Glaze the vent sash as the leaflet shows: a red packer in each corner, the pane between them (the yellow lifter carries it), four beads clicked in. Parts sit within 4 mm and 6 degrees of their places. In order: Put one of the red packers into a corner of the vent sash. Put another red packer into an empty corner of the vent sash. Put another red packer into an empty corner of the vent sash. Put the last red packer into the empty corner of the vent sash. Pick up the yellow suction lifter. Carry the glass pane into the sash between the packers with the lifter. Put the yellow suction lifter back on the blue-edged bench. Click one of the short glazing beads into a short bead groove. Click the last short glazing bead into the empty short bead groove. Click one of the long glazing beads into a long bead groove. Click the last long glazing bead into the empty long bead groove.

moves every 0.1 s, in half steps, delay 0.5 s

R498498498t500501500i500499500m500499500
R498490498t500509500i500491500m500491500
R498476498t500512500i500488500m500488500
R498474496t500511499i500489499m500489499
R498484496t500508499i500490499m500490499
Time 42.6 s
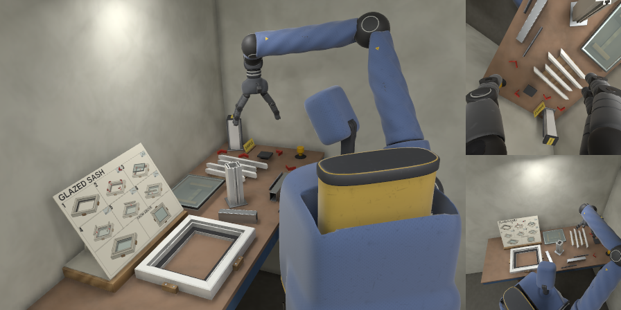C524 R512648675500600499401500487153t500408677i515590678m485590678e610558617

Rt500507500i500489500m500489500
Rt500506500i500488500m500488500
Rt500506500i500488500m500488500
Rt500507500i500488500m500488500
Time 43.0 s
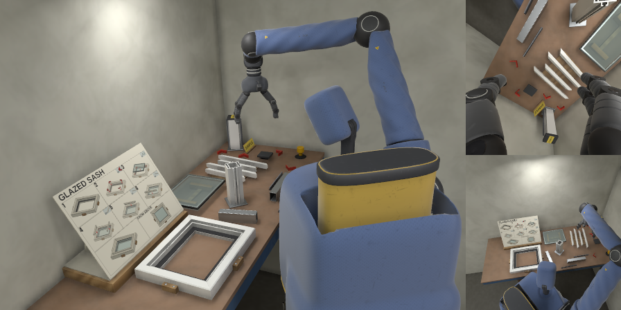C524 R512646675500600499401500487143t500417677i515581679m485581679e610557616

Rt500508500i500488500m500488500
R496496494t500508500i500488500m500488500
Rt500509500i500488500m500488500
Rt500509500i500488500m500488500
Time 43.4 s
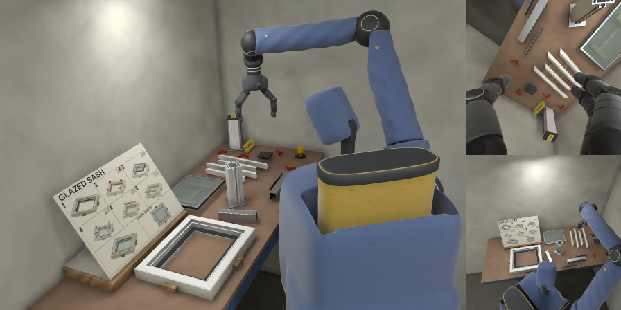C524 R512644675500600499401500487116t500427677i515566678m485566678e609556615

R498498498t500510500i500488500m500488500
Rt500510500i500488500m500488500
Rt500510500i500488500m500488500
Rt500512500i500488500m500488500
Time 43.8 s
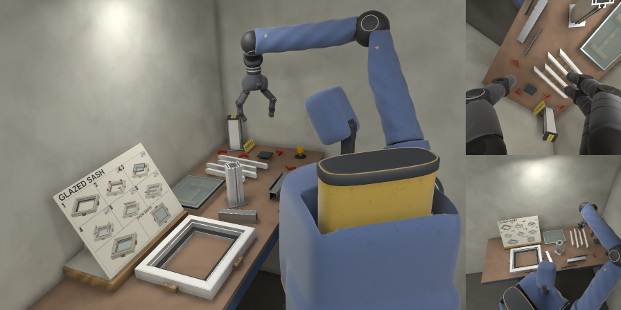C524 R512644674500600499401500487093t500437677i515551678m485551678e609556615

Rt500512500i500488500m500488500
Rt500512500i500495500m500495500
Rt500512500i500495500m500495500
R498494498t500512500
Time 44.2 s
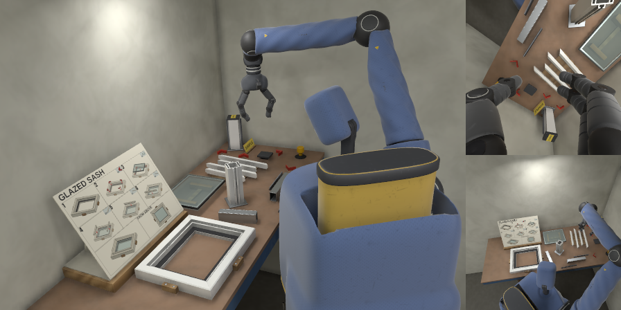C524 R512644674500600499401500487066t500449677i515537678m485537678e609556614

R498488498t500504499i500496499m500496499e496492502
R498482496t500515495i500487496m500487496e496484502
R498476496t500503499i500498499m500498499e498478504
R498470498t500513497i500492498m500492498e496474504
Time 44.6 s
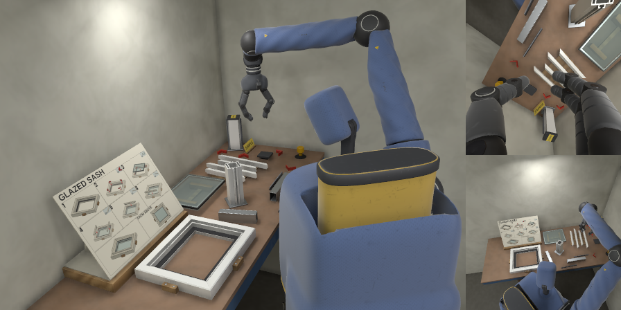C524 R512644674500600499401500487041t500463677i515526678m485526678e609556614

R498462498t500497502i500507502m500507502e496466504
R498456498t500497502e496462504
R496450498e494460502
R496446498e492458497
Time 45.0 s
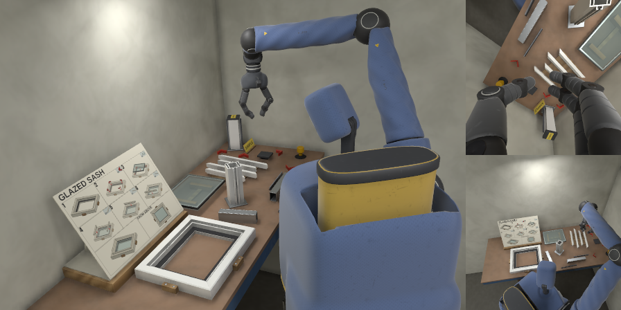C524 R512641674500600499401500487019t500477674i515518676m485518676e609554614

R498452496e494460500
R498456496e496462502
R498458498e496462504
R498456498e496460504
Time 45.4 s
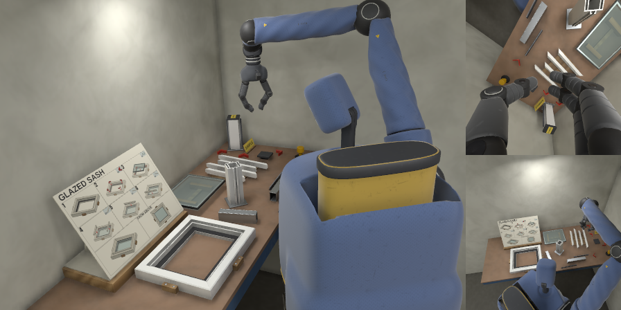C524 R512633674500600499401500487023t500476676i515522677m485522677e609547614

R498456496e498460504
R498456496e496460504
R498458498e496462506
R498456498e496462504
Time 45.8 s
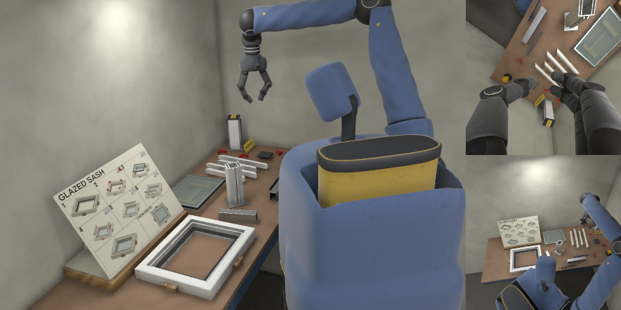C524 R512623674500600499401500487026t500475676i515523678m485523678e609538613

R498458498e496462504
R498458496e496462504
R498460496e496462506
R498458498e498462506
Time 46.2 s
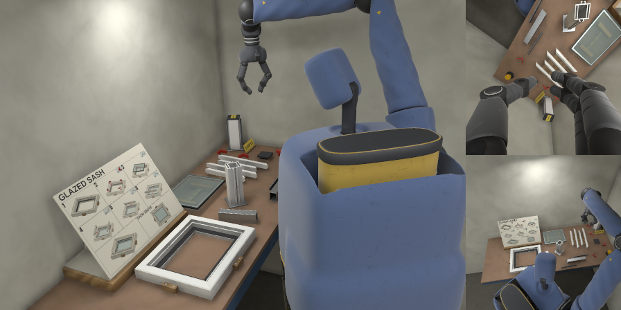C524 R512614674500600499401500487026t500475676i515523678m485523678e609529613

R498454498e496460504
R498454496e496460504
R496456496e496460504
R496458498e496460506
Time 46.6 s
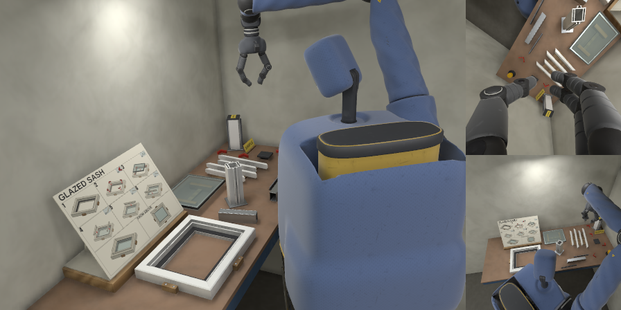C524 R512605674500600499401500487026t500475676i515523678m485523678e609520613

R498454498e496458504
R498454496e496460504
R498456496e496462504
R498458496e496462504
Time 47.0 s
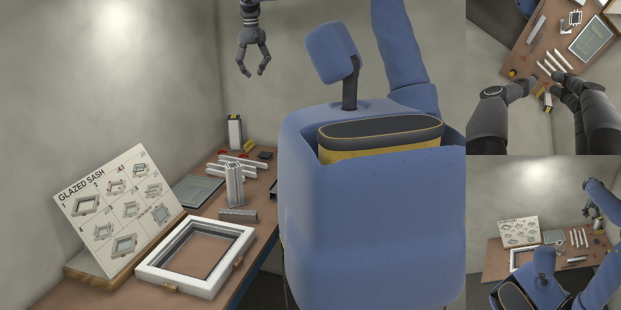C524 R512597674500600499401500487026t500475676i515523678m485523678e609511613

R498456498e496460502
R498456498e496460504
R498458496e496462506
R496456496e496462504
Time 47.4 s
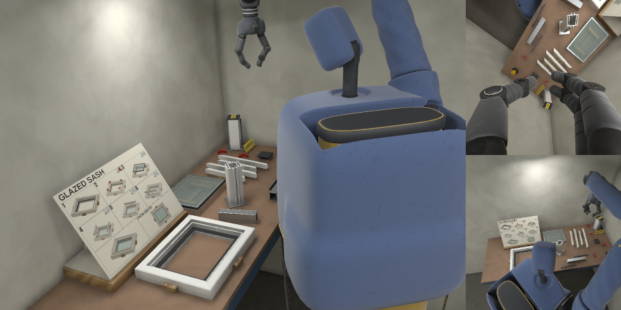C524 R512587674500600499401500487026t500475676i515523678m485523678e609502613

R496456496e496462504
R498456498e496462504
R498456498e496462504
R498458496e496462504
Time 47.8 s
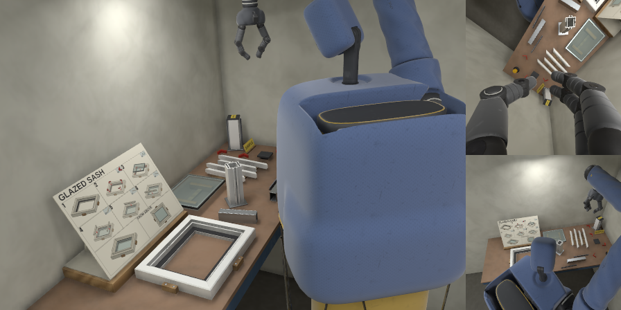C524 R512579674500600499401500487026t500475676i515523678m485523678e609493613

R498460496e496462504
R498458496e496462504
R496458498e496462506
R496456496e496460504
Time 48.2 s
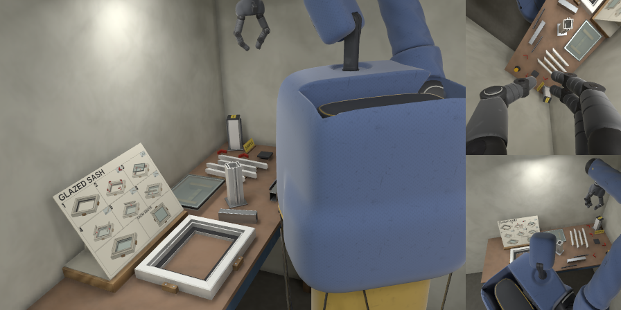C524 R512571674500600499401500487026t500475676i515523678m485523678e609485613

R498454496e496460504
R498456496e496462504
R498458498e496462504
R498460498e496462506
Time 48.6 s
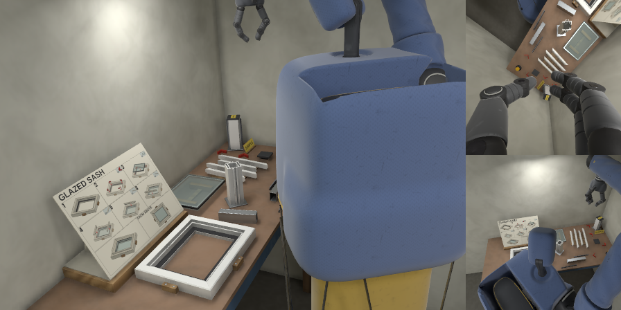C524 R512561674500600499401500487026t500475676i515523678m485523678e609476613

R496462496e497462508
R496468496e499466512
R498474496e497474510
R498480496e496484506
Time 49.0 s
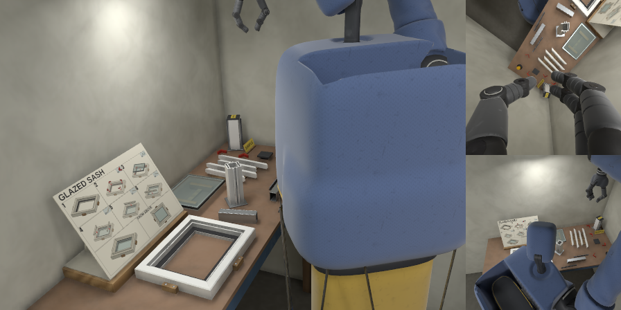C524 R512552674500600499401500487026t500475676i515523678m485523678e609467613

R498488496e496494502
Re494500502
hold
hold
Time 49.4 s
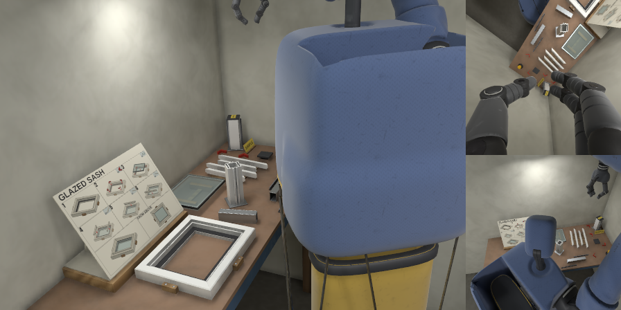C524 R512545674500600499401500487026t500475676i515523678m485523678e609459614

hold
B499500504
B497501512
B494503522
B492504533
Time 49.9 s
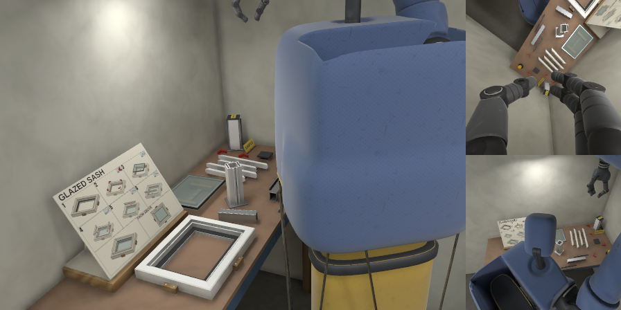C524 R512544674500600499401500487026t500475676i515523678m485523678e609456614

R492496493 B490505543
B487505551
B485506559
B483507567
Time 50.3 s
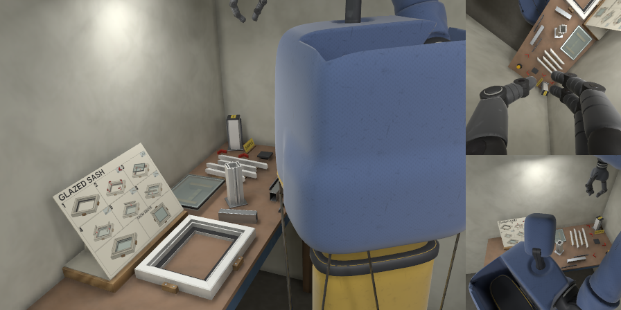C524 R510544673500600499401500485026t500475676i515523678m485523678e608456614

B482507572
B481507577
B480508581
B479509583
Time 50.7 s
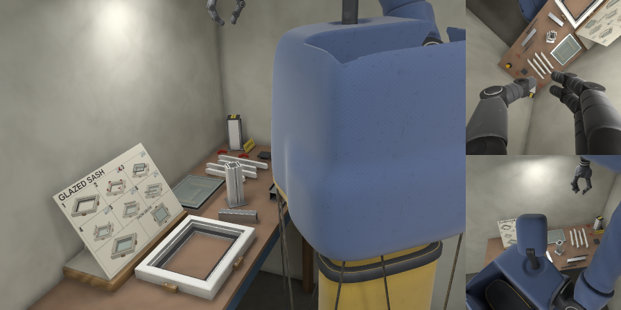C524 R486544657500600499404500472026t500475676i515523678m485523678e594456613

B479508583
B479508582
B480508580
B481508577
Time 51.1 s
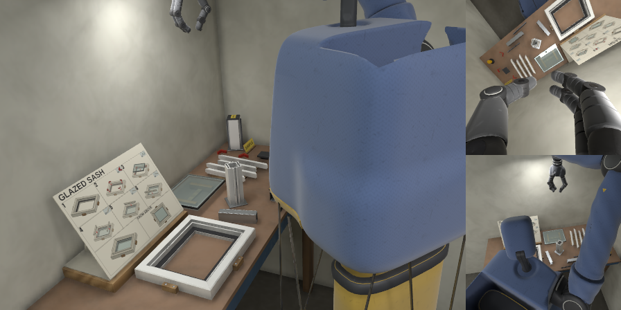C524 R455544628501600499412500452026t500475676i515523678m485523678e571456608

B482507572
B483507566
B485506559
B487505551
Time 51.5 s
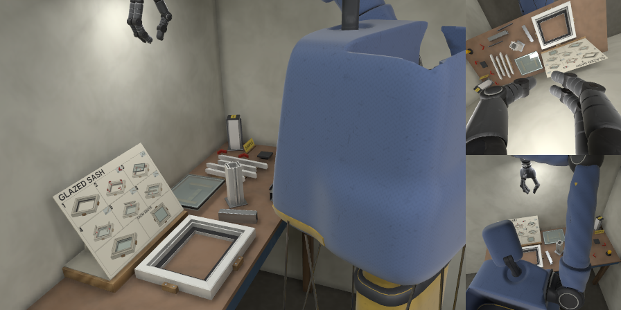C524 R429544587501600500427500432026t500475676i515523678m485523678e546456596

B490504542
B492504532
B495503521
B497501511
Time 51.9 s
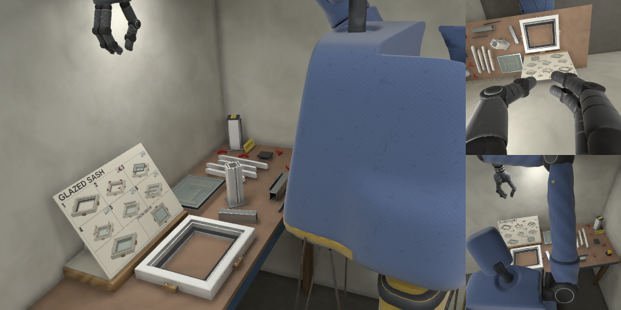C524 R415544549501600500442500418026t500475676i515523678m485523678e527456581

hold
hold
hold
hold
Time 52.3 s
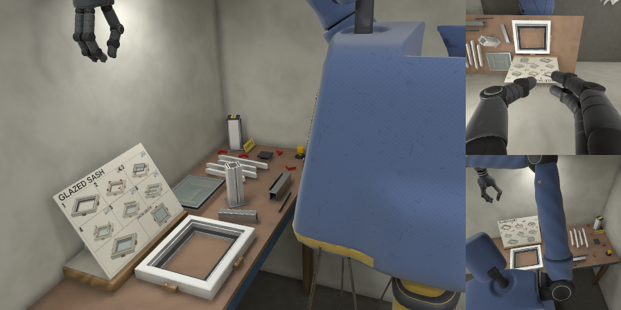C524 R410544527501600500452500412026t500475676i515523678m485523678e517456570

hold
hold
R502498496
R502498500
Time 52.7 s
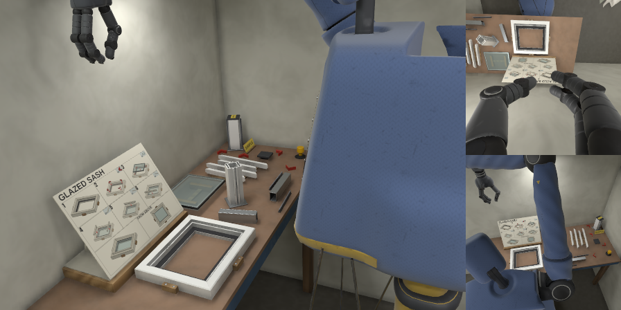C524 R410544525501600500453500412026t500475676i515523678m485523678e516456568

R504500506500502500500
R503502512
R505504518500504500500
R506506525502504500500
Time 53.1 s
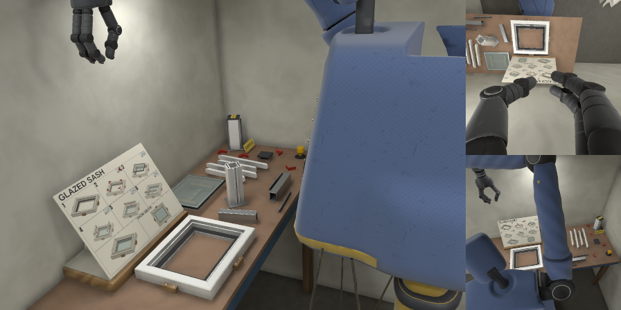C524 R410544524501600500453500412026t500475676i515523678m485523678e516456568

R508508529502504502500
R507510535502506502500
R511512541500508500500
R513516547502508500500
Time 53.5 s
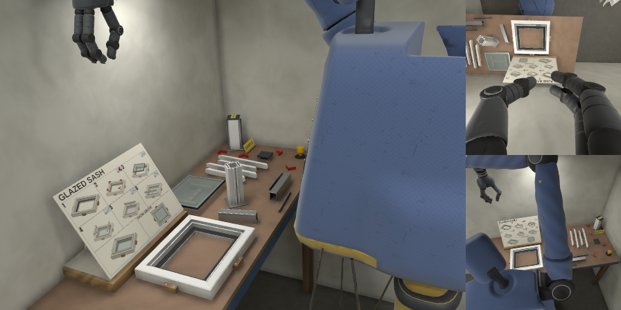C524 R410544527501600500452500412026t500475676i515523678m485523678e516456570

R514518553502508500500
R516520555502510500500
R518522559502510502500
R519528564502510500500
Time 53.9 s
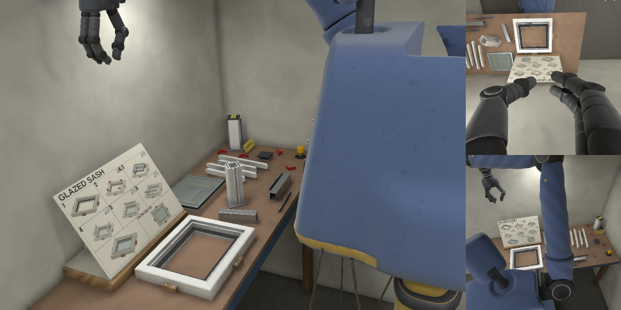C524 R412546535500600500448500414026t500475676i515523678m485523678e518457576

R523530568502510500500e518516553
R525532570502512500500e522516558
R529534570502512500500e523520562
R533538573502512500500e523526566
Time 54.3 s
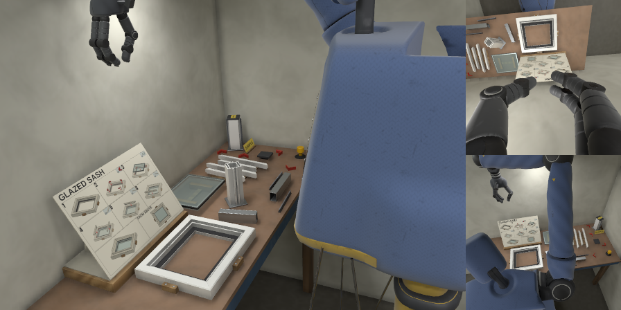C524 R415551547500600501443501418026t500475676i515523678m485523678e520459585

R537544575502514500500e525530568
R539546575502514500500
R541548573502514500500
R545550574502514500500
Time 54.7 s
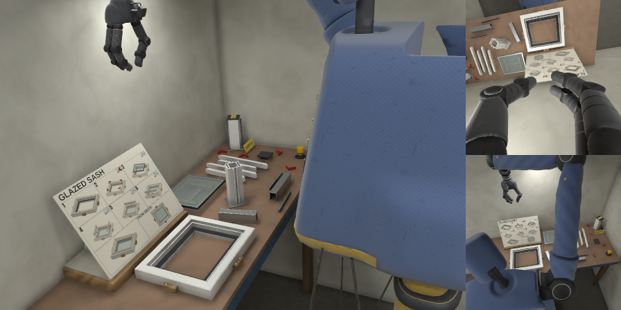C524 R419557560499600502437501422026t500475676i515523678m485523678e525462597

R549554572502514500500
R553558570502512500500
R555560566502514498500
R557560564500514498500
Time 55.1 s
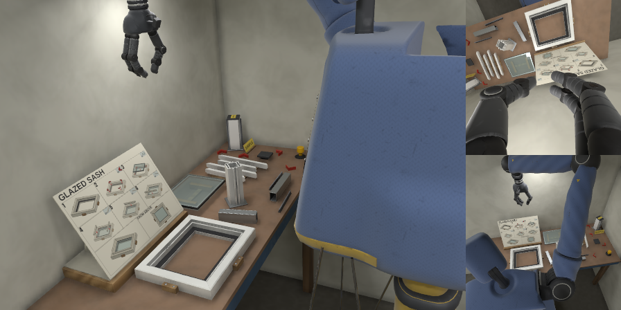C524 R427568579499600503429501429026t500475676i515523678m485523678e532468612

R560562561500514500500
R562564557502512500500
R564564551502512498500
R565564545500512498500
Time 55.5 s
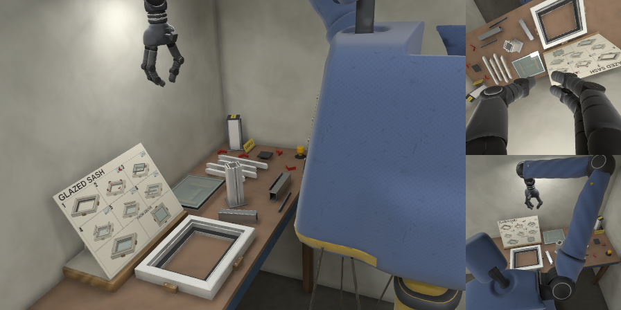C524 R438580595499600504423502437026t500475676i515523678m485523678e540475627

R565564541500514500500
R567564539500512500500
R568562535500512498500e550562552
R568562529500512498500
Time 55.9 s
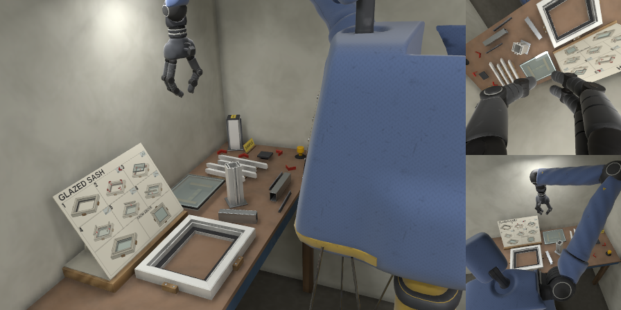C524 R451594608500600504417502444026t500475676i515523678m485523678e550485640

R566562523500512500500
R567558519500510500500
R565556513500510500500
R563554511500510500500
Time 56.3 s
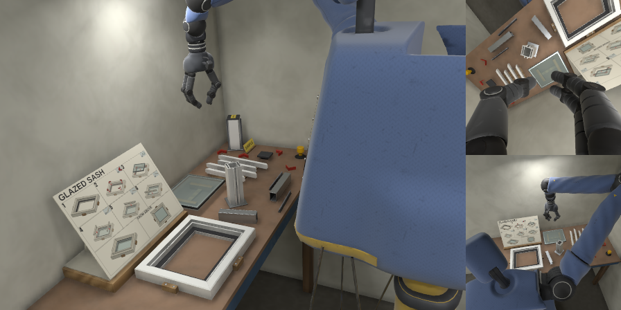C524 R465609618501600503412502452026t500475676i515523678m485523678e562496651

R562552507500508500500
R560548504500508500500
R556544502498508500500
R554542498498508500500
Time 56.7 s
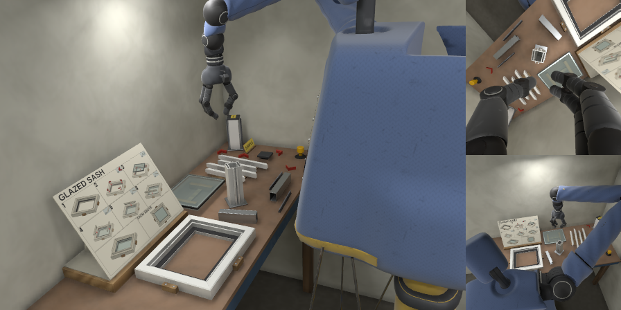C524 R479622623501600503409502460026t500475676i515523678m485523678e573507660

R550538496498508500500
R547536493500508500500
R545532493500506500500
R541530493500506500500
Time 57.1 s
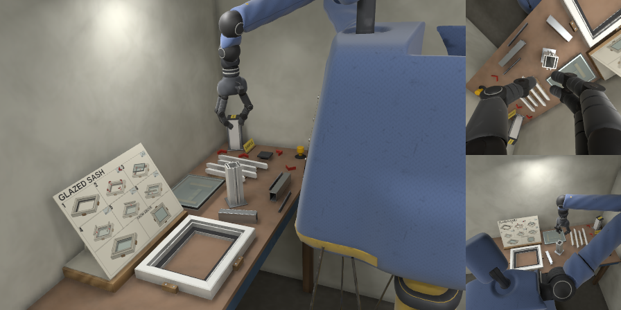C524 R492633625501600503406502466026t500475676i515523678m485523678e584518666

R537524491498506500500
R533522490
R529518492500504500500
R525516492500504500500
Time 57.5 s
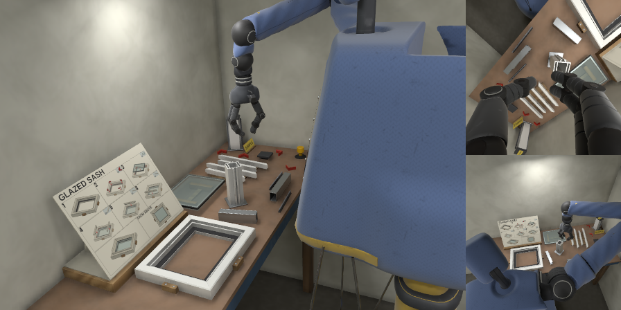C524 R502642625501600501404501471026t500475676i515523678m485523678e593526669

R521512492
R517510491500502500500
R513506493
R508502495
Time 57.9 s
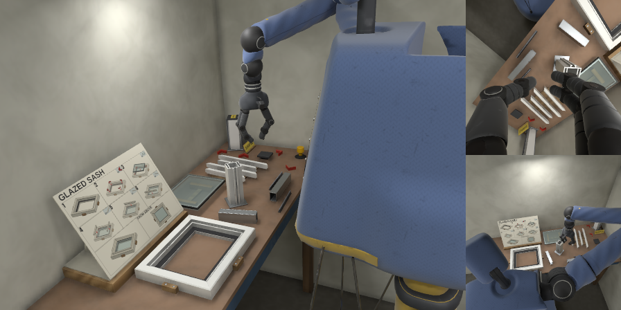C524 R509648624501600500403501474026t500475676i515523678m485523678e599533671

R504500496
hold
hold
hold
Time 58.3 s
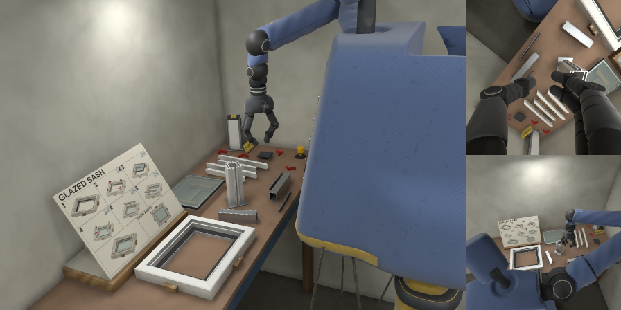C524 R513651623500600500403500476026t500475676i515523678m485523678e603537672

hold
hold
R500496496
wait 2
R503504516
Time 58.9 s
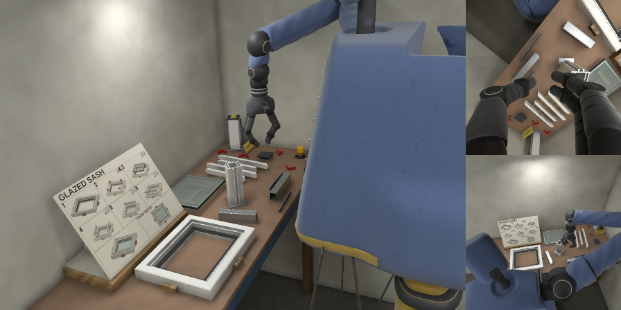C524 R514652622500600500403501476026t500475676i515523678m485523678e604537672

R507512539
R511520567500502502500
R514526587
R516532602e564552499
R520534608e558548496
R530536607e563550493
R542536603
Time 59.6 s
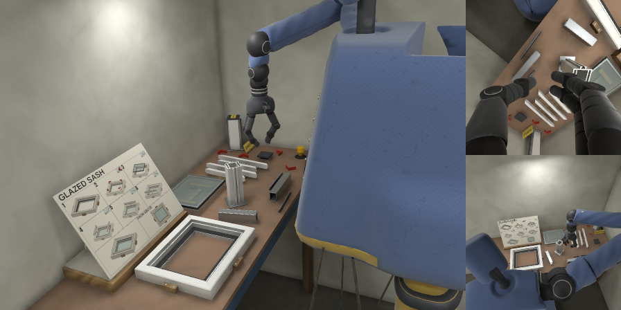C524 R514653626501600500403501476026t500475676i515523678m485523678e607540672

R555536600
R565536593
R572538584
R573540574
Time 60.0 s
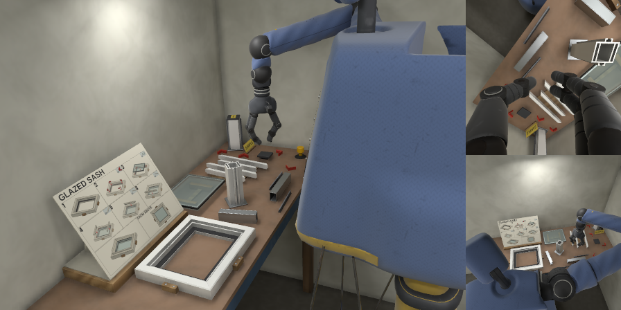C524 R518660647500600499403499477026t500475676i515523678m485523678e619550672

R566550561
R554562550
R540570535
R528572524
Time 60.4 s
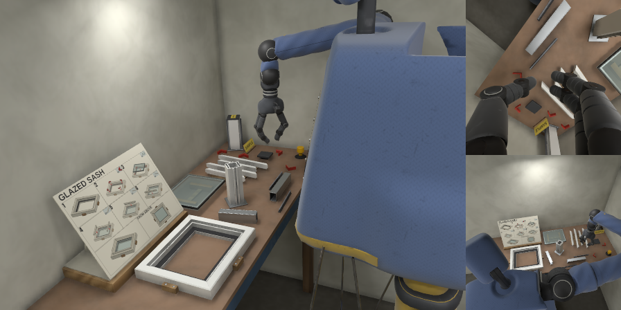C524 R529668668499600498403499477026t500475676i515523678m485523678e635564669

R517572513
R510570505
R504554498502500500500
R502538496
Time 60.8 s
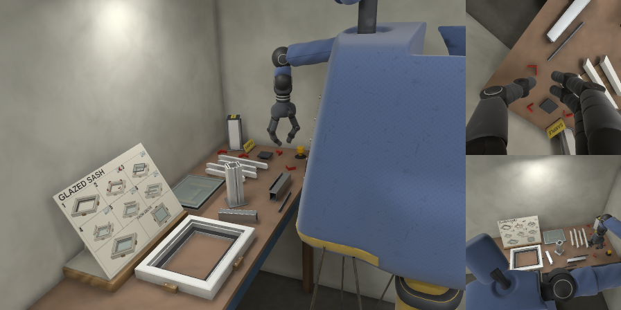C524 R542680682499600498403499477026t500475676i515523678m485523678e647575664

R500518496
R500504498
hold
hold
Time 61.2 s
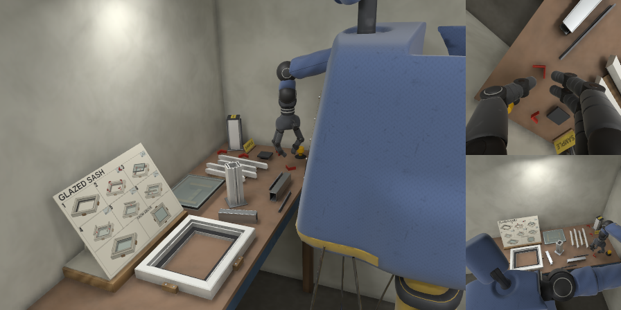C524 R547696686500600499403499477026t500475676i515523678m485523678e647576664

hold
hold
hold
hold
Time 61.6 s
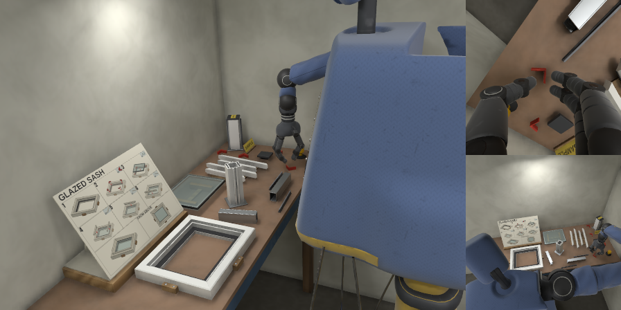C524 R547701686500600499403500477026t500475676i515523678m485523678e645575665

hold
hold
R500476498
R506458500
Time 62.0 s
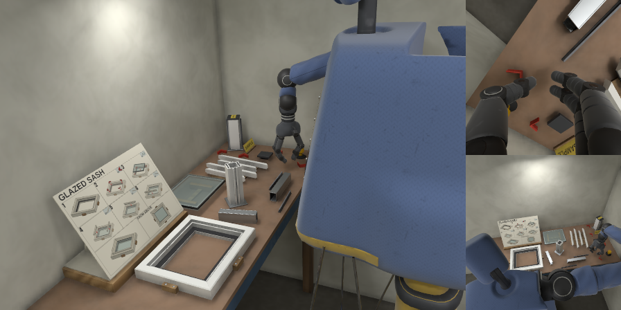C524 R547701686500600499403499477026t500475676i515523678m485523678e645575665

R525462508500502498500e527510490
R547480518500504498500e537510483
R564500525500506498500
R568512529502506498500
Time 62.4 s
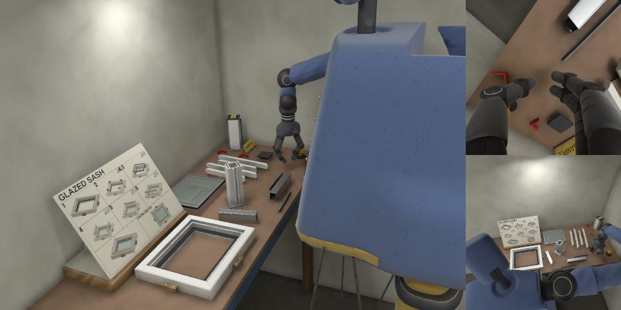C524 R547701686499600499403499477026t500475676i515523678m485523678e645575665

R549524520502504500500e527502488
R523530508e504482502
R508524501
hold
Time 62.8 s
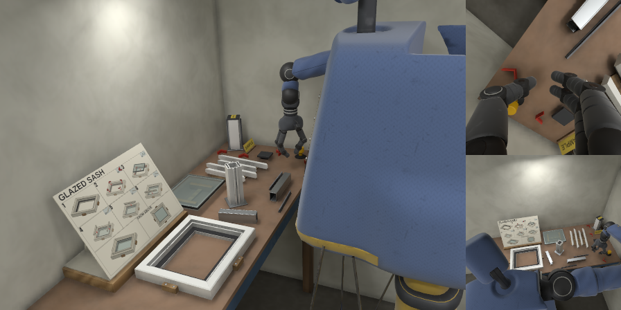C524 R551695688500600499402500478026t500475676i515524678m485524678e651578662

R504504498
hold
hold
hold
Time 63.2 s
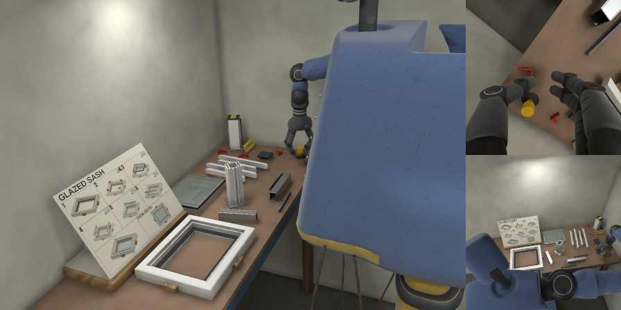C524 R561699693500600500402500481026t500475676i515524678m485524678e657580659

R516496503
R533496511500496498500
R539498513
R533498511500496500500
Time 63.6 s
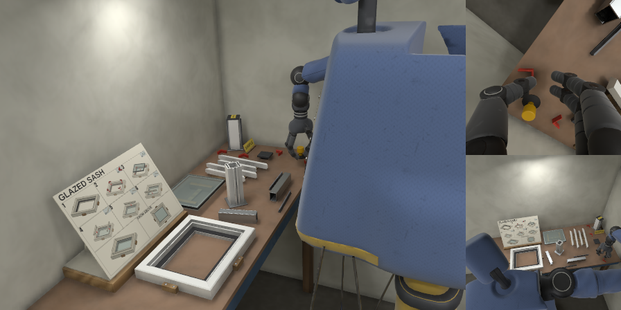C524 R562701693500600500402500481026t500475676i515524678m485524678e657578659

R520498503
hold
hold
hold
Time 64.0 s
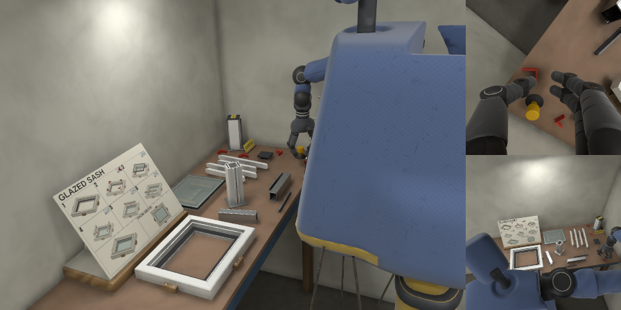C524 R565701694500600500402500480026t500475676i515524678m485524678e660578657

hold
hold
hold
R502498496t500503500i500498500m500498500
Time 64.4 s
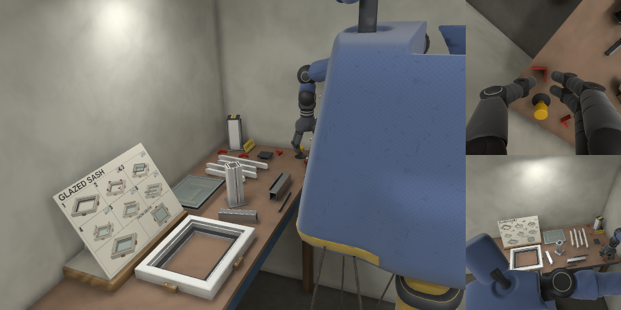C524 R569702696500600500402500478026t500475676i515524678m485524678e662579656

R502502496t500515495i500489497m500489497
R500506496502498500500t500504499i500497499m500497499
R500508496t500515494i500488496m500488496
R500508496t500494503i500503502m500503502
R502506496
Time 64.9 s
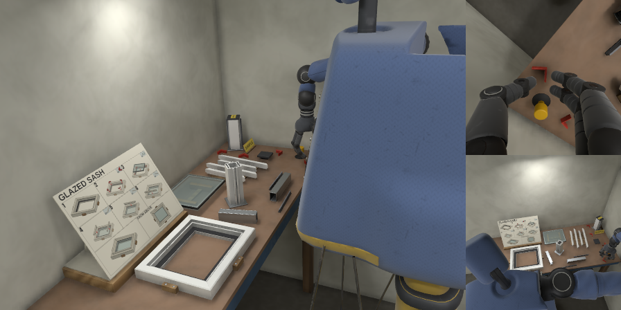C524 R569702696500600500402500478026t500475676i515524678m485524678e662579656

R500506496
R500508498
R500508498
R500508498
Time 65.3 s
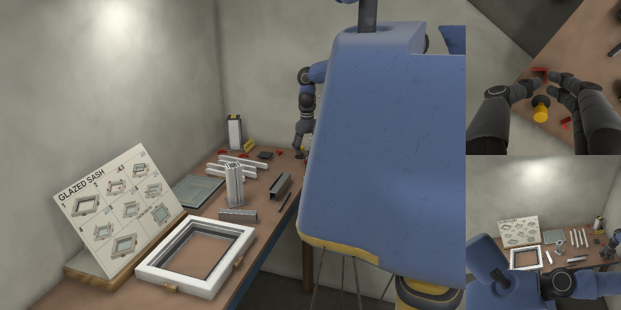C524 R569704695500600500403501477004t500488673i515514675m485514675e662579656

R502506496
R502506496
R502508498
R500508498
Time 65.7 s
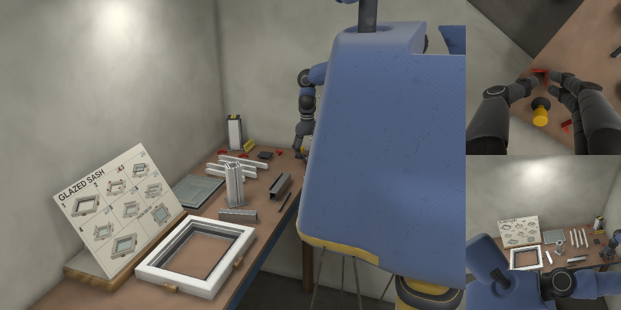C524 R569706695500600500403501477018t500479677i515520678m485520678e662579656

R500508498
R500508496
R502508496
R500506496
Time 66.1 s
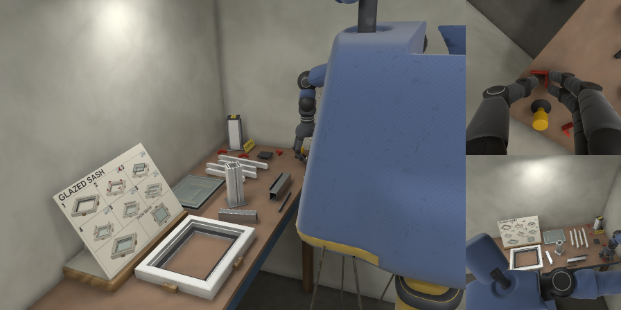C524 R570708695500600500403501477019t500479677i515520678m485520678e661578657

R500504498
R500498498
hold
hold
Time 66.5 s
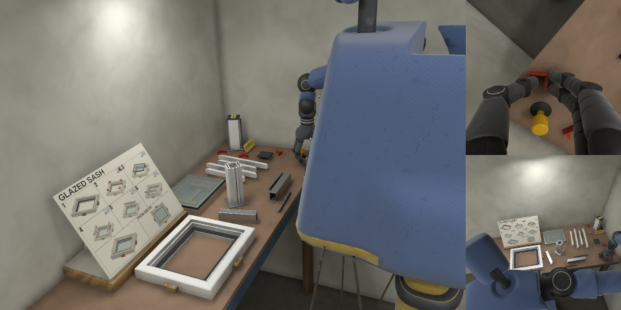C524 R569711695500600500403501477019t500479677i515520678m485520678e660578657

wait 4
R500498500t500505500i500495500m500495500
R498500502
Rt500505500i500495500m500495500
Rt500505500i500495500m500495500
Rt500505500i500495500m500495500
R500500498t500505500i500495500m500495500
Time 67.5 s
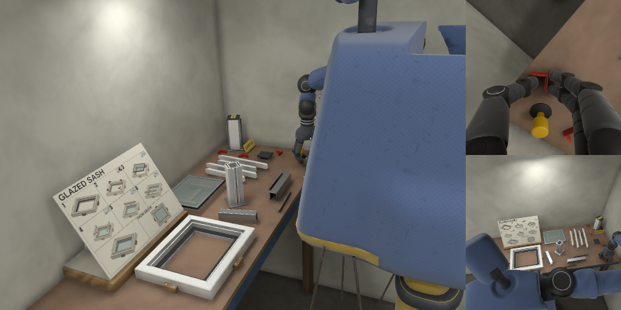C524 R570712695500600500403500477019t500479677i515520678m485520678e659578658

Rt500505500i500495500m500495500
Rt500501500i500499500m500499500
Rt500504498i500497499m500497499
Rt500508496i500495497m500494497
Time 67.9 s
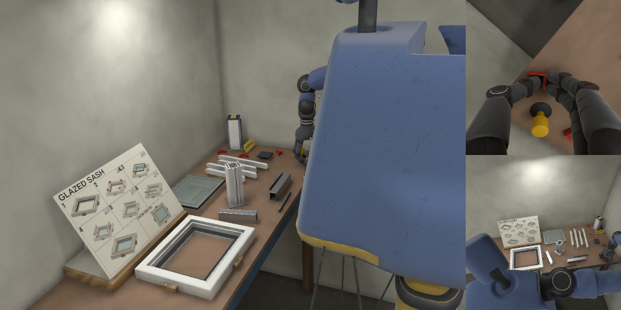C524 R569712696501600500403501477008t500484677i515514678m485514678e659578658

Rt500511495i500493496m500492496
Ri500494497
R500496496i500493497
R500478496
R498452496500498502500
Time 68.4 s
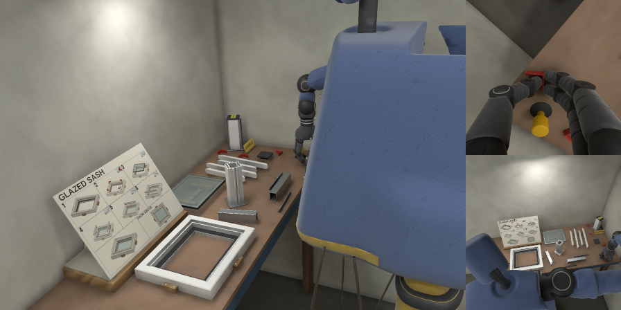C524 R569712696501600501403501477002t500486677i515511678m485511679e659578658

R495424488500494502500
R490412471500490500500
R476428442500476498500
R464456415498464498500e494500504
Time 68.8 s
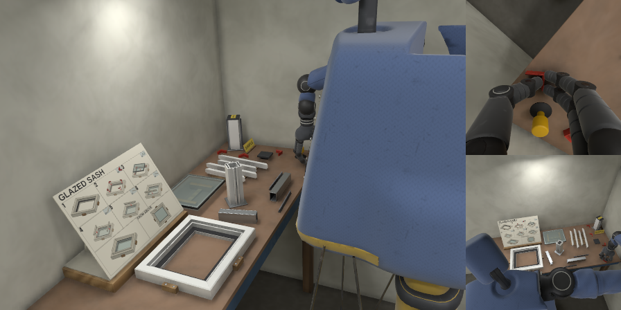C524 R569711696501600500403501477000t500487676i515510677m485510678e659578658

R454480392498454498500e481504511
R449492382498450500500
R449498378498446500500
R449498376498446500500
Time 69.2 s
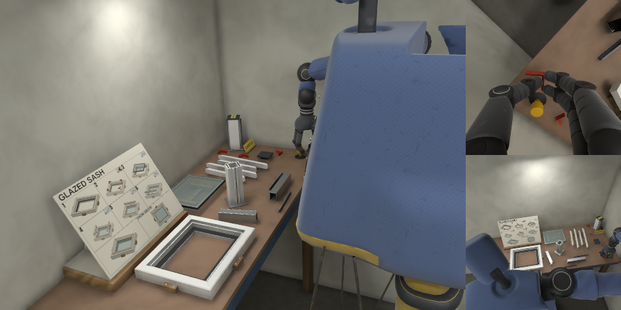C524 R568697692499600501404500472000t500487676i515510677m485510678e664578655

R449498376498448500500
R447498376498448500500
R445498378498446500500
R441498379498446500500
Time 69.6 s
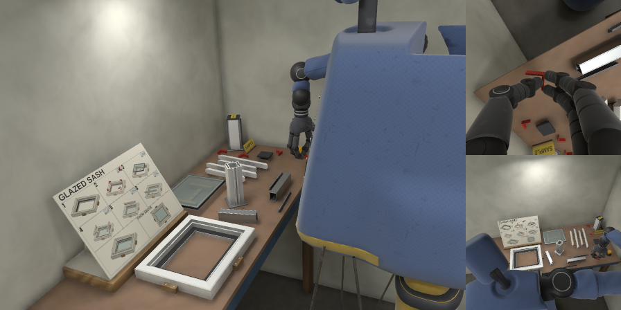C524 R558693671500600501419500442000t500487676i515510677m485510678e661578656

R439498381498446500500
R439498383498448500500
R440496387498450500500
R440496391498450500500
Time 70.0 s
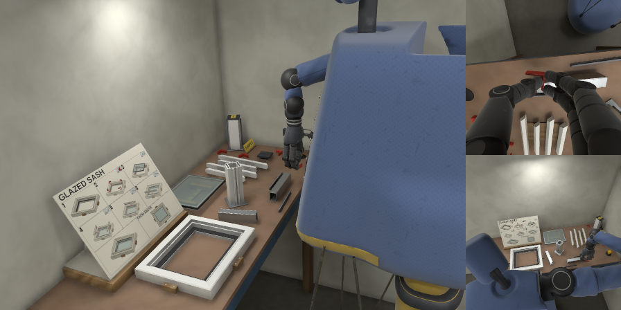C524 R547693646500600501447501415000t500487676i515510677m485510678e649576663

R439496397498452500500
R439498403498454500500
R437498405498454502500e341462502
R435498405498454502500e336456492
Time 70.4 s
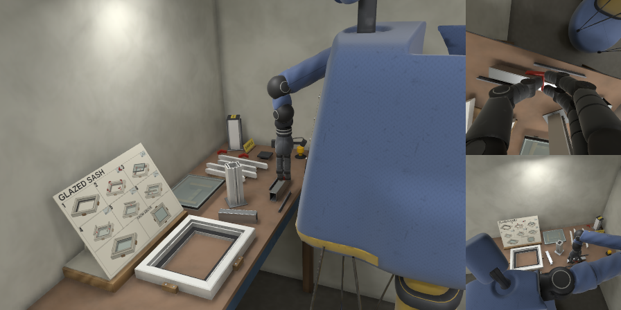C524 R534693622501600501483501401000t500487676i515510677m485510678e624575672

R431496405498452500500e335474482
R429496404498452500500e348498473
R431498409498454500500e360504466
R430496411500454502500e363500456
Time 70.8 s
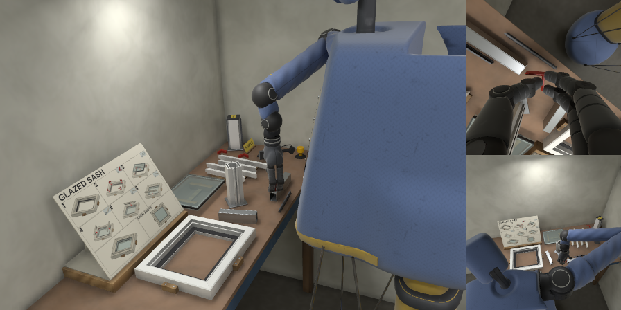C524 R521693602501600500518500402000t500487676i515510677m485510678e592577677

R429496408500454502500
R427498404500452502500
R425498402498452500500e379504435
R430500411498456500500e387480429
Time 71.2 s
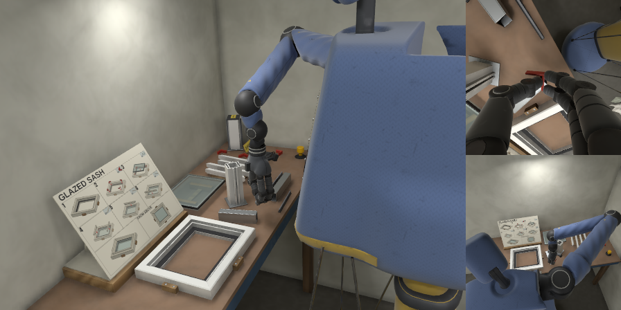C524 R505693583501600500550500413000t500487676i515510677m485510678e554571673

R443504428500462502500e408464437
R464514451500476502500e445486458
R484526475500488502500e477518482
R497522492e500524502
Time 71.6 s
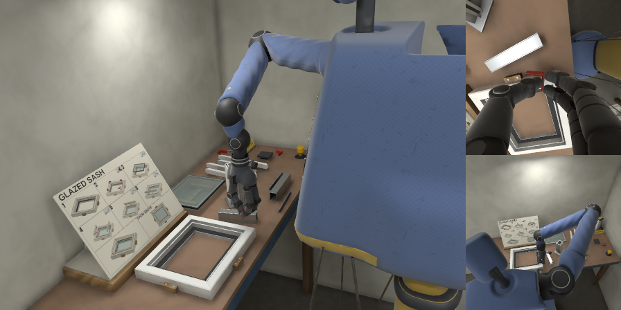C524 R490693564500600500577500436000t500487676i515510677m485510678e523572661

Re508512507
R502504498498500500500
hold
hold
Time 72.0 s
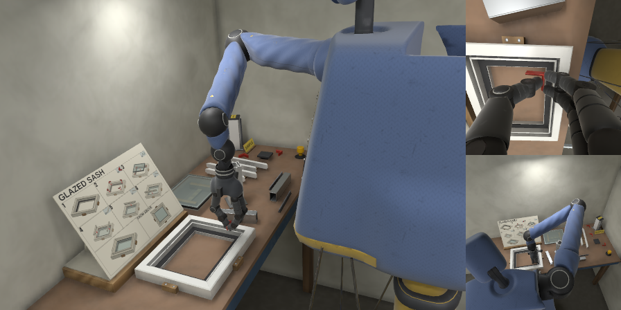C524 R479696551501600501589499455000t500487676i515510677m485510678e501567647

hold
R500498496
hold
hold
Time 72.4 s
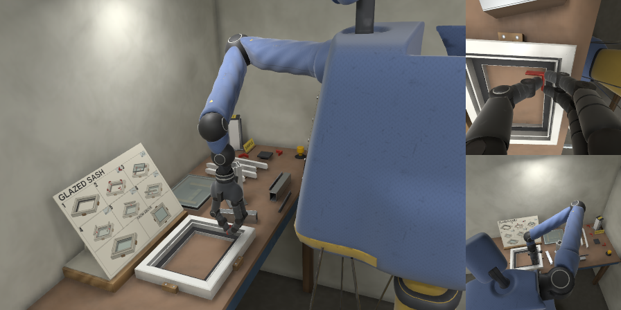C524 R479698551501600500590499456000t500487676i515510677m485510678e500571646

hold
hold
R502498498
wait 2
R498510504502504500500
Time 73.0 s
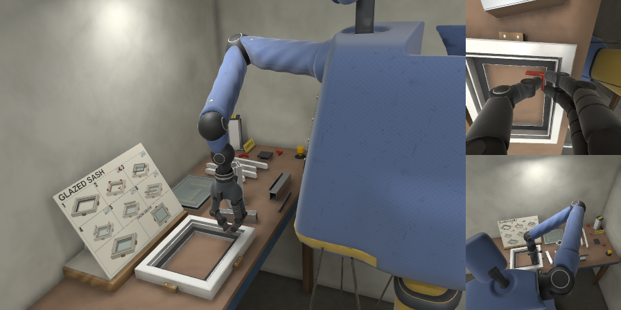C524 R478698551501600499590499456000t500487676i515510677m485510678e501571647

R491524509502510500500
R489530513502512500500
R491530513502510502500e509516509
R495526510500508502500e509516511
R500522506
R500518502500502500500
R500514502
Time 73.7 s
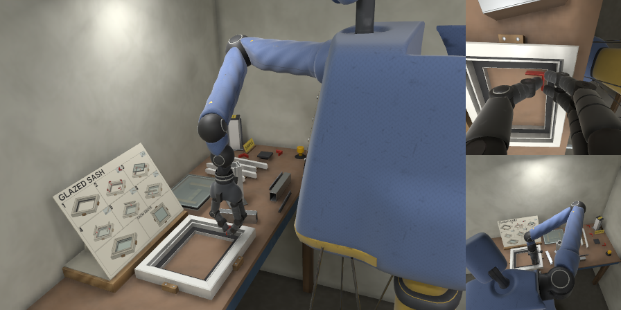C524 R478701552501600500588500453000t500487676i515510677m485510678e501572647

hold
R502506498
hold
hold
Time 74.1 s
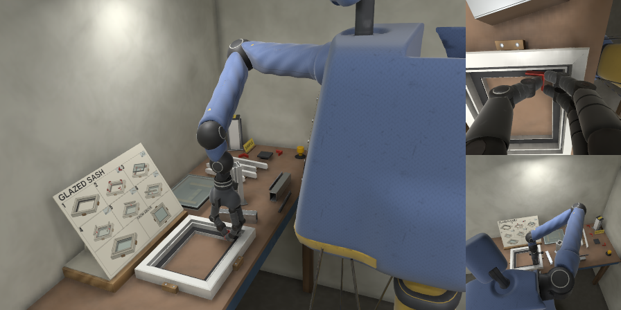C524 R477707555500600500586500448000t500487676i515510677m485510678e502576648

R504496498500488500500t500504499i500496499m500496499
R504488498498478496500t500499500i500499500m500499500
R500484498493482485500t500499500i500501500m500502500
R496482500488492473500t500498499i500503499m500503499
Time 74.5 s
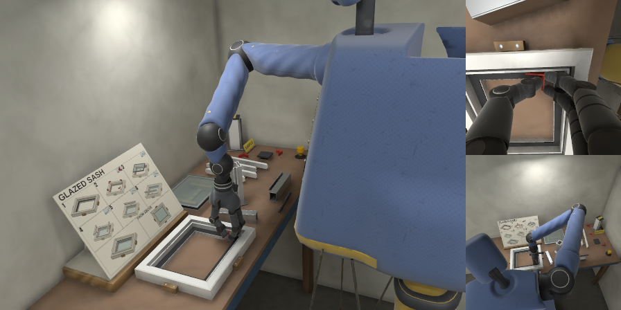C524 R476708555500600501585500448000t500488676i515510677m485510678e502577648

R496484502485498465500t500497499i500504499m500504499
R496488502483500463500t500492500i500509500m500509500
R500492502483500463500t500486501i500514501m500515501e492504495
R502496504485500465500i500512501
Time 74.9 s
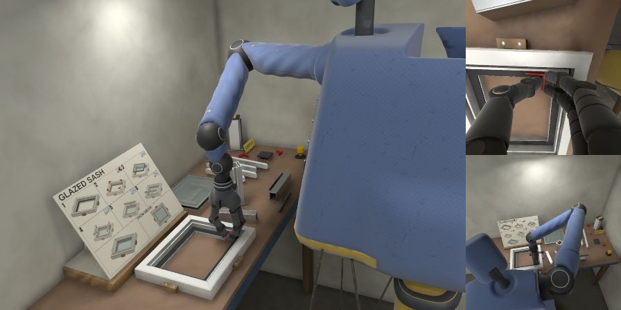C524 R477707555502600500590498456002t500486677i515511678m485511678e502577648

R506498504488500471500
R510502505492500479500
R512500503495500490500
R516500497t500499500i500501500
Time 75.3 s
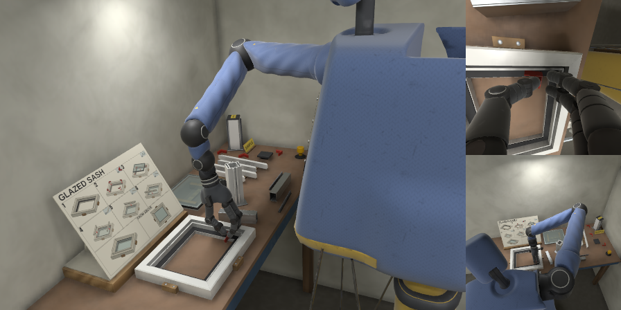C524 R477705555526596488587471459015t500480676i515518677m485517678e503576649

R525500492
R533500486
R537500485
R537500485
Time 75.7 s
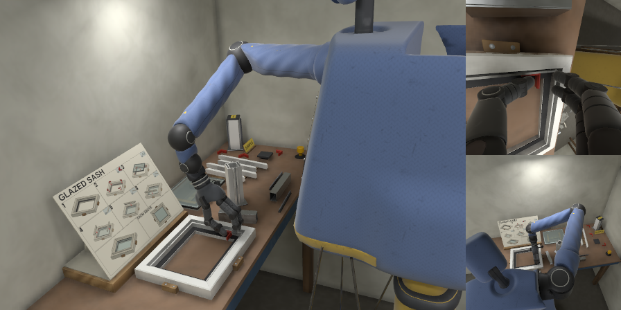C524 R478705557543588480579452462034t500471677i515527678m485528678e502578647

R533500486
R527500490t500501500
R521500494
Rt500502500
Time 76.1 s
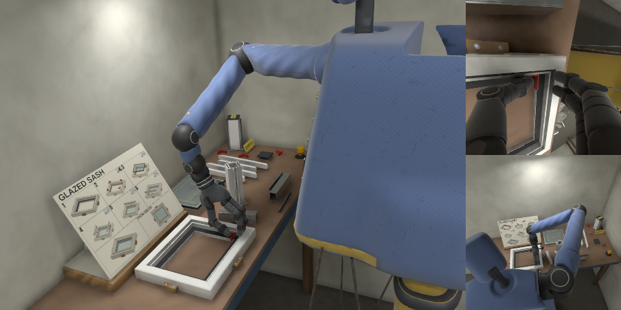C524 R483705555543588480580452463036t500470677i515528678m485528678e503579648

R510502499
hold
Rt500504499
hold
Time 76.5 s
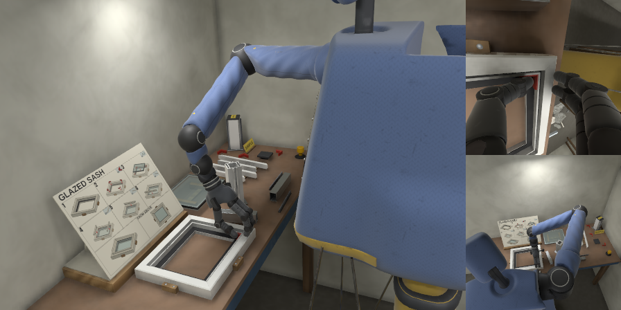C524 R488704552543588480580452463037t500469677i515528678m485528678e505580649

hold
R500500498t500506500i500496500m500496500
R494498498t500505500
R490496497t500502500i500499500m500499500e490490493
R490490495t500503499i500496499m500496499e488488493
R486472493t500502500i500499500m500499500
R486454493m500499500
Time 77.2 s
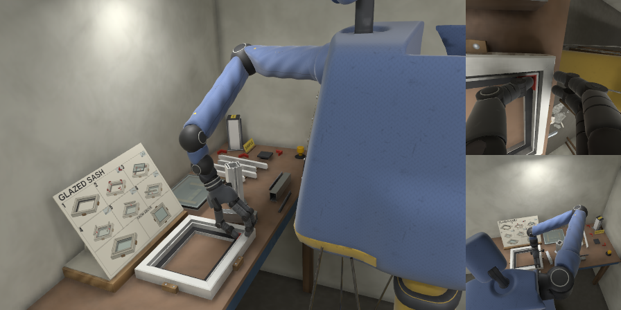C524 R488705552543588480580452463036t500469677i515528678m485528678e505580650

R490444495
R500446498
R510456507
R521466520502500502500
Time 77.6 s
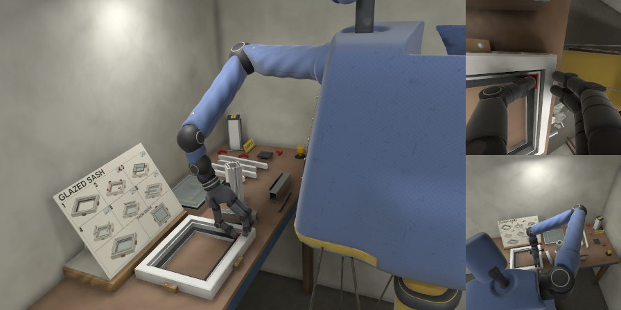C524 R487704552544588480579452463029t500474676i515525678m485525678e503579648

R537480541
R556490562504502504500e575480548
R572496580506504506500e600482560
R582498590506504506500e619484567
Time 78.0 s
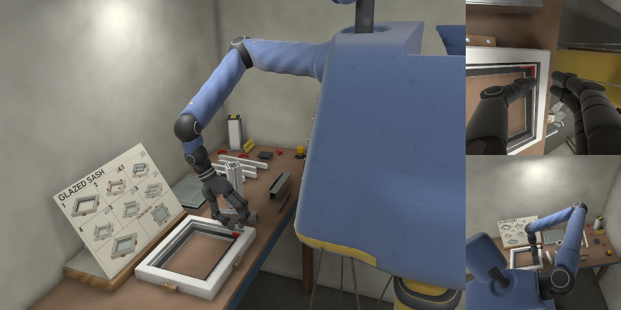C524 R485694551543588480579452462026t500475677i515524678m485524678e504573649

R585498597506502506500e632488564
R583496596507502509500e638488556
R585496597508504507500e647490551
R583496596508504507500e653492544
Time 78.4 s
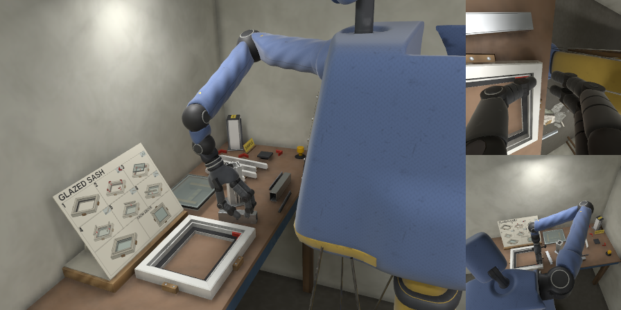C524 R492689560541589481580454461026t500475677i515524678m485524678e514568656

R581498598508502507500e656498534
R575498600508502507500e661502526
R568498605508502507500e665502518
R564498609508504507500e664508506
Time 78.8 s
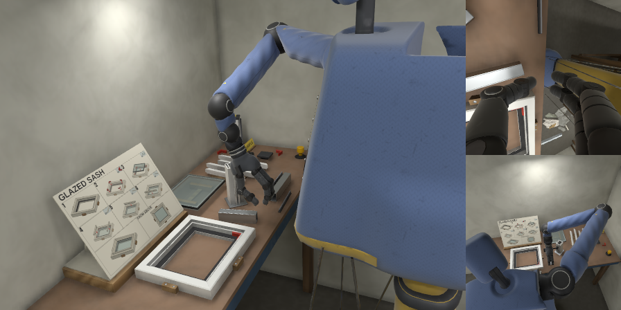C524 R510689580535592483582461458026t500475677i515524678m485524678e542565669

R558496615507504509500e661510494
R551498618507502509500e653512487
R543496624508502507500
R535496627510504507500
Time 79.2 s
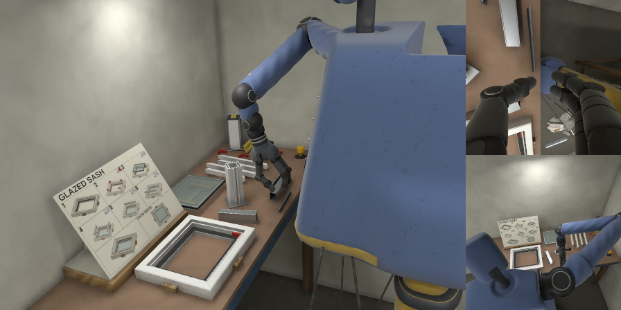C524 R527689601530594486583467454026t500475677i515524678m485524678e575564676

R527496628509504509500
R518498630509504509500
R510496631509504509500
R504496631508504507500
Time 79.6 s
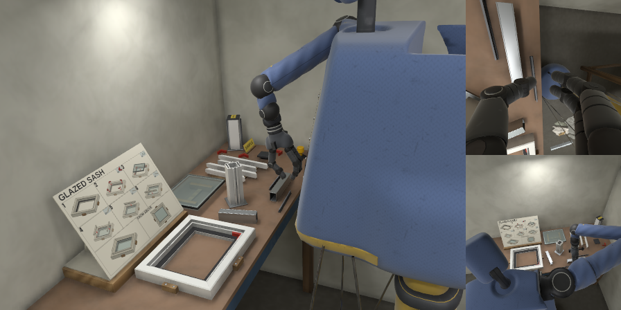C524 R539689625523596488583474451026t500475677i515524678m485524678e609566675

R496496632507504509500
R490496632507504509500
R486494631509502509500e498494502
R484494629509502509500e486492505
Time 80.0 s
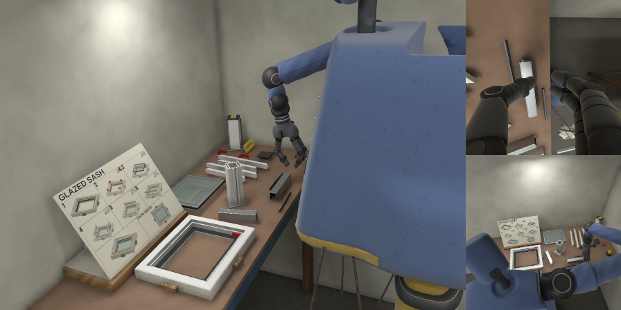C524 R546690651517598491583481448026t500475677i515524678m485524678e631571670

R482494629507504509500e477490508
R484498631507504509500e471492510
R484502627507504509500e465492511
R485512617507502509500e457494511
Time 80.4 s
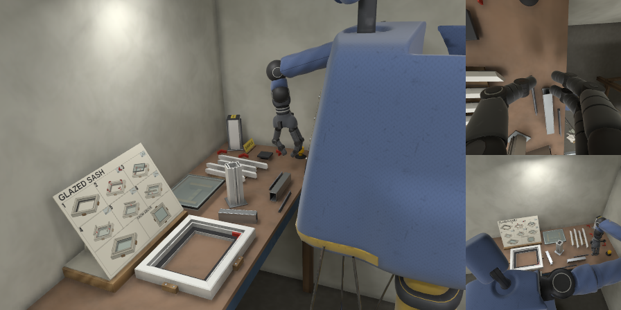C524 R546690679511599494582487444026t500475677i515524678m485524678e638573668

R487534591508502507500
R489554561506502504500
R494556532
R495544512504500502500
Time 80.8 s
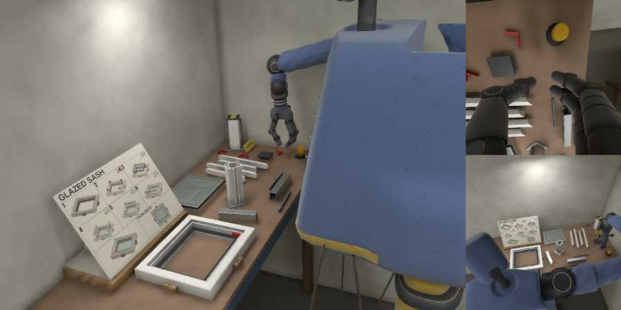C524 R543690706505600497581494442026t500475677i515524678m485524678e634570669

R498522500e490516503
hold
R498496496
hold
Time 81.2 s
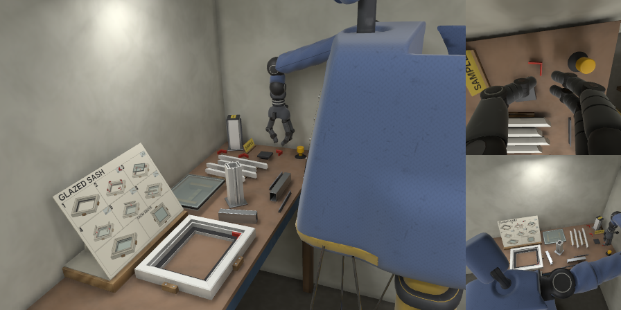C524 R542696725501600499580498441026t500475677i515524678m485524678e626570672

hold
hold
hold
hold
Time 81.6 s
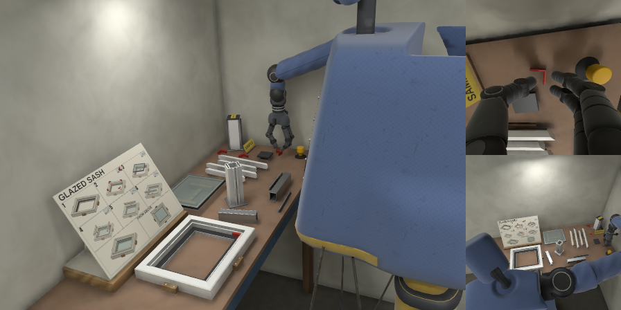C524 R541704728501600500580500440026t500475677i515524678m485524678e624572673

hold
R500494496
hold
hold
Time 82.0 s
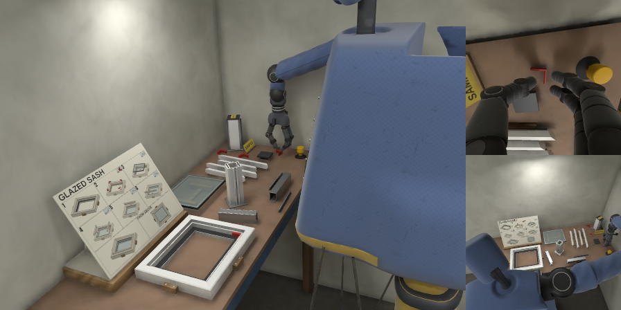C524 R541704728500600500580500441026t500475677i515524678m485524678e624572673

hold
R502512494t500501500i500499500m500499500
R503526490500502500500t500504499i500496499m500496499
R501528490t500501500i500498500m500499500
R500522494t500505499i500496499m500496499
R500518496t500501500i500499500m500499500
R500516496t500505499i500497499m500496499
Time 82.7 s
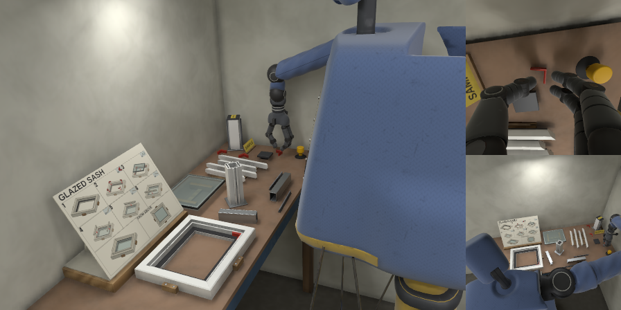C524 R541704728500600500580500440026t500475677i515524678m485524678e624572673

R500508496t500501500i500499500m500499500
Rt500499500i500501500m500501500
Rt500502500i500498500m500498500
Rt500506498i500495499m500496499
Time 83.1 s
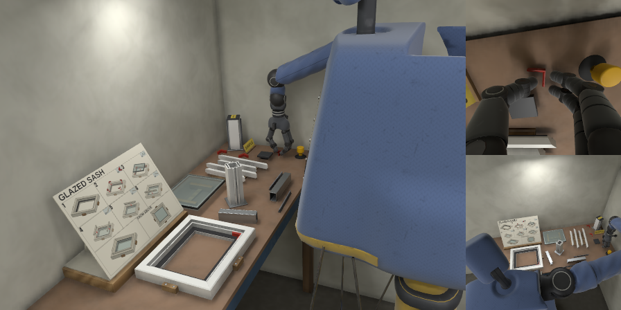C524 R541710727500600500580500440021t500478676i515521678m485521678e622574673

Rt500508498i500494499m500494499
Rt500506498
hold
R500498498t500503500i500496500m500497500
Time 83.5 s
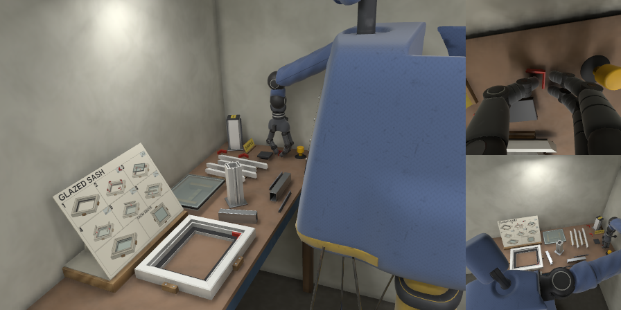C524 R541712727500600500580500440017t500480676i515520677m485519677e621574673

R500496498t500503500m500497500
Rt500503499i500497499
Rt500504499i500496499m500496499
hold
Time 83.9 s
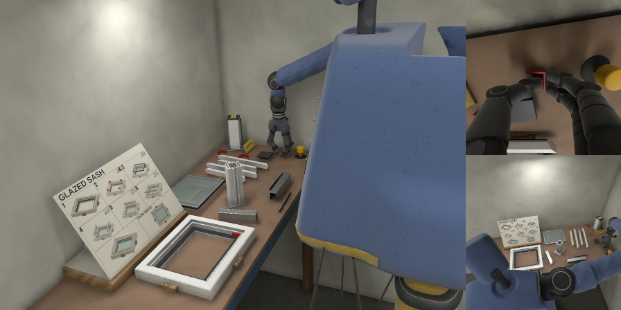C524 R541712727500600500580500440006t500487674i515515676m485515676e621574673

Rm500496499
Rt500504498m500496499
Ri500496499
hold
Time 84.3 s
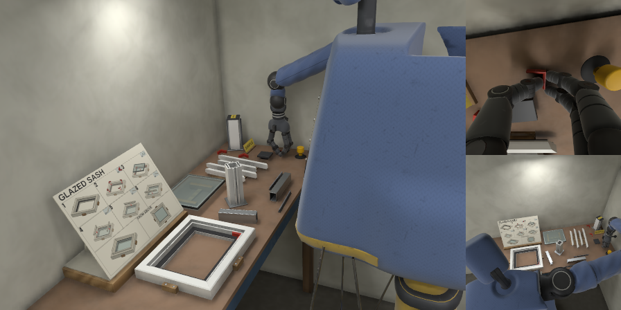C524 R541712727500600500580500440002t500489674i515513676m485513676e621574673

hold
R500474496m500496499
R498450496
R493422491500498502500
R481410483500494500500t500505499
R455426463500486500500
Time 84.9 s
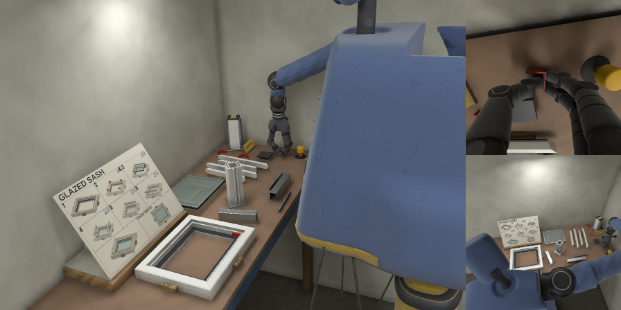C524 R541712727500600500580500440001t500489674i515512677m485513676e621574673

R426452444500478500500t500505498m500496499e453480509
R407478429500472498500t500506498i500496499m500495499
R400490422500468498500
R398498418498468500500i500495499
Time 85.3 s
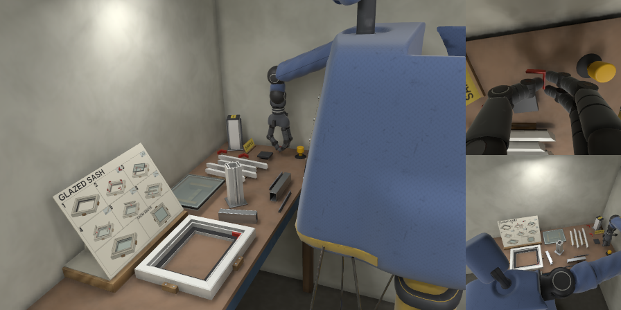C524 R540703726500600500580501440001t500489674i515512677m485512676e625573672

R400496418498468500500m500494498
R400496418500468502500e413488510
R400496418500468502500
R400496416500468502500t500507497i500495498
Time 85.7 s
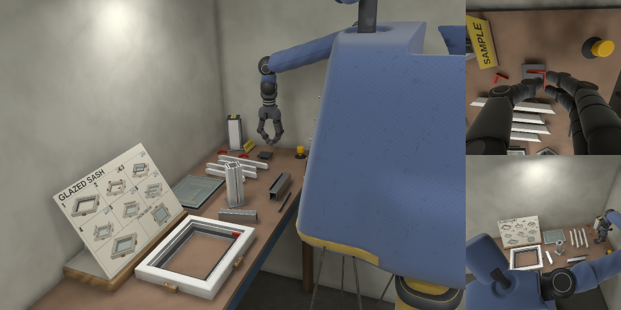C524 R526692716500600501588501452001t500489675i515512677m485513677e620569674

R404496413498468500500
R409496409498466500500e410492499
R413496403500466500500e408488495
R421496398500466502500e412492491
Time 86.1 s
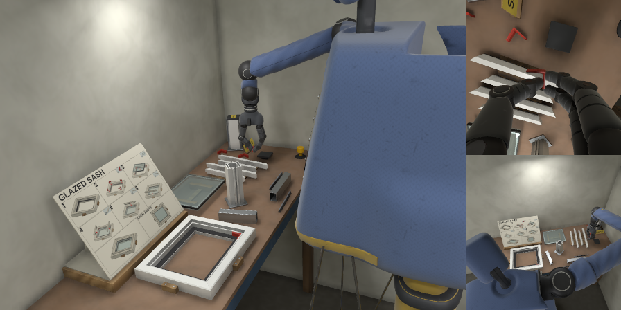C524 R505693700500600501597500474000t500489675i515512677m485512677e603567676

R426496394500466502500
R434496391498466502500
R438496385498466500500
R447496382500466500500e421494484
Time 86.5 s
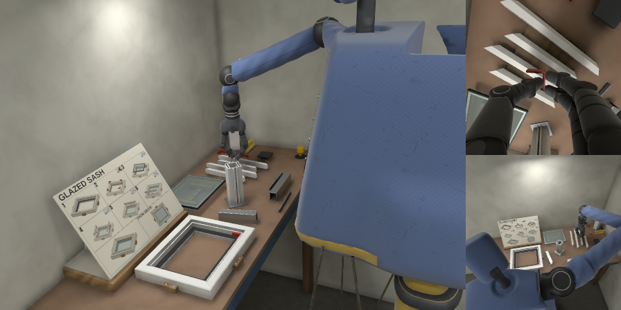C524 R484693683500600500600500498000t500489675i515512677m485512677e584565677

R453498380500466500500e423494482
R461498375498466500500e425498480
R467498373498466500500e424502476
R473496372500466502500e428500475
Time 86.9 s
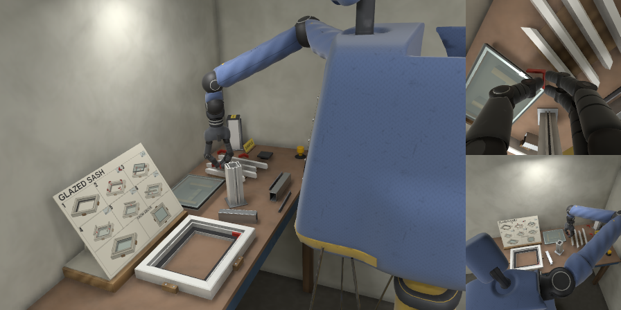C524 R468693661500600500597500523000t500489675i515512677m485512677e566563675

R478496370500468502500e428500473
R484494370498468500500
R486496371498468500500
R486498371498468500500
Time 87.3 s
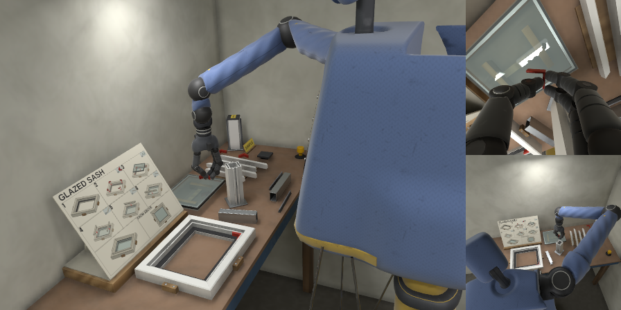C524 R457693637500600500588500547000t500489675i515512677m485512677e549562671

R486498371500468500500e419502458
R488498371500468500500e414500449
R487498377498470500500e420506448
R490500393498474500500e433508455
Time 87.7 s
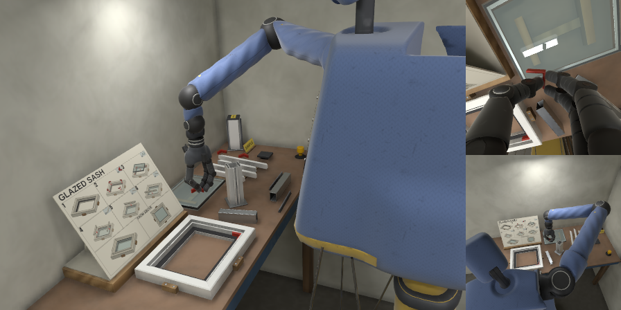C524 R452692610500600500574500567000t500489675i515512677m485512677e532561665

R494508415498480500500e449512464
R496516450500488500500
R498528476500494500500
R501518492
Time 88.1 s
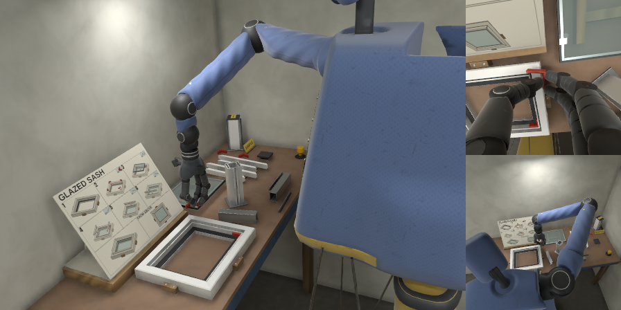C524 R448693584500600500557500582000t500489675i515512677m485512677e513561655

R502506496
hold
hold
hold
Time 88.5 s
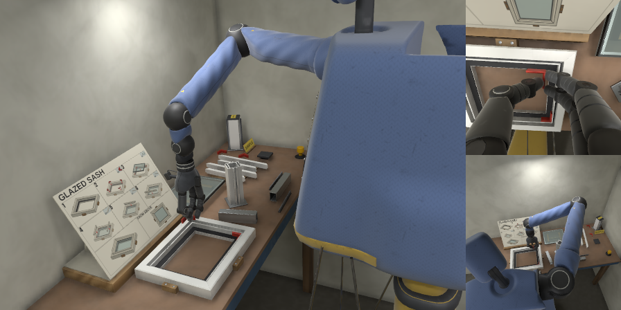C524 R446695566500600500544500590000t500489675i515512677m485512677e501562646

R504516496500504500500
R506532496502508498500
R504540496502508498500
R500534496502506500500
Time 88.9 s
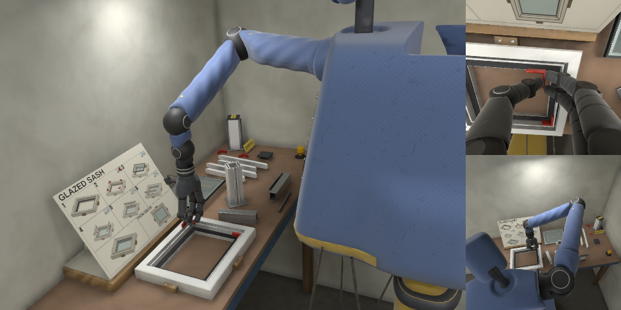C524 R446697565500600500543500590000t500489675i515512677m485512677e499565646

R500528498
R498520500
R500510498
hold
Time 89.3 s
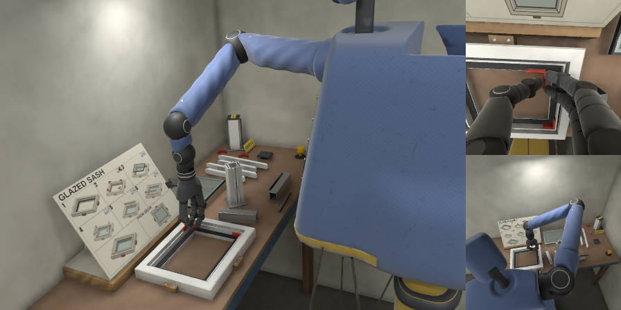C524 R446702565501600500546499589000t500489675i515512677m485512677e499567645

R500498496
hold
hold
hold
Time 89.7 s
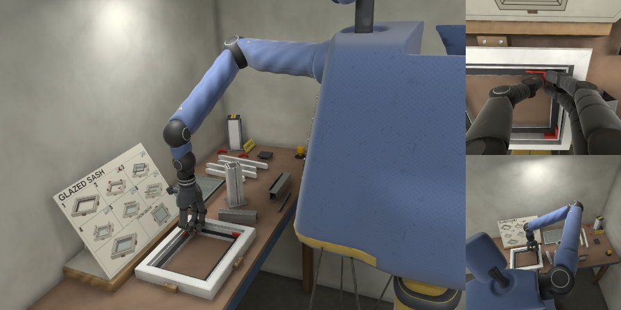C524 R446708565501600501548499588000t500489675i515512677m485512677e498572644

R502500498
hold
hold
R500494498500494500500t500506498i500497499m500495499
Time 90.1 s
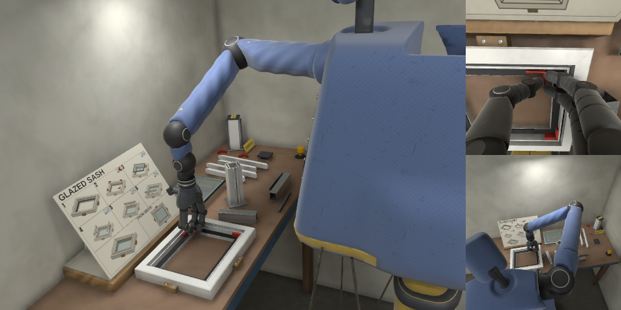C524 R446708565501600501547499588000t500489675i515512677m485512677e497573644

R500490498504490498500t500502499i500499499m500498499
R500488494515492493500t500499500i500501500m500501500
R499488490527496486500t500498500i500502500m500502500
R495488490535498483500t500497500i500503500m500503500e401472396
R495488492539500483500t500496500i500504500m500504500e399474380
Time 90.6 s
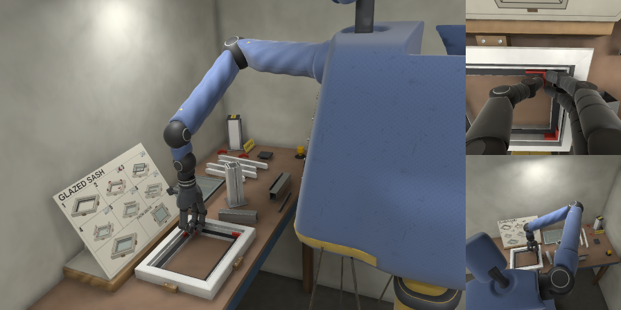C524 R446708565500600501547499588000t500489675i515512677m485512677e498573644

R496492496539500483500t500487500i500512500m500512500e405470375
R496494500537500483500t500486501i500512501m500512501e412468367
R492494505531500486500t500489501i500510501e430470385
R489496509523500492500t500494501m500505500e452478412
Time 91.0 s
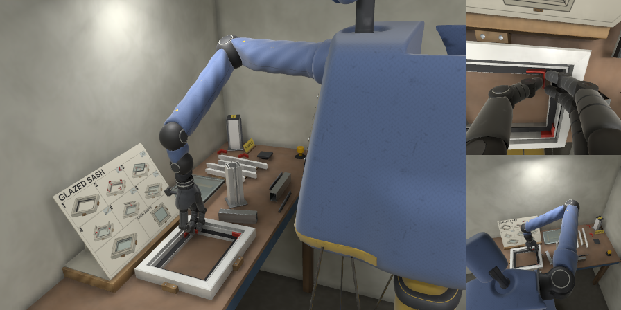C524 R446707565505599510542489590003t500488675i515513677m485514678e489570637

R491500511512500495500e474482448
R499502514e490482475
R506502523e497470486
R514502529t500497501e501466492
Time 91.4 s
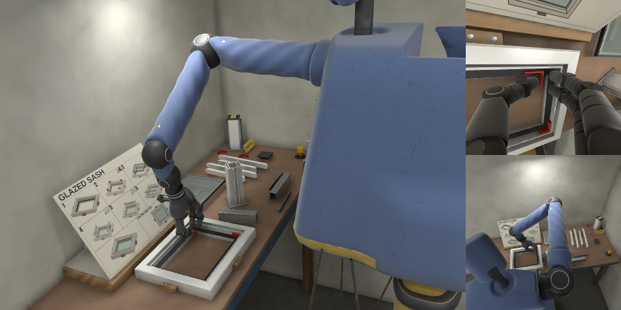C524 R445705565517592535539461583024t500477676i515523678m485523678e470563612

R518502533e506476504
R517502535t500496501e511492519
R516502531
R512502525t500497501
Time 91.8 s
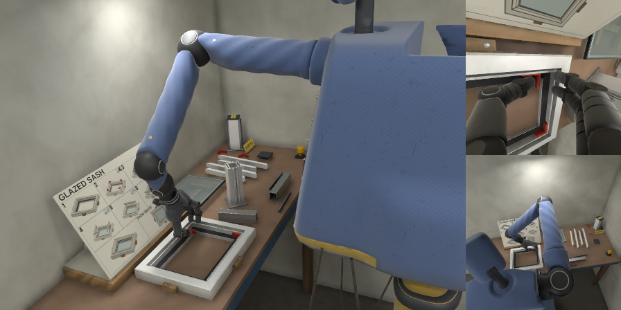C524 R444705568521587544537451579033t500473676i515527678m485528678e463558600

R507504517
R505504510
R503506508t500500501
hold
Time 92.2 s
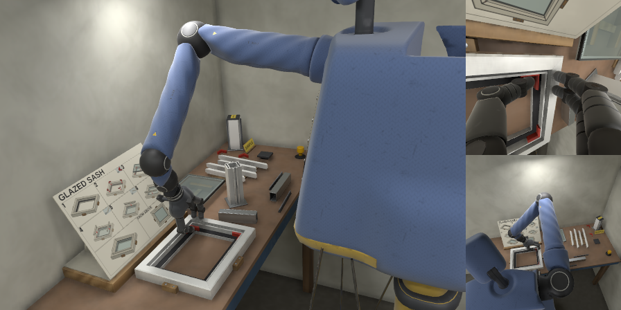C524 R446705574521587544537451579034t500471676i515528678m485528678e464551600

Rt500501501
Rt500502502
hold
Rt500503501
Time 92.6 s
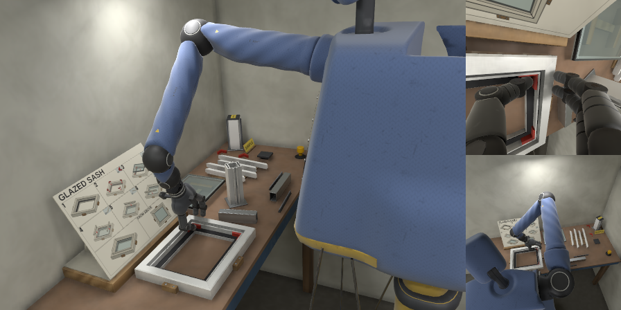C524 R448704576521588543537452580037t500468676i515528678m485528678e466550603

hold
R504508506t500503500i500496500m500496500
R502504496t500505499i500498500m500499500
R501498486t500507498i500496499m500497499
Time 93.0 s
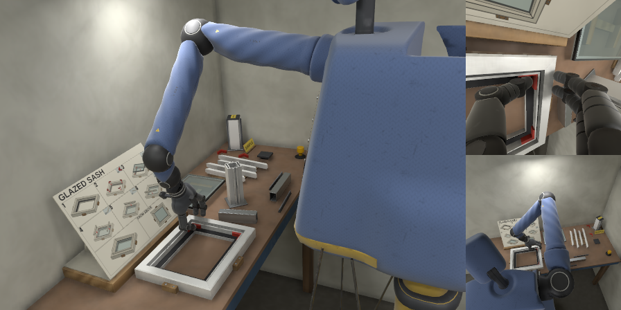C524 R448704576521588543537453580038t500468676i515528678m485528678e467550604

R501494480t500508498i500496499m500496499
R501486482t500506498i500495499m500496499
R505472484t500505499i500496499m500496500
R509456487t500498501i500501500m500500501
R507446490i500503501
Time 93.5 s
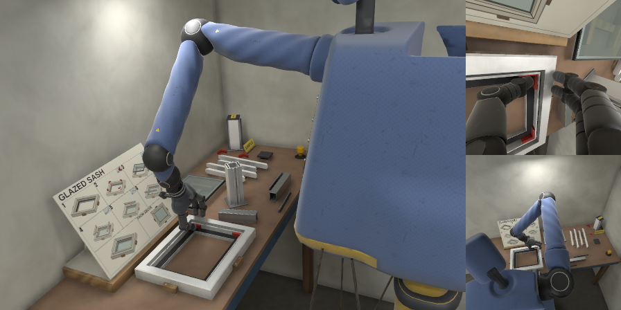C524 R448704576521588543537452580033t500470677i515525678m485526678e466550604

R502442498500502500500i500503501e509444491
R499432510502510504500e518432501
R498426526503522512500e532440526
R500448554504544522500e547468566
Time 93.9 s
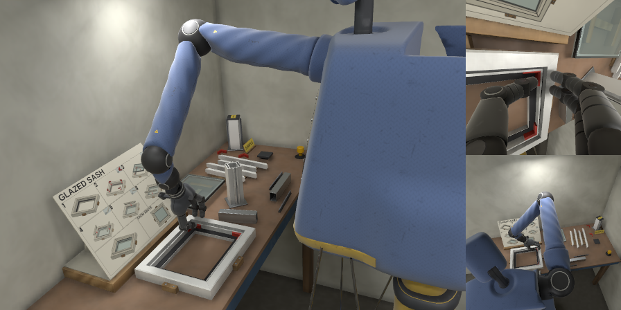C524 R448702573521587544537451579021t500478675i515521677m485522677e465549601

R498476582508564531500e556492588
R496494604509580539500e565508601
R496498612509590543500e574514606
R496496614509594543500e582516606
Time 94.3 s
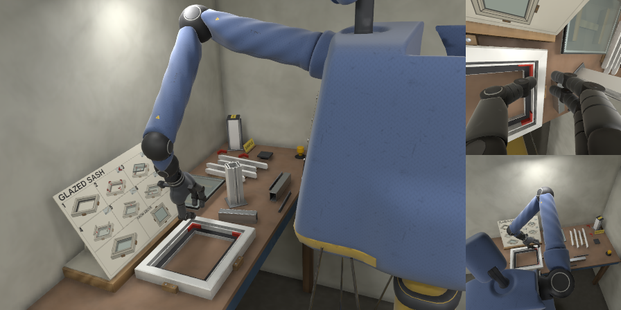C524 R449692573521587544538451578025t500476676i515523678m485523678e468537600

R496496612509594541500e583520598
R498496612509594541500e585522593
R498496614509594539500e588522587
R501496614507596537500e588528581
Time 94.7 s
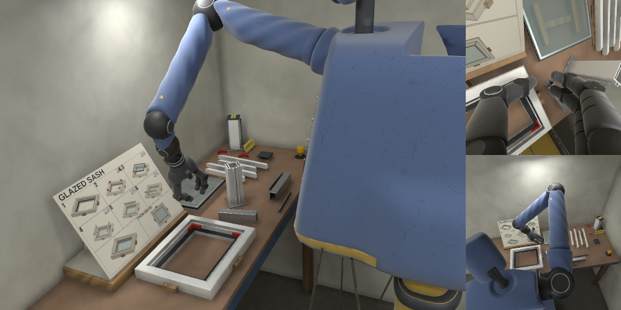C524 R448683589520589540577461550025t500476676i515523678m485523678e480533617

R506496613505596535500e591526575
R512496611505596535500e591528569
R516496609506596533500e593530565
R520496608504598530500e592534559
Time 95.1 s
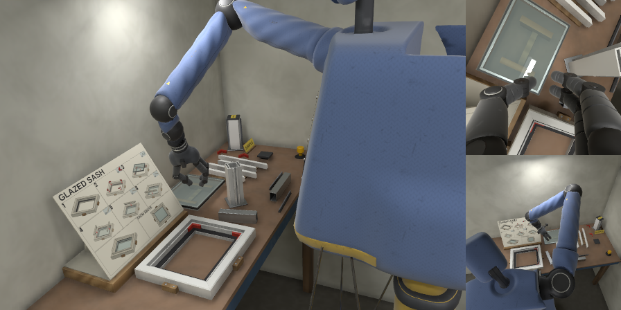C524 R447683614517593533598487484025t500476676i515523678m485523678e498536638

R524496606504598530500e590534553
R530496605504598528500e587534547
R534496605502598526500e587536543
R538496603500600524500e589536539
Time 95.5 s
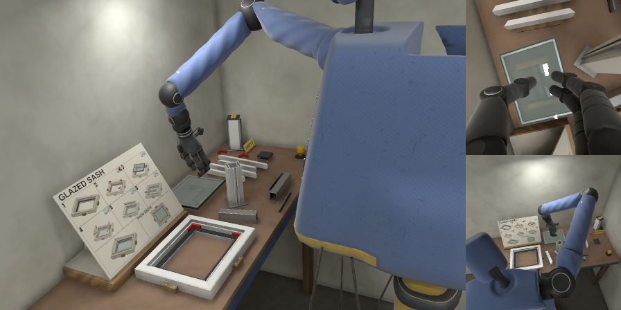C524 R449683638514595526564511424025t500476676i515523678m485523678e517540654

R545498602500600522500e582536532
R549496600501600520500e582534528
R553496600499600520500e578532524
R559496599499600518500
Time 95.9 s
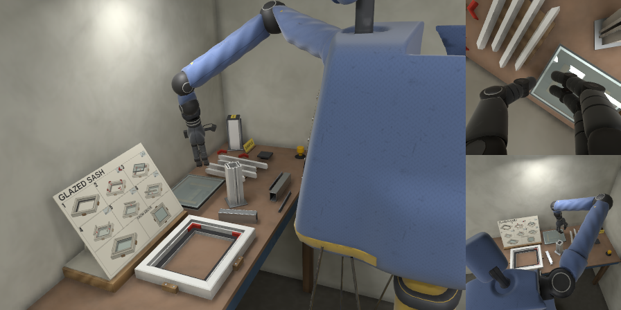C524 R454683661510597520495521402025t500476676i515523678m485523678e537546665

R561496597497602516500
R563496597497602514500
R563496597497602514500e553530510
R561500595495600512500e546526507
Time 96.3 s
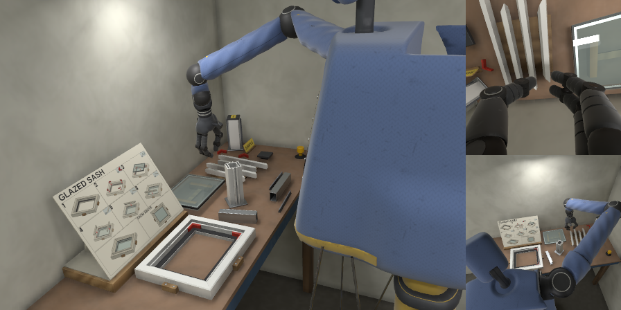C524 R463683683507599514428514432025t500476676i515523678m485523678e556553672

R559506593495598510500e532526504
R554528582496586506500
R545552568496572504500
R529566542498548504500
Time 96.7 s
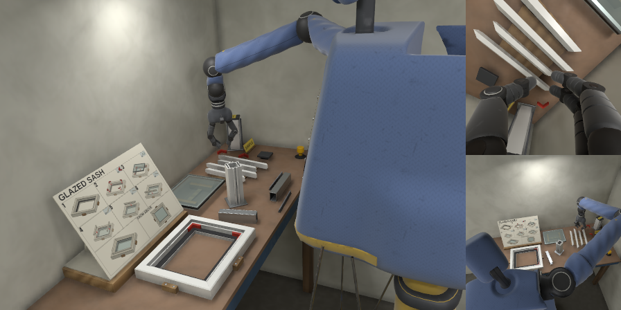C524 R474683701504600508401505490025t500476676i515523678m485523678e572560676

R518572521500526502500
R508560507502510500500
R502542498e478524498
R500520496502500502500e486508499
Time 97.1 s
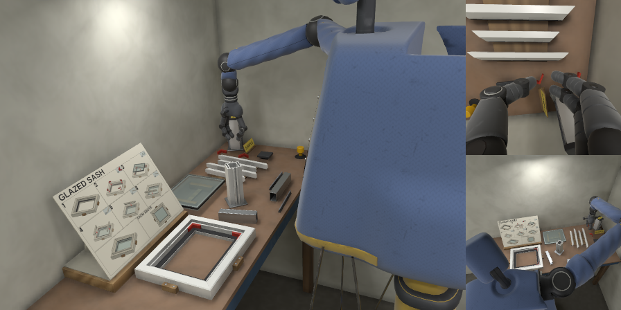C524 R488686723501600502424499564025t500476676i515523678m485523678e581565677

Re490504501
hold
hold
hold
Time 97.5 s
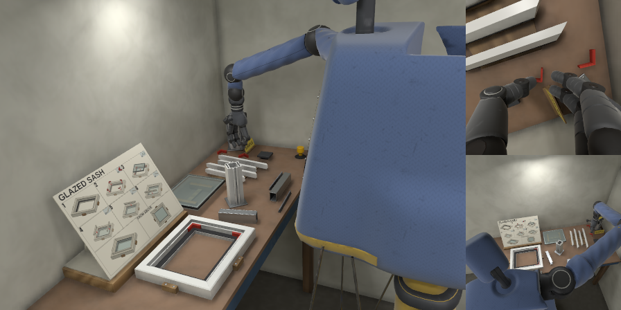C524 R492701730500600500442500581025t500476676i515524678m485523678e579573677

hold
hold
R500494496
hold
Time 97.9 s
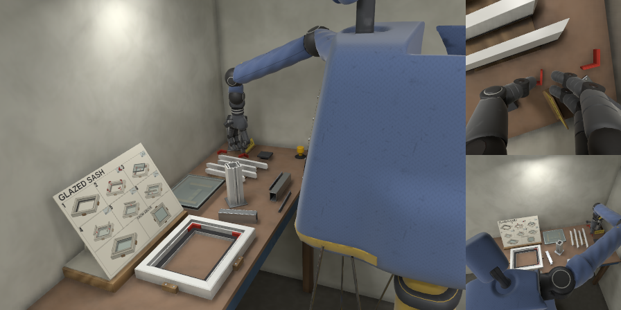C524 R492704730500600501442499581025t500476676i515524678m485523678e579573677

R500494496
hold
hold
hold
R504512494500498498500i500499500m500499500
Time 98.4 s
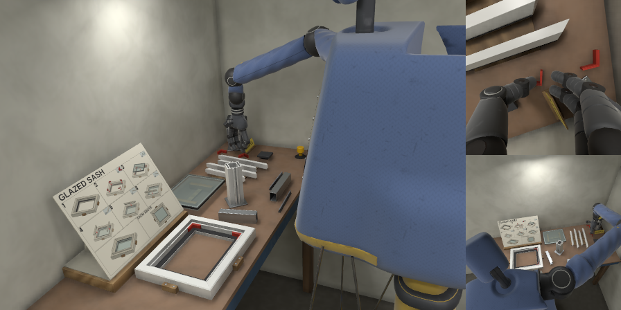C524 R492704730499600501442499581025t500476676i515524678m485523678e579573677

R507526490498494498500t500503499i500497499m500497499
R505530490t500500501i500499500m500499500
R502524494t500504499i500497499m500497499
R500518496t500501501i500498501m500499501
R502514496t500502499i500498500m500498500
R502508496t500500501i500499501m500500501
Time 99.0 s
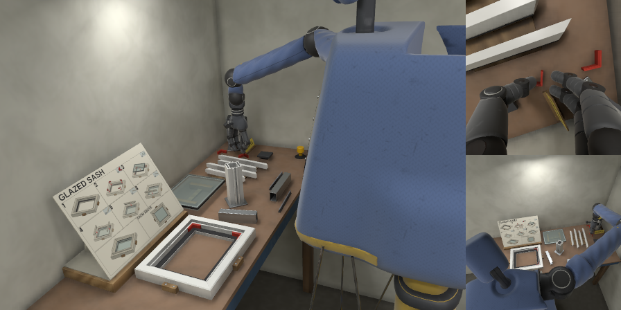C524 R492706729500600501441500580025t500476676i515523678m485523678e578574677

hold
Rt500501500i500498500m500498500
R502504498t500506498i500495498m500495498
Rt500507498i500494498m500494498
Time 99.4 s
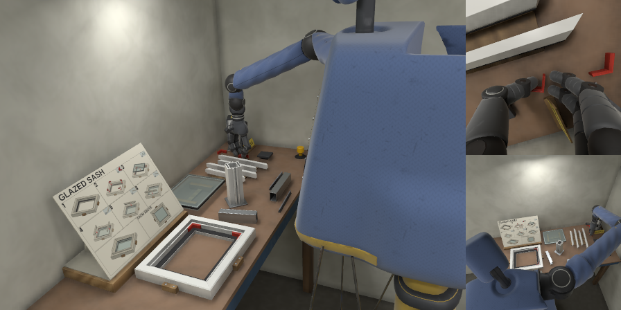C524 R493711729500600500439500580020t500478676i515521678m485520678e577577677

Rt500504499i500497499m500497499
Ri500499500m500499500
R502498498t500504499i500497499m500497499
Rt500505498i500496499m500496499
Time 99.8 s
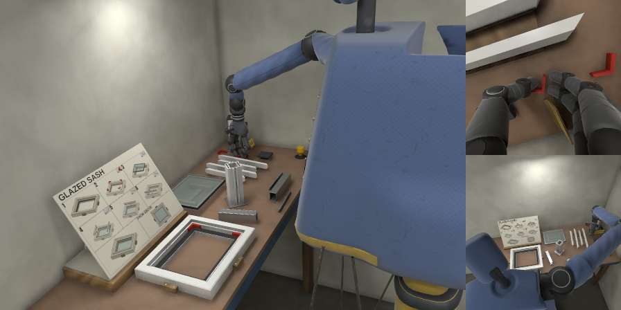C524 R493711729500600500439500580019t500479676i515520678m485519678e576577677

R502496498t500505499i500496499m500496499
Rt500504499
Ri500497500m500497500
hold
Rt500503499i500496499m500497499
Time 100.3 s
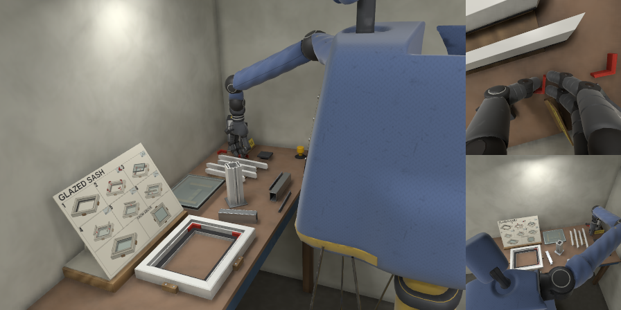C524 R493712729500600499439501580007t500485674i515514676m485514676e576577677

Rt500504499m500497499
hold
Rm500497499
Ri500496499
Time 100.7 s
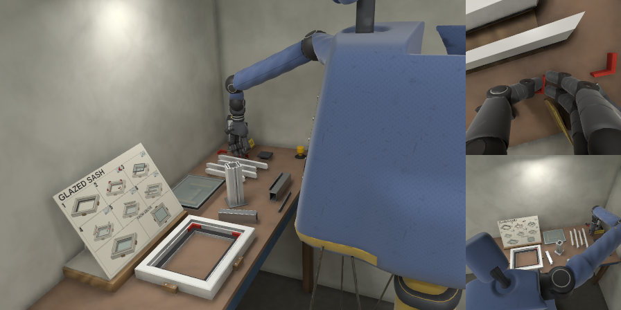C524 R493712729500600500439500580002t500488674i515512676m485512676e577577677

Rt500504499m500496499
R500492498
R500474498
R500448496t500505498m500496499
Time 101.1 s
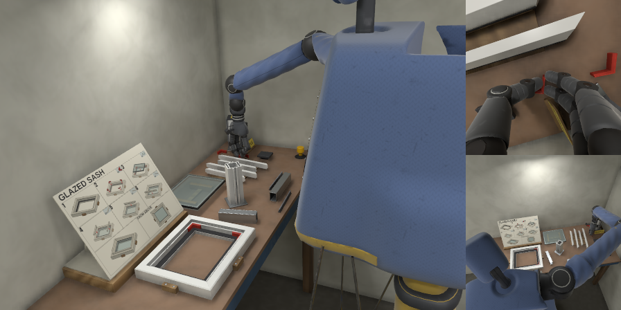C524 R493712729500600500439500580001t500488674i515512676m485511676e577577677

R499414492500498500500i500495499
R495390484500496500500e512454501
R485382463500490500500t500506498
R473390438500482500500m500495498
R461418411500474498500
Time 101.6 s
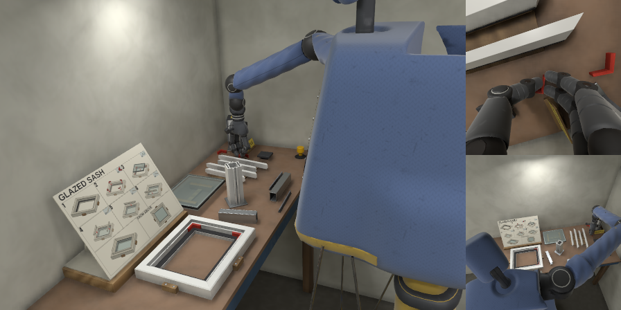C524 R493710729500600500439500580001t500488675i515512677m485511676e577576677

R450444390498468498500i500495498e484474497
R447472380498464498500e472486498
R445488376498464500500e464492497
R445496372498464500500e456492497
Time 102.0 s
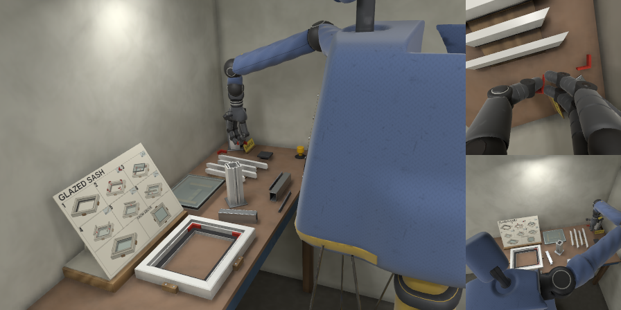C524 R491690725499600500437499577001t500488675i515511677m485511677e583567677

R447500372498462500500e452498496
R445496374498462500500e444494494
R447498374498464500500
R449498372498464500500
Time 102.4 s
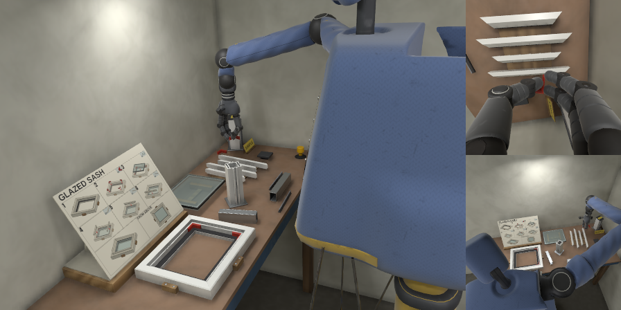C524 R482678705500600501422499562000t500488675i515511677m485511677e583562677

R451496372498464500500e437494489
R453496372498464500500e433494487
R453496372498464500500e425494482
R458498370500464500500e423498480
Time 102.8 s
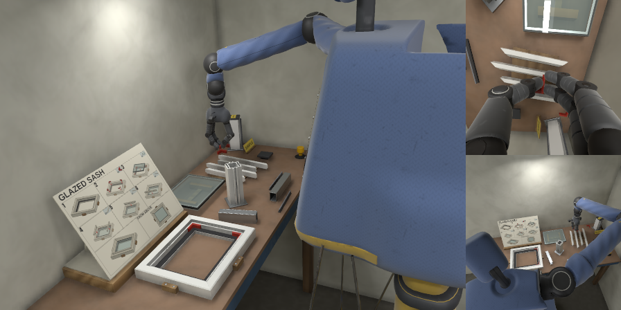C524 R472677683500600501409500542000t500488675i515511677m485511677e574559676

R458496370500462502500e425496478
R462496369498464502500e422500474
R464496369498464500500e420500472
R466498369498464500500e414502466
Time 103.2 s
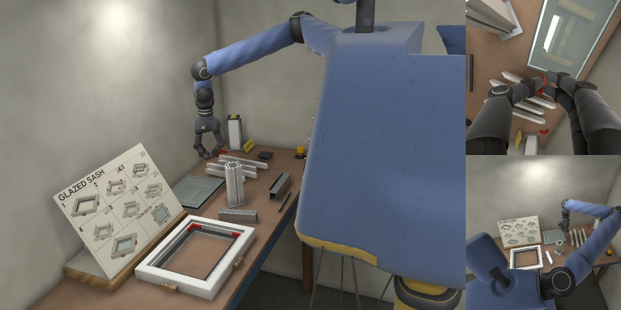C524 R461678657500600500401500517000t500488675i515511677m485511677e560558674

R468498369498464500500e415500462
R470496367498464500500e411500455
R472496368500464500500e413500453
R474496368500462502500e414498447
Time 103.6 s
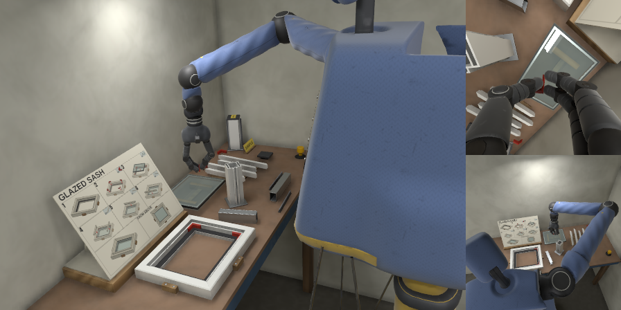C524 R450678627500600501401500486000t500488675i515511677m485511677e543556669

R476498366500464502500e414498443
R476496368498464500500e412502437
R476498366498464500500e413506433
R476496366500464500500e413506427
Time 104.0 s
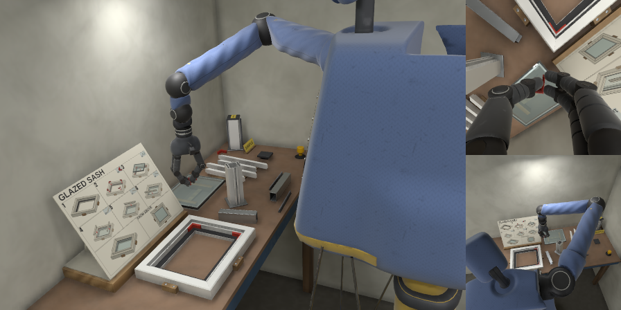C524 R442678600500600500408500461000t500488675i515511677m485511677e523555660

R478498368500464500500e417504424
R480502368500464500500e420504418
R479508374500466502500e424508414
R482528390498470502500e436524423
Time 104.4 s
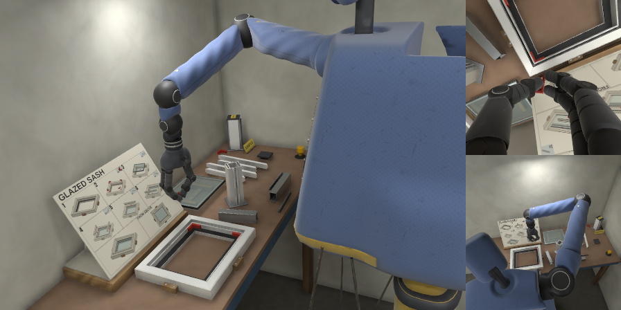C524 R436678572500600500422500438000t500488675i515511677m485511677e503554647

R486548413498476500500t500507498i500494498m500496499
R492564445498486500500
R496568470500492502500
R499560488t500507497i500493497m500494498
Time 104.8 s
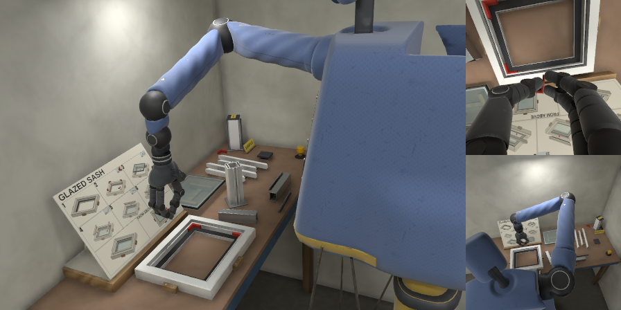C524 R431678545500600500441500419000t500488675i515511677m485511677e484554630

R501544492
R502524496e498516498
R502508498500500500500
hold
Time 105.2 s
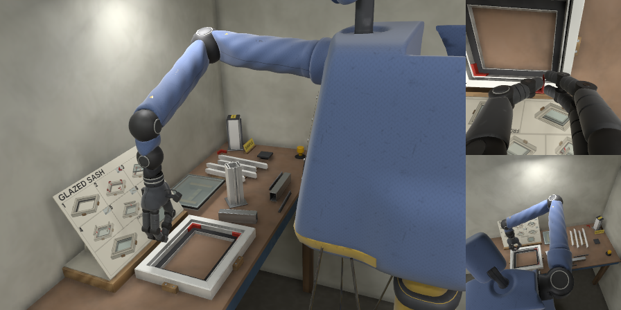C524 R427687527500600500456500410000t500489675i515511677m485511677e472561616

hold
hold
hold
hold
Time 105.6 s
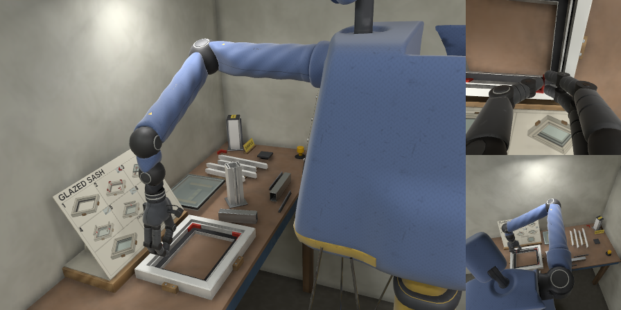C524 R427698525500600500458499409000t500489675i515511677m485511677e470568613

hold
R502500496
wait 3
R500516500502492500500
R500532504502486498500
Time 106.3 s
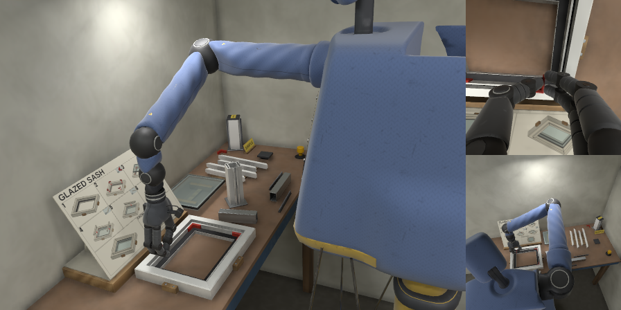C524 R427698525500600499458499409000t500489675i515511677m485511677e470568613

R500538502502488498500
R498534502502492498500
R498528502
R498520500
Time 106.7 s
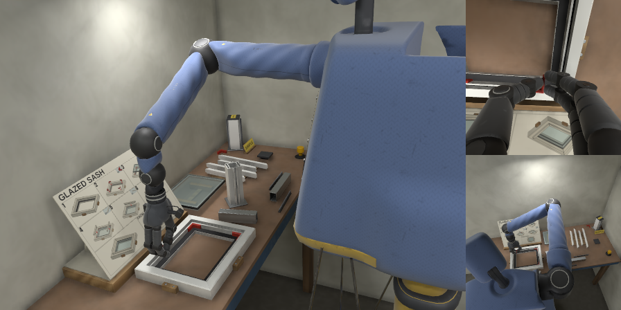C524 R427698525500600499458499409000t500489675i515511677m485511677e470568613

R498510500
hold
hold
hold
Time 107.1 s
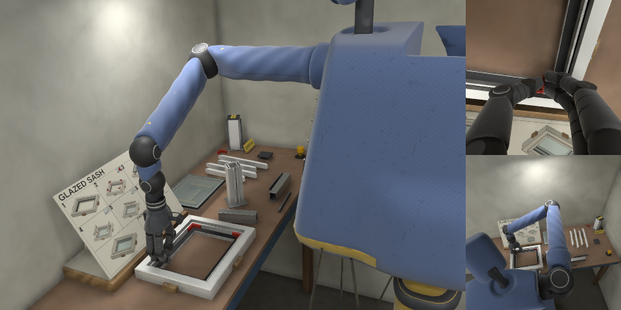C524 R427705526501600501465501406000t500489675i515511677m485511677e469572612

R498494496500510502500t500504498i500497499m500497499
R498490496496518502500t500500501i500499500m500499500
R502486498486514505500t500499500i500502500m500502500e531510546
R504486502473506512500t500497500i500503500m500503500e558518583
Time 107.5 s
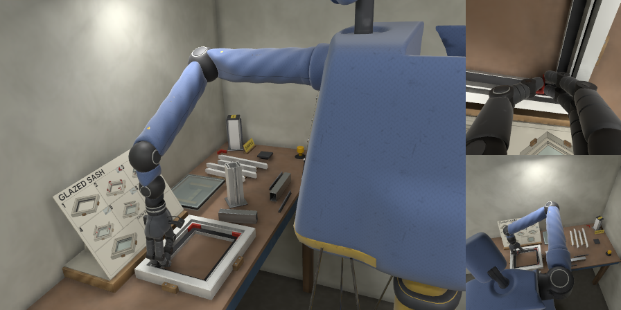C524 R426708527501600501466501406000t500489675i515511677m485511677e469574611

R506486504465502517500t500496499i500504499m500504499
R506490506461500517500t500492500i500508500m500508500
R498488504463500517500t500486501i500513501m500513501
R496494502465500517500m500512501
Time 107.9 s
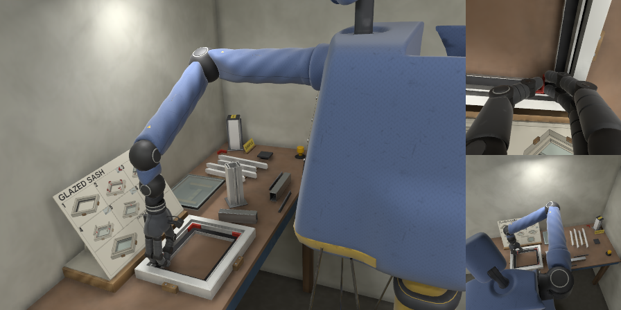C524 R426707526500600499458499409002t500487676i515512678m485512678e470575612

R488496499471500514500i500508500
R486500499477500510500t500497500
R486500493i500502500e527522520
R489502489t500499500e504510502
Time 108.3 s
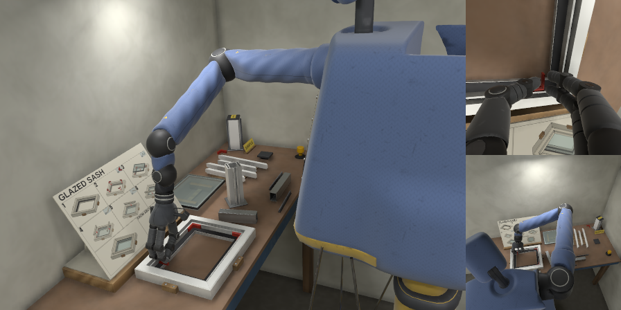C524 R426705527489596475459473413014t500481676i515518677m485518677e485580632

R488500479e489502491
R484500469
R483498465500500502500
R483498465
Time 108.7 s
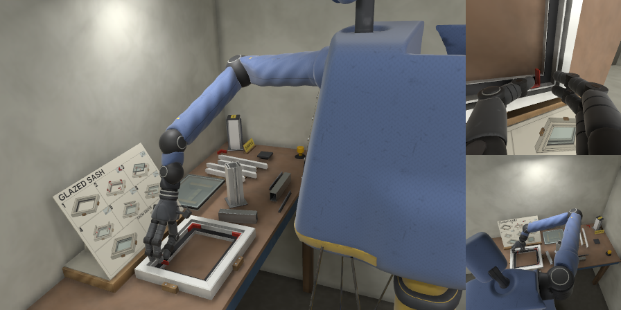C524 R424705527482589459462455419034t500472676i515527678m485527678e499590644

R486498469
R488498475
R491498485
R495498492
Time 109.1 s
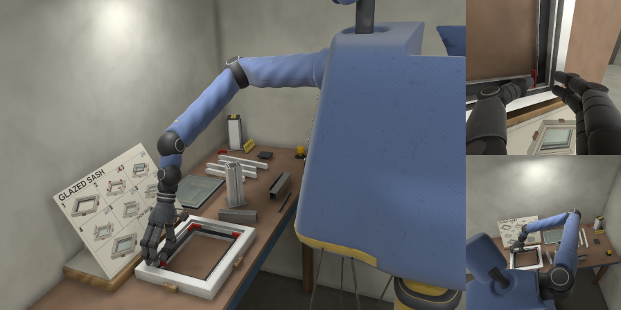C524 R421705522481588457462453420035t500470676i515528678m485528678e497591642

hold
hold
hold
R502500500t500505500i500495500m500495500
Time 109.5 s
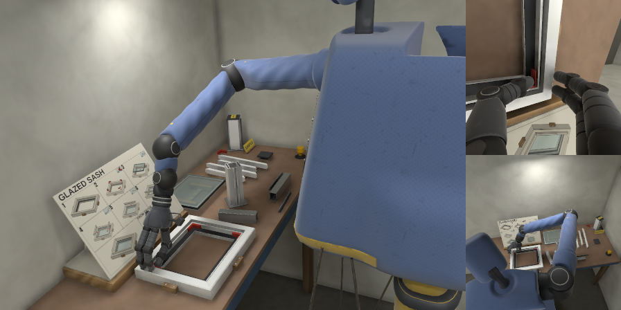C524 R419705517480588457462453420036t500470677i515528678m485528678e493592638

R508498503
R510496505t500505500i500495500m500495500
R512490503t500505500i500495500m500496500
R514472503t500503499i500498499m500498499e509478513
R516452503t500507498i500495499m500495499e511468515
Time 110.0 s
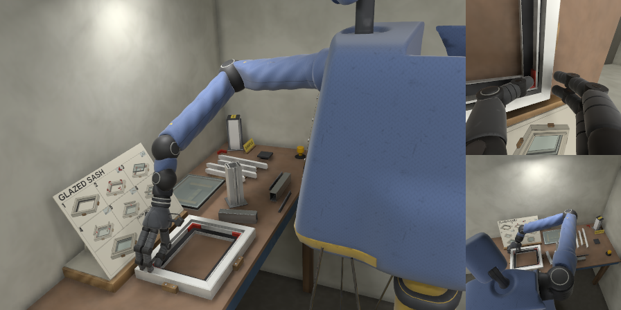C524 R418705516480588457462453421036t500470677i515528678m485528678e492592638

R510438501t500502500i500499500m500499500e509460515
R506428500t500504499i500497499m500497499e507454513
R503402508500502498500t500498501i500501501m500501501e513440517
R506376523500504496500
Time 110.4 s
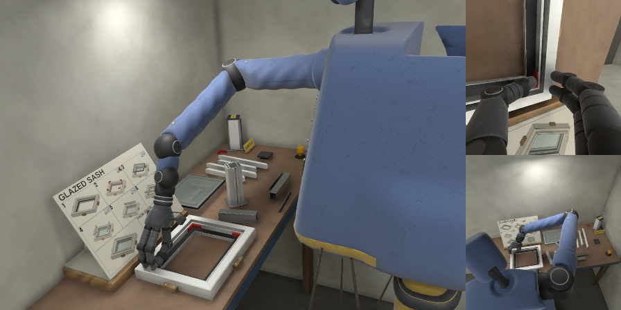C524 R420704518480588457462453420023t500476677i515522678m485522678e494592639

R520378556502512494500
R532398587505518492500e570422555
R540434615505524490500e588438561
R542466632505528490500e601462566
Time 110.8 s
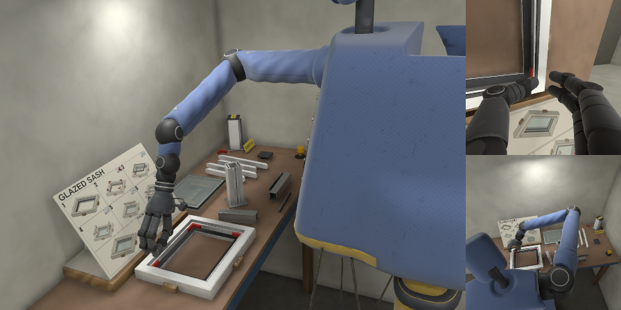C524 R422690519480588457462453420017t500480676i515519677m485519677e495584642

R546488640505530490500e610482564
R546496642507530490500e612488560
R546502640507530490500e607494550
R544498642507532490500e609492546
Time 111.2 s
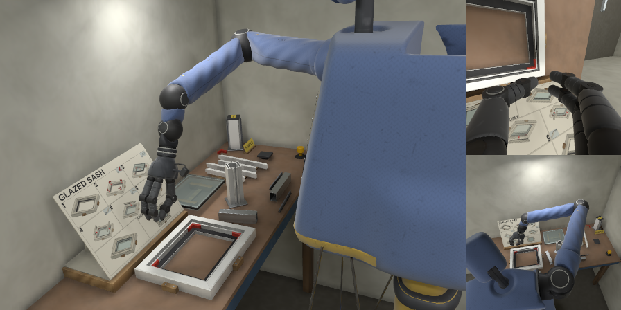C524 R427667533478589461453455424020t500478676i515521678m485521678e505567650

R546500642507532492500e613496543
R546502640507532492500e613500539
R540496641506532494500e610500532
R537498643506532494500e601500524
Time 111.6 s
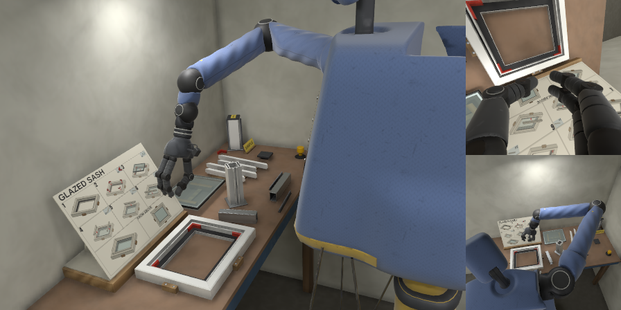C524 R437665562476592469435461435020t500478676i515521678m485521678e527561663

R535500643506532496500e599502519
R535500643506532496500e593506515
R531496643506532498500e585508510
R529498643506532498500e578510508
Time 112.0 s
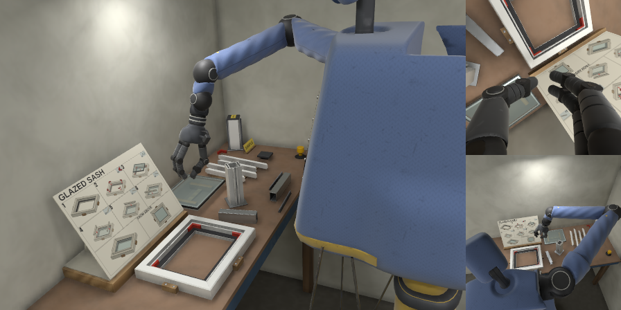C524 R446665593475594477419466451020t500478676i515521678m485520678e551560672

R527498644506532498500e570508505
R527498646504532500500e566510503
R523498644504532500500e558512502
R521498646506532502500e544508499
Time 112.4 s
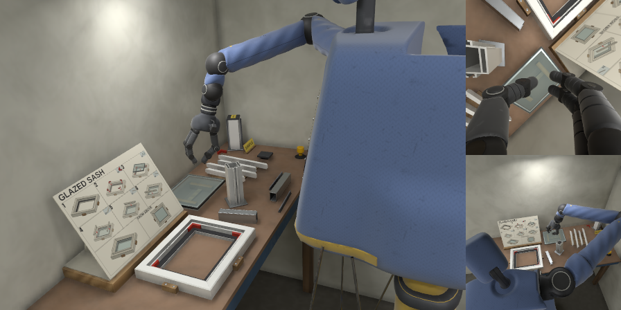C524 R454665624473595486409470470020t500478676i515521678m485520678e572560676

R517498646506534502500e534506499
R515496646506534504500e530510500
R515496646506532504500e522508500
R515498648506532504500e514504499
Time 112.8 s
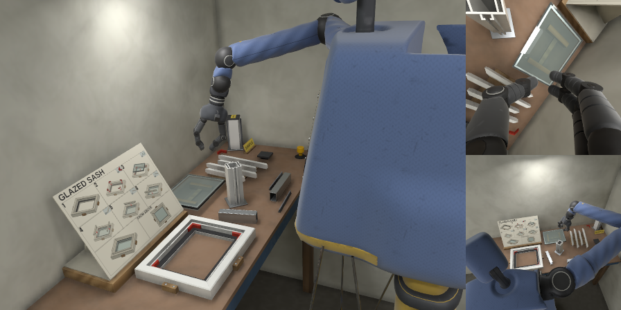C524 R460665655471595494405470491020t500478676i515521678m485520678e588562677

R513502645506532506500e502512500
R512500641506532506500e496514502
R512516633506530506500e492512501
R511536619506526506500
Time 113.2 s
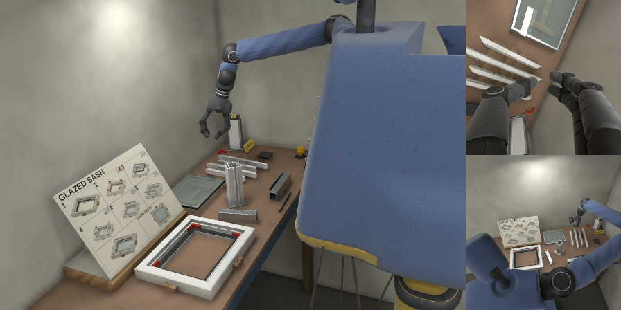C524 R464665686469595503406469513020t500478676i515521678m485520678e597564677

R509554599504522506500
R506570577504518506500
R504582554504512504500
R501584534504508504500e470532502
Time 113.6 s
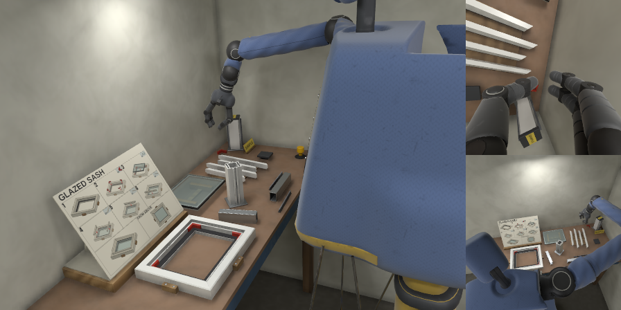C524 R467666717467594512413465534020t500478676i515521678m485521678e599565677

R501582516
R502578506
R500568498
R498552498502502502500
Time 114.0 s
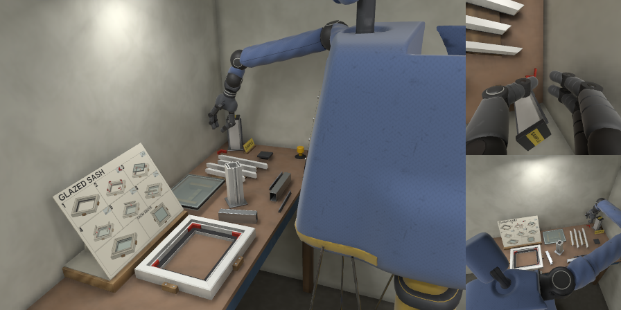C524 R469679737466592518420462546020t500478676i515521678m485520678e595569677

R498526496
hold
hold
R500496496
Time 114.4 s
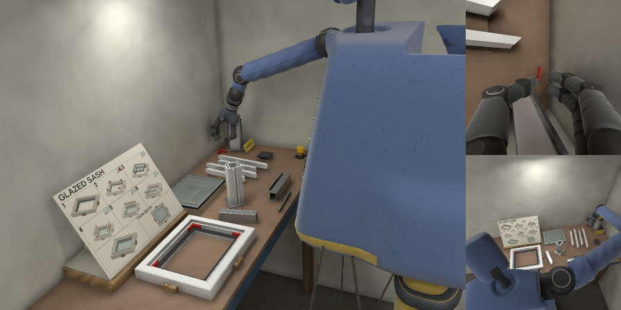C524 R470697742466592520421460547020t500478676i515521678m485520678e591575677

hold
hold
hold
hold
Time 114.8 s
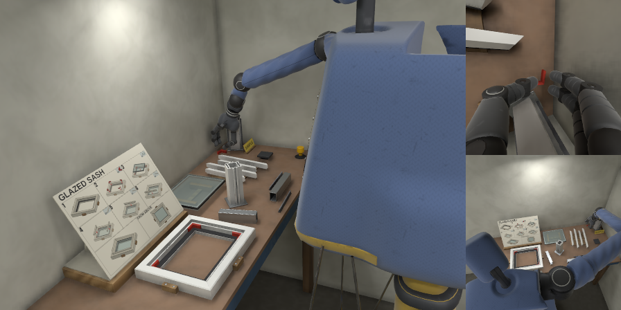C524 R470702742465591520422460548020t500478676i515521678m485520678e589579677

R500494496
R500492496
hold
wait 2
R500498498t500505500i500495500m500494500
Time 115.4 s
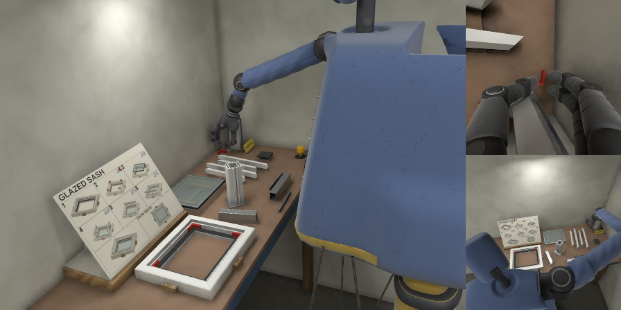C524 R469703742465591520422460548020t500478676i515521678m485520678e589579677

R498502500
R498506502t500505500i500494500
R498506502t500501499i500498499m500498499
R498506502502500500500t500501500i500498500m500499500
R496506502t500502499i500498499m500497499
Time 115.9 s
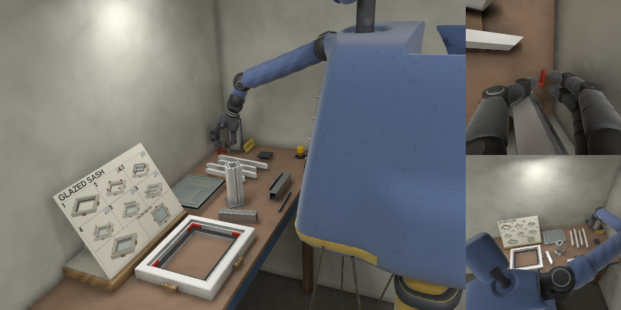C524 R469702742465591520422459548020t500478676i515521678m485520678e589579677

R496506500t500506498i500495498m500495498
R496504500t500509496i500493497m500492497
R496504502502498500500t500507497m500494498
R496506502t500495503i500504502m500503502
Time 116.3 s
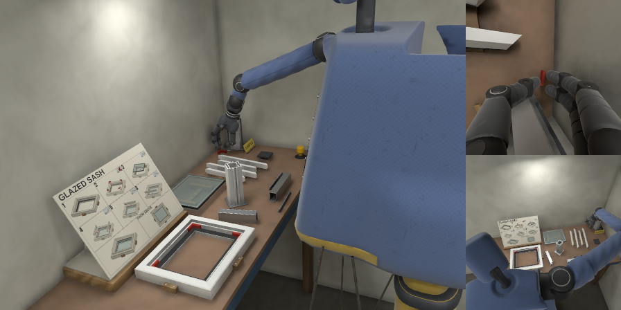C524 R469704743465591520422459548009t500483676i515515678m485515678e588580677

R498506502t500493504i500505503m500506503
R500506500m500506502
R500506498e482504499
R500506496i500501500
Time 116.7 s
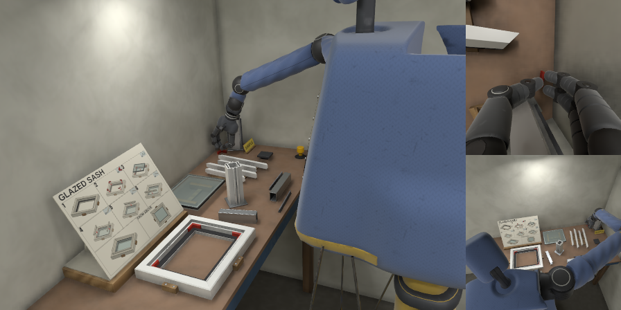C524 R468706743465591521422459547000t500490673i515510676m485509676e586581677

R500502498
R502502498
R500500498
R500502496
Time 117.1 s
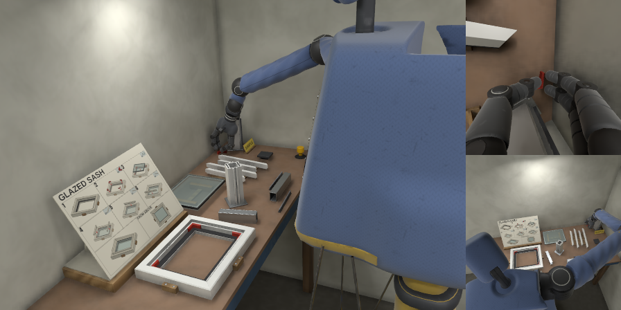C524 R467708744465591521422459547006t500485677i515513678m485513678e585582677

R500500496
R502500496
R500496498
R500494498
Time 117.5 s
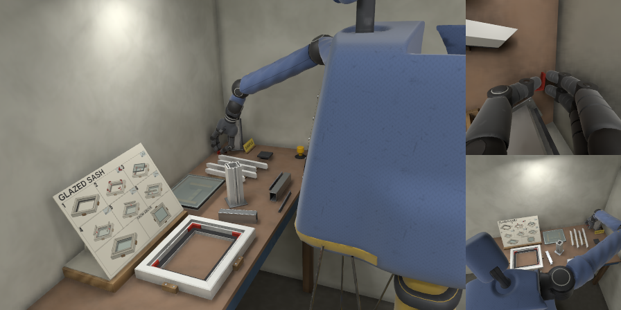C524 R467710744465591521422459547007t500484677i515514678m485514678e584582677

hold
hold
hold
hold
hold
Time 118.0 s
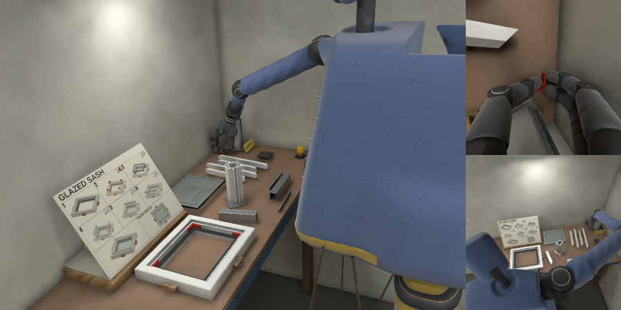C524 R467710744465591521422459547007t500485676i515514678m485514678e583582677

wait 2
R504494494500502502500
R507494492
R511496491500504500500
R511496491498504498500
R513496489495504492500
R513498489491502485500
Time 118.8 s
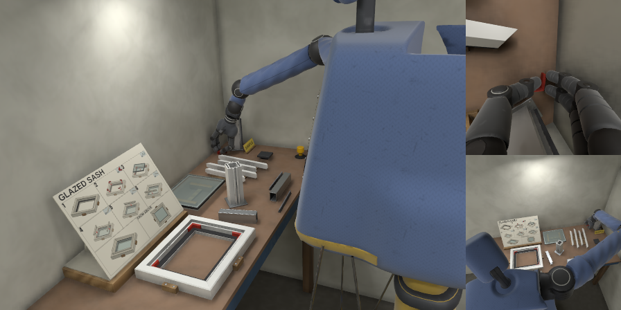C524 R467710744465591521422459547007t500485677i515514678m485514678e583582677

R511500489489502481500
R511502489486504477500
R511504489484504473500i500498500
R511508491482504471500
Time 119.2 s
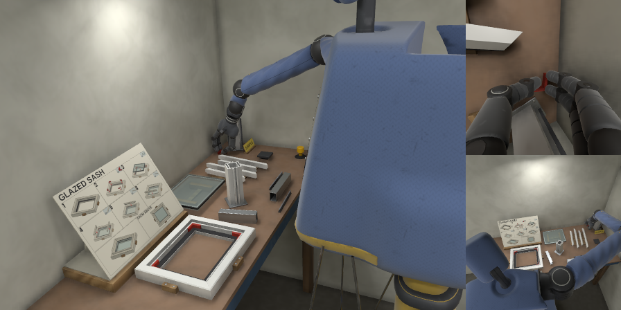C524 R468710743465591522423459549007t500484677i515514678m485514678e585582677

R511510491484502473500i500497500m500498500
R509508493486502475500
R507500492489502481500i500500499m500499500
R507498492493502487500i500501500
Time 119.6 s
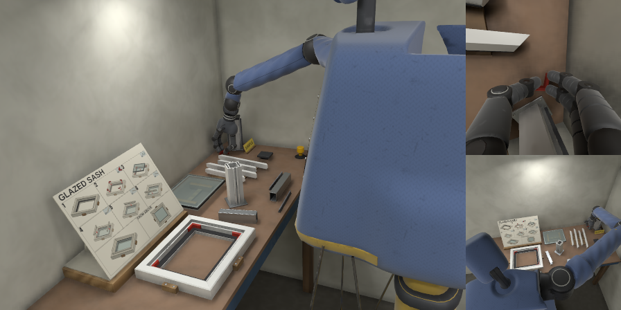C524 R471710741478597514420475554009t500484677i515516678m485515678e577581677

Rt500496501m500501500
Rt500496501
R502498496500500498500t500497501
hold
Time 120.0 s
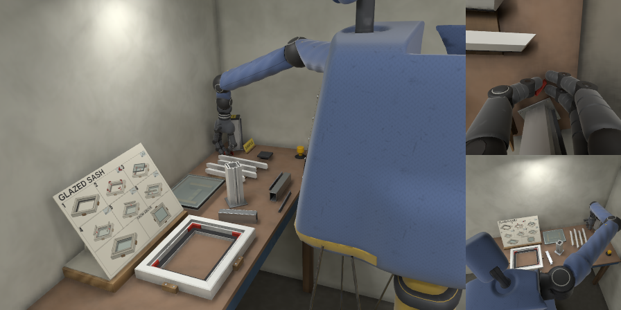C524 R473711740496600503418495557004t500487676i515513678m485513678e559582674

Rt500498501
hold
Rt500493501i500505500m500504500
R500496496500504500500t500491501i500506500m500505500
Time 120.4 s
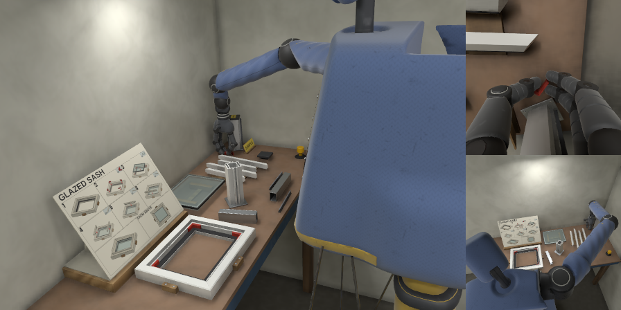C524 R474711739499600500418499558007t500485676i515514678m485514678e553582672

R502494498500512500500t500490501
R504496502500522500500t500493501e479512492
R506496506500530500500
R505496508502532500500t500498501
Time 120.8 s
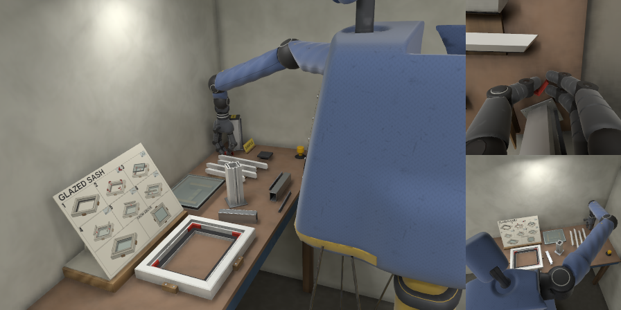C524 R474711739500600500418500558007t500484676i515514678m485514678e552583672

R506496506502528500500t500502500
R504496504500518500500t500504499
Rt500505499
hold
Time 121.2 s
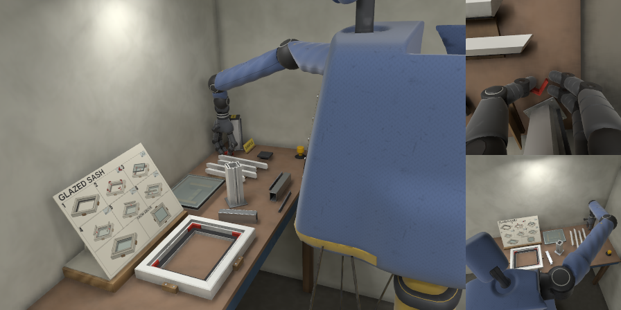C524 R474711740500600500425500566022t500475677i515520678m485519678e551583672

R502496496502500500500
hold
hold
Rt500504500i500496500m500496500
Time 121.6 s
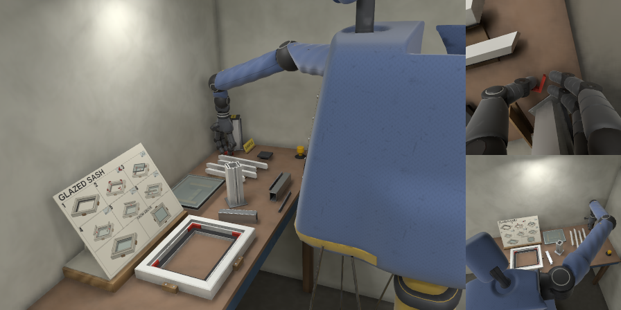C524 R475711742500600499438501578020t500477677i515520678m485519678e550584671

R500498496t500505500i500495500m500495500
Rt500505500i500495500m500495500
Rt500505500i500495500m500495500
Rt500505500i500495500m500495500
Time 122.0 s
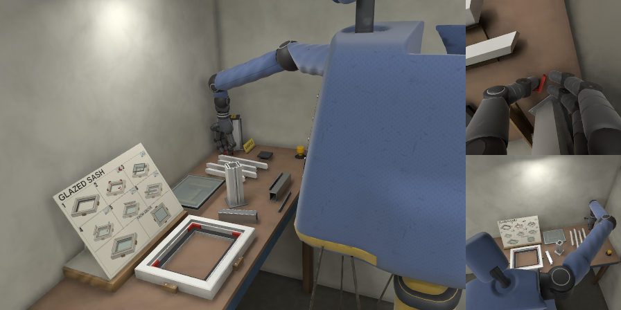C524 R475711742500600500438500578018t500479677i515520678m485519678e550584672

Rt500505500i500495500m500495500
Rt500505500i500495500m500494500
R502498496t500502499i500499499m500498499
Rt500505497i500496498m500496498
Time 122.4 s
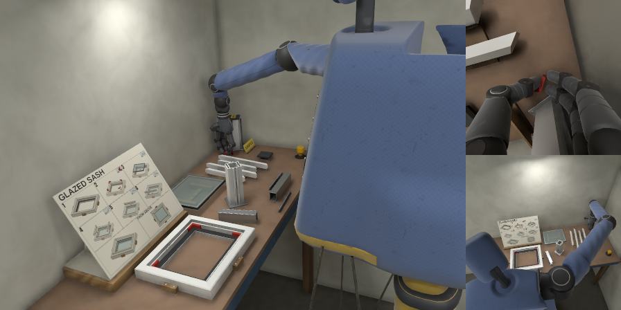C524 R475711742500600500438500578009t500484677i515515678m485514678e550584671

Rt500509495i500493496m500494496
Rt500510496m500493497
Ri500493497
R502494496
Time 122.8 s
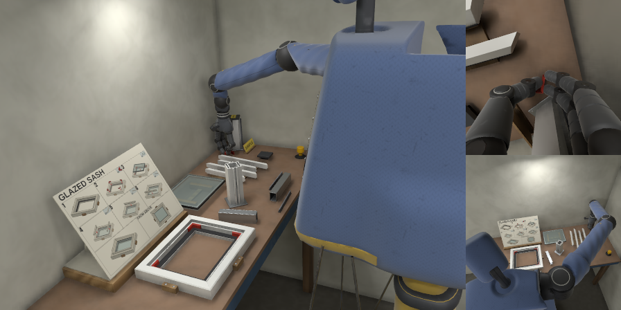C524 R475711742500600500438500578001t500487677i515511679m485510679e550584671

R502486496t500508497i500494498m500494498
R504472494t500506497i500495498m500496498
R509448485
R512432479
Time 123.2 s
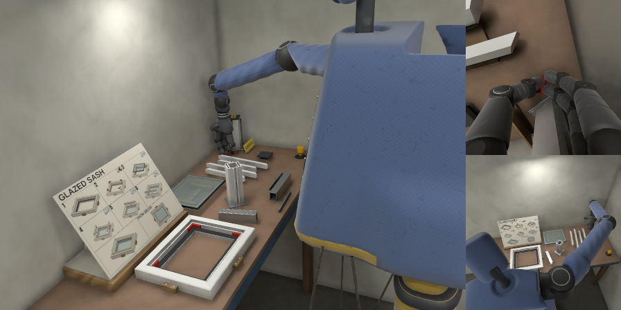C524 R475711742500600500438500578000t500488676i515511678m485510678e550585671

R509432481m500495498e516470505
R501440480498496500500e504472502
R493454459498484500500e506476500
R487464433498470500500
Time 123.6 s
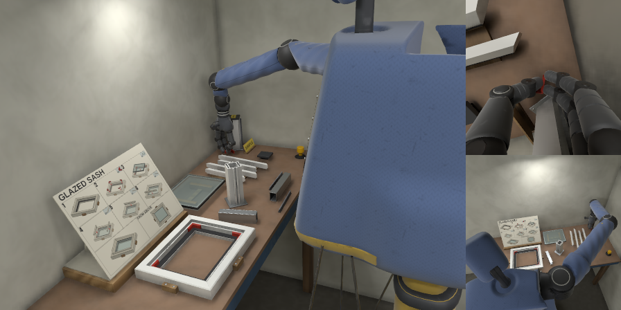C524 R475708741500600500438500578000t500488676i515511678m485510678e552583672

R481474404500458500500
R480492386500450498500t500507497
R477496376498446500500e508492501
R477498372498444500500e502488500
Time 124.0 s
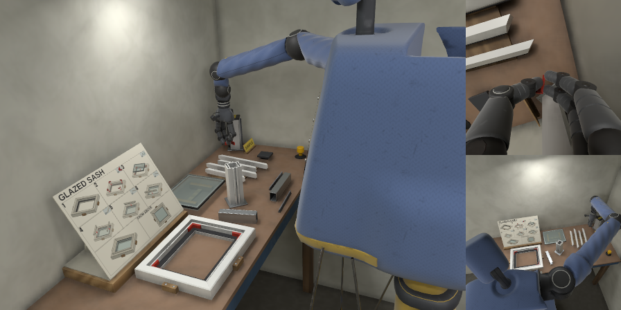C524 R476695737500600500436500577000t500488676i515511678m485510678e560575674

R478496370498444500500t500508497i500494498m500494498
R474498370498444500500t500509496i500493497m500493497
R475500372498444500500e482498497
R476496370498442500500e472494494
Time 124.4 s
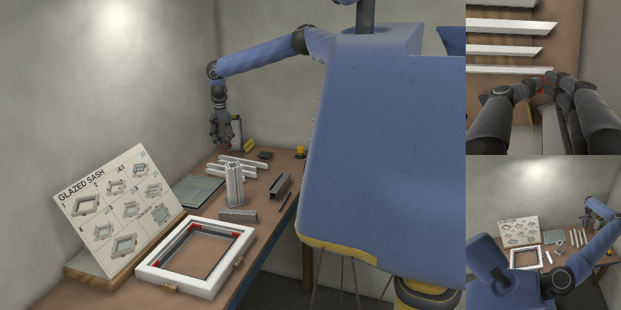C524 R472692717500600501415500552000t500488676i515511678m485510678e567570676

R478496370498442498500e466494493
R480494370498444498500e462494493
R480496370498444500500t500507497i500494498m500495498e457492491
R482498370498444500500t500508497i500493498m500494498
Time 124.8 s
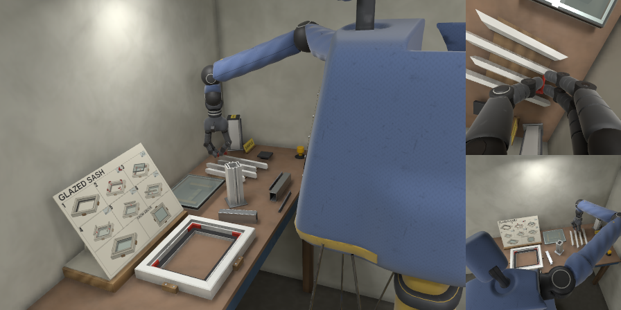C524 R467692691500600501401500514000t500488676i515511678m485510678e568568676

R484498370498444500500t500507497i500494498m500495498
R486496371498442500500i500495498e449496486
R488496371498442500500t500506498m500496499e439494481
R488496369498444500500e439498481
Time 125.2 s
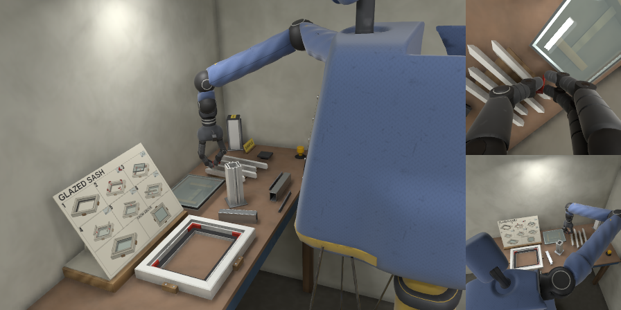C524 R462692664500600501404500472000t500488676i515511678m485510678e562565675

R490496369498444500500t500508497i500494498m500494498e437498479
R492498369498444500500t500506497i500495498m500495498e432498475
R494496369498444500500t500507497e428496471
R496498369500444500500e420500464
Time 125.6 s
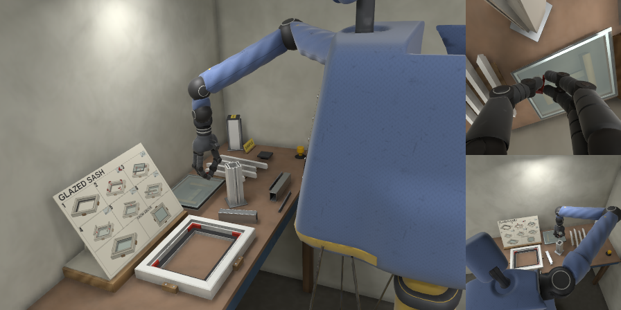C524 R458692637500600500424500435000t500488676i515511678m485510678e552564672

R498498369500444500500t500506498e421498462
R498496369498442500500
R500496370498442500500
R502496370500444500500e414502445
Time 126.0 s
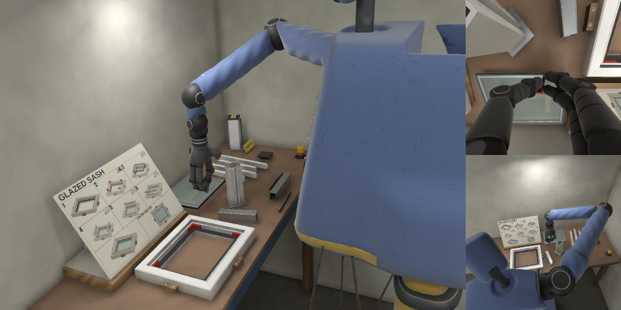C524 R455692610500600500456500410000t500488676i515511678m485510678e537562667

R504498370500444500500e410500437
R504498368498444500500e415500435
R506498370498444500500e415504427
R506496370500444500500e415504423
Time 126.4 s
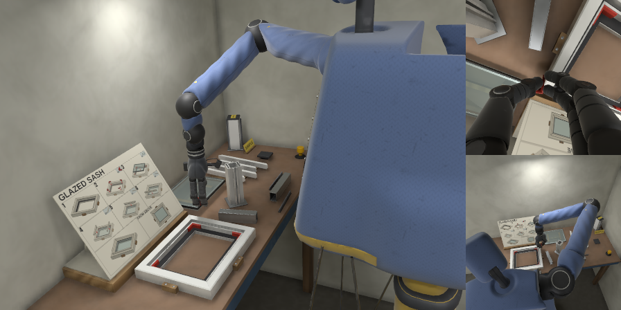C524 R454692584500600500497500400000t500488677i515511678m485510678e519561659

R506496370500444500500e416504416
R504498370500444500500e417502408
R504498372500444500500e421502402
R505498378498448500500e433506407
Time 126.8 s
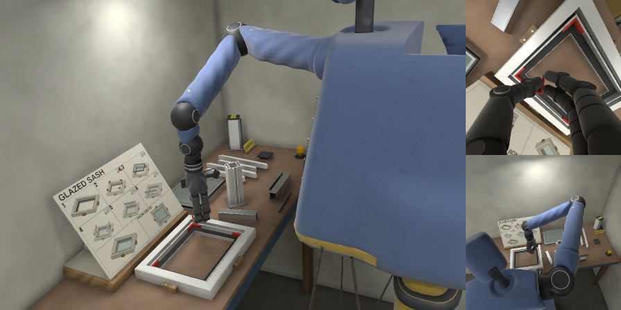C524 R454692557501600500537500407000t500488677i515511678m485510678e499561645

R506504394498454500500e446510420
R504510418498464502500
R504522450500478502500
R502528478
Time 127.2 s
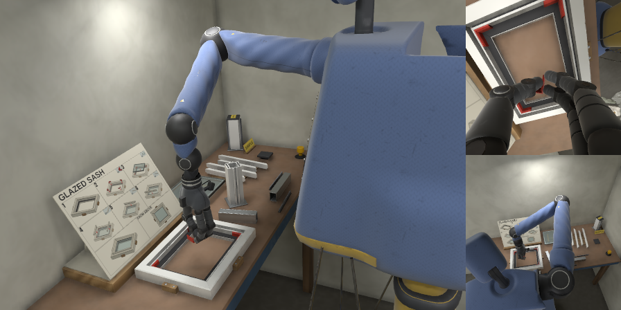C524 R454692530501600501572500430000t500488677i515511678m485510678e480561626

R501520492500498500500
hold
hold
hold
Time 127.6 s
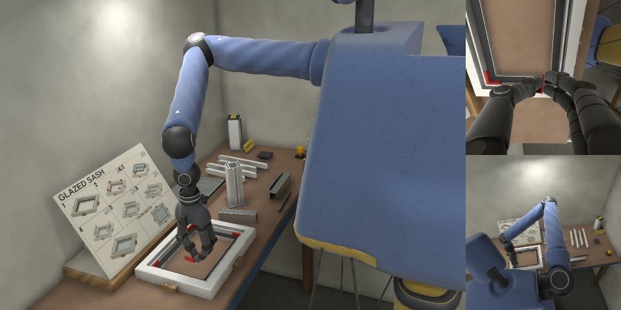C524 R455694510501600500590500455000t500488677i515511678m485510678e467562607

hold
hold
hold
R500500500
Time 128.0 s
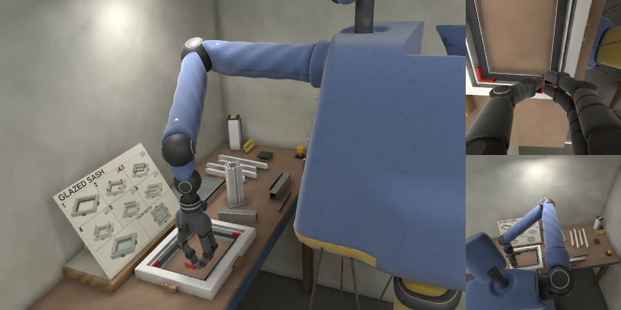C524 R455697509501600501590500457000t500488677i515511678m485510678e465565604

hold
R502500498
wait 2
R498516498500492500500
R494534500500486500500
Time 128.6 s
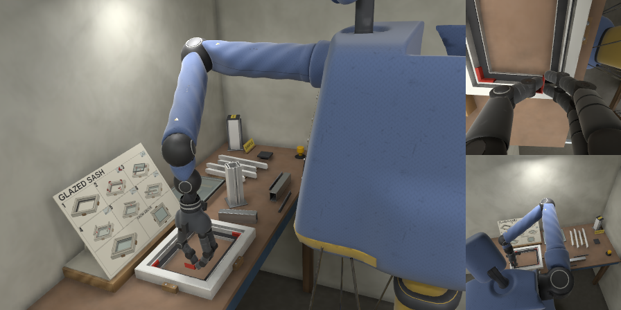C524 R455698509501600500590500457000t500488677i515511678m485510678e465565604

R494540500500486500500
R496536500500490500500
R498530496502494500500
R500522494
R500510494
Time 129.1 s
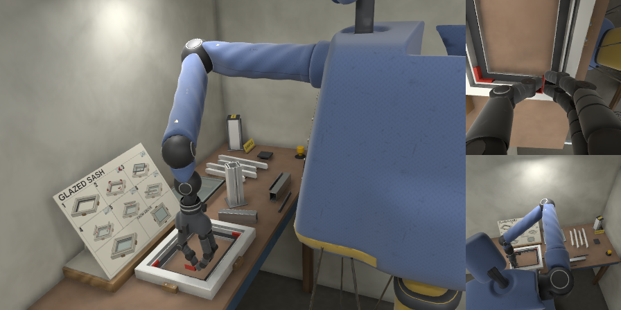C524 R454700509501600500592500461000t500488677i515511678m485510678e465566604

hold
hold
Rt500507497i500494498
R500500498500502500500t500506497i500495498m500496498
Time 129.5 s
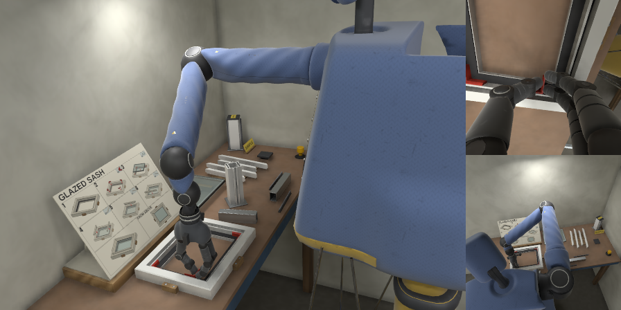C524 R454708509501600501594499467000t500488677i515511678m485510678e464572603

R502496496498510498500t500502499i500498499m500499499e504498506
R502490496498518496500t500499500i500501500m500501500
R498486500495516486500t500498500i500502500m500502500
R496486502490506473500t500497500i500503500m500503500
R494488502485500465500t500496500i500504500m500504500
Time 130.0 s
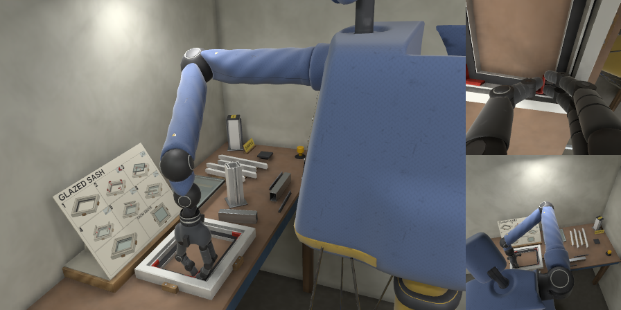C524 R453708509501600501594500466000t500488676i515511678m485510678e464573602

R494490500483500463500t500488500i500512500m500512500
R496494496483500463500t500486500i500514500m500515500
R499496492485500465500i500511500m500512500
R499500488488500471500
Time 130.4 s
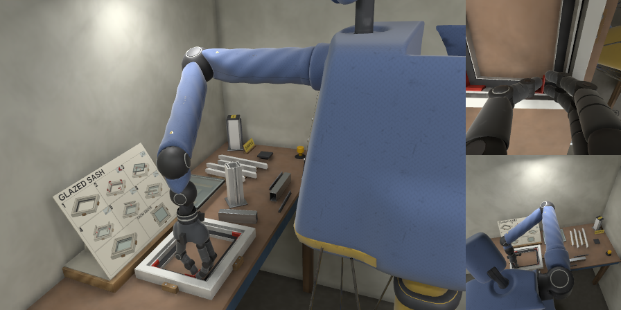C524 R453707509508600498590492458004t500486676i515513678m485512678e465573604

R497500484491500481500
R503502482495500490500
R511500485
R521500486
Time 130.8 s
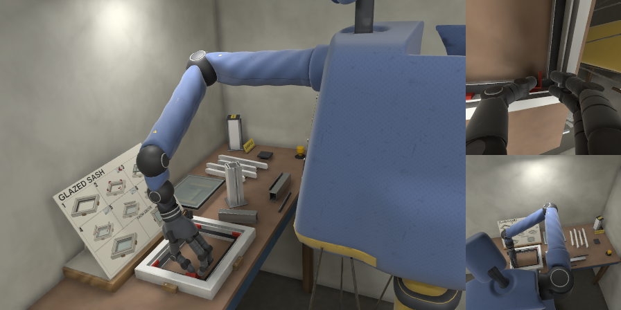C524 R453705508534593485584463461028t500474676i515525678m485524678e467577608

R529500484
R536500481e502506502
R536500481t500499501e500504500
R529500482
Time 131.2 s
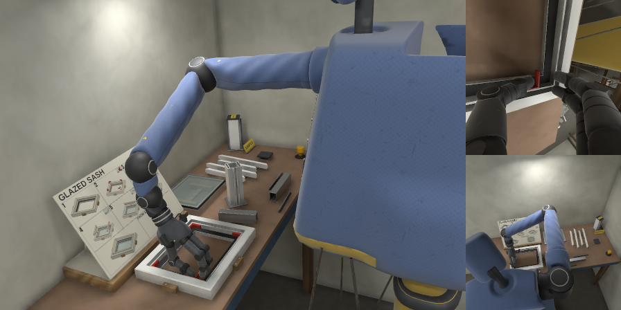C524 R453705505545587480579451463035t500471676i515528678m485528678e466582606

R523500486
R517500489
R511502493
R504502494
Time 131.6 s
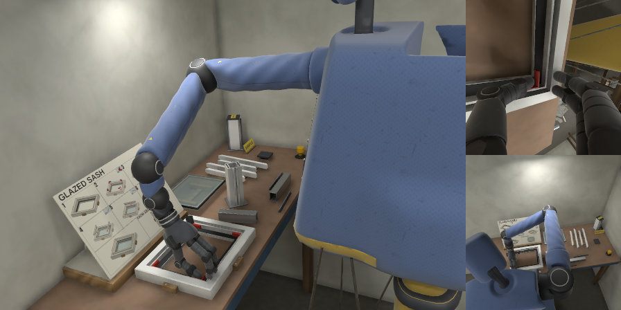C524 R459705503545587480579451463035t500471676i515528678m485528678e467583607

hold
hold
R498500500t500492500i500507500m500507500
R494498506t500491500
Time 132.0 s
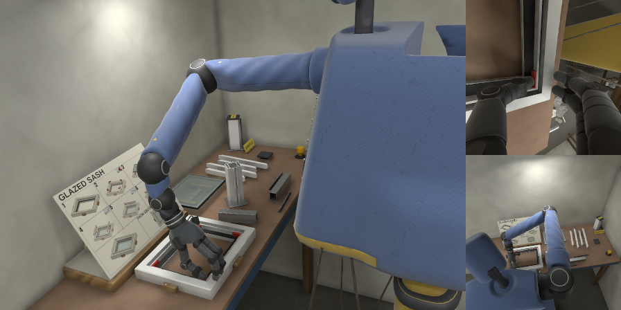C524 R463705501544587480579451463035t500470677i515528678m485528678e467583607

R491496509t500490500i500505500m500505500
R491492509t500491501
R493474512t500493501
R495456512t500495501
R497444508t500501500
R504442504t500504500
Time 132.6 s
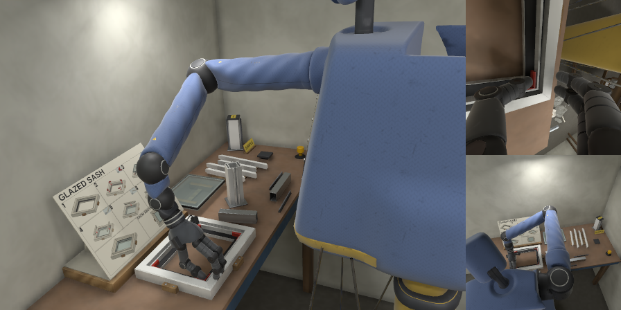C524 R462704502545587480579451463044t500467676i515534678m485534678e467583607

R509444509502502500500
R514452521504508498500
R531472546508516499500e534476551
R545488570514522499500
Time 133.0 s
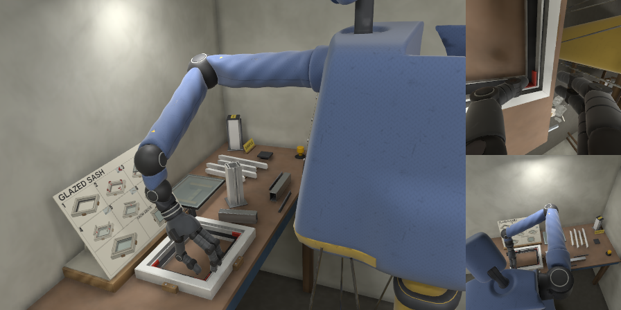C524 R461698504545587480579451463053t500459677i515534678m485534678e468580610

R559496593518530499500
R568500605520536497500
R570498612518538497500e593488601
R572498612520538497500
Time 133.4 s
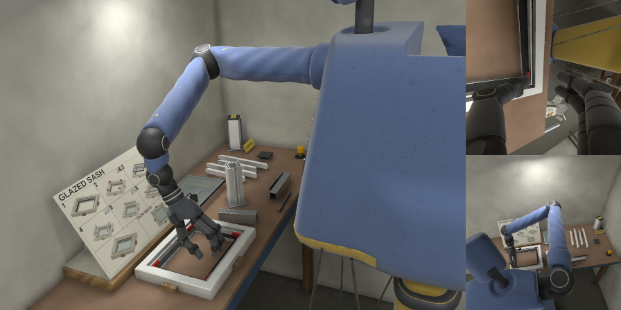C524 R463688508544588480577452459049t500463677i515534678m485534678e471573614

R570496610520538499500
R570496612520538499500
R572498612518538499500e620484583
R570498612518538499500
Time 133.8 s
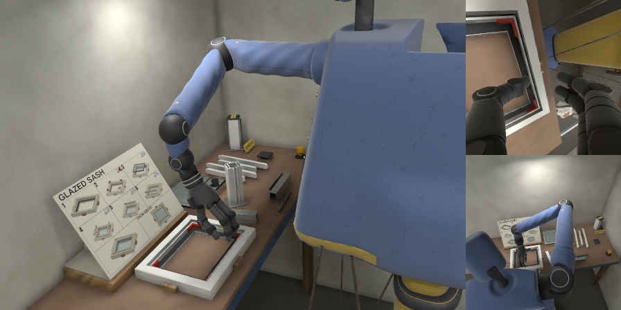C524 R476687528540590482565458436049t500463677i515534678m485534678e484570632

R568498613518538499500
R568498613518538499500e639488567
R566496615516538501500e650488557
R564496615516540501500e657492550
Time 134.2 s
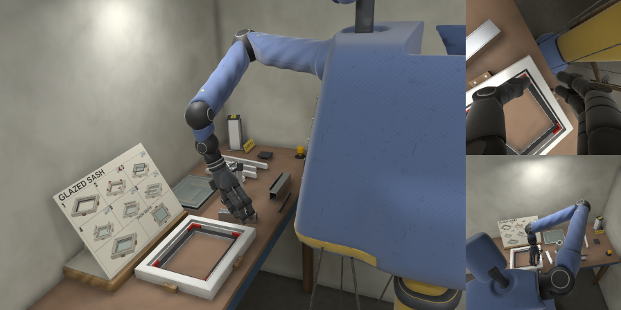C524 R491687553534592483544469416049t500463677i515534678m485534678e507568651

R563498617516540501500e659494540
R561498617516540501500
R559496619516540501500
R557498621516540501500
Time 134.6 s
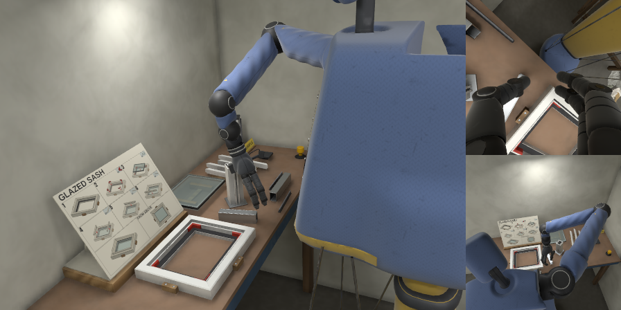C524 R506687577530594485518479404049t500463677i515534678m485534678e536565667

R555498620516540503500e656506502
R555496622516540503500
R553496622514540503500
R551498624514540503500
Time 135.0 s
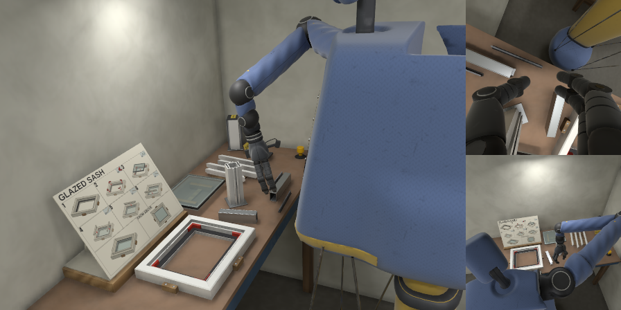C524 R519687602524596487488489401049t500463677i515534678m485534678e570564676

R549498626512540503500
R549496626512540503500
R547496626512542503500
R545496628512542505500
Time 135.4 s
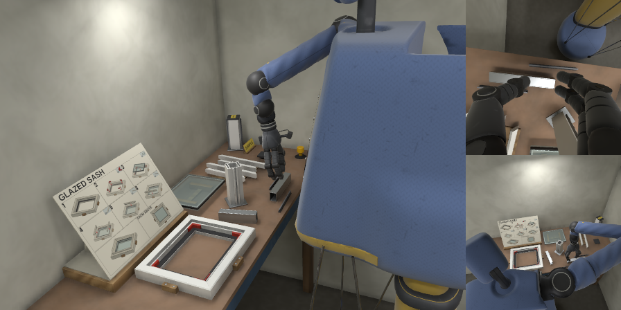C524 R531687628518598489460498408049t500463677i515534678m485534678e604565676

R545496628512542505500
R545494628512540505500
R545496628510540505500
R543496628510542507500
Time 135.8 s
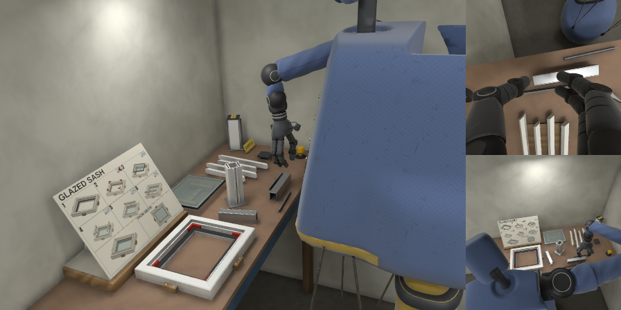C524 R542687654513599491434502425049t500463677i515534678m485534678e630571671

R543496628510542507500
R543494624508540507500e519512489
R538498607508534505500
R530502584506528504500
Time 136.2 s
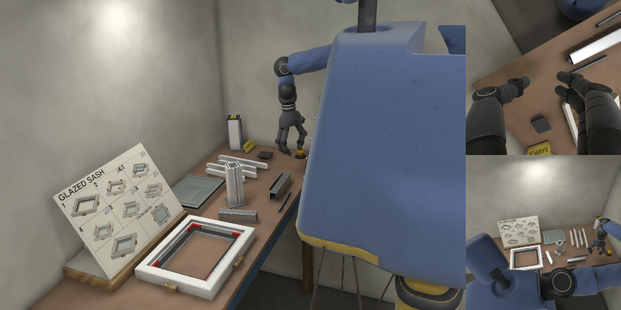C524 R552687680507600494415503448049t500463677i515534678m485534678e646574665

R514514551506518502500
R504524524
R499518508504502500500
hold
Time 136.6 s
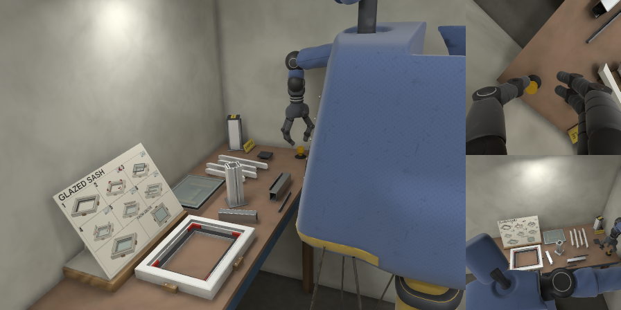C524 R562688706501600496403500476049t500463677i515534678m485534678e653576661

hold
hold
hold
hold
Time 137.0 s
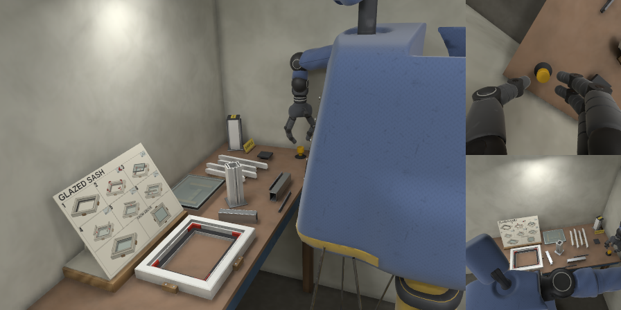C524 R565692716500600498401500487049t500463677i515534678m485534678e653577661

R498496496
hold
hold
hold
R500512496t500502500i500498500m500499500
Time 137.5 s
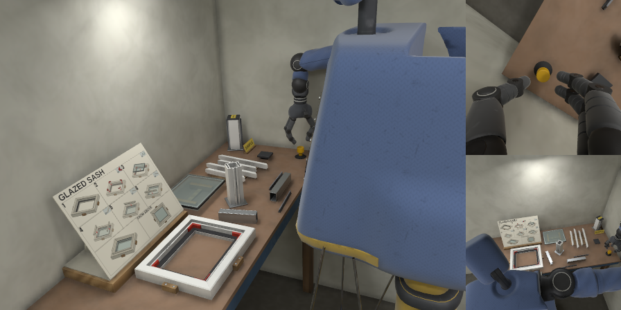C524 R565692717500600499401499487049t500463677i515534678m485534678e653577661

R498530496t500506498i500496499m500496499
R498540496t500502500i500499500m500499500
R500540496t500505499i500496499m500496499
R500534496502500500500t500501500i500499500m500499500
R500526498t500505499i500496499m500496499
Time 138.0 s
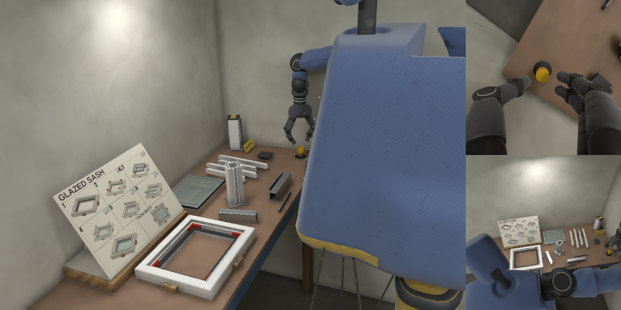C524 R565692716500600499401499487049t500463677i515534678m485534678e653577661

R500514496t500499501i500500501m500500501
hold
hold
Rt500499500i500501500
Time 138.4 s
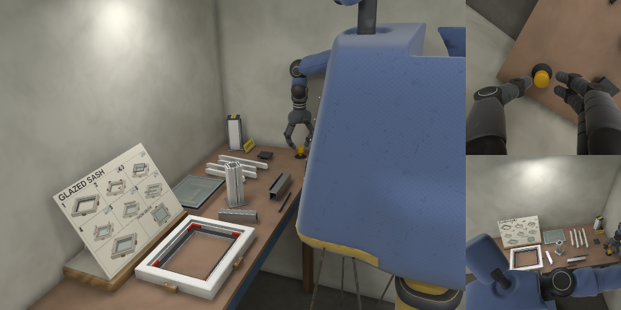C524 R564700716500600499401500487042t500467676i515532678m485532678e651577662

hold
hold
R502496498
hold
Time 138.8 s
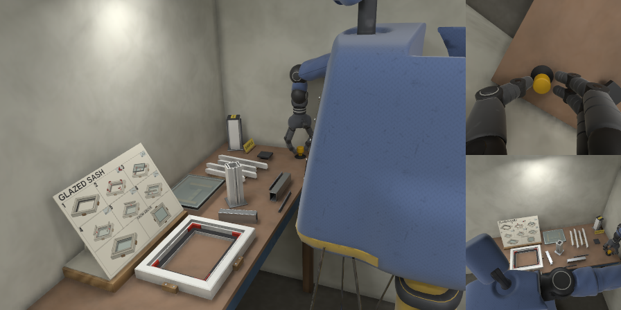C524 R564705716500600500401500487040t500468677i515530678m485531678e650577663

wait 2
Rt500505500i500495500m500494500
hold
Rt500505500i500495500m500494500
Rt500505500i500495500m500494500
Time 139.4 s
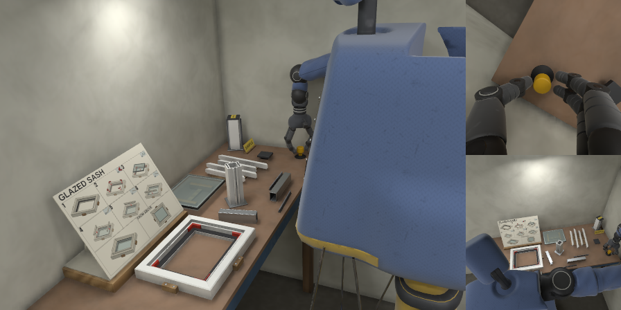C524 R564705716500600500401500487041t500467677i515531678m485531678e650577663

Rt500505500i500495500m500494500
Rt500501500i500495500m500494500
Ri500495500m500499500
Ri500495500m500500499
Ri500495500
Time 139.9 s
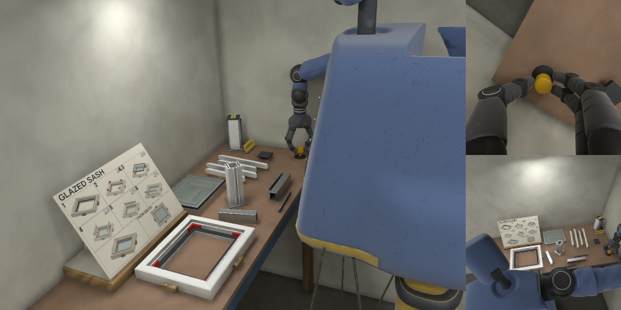C524 R564705716500600500401500487031t500472677i515526678m485525678e650577663

Ri500494500
R502496496t500510497i500494498m500491498
Rt500517494i500489495m500486496
Ri500490495
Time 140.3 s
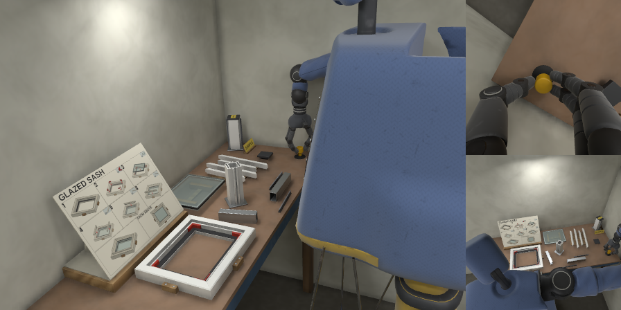C524 R564704716500600500401500487026t500473677i515520678m485523679e650577663

Rt500518493i500489495m500487495
Ri500489495m500487495
Ri500487495m500486495
Rt500517493m500486495
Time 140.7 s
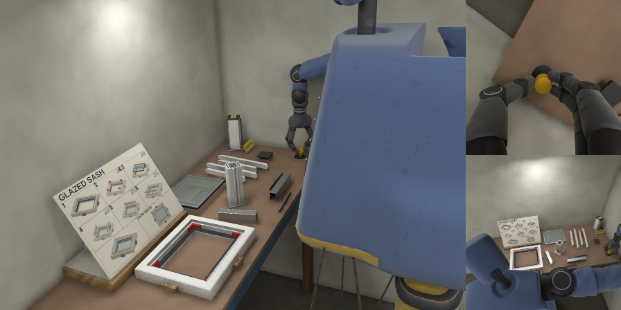C524 R564705716500600500401500487023t500474677i515517679m485522678e650577663

Rm500486495
Rt500518493i500487495m500486495
Rm500485495
Ri500486495
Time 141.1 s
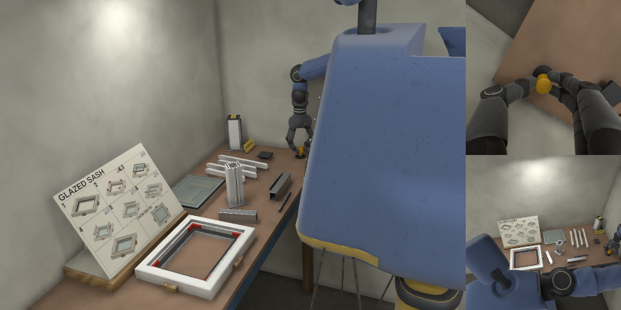C524 R564705716500600500401500487019t500477676i515516677m485520678e650577663

Rt500518493i500486494
Ri500486494m500485494
R500484498t500519493i500485494m500485494
R500462498m500484494
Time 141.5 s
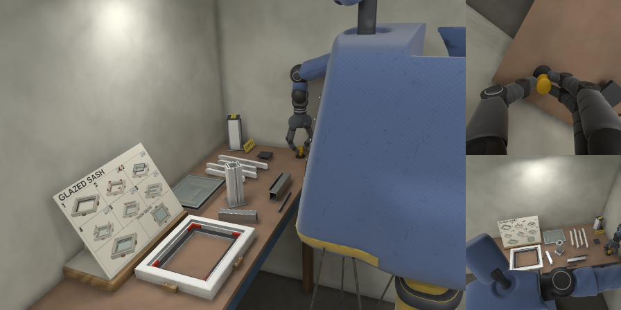C524 R564705716500600500401500487017t500478675i515516677m485519677e650577663

R494434494500498500500t500519492
R485412487500496500500t500519492i500484494
R464414471500492500500t500520491i500484493m500483493
R435438453500486498500
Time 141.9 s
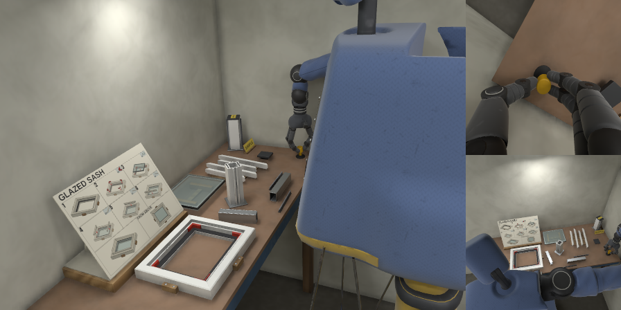C524 R564704716500600500401500487016t500478675i515515677m485519677e650577663

R410468437498480498500
R397488428498476498500
R391496424500474500500
R392496422500474502500
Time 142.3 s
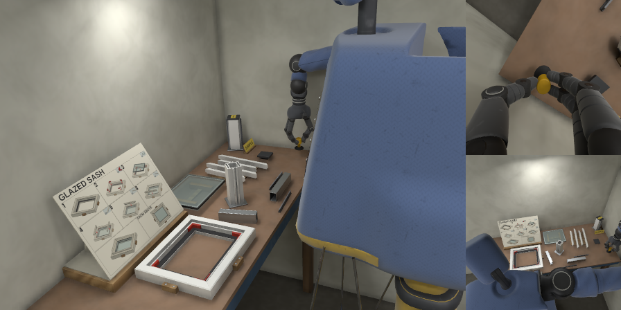C524 R563693715499600500401499486015t500479675i515515677m485518677e653576661

R394496422498474502500
R396496422498474500500
R392496422500474500500
R392498422500474500500
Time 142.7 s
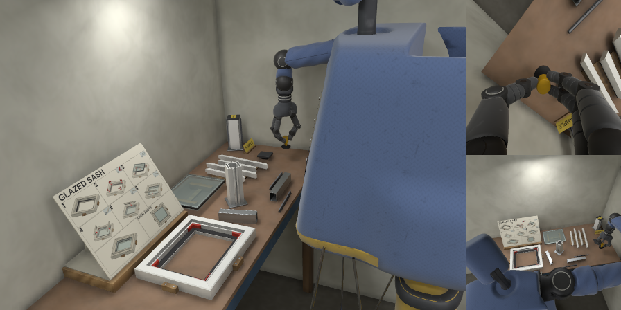C524 R543685702501600500405500470015t500479675i515515677m485518677e644575666

R394498422498474502500
R394496422498476502500
R396496422500476502500
R396496422500474500500
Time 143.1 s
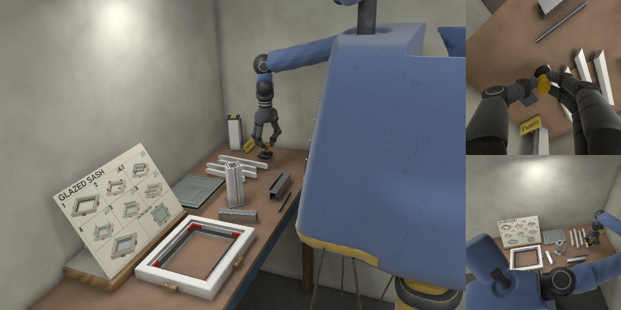C524 R521685687501600500412500453015t500479675i515515677m485518677e626574672

R393496424500474500500
R391496424500474502500
R394496422500474502500
R396496422500474502500
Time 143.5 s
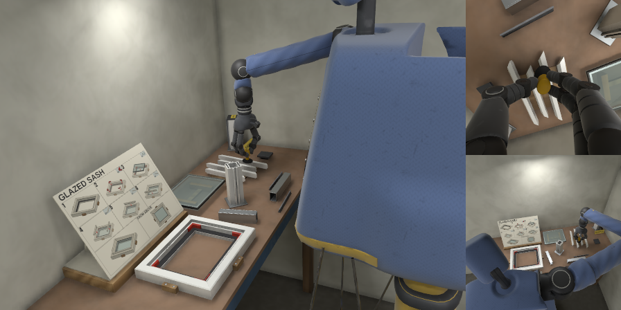C524 R497685671500600500422500437015t500479675i515515677m485518677e604574676

R394496422500476502500
R395496424500476500500
R407498431500478500500
R422502442500480502500
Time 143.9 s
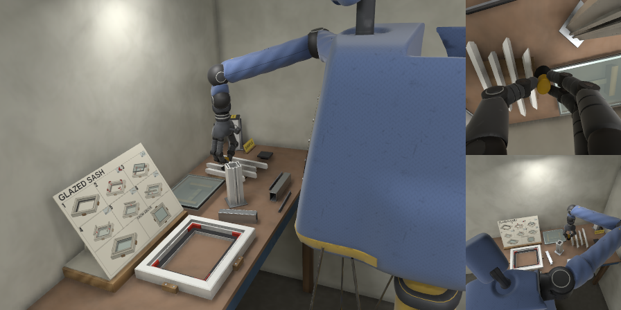C524 R474685656500600500436500424015t500479675i515515677m485518677e579575677

R447510460500486502500
R472522476
R491524489
Rt500519492e471406488
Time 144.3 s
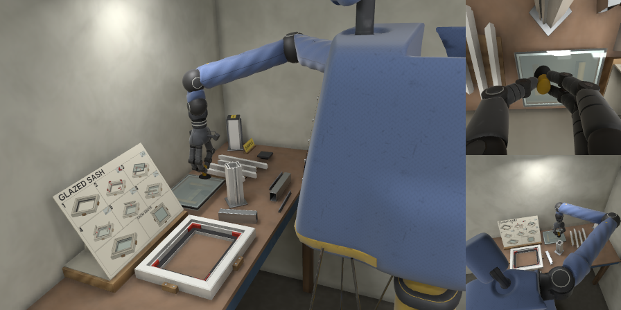C524 R452685641501600500450500413015t500479675i515515677m485518677e554577673

R500500498
hold
R500496496500498500500
hold
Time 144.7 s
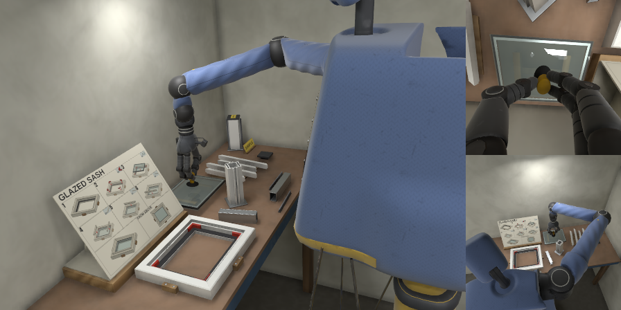C524 R442689634501600499458500409015t500479675i515515677m485518677e540579669

hold
hold
hold
hold
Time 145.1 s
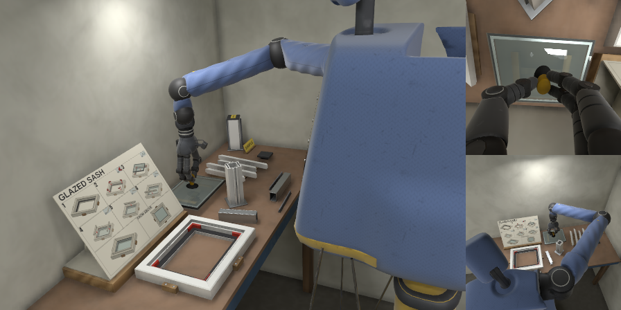C524 R441690634500600499458500409015t500479675i515515677m485518677e540580669

R500506502502500500500e494500498
R497514508e492496497
R497520508e492494497
R500518504e492496497
R500512500502498502500e494490500
R500512498e494492498
R502508496e496500500
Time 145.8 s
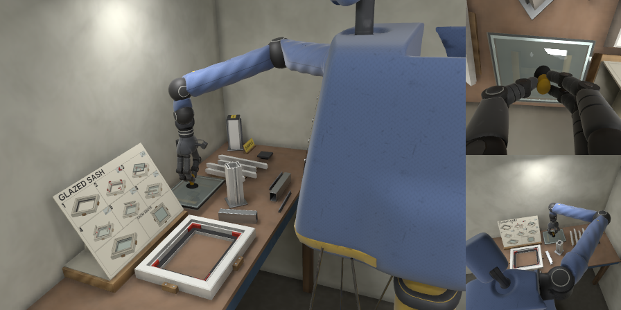C524 R441690634500600500458500409015t500479675i515515677m485518677e540580668

Re496504498
hold
hold
R502498496e500496500
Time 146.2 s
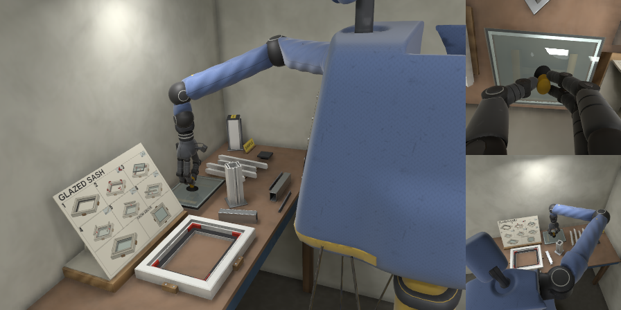C524 R441695636500600500459500409015t500479675i515514676m485517677e538577668

R502484496e498480500
R500464496e498460500
R502440496t500521491i500485494m500484494e498440498
R502414496e502428498
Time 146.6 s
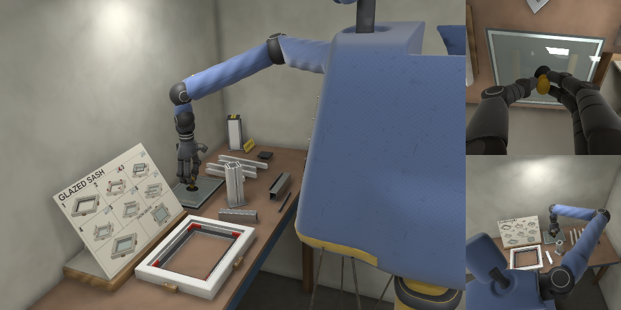C524 R441695636500600501459501409014t500479675i515514676m485517676e538576668

R502390496e508428499
R504384496e510444499
R504384496e514448499
R508384495e518446499
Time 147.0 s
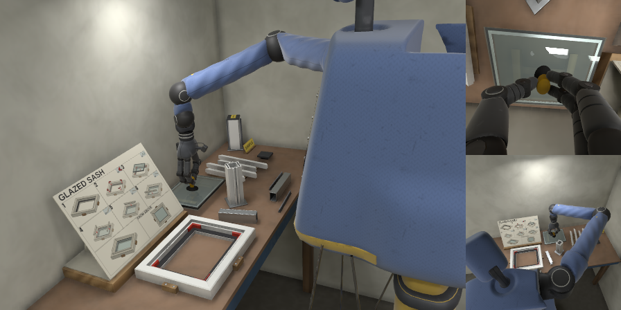C524 R441693636500600501459500409015t500479675i515514677m485517677e538572668

R517384489e522448500
R538402477e532440500
R561426460e540422497
R578454446e543412491
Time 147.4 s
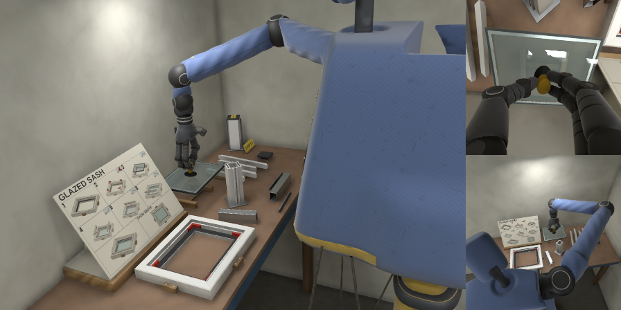C524 R441674636499600501459501409015t500480675i515515677m485518677e540558668

R585476434498502498500e541434493
R574490419e524470498
R555496406e502492498
R530496394e471496490
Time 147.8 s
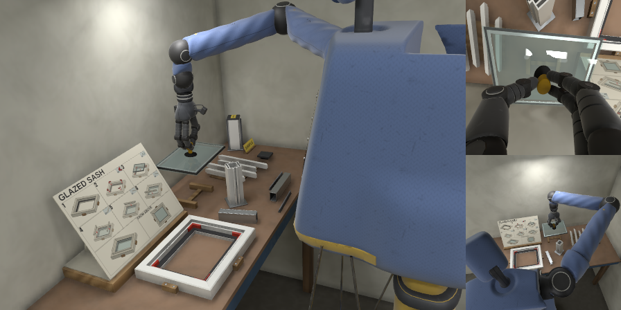C524 R445653634499600501459500409015t500480675i515515677m485518677e546545668

R508496386e447494482
R495496381e430492475
R493498383t500520492i500483493m500482493e424492468
R490504387e422500468
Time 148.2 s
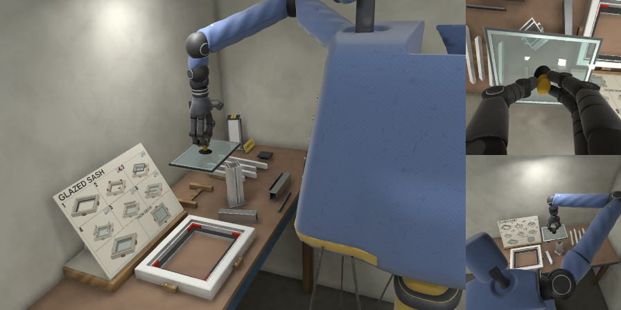C524 R462648621499600501458501409015t500480675i515515677m485518677e554532667

R490508391e418508464
R488516395e417510462
R486524399e417514458
R483530400498500500500e417520456
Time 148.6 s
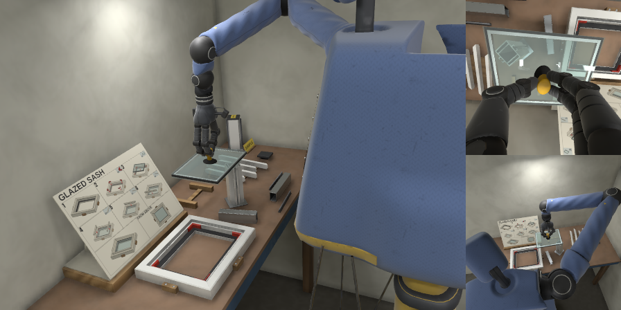C524 R465649599500600501458501409015t500480675i515515677m485518677e543529663

R481534404e417528454
R479536408e419530452
R481540410e422532448
R482542416e428538448
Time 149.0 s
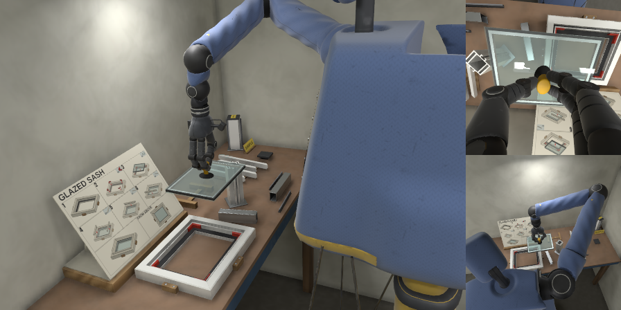C524 R462652579500600502458501409015t500479676i515514677m485518677e524529654

R484544425e437540455
R487548439498500502500e451546464
R491552455e462546473
R494552473e473546482
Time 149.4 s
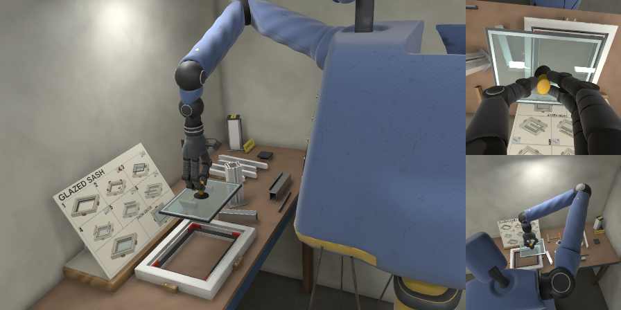C524 R457661557501600501458501409015t500479676i515514677m485518678e504534643

R499548486e484542493
R501540492e494552504
R500530496e501552512
R502518496e501536508
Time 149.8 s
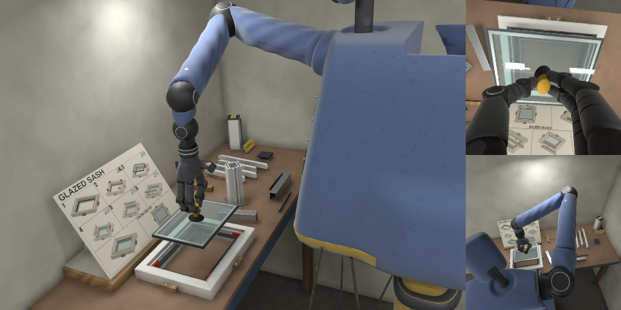C524 R453672541500600501458501409015t500479676i515514677m485518678e489542631

R502504498e502514502
Re502498500
hold
hold
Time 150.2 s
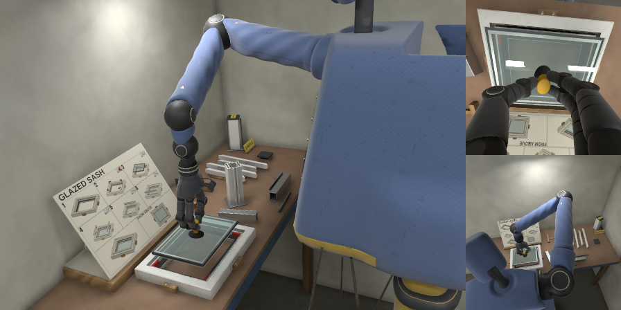C524 R452684538500600501458501409015t500479676i515514677m485518678e484552629

hold
hold
hold
R502502496
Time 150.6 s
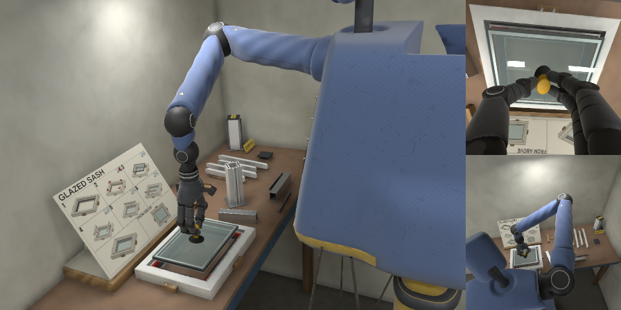C524 R452688538500600500458500409015t500479676i515514677m485518678e483557629

R502512496
R502516498
R500512498
R500510498
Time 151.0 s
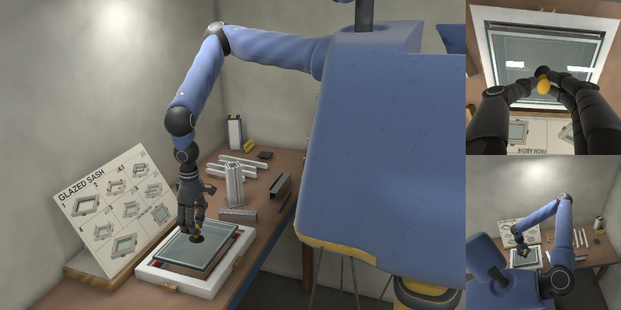C524 R452688538500600500458500409015t500479676i515514677m485518678e483557629

R500508496
R502508496
R502508496
R502508498
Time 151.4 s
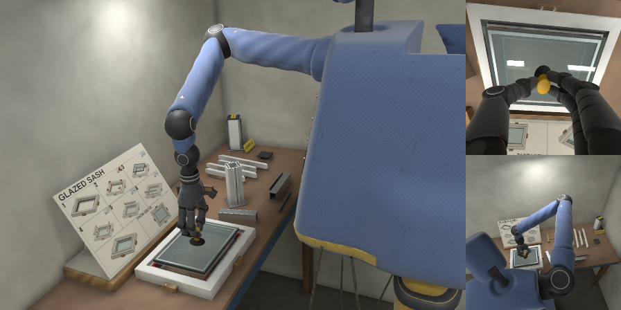C524 R452691538500600500458500409015t500479676i515514677m485518678e483559629

R502506498
hold
hold
hold
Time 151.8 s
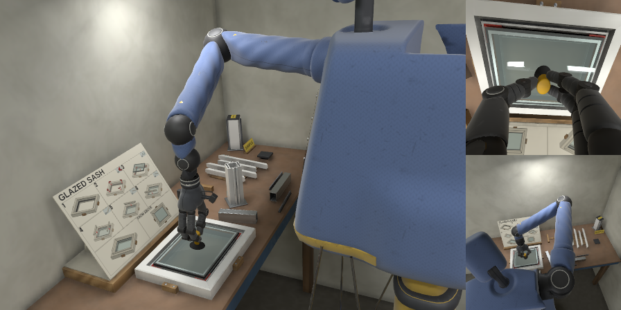C524 R452694538500600500458500409015t500479676i515514677m485518678e482562629

R500494496500502500500
hold
hold
R502498500498500502500
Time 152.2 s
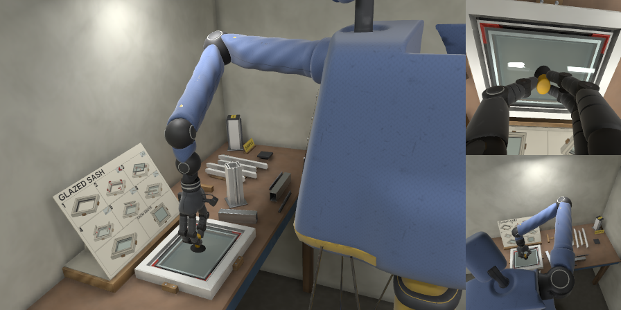C524 R452697538500600500458500409014t500479676i515514677m485517678e482564629

R504502504492500505500e528506530
R507504511483500507500
R509504517477500510500
R510504523475500512500
R512504525475500512500t500517493i500481492m500480491
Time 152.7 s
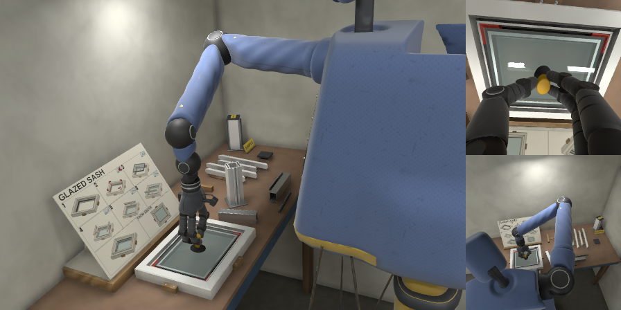C524 R452697538500600500457500410014t500479676i515514677m485517678e482565629

R512504525475500510500
R510502525477500510500t500515493i500480492m500479492
R512502525481500509500
R511498519485500507500
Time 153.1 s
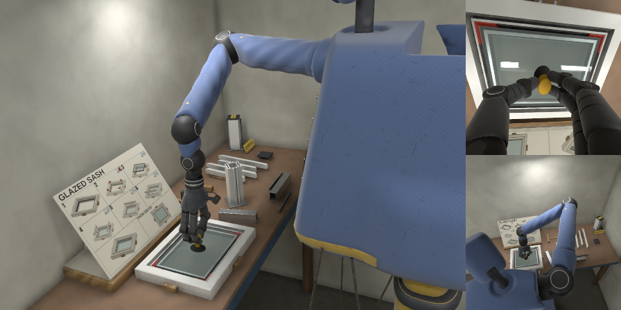C524 R453697539495599490458489410014t500481675i515516678m485519678e492567639

R506492506t500518492i500483493m500481493
R502486498
R498486494
hold
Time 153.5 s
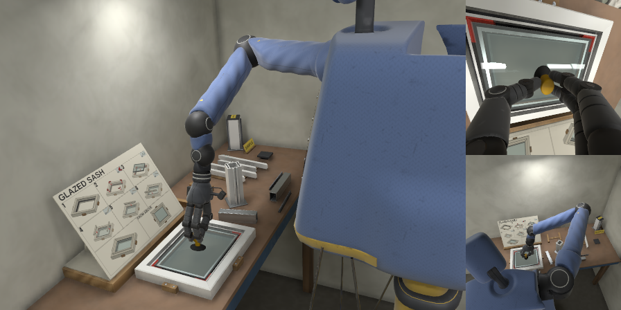C524 R454698542487595473460470413014t500484674i515518678m485522678e511575654

R502502498
hold
R502496498
R500476498e506482504
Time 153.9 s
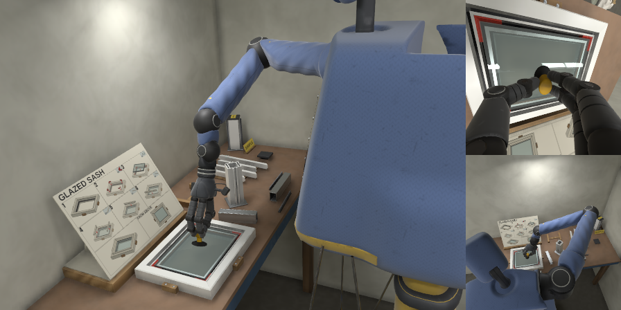C524 R456696545484593466462463416013t500482675i515516678m485520678e520577660

R502458498e508468505
R510454505500502500500e519468511
R521464516500504498500
R539478537500508496500
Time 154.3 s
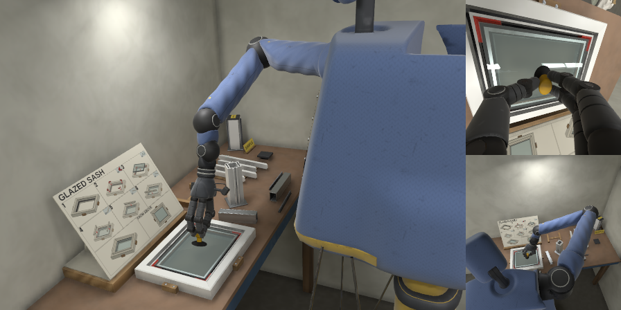C524 R456696544484593466461463416013t500482675i515516678m485520678e520577660

R560492555502510494500
R577498572502514494500e601492544
R586498581502516494500e619490545
R592498585502516494500e635496544
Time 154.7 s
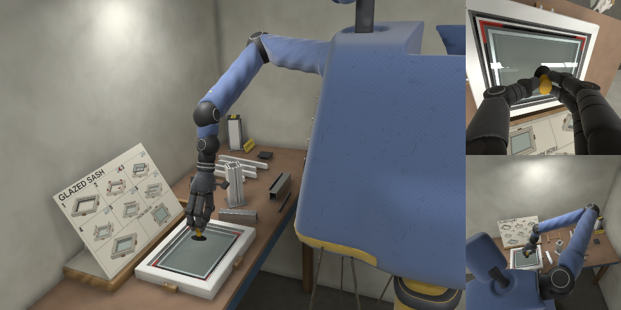C524 R456690545484593467461463416013t500482675i515516678m485520678e521572660

R592496587505516492500t500519491i500485494m500483494e638494538
R592498587505518492500e642494531
R592500587505518492500
R592500589505516492500
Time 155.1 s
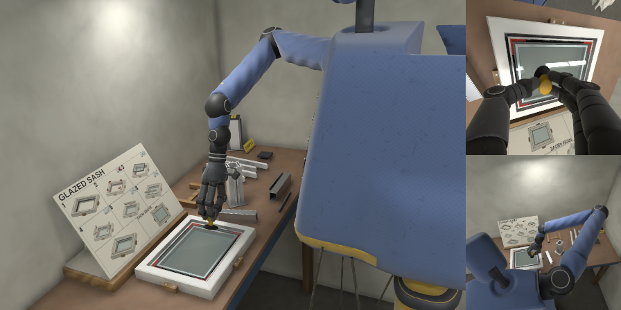C524 R468687556484594469454465419013t500482675i515516678m485520678e537569667

R589496593505516492500
R585496595505518492500e659500498
R583498596504518494500
R579498598506518494500
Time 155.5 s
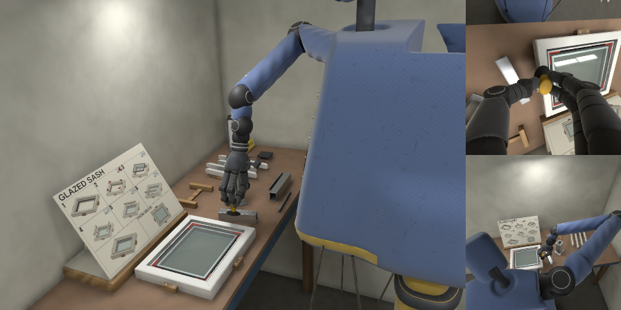C524 R487687575484595472442468425013t500483675i515516678m485520678e566567675

R577498600507518492500
R572498604505518492500
R570498608504518494500
R566498611506518494500
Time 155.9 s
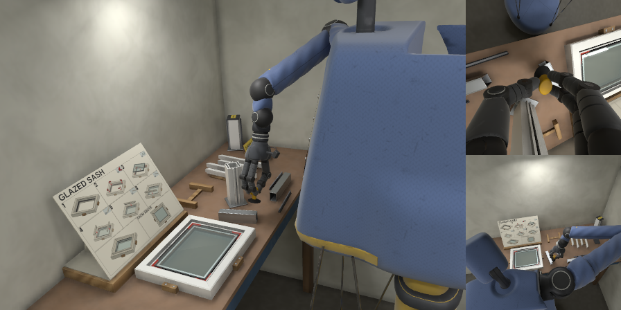C524 R507687594485596476432473432013t500483675i515516678m485520678e599569677

R564496613506518494500
R560498615506518494500
R555498616506518494500e567520463
R551498618506518494500e554520470
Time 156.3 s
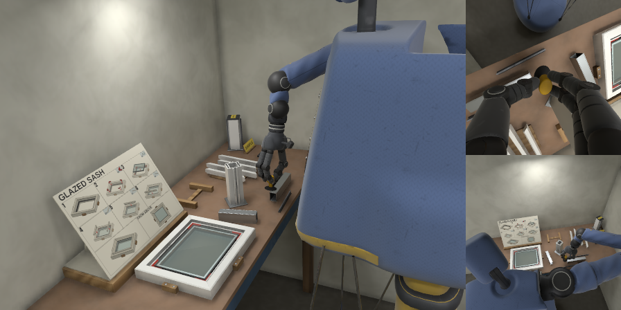C524 R523687615486597480423477441014t500483675i515516678m485520678e630572671

R547496622506518496500e542518475
R545496624506518496500
R541496621506518496500
R539496621506518494500
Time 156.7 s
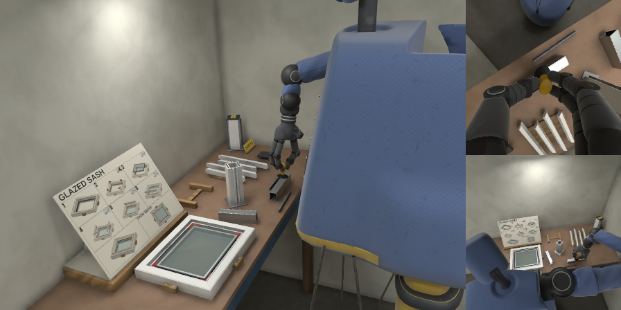C524 R537687639487598484415481451014t500483675i515516678m485520678e652576662

R541496623506518496500e502504498
R539494625506518496500t500520490e500502500
R539494623506518496500e494498504
R538494615506518496500e485496509
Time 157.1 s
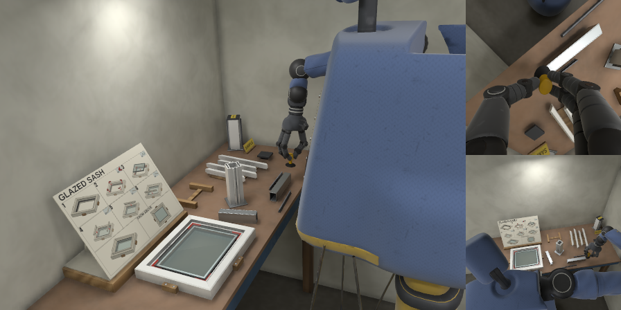C524 R548688664487598488409484463014t500483675i515516678m485520678e662579656

R534498607506516496500
R528516586506512498500
R519538562506510498500
R510552533
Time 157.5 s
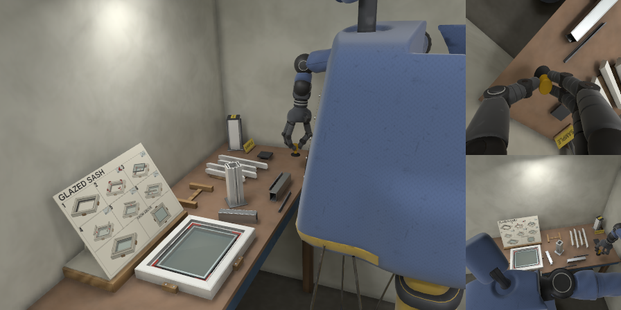C524 R557688690488599492404486474013t500483675i515517678m485520678e664579655

R501556512
R498548500
R498536496
R498524498
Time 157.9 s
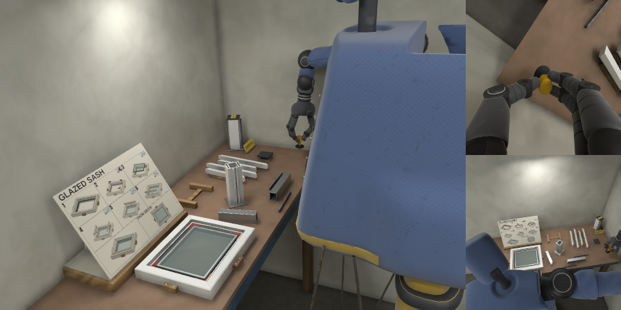C524 R565689712489599495402488485013t500483674i515517678m485520678e661578656

R500516498
R500506498
R500502498
hold
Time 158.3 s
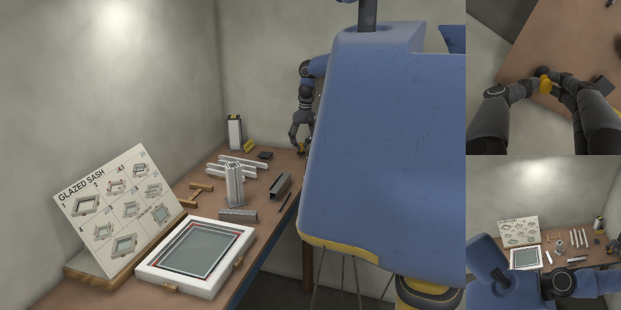C524 R566701716490599497401489487013t500483674i515517678m485520678e658577659

hold
R500496498
hold
R500498498
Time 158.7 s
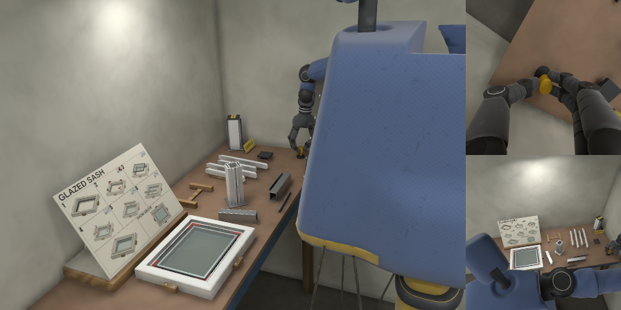C524 R566705716489599498401489487013t500483674i515517678m485520678e656577659

hold
R500496496
hold
hold
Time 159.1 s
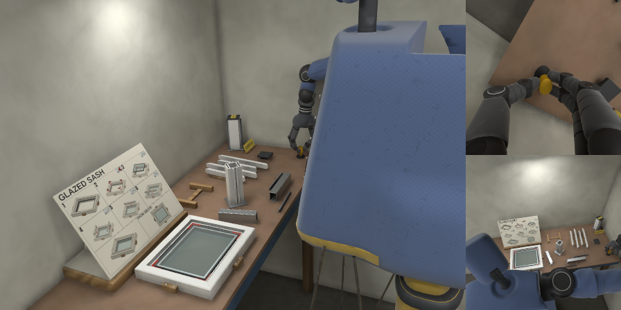C524 R566705717489599498401489487013t500483674i515517678m485520678e657577659

hold
Rt500514493i500490496m500488496
Rt500504498i500497499m500496499
Rt500499500i500501500m500501500
Rt500498500i500502500m500502500
Rt500498500i500503500m500503500
Rt500496500i500505500m500504500
Rt500490501i500512500m500508500
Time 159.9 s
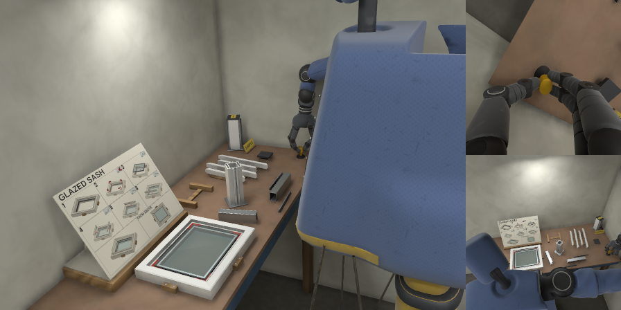C524 R566705716489599498401489487014t500483674i515517678m485520678e657577659

Rt500489502
Rt500494501i500506500m500503499
Rt500498501
R502494498m500499500
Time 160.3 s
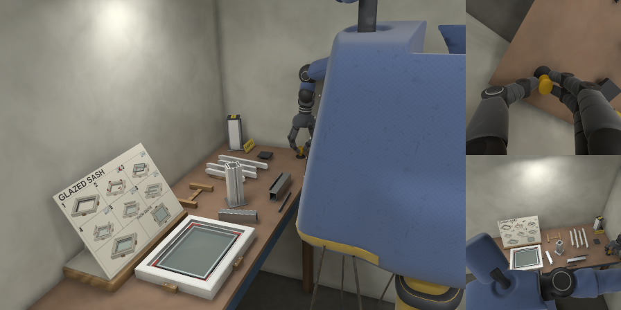C524 R566705716489599498401489487020t500479675i515519678m485523679e657577659

R500490498
R500484498
R500472496
R500460496
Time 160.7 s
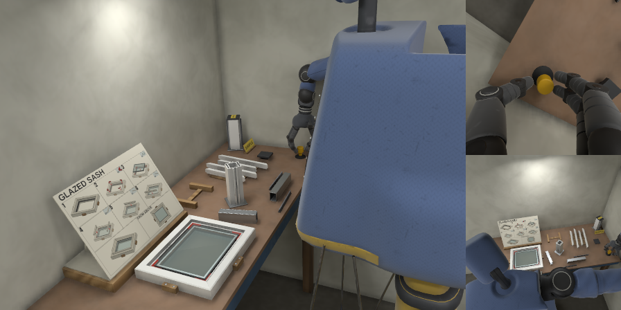C524 R566705716489599498401489487039t500469676i515530678m485530678e657577659

R500448496
R496446496
R484454495500496498500
R465468489502490498500
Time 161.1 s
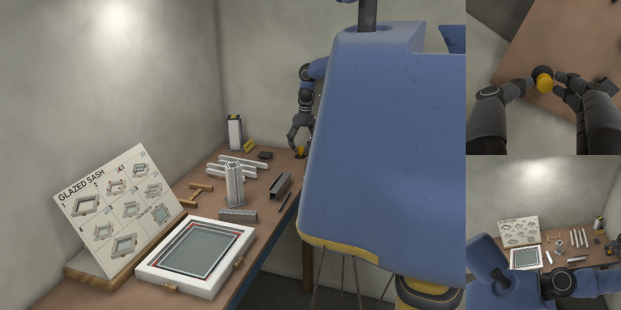C524 R566703717489599498401489487038t500469677i515530678m485529678e657577659

R435482479504480496500
R410492469504472494500
R386496463504464494500
R375496461506460494500
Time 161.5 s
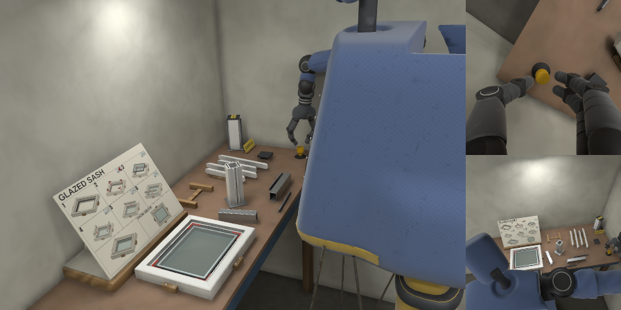C524 R565693716489599498401489487038t500469677i515530678m485529678e660577657

R371496458507460492500e382480543
R373496456507460492500e373478539
R371496456505460492500e369478536
R373496456505458492500e362482528
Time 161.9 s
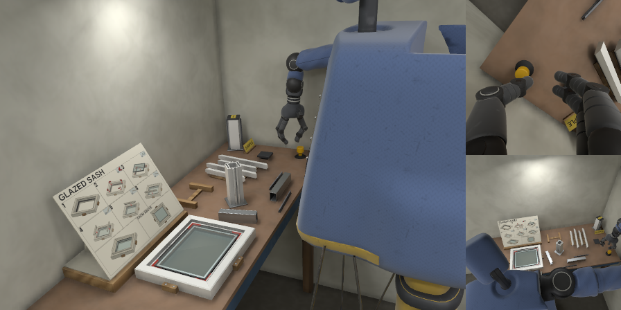C524 R553691713492600499404492474038t500469677i515530678m485529678e651575662

R373496458503458492500
R379496461503462492500
R396500466502468494500
R420506472502474496500
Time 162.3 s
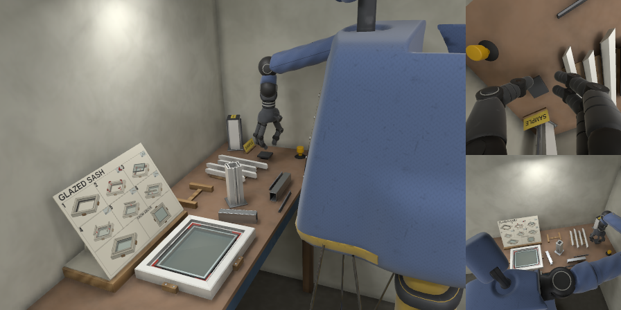C524 R523691705498600502417499444038t500469677i515530678m485529678e627571672

R453518482502484498500
R479526490502492500500e464506499
R496518496
hold
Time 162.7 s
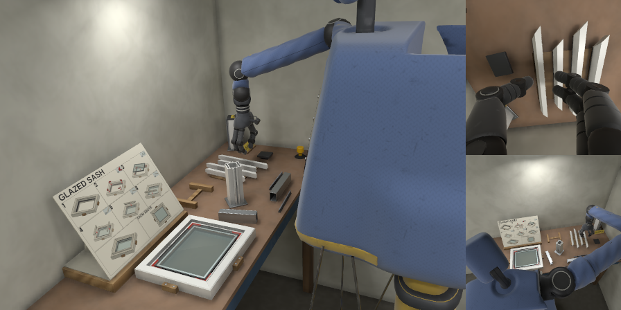C524 R497691697503600504437505423038t500469677i515530678m485529678e598567677

hold
R500496496
hold
hold
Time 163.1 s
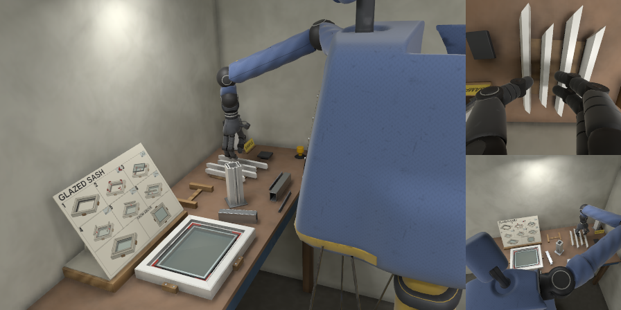C524 R488695695505600505446507416038t500469677i515530678m485529678e583568677

R500500496t500501500i500499500m500499500
R502512496t500505500i500495500m500494500
R504526494498500502500
R506536494498498502500t500505500i500495500m500495500
R506536494t500503499i500498499m500497499
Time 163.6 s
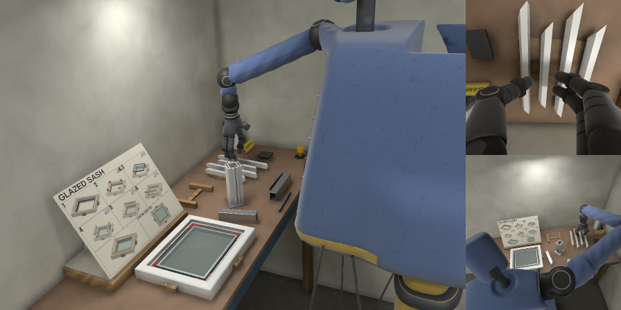C524 R487696694504600505445507416038t500469677i515530678m485529678e583567677

R502532494t500510497i500492498m500492498
R500522496t500503499i500497499m500497499
R502512496t500508497i500493498m500493498
Rt500496502i500502501m500503501
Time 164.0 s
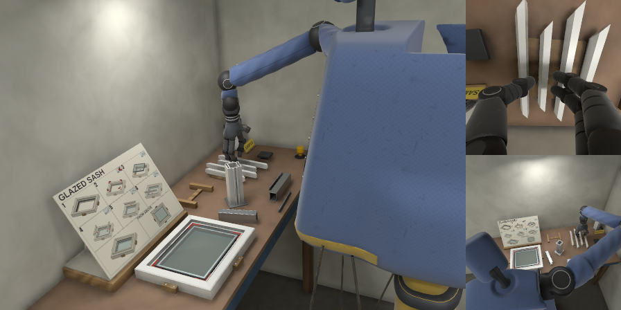C524 R488700694504600504446505416029t500473677i515526678m485524678e583569677

hold
Rt500494503m500505502
Rt500502501i500498501m500497501
Rt500505500i500496500
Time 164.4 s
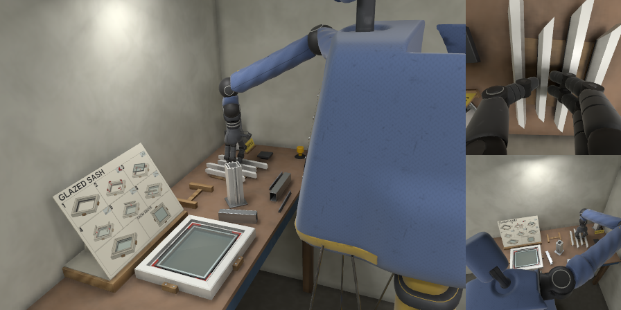C524 R488707694504600504446505416018t500480675i515520677m485519677e582572677

Rt500506499i500495500m500494499
Rt500506500i500495500m500494500
Rt500501500i500499500m500498500
Rt500506497i500496498m500495498
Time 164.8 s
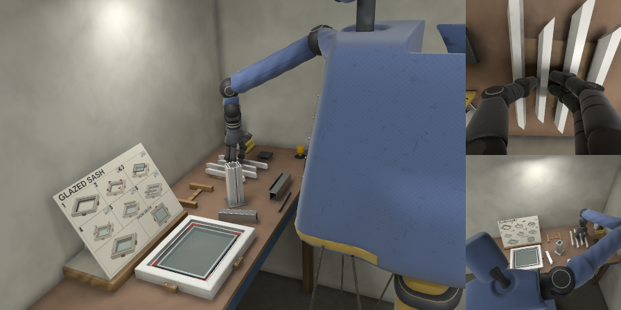C524 R489707694503600504446505416023t500477677i515522678m485522678e582572677

Rt500512495i500492497m500491496
Rt500515493i500490496m500489495
R500496498t500514494
Rt500514494i500490496m500489496
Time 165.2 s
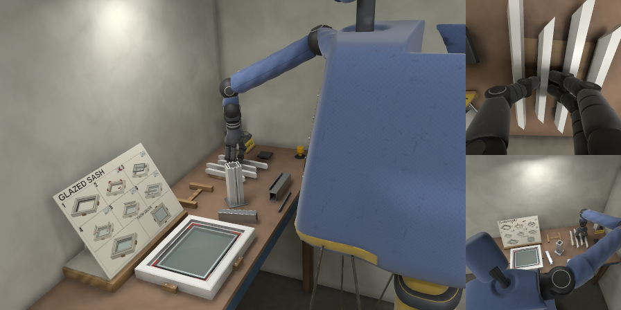C524 R488707694503600504446505416015t500481677i515518678m485518679e582572677

hold
hold
hold
hold
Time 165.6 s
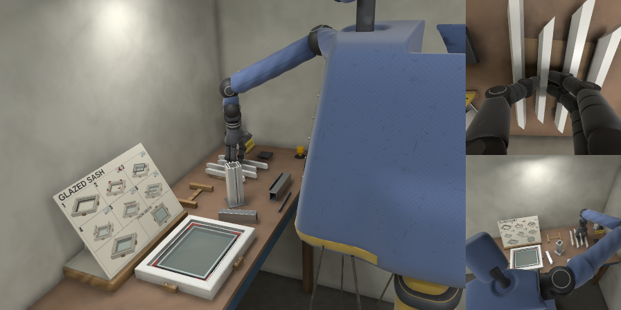C524 R488707694503600504446505416012t500482676i515517677m485516678e582572677

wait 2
R500474496
R500446496
R495416490500494500500
R484400479498484500500e498458498
R460410451498462498500
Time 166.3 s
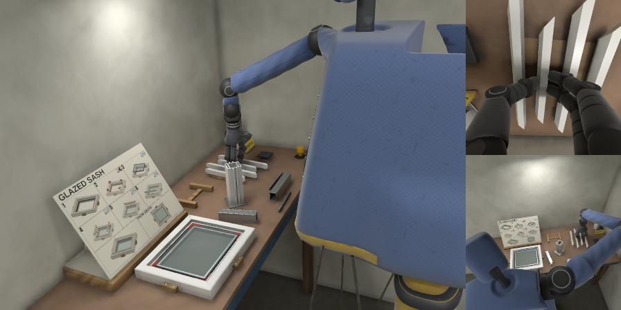C524 R488707694503600504446505416012t500482676i515517677m485516678e582572677

R435432425498442498500
R419462406496426498500
R415486399496420496500
R415496397496420498500e405488487
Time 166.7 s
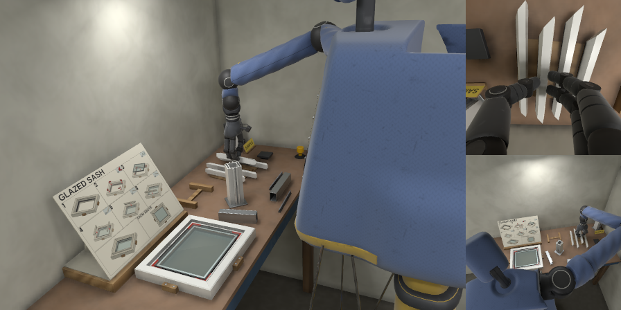C524 R487695693503600504449505414011t500483676i515516677m485516678e585569677

R416496395496418500500e405486483
R424496394496416500500e407486479
R432500389496414500500e413492477
R443494383496412502500e422490476
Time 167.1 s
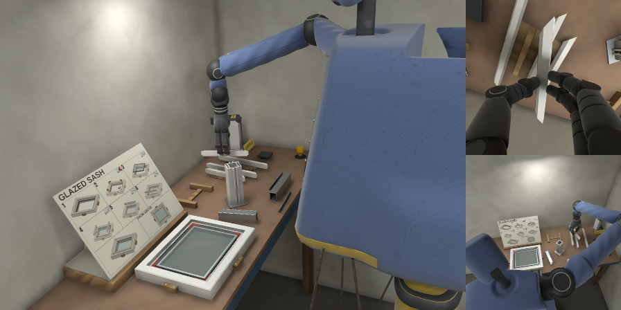C524 R474684677502600503490503401011t500483676i515516677m485516678e576562676

R453496374496408502500e430490477
R470496369498406502500e438490477
R486496369498408504500e447486478
R504496368496408504500e457488481
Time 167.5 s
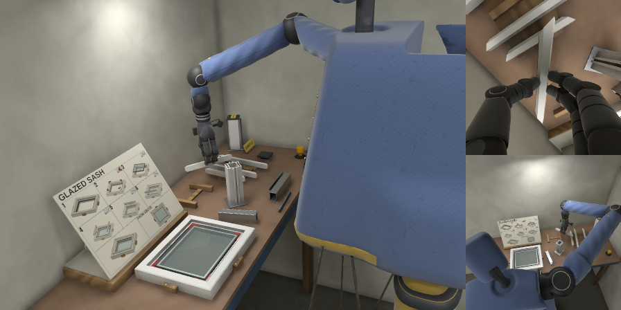C524 R456684656502600502549500413011t500483676i515516677m485516678e556558673

R520496369496410502500e463488483
R532496372498414504500e467490484
R542496373498416504500e469492484
R547496375498418504500e469494484
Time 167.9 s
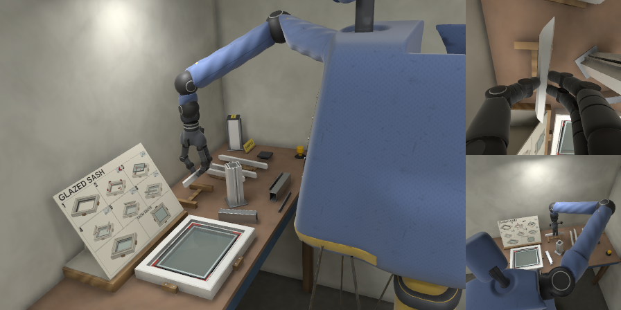C524 R448684634501600501589499455011t500483676i515516677m485516678e540555668

R549496375498420502500e459496479
R549498381498422502500e458498477
R547502387498428504500e456502475
R539524407498442504500
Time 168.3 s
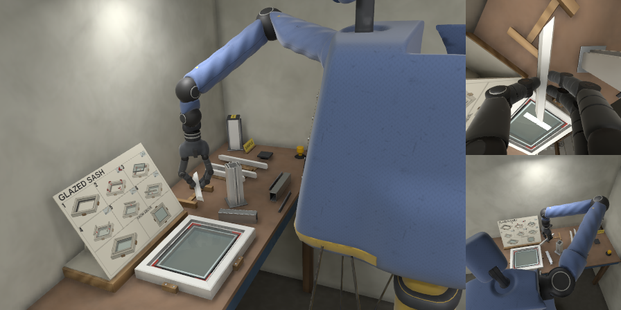C524 R451684604499600499596502526011t500483676i515516677m485516678e531551663

R529544432498458502500
R517552463498476500500
R505540486498490500500
R502522496
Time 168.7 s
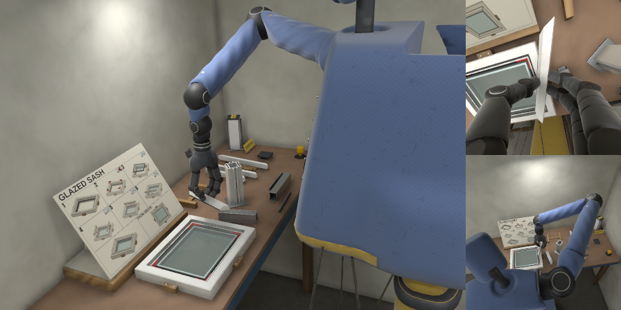C524 R461684578498600497566504575011t500483676i515516677m485516678e521549658

hold
R502498496
hold
hold
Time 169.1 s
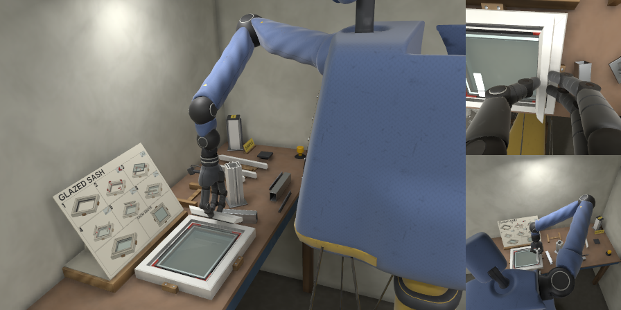C524 R465693566498600496543505590011t500483676i515516677m485516678e512555654

hold
hold
hold
R500510500496500504500
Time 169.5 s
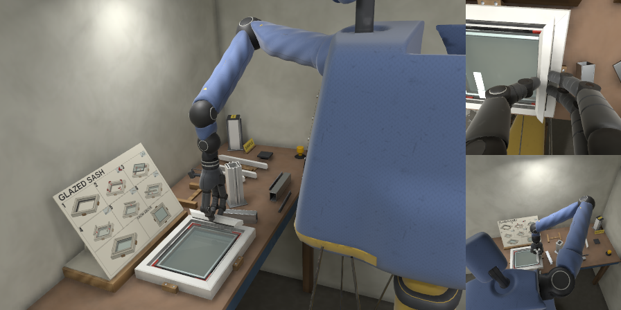C524 R466695566498600495543505590011t500483676i515516677m485516678e512558654

R498522502489498507500
R500528504490498505500
R500522502494500504500e521524514
R500514500e508510505
R500504500500500504500e510504505
R504500498502500504500e512506507
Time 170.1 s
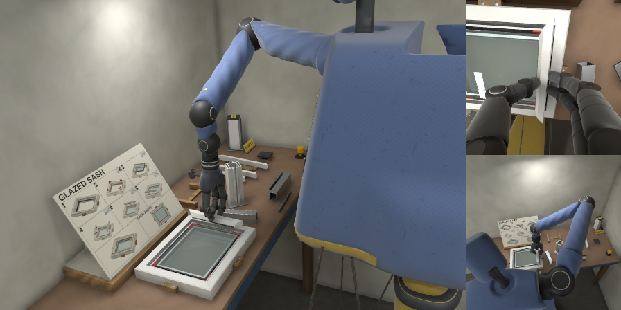C524 R465696566497600494543507590011t500483676i515516677m485516678e513559655

R506500498502500504500
R508498497
R513498493
R507498492500500498500
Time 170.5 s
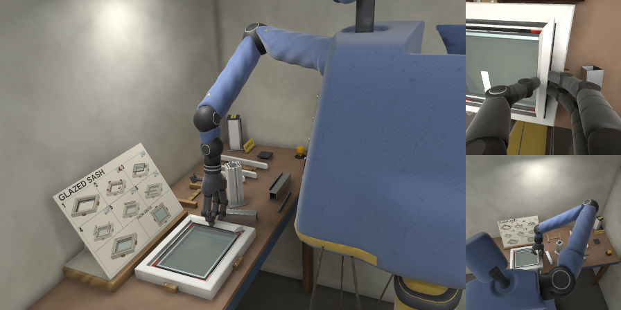C524 R465701567494599489542513590011t500483676i515516677m485516678e517563658

R500498496498500496500
R498498498498500496500
hold
hold
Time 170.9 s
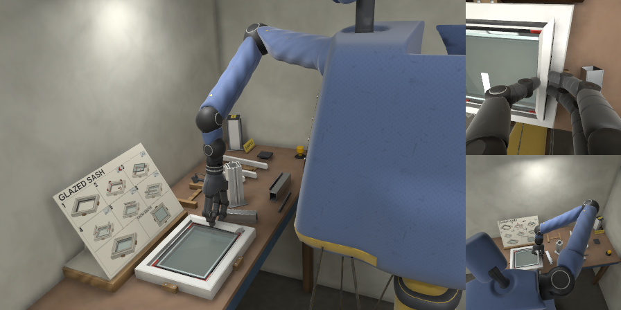C524 R466701567492599489541513590011t500483676i515516677m485516678e519564659

hold
hold
R500498498
R500500498
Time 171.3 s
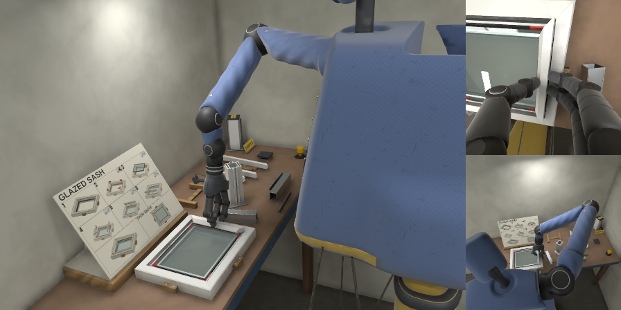C524 R467702567494599488542513590011t500483676i515516677m485516678e518564659

hold
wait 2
Rt500507497i500495498m500495498
R500494496t500501500i500499500m500499500
R500490496t500498500i500502500m500502500
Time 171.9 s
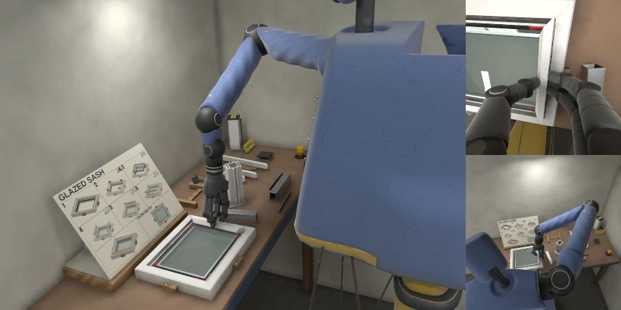C524 R467702567494599488542513590011t500483676i515516677m485516678e518564658

R500486496502500500500t500497500i500503500m500503500
R497484490506500496500t500497500i500504500m500504500
R492482479513500493500t500497500m500504500
R486486471517502491500t500497500
R486494471519502491500i500502500m500502500
R491504481t500498500
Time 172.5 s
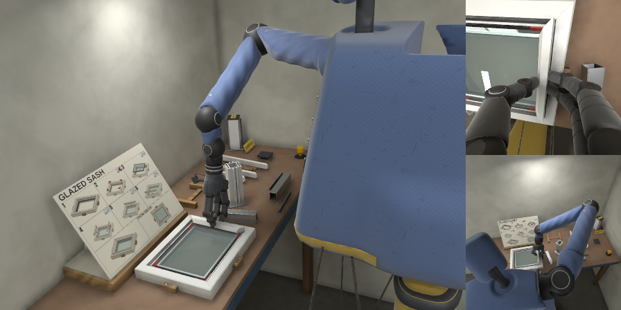C524 R467701567494599488542513590014t500481676i515518677m485517678e518564658

R499512492m500501500
R504516500502500500500i500501501
R504516498
R502520496
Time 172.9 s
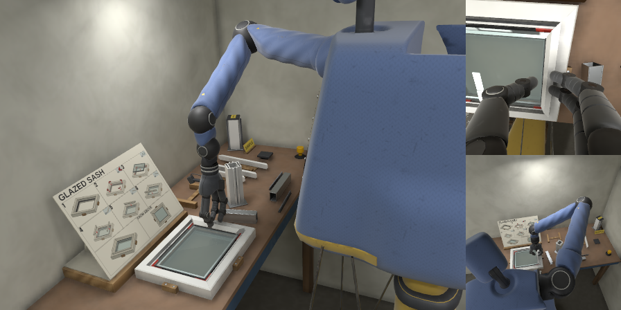C524 R465698563499600497543503590021t500478676i515521677m485521678e508560652

R502522494i500503502m500504502
Rm500504503
R502520494i500504503m500504503
Rm500505503
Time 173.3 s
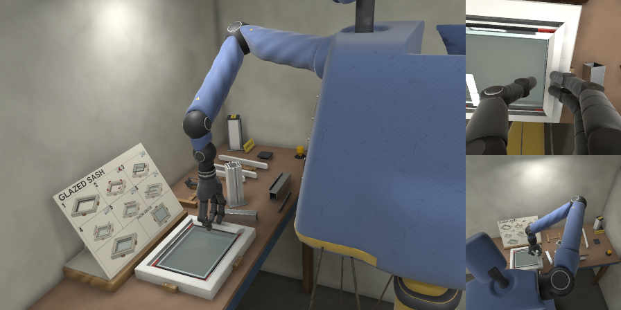C524 R464700563500600502543498590022t500476676i515520677m485520676e501560646

Rm500505504
R502518496i500505503
R502504496i500505504m500506505e513502511
R502486496
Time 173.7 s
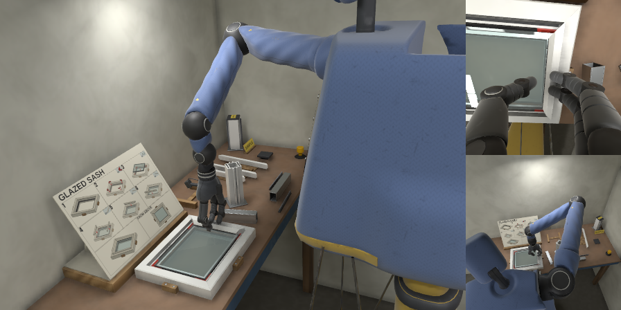C524 R464700563501600503543497590022t500476676i515521676m485520676e499560645

R502468496i500505503m500507503
R502452498i500501500m500503501
R499452508i500498498m500498498
R492462523500502500500m500496498
R480480551502502498500i500498499m500497498
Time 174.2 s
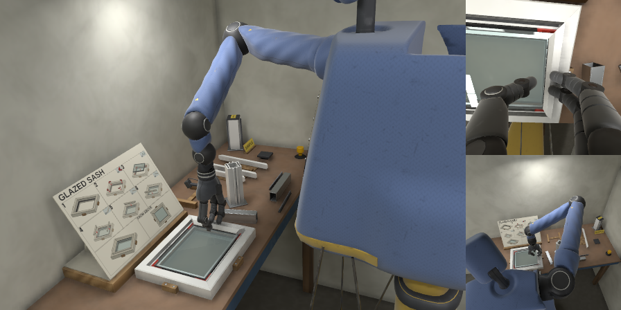C524 R464700562501600503543497590023t500476676i515521678m485521677e499560645

R470494576504502496500e538488527
R462500601504504496500e544488529
R459498615506504496500
R459496621506504498500
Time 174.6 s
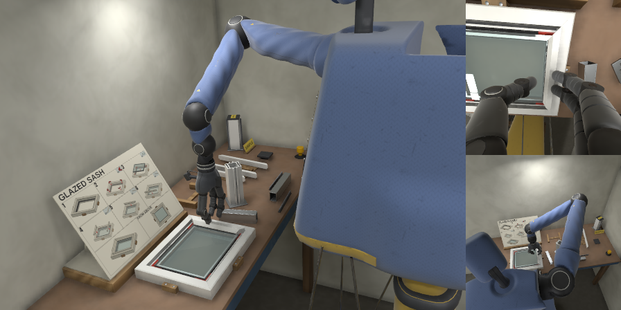C524 R464692563500600502543498590027t500476676i515524679m485526680e502554647

R465498622506504498500
R473498622506504498500
R483498625508504497500e535494519
R499498626508504497500e541494521
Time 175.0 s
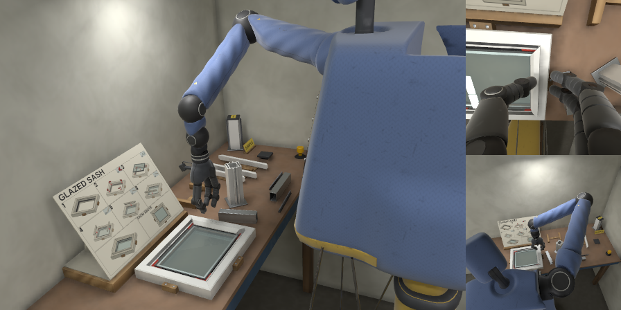C524 R458690578502600503545496589024t500476676i515523678m485523678e510551652

R511496625508504499500e548492524
R527498626508506499500e556500528
R537498623508506499500e569530537
R549498618508504497500e579534540
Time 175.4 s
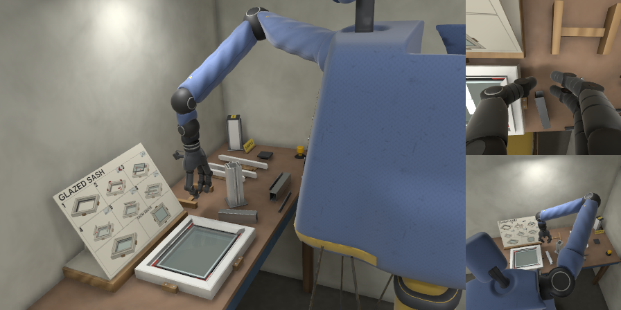C524 R451690605505600506547493588024t500476676i515523678m485523678e520549657

R560498613508504497500e574520532
R560496609508504497500e568506525
R558496605508504499500e563504521
R551502590506504498500
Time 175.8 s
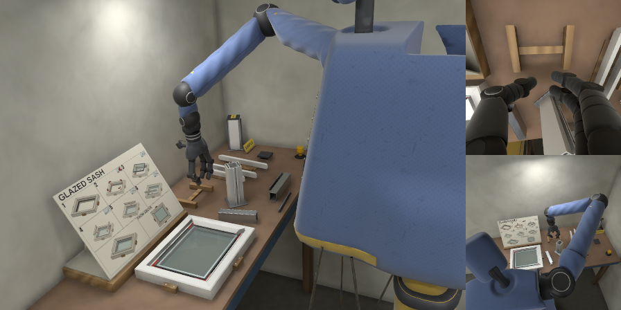C524 R453690632507599510550488586024t500476676i515523678m485523678e530548662

R541508571506502498500
R525522540e519534509
R511528517e511548509
R504520504
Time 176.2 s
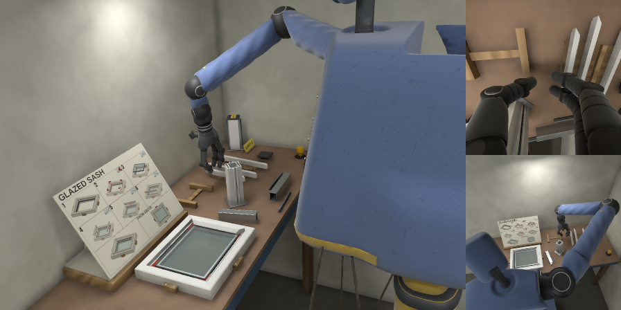C524 R465690657510599514553483583024t500476676i515523678m485523678e547551669

hold
hold
hold
hold
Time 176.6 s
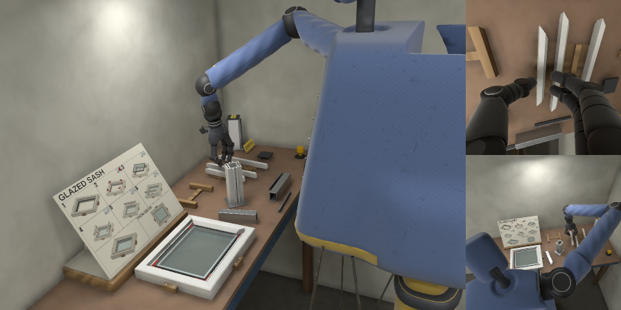C524 R474693673511598517554480582024t500476676i515523678m485523678e556554672

hold
R500514494
R503530492498500500500
R503538492
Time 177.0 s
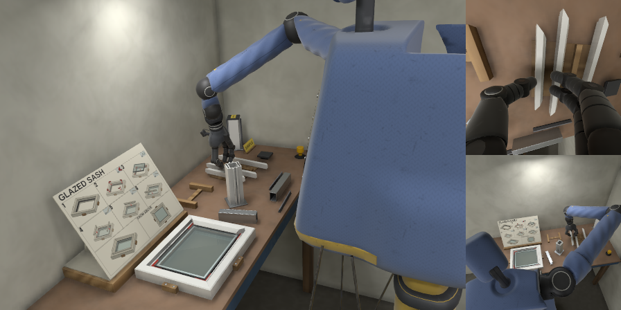C524 R474696674511598517554480582024t500476676i515523678m485523678e557558673

R504536494
R502530494500498502500
R502522496e502530502
R502510496e504526502
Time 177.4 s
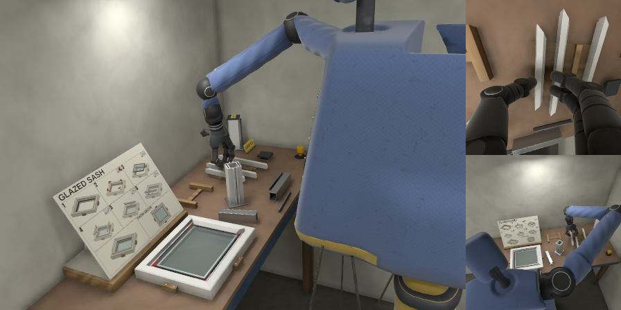C524 R474697673511598517554480582024t500476676i515523678m485523678e557558673

R502502498
hold
hold
hold
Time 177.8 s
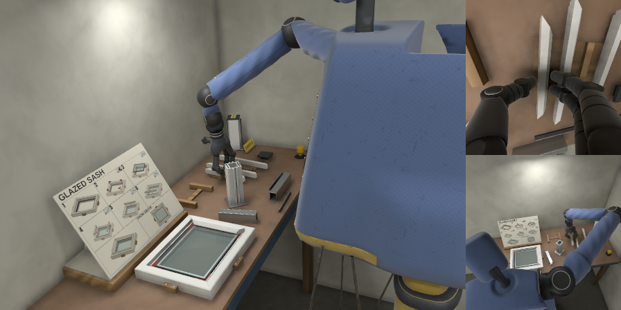C524 R474705673511598516553481582024t500476676i515523678m485523678e555563673

hold
Rt500504501i500494500m500494500
hold
Rt500505500i500494500
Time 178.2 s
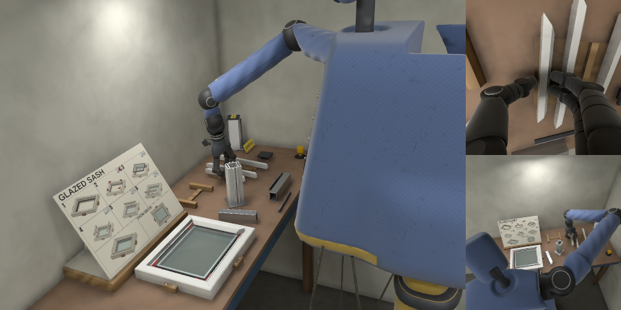C524 R474707672510598516553481583024t500476676i515523678m485523678e556565673

Rt500506500i500494500m500494500
Rt500502499i500499499m500499499
Rt500506497i500495498m500495498
Rt500512495i500491496m500492496
Rt500515493i500488495m500488495
Rt500514494m500489496
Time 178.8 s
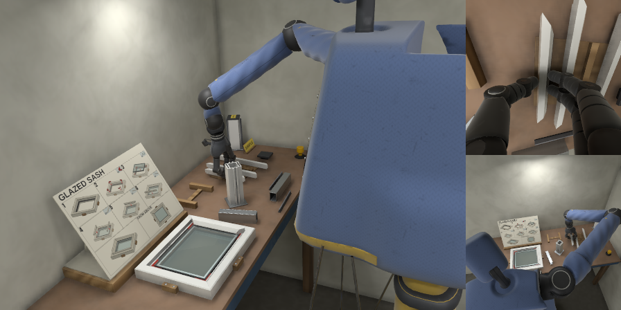C524 R474707673510598516553481583016t500480677i515518679m485518678e556565673

Rm500489496
Rt500513495
hold
hold
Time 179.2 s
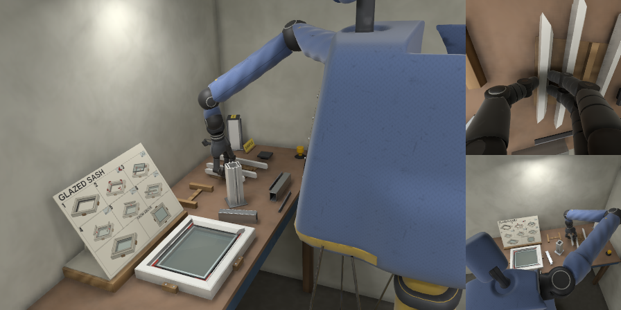C524 R474707672510598516553481583013t500482676i515517678m485517678e556565673

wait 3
R502474496
R500448496
R498414494
R499392492
R497376482e514444497
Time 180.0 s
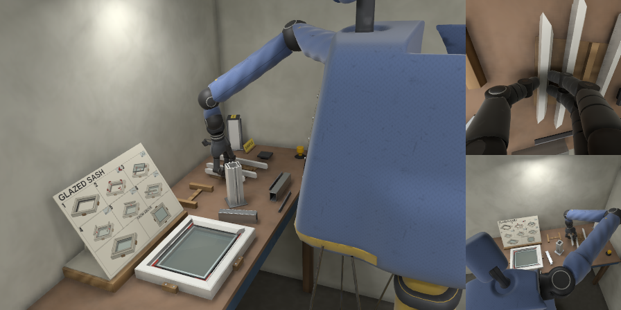C524 R474707672510598516553481583012t500483676i515516678m485516678e556565673

R494374467500500498500e508442495
R488376449e499444492
R485386431500498498500e487452489
R482402412e473456486
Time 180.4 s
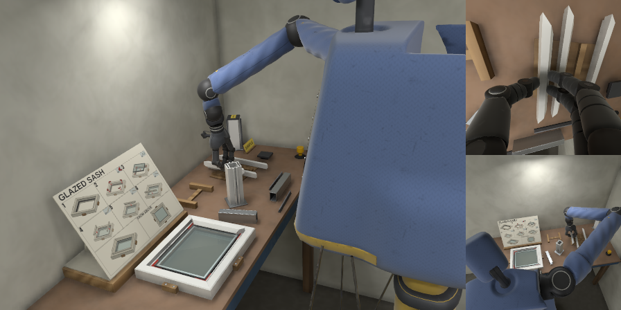C524 R474695672510598516553481583012t500483676i515516678m485517678e559561674

R480420396498498498500e455450479
R475442382498498498500e436422465
R473458372498496498500e418392446
R474474368e412404441
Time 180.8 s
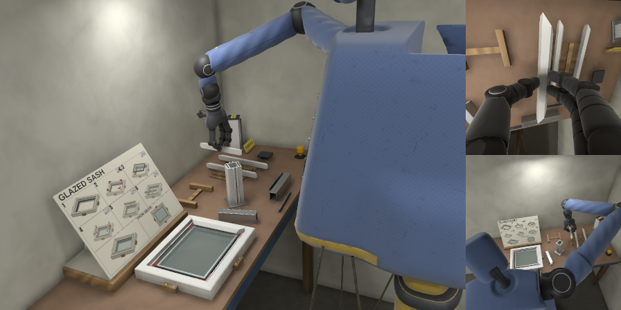C524 R473669665509598517553481583012t500483676i515516678m485517678e563549673

R476484366498498498500e416446450
R476494366498498498500e415480458
R476498370498498500500e415492458
R474500368498498500500e411494453
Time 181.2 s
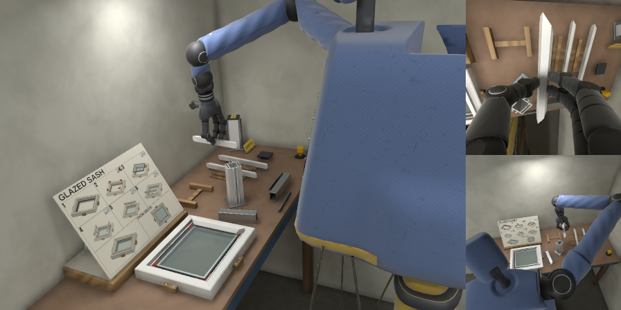C524 R468655643509598517551481584012t500483676i515516678m485516678e555536668

R476498366498496500500e412498449
R474498366498496500500e412498445
R474498366e412500439
R476498368498498500500e413502435
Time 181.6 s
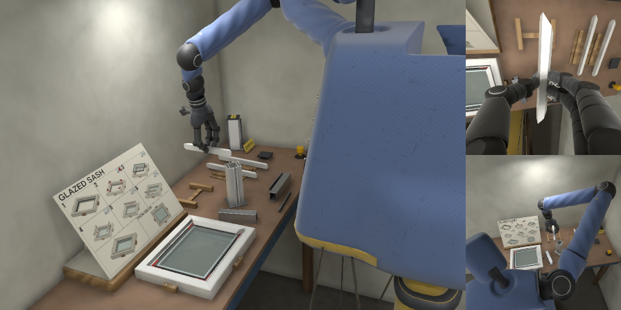C524 R462652616510598517550480585012t500483676i515516678m485516678e536522657

R476498368498496500500e415504431
R476496370e417504426
R476498370498498500500e420506422
R476498370498498500500e422508418
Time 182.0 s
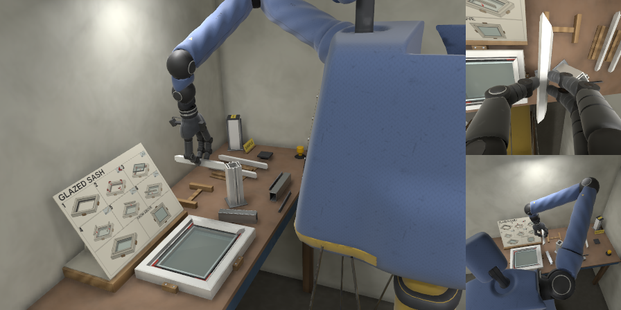C524 R456652589509598518548480586012t500483676i515516678m485516678e516519645

R476500370498496500500e426510414
R475506374e430516415
R477514380e434516411
R480530388498498500500e441496397
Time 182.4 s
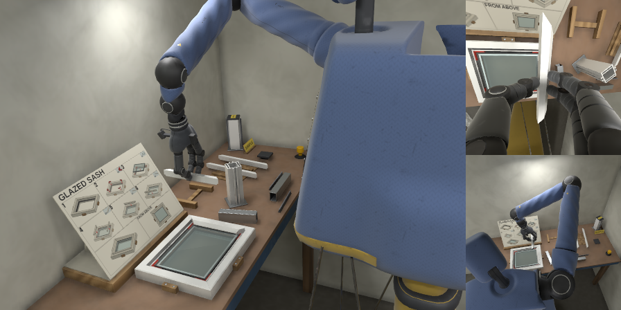C524 R450652562509598518546480587012t500483676i515516678m485516678e497519629

R483542400e447502402
R486554419500498502500t500512496i500487495m500488496e452530424
R489566435e454554444
R490572449498498502500
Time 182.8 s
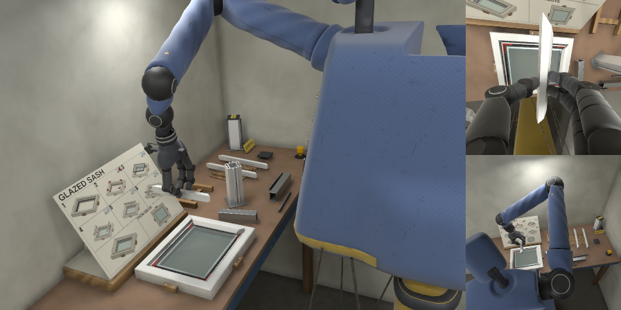C524 R445653539509598518544480587012t500483676i515516678m485516678e480520610

R493572461
R498574474
R499572480
R501568488
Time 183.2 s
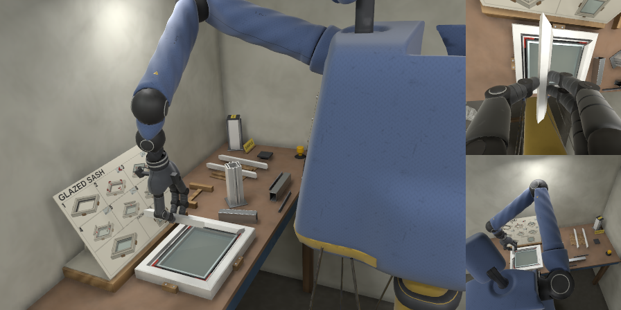C524 R440664517509598518543480588012t500482676i515516678m485516678e468522589

R501564492e484564495
R500554496e490558505
R502542498e492548501
R502522500
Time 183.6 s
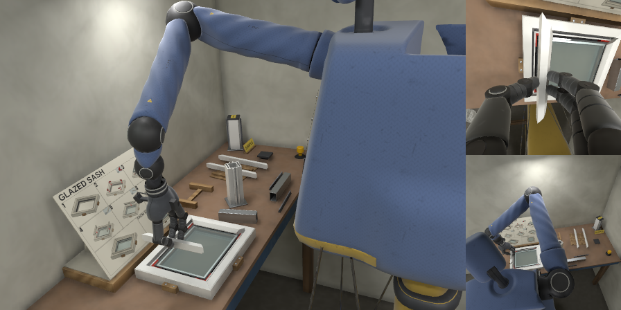C524 R438680510509598517542481588011t500482677i515515678m485516678e460535581

hold
hold
hold
hold
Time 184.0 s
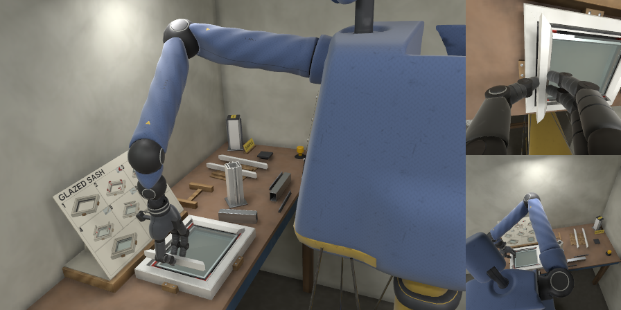C524 R438693508509598517542481589011t500482677i515515678m485516678e456547579

R498510500502500498500
R496524504504502498500
R496528502
R498522500
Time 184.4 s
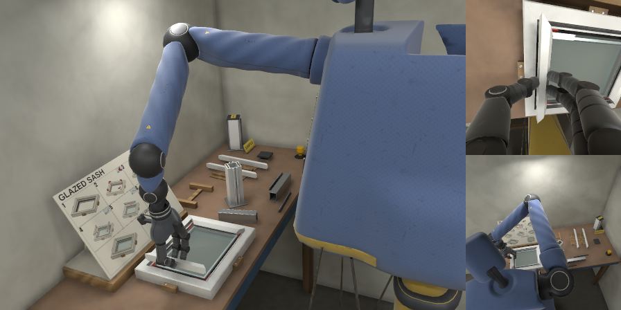C524 R438695509508598517542481589011t500482677i515515678m485516678e456550579

R500512498
R500504494502500502500
R500502494502500504500
R504502494502500504500
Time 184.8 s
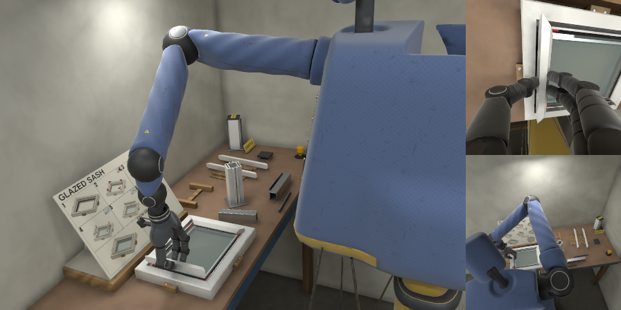C524 R438698509509598519543479588011t500482677i515515678m485516678e455552578

R510502495502500502500
R512502495
R508502497500500498500
R502502498498500496500
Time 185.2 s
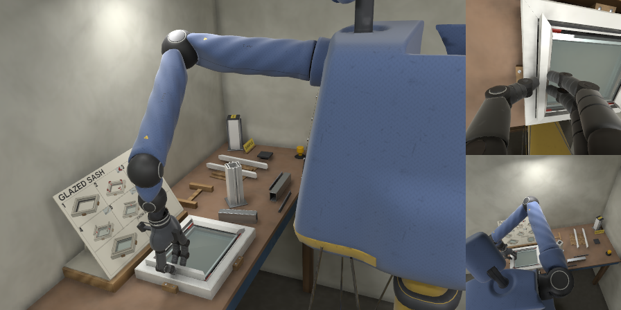C524 R437701509509598519543479588011t500482677i515515678m485516678e454554577

R500502500498500496500
hold
hold
Rt500507498i500494498m500494498
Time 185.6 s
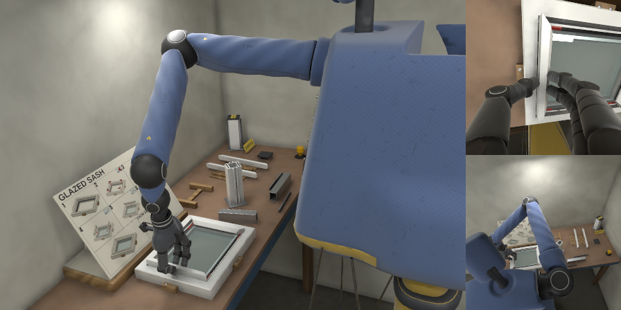C524 R438701508507598520543479588011t500482676i515515678m485516678e454554576

R502500498t500499500i500499500m500499500
R502496498t500498500i500501500m500501500
R500490496500500500500t500497500i500502500m500502500
R497484490492500503500t500497500i500504500m500504500
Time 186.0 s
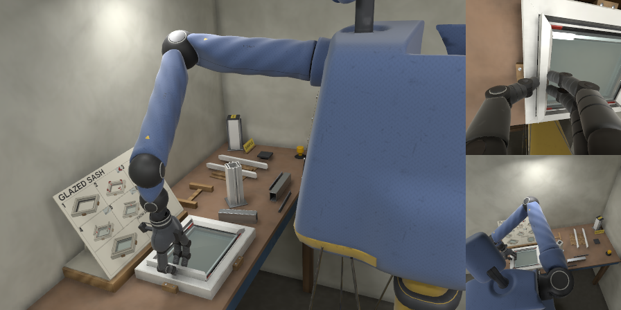C524 R438701508509598519543479588011t500482676i515515678m485516678e454555577

R491480481483500507500t500496500i500506500m500505500
R490486477475498510500
R490494477475498512500
R495506486483500507500
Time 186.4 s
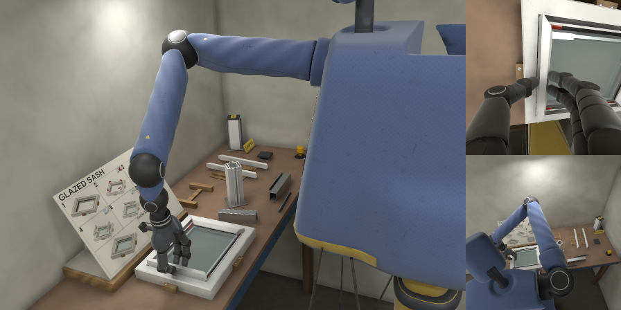C524 R438701508509598519543479588014t500480677i515516678m485517678e454555577

R499512492m500501500
R498516494498500502500
R500520494
R500524496
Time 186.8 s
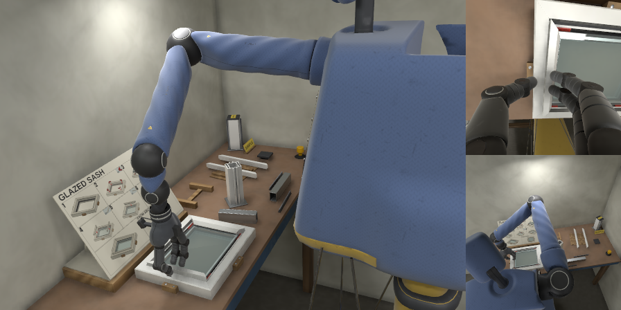C524 R436698505503600506543493590023t500477677i515522678m485521678e457554585

R500528496m500502502
R500528496498500502500
Rm500503503
Ri500501502m500504504
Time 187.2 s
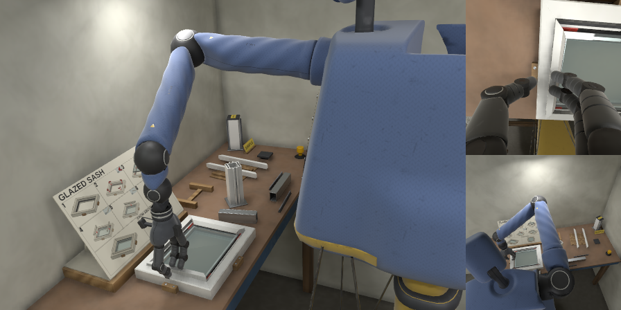C524 R436699503502600502543498590024t500476677i515523678m485522677e459557590

Ri500501503m500504505
hold
Rm500505505
R500530494i500501503m500505505
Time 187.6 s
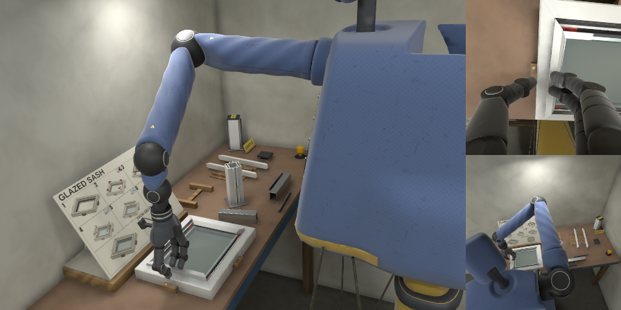C524 R436699504502600503543497590023t500476677i515522676m485521676e458557589

Ri500501503
R500534494m500505505
Ri500501503
R500536494m500506505
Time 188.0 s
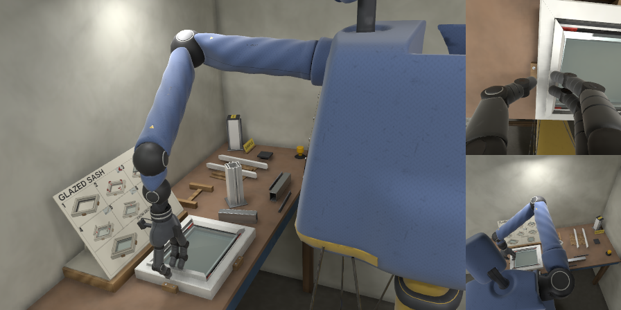C524 R436699504503600503543496590023t500476677i515522677m485521676e458557589

hold
hold
R500522496
R500506496m500507505e508500521
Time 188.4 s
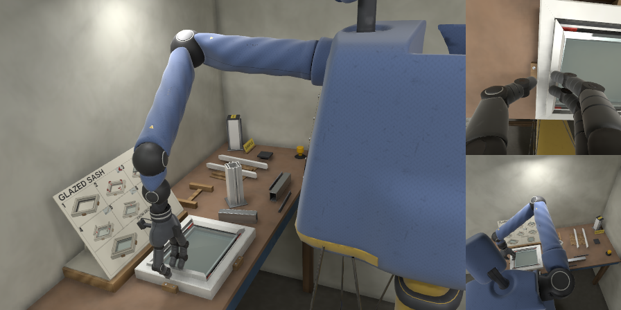C524 R436699504503600503543496590023t500476677i515523678m485521677e458557588

R500490496i500501502e510492523
R502476498e510486521
R504468498i500499499m500502500
R504466498i500499498m500496497
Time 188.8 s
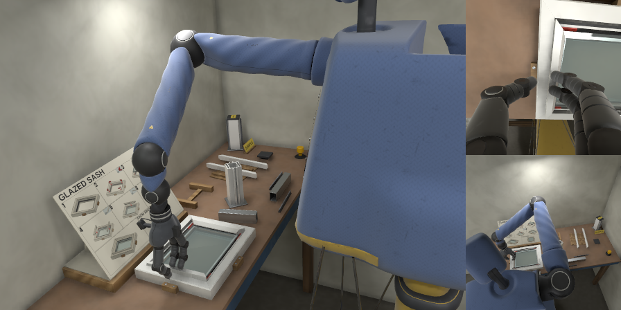C524 R436699504503600504543495590024t500476677i515523678m485522677e458557588

R504480496i500499498m500495497
Rm500496497
hold
R498500498
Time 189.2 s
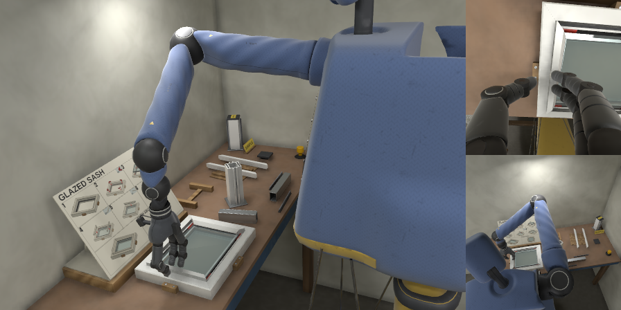C524 R435696503502600502543498590027t500476677i515524681m485528682e459554590

hold
hold
hold
R494512500
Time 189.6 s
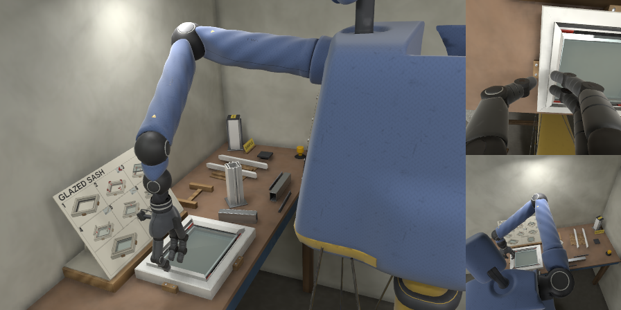C524 R436692503501600501543499590024t500476677i515523678m485523678e460551591

R488526501
R490530501
R496522500
R502514498
R504510496
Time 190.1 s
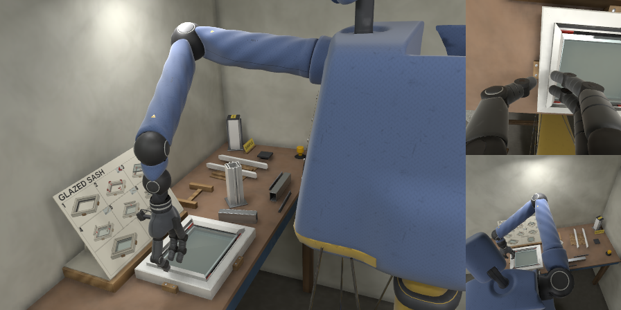C524 R435693503501600501543499590024t500476677i515523678m485522678e460551591

hold
R504502494
R506500494
R506500494
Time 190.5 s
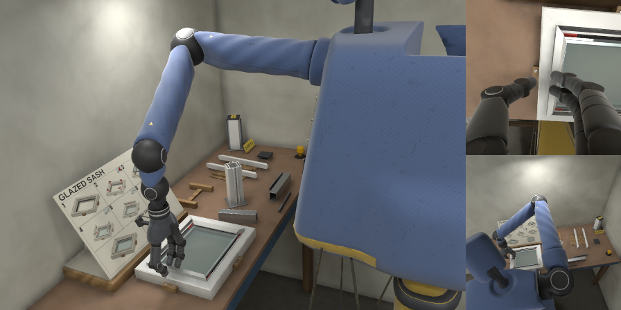C524 R433698504501600501543499590024t500476677i515523678m485522678e459555591

R504502496
R502504496
R500510496
R500516496
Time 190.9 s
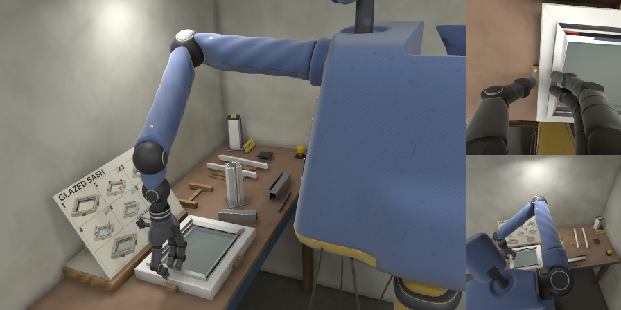C524 R434699504501600501543499590024t500476677i515522678m485522678e459557591

R500520498
R500522496i500501501m500501501
R500522496
Ri500502502m500502502
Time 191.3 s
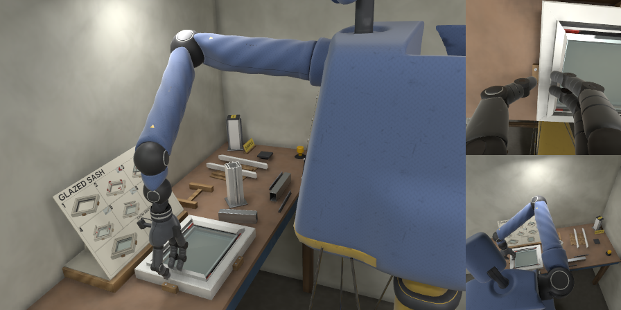C524 R435700503501600501543498590024t500476677i515522678m485522678e459557590

Rm500502503
Ri500503503
R500518496
R500504496i500503504m500503504
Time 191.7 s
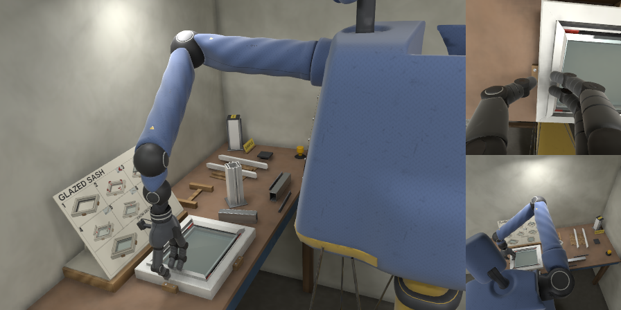C524 R435700504501600502543497590023t500476677i515522676m485522676e458557589

R500486496
R502468496
R504452500i500501500m500501500e511464515
R505452510i500498498m500498498
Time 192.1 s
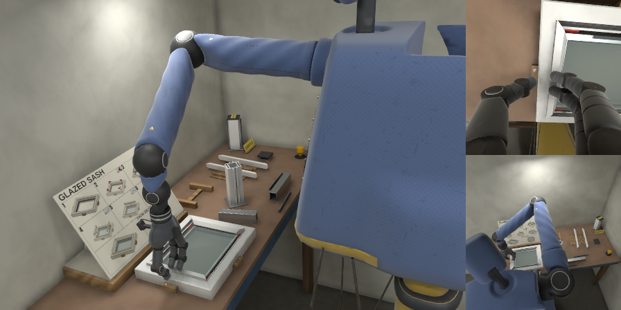C524 R435700504502600503543497590023t500476677i515522677m485522677e458557589

R504464526
R506480555500500498500
R508494581502502498500
R512500607504502498500
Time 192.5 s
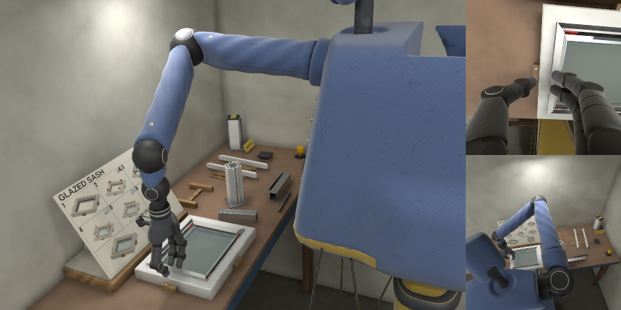C524 R434696503501600502543498590026t500476677i515525680m485525680e459555590

R513500621504502498500
R513498627504504498500e556482584
R515498627504504496500
R515498623504502496500
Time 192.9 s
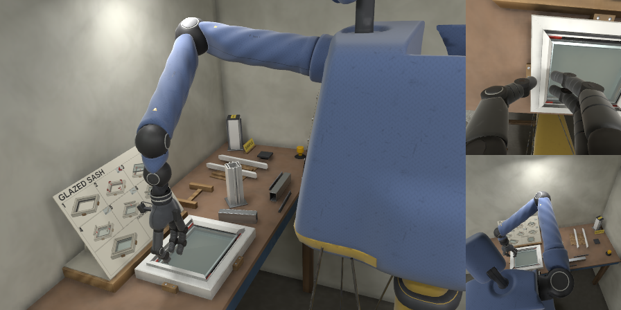C524 R436690512501600501543498590024t500476677i515522678m485522678e463548596

R513498625504502498500
R515498625506502498500e565486573
R519498626506504498500e565486567
R521498626e567490563
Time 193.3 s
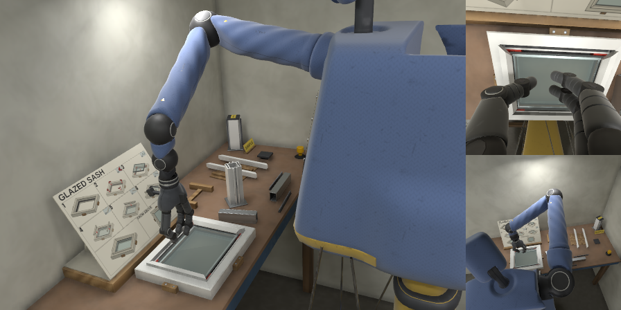C524 R439690538503600503545496589024t500476677i515522678m485522678e474546614

R523498626504502498500e571490563
R525498624506502496500
R529498624506504496500
R531498623
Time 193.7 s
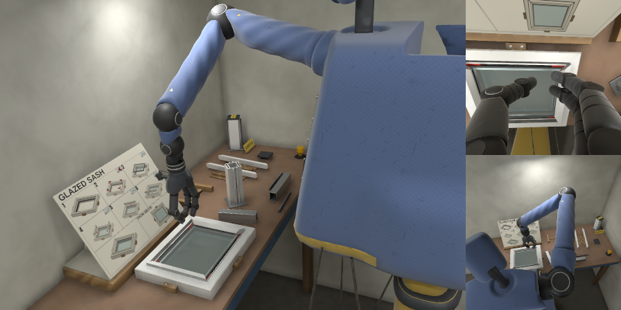C524 R442690561504600505546494589024t500476677i515522678m485522678e488543630

R533498623504502498500e573496550
R537498621506502498500e567494541
R537496621506504498500e569496539
R541496621506504498500e571500539
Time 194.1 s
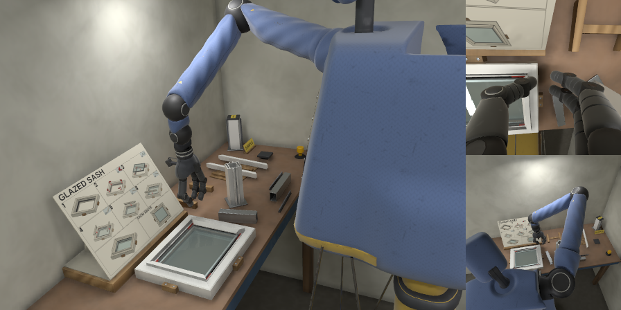C524 R448690592506599508548490587024t500476677i515522678m485522678e503540644

R543498620506502498500e568502535
R544498616506502498500e571514537
R544498614506502498500e587552549
R546496614504502498500e608582558
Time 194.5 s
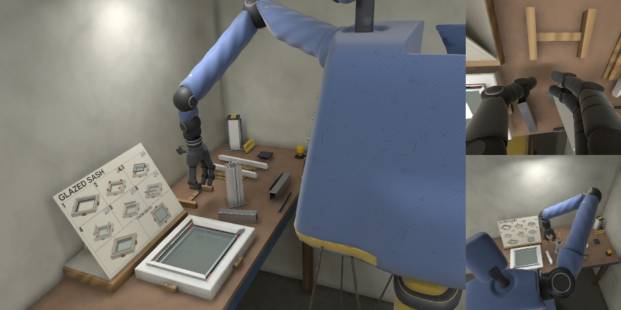C524 R455690618508599510550487586024t500476677i515522678m485522678e519538654

R549498620504504498500e601576548
R549498618506504498500e578546530
R544496614506502498500e568542523
R537500595506502498500
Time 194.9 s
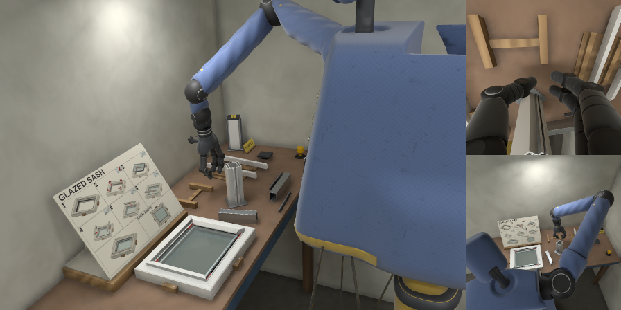C524 R464690644509599513551484584024t500476677i515522678m485522678e535538662

R532508577
R519520548504500498500
R510528523
R502522502
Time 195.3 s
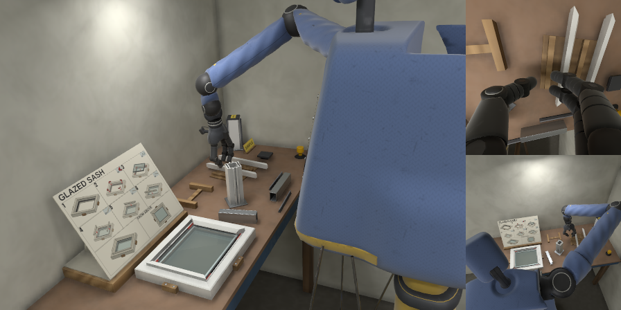C524 R475690669510598514553482583024t500476677i515522678m485522678e556551672

R500506498
hold
hold
hold
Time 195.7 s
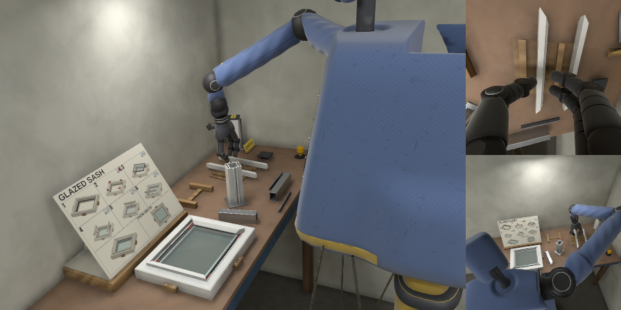C524 R480692683511598516553481582024t500476677i515522678m485522678e565556674

hold
hold
hold
R500496496
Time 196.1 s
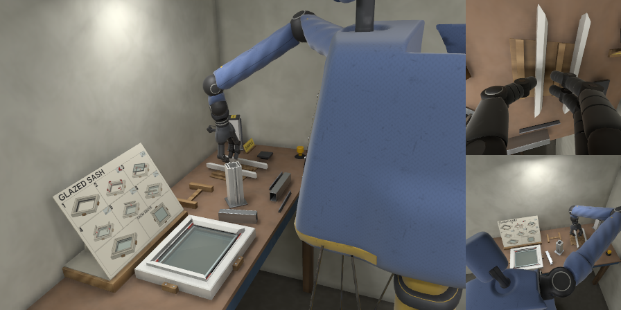C524 R481696684512598516553480582024t500476677i515522678m485522678e565558674

R500494496
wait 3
R502514494
R507530492500500502500e506534504
R509538493e510546505
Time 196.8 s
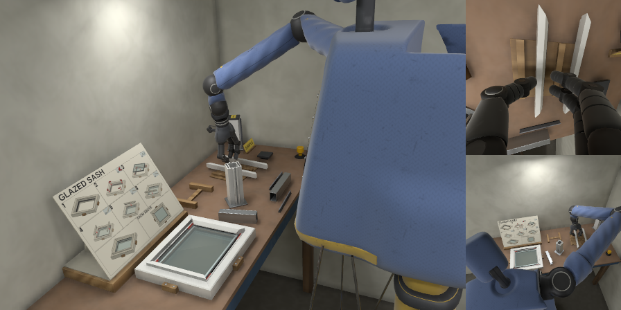C524 R481696684512598516553480582024t500476677i515522678m485522678e564557674

R508536495e510544505
R504532494500498502500e502530502
R500522496
R500514494
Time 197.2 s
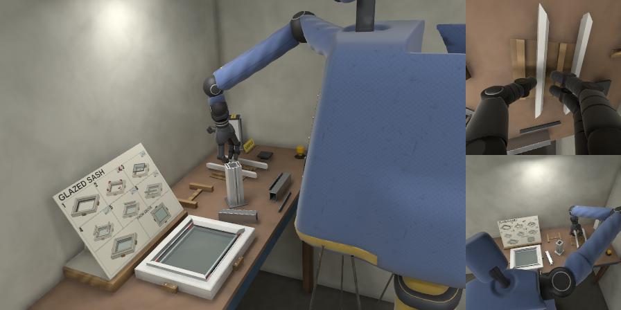C524 R481698683512598516553480582024t500476677i515522678m485522678e564558674

hold
hold
hold
hold
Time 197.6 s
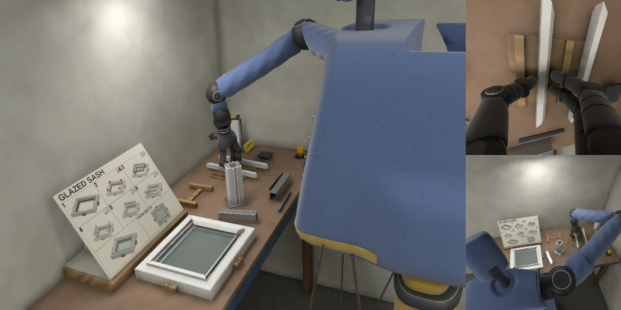C524 R482706683510598516553481583024t500476677i515522678m485522678e566565675

hold
Rt500505500i500495500m500494500
hold
Rt500505500i500495500m500494500
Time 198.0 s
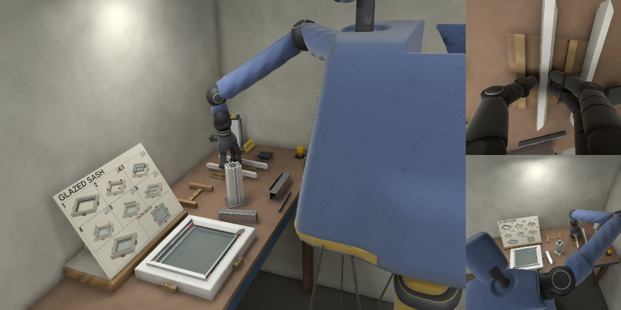C524 R482707683510598516553481583024t500476677i515522678m485522678e565566675

Rt500505500i500494500m500494500
Rt500501500i500494500m500499500
Rt500505498i500496498m500495498
Rt500510495i500493496m500491496
Rt500515493i500490495m500488495
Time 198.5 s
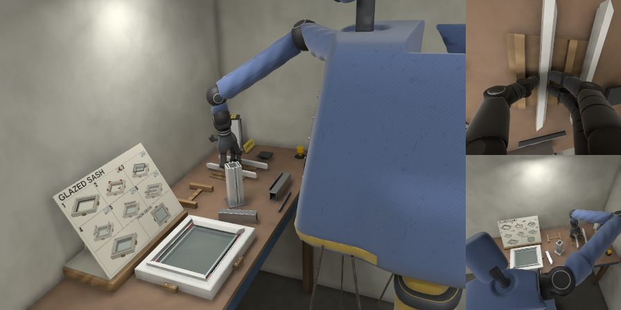C524 R482707683510598516553481583016t500480677i515519678m485518678e565566675

hold
Ri500489496
Rt500513495
Rm500488495
hold
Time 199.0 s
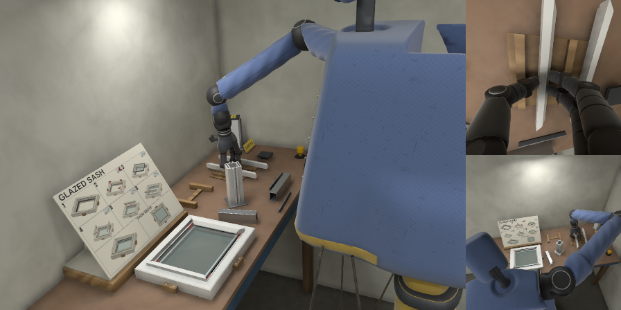C524 R482707683510598516553481583012t500482676i515516678m485516678e565566675

hold
hold
hold
R502474498
R500446498
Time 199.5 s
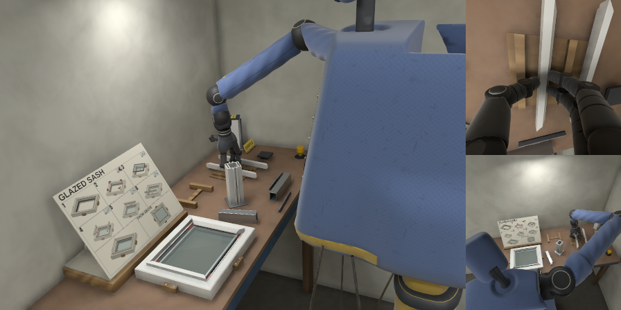C524 R482707683510598516553481583011t500483676i515516678m485516678e565566675

R498412494
R499390490500504500500
R493376481500506500500e512450497
R488372469500510500500e504448494
R480376448500514500500e489450491
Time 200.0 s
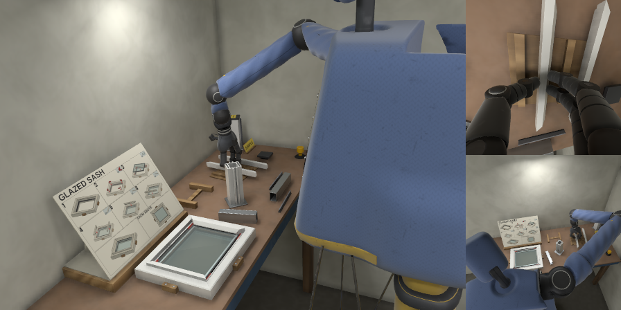C524 R482704683510598516553481583011t500483676i515516678m485516678e566565675

R475386432498520500500e479456490
R466402413498526500500e459458487
R461420399498530500500e441446480
R456444384496534500500e426422468
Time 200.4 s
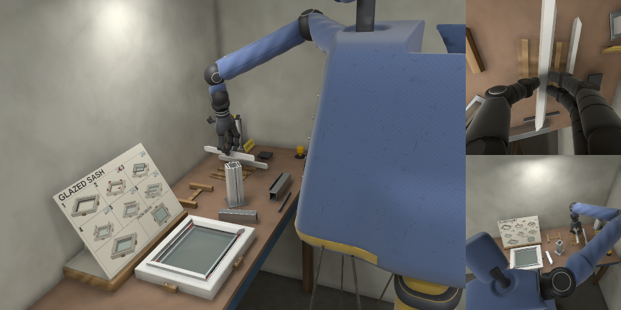C524 R481681680509598516555482581011t500483676i515516678m485516678e571557675

R455460376496536502500e415400454
R455474372496538502500e411416451
R455484372496540500500e417458462
R455494372496540500500e418492470
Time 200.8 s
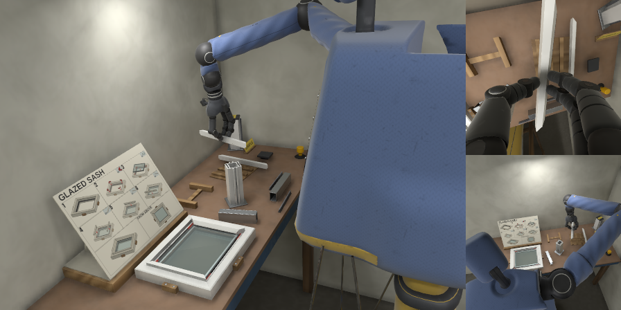C524 R475660665510598514568483572011t500483676i515516678m485516678e568546673

R453500372496540500500e418506472
R453500372496538502500e418506468
R454498370496538500500e413484453
R454496368496538500500e414480447
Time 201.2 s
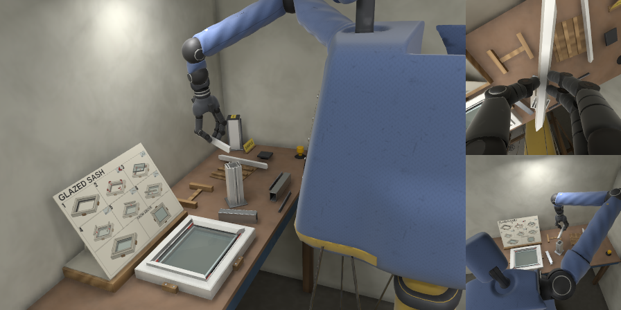C524 R465652641512599510584484552011t500483676i515516678m485516678e552528665

R454496368498540500500e417498452
R455498372498540500500e421516456
R455500374496538498500e421522456
R455506376496536498500e421528454
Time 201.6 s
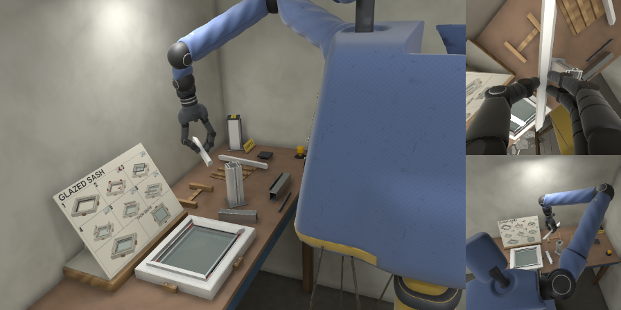C524 R455653615514599505595485526011t500483676i515516678m485516678e534526658

R457514380498536498500e423534454
R460528389498534498500e427544456
R465540401498530498500e433550459
R472554416498524498500e440558465
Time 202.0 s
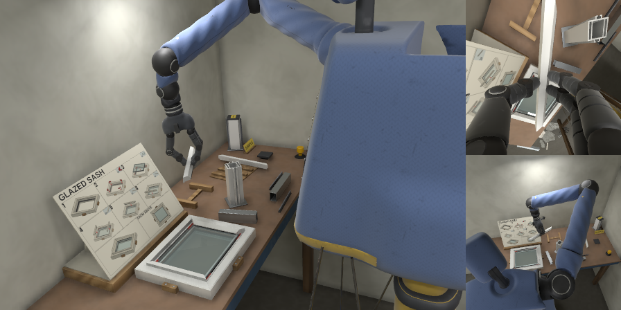C524 R445652589516599500599484498011t500483676i515516678m485516678e516524647

R477564430498520500500e448562470
R482572447498516500500e458562477
R489576461500512500500
R492574473500508500500
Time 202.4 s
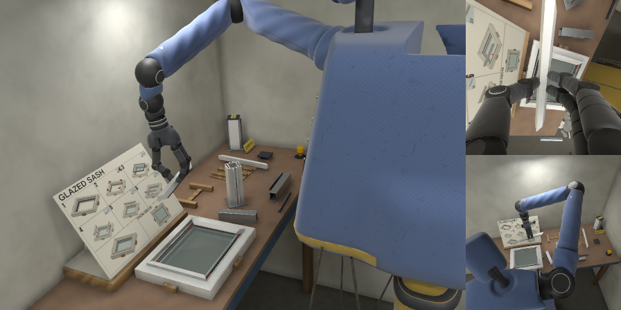C524 R436657565517598496595482474011t500483676i515516678m485516678e499530637

R495572482
R499570488500502502500
R501566492500502502500e492564503
R500556496e494558502
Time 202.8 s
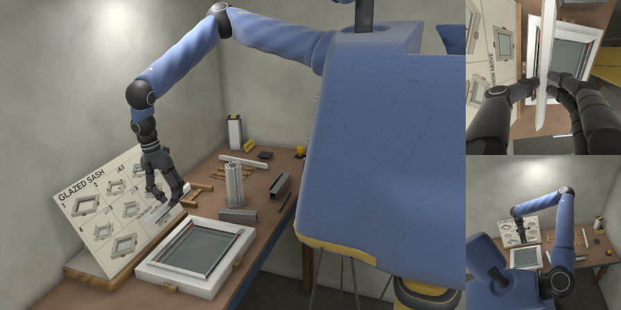C524 R431671552518598493590480461011t500483676i515516678m485516678e487541629

R502544498
R500522498
hold
hold
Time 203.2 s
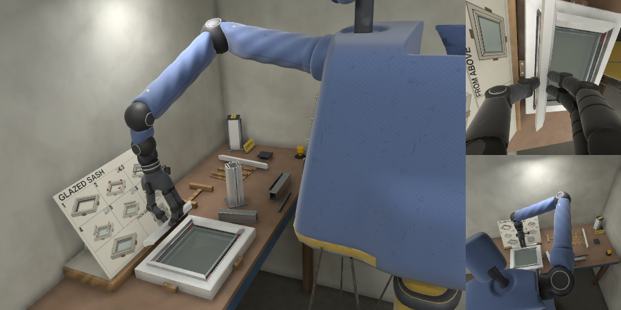C524 R430687549518598492589480458011t500483676i515516678m485516678e481553626

hold
hold
hold
hold
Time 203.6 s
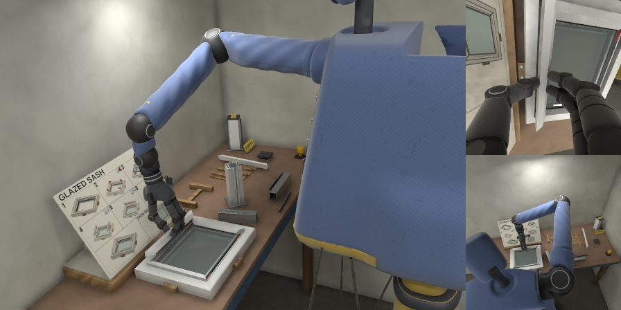C524 R430695549518598492589481458011t500483676i515516678m485516678e480562626

R502498498
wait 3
R504508498506500496500
R506516500511500493500
R506518498
R502516498504500496500
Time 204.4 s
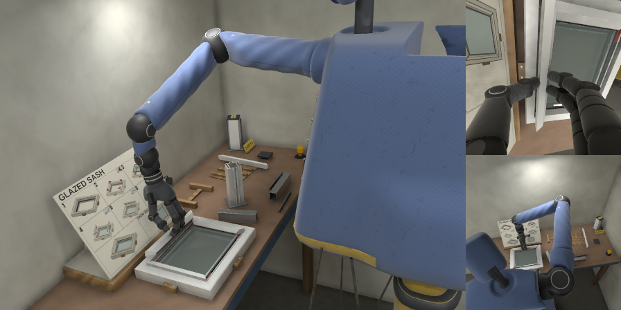C524 R430695549518598492589481458011t500483676i515516678m485516678e480562627

R502514498
R500510496
R498504496
R494500494
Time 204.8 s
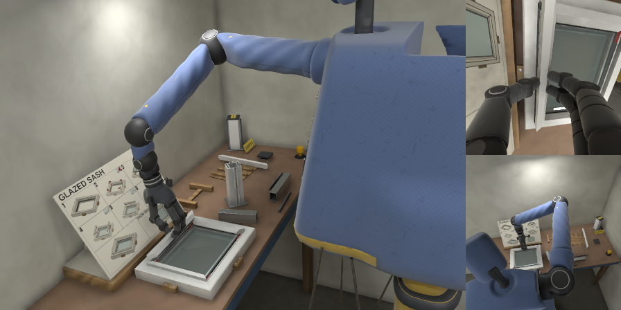C524 R430697549521598496588480457011t500483676i515516678m485516678e478562624

R493498491500498502500
R495498490
R496500494496500502500
R500502498494502504500
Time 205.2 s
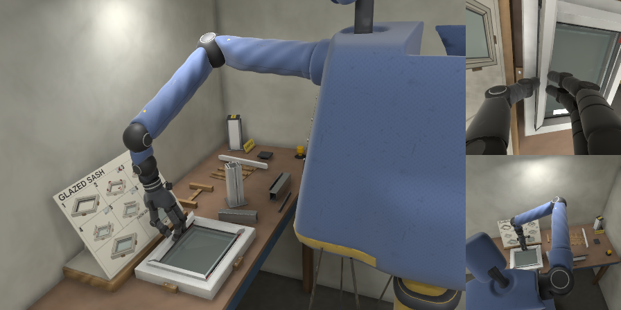C524 R431700549522598497588479457011t500483676i515516678m485515678e476565622

R504502502494500504500
R504500500496500504500
hold
R502500496
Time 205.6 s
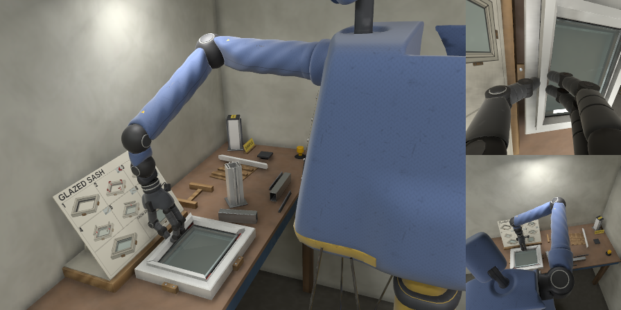C524 R429701548521598497588480458010t500483676i515516678m485515678e476565621

hold
hold
Rt500506498i500494498m500494498
R502498498t500499500i500499500m500499500
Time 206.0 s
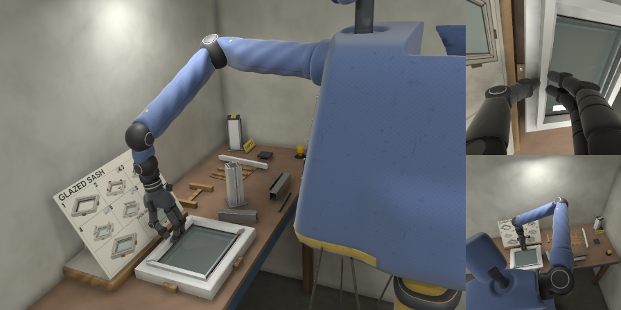C524 R429701548519598493589480458010t500483676i515516678m485515678e478566624

R502494498t500498500i500501500m500501500
R500490498t500497500i500503500m500503500
R494484500503500508500t500497500i500504500m500504500
R486480503509500517500i500505500m500505500
R481484507510502523500t500497500m500504500
R481494507510502525500
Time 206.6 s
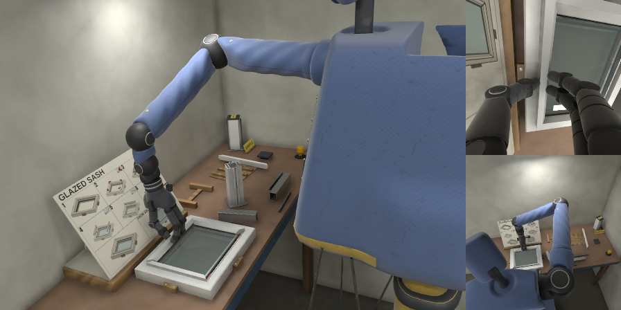C524 R429701548518598493589480458012t500482676i515517678m485516678e479566625

R488504505507502517500
R494512502504500506500m500501500
R500516498e494508494
R502516498
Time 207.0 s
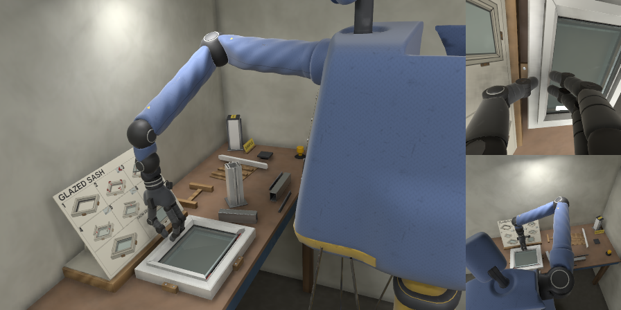C524 R428699549513599496590486458019t500479676i515520678m485520678e479564626

R500520498i500501501
R500524498
Ri500502502m500503502
Ri500503502
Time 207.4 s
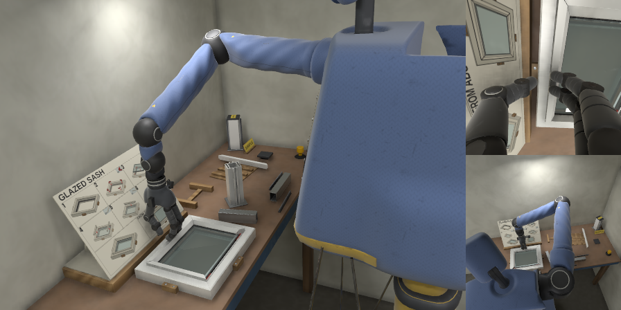C524 R425699551501600500590499457023t500477676i515522678m485522678e480563626

Ri500503503m500504503
Ri500504503
R500518498
R500504498i500504504m500504504
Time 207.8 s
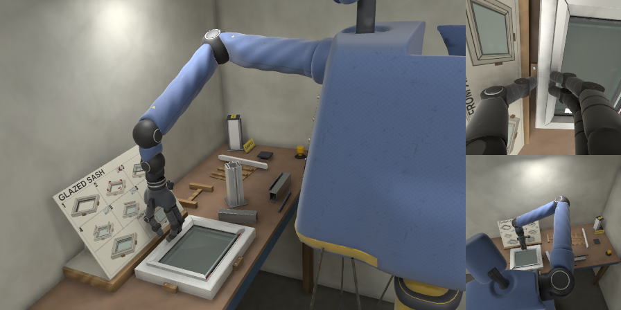C524 R425700551502600500590498457022t500477676i515521676m485521676e480563626

R502486498m500504504
R502468498m500504503
R504446498i500501500m500501500
R506418504502502502500i500498498m500498498
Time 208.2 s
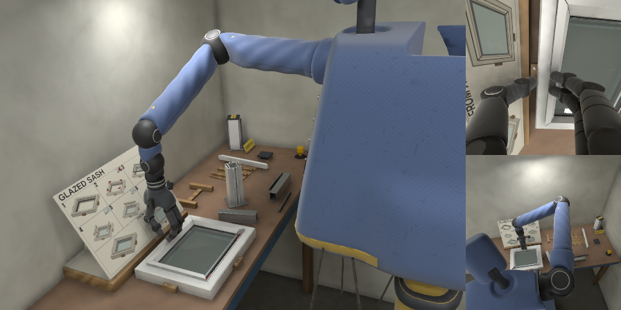C524 R425700551503600500590497457022t500477676i515521677m485521677e480563626

R507402515502506500500e525436518
R514410549502516498500e543440537
R522430582502524498500m500499499e560456555
R530462607502532498500e571478565
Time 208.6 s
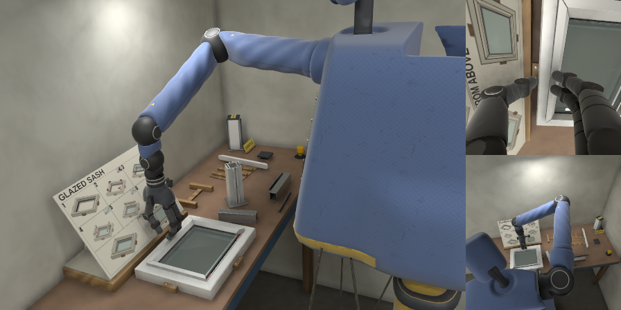C524 R424696551502600501590498457026t500477676i515525680m485525680e480561626

R531484617504536498500
R533498619504536496500
R531498617504536496500
R533498617506536498500e570504553
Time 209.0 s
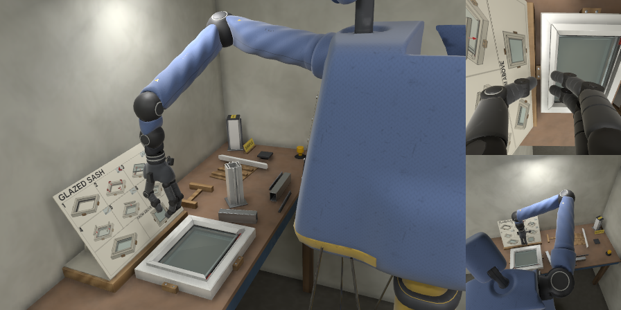C524 R427678558501600502586500450024t500477676i515523678m485523678e486549631

R535498617506536498500e571502549
R537496617506536498500e573502548
R539500617506536498500e575504546
R544500616506536500500e575506542
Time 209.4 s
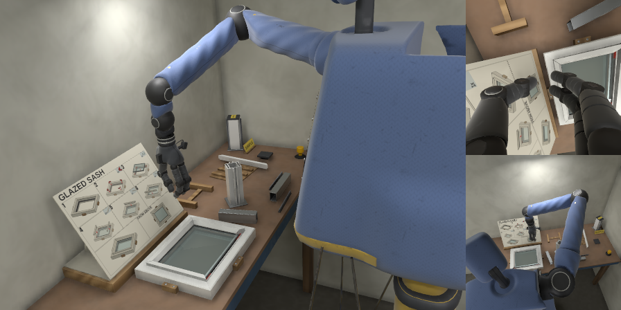C524 R434675583503600503571500430024t500477676i515523678m485522678e502546645

R546498616506536500500
R548496614508536501500
R550496612508536501500
R552496610508536501500e572508529
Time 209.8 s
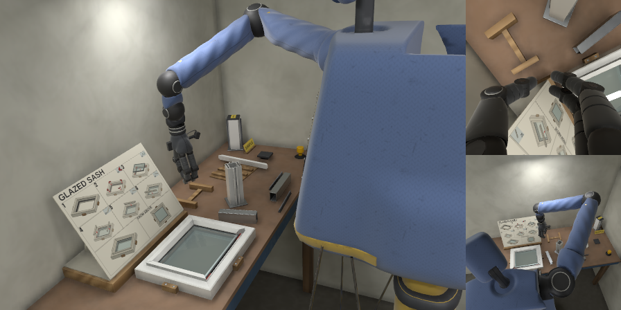C524 R442675608505600505550502413024t500477676i515523678m485522678e518546656

R554496608506536500500e570506525
R558496609506536500500e572508523
R562500607508536501500e573510521
R564498607508536501500
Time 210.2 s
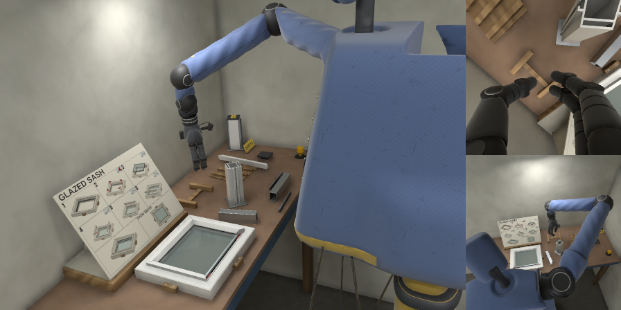C524 R452675633506600507525505403024t500477676i515523678m485522678e536548665

R566496605508536503500
R567496603508536503500e571514515
R567496603508536503500e561510511
R565500601508534501500
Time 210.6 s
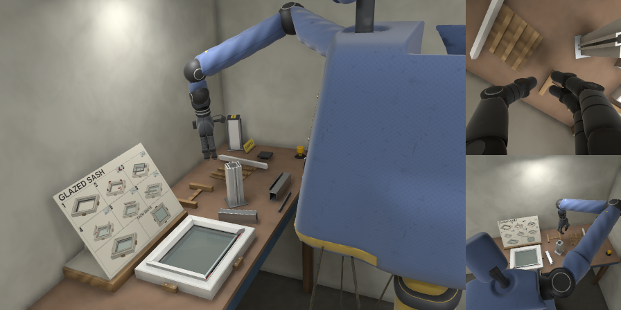C524 R464675657508599509499509400024t500477676i515523678m485522678e552549670

R565508599508532501500
R558528587508530503500
R547548570508524503500e524530506
R533568547506516500500e502532504
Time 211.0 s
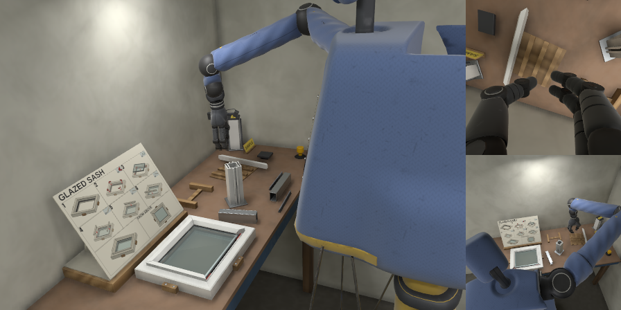C524 R478675679509599511473513405024t500477676i515523678m485522678e569551674

R516572525504510500500e488534503
R508562507e490528501
R504542498e488522501
R502520494e494512500
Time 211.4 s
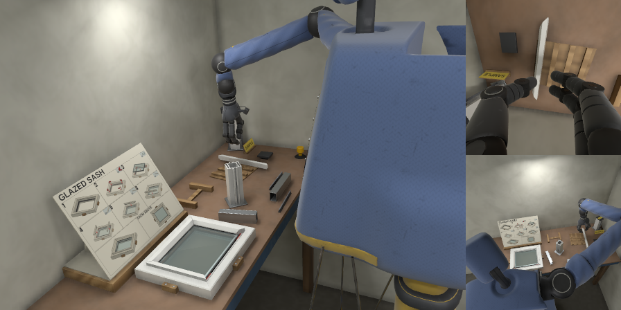C524 R491680699511599513451516414024t500477676i515523678m485522678e581555676

R500504496502500502500
R500498496
hold
hold
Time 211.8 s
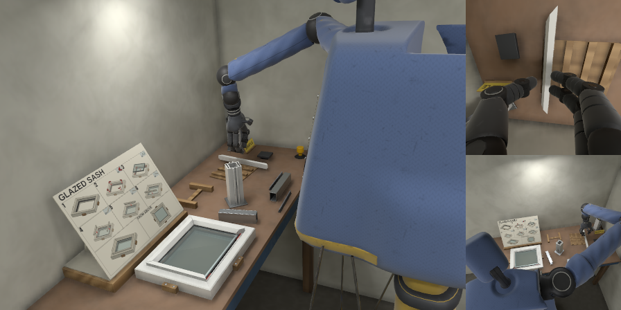C524 R494694705512598514446518418024t500477676i515523678m485522678e580561676

hold
hold
hold
hold
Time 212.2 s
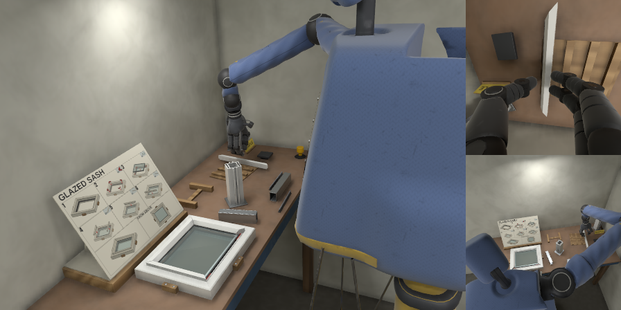C524 R494695705511598515446518418024t500477676i515523678m485522678e580562676

R500494496
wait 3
R504512494502498500500
R505530492e498528502
R507540492502498500500e502540502
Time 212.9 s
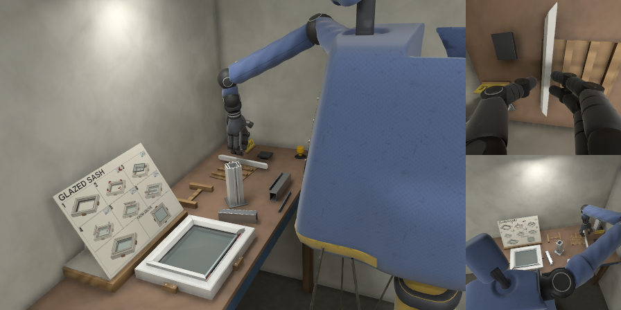C524 R494695705511598515446518418024t500477676i515523678m485522678e580562676

R504538494e498536502
R504532496e492530501
R500522496e492516499
R502514496
hold
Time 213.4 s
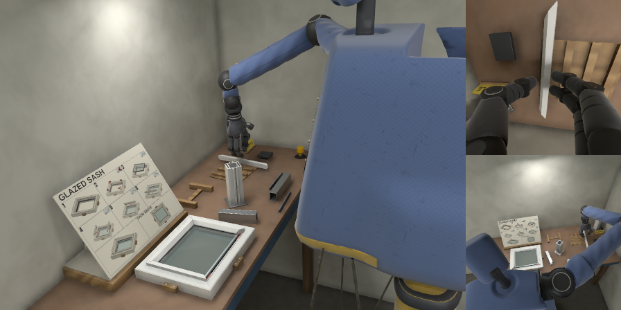C524 R494699704511598516447519418024t500477676i515523678m485522678e580564677

hold
hold
Rt500503501i500495500m500497501
Rt500504501i500494500m500496501
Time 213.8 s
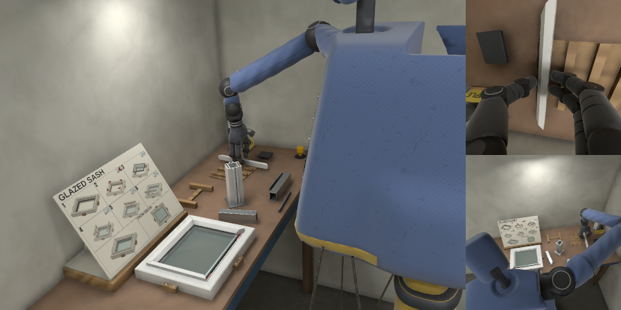C524 R495706704511598516447519417024t500477676i515523678m485522678e579569677

Rt500504500i500494500m500495500
Rt500505500i500494500m500494500
Rt500506500i500494500m500494500
Rt500501499i500498499m500499499
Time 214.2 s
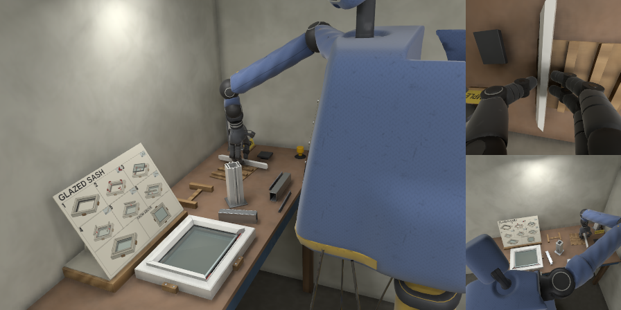C524 R495707704511598516447519417023t500477676i515523678m485522678e580569677

Rt500506497i500495497m500495497
Rt500511495i500491496m500491496
Rt500515494i500488496m500489496
Ri500489496
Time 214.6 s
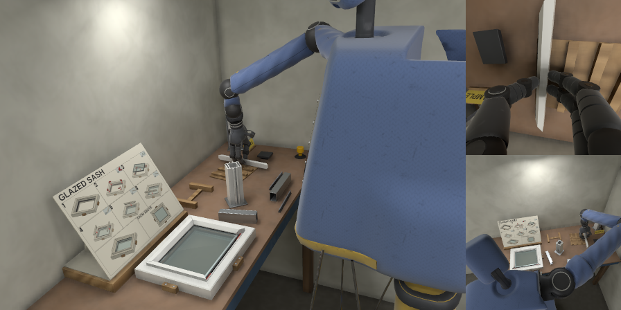C524 R495707704511598516447519417014t500481677i515517679m485517679e580569677

Rt500515494i500488496
hold
hold
hold
hold
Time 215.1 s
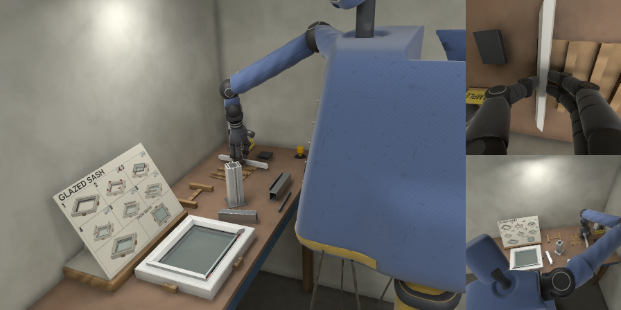C524 R495707704511598516447519417011t500482676i515516678m485515678e580569677

hold
R500474496
R500448496
R500416494500498500500
R501394492500498500500e524462498
R499378482500496500500e520458497
R496374470500492498500e520460497
R496378452498488498500e516458495
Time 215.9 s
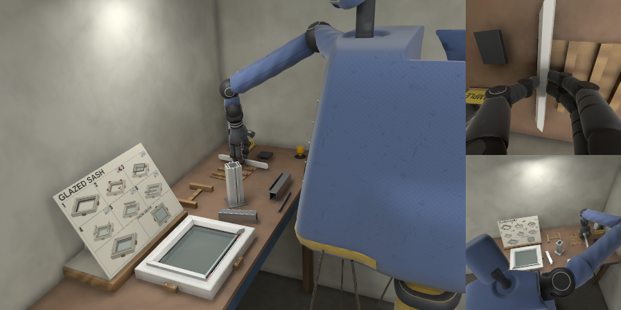C524 R495706704511598516447519417011t500482676i515516678m485516678e580569677

R493388433496482498500e514464495
R490402413496476498500e508464495
R490418397496472498500e497450492
R489438383496470500500e493454491
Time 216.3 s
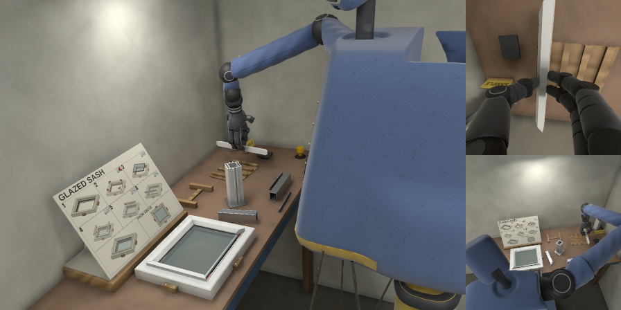C524 R495685702510598516448519416011t500482676i515516678m485516678e587561676

R487454375496468500500e486466493
R488472369494466500500e480476495
R488486369494464498500e470480496
R486494367496464500500e461464491
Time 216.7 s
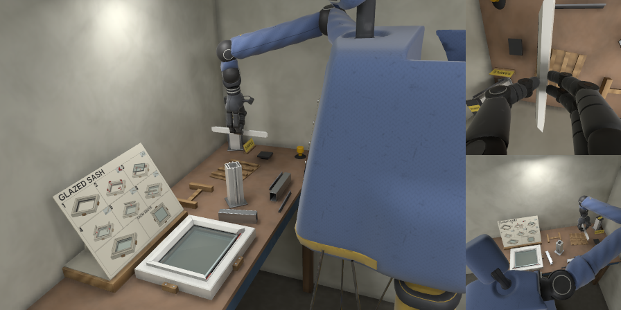C524 R493662690508598516459518410011t500482676i515516678m485516678e591553675

R486496365496464500500e455462489
R488496365496464500500e449470488
R488498365496464500500e446482492
R488498365496464502500e439482487
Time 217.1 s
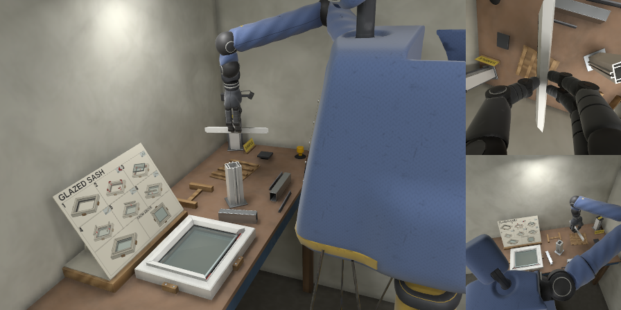C524 R491653665504599516481516403011t500482676i515516678m485516678e589544674

R490498365496464502500e433484485
R488498363496462502500e423482480
R488498365496464500500e412480473
R488498365498464500500e404480469
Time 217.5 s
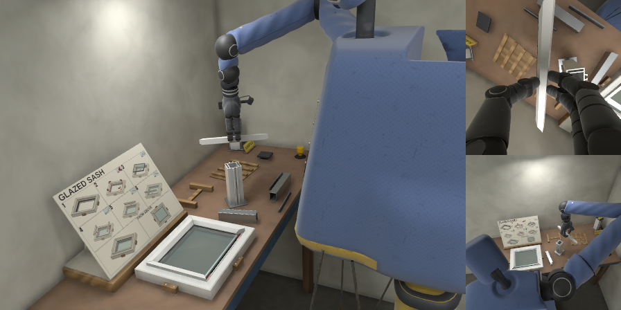C524 R487652638500599515506515401011t500482676i515516678m485516678e578536671

R488498365498464502500e399484460
R488498363498462502500e395482454
R490500365500464502500e388484445
R490500365500464502500e386484437
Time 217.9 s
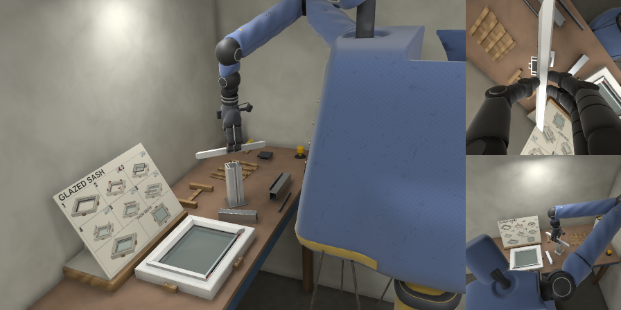C524 R484652611495599513532514406011t500482676i515516678m485516678e562531667

R490502367500464502500e385488427
R490508371500466502500e387496423
R491518377500468502500e390508420
R492530389500470502500e396524420
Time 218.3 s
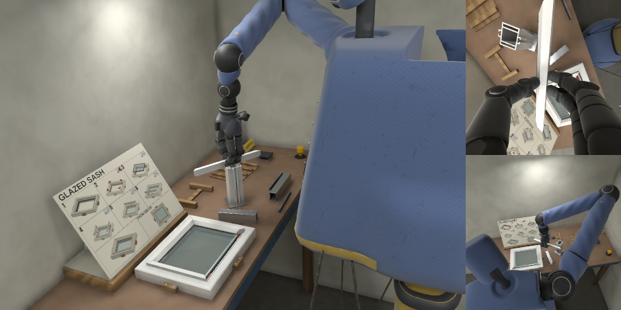C524 R481652584491599512555515418011t500482676i515516678m485516678e538525658

R493542399500472502500e401536422
R494556417500478502500e413552433
R497566432500482502500e422566440
R498570450500486502500e439570457
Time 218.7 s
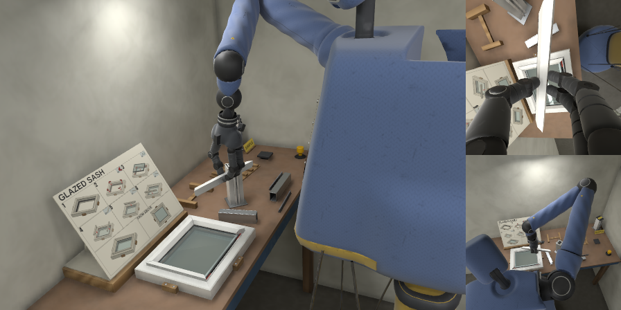C524 R478653557487599511573517434011t500482676i515516678m485516678e511520641

R499572462500490502500
R500572472500494500500
R501572480500496500500
R501568488
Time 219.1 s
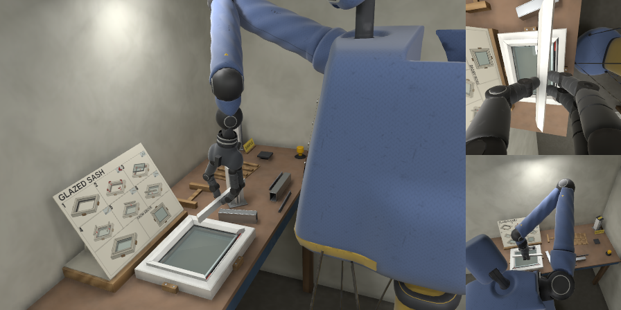C524 R476662537484598509585518450011t500482676i515516678m485516678e488526622

R501564492500498502500e484564497
R502552494
R502538496
R500520496
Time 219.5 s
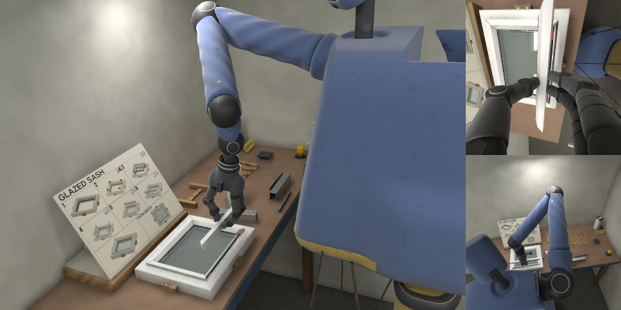C524 R475678528483598508588519457011t500482676i515515678m485516678e475541613

R502506498
hold
hold
hold
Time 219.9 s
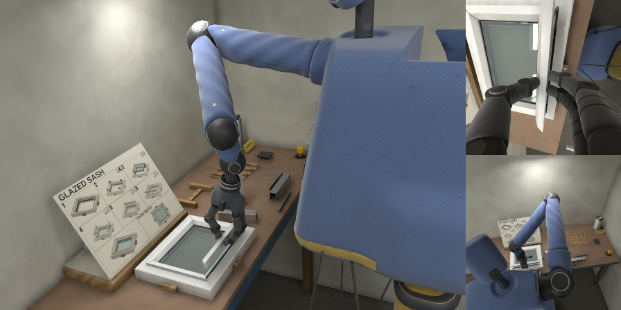C524 R475691527483598508589519459011t500482676i515515678m485516678e470554610

hold
hold
R500500498
hold
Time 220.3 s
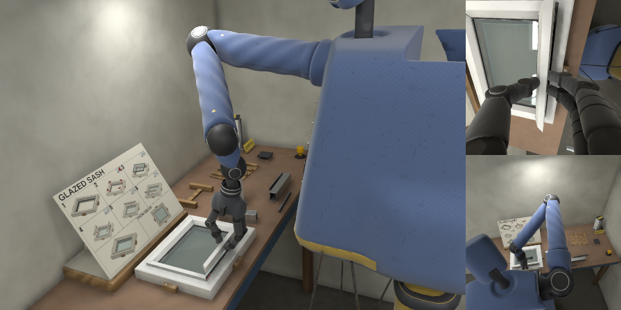C524 R475695527483598508589519459011t500482676i515515678m485516678e470557611

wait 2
R502506502506502496500
R504514506512502495500
R502518504510502497500
R502516500
R502512498
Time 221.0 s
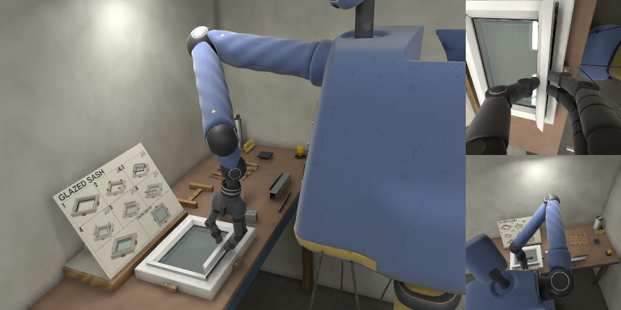C524 R475695527483598508589519459011t500482676i515515678m485516678e470558611

R502508498502500500500
R502504494
R505502488
R501500486
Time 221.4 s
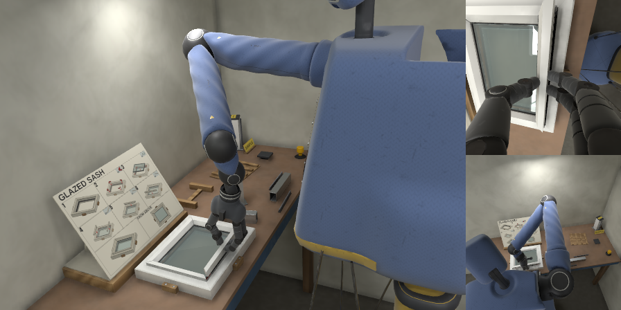C524 R475698529485598514589519459011t500482676i515515678m485516678e467558606

R499498488498500500500
R499500492496500502500
R502502498494500504500
R502502502494500504500
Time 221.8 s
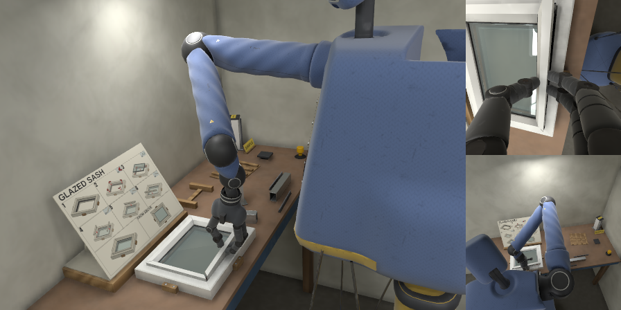C524 R475700528485598515589520459011t500482676i515515678m485516678e466561604

R502500502496500502500
R500500500
R500498496498500500500
R500498496
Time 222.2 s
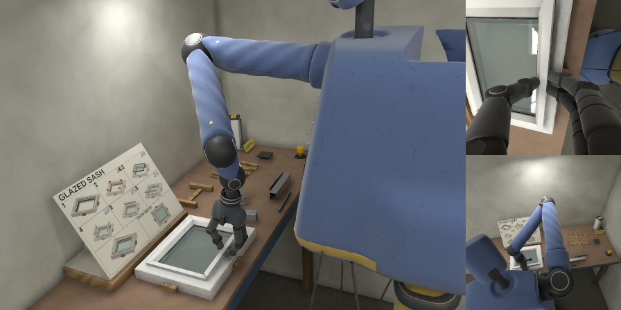C524 R475701527484598513589520458011t500482676i515516678m485516678e465562604

hold
Rt500511496i500491497m500493498
Rt500504499i500497499m500498499
R500496498t500499500i500501500m500501500
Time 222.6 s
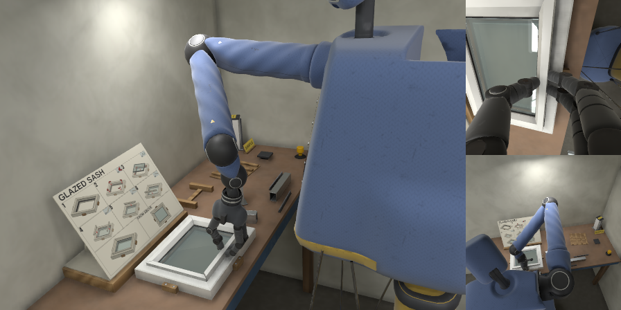C524 R475701527483598510589519458011t500482676i515516678m485516678e467563608

R500492498t500498500i500502500m500502500
R500486498t500497500i500503500m500503500
R490484501497500492500t500495500i500504500m500504500
R479484506493498481500i500505500m500505500
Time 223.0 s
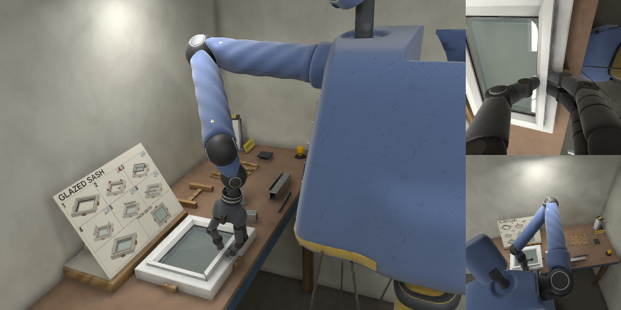C524 R475701527484598509589519458012t500482677i515516678m485516678e468564609

R471488512490498475500m500503500
R471496512488498475500m500502500
R480504504491500485500
R492512497
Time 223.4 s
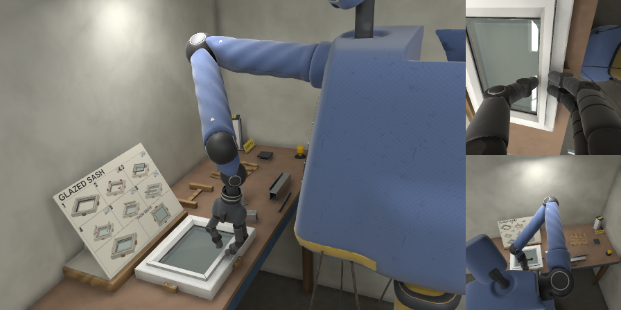C524 R475700527484598509589518458017t500479677i515518679m485518678e468562610

R500514496
R502516496
R500520498
R498522500i500502501
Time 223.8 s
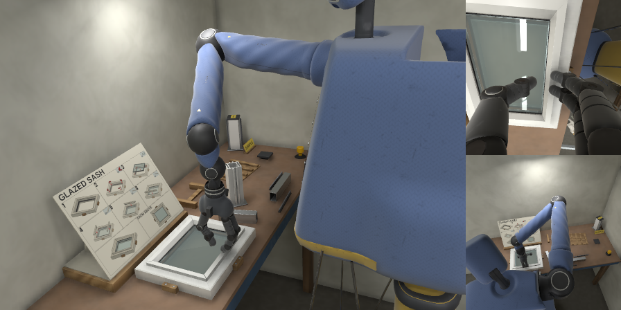C524 R470698530500600502591500458024t500476677i515522679m485522678e476561621

R498520500502500502500i500503502m500503502
Rm500504503
Ri500504503
R498518500
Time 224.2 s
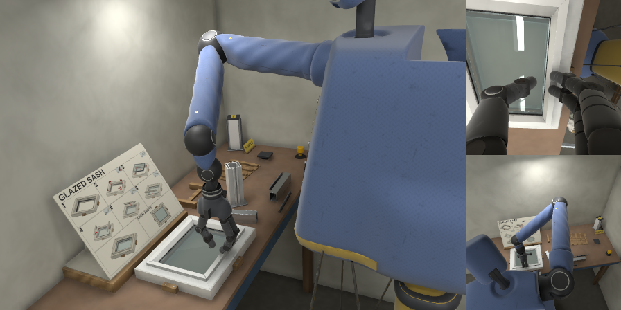C524 R470700529502600501591499458022t500476677i515520677m485520677e477563622

R498516500t500495500i500510503m500510503
R500500498t500487500i500520503m500521503e498494498
R504476496t500483500i500528503m500529503e500478496
R513442493i500528501m500528501e506452500
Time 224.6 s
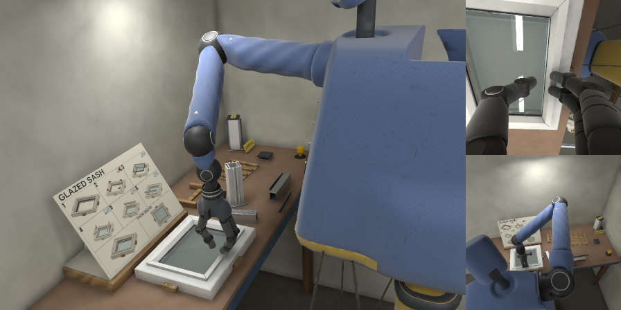C524 R470700529503600500591498458022t500476677i515521676m485521676e477564623

R515412491i500509499m500509499e514430505
R515398491i500496499m500496499e520418505
R515398491i500492499m500492499e523422508
R511402493m500494500e527422510
R509412493i500497500e527430508
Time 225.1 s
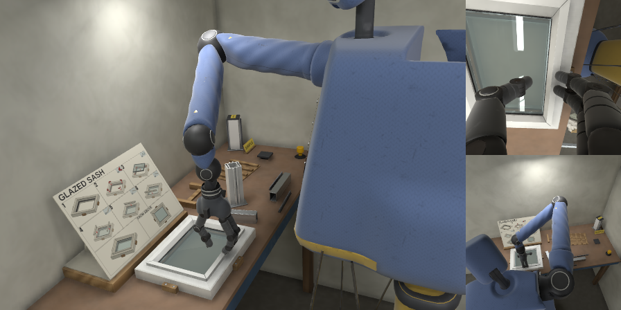C524 R469700530502600501591498458041t500468677i515531678m485531678e477562622

R507434492500500498500e523446508
R506456494m500499500
R502478494
R502492496
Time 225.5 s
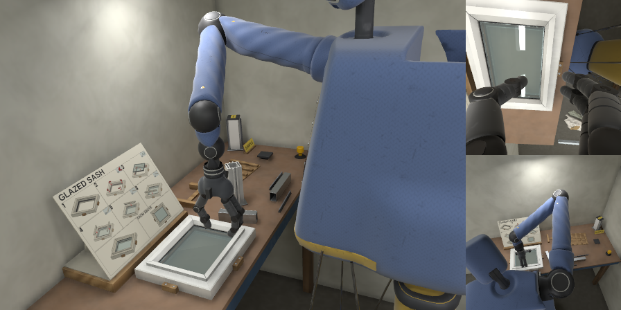C524 R472679528500600501591500458063t500458677i515544678m485544678e480546622

hold
hold
hold
hold
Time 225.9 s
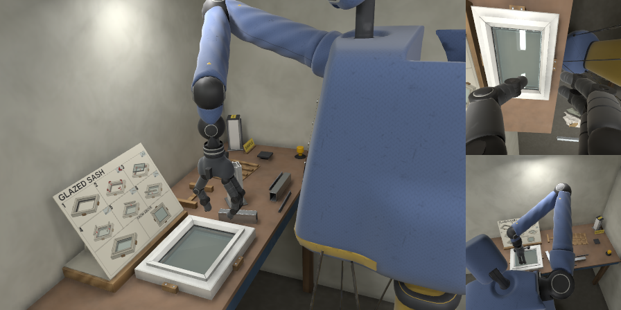C524 R474665528501600501591500458061t500458677i515541678m485541678e485533622

hold
hold
hold
hold
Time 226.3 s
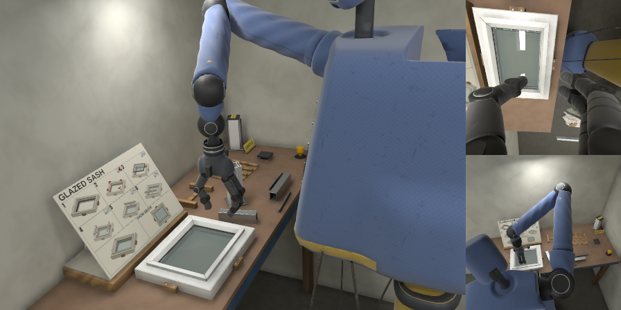C524 R474664527501600501591499457060t500458677i515541678m485541678e485533622

hold
hold
hold
hold
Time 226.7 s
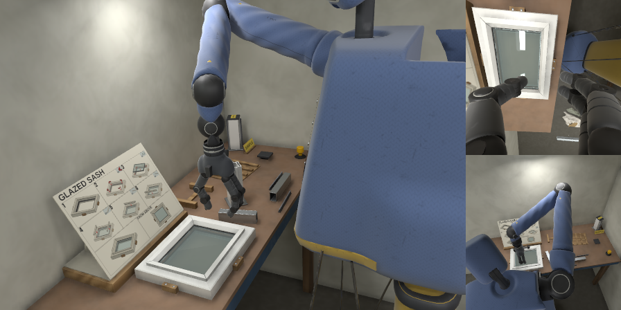C524 R474664527501600501591499457060t500458677i515541678m485541678e485533622

done
